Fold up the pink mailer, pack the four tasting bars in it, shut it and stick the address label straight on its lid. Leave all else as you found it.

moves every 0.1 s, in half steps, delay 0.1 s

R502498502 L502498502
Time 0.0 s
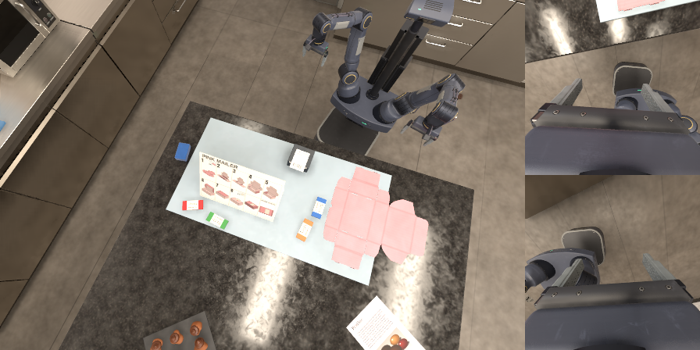C571 R566782521500600500418500558110e626752562 L681781399500600500418500557110e723755456

R502494502 L502494502
R500484502e500486500 L500484502e500486500
R500472502e502468500 L500470502e502468502
R502458502e502458500 L502458502e502456502
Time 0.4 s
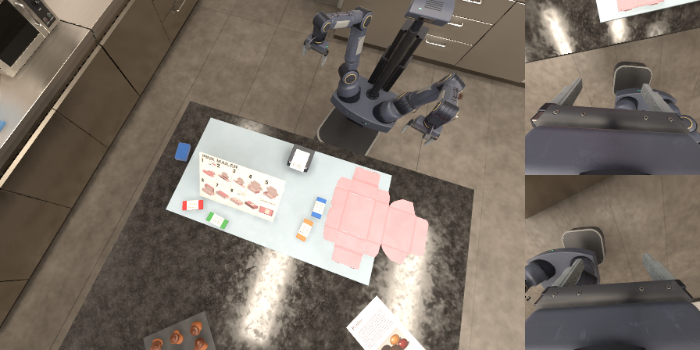C571 R565779521500600500418500558110e626748561 L681777399500600500418500557110e722752456

R502448502e496458500 L502448502e498458498
R500446502e494460501 L502446502e492458501
R500454502e498458500 L500452502e496456502
R502456502e502458500 L500456502e500456502
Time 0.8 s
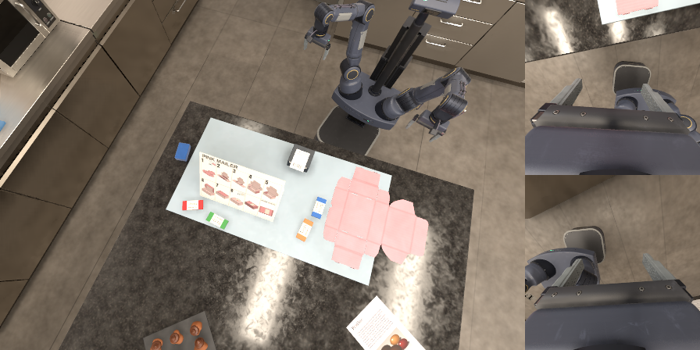C571 R565769521500600501418500558110e625741561 L681767399500600500418500557110e722744456

R502454502e500458500 L502456502e498456502
R502456502e502458500 L502456502e502458500
R502458502e502458500 L502456502e502458500
R502456502e500458500 L502456502e500458502
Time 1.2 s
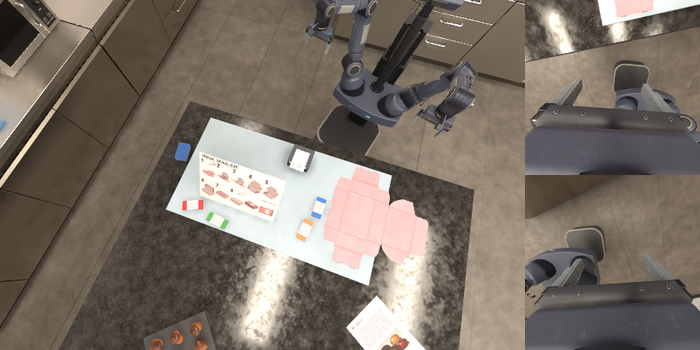C571 R566758521500600501418500558110e626729561 L681757399500600500418500557110e722732456

R500456502e500458500 L500456502e500458500
R500464502e504456500 L500462502e508458497
R502476502e508462501 L502476502e510464501
L502488502
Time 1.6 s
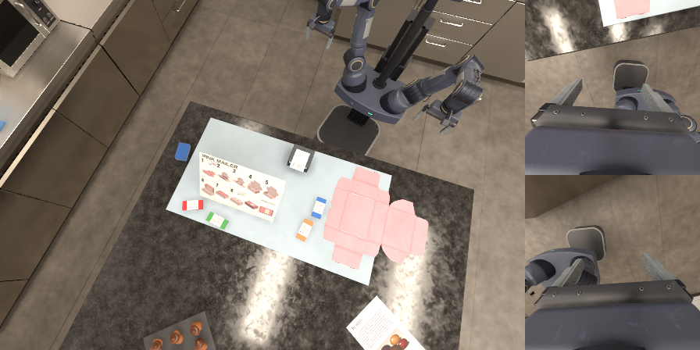C571 R565751521500600501418500558110e626722561 L681749399500600500418500557110e722725456

hold
hold
hold
hold
B501500501
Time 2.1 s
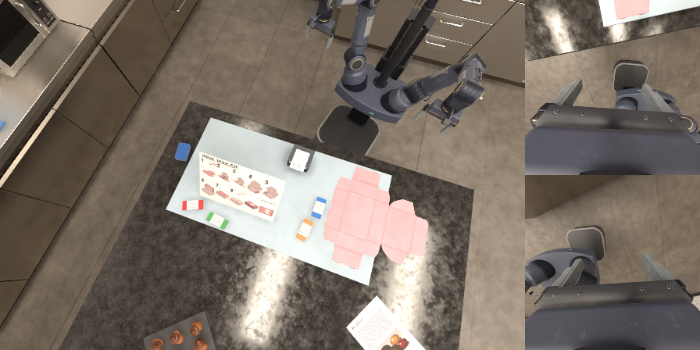C571 R565751521500600501418500558110e626720561 L681749399500600500418500557110e723723456

B507500507
B518501518
B531503530
L499502494 B543504541
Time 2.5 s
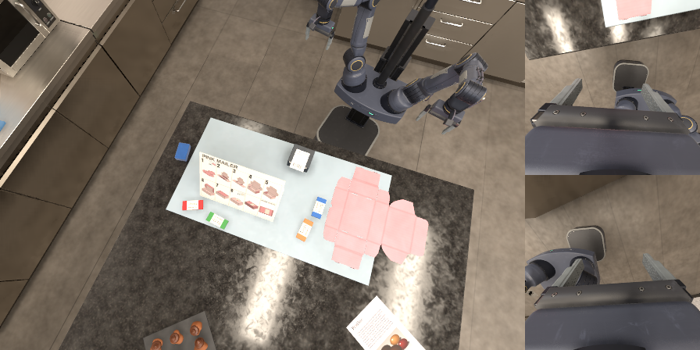C571 R563750514500600500416500555110e621720552 L683748395500600500416500554110e722723452

B553506552
B558507558
B562507561
B561507560
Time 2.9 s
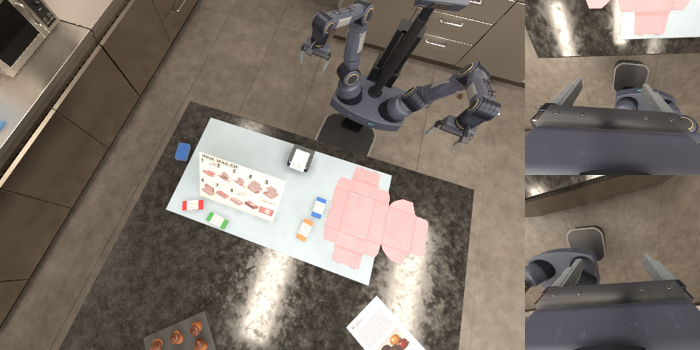C571 R556751473500600501409500541110e606720520 L693749375500600500409500540110e723723438

B561507560
B554506553
B545504545
B534503534
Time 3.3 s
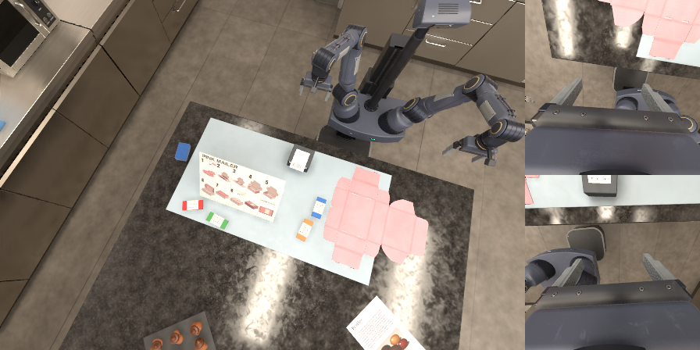C571 R556751429500600501403500524110e598720486 L708749356500600500403500524110e726723424

B522502521
B509501509
hold
hold
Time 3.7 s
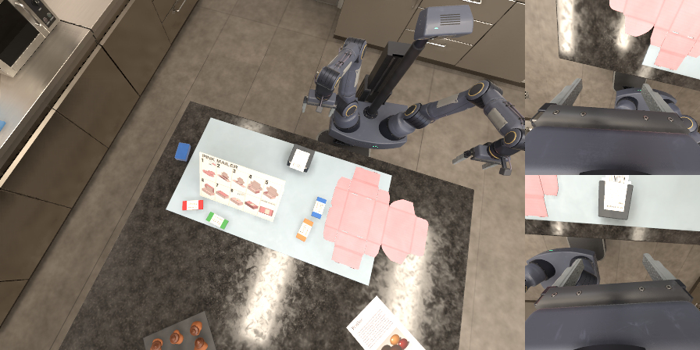C571 R557751416500600501402500519110e597720478 L713749351500600500402500519110e728723422

hold
L500502496
hold
hold
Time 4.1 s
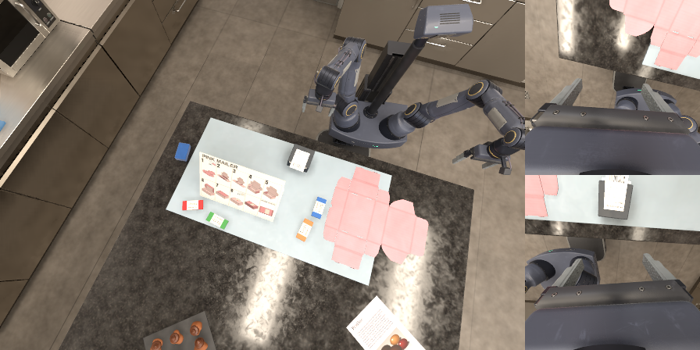C571 R557751416500600501402500519110e596720478 L713749352500600500402500519110e727723421

R500498504
hold
hold
R507528461494502503460
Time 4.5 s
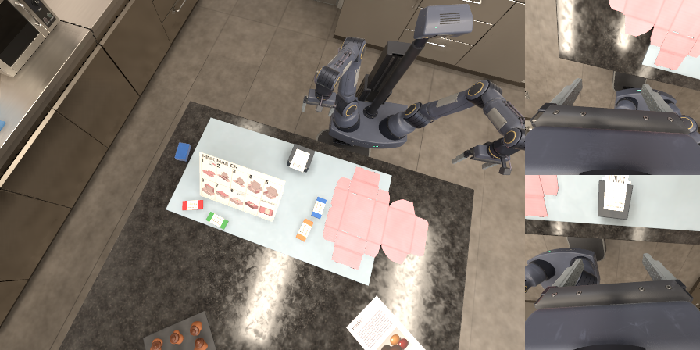C571 R557750417500600500402500519110e596720478 L713749352500600500402500519110e727723421

R512556418486504504460
R514566402484506504460
R516568399482506504462
R516566403482506504500
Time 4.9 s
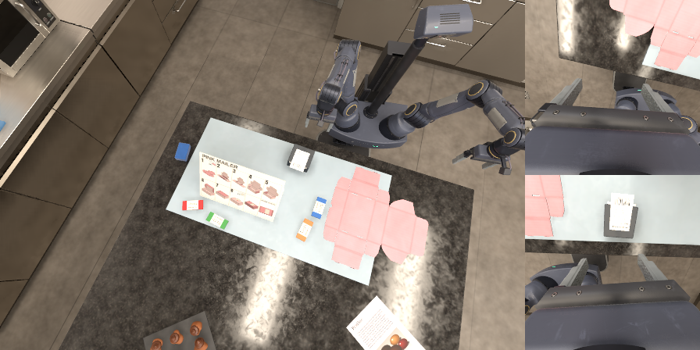C571 R559762400497600492403499523085e591720476 L713749352500600500402500519110e727723421

R518568401482506504500
R516566399482506504500
R516566399482506504500
R516566399482506504500
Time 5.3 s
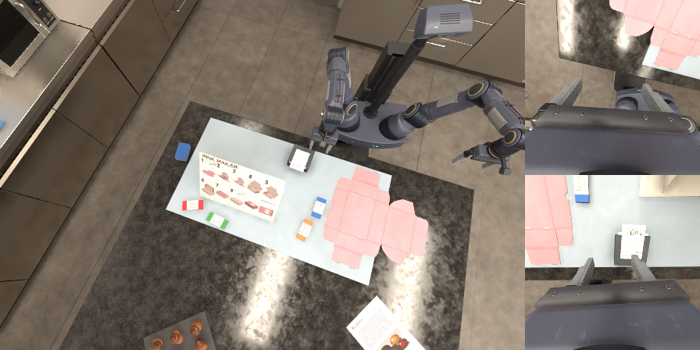C571 R563779375492598480404498528068e576724465 L713749352500600500402500519110e727723421

R516564401482506504500
R516566399482506504500
R516568399480504504500e454538425
R514564402481504506500e464540424
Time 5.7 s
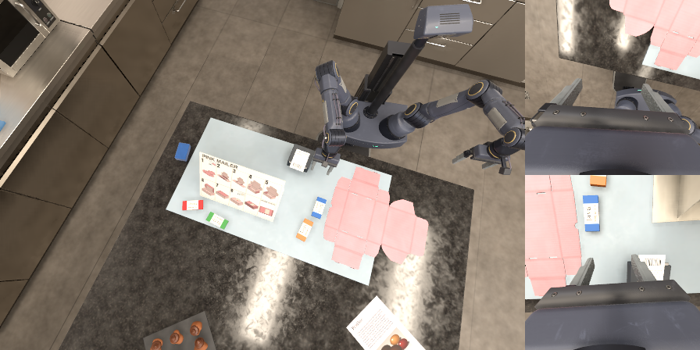C571 R566793353488594468405499531068e566731450 L713749352500600500402500519110e727723421

R514564402483506506500e473540417
R516564401482506504500e485542413
R516568403482506504500e491544414
R512572418484506504500
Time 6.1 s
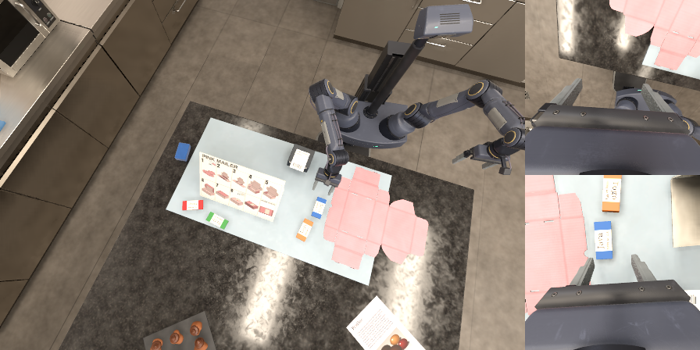C571 R569808332484589458406499535068e562741432 L713749352500600500402500519110e728723421

R508574436488504503500
R504548465
R501516490496500500500
hold
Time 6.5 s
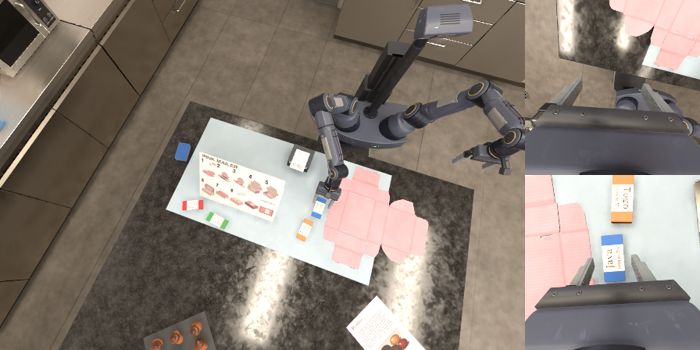C571 R571819323482587454407500537068e562746423 L713749351500600500402500519110e728723421

hold
R500498502
hold
hold
R500496504
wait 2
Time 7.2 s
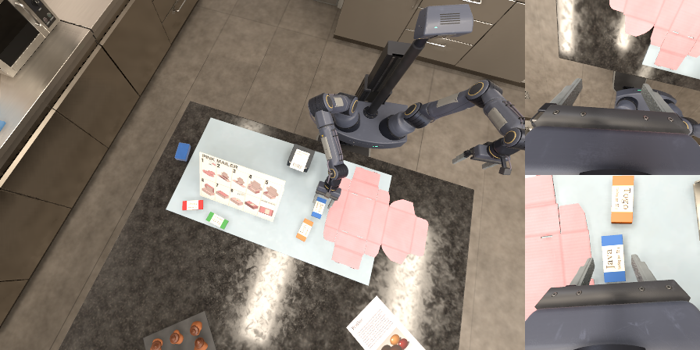C571 R571818323482587454407500537068e562746423 L713749352500600500402500519110e728723421

hold
R497528494
R493556489
R495556493
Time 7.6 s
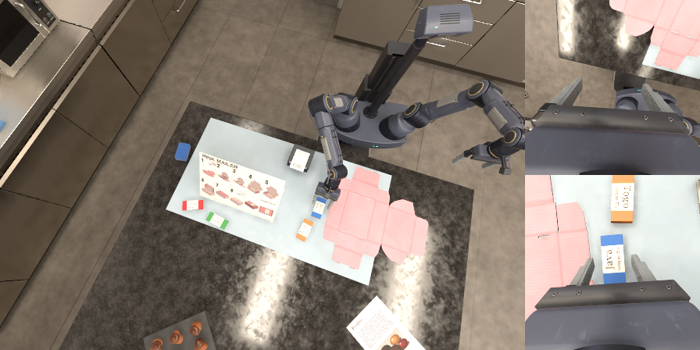C571 R570823322482587454407500537068e561746422 L713749352500600500402500519110e728723421

R500536498
R500516502
hold
R500500502
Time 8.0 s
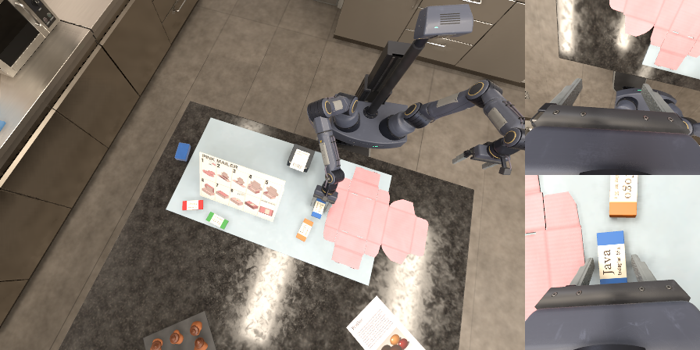C571 R569830321482587454407500537068e561750419 L713749352500600500402500519110e728723421

R500500502500502500476
hold
R500498502
hold
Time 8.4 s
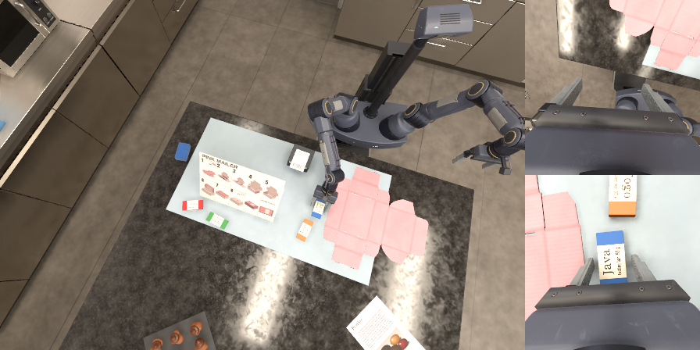C571 R570830321481587454407500538068e561750419 L713749352500600500402500519110e728723421

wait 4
R500498502500500500495
hold
hold
R498466496
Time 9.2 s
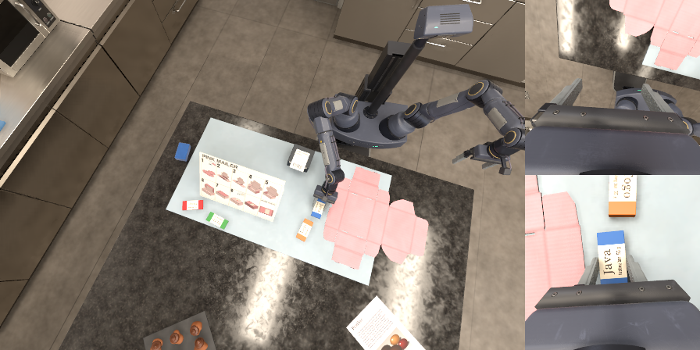C571 R569830321481587454407500538049e561750419 L713749352500600500402500519110e728723421

R490440485e500498504
R471452459500504500500e500520480
R451484432500508500500e502546449
R443500418498508500500e508558435
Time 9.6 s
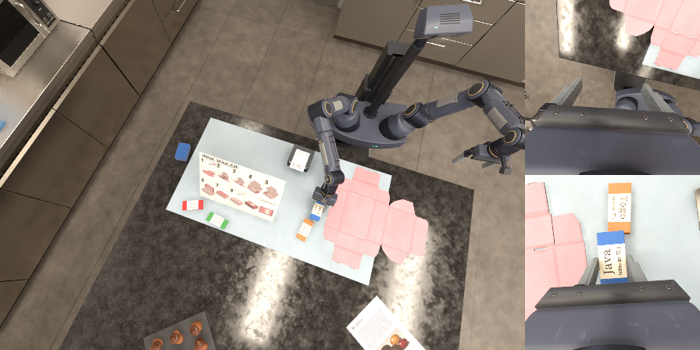C571 R563822312480587455408500540049e561754414 L713749352500600500402500519110e728723421

R443502418498510502500e516566432
R446502424498510502500
R449506430498508502500
R466518452
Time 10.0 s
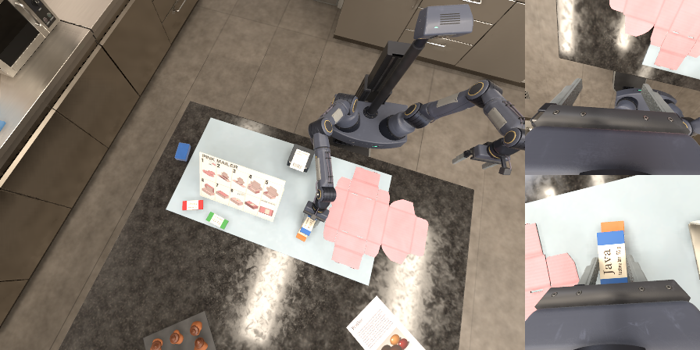C571 R551823295477587456411500546049e566769399 L713749352500600500402500519110e728723422

R485528478498502502517
R495522495498502500500
hold
hold
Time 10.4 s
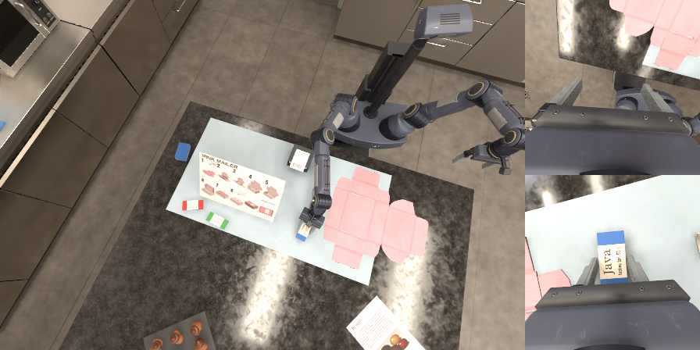C571 R549827292477587456412500547060e568773396 L713749352500600500402500519110e728723422

hold
hold
R502456504 L475532497500478500470
R511420507500496500500 L449566492498458500500
R542432517502480500500 L438580490498450502500
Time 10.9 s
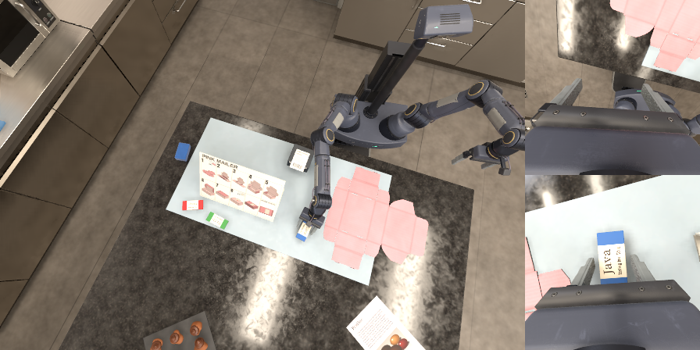C571 R549824292476587456412500547066e568772396 L711751351500600500401500513110e728723422

R574470529504464501460 L438578490498450502500
R593488535504458501460 L436578490498448502500
R597496538506456501460e482474531 L436578490498448502500
R597500538506454499500 L440576489498450502500
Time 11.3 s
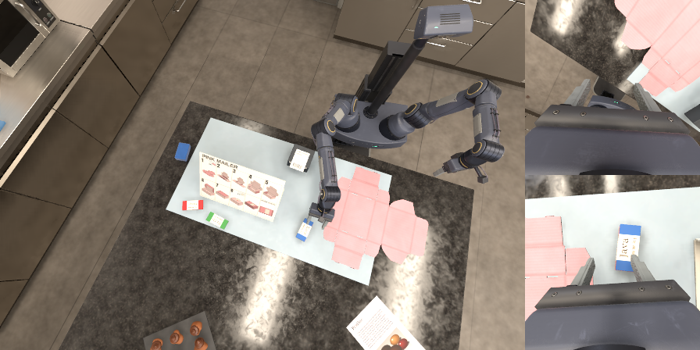C571 R563815297486588454404498527066e567763403 L697769348500600499403499474080e726722421

R597500538506454499460 L440578487498450502500
R597498538506454499460 L438578490498448502500
R600498540506454499500 L438578490498450502500
R598500540506456499500 L440576489498450502500
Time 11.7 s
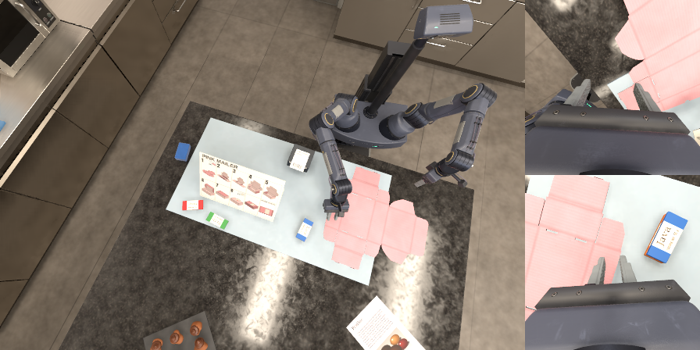C571 R587815306503590456401498488026e564758408 L682789345499600498423498436080e718723415

R596500538506456499500e501506496 L440576489498450502500
R598498540506454499500e503510492 L440578489498450502500
R598500542506454501500e508508487 L440578489498450502500
R598500540506454501500 L440578487496448502500
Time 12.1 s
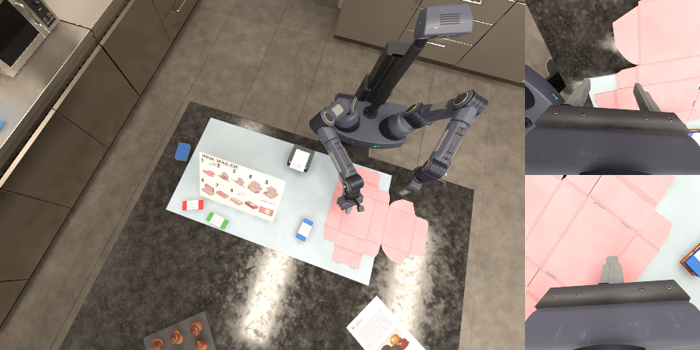C571 R608815314517592464410499455000e565758407 L669806342499600497452497412080e707726408

R590500539506458499500 L444572489496452502500
R556498525502474500500 L465544494498470500500
L488514500
hold
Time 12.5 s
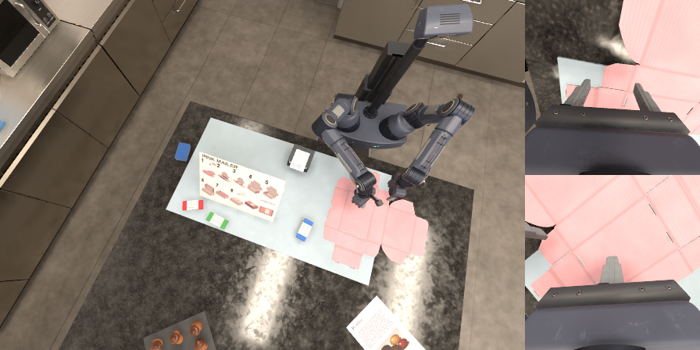C571 R623816321524593471424500435000e568759405 L659819340500600496478496403080e699729403

hold
hold
R500500502
L502496504
hold
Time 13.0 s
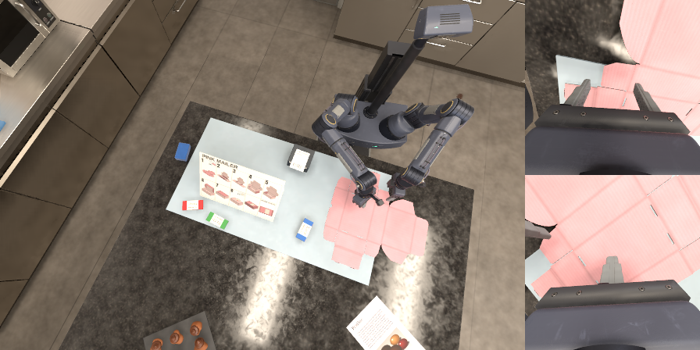C571 R623816321524593471424500435000e568759405 L659819340500600495478496402080e699729403

hold
hold
R523518475495486495500 L500516496
R546538450490472487500 L497532490500500502500
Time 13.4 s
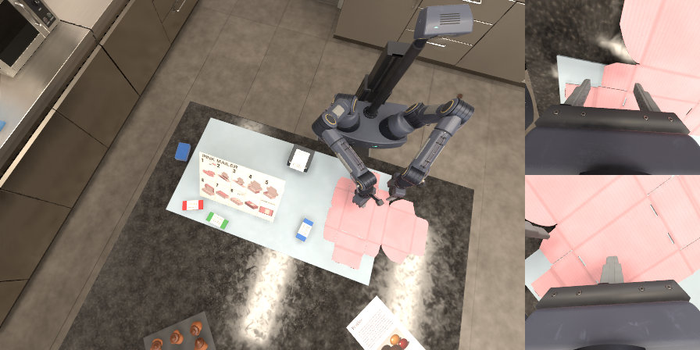C571 R623816321524593471424500435000e568759405 L659818340500600495478495402080e699729404

R553548441488466485500 L494540487
R550546445486468488500 L495538491
R531540470491482493500 L498530496
R513534492496494497500 L500522500
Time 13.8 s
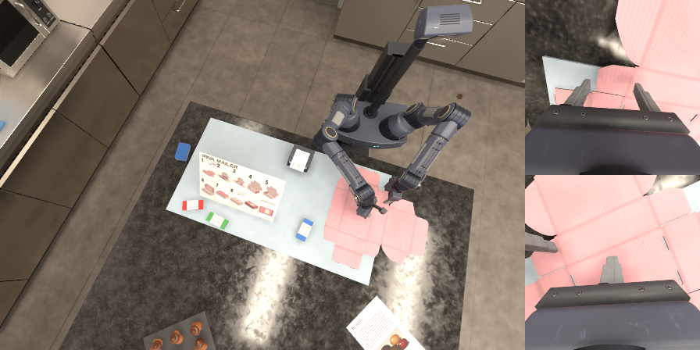C571 R633825309539588472441501420000e572773394 L658826338499600496478496402080e697732399

R502520502 L500516502
L500516502
L500510502
hold
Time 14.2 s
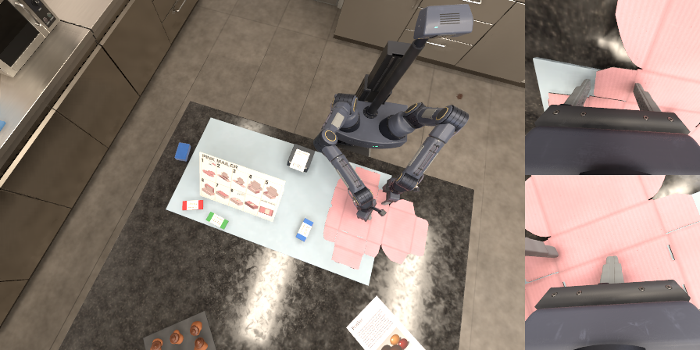C571 R635829308541586471443500418000e572776393 L658831338499600496478496402080e695733398

hold
R500510502 L500504496
R500514502 L497504490
Re499516494 L496502484
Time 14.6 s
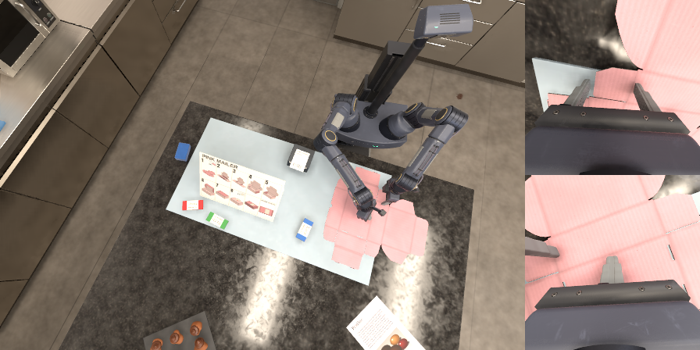C571 R635830308542586471443500418000e572776393 L658831337499600497478497402081e695734397

L494502483
L497500488
L497498492
L497494492499500506500
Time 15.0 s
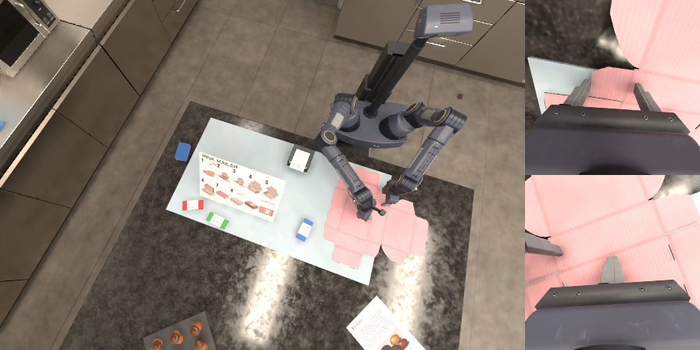C571 R635830308542586470443499418000e571777393 L657831336499600497478497402082e694735396

L497490492500500514500
L497488492501500522500
L497486492503498526500
L497484492503498528500
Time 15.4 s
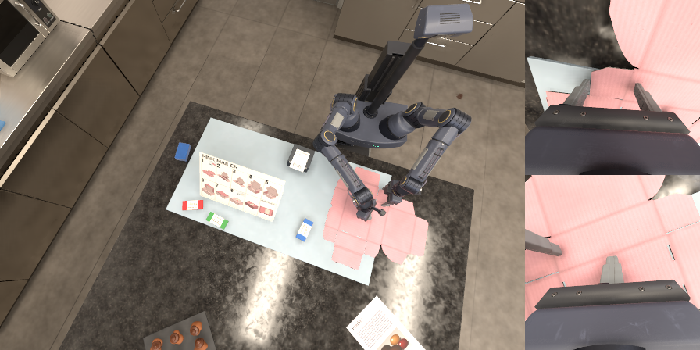C571 R635830307542586471443500418000e571777393 L657830336489599500478497403082e698734395

L497482490502500530500
L495480489504502530500
L492476487504506530500
L490476483504508530500
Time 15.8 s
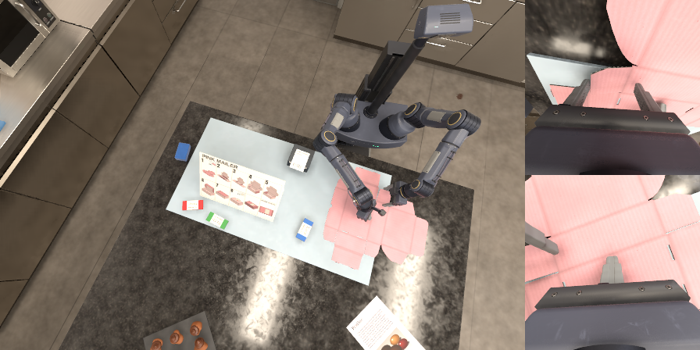C571 R634830307542586470443499418000e571777393 L657827335468595506477498403082e708735393

L490480481504508532500
L489482479506506535500
L487484477509506539500
L483488478511508541500
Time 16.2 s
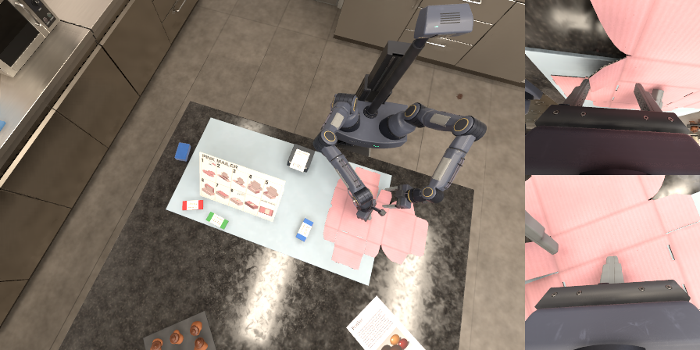C571 R634830307542586470443499418000e571777393 L654822332444581516470499405081e718741386

L480494486515508536460
L485496494509504523460
L494496499501502510460
hold
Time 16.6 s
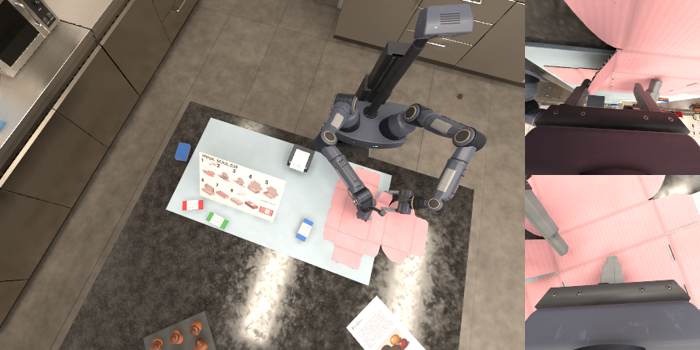C571 R634830307542586471443500418000e571777393 L652821330431568524466500406080e721748381

L500498502500500500500
L500500500500500500460
L500500500500500500460
L500500500500500500462
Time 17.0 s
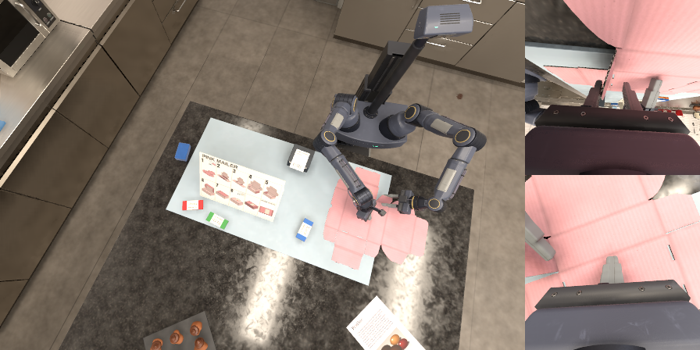C571 R634830307542586471443500418000e571777393 L652821330431568525466500406030e721748381

hold
L500498502
hold
hold
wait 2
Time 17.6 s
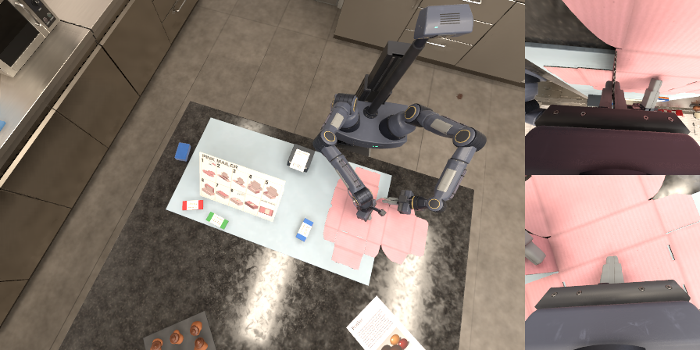C571 R634830307542586471443500418000e571777393 L652821330431569525466500406002e721748381

L498498502
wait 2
R500494502
R497474506504502501500 L500498504500502500500
R479456523505512505500 L520498514500512500500
R459454543509526511500 L539498525500526500500
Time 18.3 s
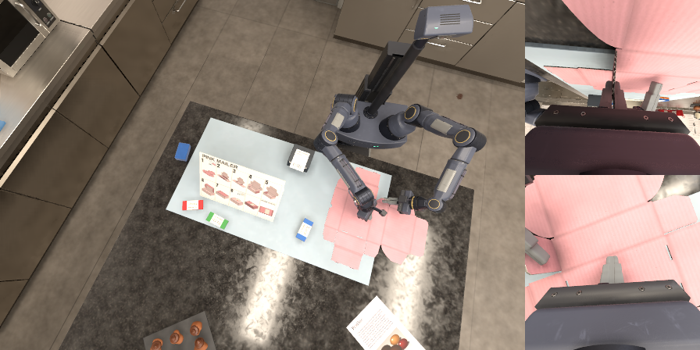C571 R633825309539588471440500420000e571773395 L653821331432568527463500407002e721748381

R457464556511534511500 L546498529500532500500
R463480561513538506500 L544502527500532500500
R470494564517542504500 L542502527502532498500
R474504568519544504500e491460537 L537500524502530498500
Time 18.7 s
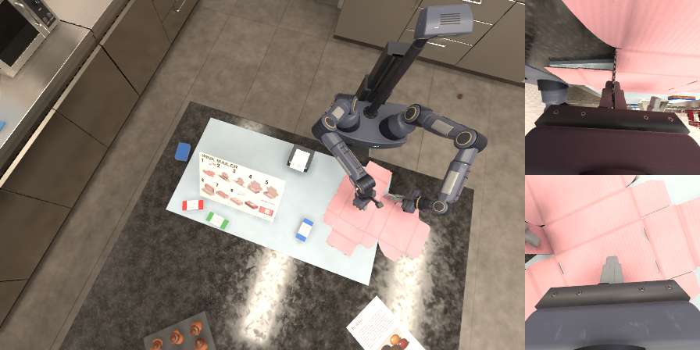C571 R624820322525592471419503441000e567759405 L663821336441568543442500419002e723750379

R479506571516546502500e493462537 L524498515500520500500
R477506573516548502500
R479506573518546502500
R479508573518546502500
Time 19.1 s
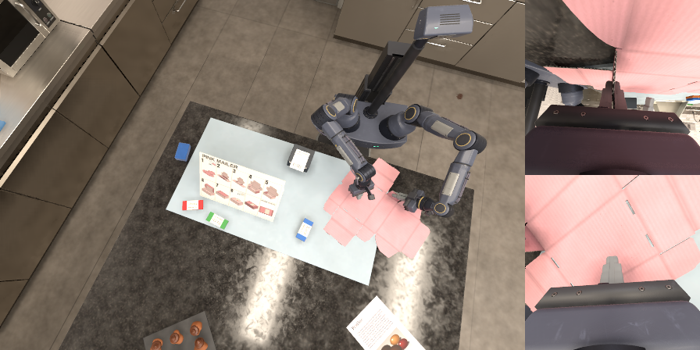C571 R619822337514596476404507473000e566750414 L666821338445568548435500424002e723751379

R479508571516546502500
R479506573516548502500
R481506571518546502500
R479508573518546502500e500478530
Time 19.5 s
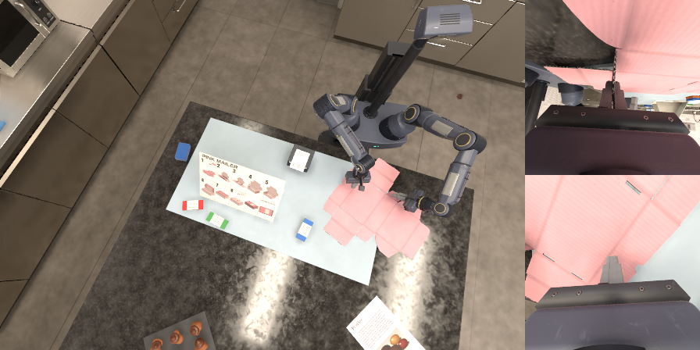C571 R615823350507598483400508505000e567744421 L666821338445568548435500424002e723751379

R479506573516546502500
R479506573516546502500
R481506573518546502500 L500500502
R482506569516544502500
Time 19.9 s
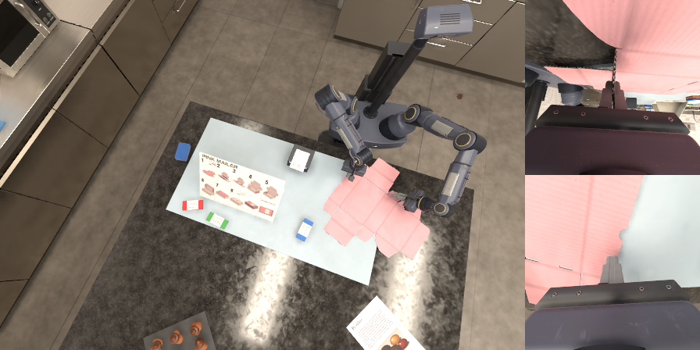C571 R611825366501600494408504539000e568738428 L666821338445568548435500424002e723751379

R489504544510526501500
R496500517
hold
R500498500500500500500
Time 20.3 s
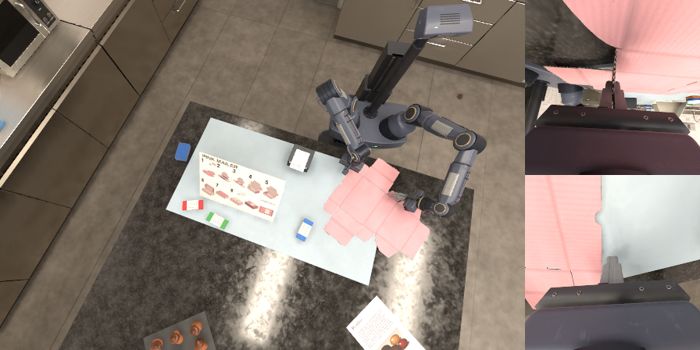C571 R609826373500600500416500554000e569735433 L666821338445568548435500424002e723751379

R502504502
R504524500
R506542497
R507530495
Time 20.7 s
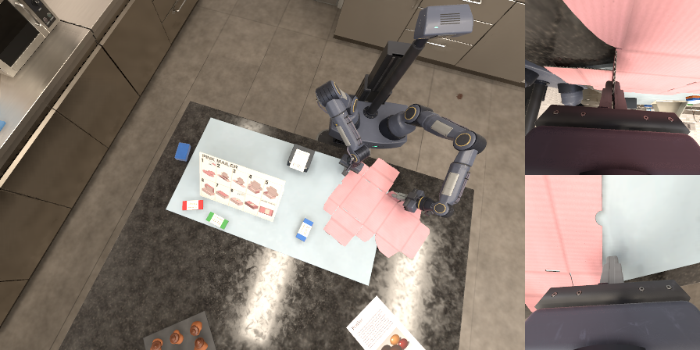C571 R609829373500600500416500554000e569736432 L666821338445568548435500424002e723751379

R509510495
R513504490500500500500
R515504490
R511502493
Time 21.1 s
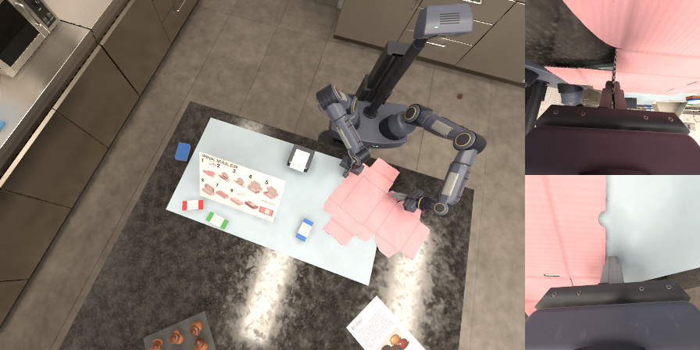C571 R611831371499600501416499554000e569738427 L666821338445568547435500424002e723751379

R507500495
R506496497494498501500e498500502
R506492497487498506500e501492510
R504488500479500511500
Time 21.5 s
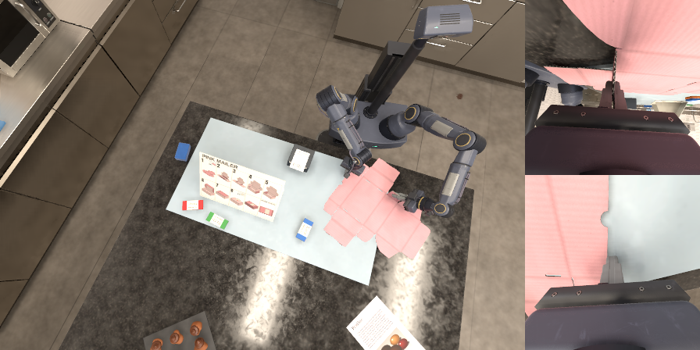C571 R611831371498600499416499554000e569738427 L666821338445569547435500424002e723751379

R506484499474500515500
R506482499472502516500
R506480497470504518500
R507480495472506518500
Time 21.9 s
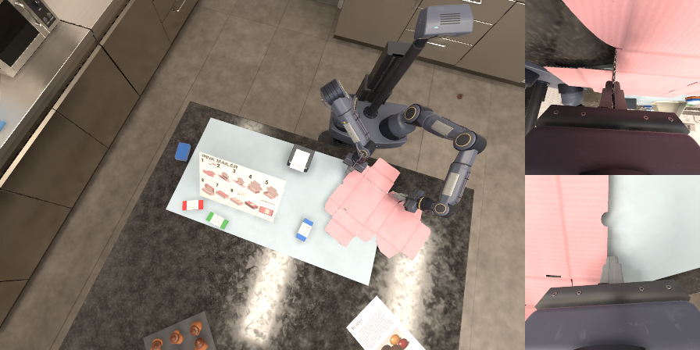C571 R612829371486597481417499556000e573733431 L666821337445569547435500424002e723751379

R509478495474510517500
R515474492476516515500
R522470485479520513500
R535468475492512503500
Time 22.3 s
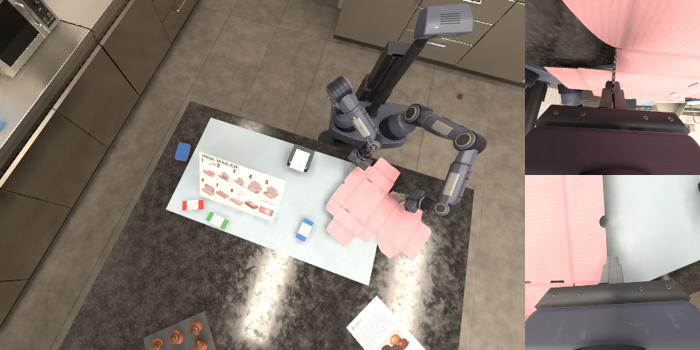C571 R613824370470590467423498564000e580729433 L667821337445569547435500424002e723751379

R550468464505500491500
R565476458514494480500
R575490454521494473500e501534441
R581514456525496471500
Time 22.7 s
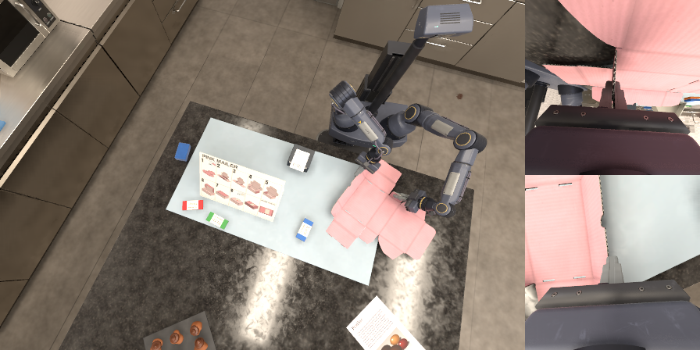C571 R624818362477594476425499566000e583733423 L667820337445570546435500424003e723751379

R566528466525500475500
R524506517523500477500
R487492570522498479540
R463488593514498484540
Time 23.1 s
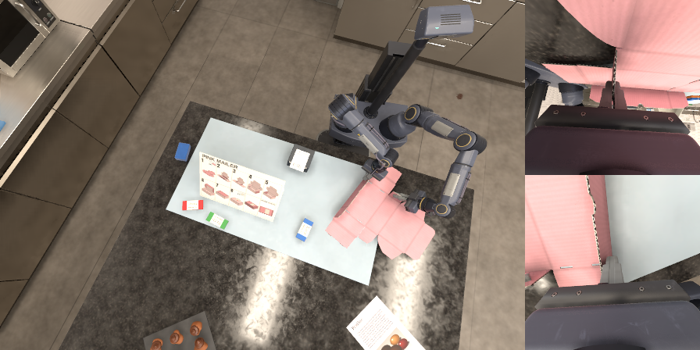C571 R630820364493600494424499565000e580737419 L667820337445568548434500424002e723751378

R458500598509500489540
R457510594507500493540e468476579
R463516591505500495540e477480573
R493532571504500498540
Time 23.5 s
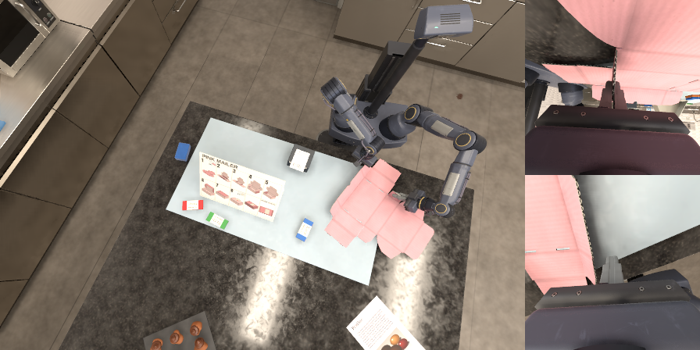C571 R622822384499600499424500565000e573731437 L666820338444568548435500424002e723751379

R524542549504500500540
R547530504502500500540
R552512467500500500540
R544502446500500500540
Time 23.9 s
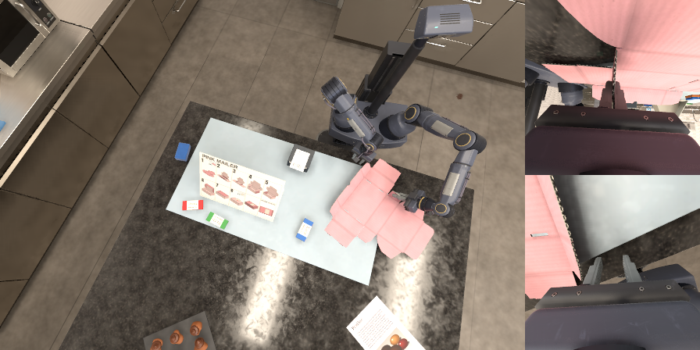C571 R628828388500600500424500565044e574732433 L666820338444568548435500424002e723751378

R532500436500500500540
R508500435500500500530
R486500435500500500460e495528462
R473498449500500498460
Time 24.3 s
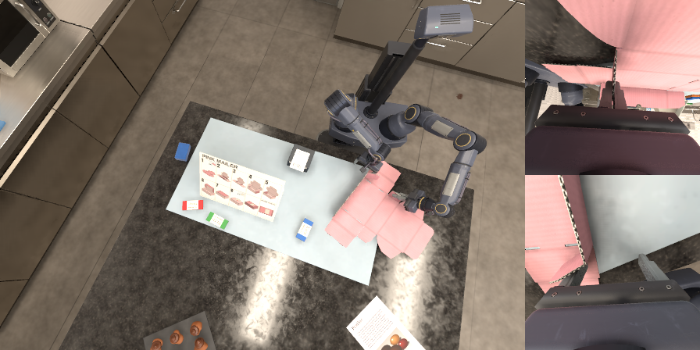C571 R633828374500600500424499565096e578737420 L666820338444568548435500424002e723752378

R472498467500500500460
R479496478498500500460
R488496483
R492498487500502500460
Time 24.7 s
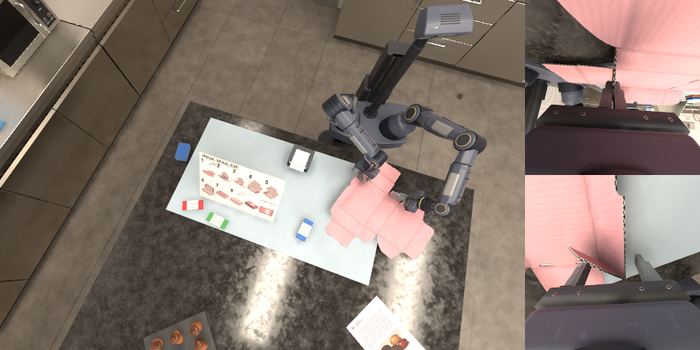C571 R628828366500600500424500565067e576740417 L666820338444568548435500424002e723751379

R494498485500502502460
R497498478498500500460
R499502472500500500490
R491506473500500502490
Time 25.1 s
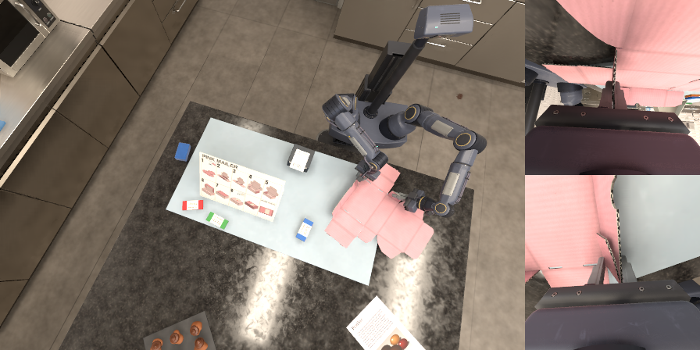C571 R629826362501600500424501565018e577741415 L665820338443567547436499424002e723751379

R485508474500502502491
R487510479
hold
R500502500500500502500
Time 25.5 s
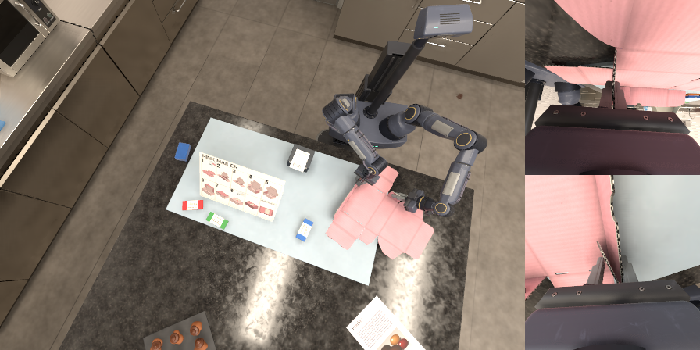C571 R627827357501600500424500565026e577743413 L665820337442567546437499423002e724751379

hold
hold
hold
R491498505500502504514
R486492500
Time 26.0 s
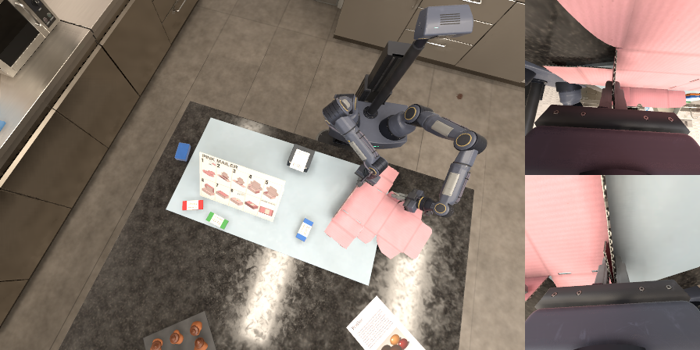C571 R628827357501600500424501565010e577743413 L665820338442567547436498423002e724751379

R465464480
R444434459502502502540e488502503
R439422451500502500540e488506501
R432428454500500502540
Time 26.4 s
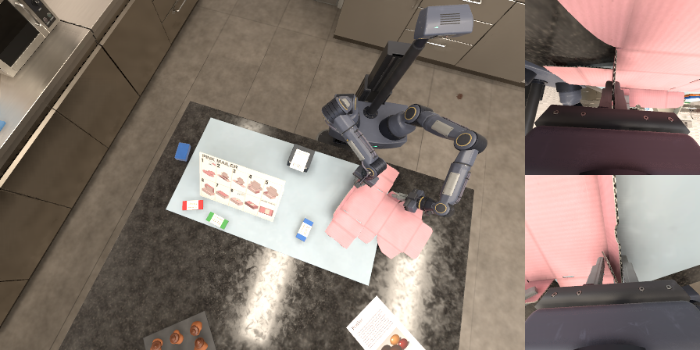C571 R621820353500600500424500565037e576743414 L665821338443568547436499423002e724751379

R415458478500500502540
R402488502500500500530
R391502514
R391506516
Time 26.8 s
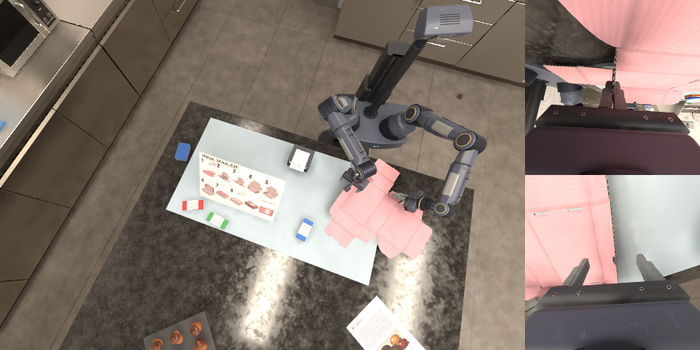C571 R600811347501600500424500565096e569742421 L666821338444568547435499424002e723751379

R394510509e463510525
R399518497e465520508
R411536469e473538477
R430552442
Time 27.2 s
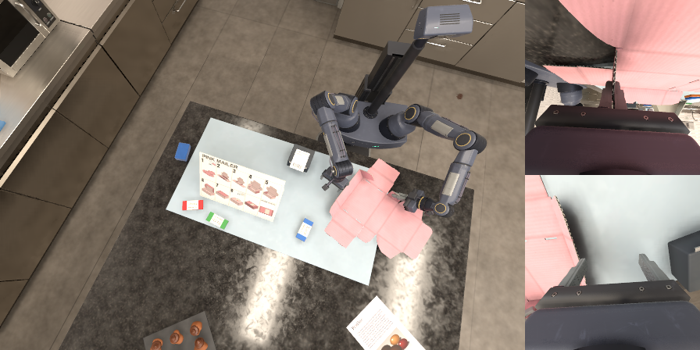C571 R580813348501600500424500565096e563744424 L666820338444568547435499424002e723751379

R463560426
R492558420498500502500
R525542422
R552522433
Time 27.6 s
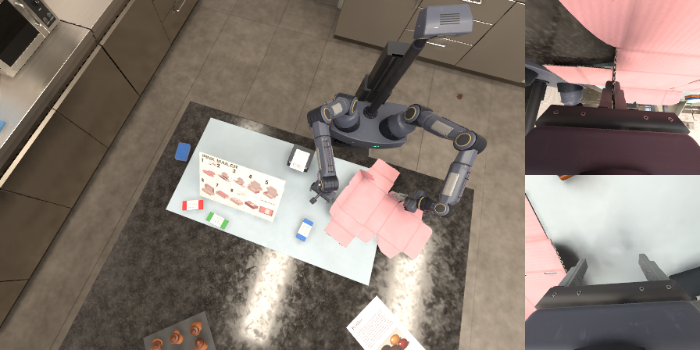C571 R570826331500600501424500565096e564759407 L666821338444568547435500424002e723751379

R571506453
R581502472
R582498498e526500483
R575498521500500500460
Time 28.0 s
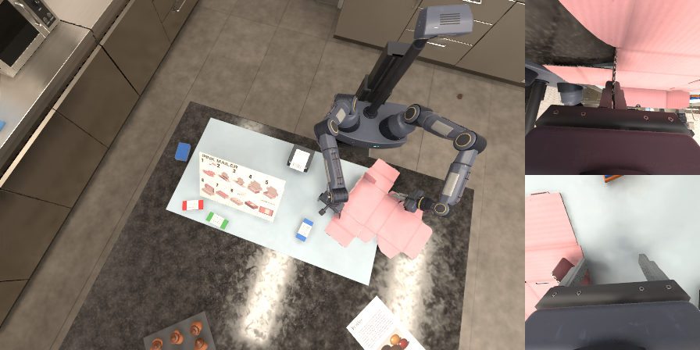C571 R585828322500600500424500565095e572762400 L666821338444568547435500424002e723751379

R555496533500500500460
R536496534500498500460
R525496525500498500500
R516496514500500500460
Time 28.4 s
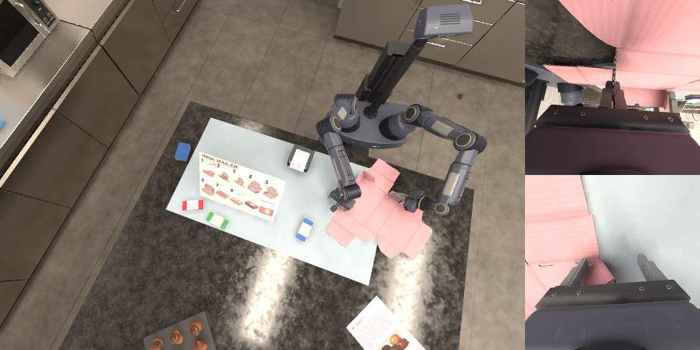C571 R595828328500600500424500565085e572758402 L666821338444568547435499424002e723751379

R513496510500500500460
R517496510500500500490
R523496509502500500460
R527498509502500500463
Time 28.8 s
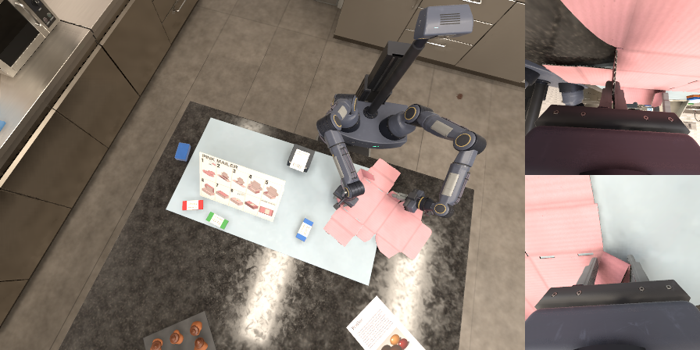C571 R598827330499600500424500566045e572756404 L666821338445568548434500425002e723751378

R528500511
R528498511
R517498508500498500500
R507498505
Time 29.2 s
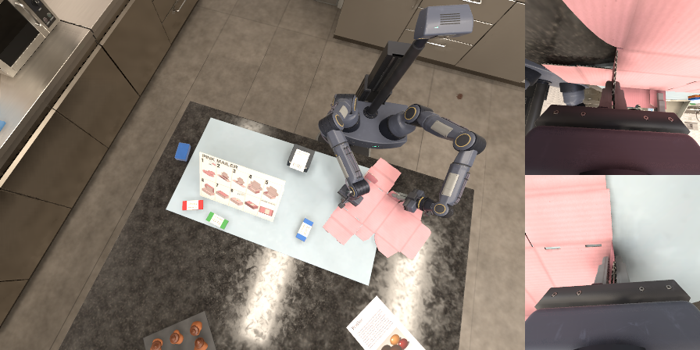C571 R604827331499600500425499566009e575755403 L666821338445568550433500426002e723752378

hold
hold
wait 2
R506500513500510500500 L495500489486506488500
R507500523500522500500 L493496477475518477500
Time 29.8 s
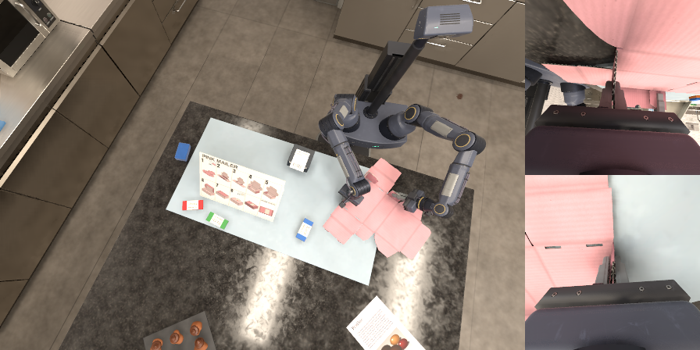C571 R604827332500600500425500566009e574754404 L666821338447568550432501426002e721752378

R505500528500528500500 L490496471467524474500
R505500528500528500500 L488496471467524478500
R507500527500528498500 L487496473465524478500
R509498525500528498500e495492511 L487496475463526480500
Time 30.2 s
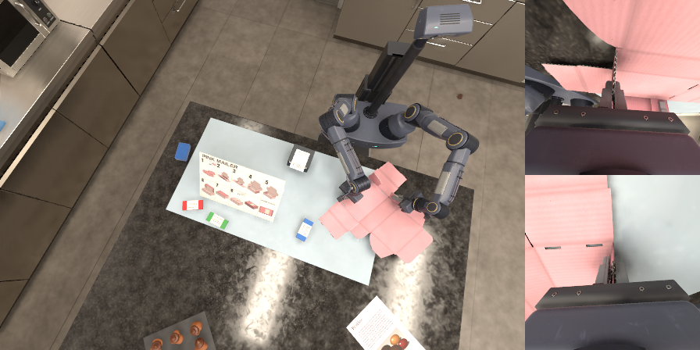C571 R604827336499600500438500579009e574751407 L665820334468584544421502439002e713750378

R511498525500526500500 L487498475462526483500
R513498525500526500500 L487498477462526485500
R515498524502528500500 L485500480462526487500
R515500524502528500500 L486500482462526489500
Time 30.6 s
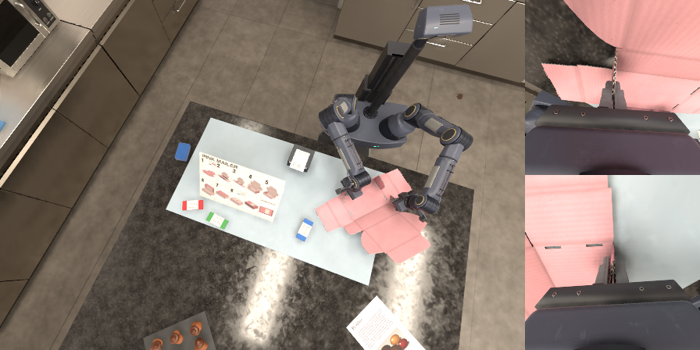C571 R606827341499600500456500590009e573748410 L663820329490596526410502456002e705746381

R517500522500528498500 L486502482461528491500
R519500522500526498500 L486502482461528493500
R519498520500526500500 L484504484459528495500
R518498518500528500500 L484504486459530497500
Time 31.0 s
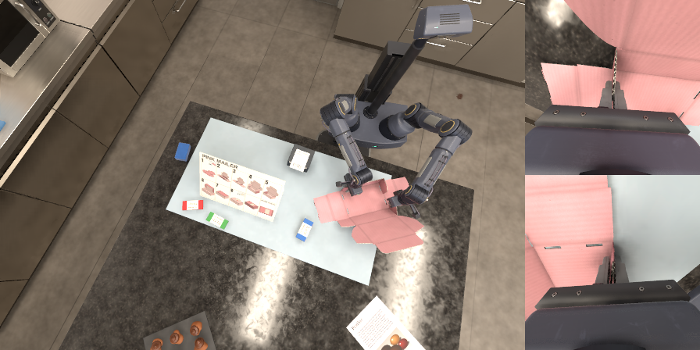C571 R609827347500600501478499598009e575744413 L660821324503600497403502478002e702739389

R520498518500528500500 L484506486460530499500
R520498518498528500500 L484506486462530501500
R520498518498526500500 L484508488462530503500
R522498515500526500500e506494501 L484510488462530503500
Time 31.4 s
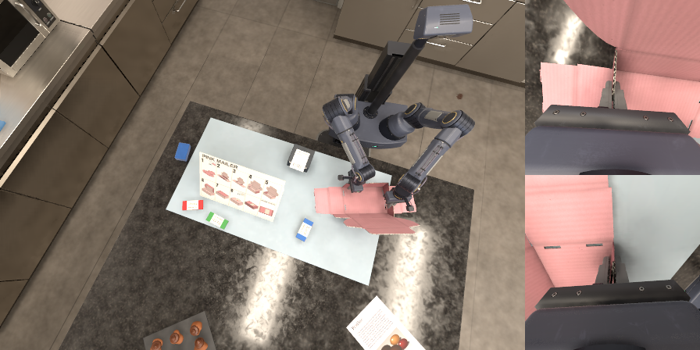C571 R612827350500600501497499600009e577742415 L658822321502596472400501496002e702735394

R522498513500526500500e506496499 L485510490460528505500
R520498512498524500500 L487510492463526507500
R513498506498514500500 L490510501467518506500e473486528
L495512507468508506500e438486540
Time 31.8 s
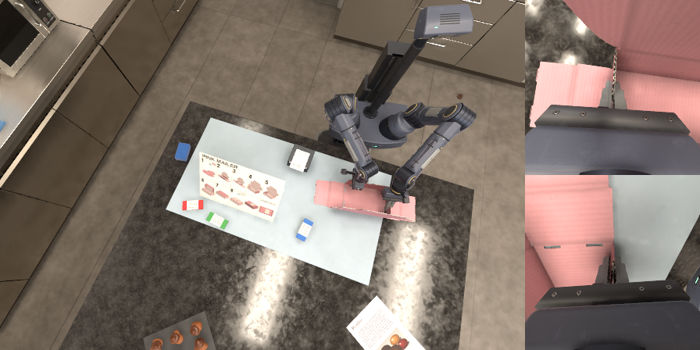C571 R616827354500600500518500598009e579740416 L656825318491582443401500516002e700730401

R500498500500500500500 L495508511476504505500e431490541
L496510513e451496526
Le466500516
L495510509
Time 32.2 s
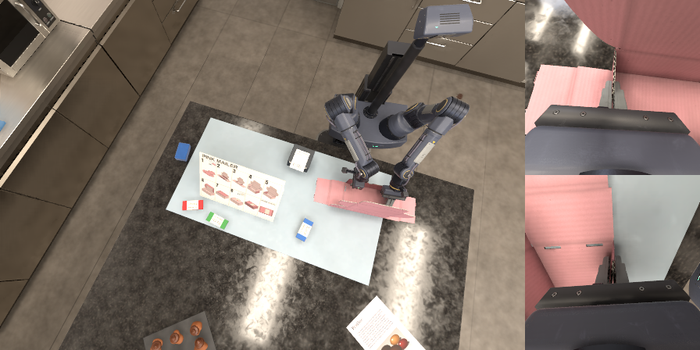C571 R616827354500600501519499598009e579740416 L656825318489575435402501518002e694728405

hold
R506496499498500500540
R511494509498504500540
R488492503498506500540
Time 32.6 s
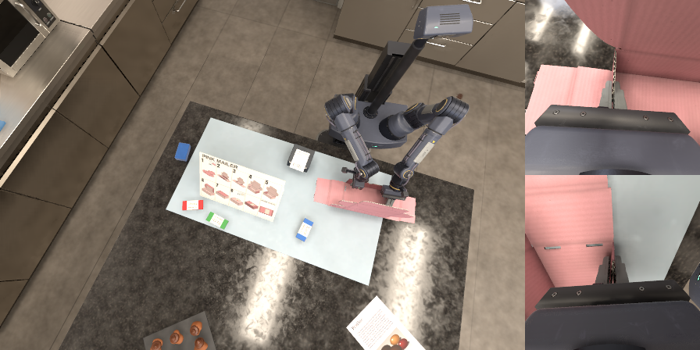C571 R617827355500600501521499598009e579739417 L656825318488575435402500518002e694728406

R444488485498502500540
R401484480496492500540
R387486500494476501540
R389490518490452501540e449494557
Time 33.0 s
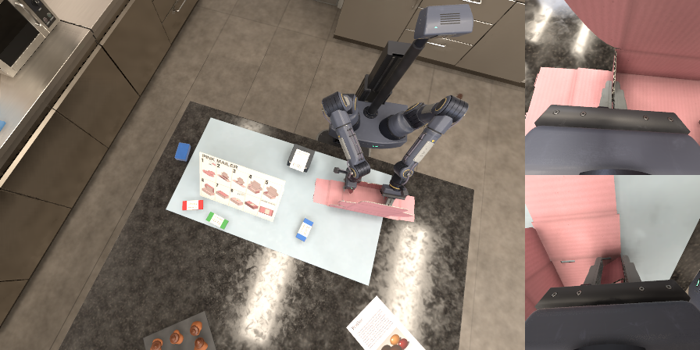C571 R600825353500600499514501599049e573738422 L656825319488574434402500518002e693728407

R394494523486428502540e446496565
R400498504483414506540e454504550
R411498469479408513537e460518521
R422498437478406515500
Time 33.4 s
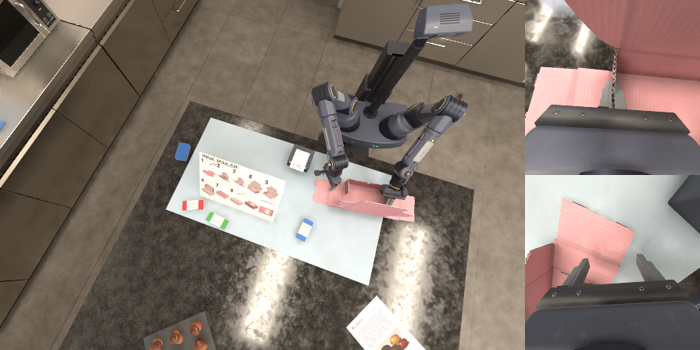C571 R578824353500599487455512589102e562740433 L656825319488574434402500518002e693728406

R428498420478406517500
R438498411476416519500
R450496404476428517500
R467496399478444517500
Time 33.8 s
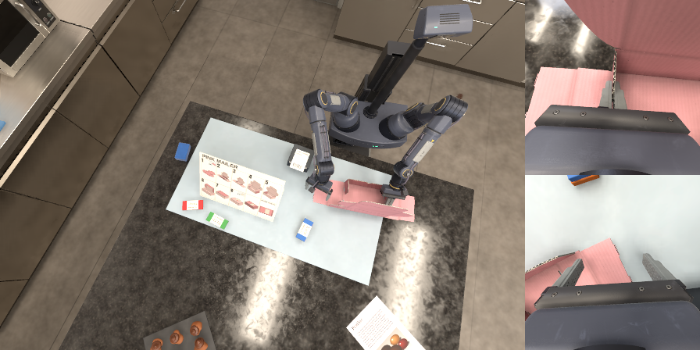C571 R564824334502596471411514543110e555749427 L656825319488574434402500518002e693728407

R492496400480460515500
R522494433485476510500e505530461
R544496484491490505500
R552496528495498505500
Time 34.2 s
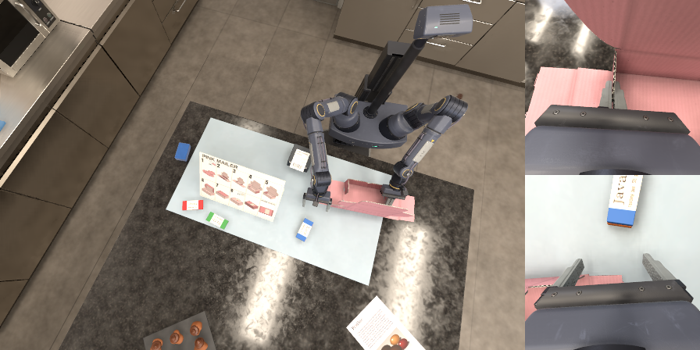C571 R565824320502592462403511522110e555756419 L656825319488574434402500518002e693728407

R543498555495500505500
R548502563497500506500
R556504558500500514500
R566506542500500518500
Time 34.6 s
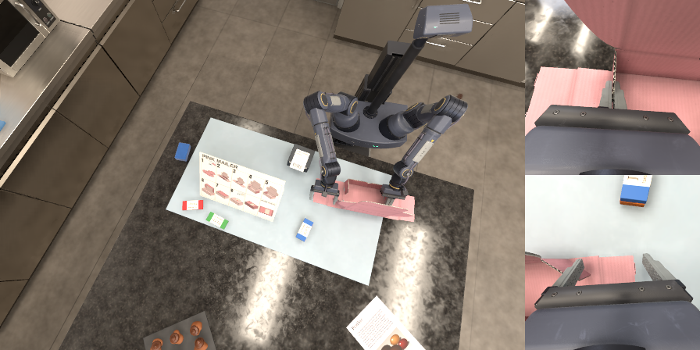C571 R576822332497591458403506522110e559745428 L656825319488574434402500518002e693728406

R572512525502500514500e532482486
R573516505
R568518481
R560518464505498505500
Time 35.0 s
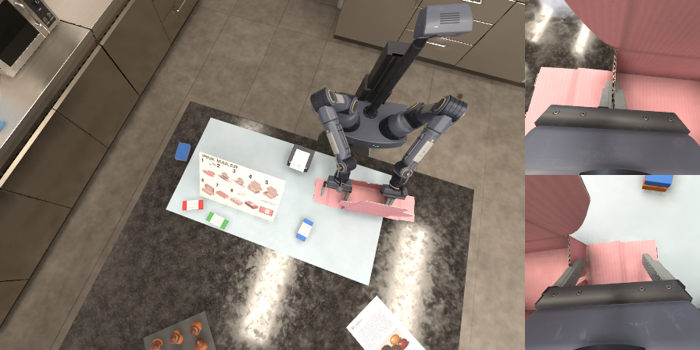C571 R589822333492590457403503523109e563742427 L656825319488574434402500518002e693728406

R547504454
R530498464
hold
R497486508
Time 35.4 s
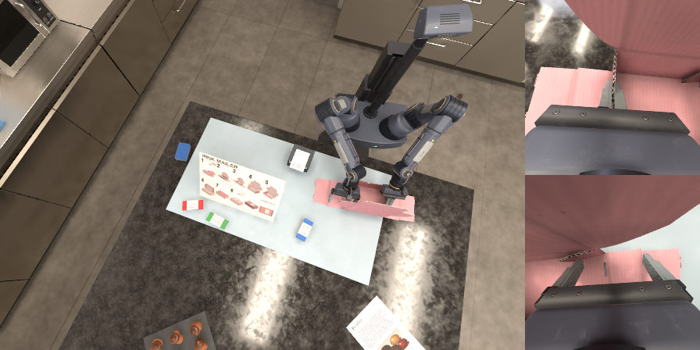C571 R597824325491591459402500522109e569746416 L656825319488574434402500518002e693728407

R481466527
R470450536502500500500
R464442533506500499500
R459450523512498499460
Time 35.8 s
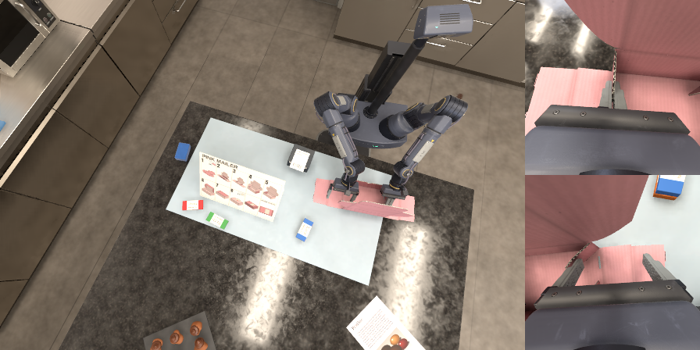C571 R592815331491591460402500521110e567741424 L656825319488574434402500518002e693728407

R447464515518496496460e477512507
R435488512524492495460
R427512511528490495460
R425530511530490496460
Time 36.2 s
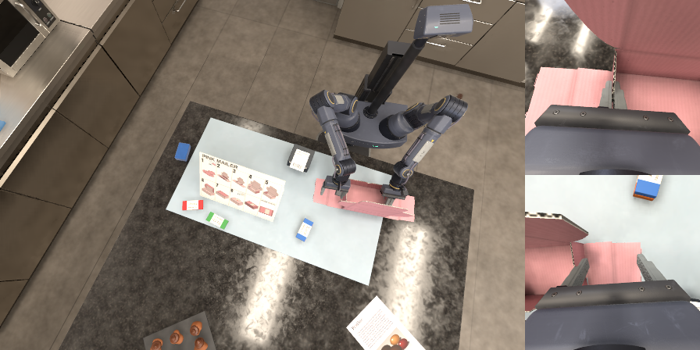C571 R578811334496597476401500516074e562745424 L656825319488574434402500518002e693728407

R427546515528490497460
R428556517526492497460
R430558517524492499460
R447546513518494500461
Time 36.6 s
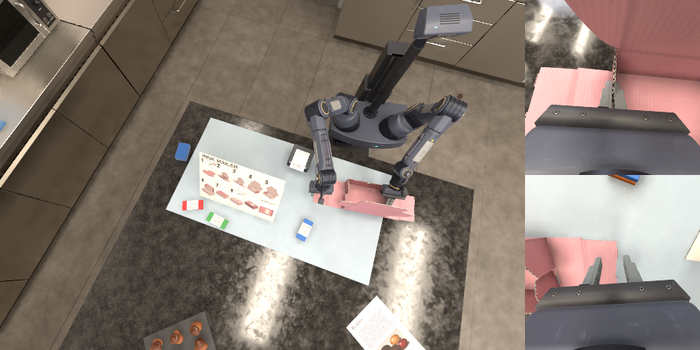C571 R562823337500600496400500509024e557755417 L656825319488574434402500518002e693728407

R477522507508498499500
hold
hold
hold
hold
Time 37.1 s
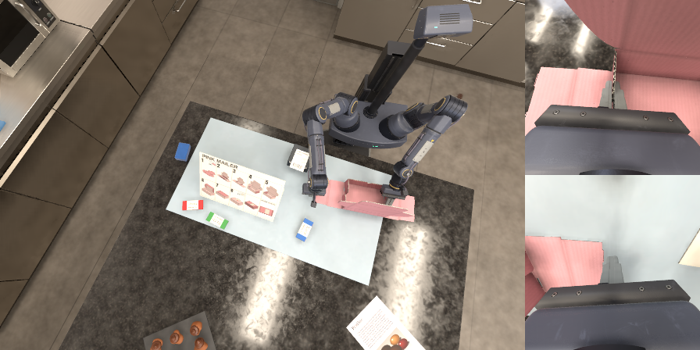C571 R559826338500600500400500508000e557757416 L656825319488574434402500518002e693728407

R502498500
hold
R502500500
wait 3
R500520500500498500500
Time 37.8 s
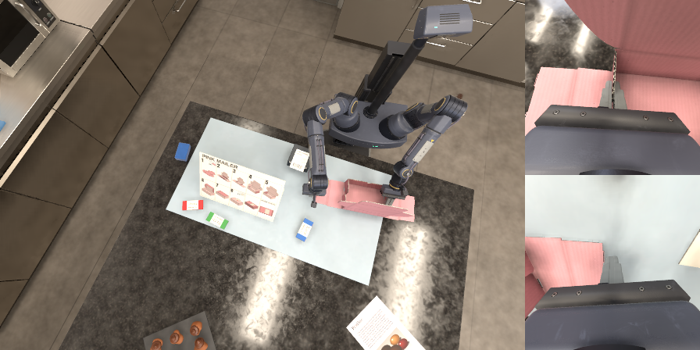C571 R559826337500600500400500508000e557757415 L656825319488574434402500518002e693728407

R500540500500496502500
R506532499
R512508499500500500500e497510494
R518502498
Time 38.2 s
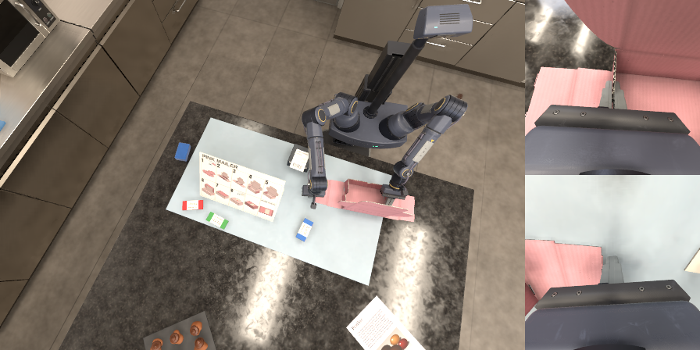C571 R559831337499600500400499507000e556760414 L656825319488574434402500518002e693728407

R520502498
R516498498496500500500
R510494499488500500500
R510488499476498499500
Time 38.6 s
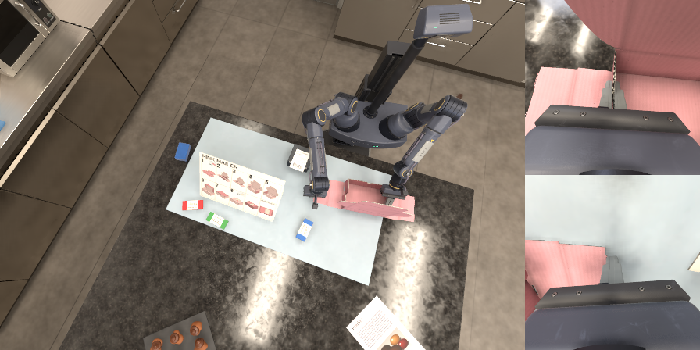C571 R561831337499600499400499507000e556759414 L656825319488574434402500518002e693728407

R510482499468500500500
R510480499465504494500
R510482499464506488500
R510482499466508484500
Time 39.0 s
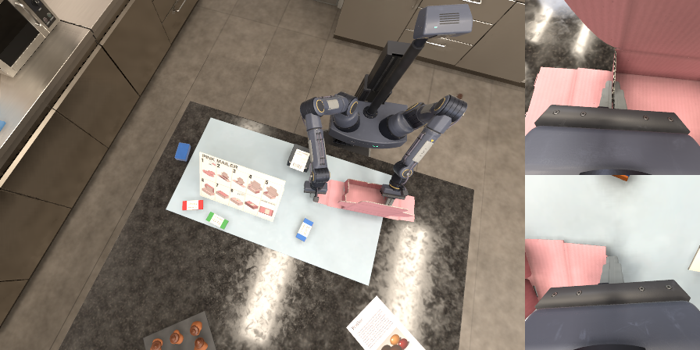C571 R561829337499598479400501508000e553753425 L656825319488574434402500518002e693728407

R510482499467510480500
R510478499467514476500
R512472499466518470500
R516464498467520464500e473508558
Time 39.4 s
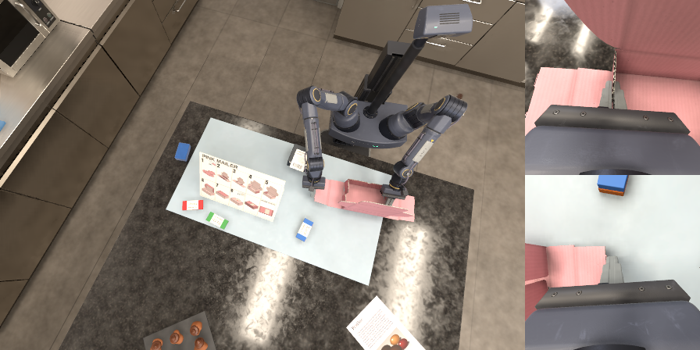C571 R562826336509588454403518515000e549749437 L656825319488574434402500518002e693728407

R520458498469518460500
R530452496478514456500
R540448495486508455500
R552450494495500458500
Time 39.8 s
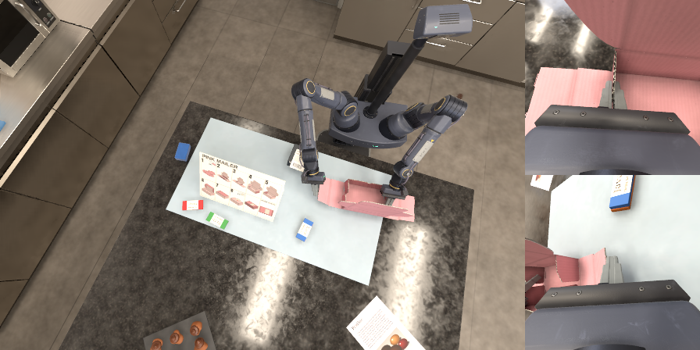C571 R567816335528569433417553520000e542753450 L656825319488574434402500518002e693728407

R560464495501494462534
R564490498502486466500
R565514502500482472540
R565524502502484484540
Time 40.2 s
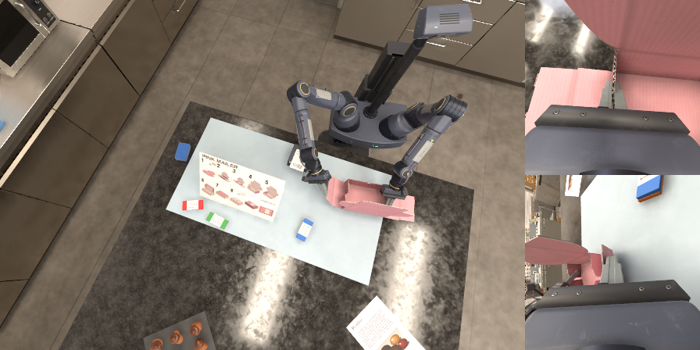C571 R578810334546560435432571517004e539760449 L656825319488574434402500518002e693728407

R566522500505488491537e496522468
R566510498506494497500e506502469
R568500496502498502500
R565494492500502512500
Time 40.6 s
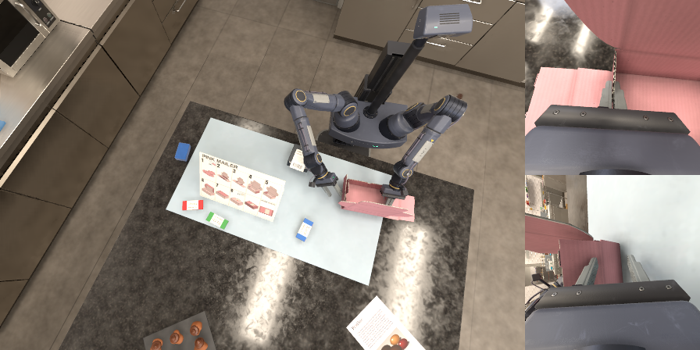C571 R591814334557557441437577514056e537765443 L656825319488574434402500518002e693728407

R559494491498506518500
R538492495498504514500
R522496499
hold
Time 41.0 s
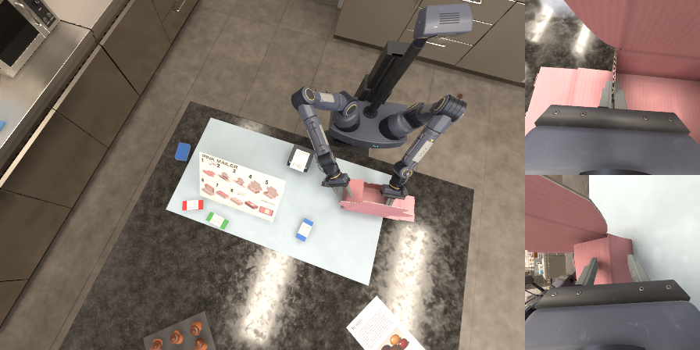C571 R602813332550562439431571515055e545754438 L656825319488574434402501518002e693728407

hold
R514506496499504522500
R521510491499506542500
R521510489502506548500
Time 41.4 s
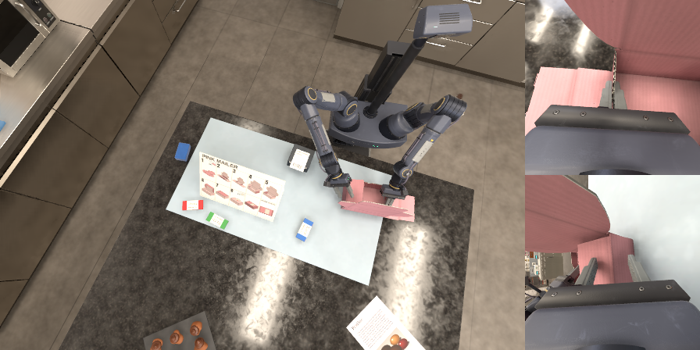C571 R604814332542566438424563516056e554745435 L656825319488574434402501518002e693728407

R511516491504506550500
R503516492506504550500
R499514492508502549500e575474468
R497514492508500551500
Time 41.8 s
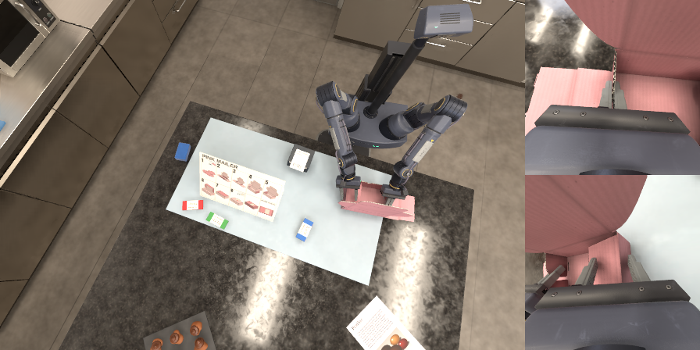C571 R606817330514578439407532520056e574734429 L656825319488574434402500518002e693728407

R493516495510500551495
R490522497510500551500
R484528500510500547472
R478524503506502533500
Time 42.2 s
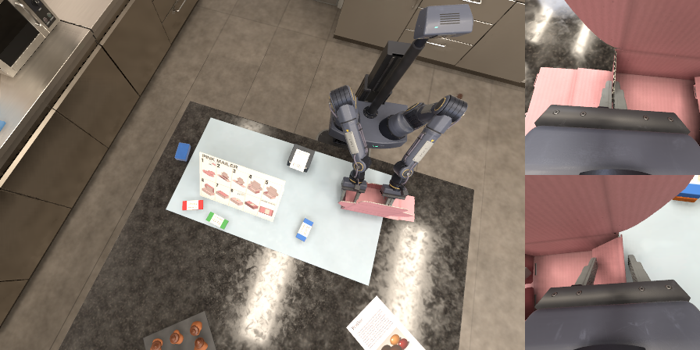C571 R605821328487582444402498520051e584733422 L656825319488574434402500518002e693728407

R476520505504502520468
R483518506502502504500
R483520506501502494500
R485520506501504490500
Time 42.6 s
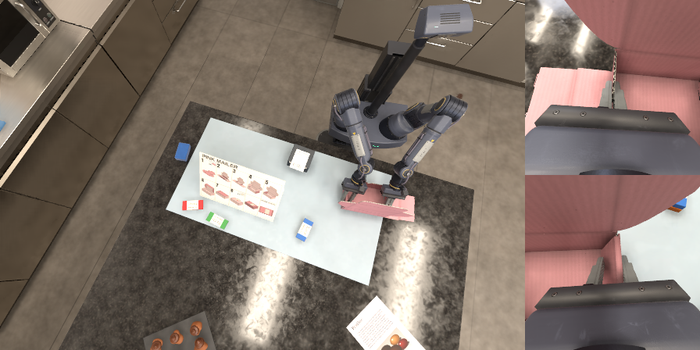C571 R603822328478581445403487519026e586733421 L656825319488574434402500519002e693728406

R486520504501504492500
L496508500504502500500
L494504499508504499500
R494520503 L494504499508504499500
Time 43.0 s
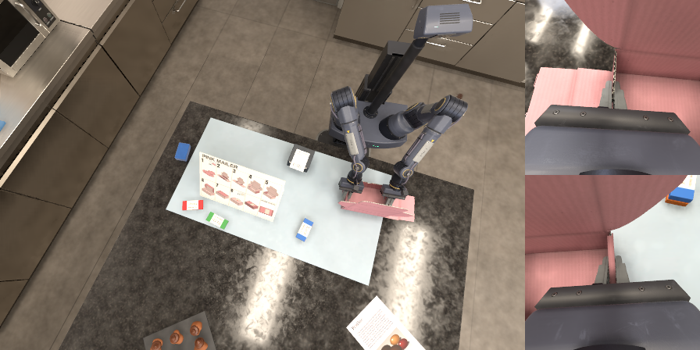C571 R602823329485581444402495519010e584734422 L656825319488574434402500518002e694729406

R494522503
R494526503
R494526503504504503504
R494524503
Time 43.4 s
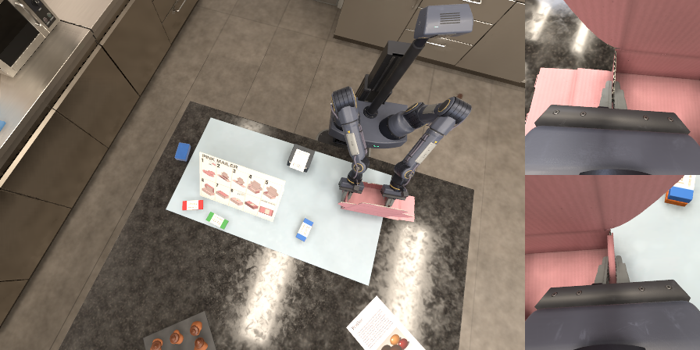C571 R602823329484581444402495519011e584734422 L656825319488576436402500519002e696729404

hold
hold
hold
hold
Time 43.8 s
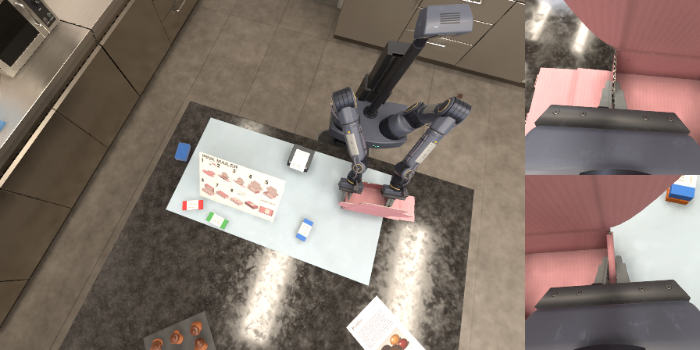C571 R602824329484581444402495520011e584734421 L656825319488576436402500519002e696729404

hold
L500500500500500500500
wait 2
L498500500
L500500502
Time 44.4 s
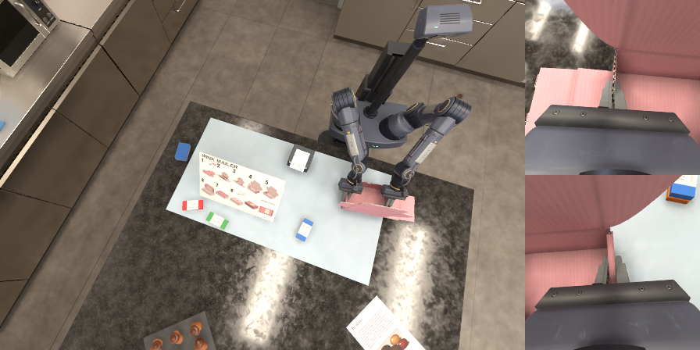C571 R602824329484581444402495520010e584734421 L656825319488576436402500519002e696729405

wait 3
R494516503502502504500 L500498502500500500530
R494522503502502502500
R494528503 L496498500
L484494498504502500500
R497518504502502504500 L468488498506502499500
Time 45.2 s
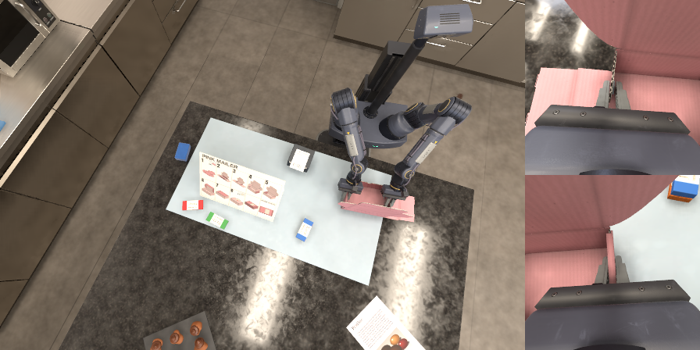C571 R601826328485581444402496520010e584734421 L655825319488576436402500519017e697729405

L463492507514500496500
L458498517524500495500
L455500512524502497500
L450502500518502498500
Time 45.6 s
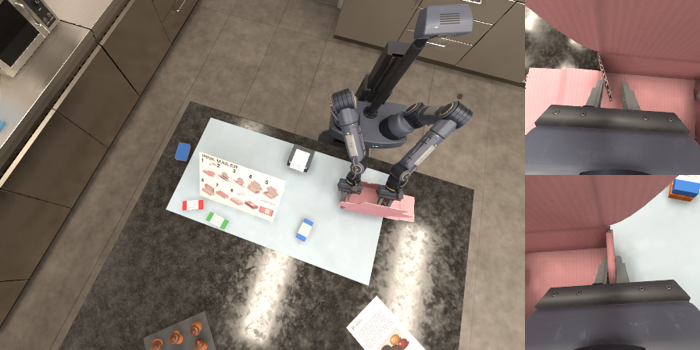C571 R601826328485581444402496520010e584734421 L648823320489582444402500520033e699731400

L450502486
L459500475502500500500
L476500483
L498496496500500500500
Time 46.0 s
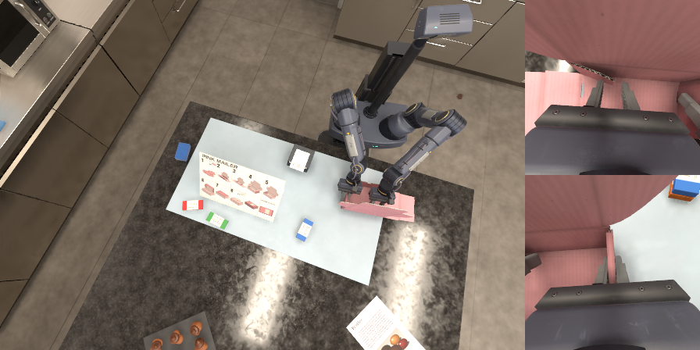C571 R601826328485581444402496520010e584734421 L638824317490587452402500521032e694736394

L521474509502500500500
L543456523506500499500
R497516504502502504500 L551442520512500499500
L556440509520500496468
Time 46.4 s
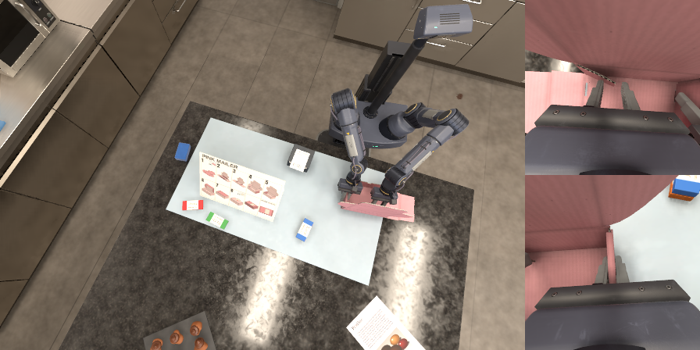C571 R601826328486581444402496520010e584734421 L641819319490588454402500520032e698734395

L570458493522502495500
L583478486520504496500
L594492478518506496500
L598500476516508496500
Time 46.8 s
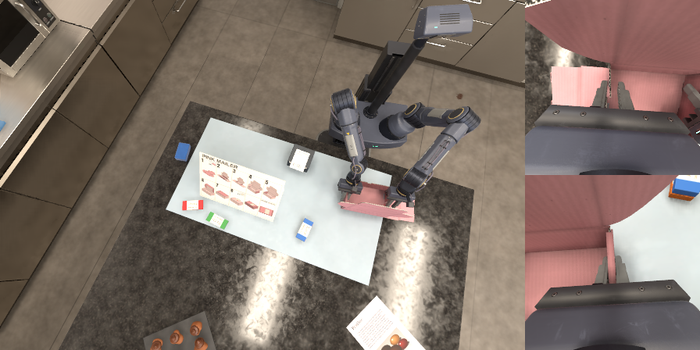C571 R601826328486582444402496520010e584734421 L656810318492594467402500522011e709733396

L604508475517508494500
L600518477519506494500
L592536478521506493500
L588550481523508493500
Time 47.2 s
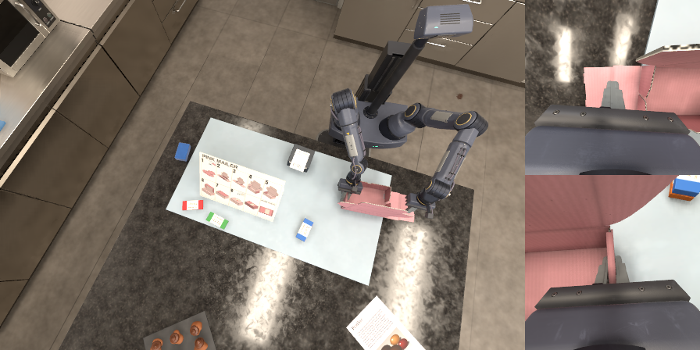C571 R601826328486582444402496520010e584734421 L678812313494598480404500527000e717737392

L581560484523510491500
L573562487523508491500
L543540493515504494500
L514512498
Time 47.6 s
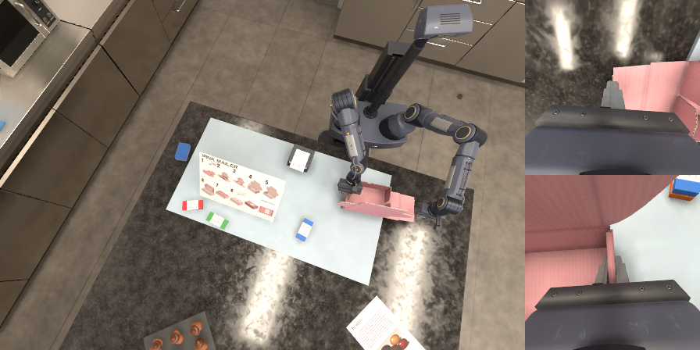C571 R601826329486582444402496520010e584734421 L697825308500600500406500534000e720748381

hold
hold
L502512502
L504524503
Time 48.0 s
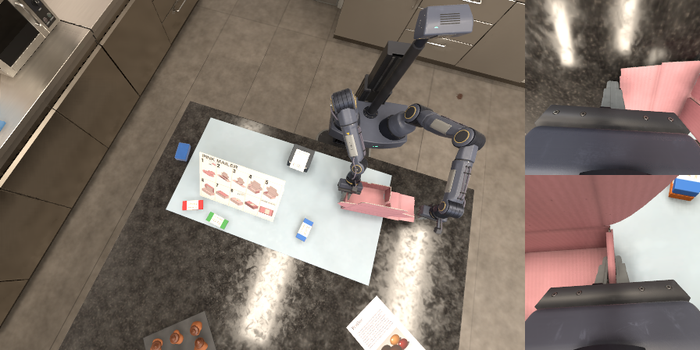C571 R601826329486582444402496520010e584734421 L697826308500600501406500534000e720748380

L505530505498498500500
L502526504
L497514504
L489504505
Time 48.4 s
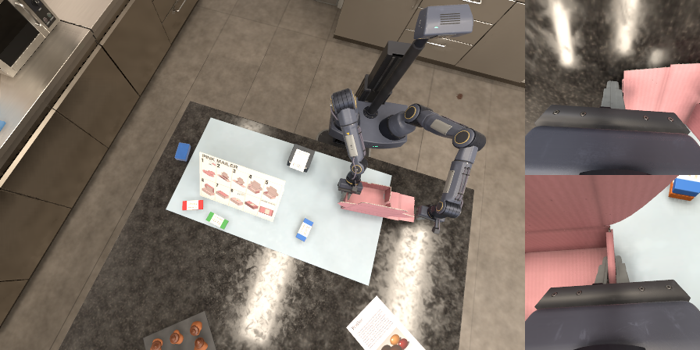C571 R601826329486582444402496520010e584734421 L698832309500600500406500533000e721749380

L482498504
L484496504
L490494503496500502500
L490488503489500505500
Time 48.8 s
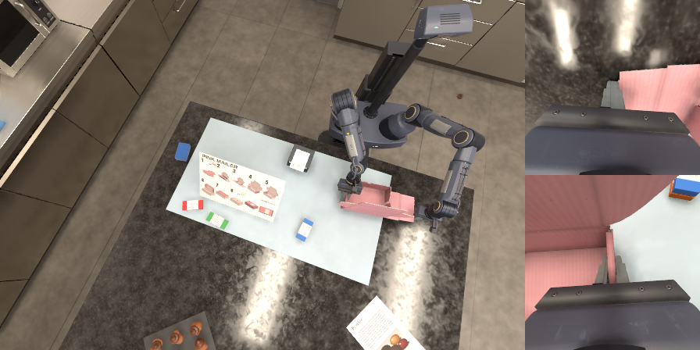C571 R601826329486582444402496520010e584734421 L696832309501600500406501533000e720749380

R496514502 L490484503479500509500e528472531
L492482503469500514500
L492484503470498520500
L493484505473494524500
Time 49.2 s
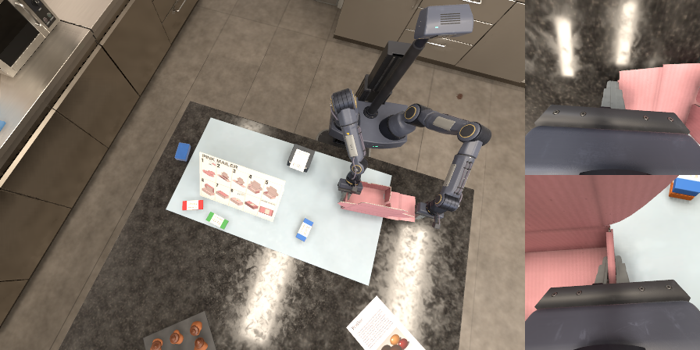C571 R601826329486582444402496520010e584734421 L696830309495599485405500532000e725743386

L493486505477492527500
L493484505478490531500
L490480503478486537500
L488474503481484541500
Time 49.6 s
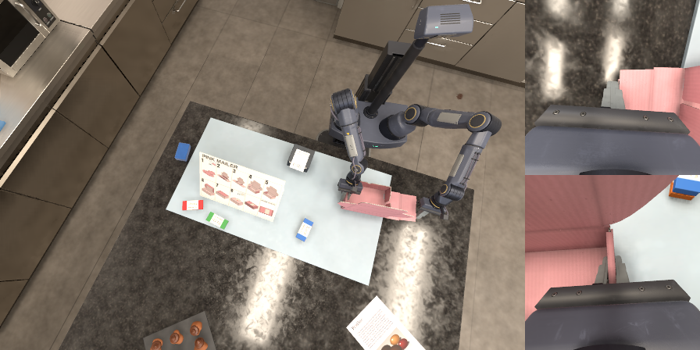C571 R601826329486582444402496520010e584734421 L695826309475589463405485526000e736738397

L486466504485482544500
L483458506490480548500
L473452507496484549500
L461448511504492548500
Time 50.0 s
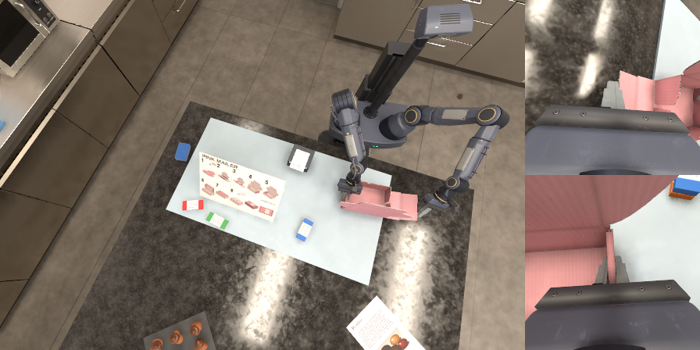C571 R601826329486582445402496520010e584734421 L692819310454573449412455515000e747739404

L449452514511500541500
L442462519517508536534
L440490524516514530500
L443516525513518525540
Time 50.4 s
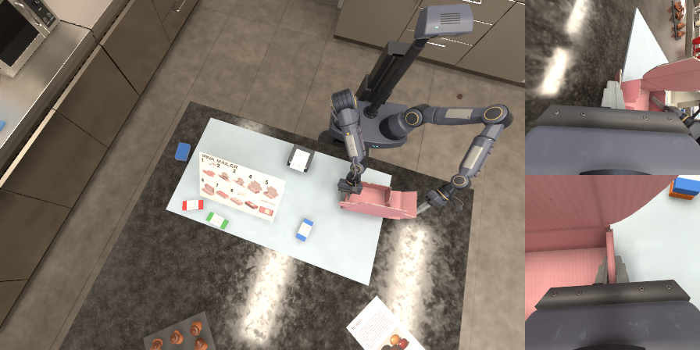C571 R601826329486582445402496520010e584734420 L681810313434561456429430511000e753744402

L443524525510516515540
L441522526507512505540
L436510524504506500540
L434500522502502498534
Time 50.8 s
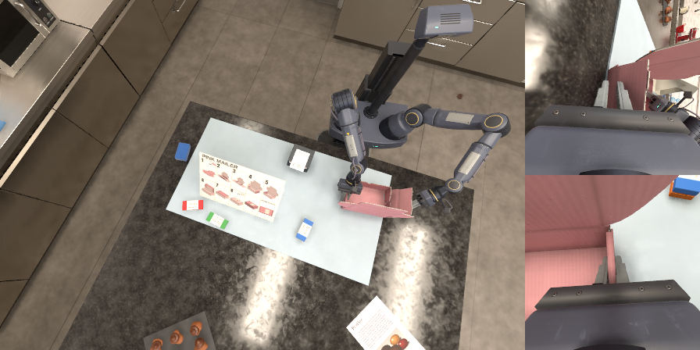C571 R601826329486582445402496520010e584734421 L671814317425557466437423513022e753748397

L436494520495498491500
L445492515490494485500
L459492513493496489500
hold
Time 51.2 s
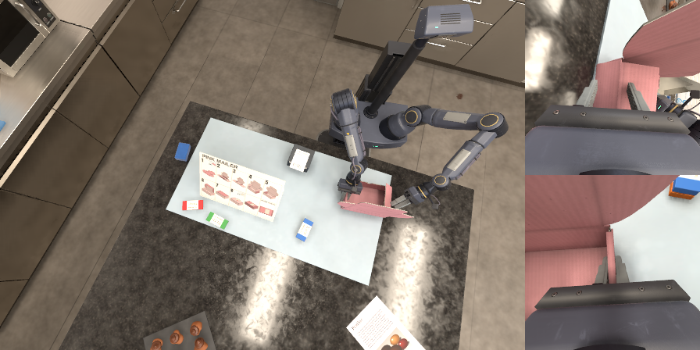C571 R601826329485582445402496520010e584734421 L659813321429560464432428513055e745743396

hold
hold
L490506501492496481500
L480510500485494464500e414450519
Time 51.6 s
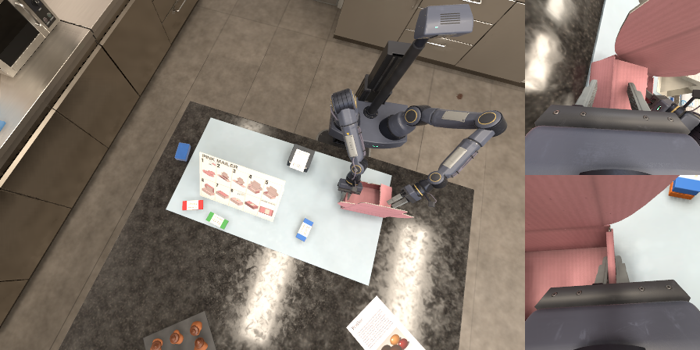C571 R601827329485582445402496520010e584734421 L656814322431562462430430514056e739739397

L477510497482494456500e398450521
L487516494484494454500e394458521
L493516491484496450500e388464522
L497514490486498449500e386474524
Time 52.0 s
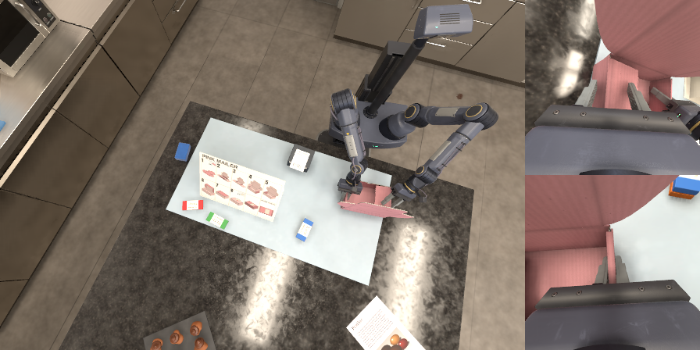C571 R601827329485582445402496520010e584735420 L652816321452573452413454518056e723732400

L501514492490498449500
L505516493490498449495
L509522491490500449500
L515526492490500453472
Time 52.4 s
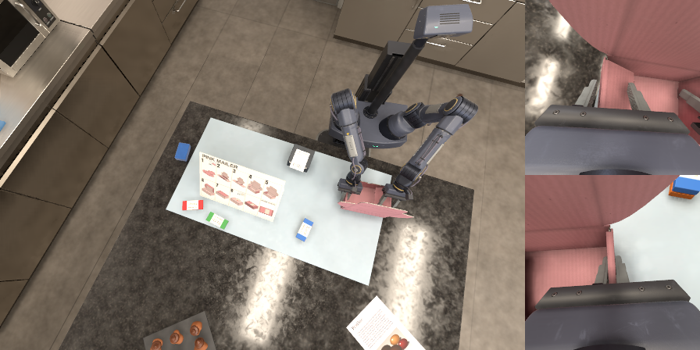C571 R601827329485582445402496520010e584735420 L652820319485582444402496520055e695728406

L523524493492498465500
L526520495495498478490
L518518498499500494490
L518518498503498506490
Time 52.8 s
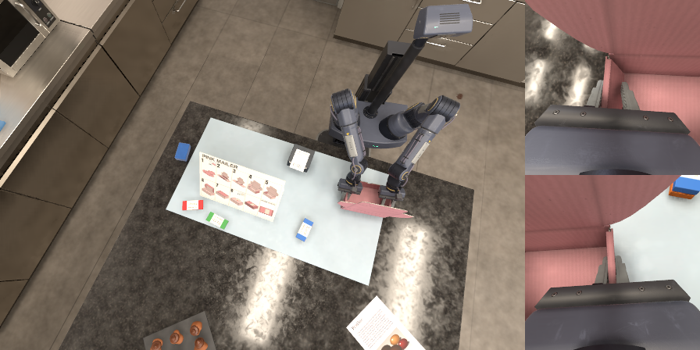C571 R601827329485582445402496520010e584735420 L654823318501580440403516520031e686730407

L516518498505496511490
R496512502 L516516498505496511500
L518514498505496505490
L516514498502496498490
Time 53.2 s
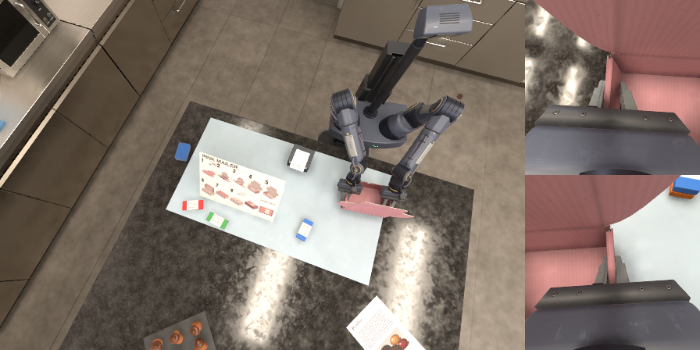C571 R601827329486582445402496520010e584735420 L654823318492581442402505521024e692729405

L518516498501498494490
L518518498501496494490
L518522498501496494490
L516524498501496492491
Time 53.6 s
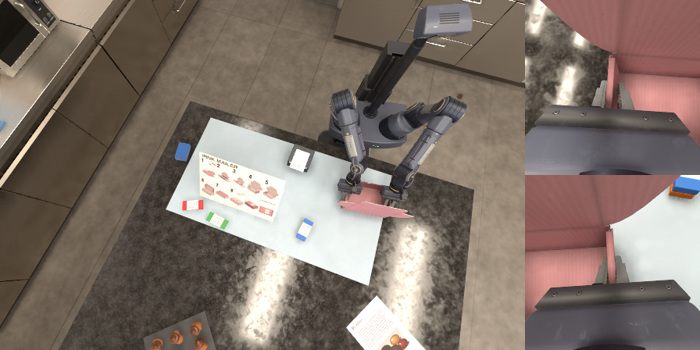C571 R601827329486582445402496520010e584735420 L655823318491581442402504521016e693729405

L514524498503496492492
hold
hold
L508518499
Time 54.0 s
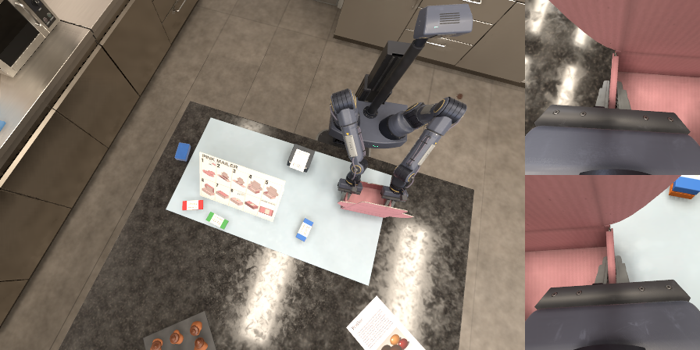C571 R601827329486582445402496520010e584735420 L656825318492581442402505521011e692729405

L508522499501498494509
L508526499
L508528499
L508520499499496494509
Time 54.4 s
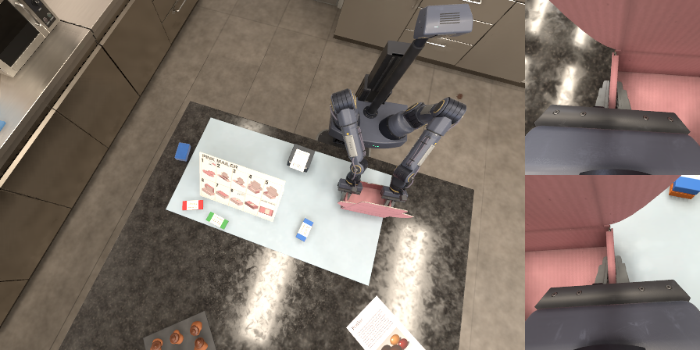C571 R601827329486582445402496520010e584735420 L656826318492581442402505521012e692730404

hold
L506516497
hold
hold
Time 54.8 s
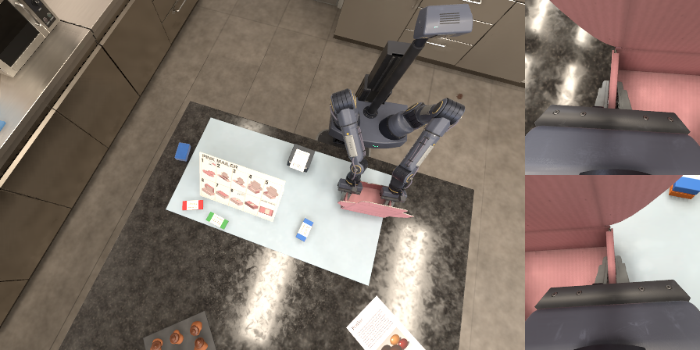C571 R601827329486582445402496520010e584735420 L656827318493582443402506521013e691730404

hold
R500516500501500508524 L506516497497498494521
R502518500502500514500 L506520497497498490500
R506522499502500516500 L506522497495496491500
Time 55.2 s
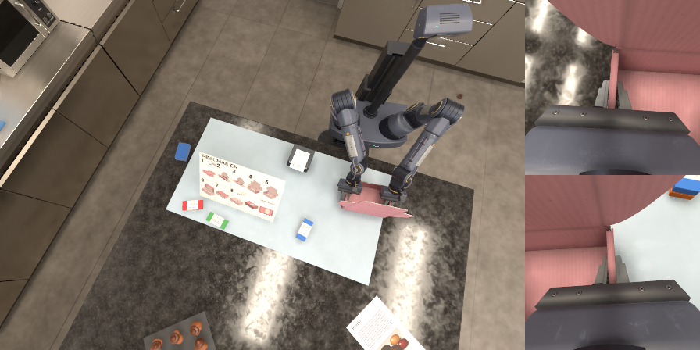C571 R601827329485582445402494519011e584735420 L656827318494582443403508521013e691730404

R510524499500500516500 L504524498495496491500
L502524498497496492500
hold
R510524497
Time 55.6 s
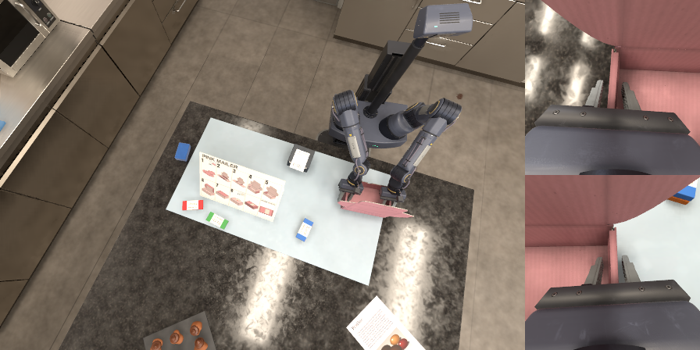C571 R601827329480583447402487517034e586735418 L657827318499582443403513521034e688731404

L498522496494498499500
hold
hold
R510478499493504495500 L498480500497498510500
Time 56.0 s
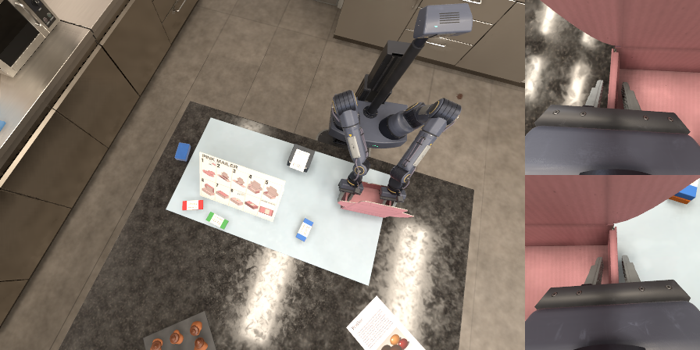C571 R601827329480583448402487517034e586735418 L657827318500582443403514521034e688731404

R511436505494504485500 L499438506500496518500
R507402523500506484500 L507408523506496515500
R504402548510504487534 L512408547515500510536
R474420554511502491500 L531424557517500506500
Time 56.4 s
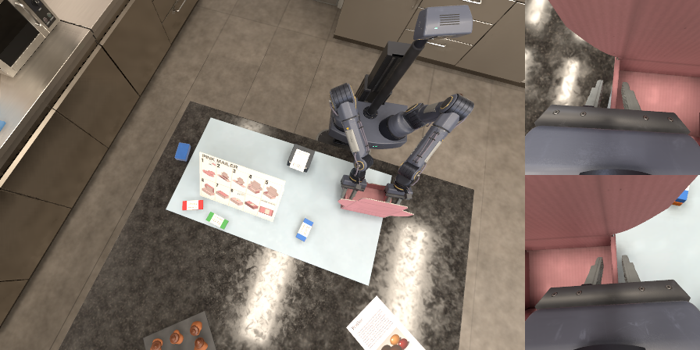C571 R603811334488586451402497520034e582730429 L658812323492586450402502520034e703726410

R439438548505504493500 L550444560516500502500
R408452538501508496500 L564460564516500500500
R392464522500510500500 L577470567514500498500
R386484490500512500500 L583476566514500496500
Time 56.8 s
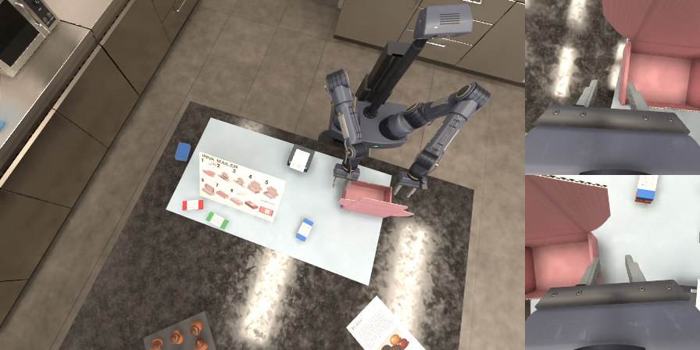C571 R588801341488588454403500524053e578728441 L669803334492591458402500520060e714722417

R392500461498514500500 L581478564514500496500
R398512440498516502500 L578478563514500498500
R401518430498518502500e473542431 L583476566514500498500
R418524422498516500500 L581476566514500498500
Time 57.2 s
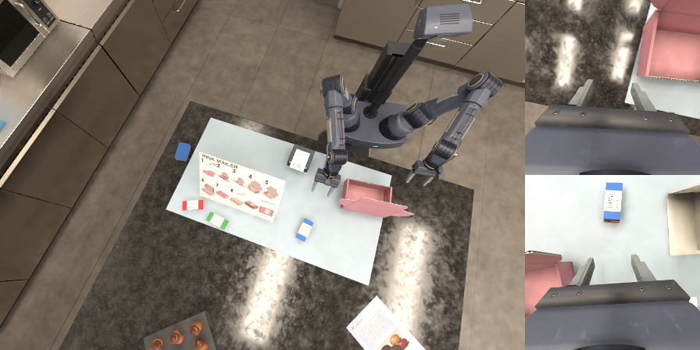C571 R562802330482588456407499536068e572734433 L688797350494595468402500519070e732722433

R433530416496514500500 L581476566512500497500
R463538410496512502500 L581476564512500497500
R486544407496510502500 L583474566514498496500
R504546407498508502500 L581474566514498496500
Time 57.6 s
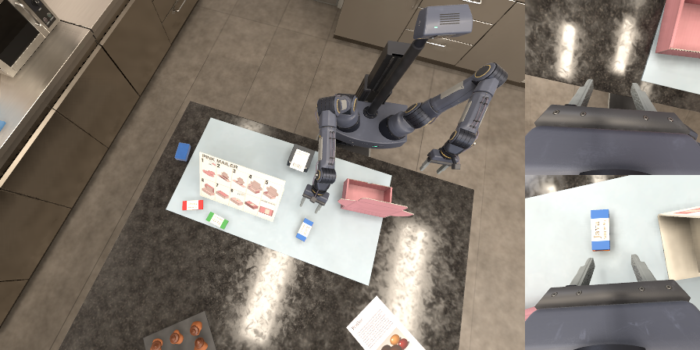C571 R552810310478587456410500544068e571747413 L706792364496597477402500519070e743725447

R509542414498506500500 L574476561512500499500
R509526446498504500500 L547486540508500499500
hold
hold
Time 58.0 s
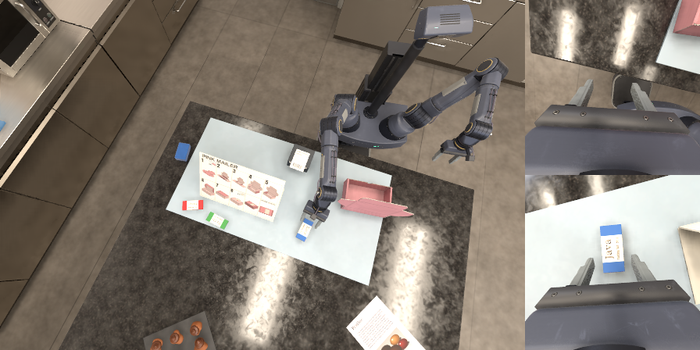C571 R553816298476587457412499547068e574757402 L716789372496598482402500519070e748728455

hold
R490534481
R479566462
R482570466 L500500500
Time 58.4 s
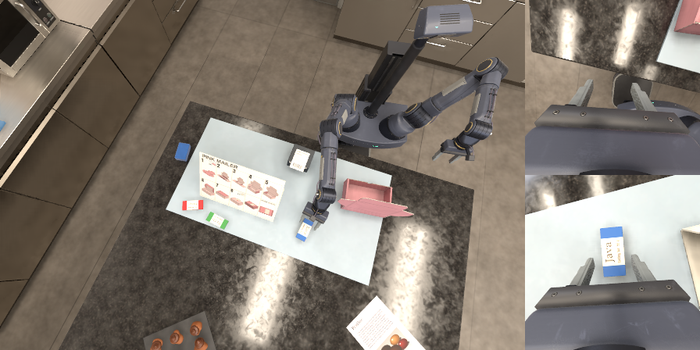C571 R551824294476587457412499547068e575764397 L716789372497598482402500519070e748728455

R490546483
R496522497
hold
R500500502
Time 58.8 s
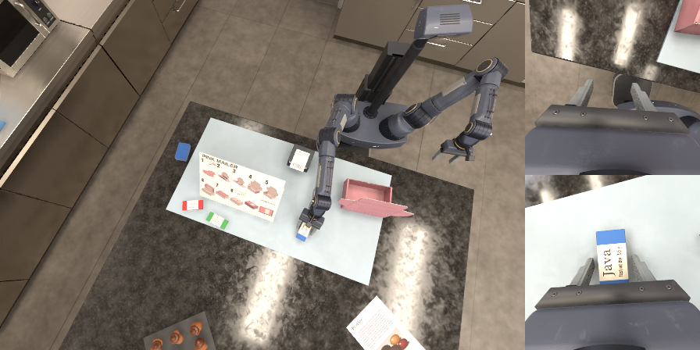C571 R549830292476587457412500547068e575769394 L716789372497598482402500519070e748728455

R500500502500500500473
hold
hold
hold
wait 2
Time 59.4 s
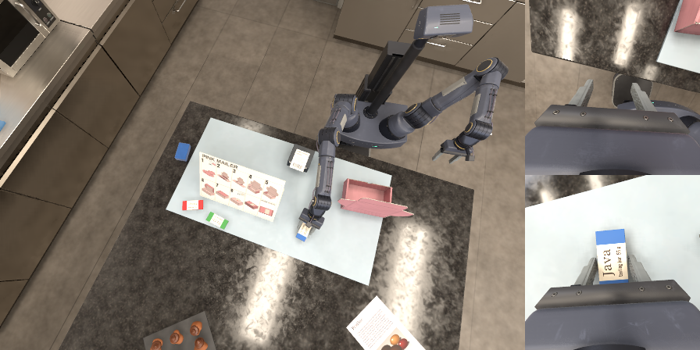C571 R549830292476587457412500547050e575769394 L716789372497598482402500519070e748728455

R502496502
R505476509
R508456517
R506462515
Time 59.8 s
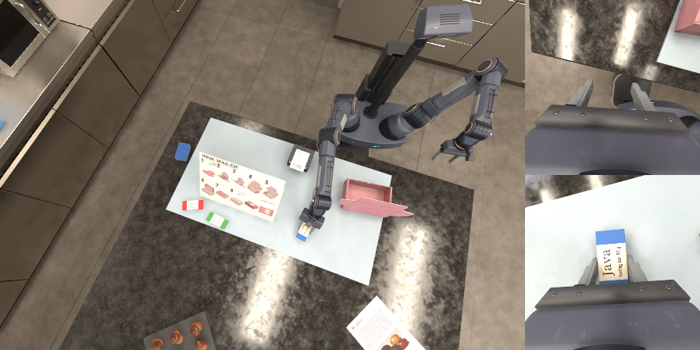C571 R550827293476587457412500547049e575766396 L716789372497598482402500519070e748728455

hold
hold
hold
R500496502
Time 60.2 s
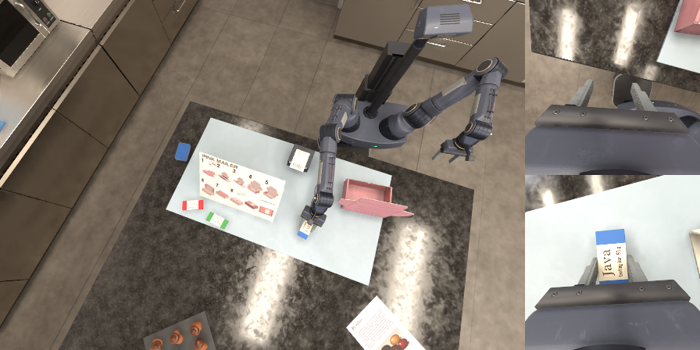C571 R550824294476587457412500547049e575765397 L716789372497598482402500519070e748728455

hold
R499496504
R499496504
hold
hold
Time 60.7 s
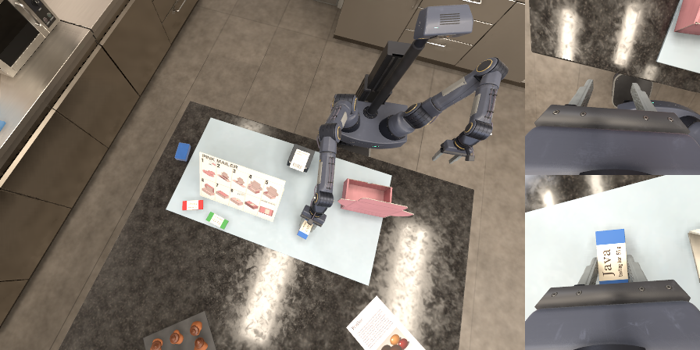C571 R550824294476587457412500547049e575764397 L716789372497598482402500519070e748728455

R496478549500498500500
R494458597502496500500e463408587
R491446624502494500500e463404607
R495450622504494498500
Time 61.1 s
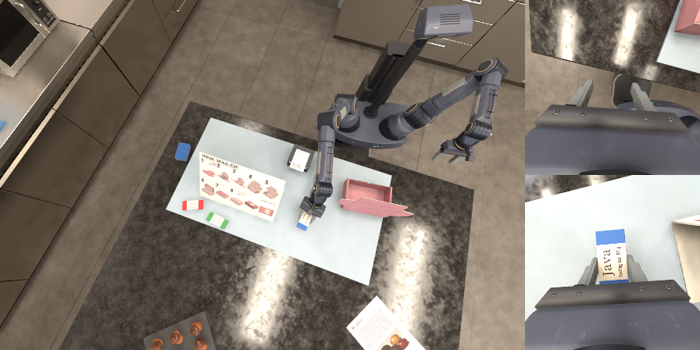C571 R549817310477587456411499545051e569749412 L716789372497598482402500519070e748728455

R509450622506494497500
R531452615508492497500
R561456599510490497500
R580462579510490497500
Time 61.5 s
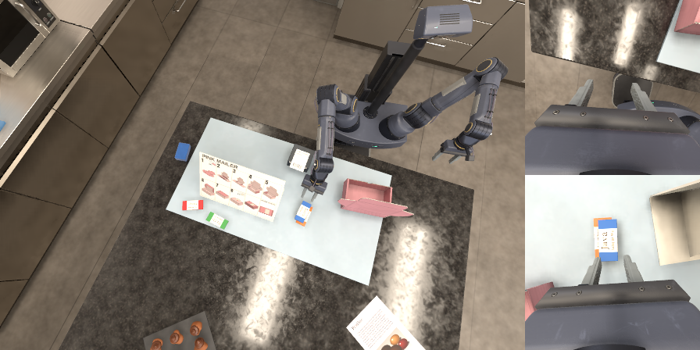C571 R553808332481589458409499541041e569737430 L716789372497598482402500519070e748728455

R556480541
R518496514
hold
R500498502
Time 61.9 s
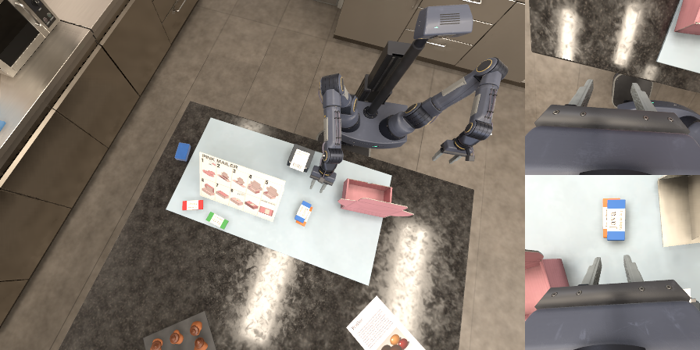C571 R562805339483590460407499538041e572731438 L716789372497598482402500519070e748728455

hold
R500500500500500500540
R487518477504504498540
R471538449507506495540
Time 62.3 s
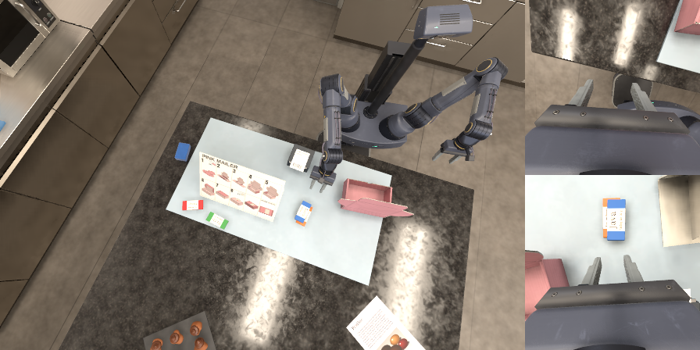C571 R562805339483590461407499538041e572731438 L716789372497598482402500519070e748728455

R466550434509508495540
R464552436509508495527
R466550440509508495500
R467552442507506495500
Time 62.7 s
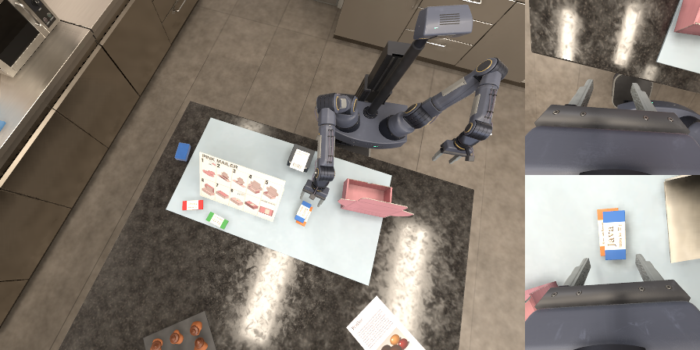C571 R554816325485594469410500543084e569742422 L716789372497598482402500519070e748728455

R478546456504504498500
R487542475
R492538485
R493538489500500500500
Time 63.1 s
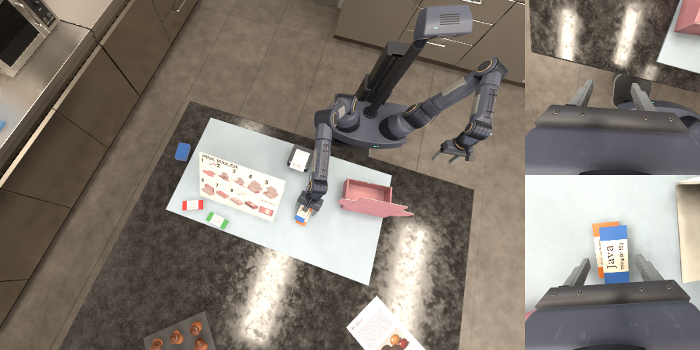C571 R550826316486595472411500546084e568753409 L716789372497598482402500519070e748728455

R495526495
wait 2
R500500502500500500460
R500500502500500500460
R500500502498500500460
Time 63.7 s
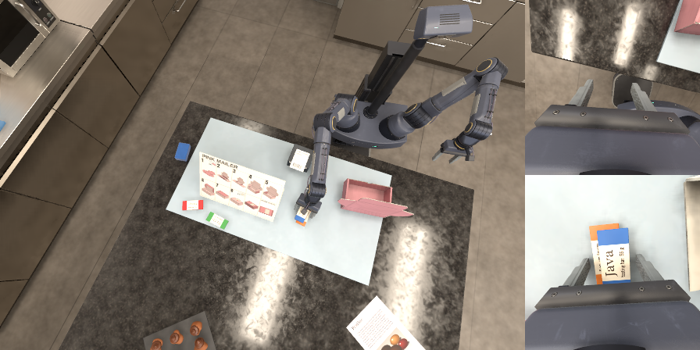C571 R549830315486595473411500546084e568757406 L716789372497598482402500519070e748728455

hold
R500500502500500500460
R504500500500500498473
hold
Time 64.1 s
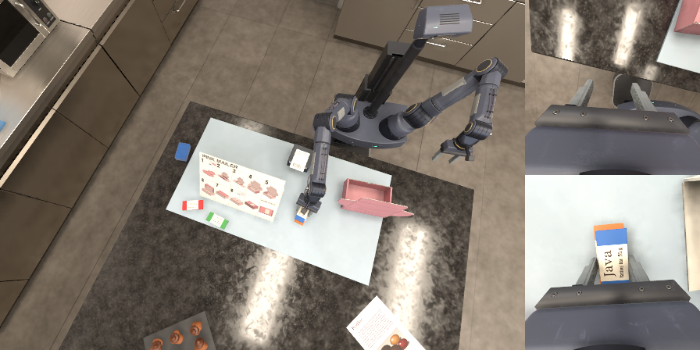C571 R549830315486595473411500546050e568757407 L716789372497598482402500519070e748728455

hold
R502496502500500500500
R505478509
R508458517
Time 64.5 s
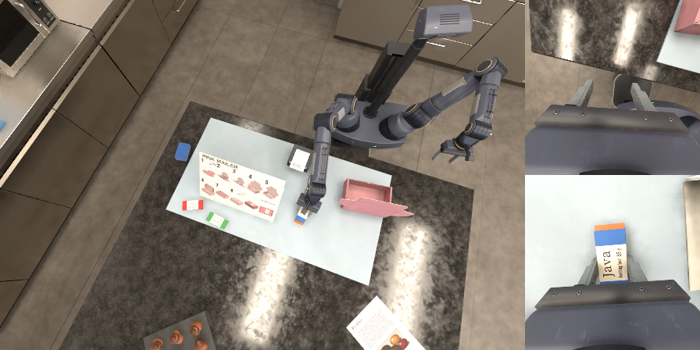C571 R549829315486595473411500546049e568756407 L716789372497598482402500519070e748728455

R508462515500500500490
R505484507500500500500
hold
hold
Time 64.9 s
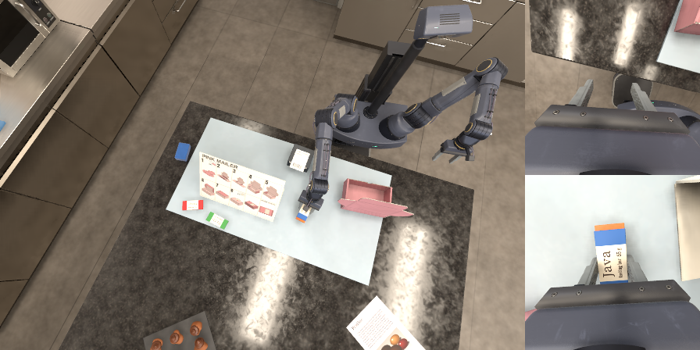C571 R550825317486595473411500546049e568753409 L716789372497598482402500519070e748728455

hold
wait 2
R515472540500498500500
R530448581500494500500
R538436596500494500500e500428593
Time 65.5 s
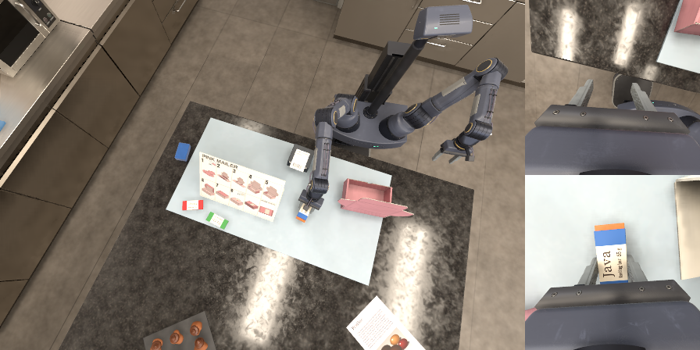C571 R552823320486595473411500545049e568750413 L716789372497598482402500519070e748728455

R546442593500494500500
R562450577502492500500
R583452566502490498500
R599458552502488498500
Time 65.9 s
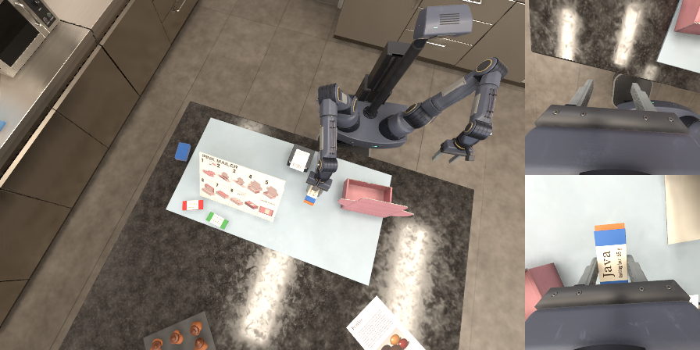C571 R562811339487595471409500541049e570735431 L716789372497598482402500519070e748728455

R606464543500488500500
R609466537500488500500
R609466533500488500500
R612474522502488500500
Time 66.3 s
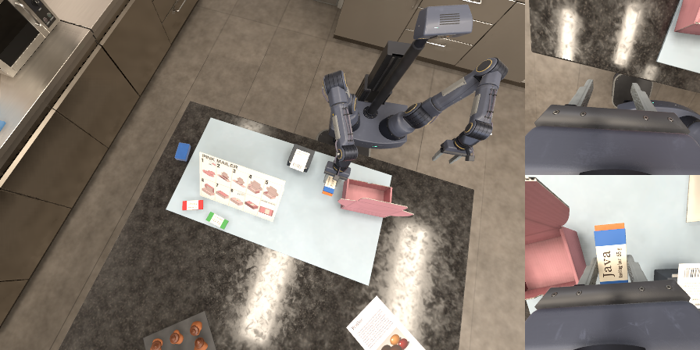C571 R584803348490595470406500533049e576729441 L716789372497598482402500519070e748728455

R610482508502490500500
R609498482500490500500
R600512459500492498500
R589528451500494498500
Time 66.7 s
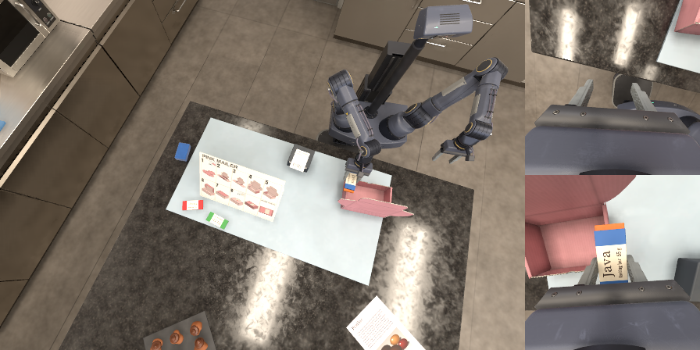C571 R608799349492595470403499525049e581728437 L716789372497598482402500519070e748728455

R573534453498494500500e527526428
R545522472
R515506492
hold
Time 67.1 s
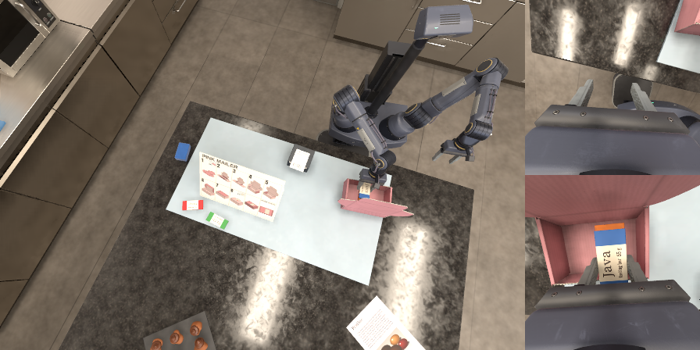C571 R623806340493595470402499521049e587732422 L716789372497598482402500519070e748728455

hold
hold
R498498502
R496498502
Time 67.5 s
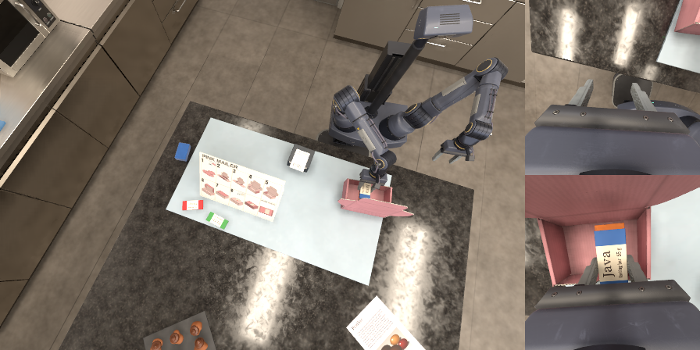C571 R623806339493595470402500521049e587732422 L716789372497598482402500519070e748728455

hold
hold
hold
R488530485
R480564470
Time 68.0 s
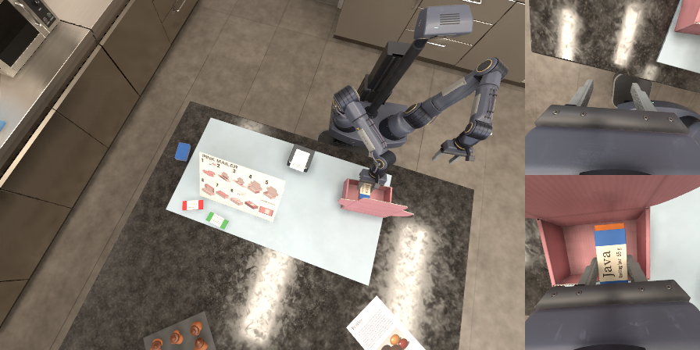C571 R623806339493595469402500521049e587733421 L716789372497598482402500519070e748728455

R483588476
R493588495
R499574504
R500548504500500498514
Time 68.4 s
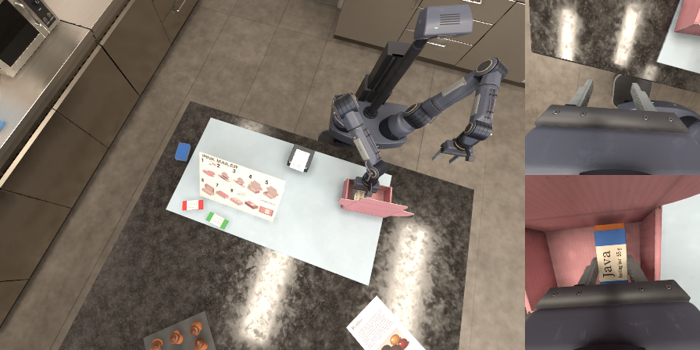C571 R620825335493595470402500521049e587738414 L716789372497598482402500519070e748728455

R500522502500500498511
R500506502500500500500
hold
hold
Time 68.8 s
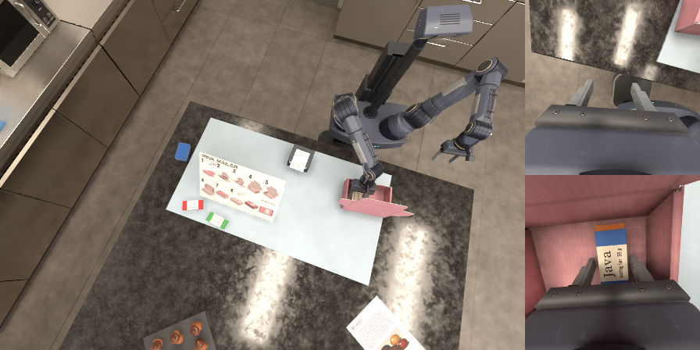C571 R620830335494595470402500521063e587739413 L716789372497598482402500519070e748728455

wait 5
R500500502
hold
hold
R500456502
R500412502
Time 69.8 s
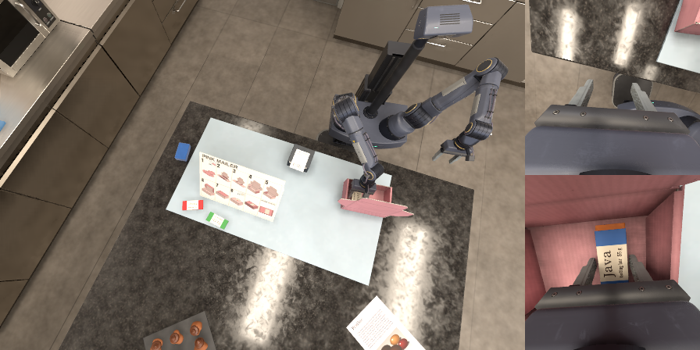C571 R620829335493595470402500521060e588739413 L716789372497598482402500519070e748728455

R499392504
R493400511500500500510e490482533
R476418533502500500500
R457442560504500500500
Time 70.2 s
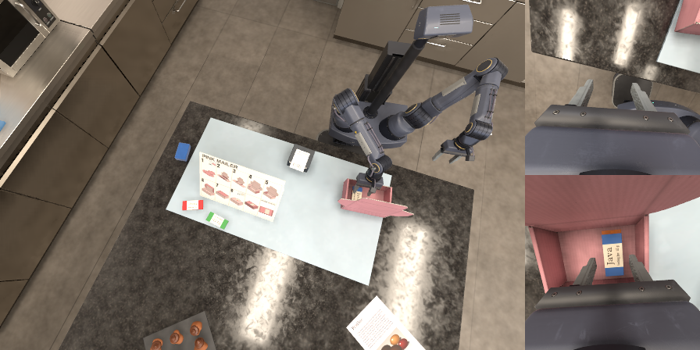C571 R618806338494595470402500521060e585733423 L716789372497598482402500519070e748728455

R447460577504498500500 L498498502
R444474584506498499500
R442480584506500499500
R438480588506500499500
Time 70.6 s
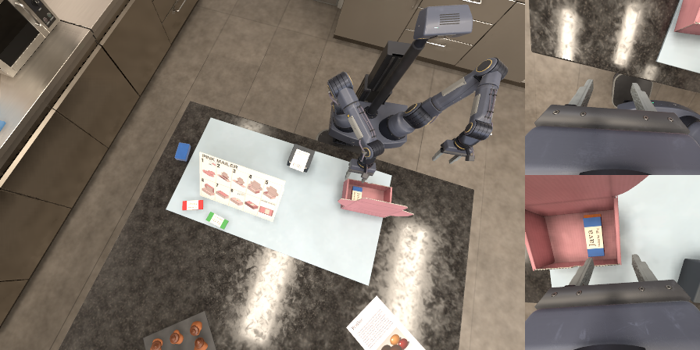C571 R606799355495596473402500520070e579727442 L716789372497598482402500519070e748728455

R440480586506498499500
R440480586506500499500
R440480586506500499500
R442480586506498499500
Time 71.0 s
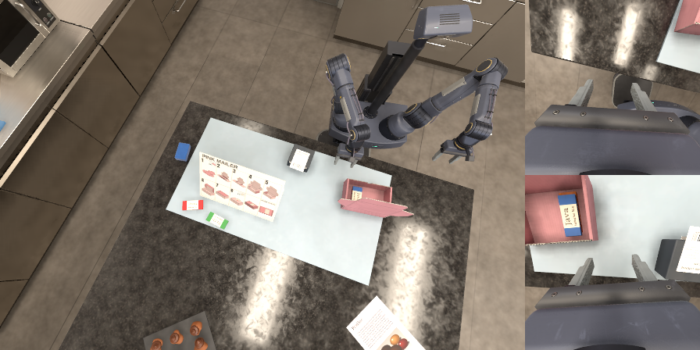C571 R595795372495597477402500520070e579724458 L716789372497598482402500519070e748728454

R442480586506498499500
R442480586508500499500
R440480586
R443482580506500499500
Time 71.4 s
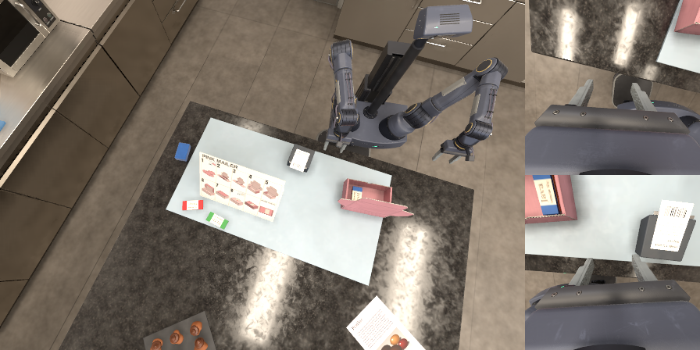C571 R581790392497598481402500519070e586723481 L716789372497598482402500519070e748728454

R466488551
hold
R498500502
hold
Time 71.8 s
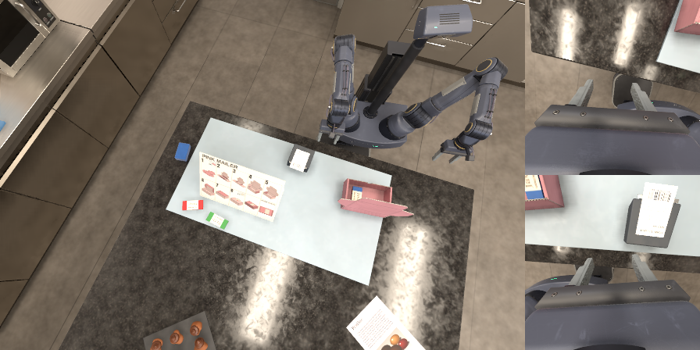C571 R576789399497598483402500519070e589724486 L716789372497598482402500519070e748728454

hold
B500498500
B499493500
B498488500
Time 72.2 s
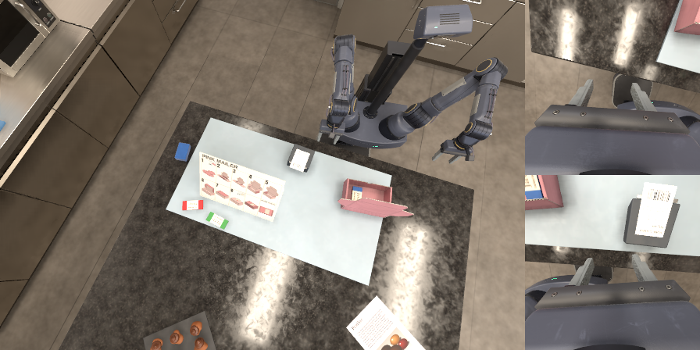C571 R576789399497598483402500519070e588724486 L715789372497598482402500519070e748728455

B497483500
B497478500
B496473500
R498500500 B495468500
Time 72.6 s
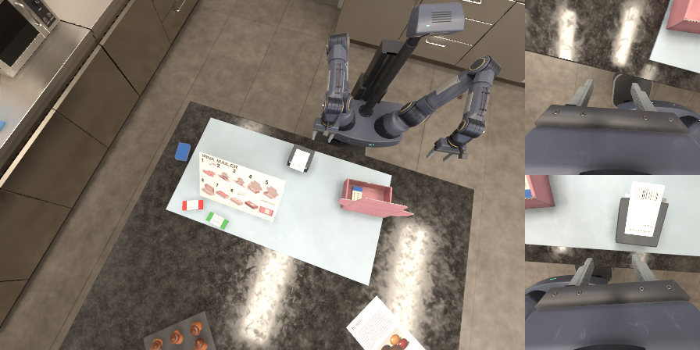C571 R568789402497598483402500519070e582724488 L708789375497598482402500519070e741728457

B494463501
B494460501
B494456500
B493453500
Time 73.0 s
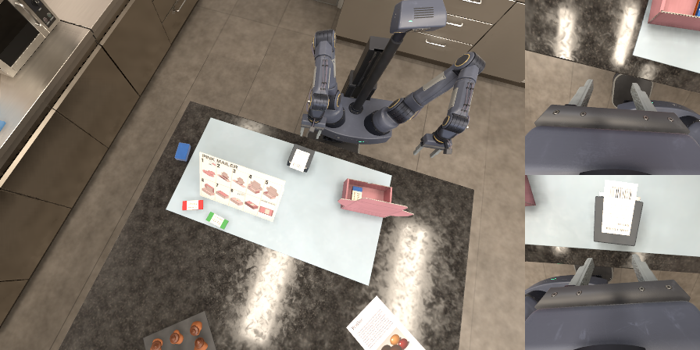C571 R552789407497598483402500519070e567724494 L692789381497598482402500519070e726728462

B492449500
B491444501
B491441501
B491438500
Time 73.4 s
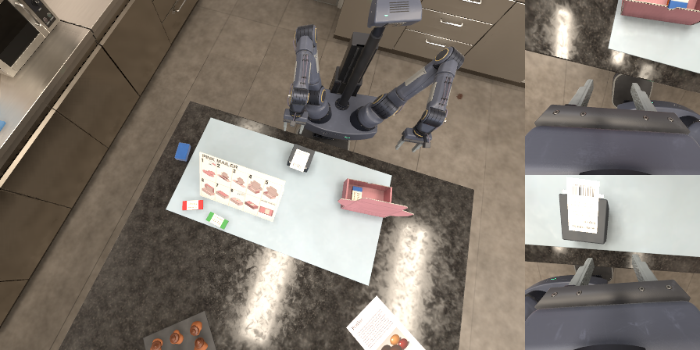C571 R531789415497598483402500519070e546724501 L670789389497598482402500518070e705728470

B490435500
B490434501
B489431501
B489430500
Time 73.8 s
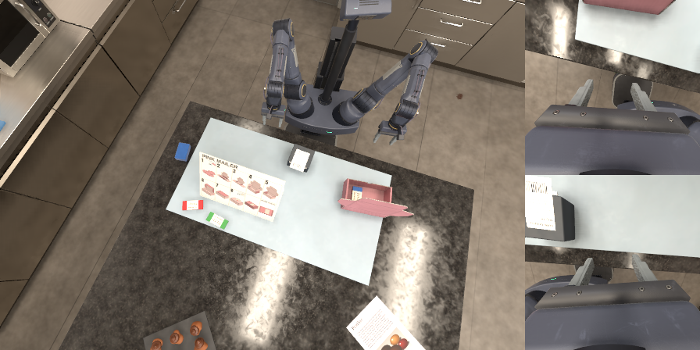C571 R504789424497598483402500519070e519724510 L643789398497598482402500518070e679728479

B489428500
B489427501
B489428501
B489425501
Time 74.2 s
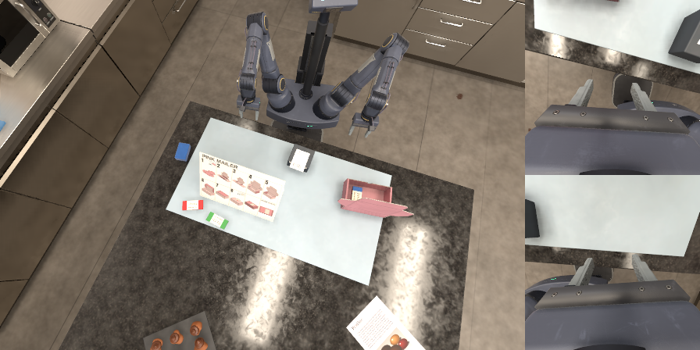C571 R474789435497598483402500518070e489724521 L613789409497598482402500518070e649728490

B489426500
B489428500
B489426501
B489428501
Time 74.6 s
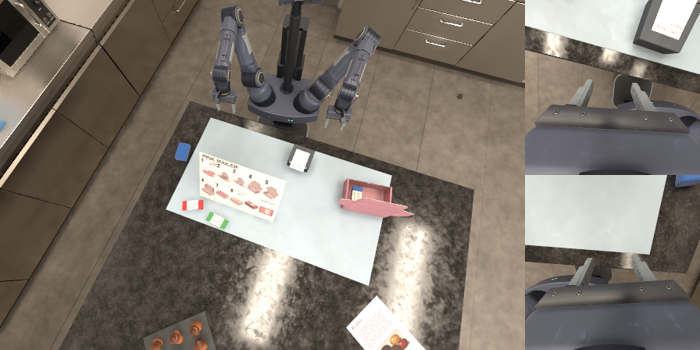C571 R443789445497598483402500518070e458724531 L582789420497598482402500518070e618728501

B489430500
B489430500
B490434501
B491436501
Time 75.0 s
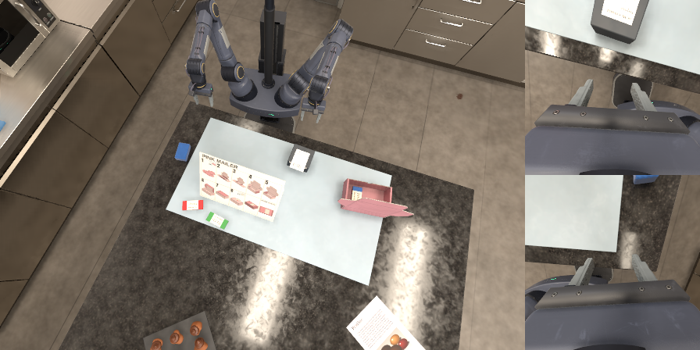C571 R413789455497598483402500518070e428724541 L553789430497598482402500518070e588728511

B491437501
B491442500
B491444500
B492447500
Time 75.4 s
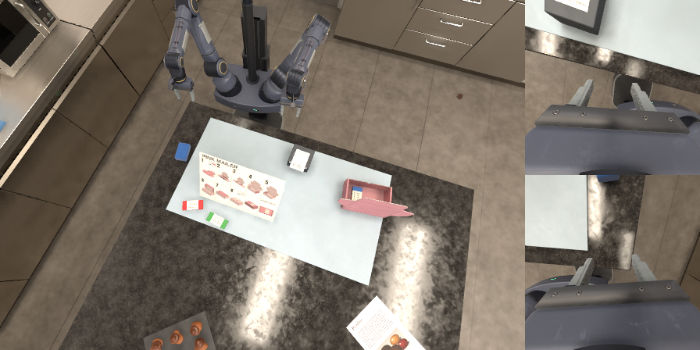C571 R388789464497598483402500518070e403724550 L528789439497598482402500518070e562728520

B493451501
B493456500
B494460500
B494464500
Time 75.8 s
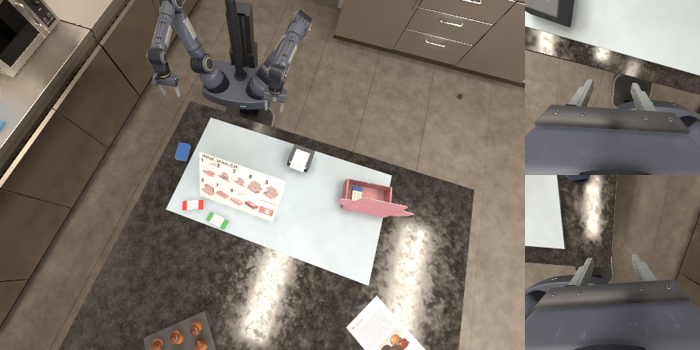C571 R368789471497598483402500518070e382724557 L508789446497598482402500518070e542728528

B495469501
B496473500
B497478500
B497482500
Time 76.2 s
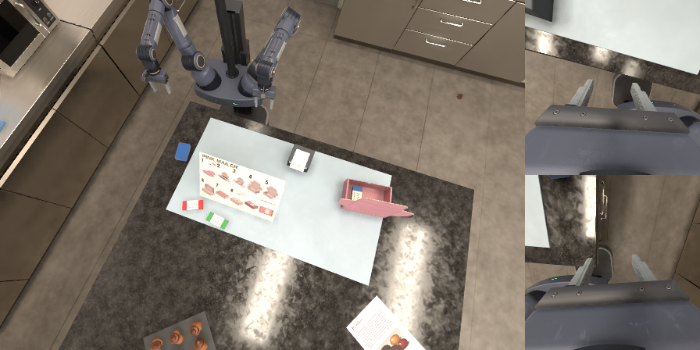C571 R356789475497598483402500518070e368724562 L495789450497598482402500518070e528728532

B498487500
B499492500
hold
hold
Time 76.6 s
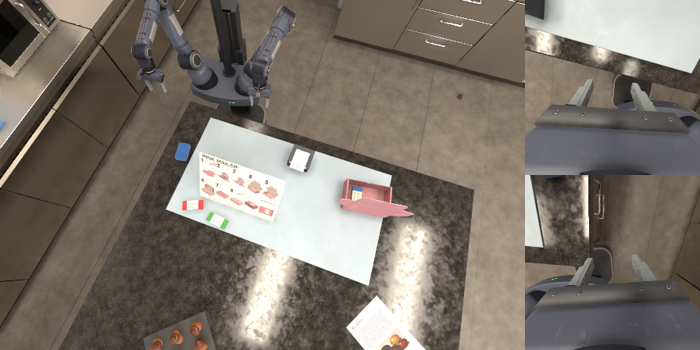C571 R351789477497598483402500518070e362724564 L491789452497598482402500517070e522728534

hold
B499497502
B495491506
B491483513
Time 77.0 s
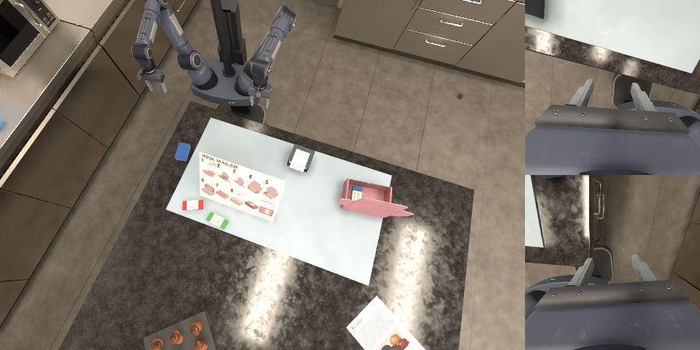C571 R351789476497598483401500517070e361724564 L491789453497598482401500517070e521728536

B486475519
B482467525
B479460530
B476455535
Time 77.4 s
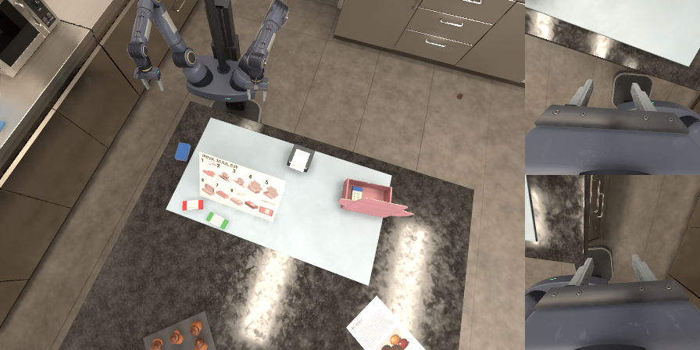C571 R345789480498598483401500511070e352724567 L486789465498598482401500511070e513728547

B473449539
B471443543
B470440545
B469440545
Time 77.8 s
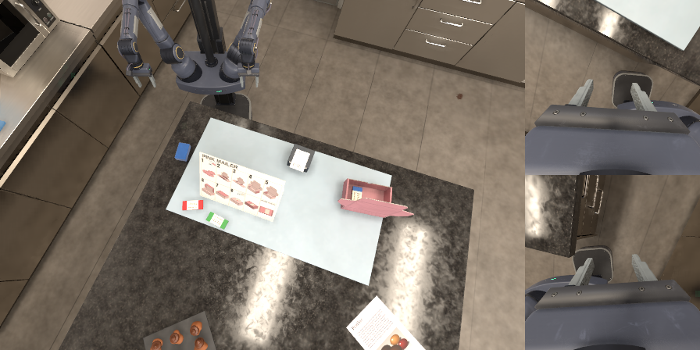C571 R331789485501598483400500497070e324724573 L473789490501598482400500497070e486728577

B469439546
B470440545
B469440545
B471445541
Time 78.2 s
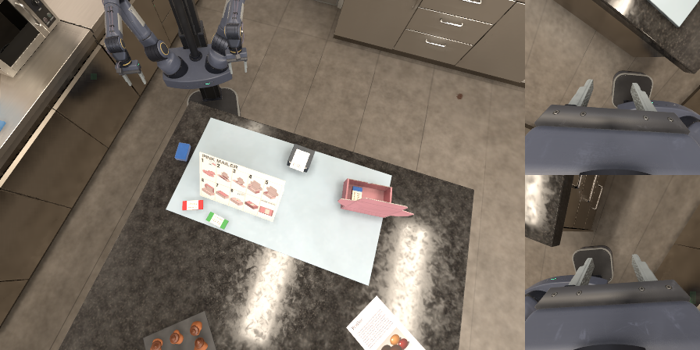C571 R316789488503598483401500483070e297724574 L456789513503598482401500483070e458728601

B474450538
B476454535
B479460530
B483467525
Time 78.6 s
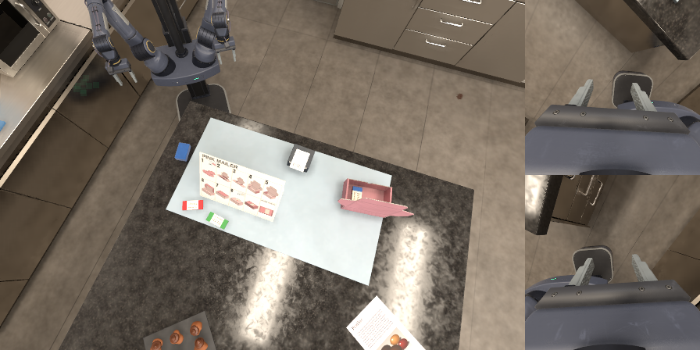C571 R306789490505598483403500474070e281724573 L443789527505598483404500474070e439728613

B487476518
B491485512
B495492506
B500496502
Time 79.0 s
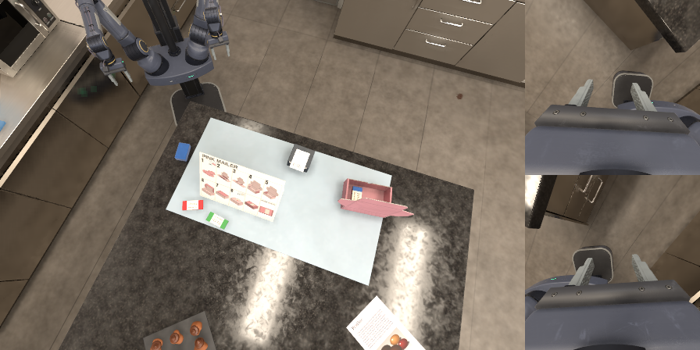C571 R300789490506598483405500469070e270724572 L435789534506598483405500469070e425728621

B503495503
B506490507
B508484510
B510479513
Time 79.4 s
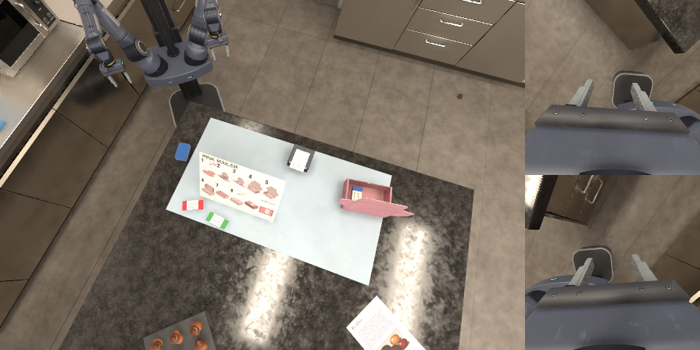C571 R300789486506598483406500467070e266724567 L434789533506598483406500467070e420728620

B513474517
B515470520
B517466522
B520461525
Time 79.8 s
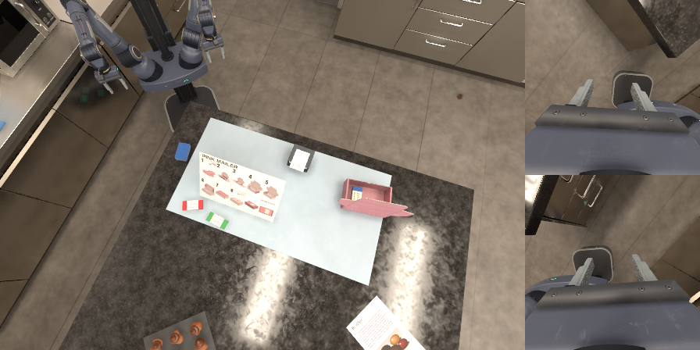C571 R296789473507598484408500462070e258724553 L427789528507598483408500462070e408728614

B522456528
B524453530
B525451532
B527447534
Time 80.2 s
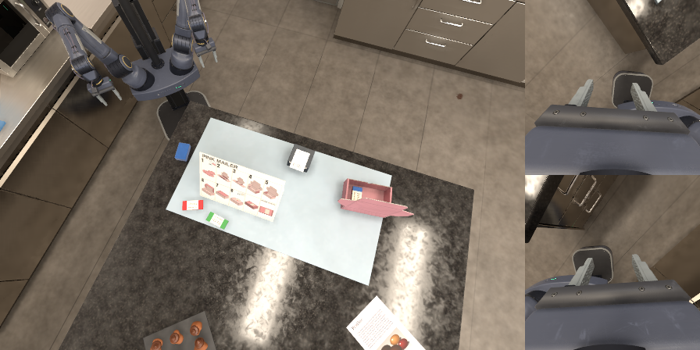C571 R291789453508598485411500454070e246724529 L416789519508598484412500453070e390728604

B529444536
B530441538
B531440539
B532438540
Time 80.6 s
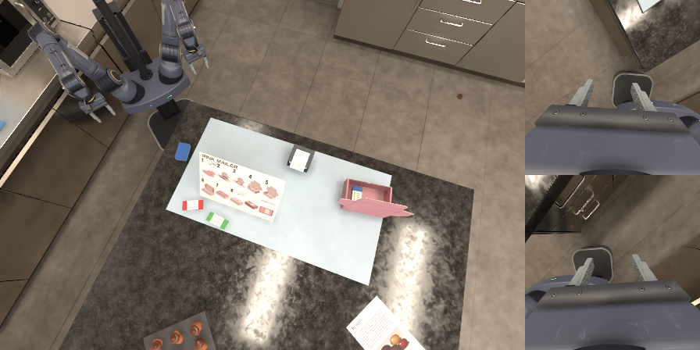C571 R288789431510598486416500445070e237724506 L406789509510598485417500445070e374728593

B533436542
B534435543
B534436542
B534435542
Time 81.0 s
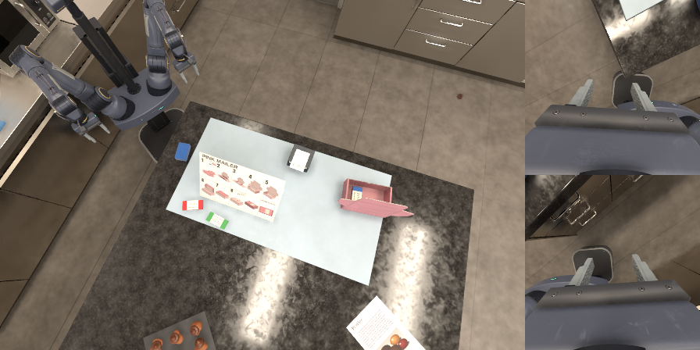C571 R287789399512598487425500434070e226724462 L393789493512598487425500433070e348728569

B535433543
B535434543
B534435543
B532438541
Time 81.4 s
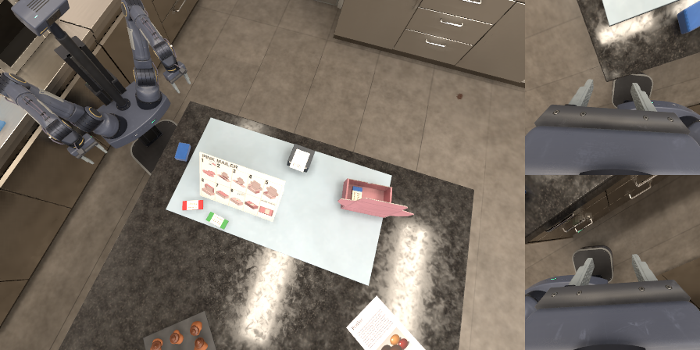C571 R290789373513598489433500426070e222724433 L385789479514598488433500425070e333728552

B531440539
B530442537
B529444536
B527447534
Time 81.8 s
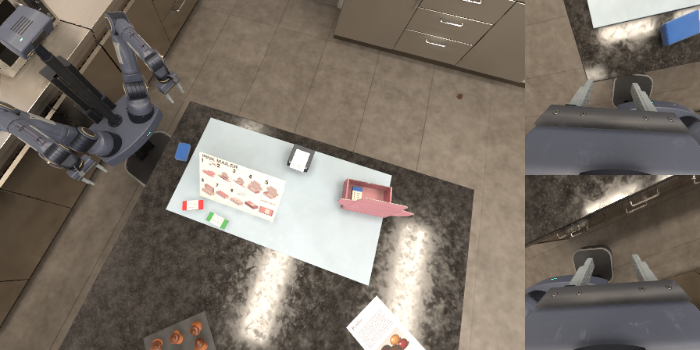C571 R297789344515598490444500417070e222724390 L377789461515598490444500417070e315728524

B526450533
B524452531
B522457528
B520461525
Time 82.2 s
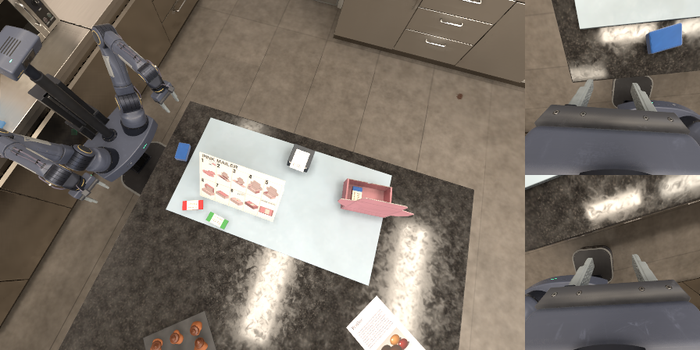C571 R305789324515598492452500412070e226724363 L373789448516598491452500412070e305728505

B517466521
B515470519
B512475517
B509480513
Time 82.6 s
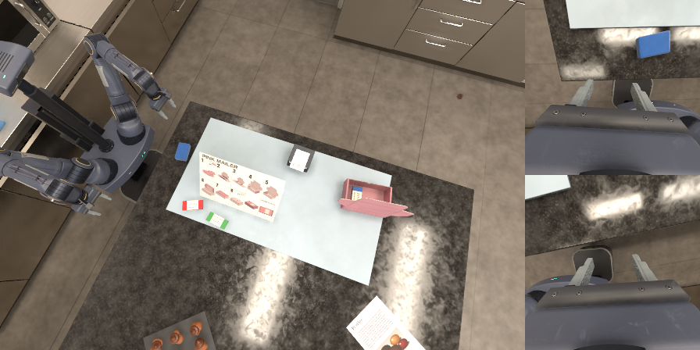C571 R310789313516598493456500410070e229724349 L371789440516598492457500410070e301728495

B507484510
B505490507
B503495504
hold
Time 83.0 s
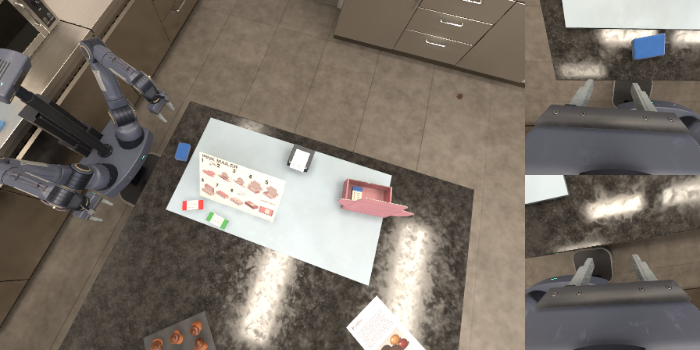C571 R313789307516598493459500409070e231724340 L371789437516598493459500409070e298728488

hold
hold
hold
R544508500497502494497
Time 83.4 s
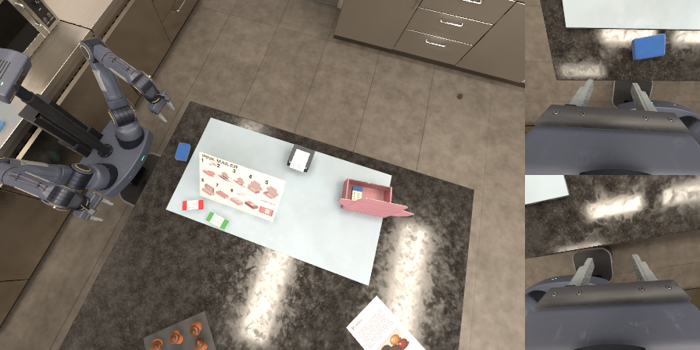C571 R313789308516598493459500409070e231724340 L371789437516598493459500409070e298728488

R589516501493504489500
R605520501492506487500
R605520501492506485500
R603520501492506485500
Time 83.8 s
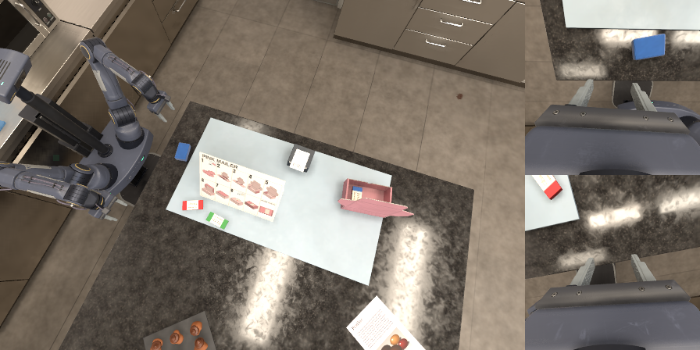C571 R331793308523597488456499410067e240723332 L371789437517598493459500409070e298728488

R605520503492506485500
R605518503492506485500
R607518501490506485500
R607518501490506485500
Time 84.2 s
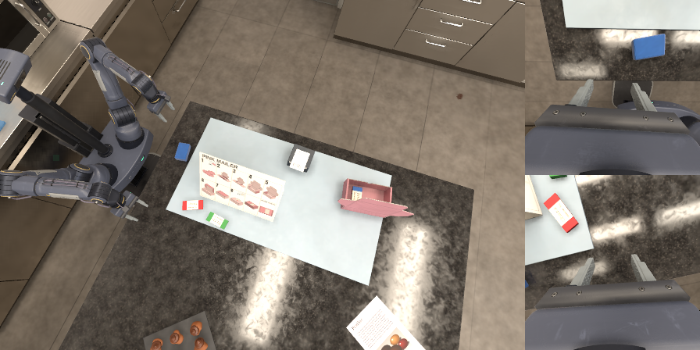C571 R354797308532593481452499412067e257724323 L371789437517598493459500409070e298728488

R605518501492506485500
R605518501492506485500
R605518501490506483500
R601518501490506483500
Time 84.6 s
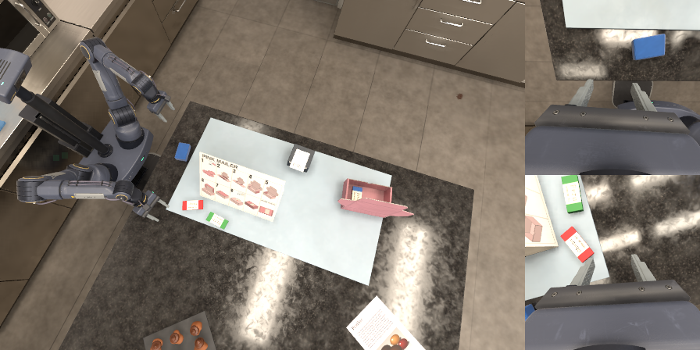C571 R377801308540588474448498415067e276729318 L371789437517598493459500409070e298728488

R605518501492506485500
R603518499492506485500
R605518501490506485500
R605516501490506485500
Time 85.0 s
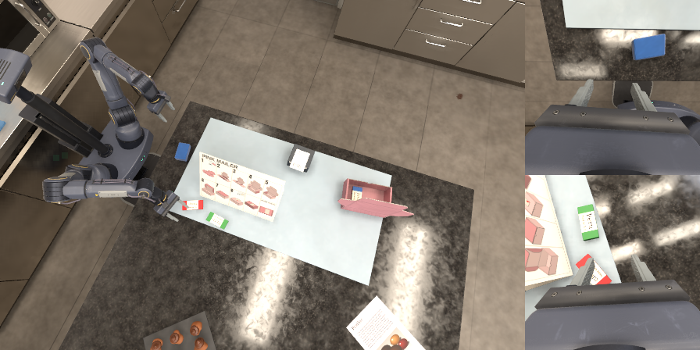C571 R400806309547582467444499417067e295735320 L371789437517598493459500409070e298728488

R603516499492506485500e583554520
R605516499490506485500e583562522
R595516498490504485500e574560529
R559508501
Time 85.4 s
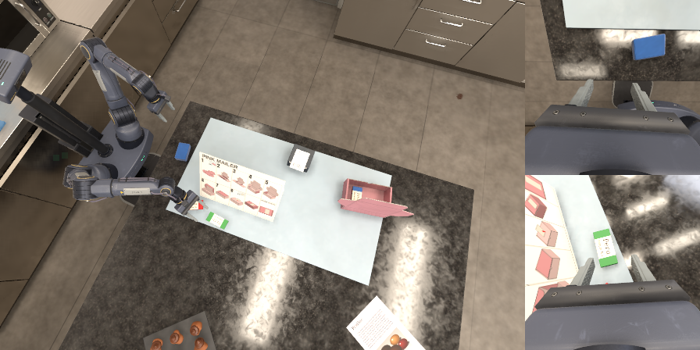C571 R425810309554574459440500420067e317750327 L371789437516598493459500409070e298728488

R518500500497502494500
hold
hold
hold
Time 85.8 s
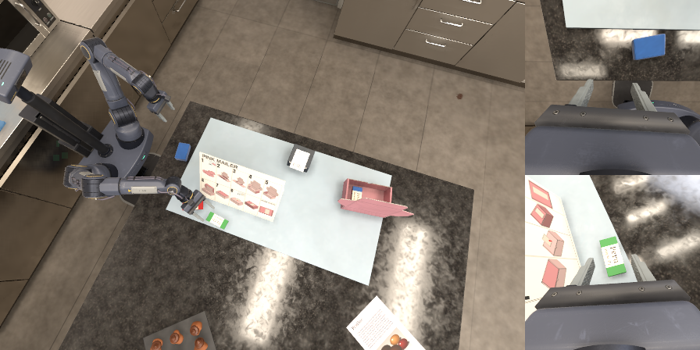C571 R428811309555572458439500421067e319752328 L371789437516598493459500409070e298729488

hold
R498498496
hold
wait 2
R513528490507488511500
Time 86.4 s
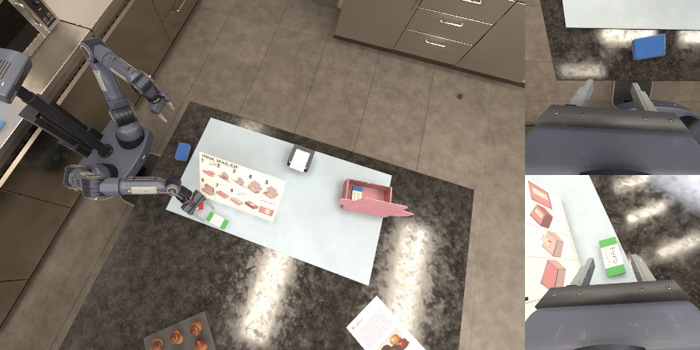C571 R428811309555572458439500421067e319752328 L371789437516598493459500409070e298729488

R528558480513478521500
R531572474515476520500
R526564481512478517500
R515550488505488509500
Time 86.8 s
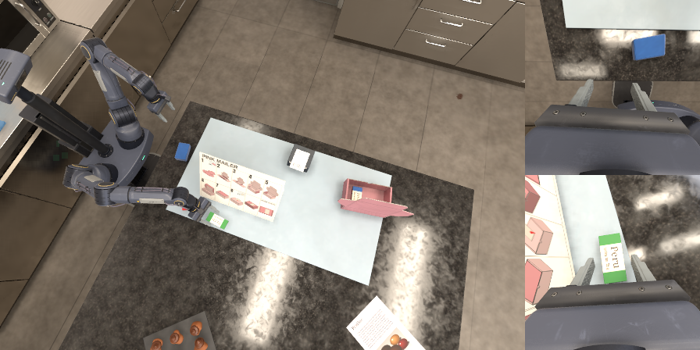C571 R434823305550582472451500413067e325764323 L371789437516598493459500409070e298729488

R505540495502496504500
R502520498
R500506498
hold
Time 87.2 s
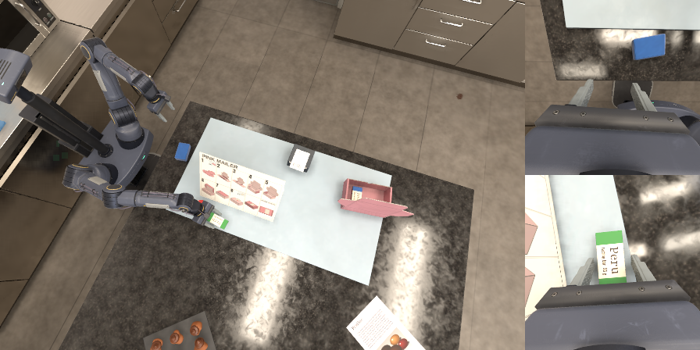C571 R435830304548584476455500411067e329773322 L371789437516598493459500409070e298729488

R498500500500500498475
hold
hold
hold
hold
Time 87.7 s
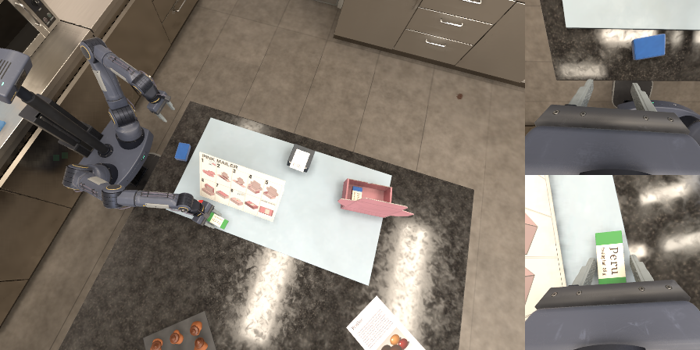C571 R435830303549584475455500411056e329772322 L371789437516598493459500409070e298729488

hold
R498498502
R493486505500500500493
R489472505
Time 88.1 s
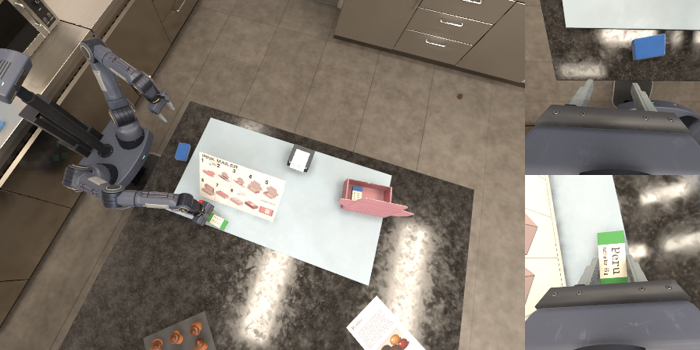C571 R435830304549584476455500411049e328771322 L371789437516598493459500409070e298729488

R487464506
R485466506
R490480503
hold
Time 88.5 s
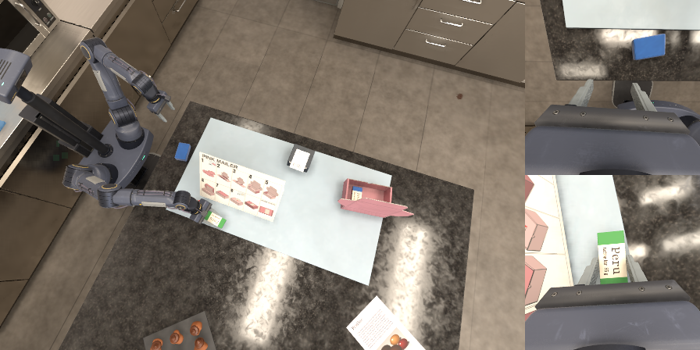C571 R433823305549584475455500411049e326767322 L371789437516598493459500409070e298729488

hold
hold
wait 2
R496496500
hold
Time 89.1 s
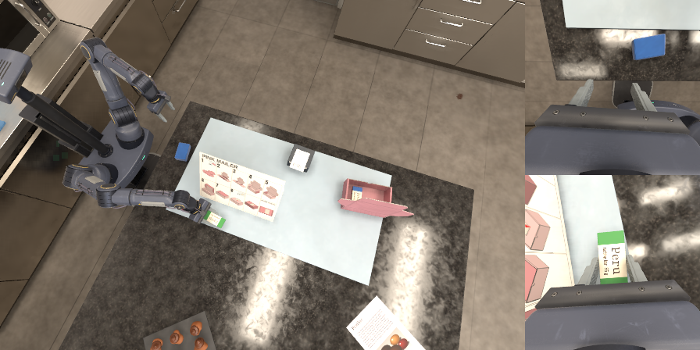C571 R433823305549584475455500411049e326767322 L371789437516598493459500409070e298729488

hold
hold
R456488487 L509510457500494498500
R412478473500498500500e423426447 L519520411500490496500
R393472463e406422445 L521524393500488496500
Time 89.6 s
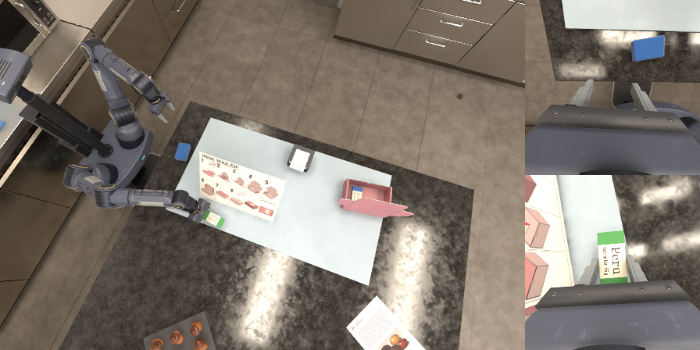C571 R429822305549584475455500411049e323763320 L372790434517598493461500408070e300728486

R391474467e408432457 L523524394500488496500
R393474469500498502500 L523524396500488496500
R395476469 L523524396498488496500
R395476469 L523524396498488496500
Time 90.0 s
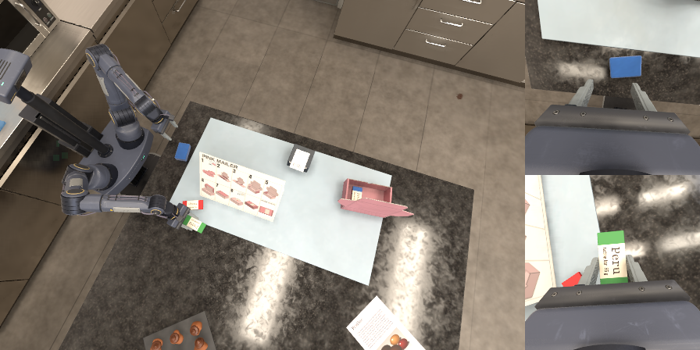C571 R407817297549584476456500410049e302747310 L377796411520598495469501405070e313722470

R393474469500498500500 L525524394497488494500
R393472469 L525524392497488494500
R393474469 L525524394497486494500
R395476469 L523524396500488496500
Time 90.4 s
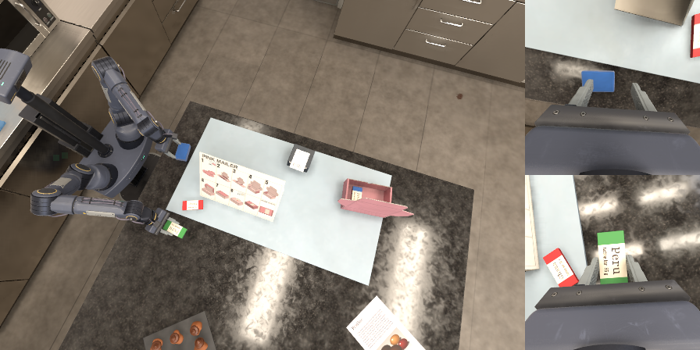C571 R382811289550584476457500410049e276735309 L383802385523597496480501402070e326723446

R395474469500498500500 L525524396500488496500
R393474469 L525524394498488496500
R393474469 L525524396497488494500
R398474470500498502500 L524524398497488494500
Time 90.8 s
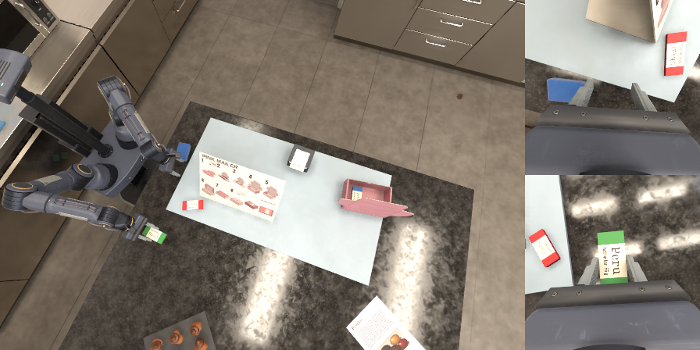C571 R362807283550584477458500409049e261729313 L388807365525597498488502401070e332727429

R404476472 L524524398498488496500
R439484483500498500500 L526524398498488496500
R479492497 L526524400497488494500
L528524400497488494500
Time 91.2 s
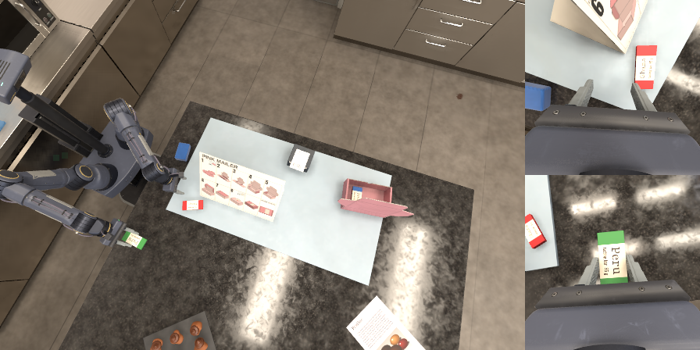C571 R343803277550584478459500409049e249725323 L394813340528596501498501400070e338742402

L524522404498488496500
L515514440
L504506481500498498500
L500496502
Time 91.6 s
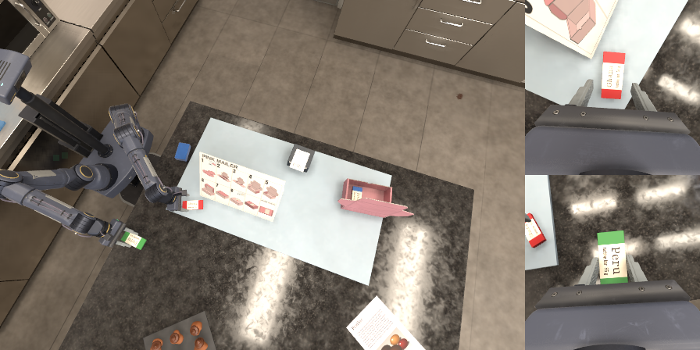C571 R343803277550584478459500409049e249725323 L399818323530595502505501400070e340757389

hold
hold
hold
hold
L499498506
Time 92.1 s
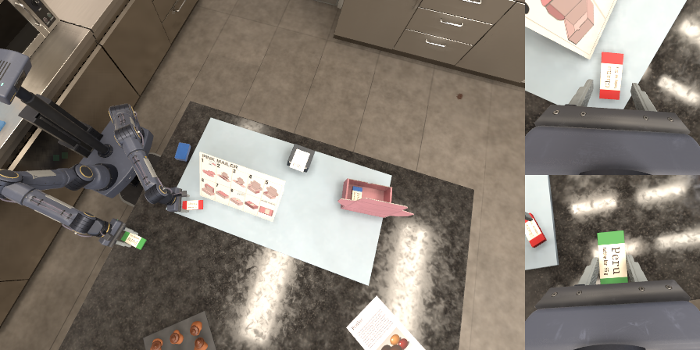C571 R343803277550584478459500409049e249725323 L399817324531595502505501400070e340757389

R499498504
hold
L500498504
hold
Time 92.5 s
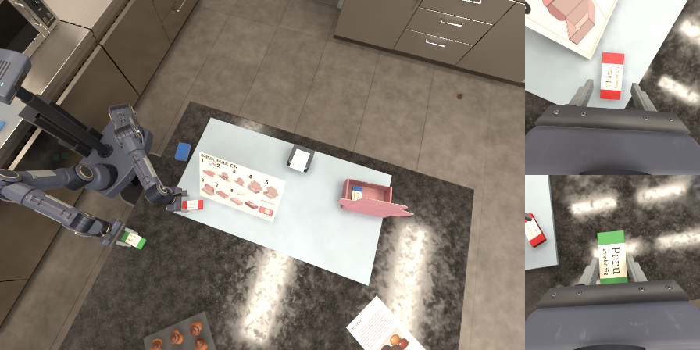C571 R343803277550584478459500409049e249725323 L399817324531595502505501400070e340756390

hold
L506534503
L515566504
R500498502 L515564506
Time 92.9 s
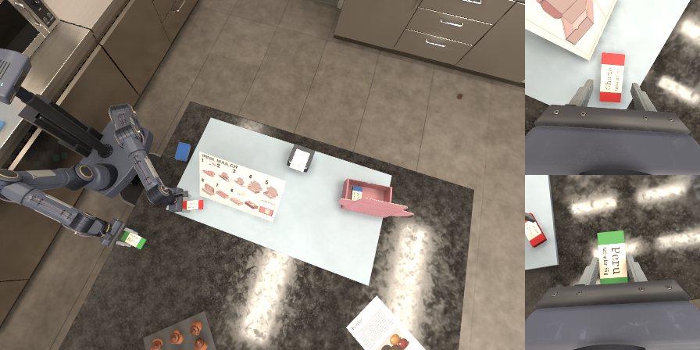C571 R343803277550584478459500409049e249725323 L400822324531595502505501400070e340757390

L507542505
L500518502
hold
hold
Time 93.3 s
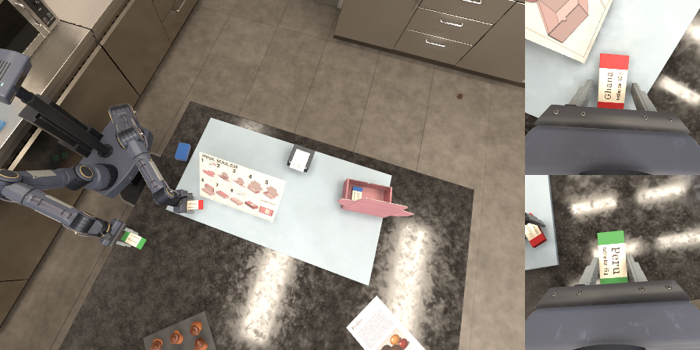C571 R343803277550584478459500409049e249725323 L402830324531595502505501400070e342760389

L498498502500498500472
hold
hold
hold
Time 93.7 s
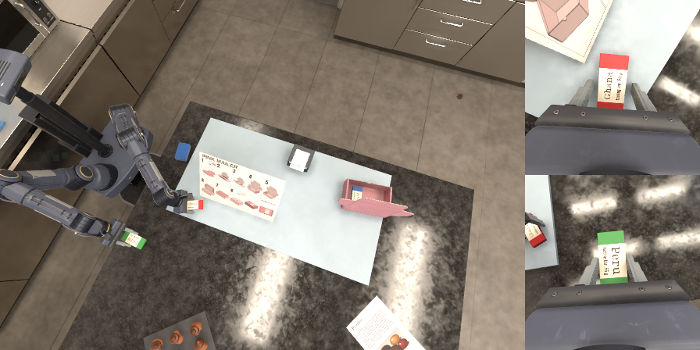C571 R343803277550584478459500409049e249725323 L401830324531595502506501400069e342760388

hold
hold
hold
L492486503
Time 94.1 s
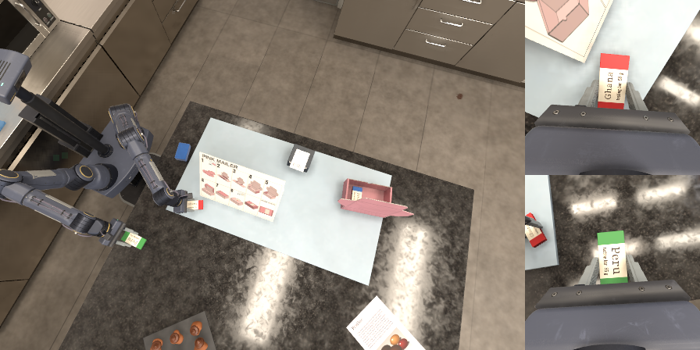C571 R343803277550584478459500409049e249725323 L401830324531595503506501400049e342760388

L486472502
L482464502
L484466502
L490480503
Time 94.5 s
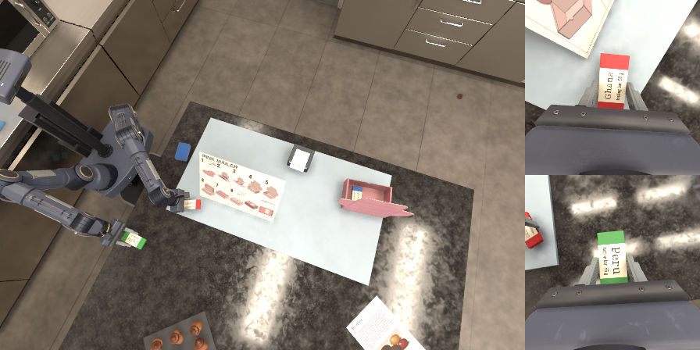C571 R343803277550584478459500409049e249725323 L399825324531595502506501400049e340758389

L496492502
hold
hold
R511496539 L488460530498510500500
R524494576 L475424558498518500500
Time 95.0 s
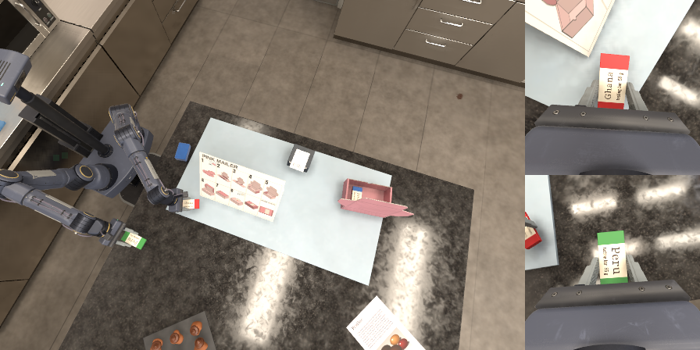C571 R344803278550584478459500409049e249725323 L398823325530595502505501400049e340757389

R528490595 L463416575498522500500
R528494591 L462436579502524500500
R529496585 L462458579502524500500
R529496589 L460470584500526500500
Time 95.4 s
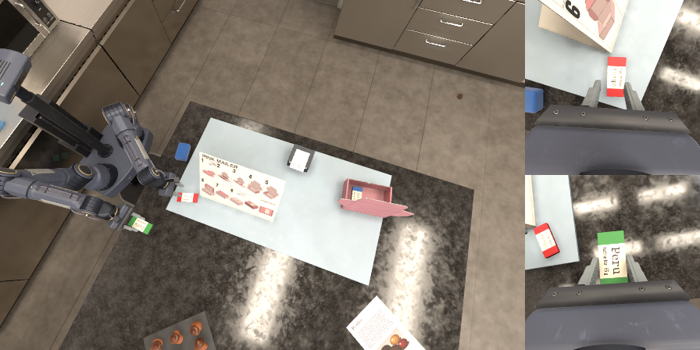C571 R351802299550584478459500409049e249724324 L389807342531595495485500401042e333734412

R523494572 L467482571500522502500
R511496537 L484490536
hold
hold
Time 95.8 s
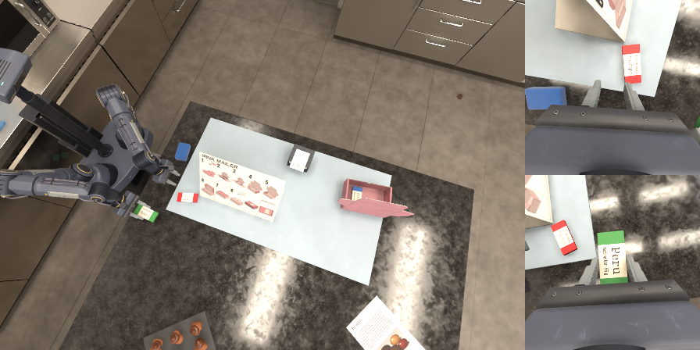C571 R354801308550584478459500409049e251724323 L385804351530595492475500403042e331728422

hold
L509528475500490504528
L519556445501480508500
R500500500 L526572432501478510500
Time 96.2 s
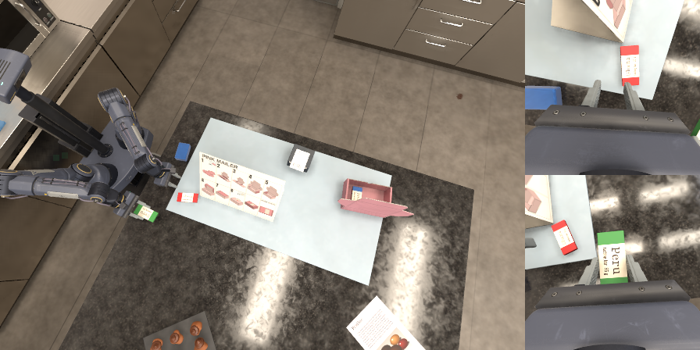C571 R354801308550584478459500409049e251724324 L388811345527596495483500401042e334734414

L525568440501480508500
L519564457501484506500
L513552478500492504500
L511550493498496500500
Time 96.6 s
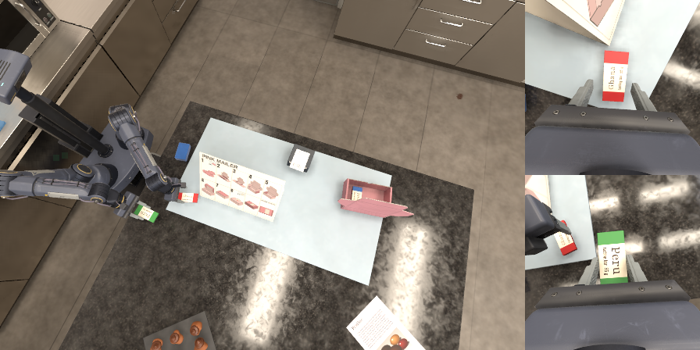C571 R354801308550584478459500409049e251724324 L392825335522598500494501400070e340746400

L508542499
L504526501
hold
hold
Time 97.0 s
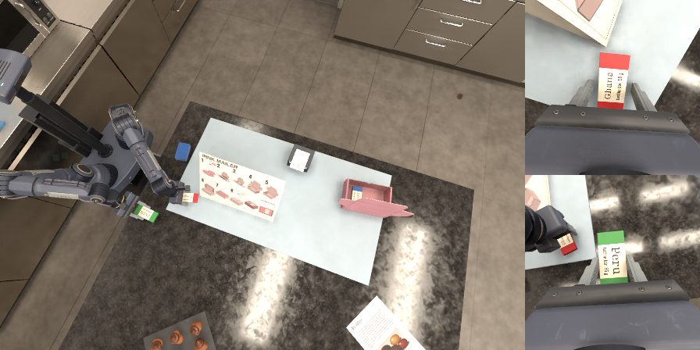C571 R354801308550584478459500409049e251724324 L393831335523597499495500400070e341748399

L499498504500500500474
hold
hold
hold
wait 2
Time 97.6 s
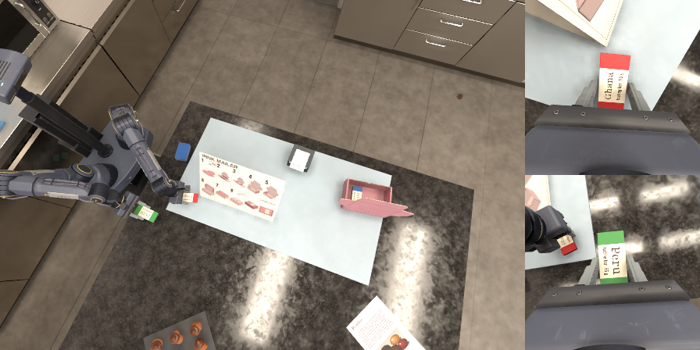C571 R354801308550584478459500409049e251724324 L393831335523597499495500400050e341748399

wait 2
L498496502
L492484503
L486472502
L482466502
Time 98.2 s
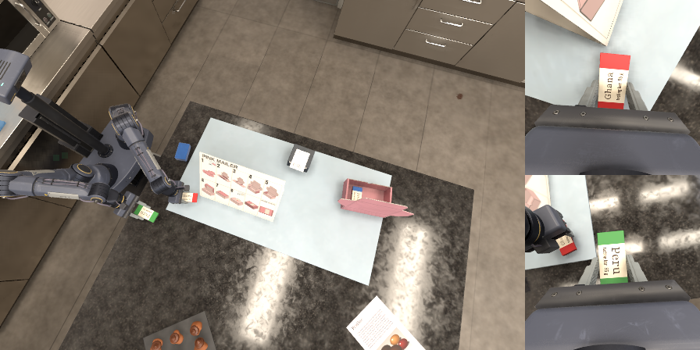C571 R354801308550584478459500409049e251724324 L392828335523597499495500400049e340746400

L482466504
L490478503
hold
hold
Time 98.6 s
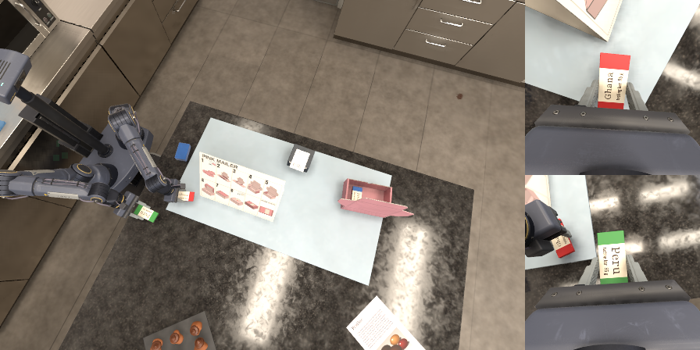C571 R354801308550584478459500409049e251724324 L390824335523597499495500400049e338744401

hold
L486476534500510500500
L474454566500520500500
L469442578500524500500
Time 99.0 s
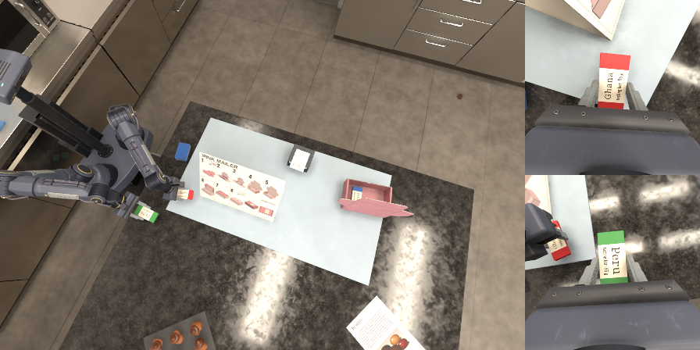C571 R354801308550584478459500409049e251724324 L388821339523597498490500400049e338742403

L469444576500526502500
L471446574500526502500
L471446576500524500500
L469446576502524500500
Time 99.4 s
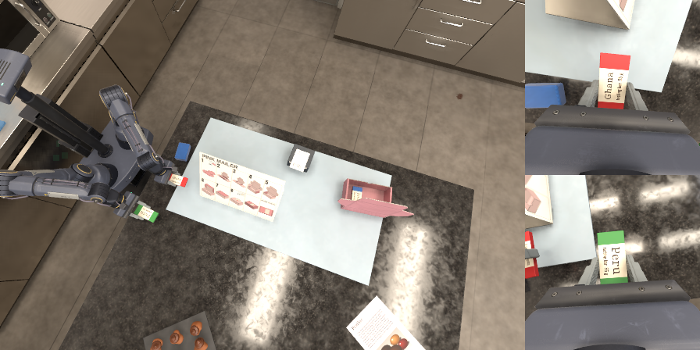C571 R354801308550584478459500409049e251724324 L382809356522597493471499404049e333729423

L471450572502522502500
L482468547500514502500
hold
hold
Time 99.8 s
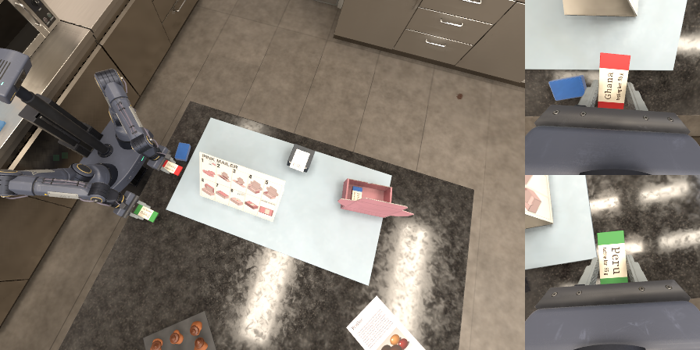C571 R354801309550584478459500409049e251724323 L377801368520597490459499409049e328724439

L500498500
hold
B499505499
B497513499
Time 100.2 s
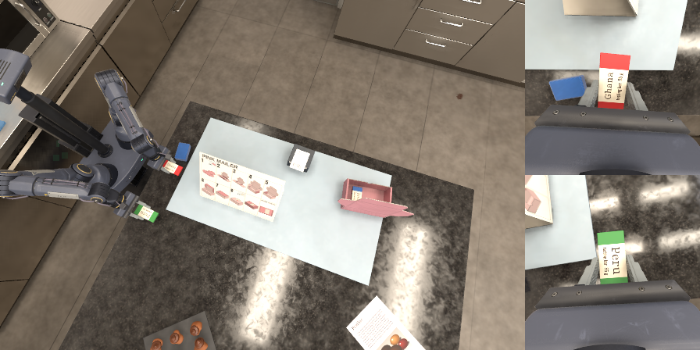C571 R354801309550584478459500409049e251724324 L378801368520598491459500409049e328724440

B495522498
B493531497
B491540496
B489547495
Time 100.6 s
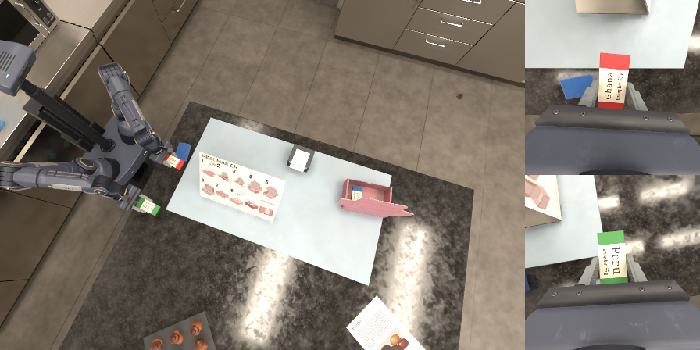C571 R356801321550584477458500409049e253724338 L380801380520597491458500409049e331724452

B488553494
B487558494
B486563494
B485566493
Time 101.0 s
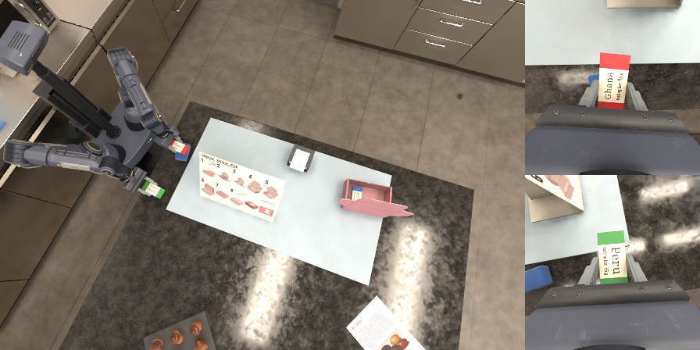C571 R359801344549584477457500410049e257724363 L385801403520598490457500410049e337724476

B485567493
B485568493
B486565494
B486564494
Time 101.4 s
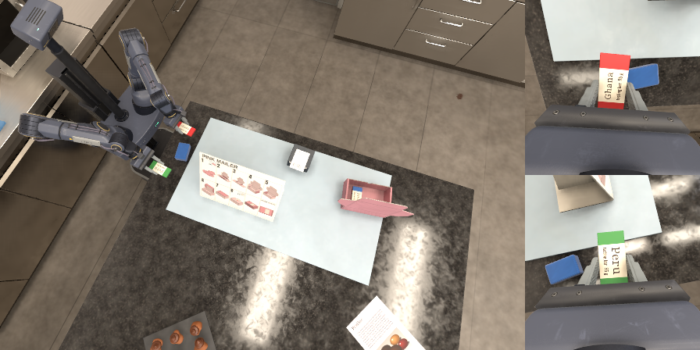C571 R364801372549584475455500411049e263724392 L391801430520598490455500411049e345724504

B487558494
B488553494
B489548495
B491540496
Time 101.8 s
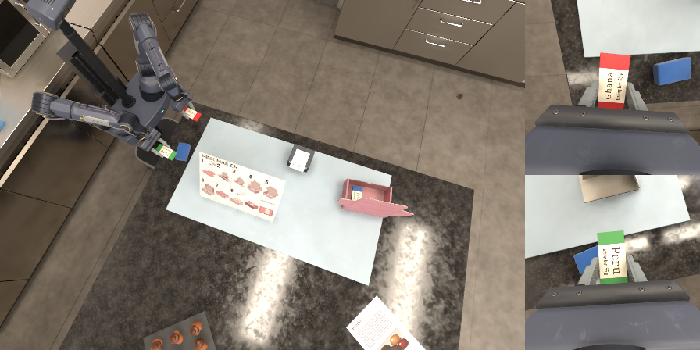C571 R369801394548584474453500412049e267724416 L396801452519597489453499412049e351724526

B493531497
B495522498
B497513499
B499506498
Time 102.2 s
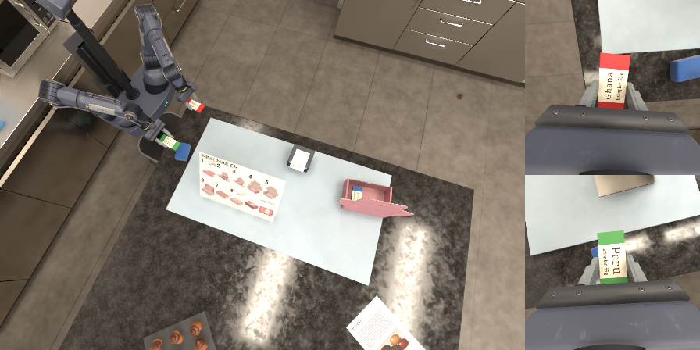C571 R371801404548584474453500412049e269725425 L399801461519597489453499412049e354724535

B501506495
B502512489
B503521481
B504528473
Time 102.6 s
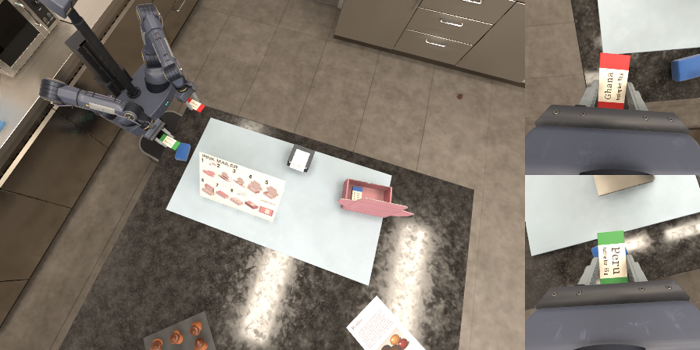C571 R370801405547584473450500414049e270725431 L400801461519597489450500414049e358724538

B505536466
B506542460
B508548454
B509555448
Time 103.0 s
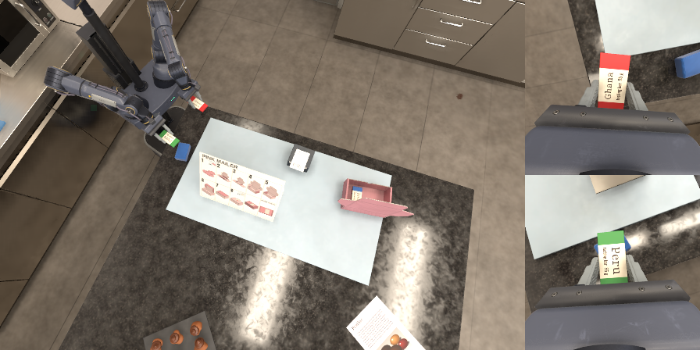C571 R369801410544584468441500419049e271724443 L404801463518597487441500419049e368724542

B510559445
B511562441
B511565437
B512568436
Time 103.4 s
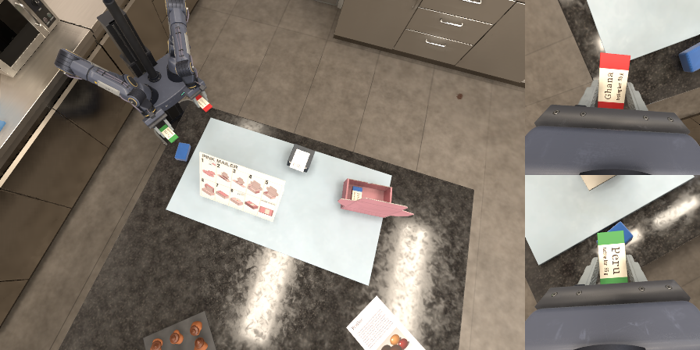C571 R367801419537584460426500432049e279725473 L412801464515598483427500432049e395724549

B512569435
B512570433
B512569434
B512569435
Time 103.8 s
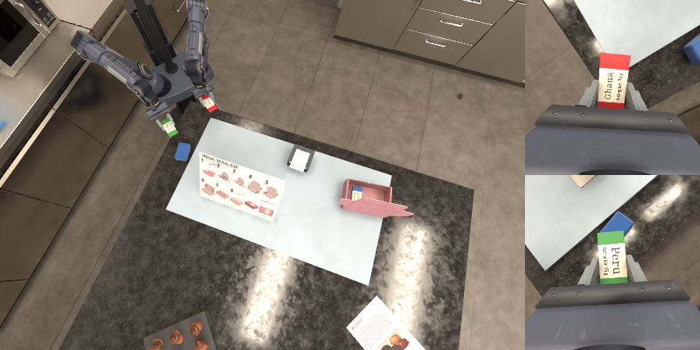C571 R367801427530584454416500446049e288725492 L420801463512597481416500446049e414724550

B511564440
B511562442
B510557446
B508551451
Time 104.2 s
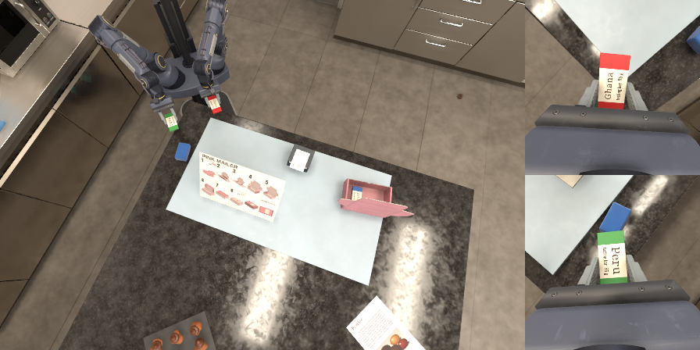C571 R371801436520584449407500464049e308725519 L429801461507598479407500464049e444724547

B507546456
B506542460
B505534469
B504526476
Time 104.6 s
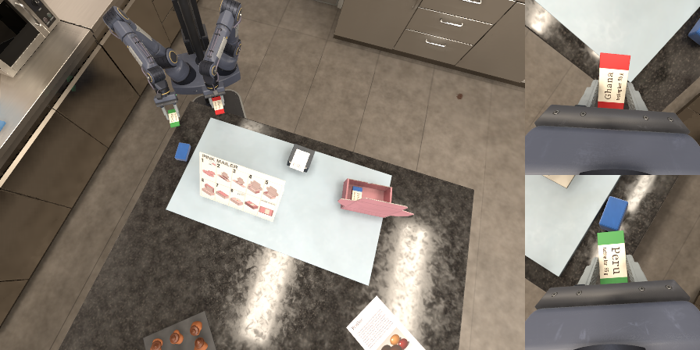C571 R372801441514584447403500475049e318724530 L433801460505597478403499475049e456724544

B503518483
B501510490
B501504496
B501503499
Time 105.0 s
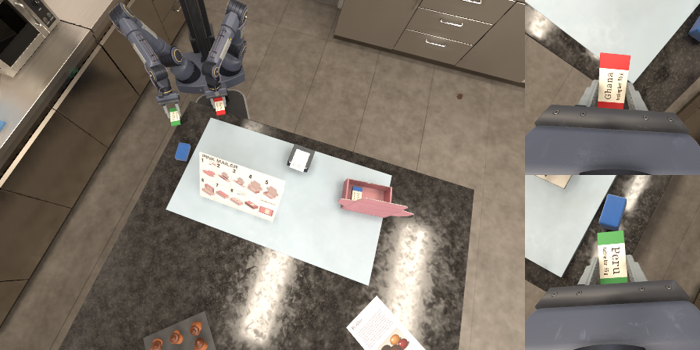C571 R373801443511584446402500479049e324724535 L435801459504597478402500479049e463724541

B503506499
B505511498
B506515497
B508519496
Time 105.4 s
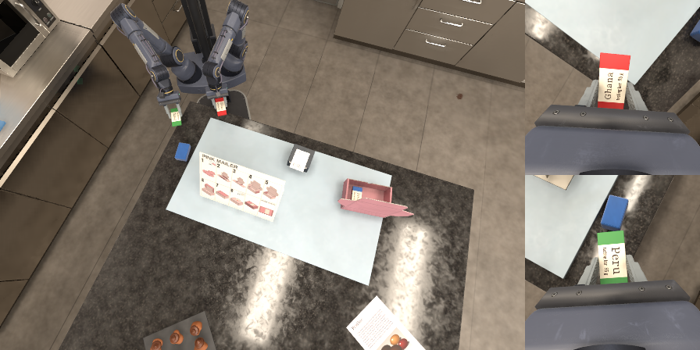C571 R376801442511584447402500480049e327724534 L437801458504597478402500480049e465724540

B510523495
B511527493
B512531493
B514534492
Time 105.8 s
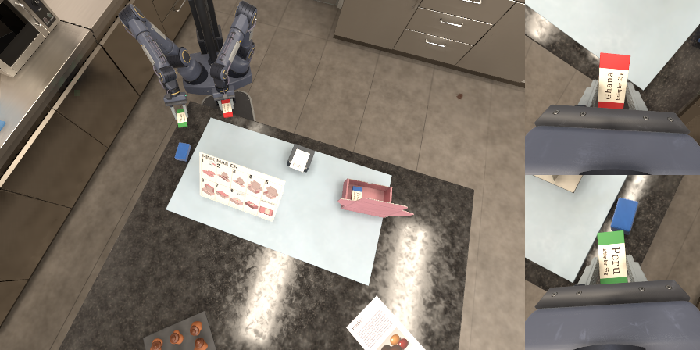C571 R386801440510584446402500482049e340725533 L448801455504598478402500482049e479724536

B516538491
B518541491
B519544490
B520548489
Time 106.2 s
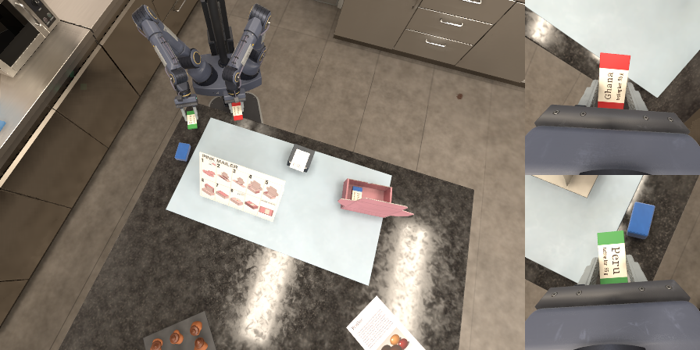C571 R399801437509584446401500484049e353725532 L462801450503597478401500484049e492724532

B522551488
B523554488
B524556487
B524558487
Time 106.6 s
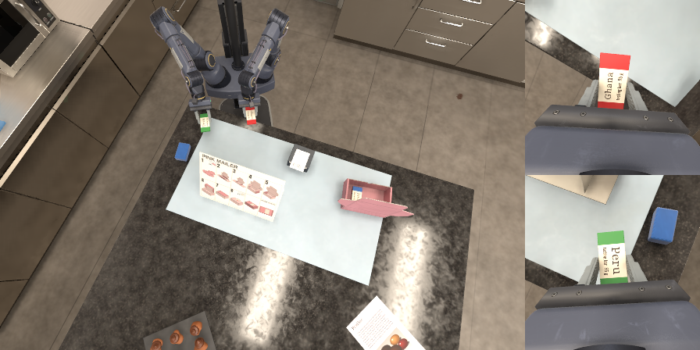C571 R419801433507584446401500488049e375724529 L481801443502598478401500487049e513724524

B526561486
B527562486
B527562485
B528566484
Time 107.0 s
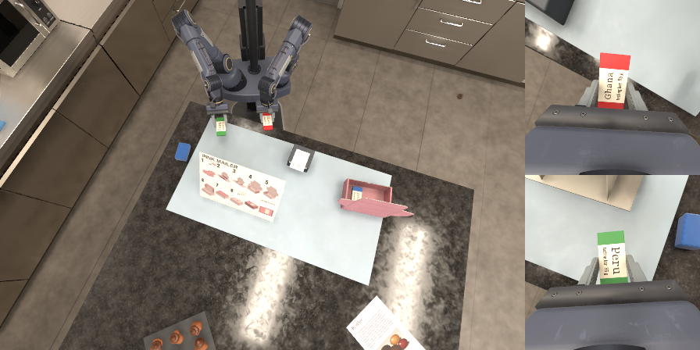C571 R443801425504584446400500493049e408725523 L506801433501597478400500492049e546724510

B529567485
B529567485
B529568484
B530570484
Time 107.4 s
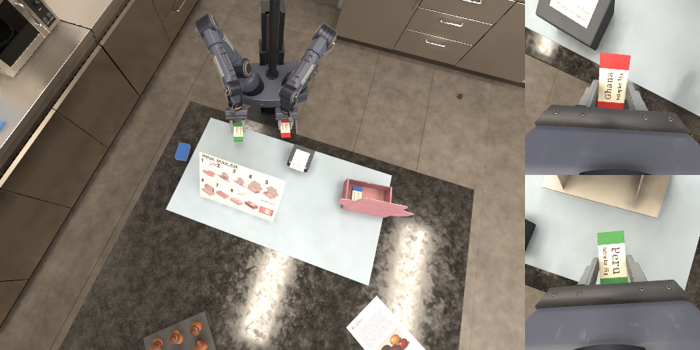C571 R468801417502584445400500497049e437724516 L531801421500597478400500497049e574724497

B529568485
B530570484
B530569484
B530569484
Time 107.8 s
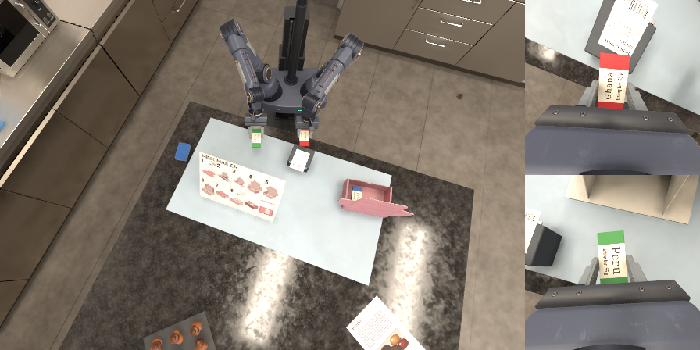C571 R493801407499584445400500502049e467724507 L556801408499597478400500502049e603724482

B528566484
B529568484
B528565485
B528566485
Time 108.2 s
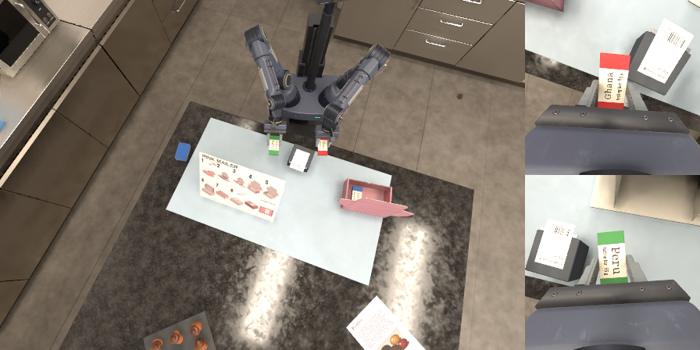C571 R513801398497584445400500506049e487724500 L576801397498597478400500506049e622724470

B527562486
B527562486
B525558487
B524557487
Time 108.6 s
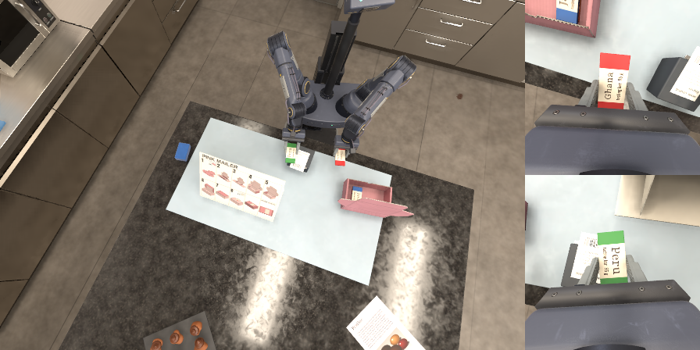C571 R534801387494584446401500511049e514724490 L598801382497598478401500510049e647724454

B523555487
B522552488
B521550488
B519545490
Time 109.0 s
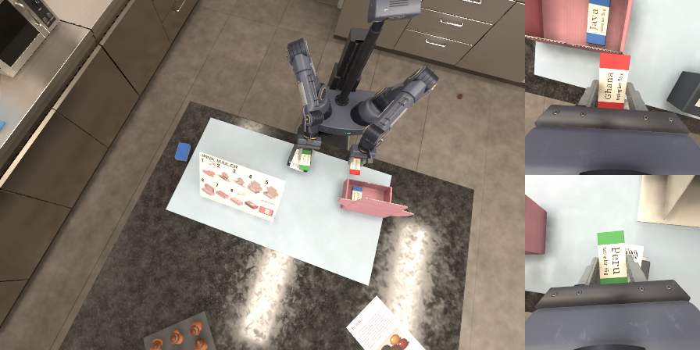C571 R552801377492584446401500514049e536724481 L616801370496597478401499514049e668724439

B519543490
B517539491
B515536492
B513532493
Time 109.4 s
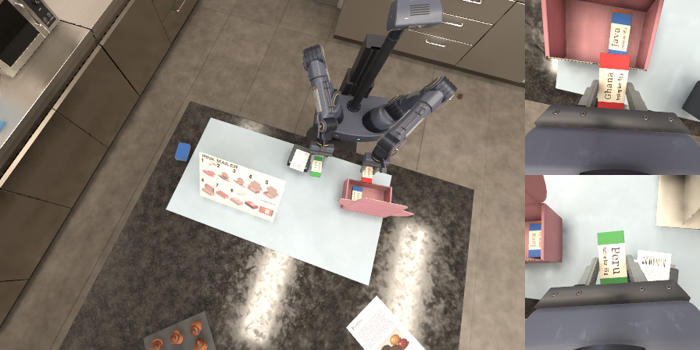C571 R566801368491584446402500517049e553724473 L629801360496598478401500517049e684724427

B512529493
B510525494
B509521495
B507517496
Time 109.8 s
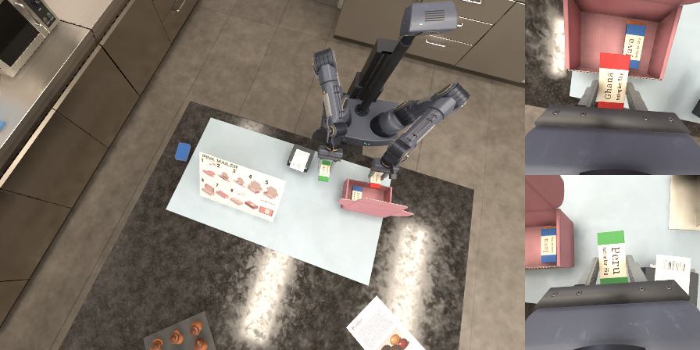C571 R575801362490584446402500519049e567724466 L638801353495597478402500519049e697724417

B505513497
B504509498
B502505499
hold
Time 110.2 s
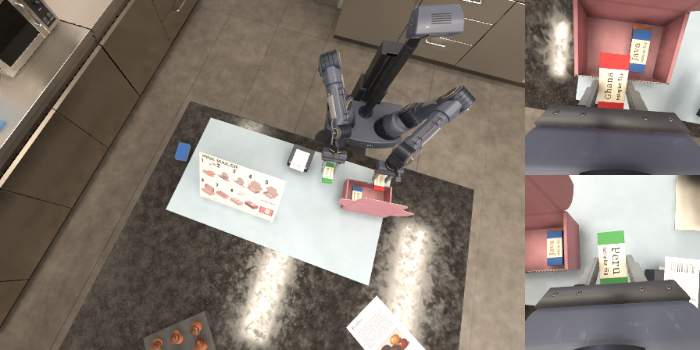C571 R579801360489584446402500520049e570724464 L641801350495597478402500520049e700724415

hold
hold
hold
hold
L500508466500504500500
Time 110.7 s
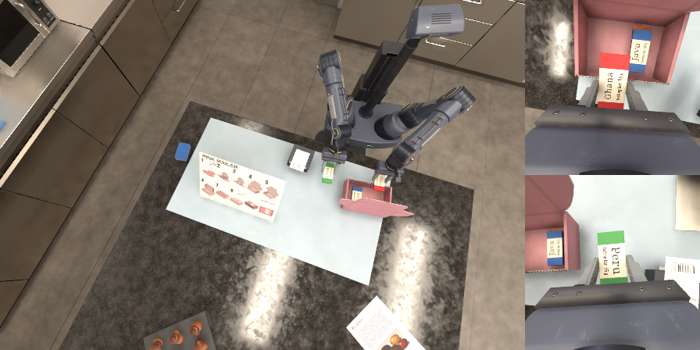C571 R578801360489584446402500520049e571724464 L641801350495597478402500520049e700724414

L495516428500506500500
L495526414500506500500
L496534422498508500500
L498554448
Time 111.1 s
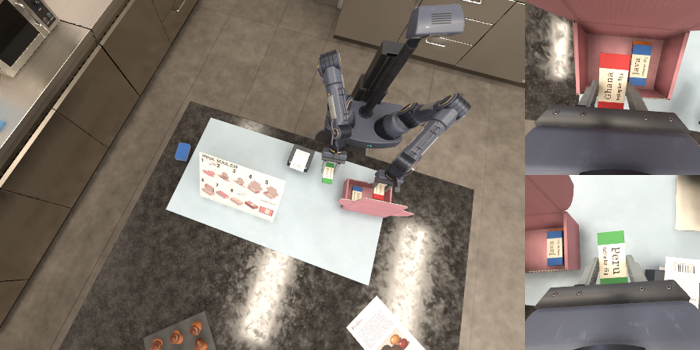C571 R578801360489584446402500520049e571724464 L640804338495598479403500523049e695728406

L499576474
L501586492
L500582498
L500562500
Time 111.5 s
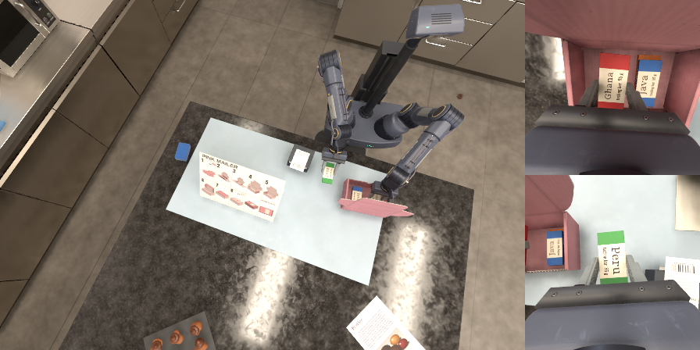C571 R578801360489584446402500520049e571724464 L640820330494598479403500525049e690733398

L502542502500500500514
L502520502500500500511
L502506502
hold
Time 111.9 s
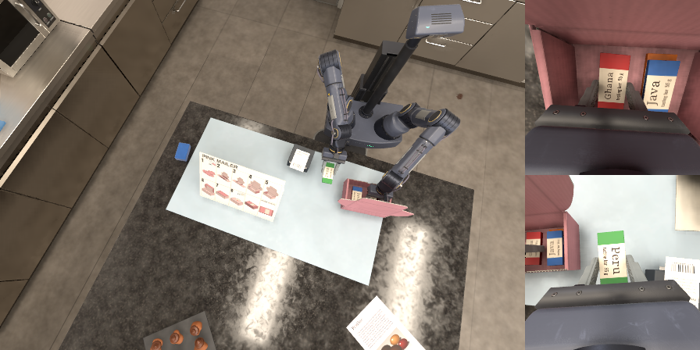C571 R578801360489584446402500520049e571724464 L639830330494598479403500526050e688736395

hold
hold
hold
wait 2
L500456502
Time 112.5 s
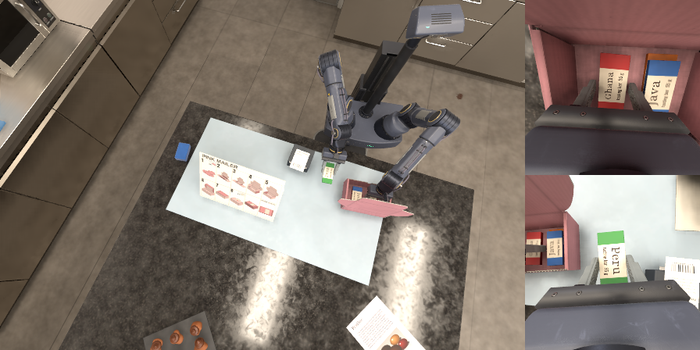C571 R578801360489584446402500520049e571724464 L640830330494598479403500526060e688736395

L502414502
L502394502498502500500
R510498499 L506404501498506502504
R550498482504500500500 L522414497497524506500
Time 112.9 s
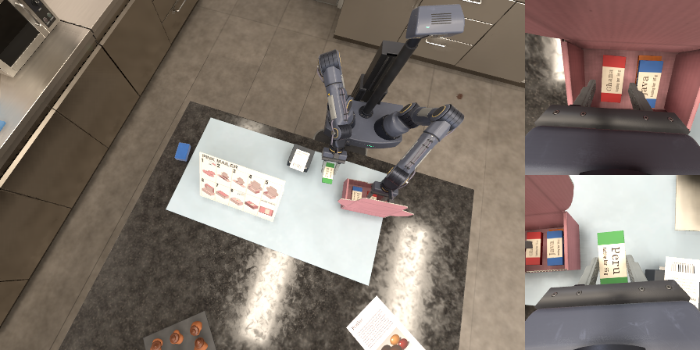C571 R578801360489584446402500520049e571724464 L640815330494597478403500526060e691732399

R596498462506500499500 L541428493495544511500
R617498451508500499500 L557446487492558515500
R621498451508500499500 L561460488490564517500
R617498453506500499500 L562470492490566517500
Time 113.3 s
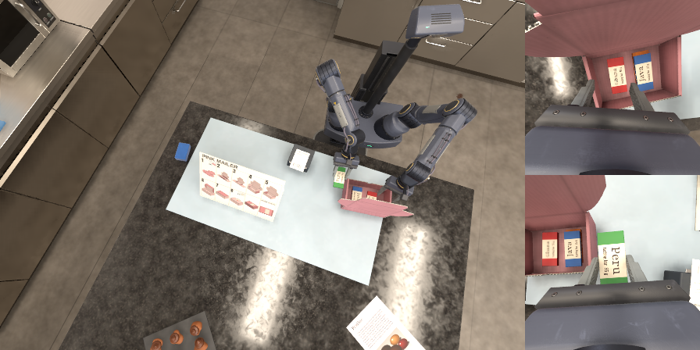C571 R599801352490586451402500520049e569728443 L649798328477595478419494558064e709729404

R617498453506500497500 L562478492490568517500
R617498453506500497500 L562490492490568517500
R615500453506500499500e558534400 L562502494490568517500
R611508454506500499500 L564514496490570517500
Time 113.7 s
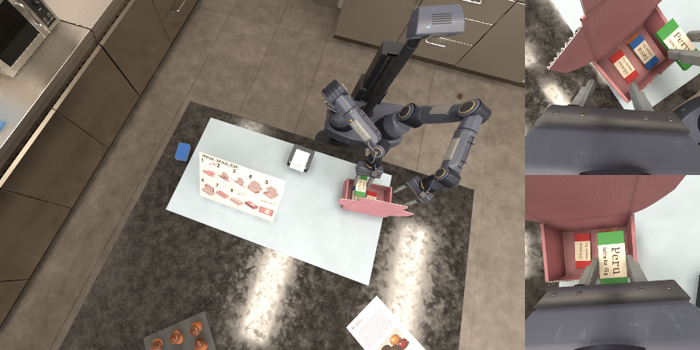C571 R624801341490589455402500521049e580734421 L662795326456589489459491591064e722733402

R594514462506500497500 L562522496490568517500
R556510479 L562526496490568517500
L558524499490562515500
R498498502 L536514501493540511500
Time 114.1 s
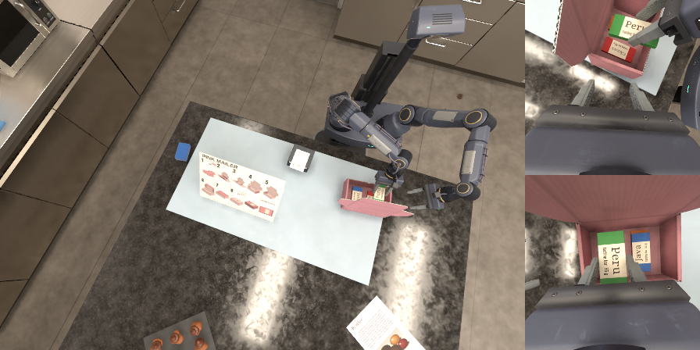C571 R641803334491591459402500521049e589739411 L675799324445583506503495600064e729739396

R496498502500500500500 L512504502
hold
L498498502500500498500
hold
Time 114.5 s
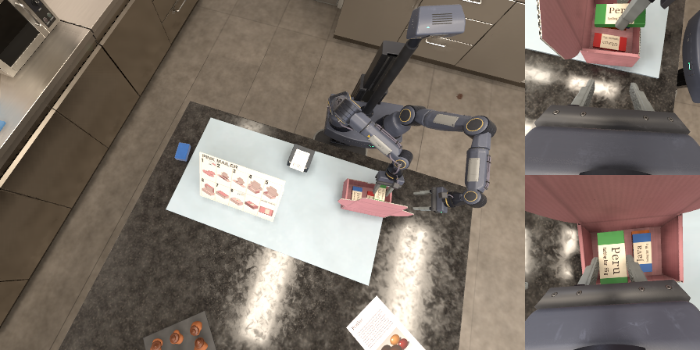C571 R641803334491591459402500521049e589739411 L680801324442580514521498598064e731743392

hold
hold
R496498502 L496500502
R494498503 L492500503
L494498503
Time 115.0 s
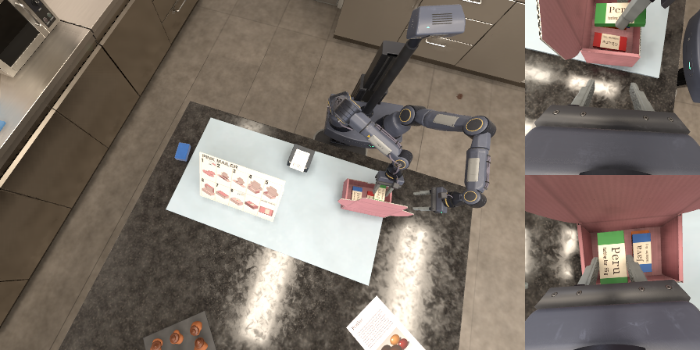C571 R641803334491591459402500521049e589739411 L680801324443581514521498598064e731743392

hold
hold
R499534488
R499572476500502500500
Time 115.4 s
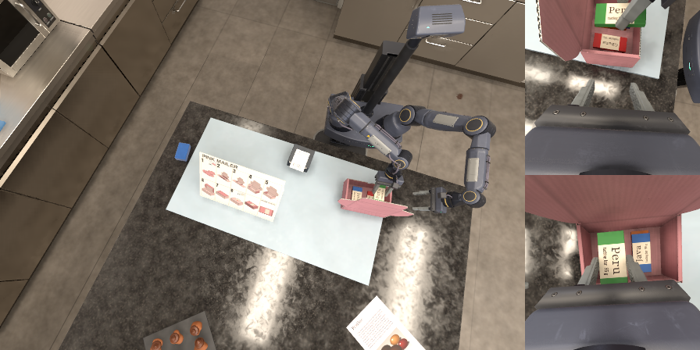C571 R640804333491590458402500521049e589739411 L679801324443581514521498598064e731743392

R498588480
R499582494e500528472
R499562504
R499546504500500500514
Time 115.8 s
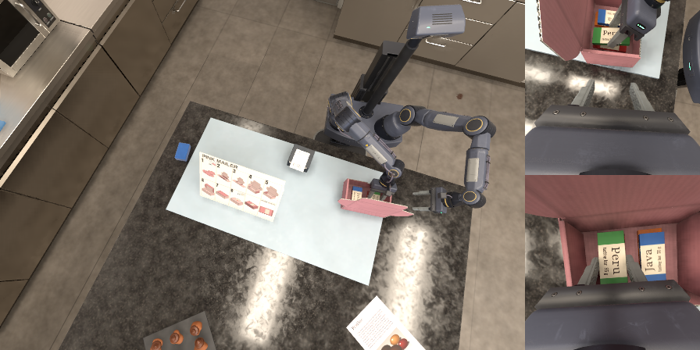C571 R640822330490591459402499522049e590745405 L679801324443581514521498598064e731743392

R498524502500500500511
hold
hold
hold
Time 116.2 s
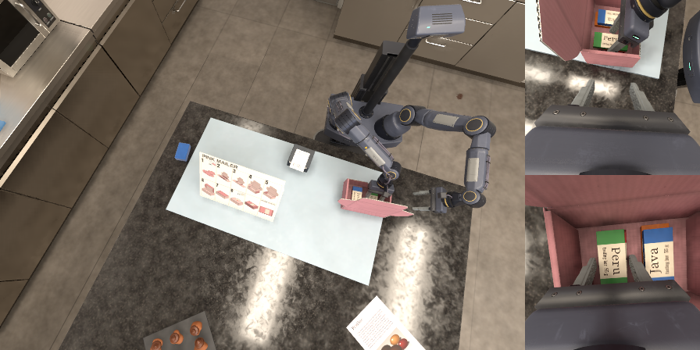C571 R640827330490591459402499522060e591747403 L679801324443581514521498598064e731743392

hold
R498494502 L498494502
R498482502e498486498 L498482502e500488496
R500466502e498470498 L499466504e500470496
R500452502e498458500 L499454504e498460498
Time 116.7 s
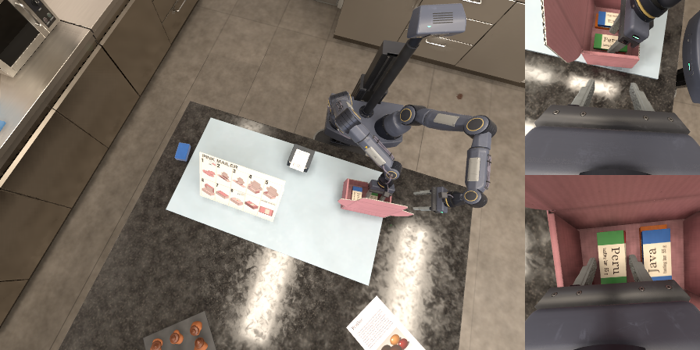C571 R640824330490591459402499522060e590745403 L679799324443581514521498598064e731742392

R499448504e498456502 L498448502e498460496
R498450502e498458500 L498450502e498460496
R498456502e500460498 L498456502e500460496
R498458502e500460498 L498458502e500460496
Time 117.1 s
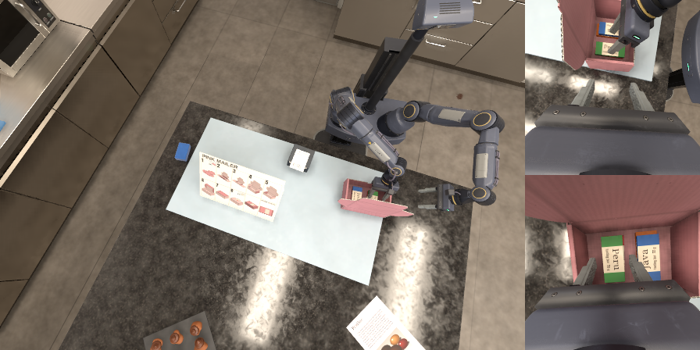C571 R640813330491591459402500521060e590734403 L679787324443581514521498598064e731731392

R498456502e500458500 L498456502e500460496
R498462502e500462498 L499462504e500462496
R498474502e500468496 L499474504e500468496
hold
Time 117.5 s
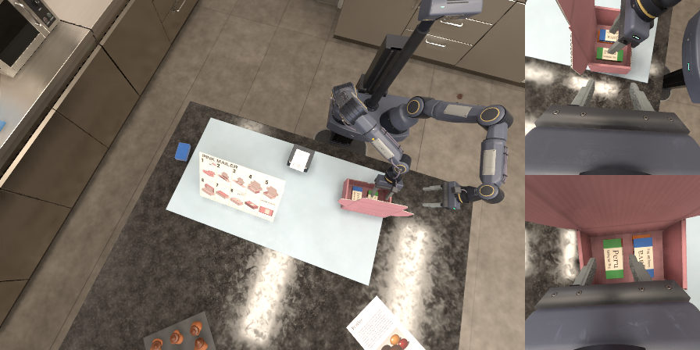C571 R640805330490591459402499522060e590725403 L679779324443581514521498598064e731722392

hold
hold
hold
hold
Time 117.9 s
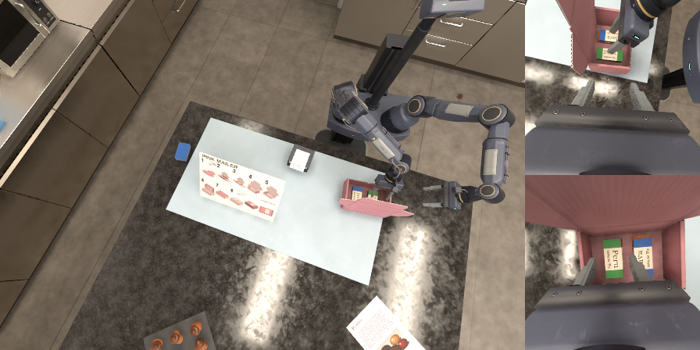C571 R640805330490591459402499522060e590725403 L679779324443581514521498598064e731722392

R461482527502470500504 L495500491
R422468552506442501500 L490502481
R399460563506430503500 L483502478
R404462558506430503500 L485502478
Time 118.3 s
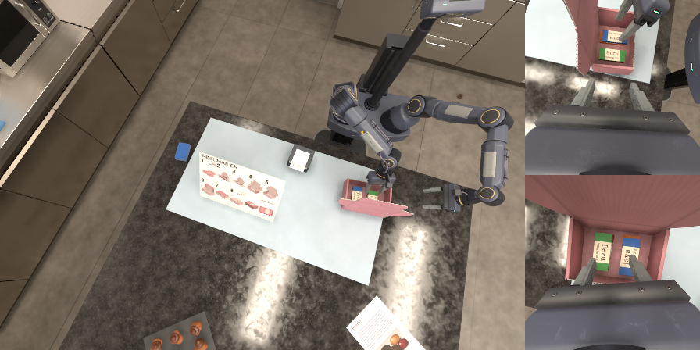C571 R627800338503592461401498488060e573720414 L677780320443581514521498598064e729724388

R407462544508428503500e400508567 L489504477
R407462528509426505500e411524549 L489506477
R407460512508426503500e429536527 L487504475
R409460499508426503500e442544507 L487504475
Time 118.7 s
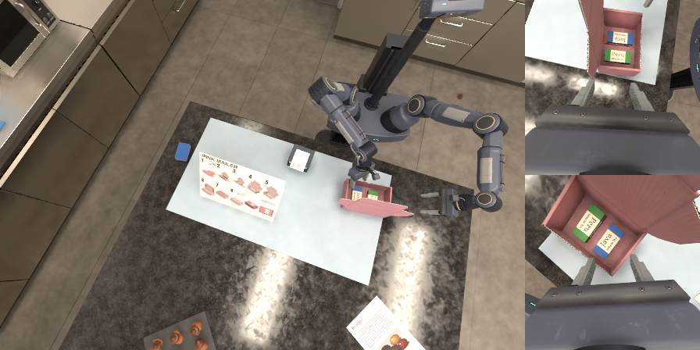C571 R610793345517594471417497444064e558722425 L675781316443581514521498598064e727727385

R412462491508426503500e458548487 L487504477
R413462483507428505500e476550469 L489504477
R428466459506436503500 L489502477
R447474434506448503500 L489504477
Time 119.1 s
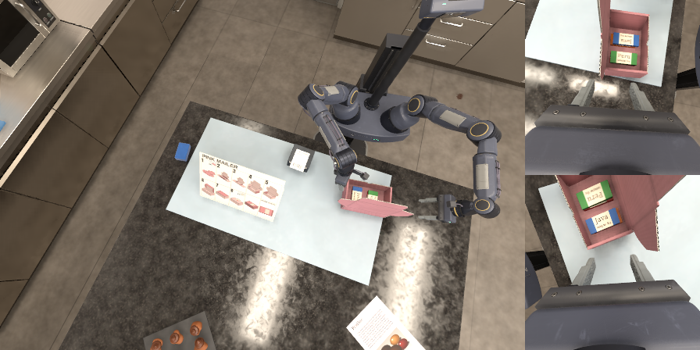C571 R591785341526596488458500409064e549731423 L672782310443581514521498598064e723732379

R476484420504466503500 L491504479
R496492416500484502500 L492504481
R505496441500494502500 L495502489
hold
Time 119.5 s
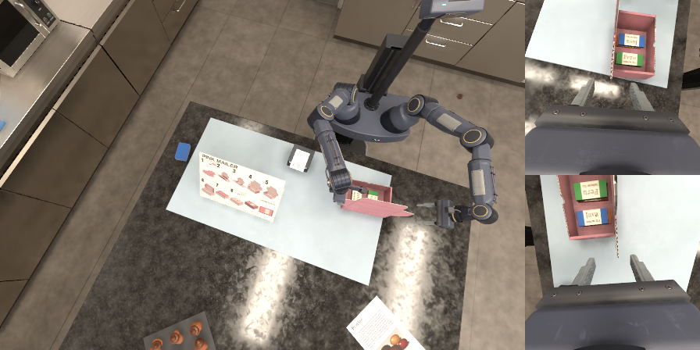C571 R586782323527596497479503402064e563743401 L670784304443581514521498598064e718738374

hold
R500498502 L499496504
L498498502
hold
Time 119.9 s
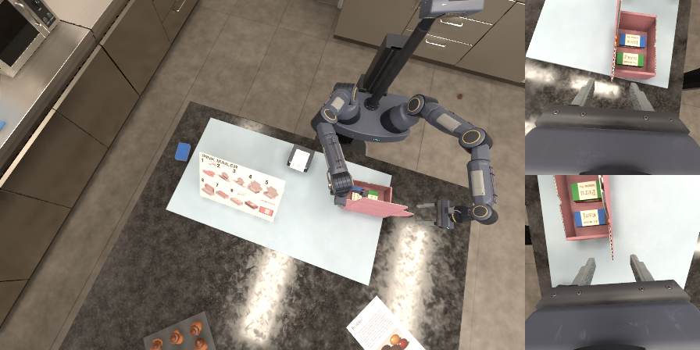C571 R586782323526596497479503402064e563743401 L670783305443581514521498598064e718738374

hold
R500498504
hold
R503498506 L502498504
hold
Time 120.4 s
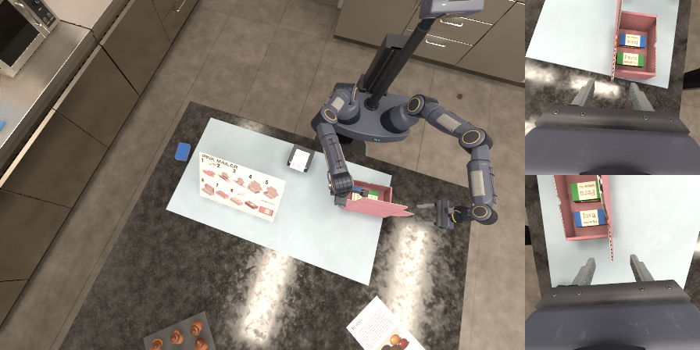C571 R586782322526597497479503402064e564743401 L670783304443581514521498598064e718738374

hold
hold
R510542501500500500476 L475534507500500500476
R520578498500500500460 L453564512500500500460
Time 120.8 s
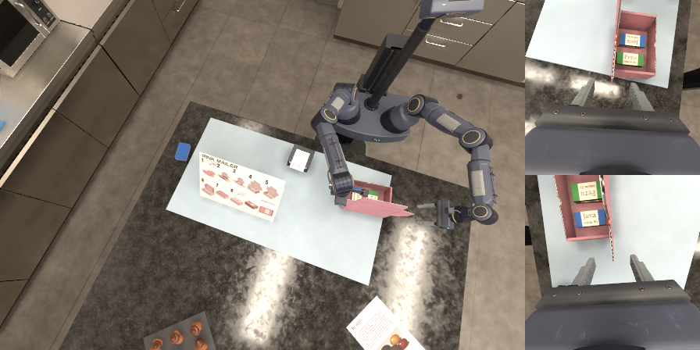C571 R588785323526597497479502402064e562744401 L668786305443581514521498598064e718738374

R514560498500500500460 L463548511500500500460
R504518501498500500460 L487516506498500500460
R501496506498500500460 L500498504498500500460
R500496504500500500465 L502496504500500500471
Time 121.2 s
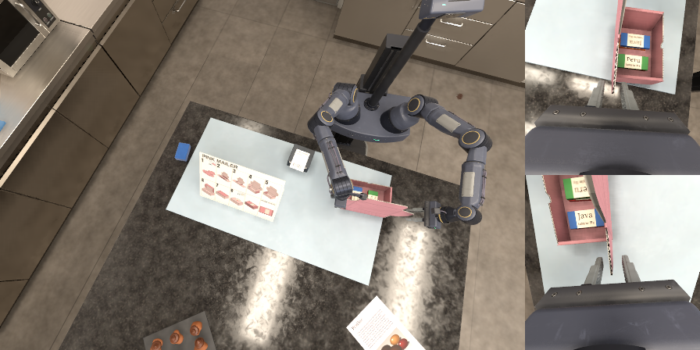C571 R589793322526597497479502402027e560746401 L663793306443581513521499598024e718738374

hold
hold
hold
hold
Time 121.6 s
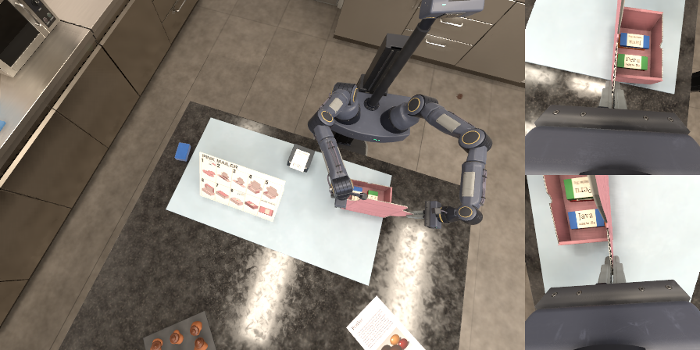C571 R589792322526597497479502402002e561746401 L664792306443581514521498598002e718738374

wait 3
R500500502
hold
hold
R503502512494520501500e474492521 L500500514494480501500
R507502525490540501500e454474548 L501500526488460501500
R512502533490552501500 L500500536490448503500
R514502531494562499500 L498502534494440503500
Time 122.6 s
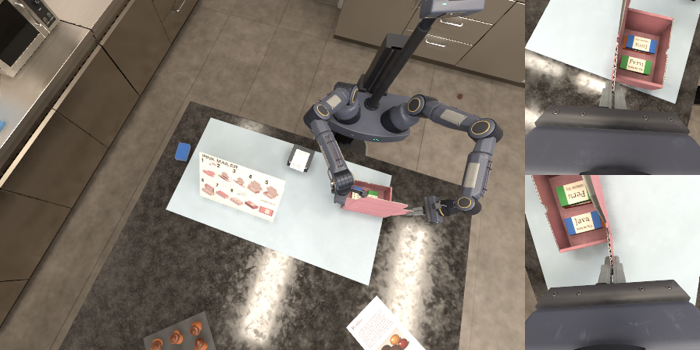C571 R590793325523596487461497408002e555743406 L664792309441580498501503600002e723730381

R517504526496564497500 L494502533496438502500
R521504526496564497500 L490502532496436502500
R523504523498564496500 L488502530497436504500
R525504521498564496500e521462520 L483504528497438504500
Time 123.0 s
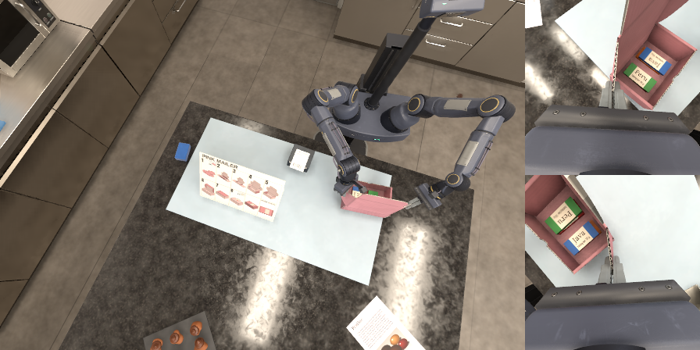C571 R594793331516595473423495437002e553732417 L663793316447578468454506589002e726715397

R524504515496558497500e522470513 L483504524497444504500
R522504511496548497500 L484504520497454504500
R519504510496540497500 L486504516497460504500
R519506510496538497500 L486506514497462504500
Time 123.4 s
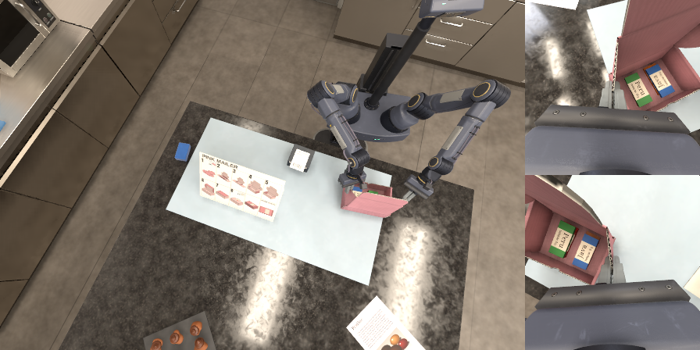C571 R599794334504593463403495477002e559723422 L660794321463574444421505561002e713705410

R519506508493538495500 L484508514495464507500
R519506508493538495500 L484508514495464507500
R521508507491540495500 L482510514493462507500
R521510509487542494500 L482512514491458509500
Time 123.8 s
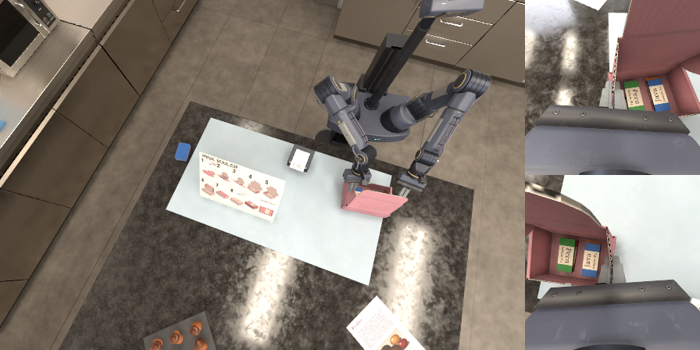C571 R602795335496590457400497502002e563719423 L657795324474570433408503539002e697701416

R522514511481538494500 L482514516485460512500
R516516512479528497500e523486503 L488516514479472511500
R512520515474518499500e517488506 L494520513475484509500
R506524515470508504500 L498524512471494508500
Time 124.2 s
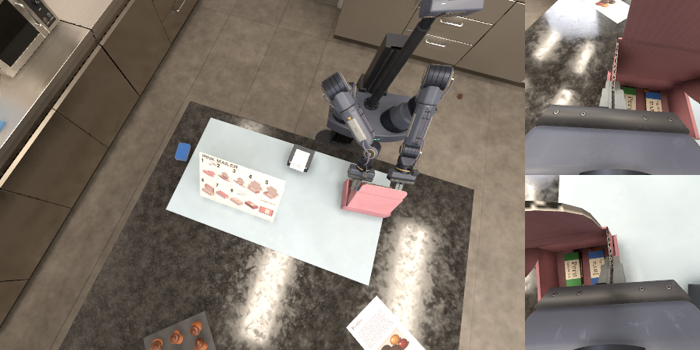C571 R606797337486582445404502527002e570714424 L655797327487557419401498514002e669705427

R502528518468500506500 L502526514467500506500
R500534520465496510500 L504530514460504505500e421562464
R500530518469496510516e515508476 L505528511466506502500e423568461
R501518512484498504500 L503514508482504500500e457542479
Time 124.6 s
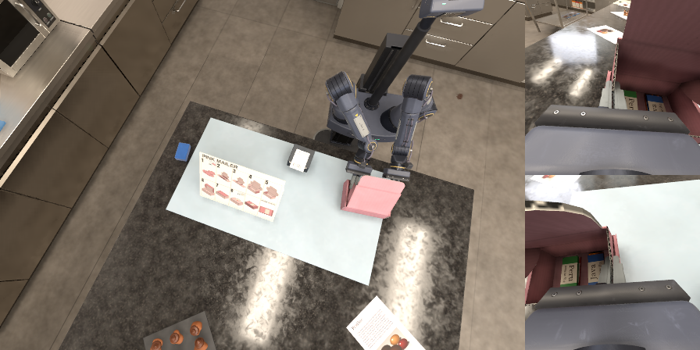C571 R607803340482562424403503525002e574713424 L655803331484532407401496516002e654715423

L500502502
hold
hold
hold
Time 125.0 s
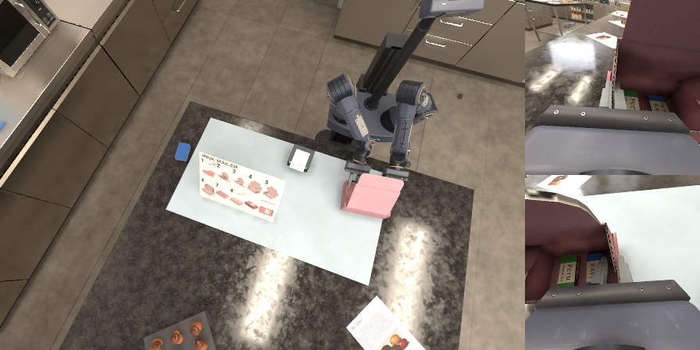C571 R607805341482560422403503525018e575714422 L655804331483528406402497517002e649720421

hold
hold
R508470533502496502532
R512442561507488507500
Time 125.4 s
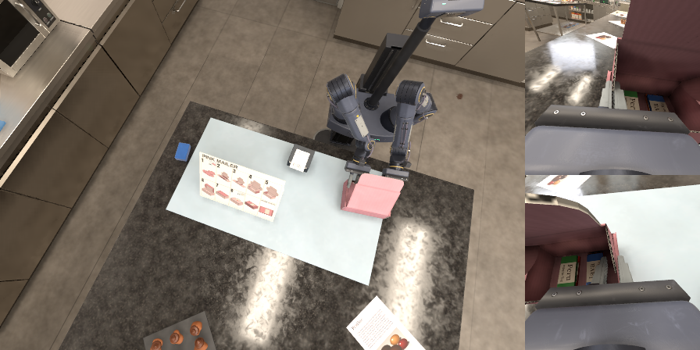C571 R607803343483560422403503524018e575712425 L655804331483528406402497517002e648719421

R504440550512474517500
R493452523519460524500e500468583
R487460506521458526500e504476568
R490460503519460524500
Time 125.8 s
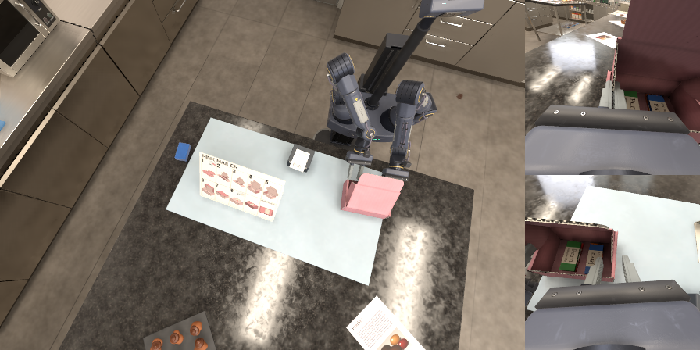C571 R606792350492568427401486498049e575704443 L655804331483528406401497517002e648720421

R491466505519462524500
R488466501519462524526
R492462497519458526500
R493462495519458526500
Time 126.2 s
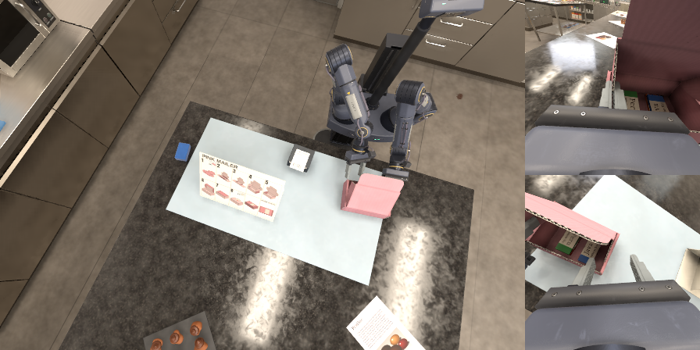C571 R604785350498576435408473472071e573703449 L655804331483528406401497517002e648720421

R495458489524454527500
R496454482526446533500e480518466
R495450478529440535500
R493448479529442535500
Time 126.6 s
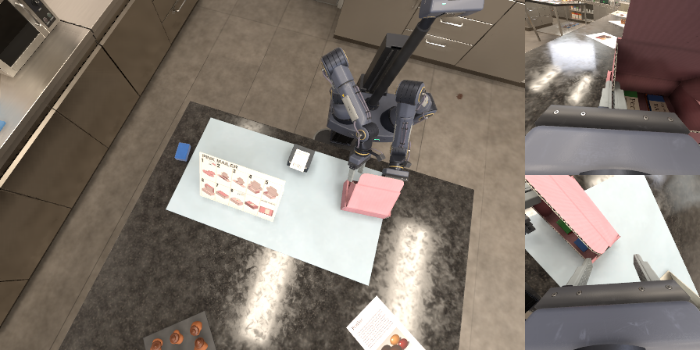C571 R602774346501588452438463431076e569707444 L655804331483528406401497517002e649720421

R497448478527442535500
R503452477527444535500
R533466474519460526500
R573488475510482513500
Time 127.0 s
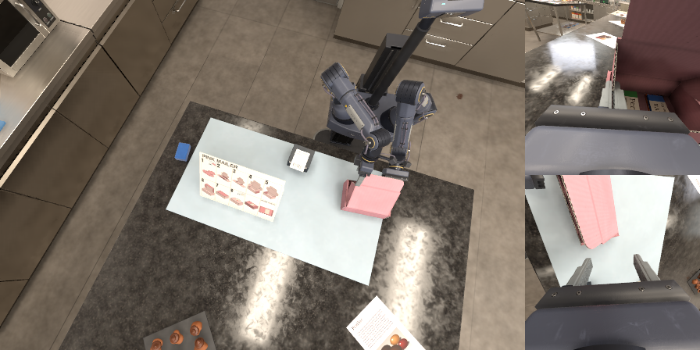C571 R604764341495595469477469408076e572711429 L655804331483528406401497517002e649720421

R588508477
R578524478502500502500
R560532482504500500500
R549538486506500499500
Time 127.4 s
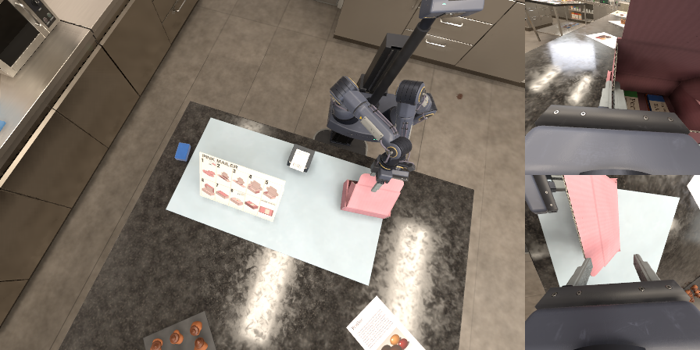C571 R619768336494596472480471406076e579714419 L655804331483528406402497517002e649720421

R534546500516500496500
R522556517529500492503
R511562523539500489503
R509566523541500489500
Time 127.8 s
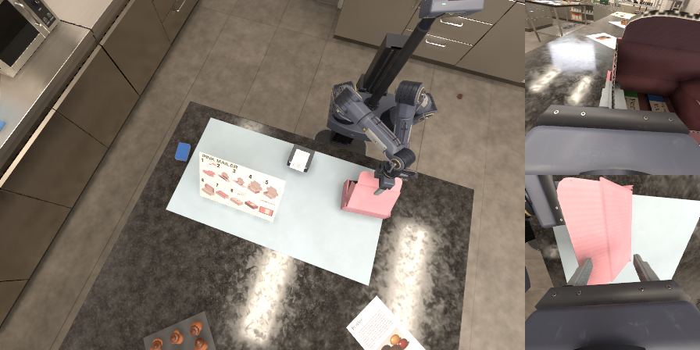C571 R626779337498600492479492402076e584722408 L655805331483527405402497517002e648720421

R506566515541500491500
R503560508539500491491
R500548500516500496500
R497536490486502502486e482502502
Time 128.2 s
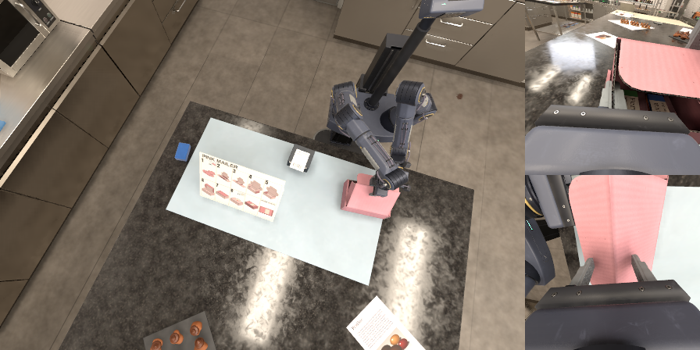C571 R626790339504598518480518404069e587731399 L655805331482528406402497517002e649720421

R497524488470502506500e472480522
R497524488468500506500e479478523
R497520490478500505500e488486516
Re495496505
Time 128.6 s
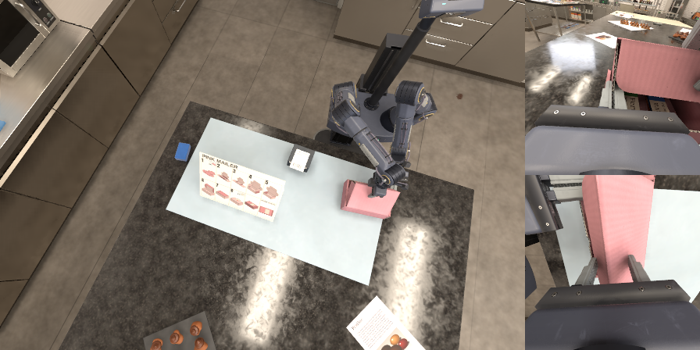C571 R626795336500600498479498402056e583728402 L655805331483528406402497517002e648720421

R498504500498500500500
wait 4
L502498500
hold
hold
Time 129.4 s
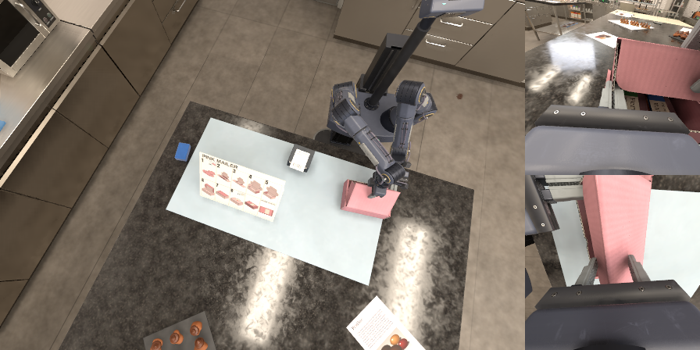C571 R626795335500600496479497402056e583728402 L655805331482529406402497518002e649719420

L502496502498498500516
hold
hold
hold
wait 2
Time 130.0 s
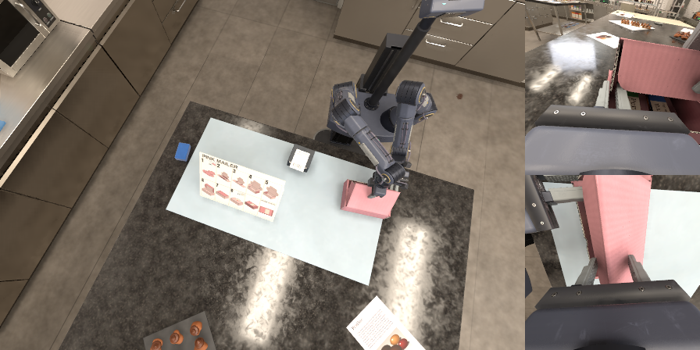C571 R626795335500600496479496402056e583728402 L656804331483528406401497517018e648720420

hold
L502490532
R498504502498500500500 L511478573
R499512508488500503500 L539472584
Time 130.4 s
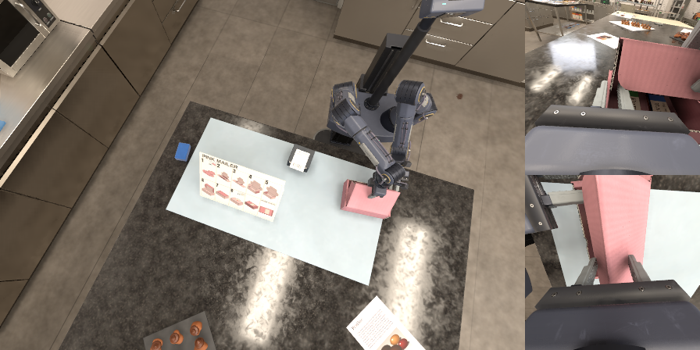C571 R626795335500600496479496402056e583727403 L656803335483528405401497517018e650717426

R500522516475500507500 L571478566
R500532520467500508500 L564486540
R503534522467500508500 L528496515
R500534520470500506500
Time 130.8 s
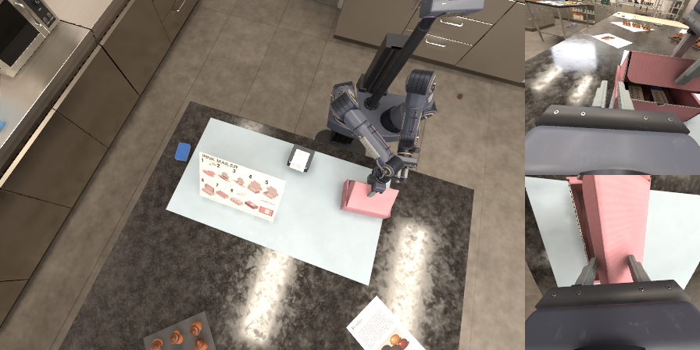C571 R626800338495597477480476405056e581720410 L668799347483528405401497517018e657711427

R500532518474500505507
R502530518488500503500
R502526518506500499500
R502522514526500495500 L500498502
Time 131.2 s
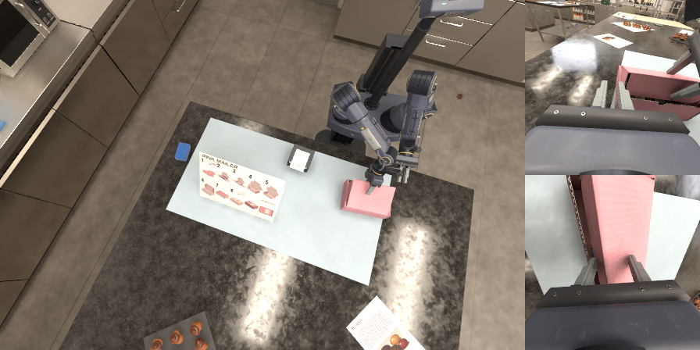C571 R627806341493593463481463409065e581718412 L668799347483528405401497517018e657711427

R502520514541500493500
R502518514547500490500
R504518514549500488500e492560449
R503516510543500489500
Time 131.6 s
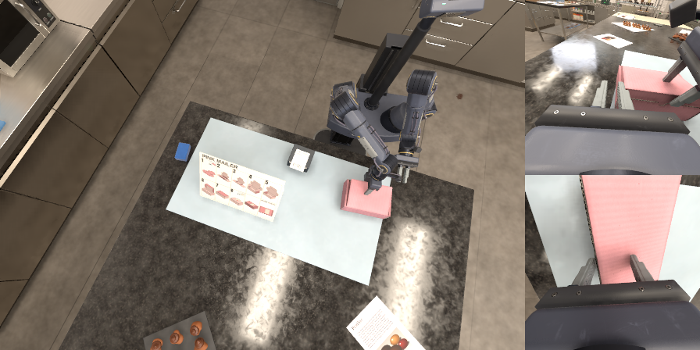C571 R627810344497599487479486403064e580724406 L668799347483528405401497517018e657711427

R501516508535500492500
R501510508522498495500
hold
hold
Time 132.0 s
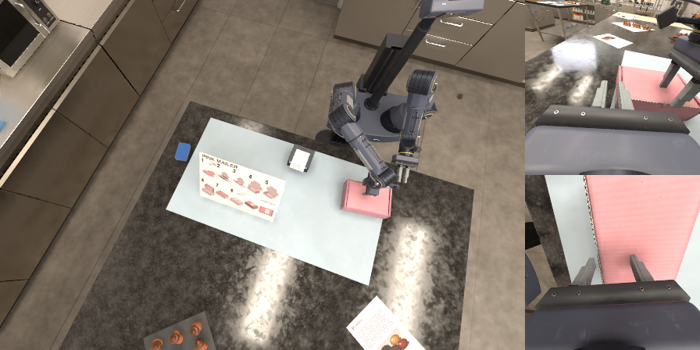C571 R627812344503599511479511403064e580733399 L668799347483528405401497517018e657711427

R484476514510494503462
R461446525521486503500
R428444537531474506500
R401462549542464511500
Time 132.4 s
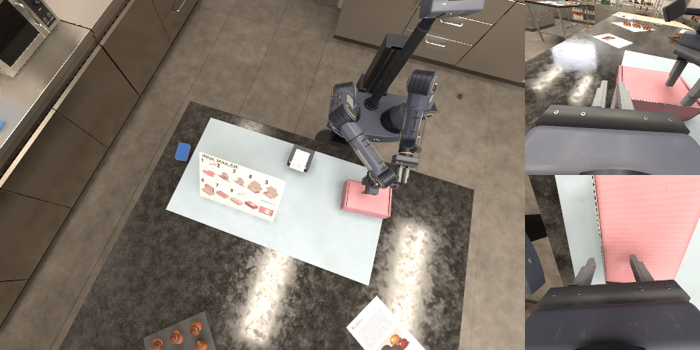C571 R622805348500598520486520403061e579732400 L668799347483528405401497517018e657711427

R388474552546460514500
R387474550548460514500
R397476547544462513500e506502497
R406476542540466511500e523484503
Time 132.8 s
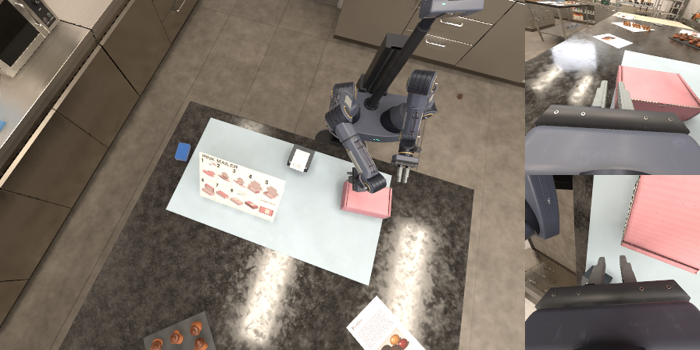C571 R601800357483587546507547412026e577734399 L668799347483528405401497517018e657711427

R410478537538466513500e547472504
R403484530538464513500e558476499
R400490523538466511500e553492491
R400502508538466511500e544516478
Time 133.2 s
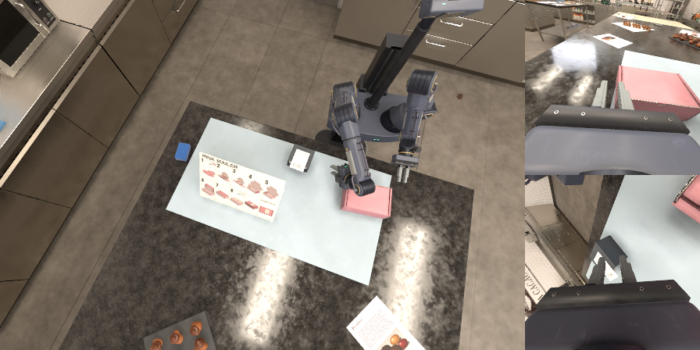C571 R577796365460566563523574437026e587730400 L668799347483528405401497517018e657711427

R400518492538466511500e542538465 Le494504503
R403530480536468512500e541554457
R418528476530472510500e528554462
R454516486e513534478
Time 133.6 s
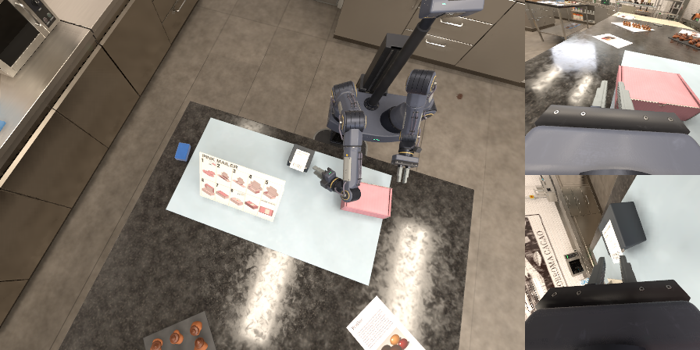C571 R558800364443547567528588463026e593736394 L668799347483528405401497517018e656711428

R486504498504494501500
hold
hold
hold
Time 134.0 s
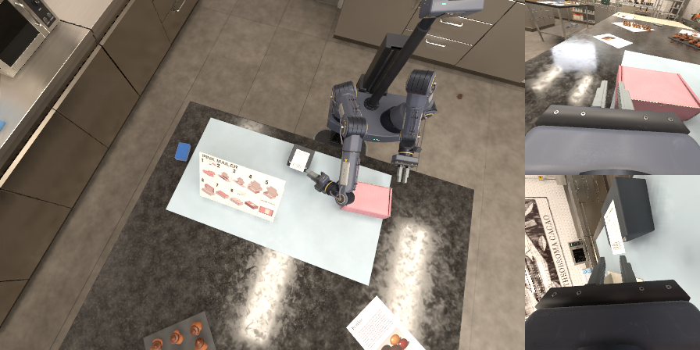C571 R552802362437540566528592471026e595740391 L668799347483528405401497517018e656711428

R491532509509500509500
R482560518516502518500
R477552525514502514500
R475524529507500509500
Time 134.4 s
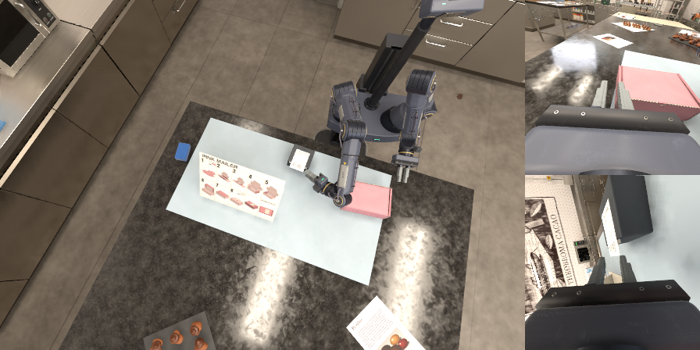C571 R550808363435532569522595477026e595747388 L668799347483528405401497517018e656712427

R474506532505500505500 L500498504
R475504529
R486500518
R497498506500500500500
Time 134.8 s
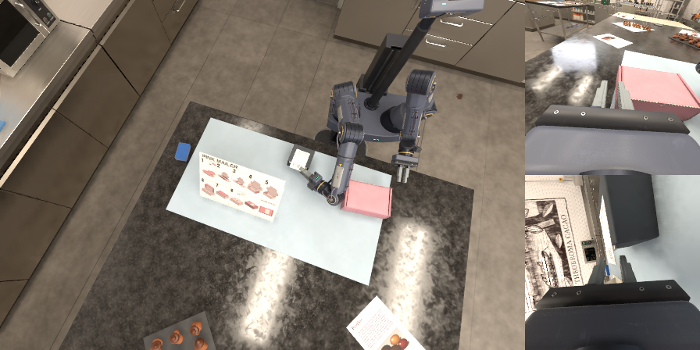C571 R545812369434526570518597481026e593747388 L668799347483528405401497517018e656712428

hold
R502500502500500502474
hold
R500498502500500500500
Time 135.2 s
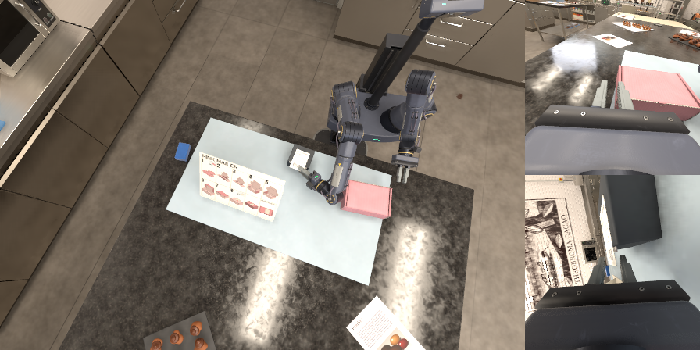C571 R544812370434525570517597482026e593747388 L667799347483528405401497517018e656712428

hold
hold
hold
hold
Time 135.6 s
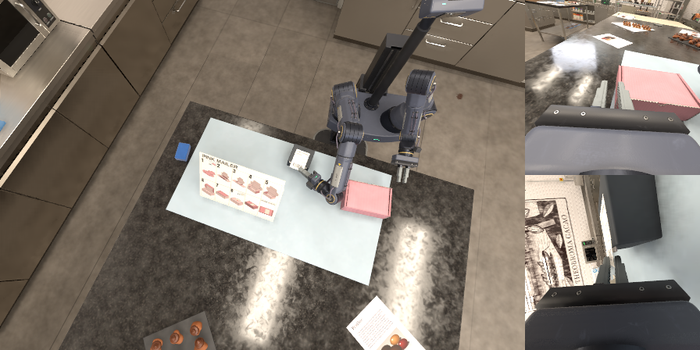C571 R544812370434525570517597482001e593747388 L667799347483528405401497517018e656712428

hold
hold
hold
R505484505
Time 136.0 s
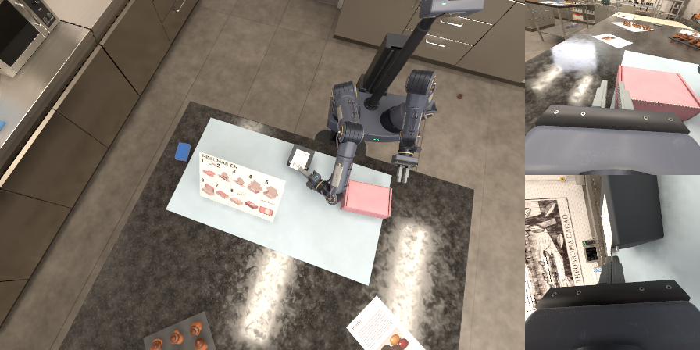C571 R544811370433524570517597483001e593747388 L668799347483528405401497517018e656712427

R505464511500500500500e515474510
R508446515e526464515
R508442517
R508442515500500502500
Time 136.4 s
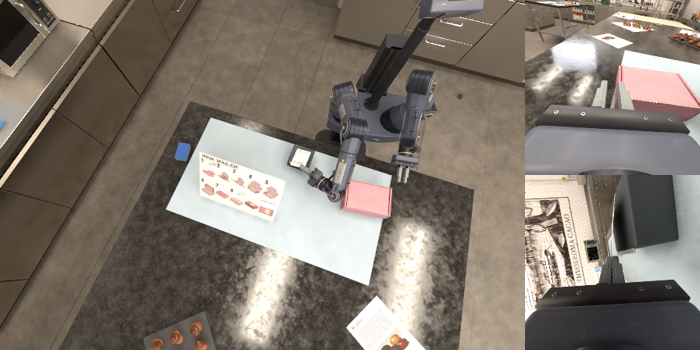C571 R545802372433524570517597483000e597740392 L668799347483528405401497517018e656712428

R506444513
R505464509
R503488506500502500500
hold
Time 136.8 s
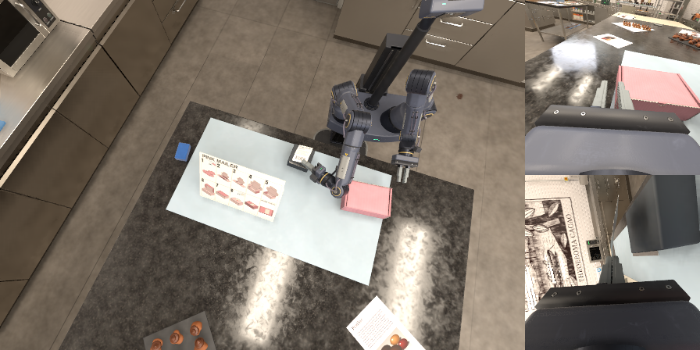C571 R546795374433524570516597483000e597734395 L668799347483528405401497517018e656712428

hold
R529488506478528485500 L489496491505514491482
R558476509454554469500 L476494483512528482500
R567470508443564467500 L471490479514532480500
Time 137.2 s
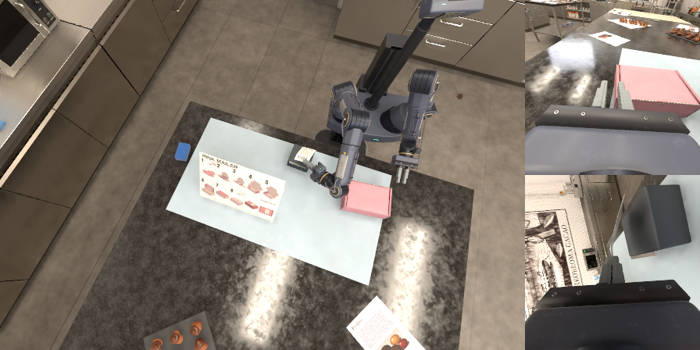C571 R550793375446537576520593469000e596733396 L665799345478531408403501524018e658710427

R567472508444564473500 L472492483514532480500
R565474506445566483500 L472494483514532480500
R567474504446568489500 L471492481514534480500
R566478500451566496500 L471492481514534480500
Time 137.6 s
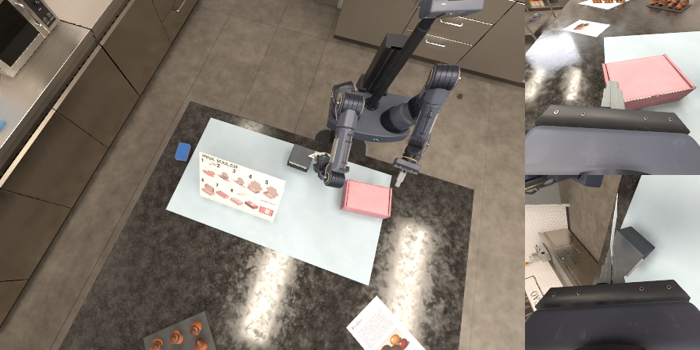C571 R565787376495577564505564423000e586718411 L658797340460547421415513550000e678702426

R566480498458566503500e501446570 L474494483514532480500e568486483
R566484496467568506500e510454563 L474494485513532478500
R564488492474566505500 L474494485514532480500
R549490492484552504500 L480494488510526485500
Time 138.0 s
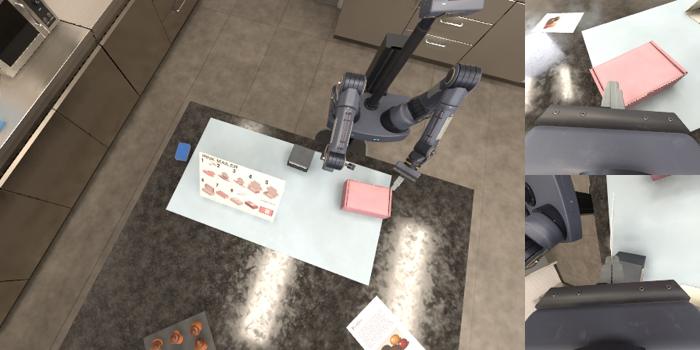C571 R579784374517591538462542417000e587708425 L652796337451561437432518571000e694700421

R537494491493540505500 L487492490506522487500
R533496492496534502500 L487492492505518489500
R535498492496538500500 L485494490507520489500e483504490
R545500486500550498500 L479496491510526485500e439506494
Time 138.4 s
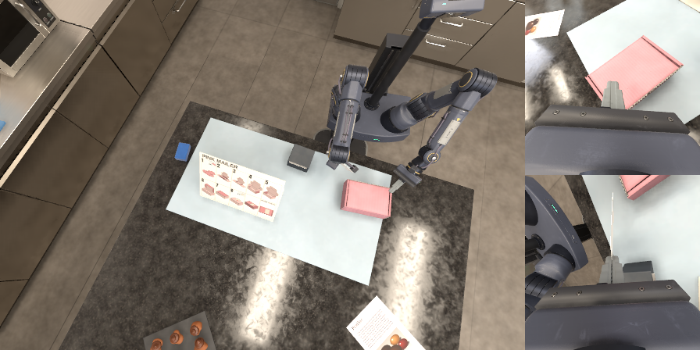C571 R587784372525593527439537430000e588706429 L649795333448568448445520581000e700701417

R552502479505560493500 L476496489514530480500
R555506473510562485500 L478494485513532478500
R557510469511564476500 L480494484513532478500
R556512467512566468500 L478494485513532478500
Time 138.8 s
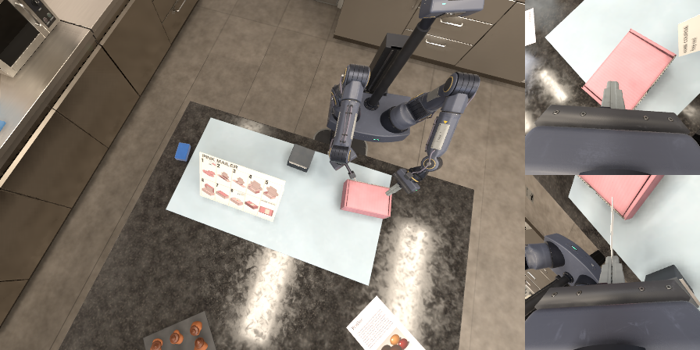C571 R598785367541589519419545462000e589706429 L644794330449579465465519592000e688703415

R556514465509564461500 L478492485514532480500
R556518461504564453500e485508492 L480492484514532480500
R555520457498566448500e481508494 L480492484512534480500
R555520455491566443500e471508496 L480492484512534480500
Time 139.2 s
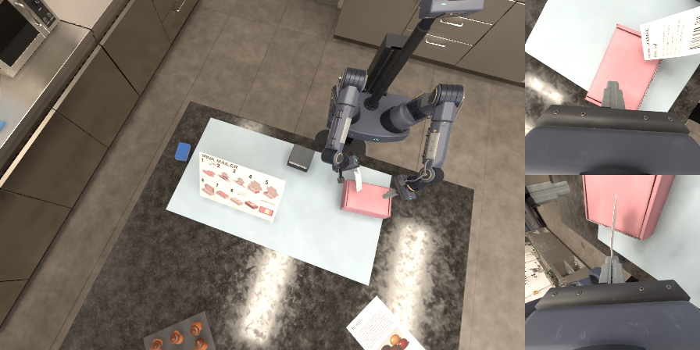C571 R611789357574567491433574507000e586708426 L639792326458590487495512599000e675711406

R553520455485564441500e465514490 L480490484514532480500
R549522456477562444500e449526482 L480490484512530480500
R543524460474556451500e434540472 L484492486510528483500
R523516477482538470500e451534478 L491494491507518489500
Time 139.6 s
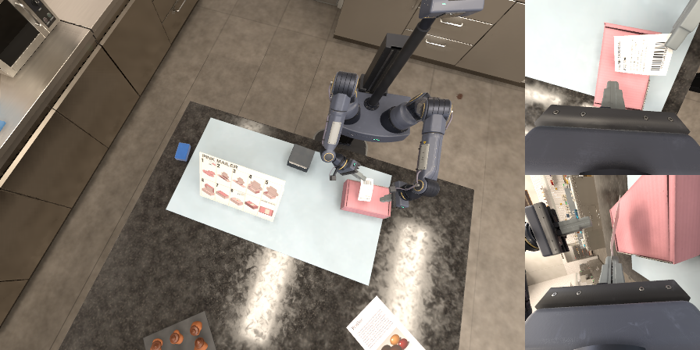C571 R621793348582534453471594517000e579710424 L635791322469595502516503599000e670718398

L498498498
hold
R502498504498500500500
hold
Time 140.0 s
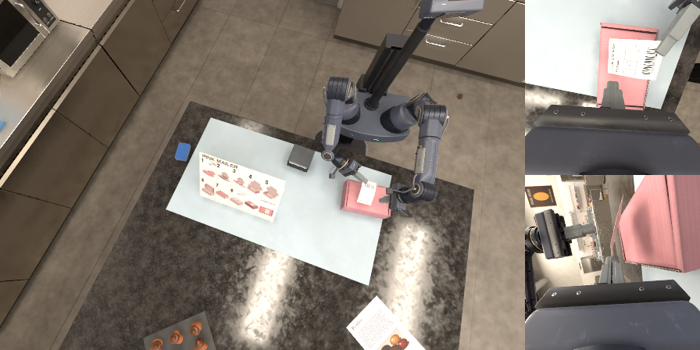C571 R623795346578524442481597514000e573715422 L634790322473596506522500598000e668722394

hold
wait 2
R502498502
R504496501
hold
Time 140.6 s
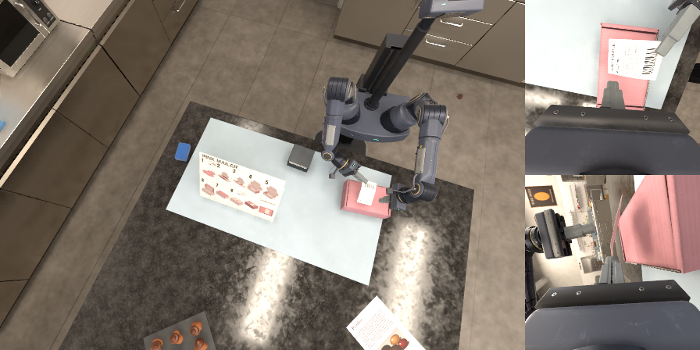C571 R623795346578524442481597514000e573715422 L634790322472596506521500598000e668722394

hold
hold
R500532498 L486522504
R500562496 L468542506
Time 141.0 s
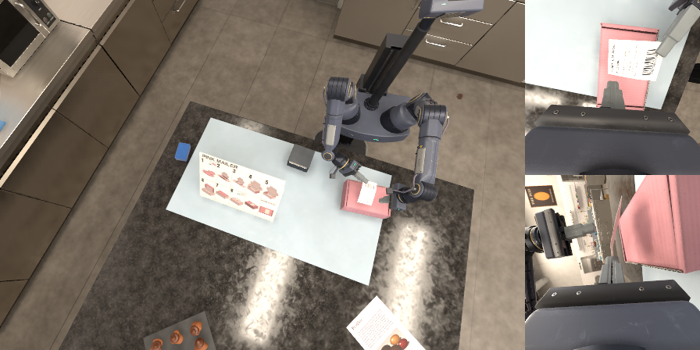C571 R623795346578524442481597514000e573715422 L634791322472596506521500598000e668722394

R500566496 L458554505
R500550500 L462546505
R502526502 L479526507
hold
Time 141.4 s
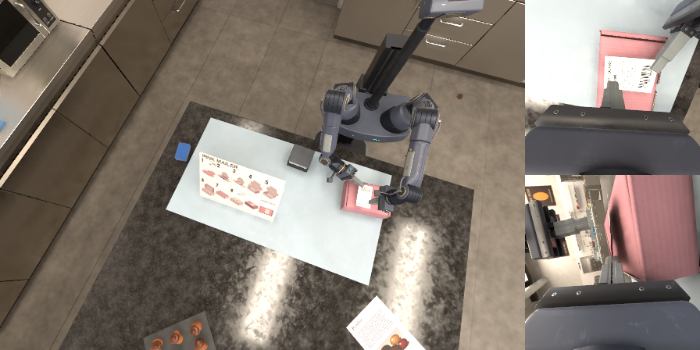C571 R623808345578524443481597514000e571723412 L626801322473596506521500598000e663727393

L502498504
hold
R502500502 L502504500
R506500501500502500500 L502524500
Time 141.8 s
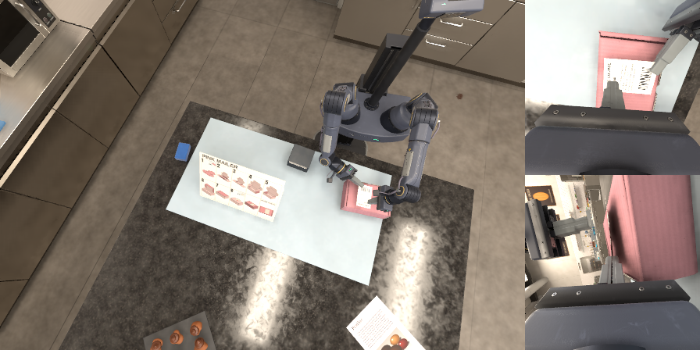C571 R623808345578524442481597514000e571723412 L626802323472596506521500598000e662727393

R510500501 L502544502
R508498501 L502540502
R504498501 L502526502
L502518504
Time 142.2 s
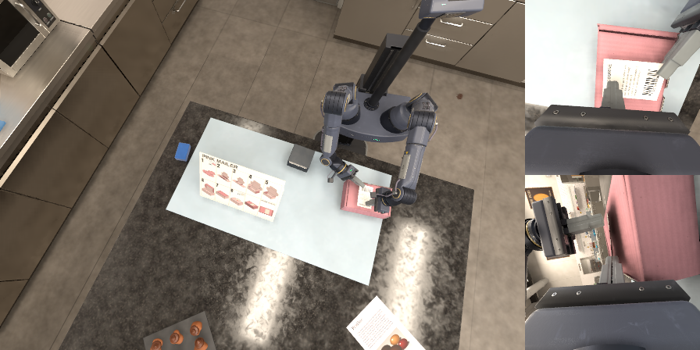C571 R624809345578524442481597514000e572724411 L626810322472596506521500598000e661729392

R502498502500500500514 L502516502
L500512502
hold
hold
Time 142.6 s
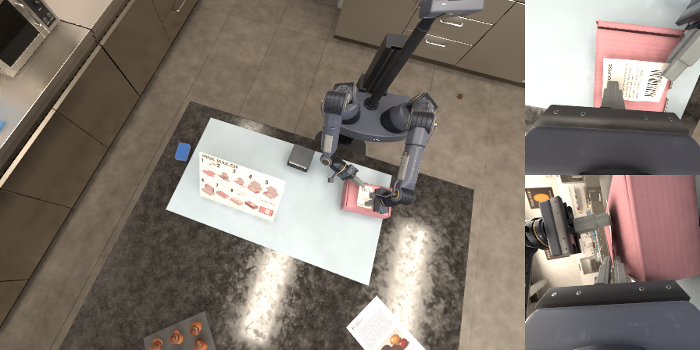C571 R625808345578524442481597514014e572723411 L626812322472596506521500598000e660730391

R497500504
R476498521
R452494538
R435486542
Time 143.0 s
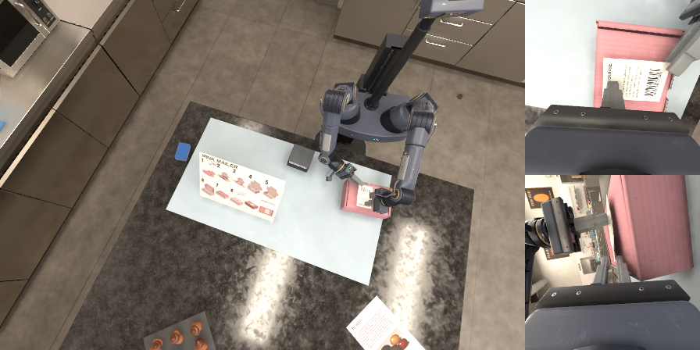C571 R621808348578524442481597514014e571723412 L626812322472596506521500598000e660730391

R428476535
R425468532
R431468527
R456478516
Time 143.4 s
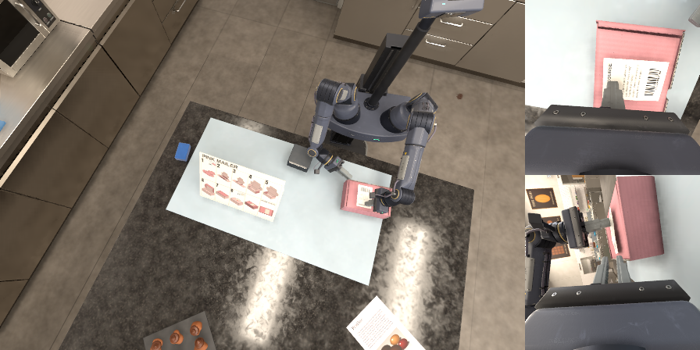C571 R605803355578524442481597514014e565719421 L626812322472596506521500598000e660730391

hold
hold
R502500502
R498498502500500500540 L502502502
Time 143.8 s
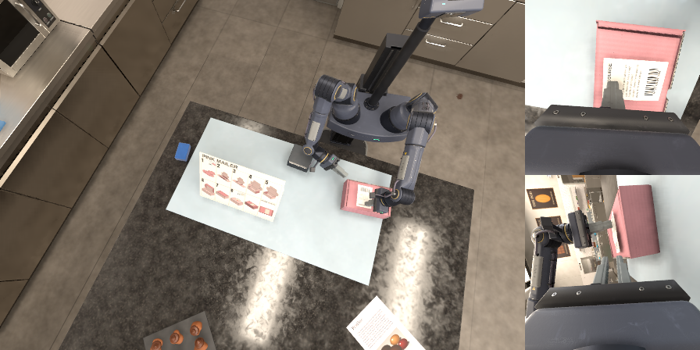C571 R601802356578524442481597514014e564718425 L626812322472596506521500598000e660730391

R477488507500500500540 L502490502
R455476512498500500540 L496476502
R443470515498500500540 L465476510
R445470515500500500536e498490518 L440492518
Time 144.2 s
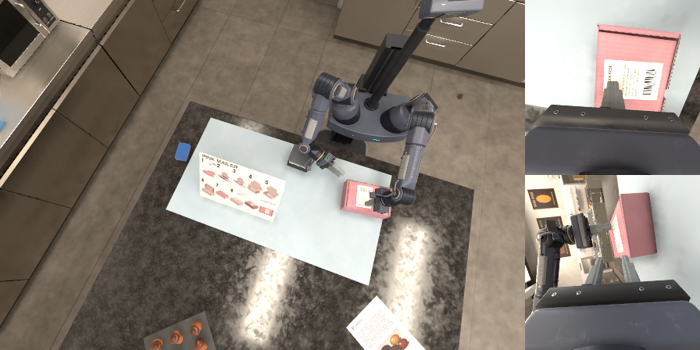C571 R594798358578523442481597514041e563717427 L624809323472596506521500598000e660730392

R443470513 L453516514
R445470511 L485526506
R447472511 L502518502
R445472513 L504504501
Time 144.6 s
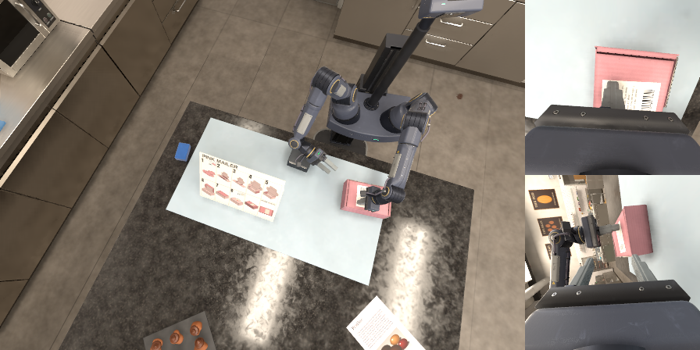C571 R581792360578524442481597514070e562715432 L616812325472596506521500598000e656733393

R443472513 L504490501
R449474512 L505478507
R471482510 L511478537
R493492505 L516494564e511450543
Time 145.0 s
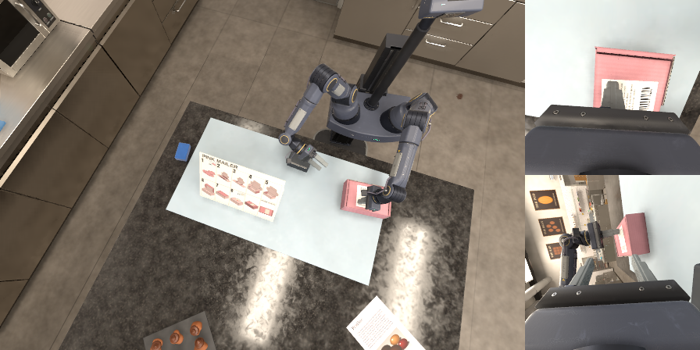C571 R569787363578524442481597515070e560714435 L617809326472596506521500598000e656731393

L514512551e507470525
L506526517
L502522502
L502504500
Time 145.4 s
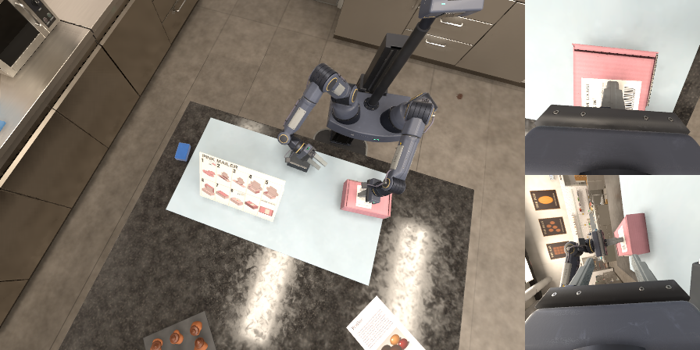C571 R569787363578524442481597514070e560714435 L618812334472596506521500598000e657725399

L504490501
L510476501
L537478493
L565492488
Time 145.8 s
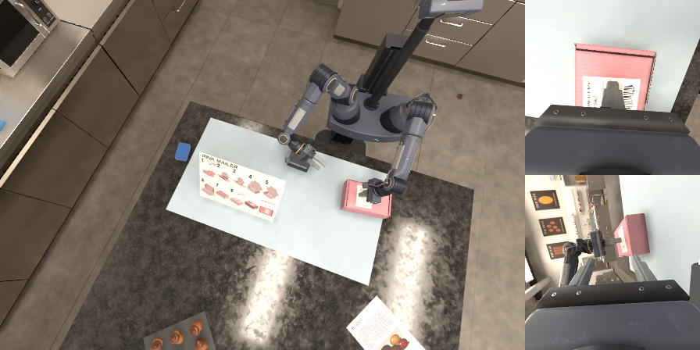C571 R569787363578523442481597514070e560715435 L620809334472596506521500598000e658724400

L551514492
L518524498
L502520502
L502504502
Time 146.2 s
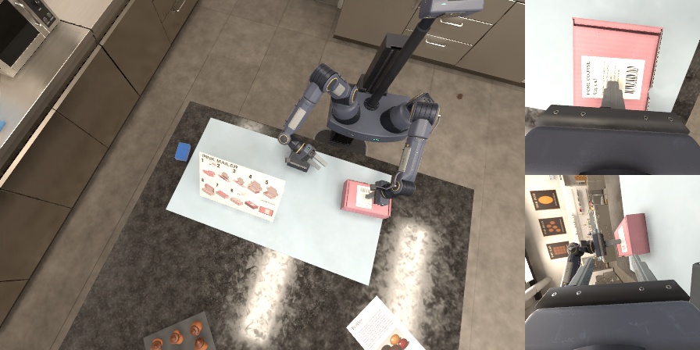C571 R569787363578524442481597514070e560714435 L628812332472596506521500598000e661723398

L502490502
L503478508
L509478537
L516494564
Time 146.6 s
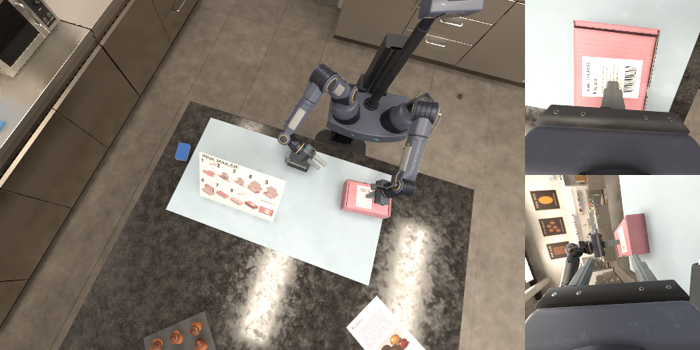C571 R569787363578524442481597514070e560714435 L628810335472596506521500598000e662720401

L512512551
L506526517
L502522502
L502504502
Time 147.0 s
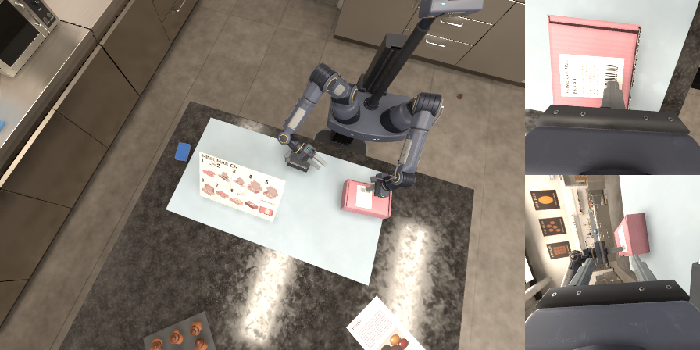C571 R569787363578524442481597514070e560714435 L630813341472596506521500598000e662718404

L502490502
L496476502
L465478508
L439492516e479510507
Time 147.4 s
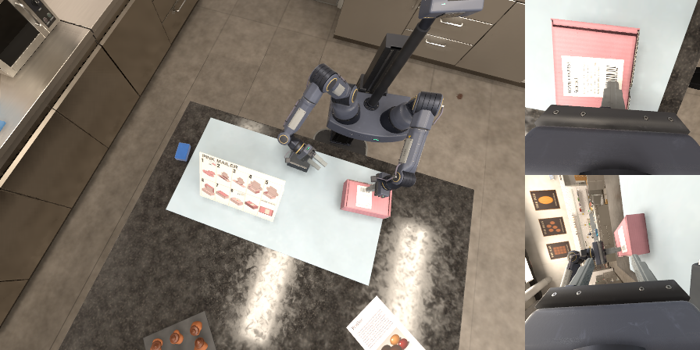C571 R569787363578524442481597514070e560715435 L629810341472596506521500598000e663717405

L453514514e480514499
L485526506
L502518502
hold
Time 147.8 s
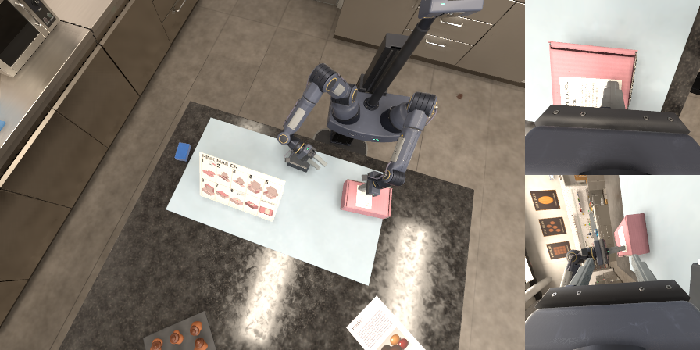C571 R569787363578524442481597514070e560714435 L620813343472596506521500598000e659719406

L504492500
L508474499500500500540
L529446490500500500540
L554426479500500500540
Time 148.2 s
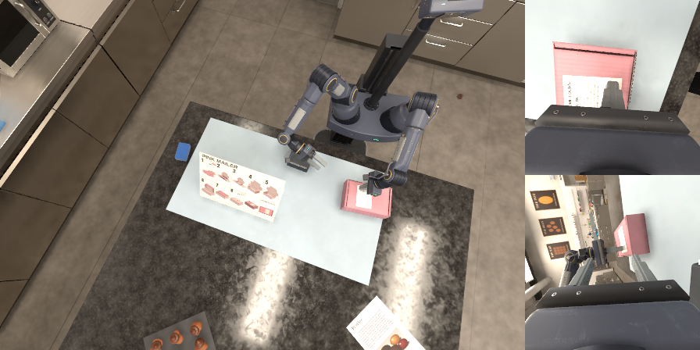C571 R569787363578524442481597514070e560715435 L621809343472596506522500598000e659719406

L567418473500500502540
L567418473500502500540
L567416473500500500540
L561424474500500500538e522490495
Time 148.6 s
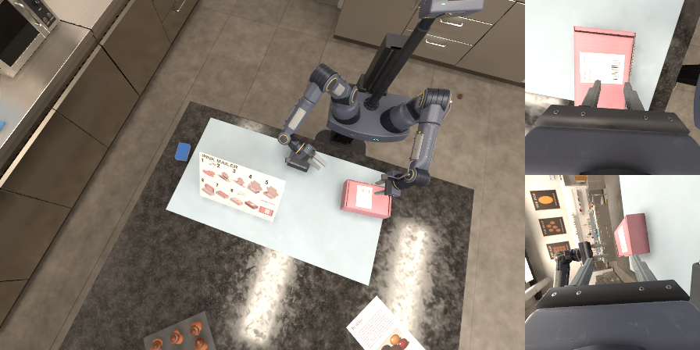C571 R569787363578524442481597514070e560714435 L635791337472596506522500598049e668713407

L539454487e504500498
L514484496
hold
hold
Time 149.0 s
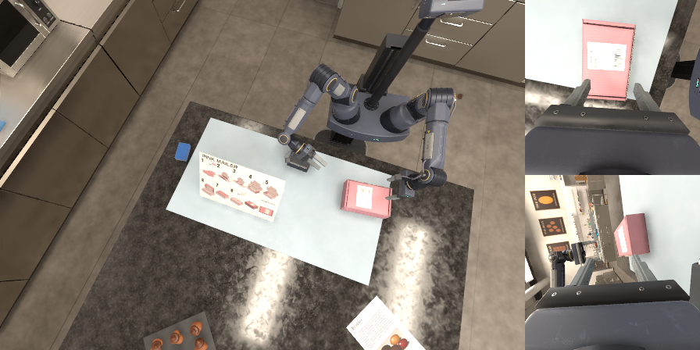C571 R569787363578524442481597514070e560715435 L641783334472596506522500598080e671712407

hold
hold
hold
L502498502
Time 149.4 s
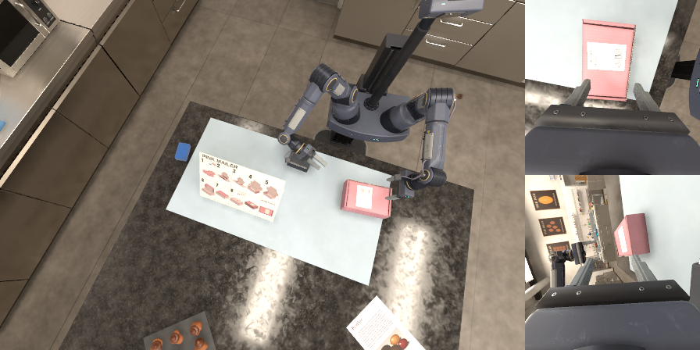C571 R569787363578524442481597514070e560714435 L641783334472596506522500598080e670712407

hold
hold
hold
hold
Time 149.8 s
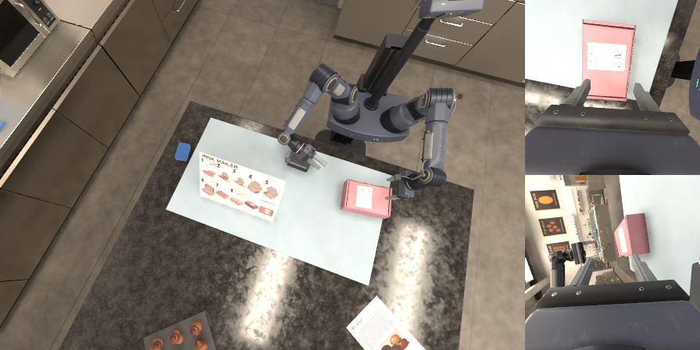C571 R569787363578524442481597514070e560715435 L641783334472596506522500598080e670712407

done
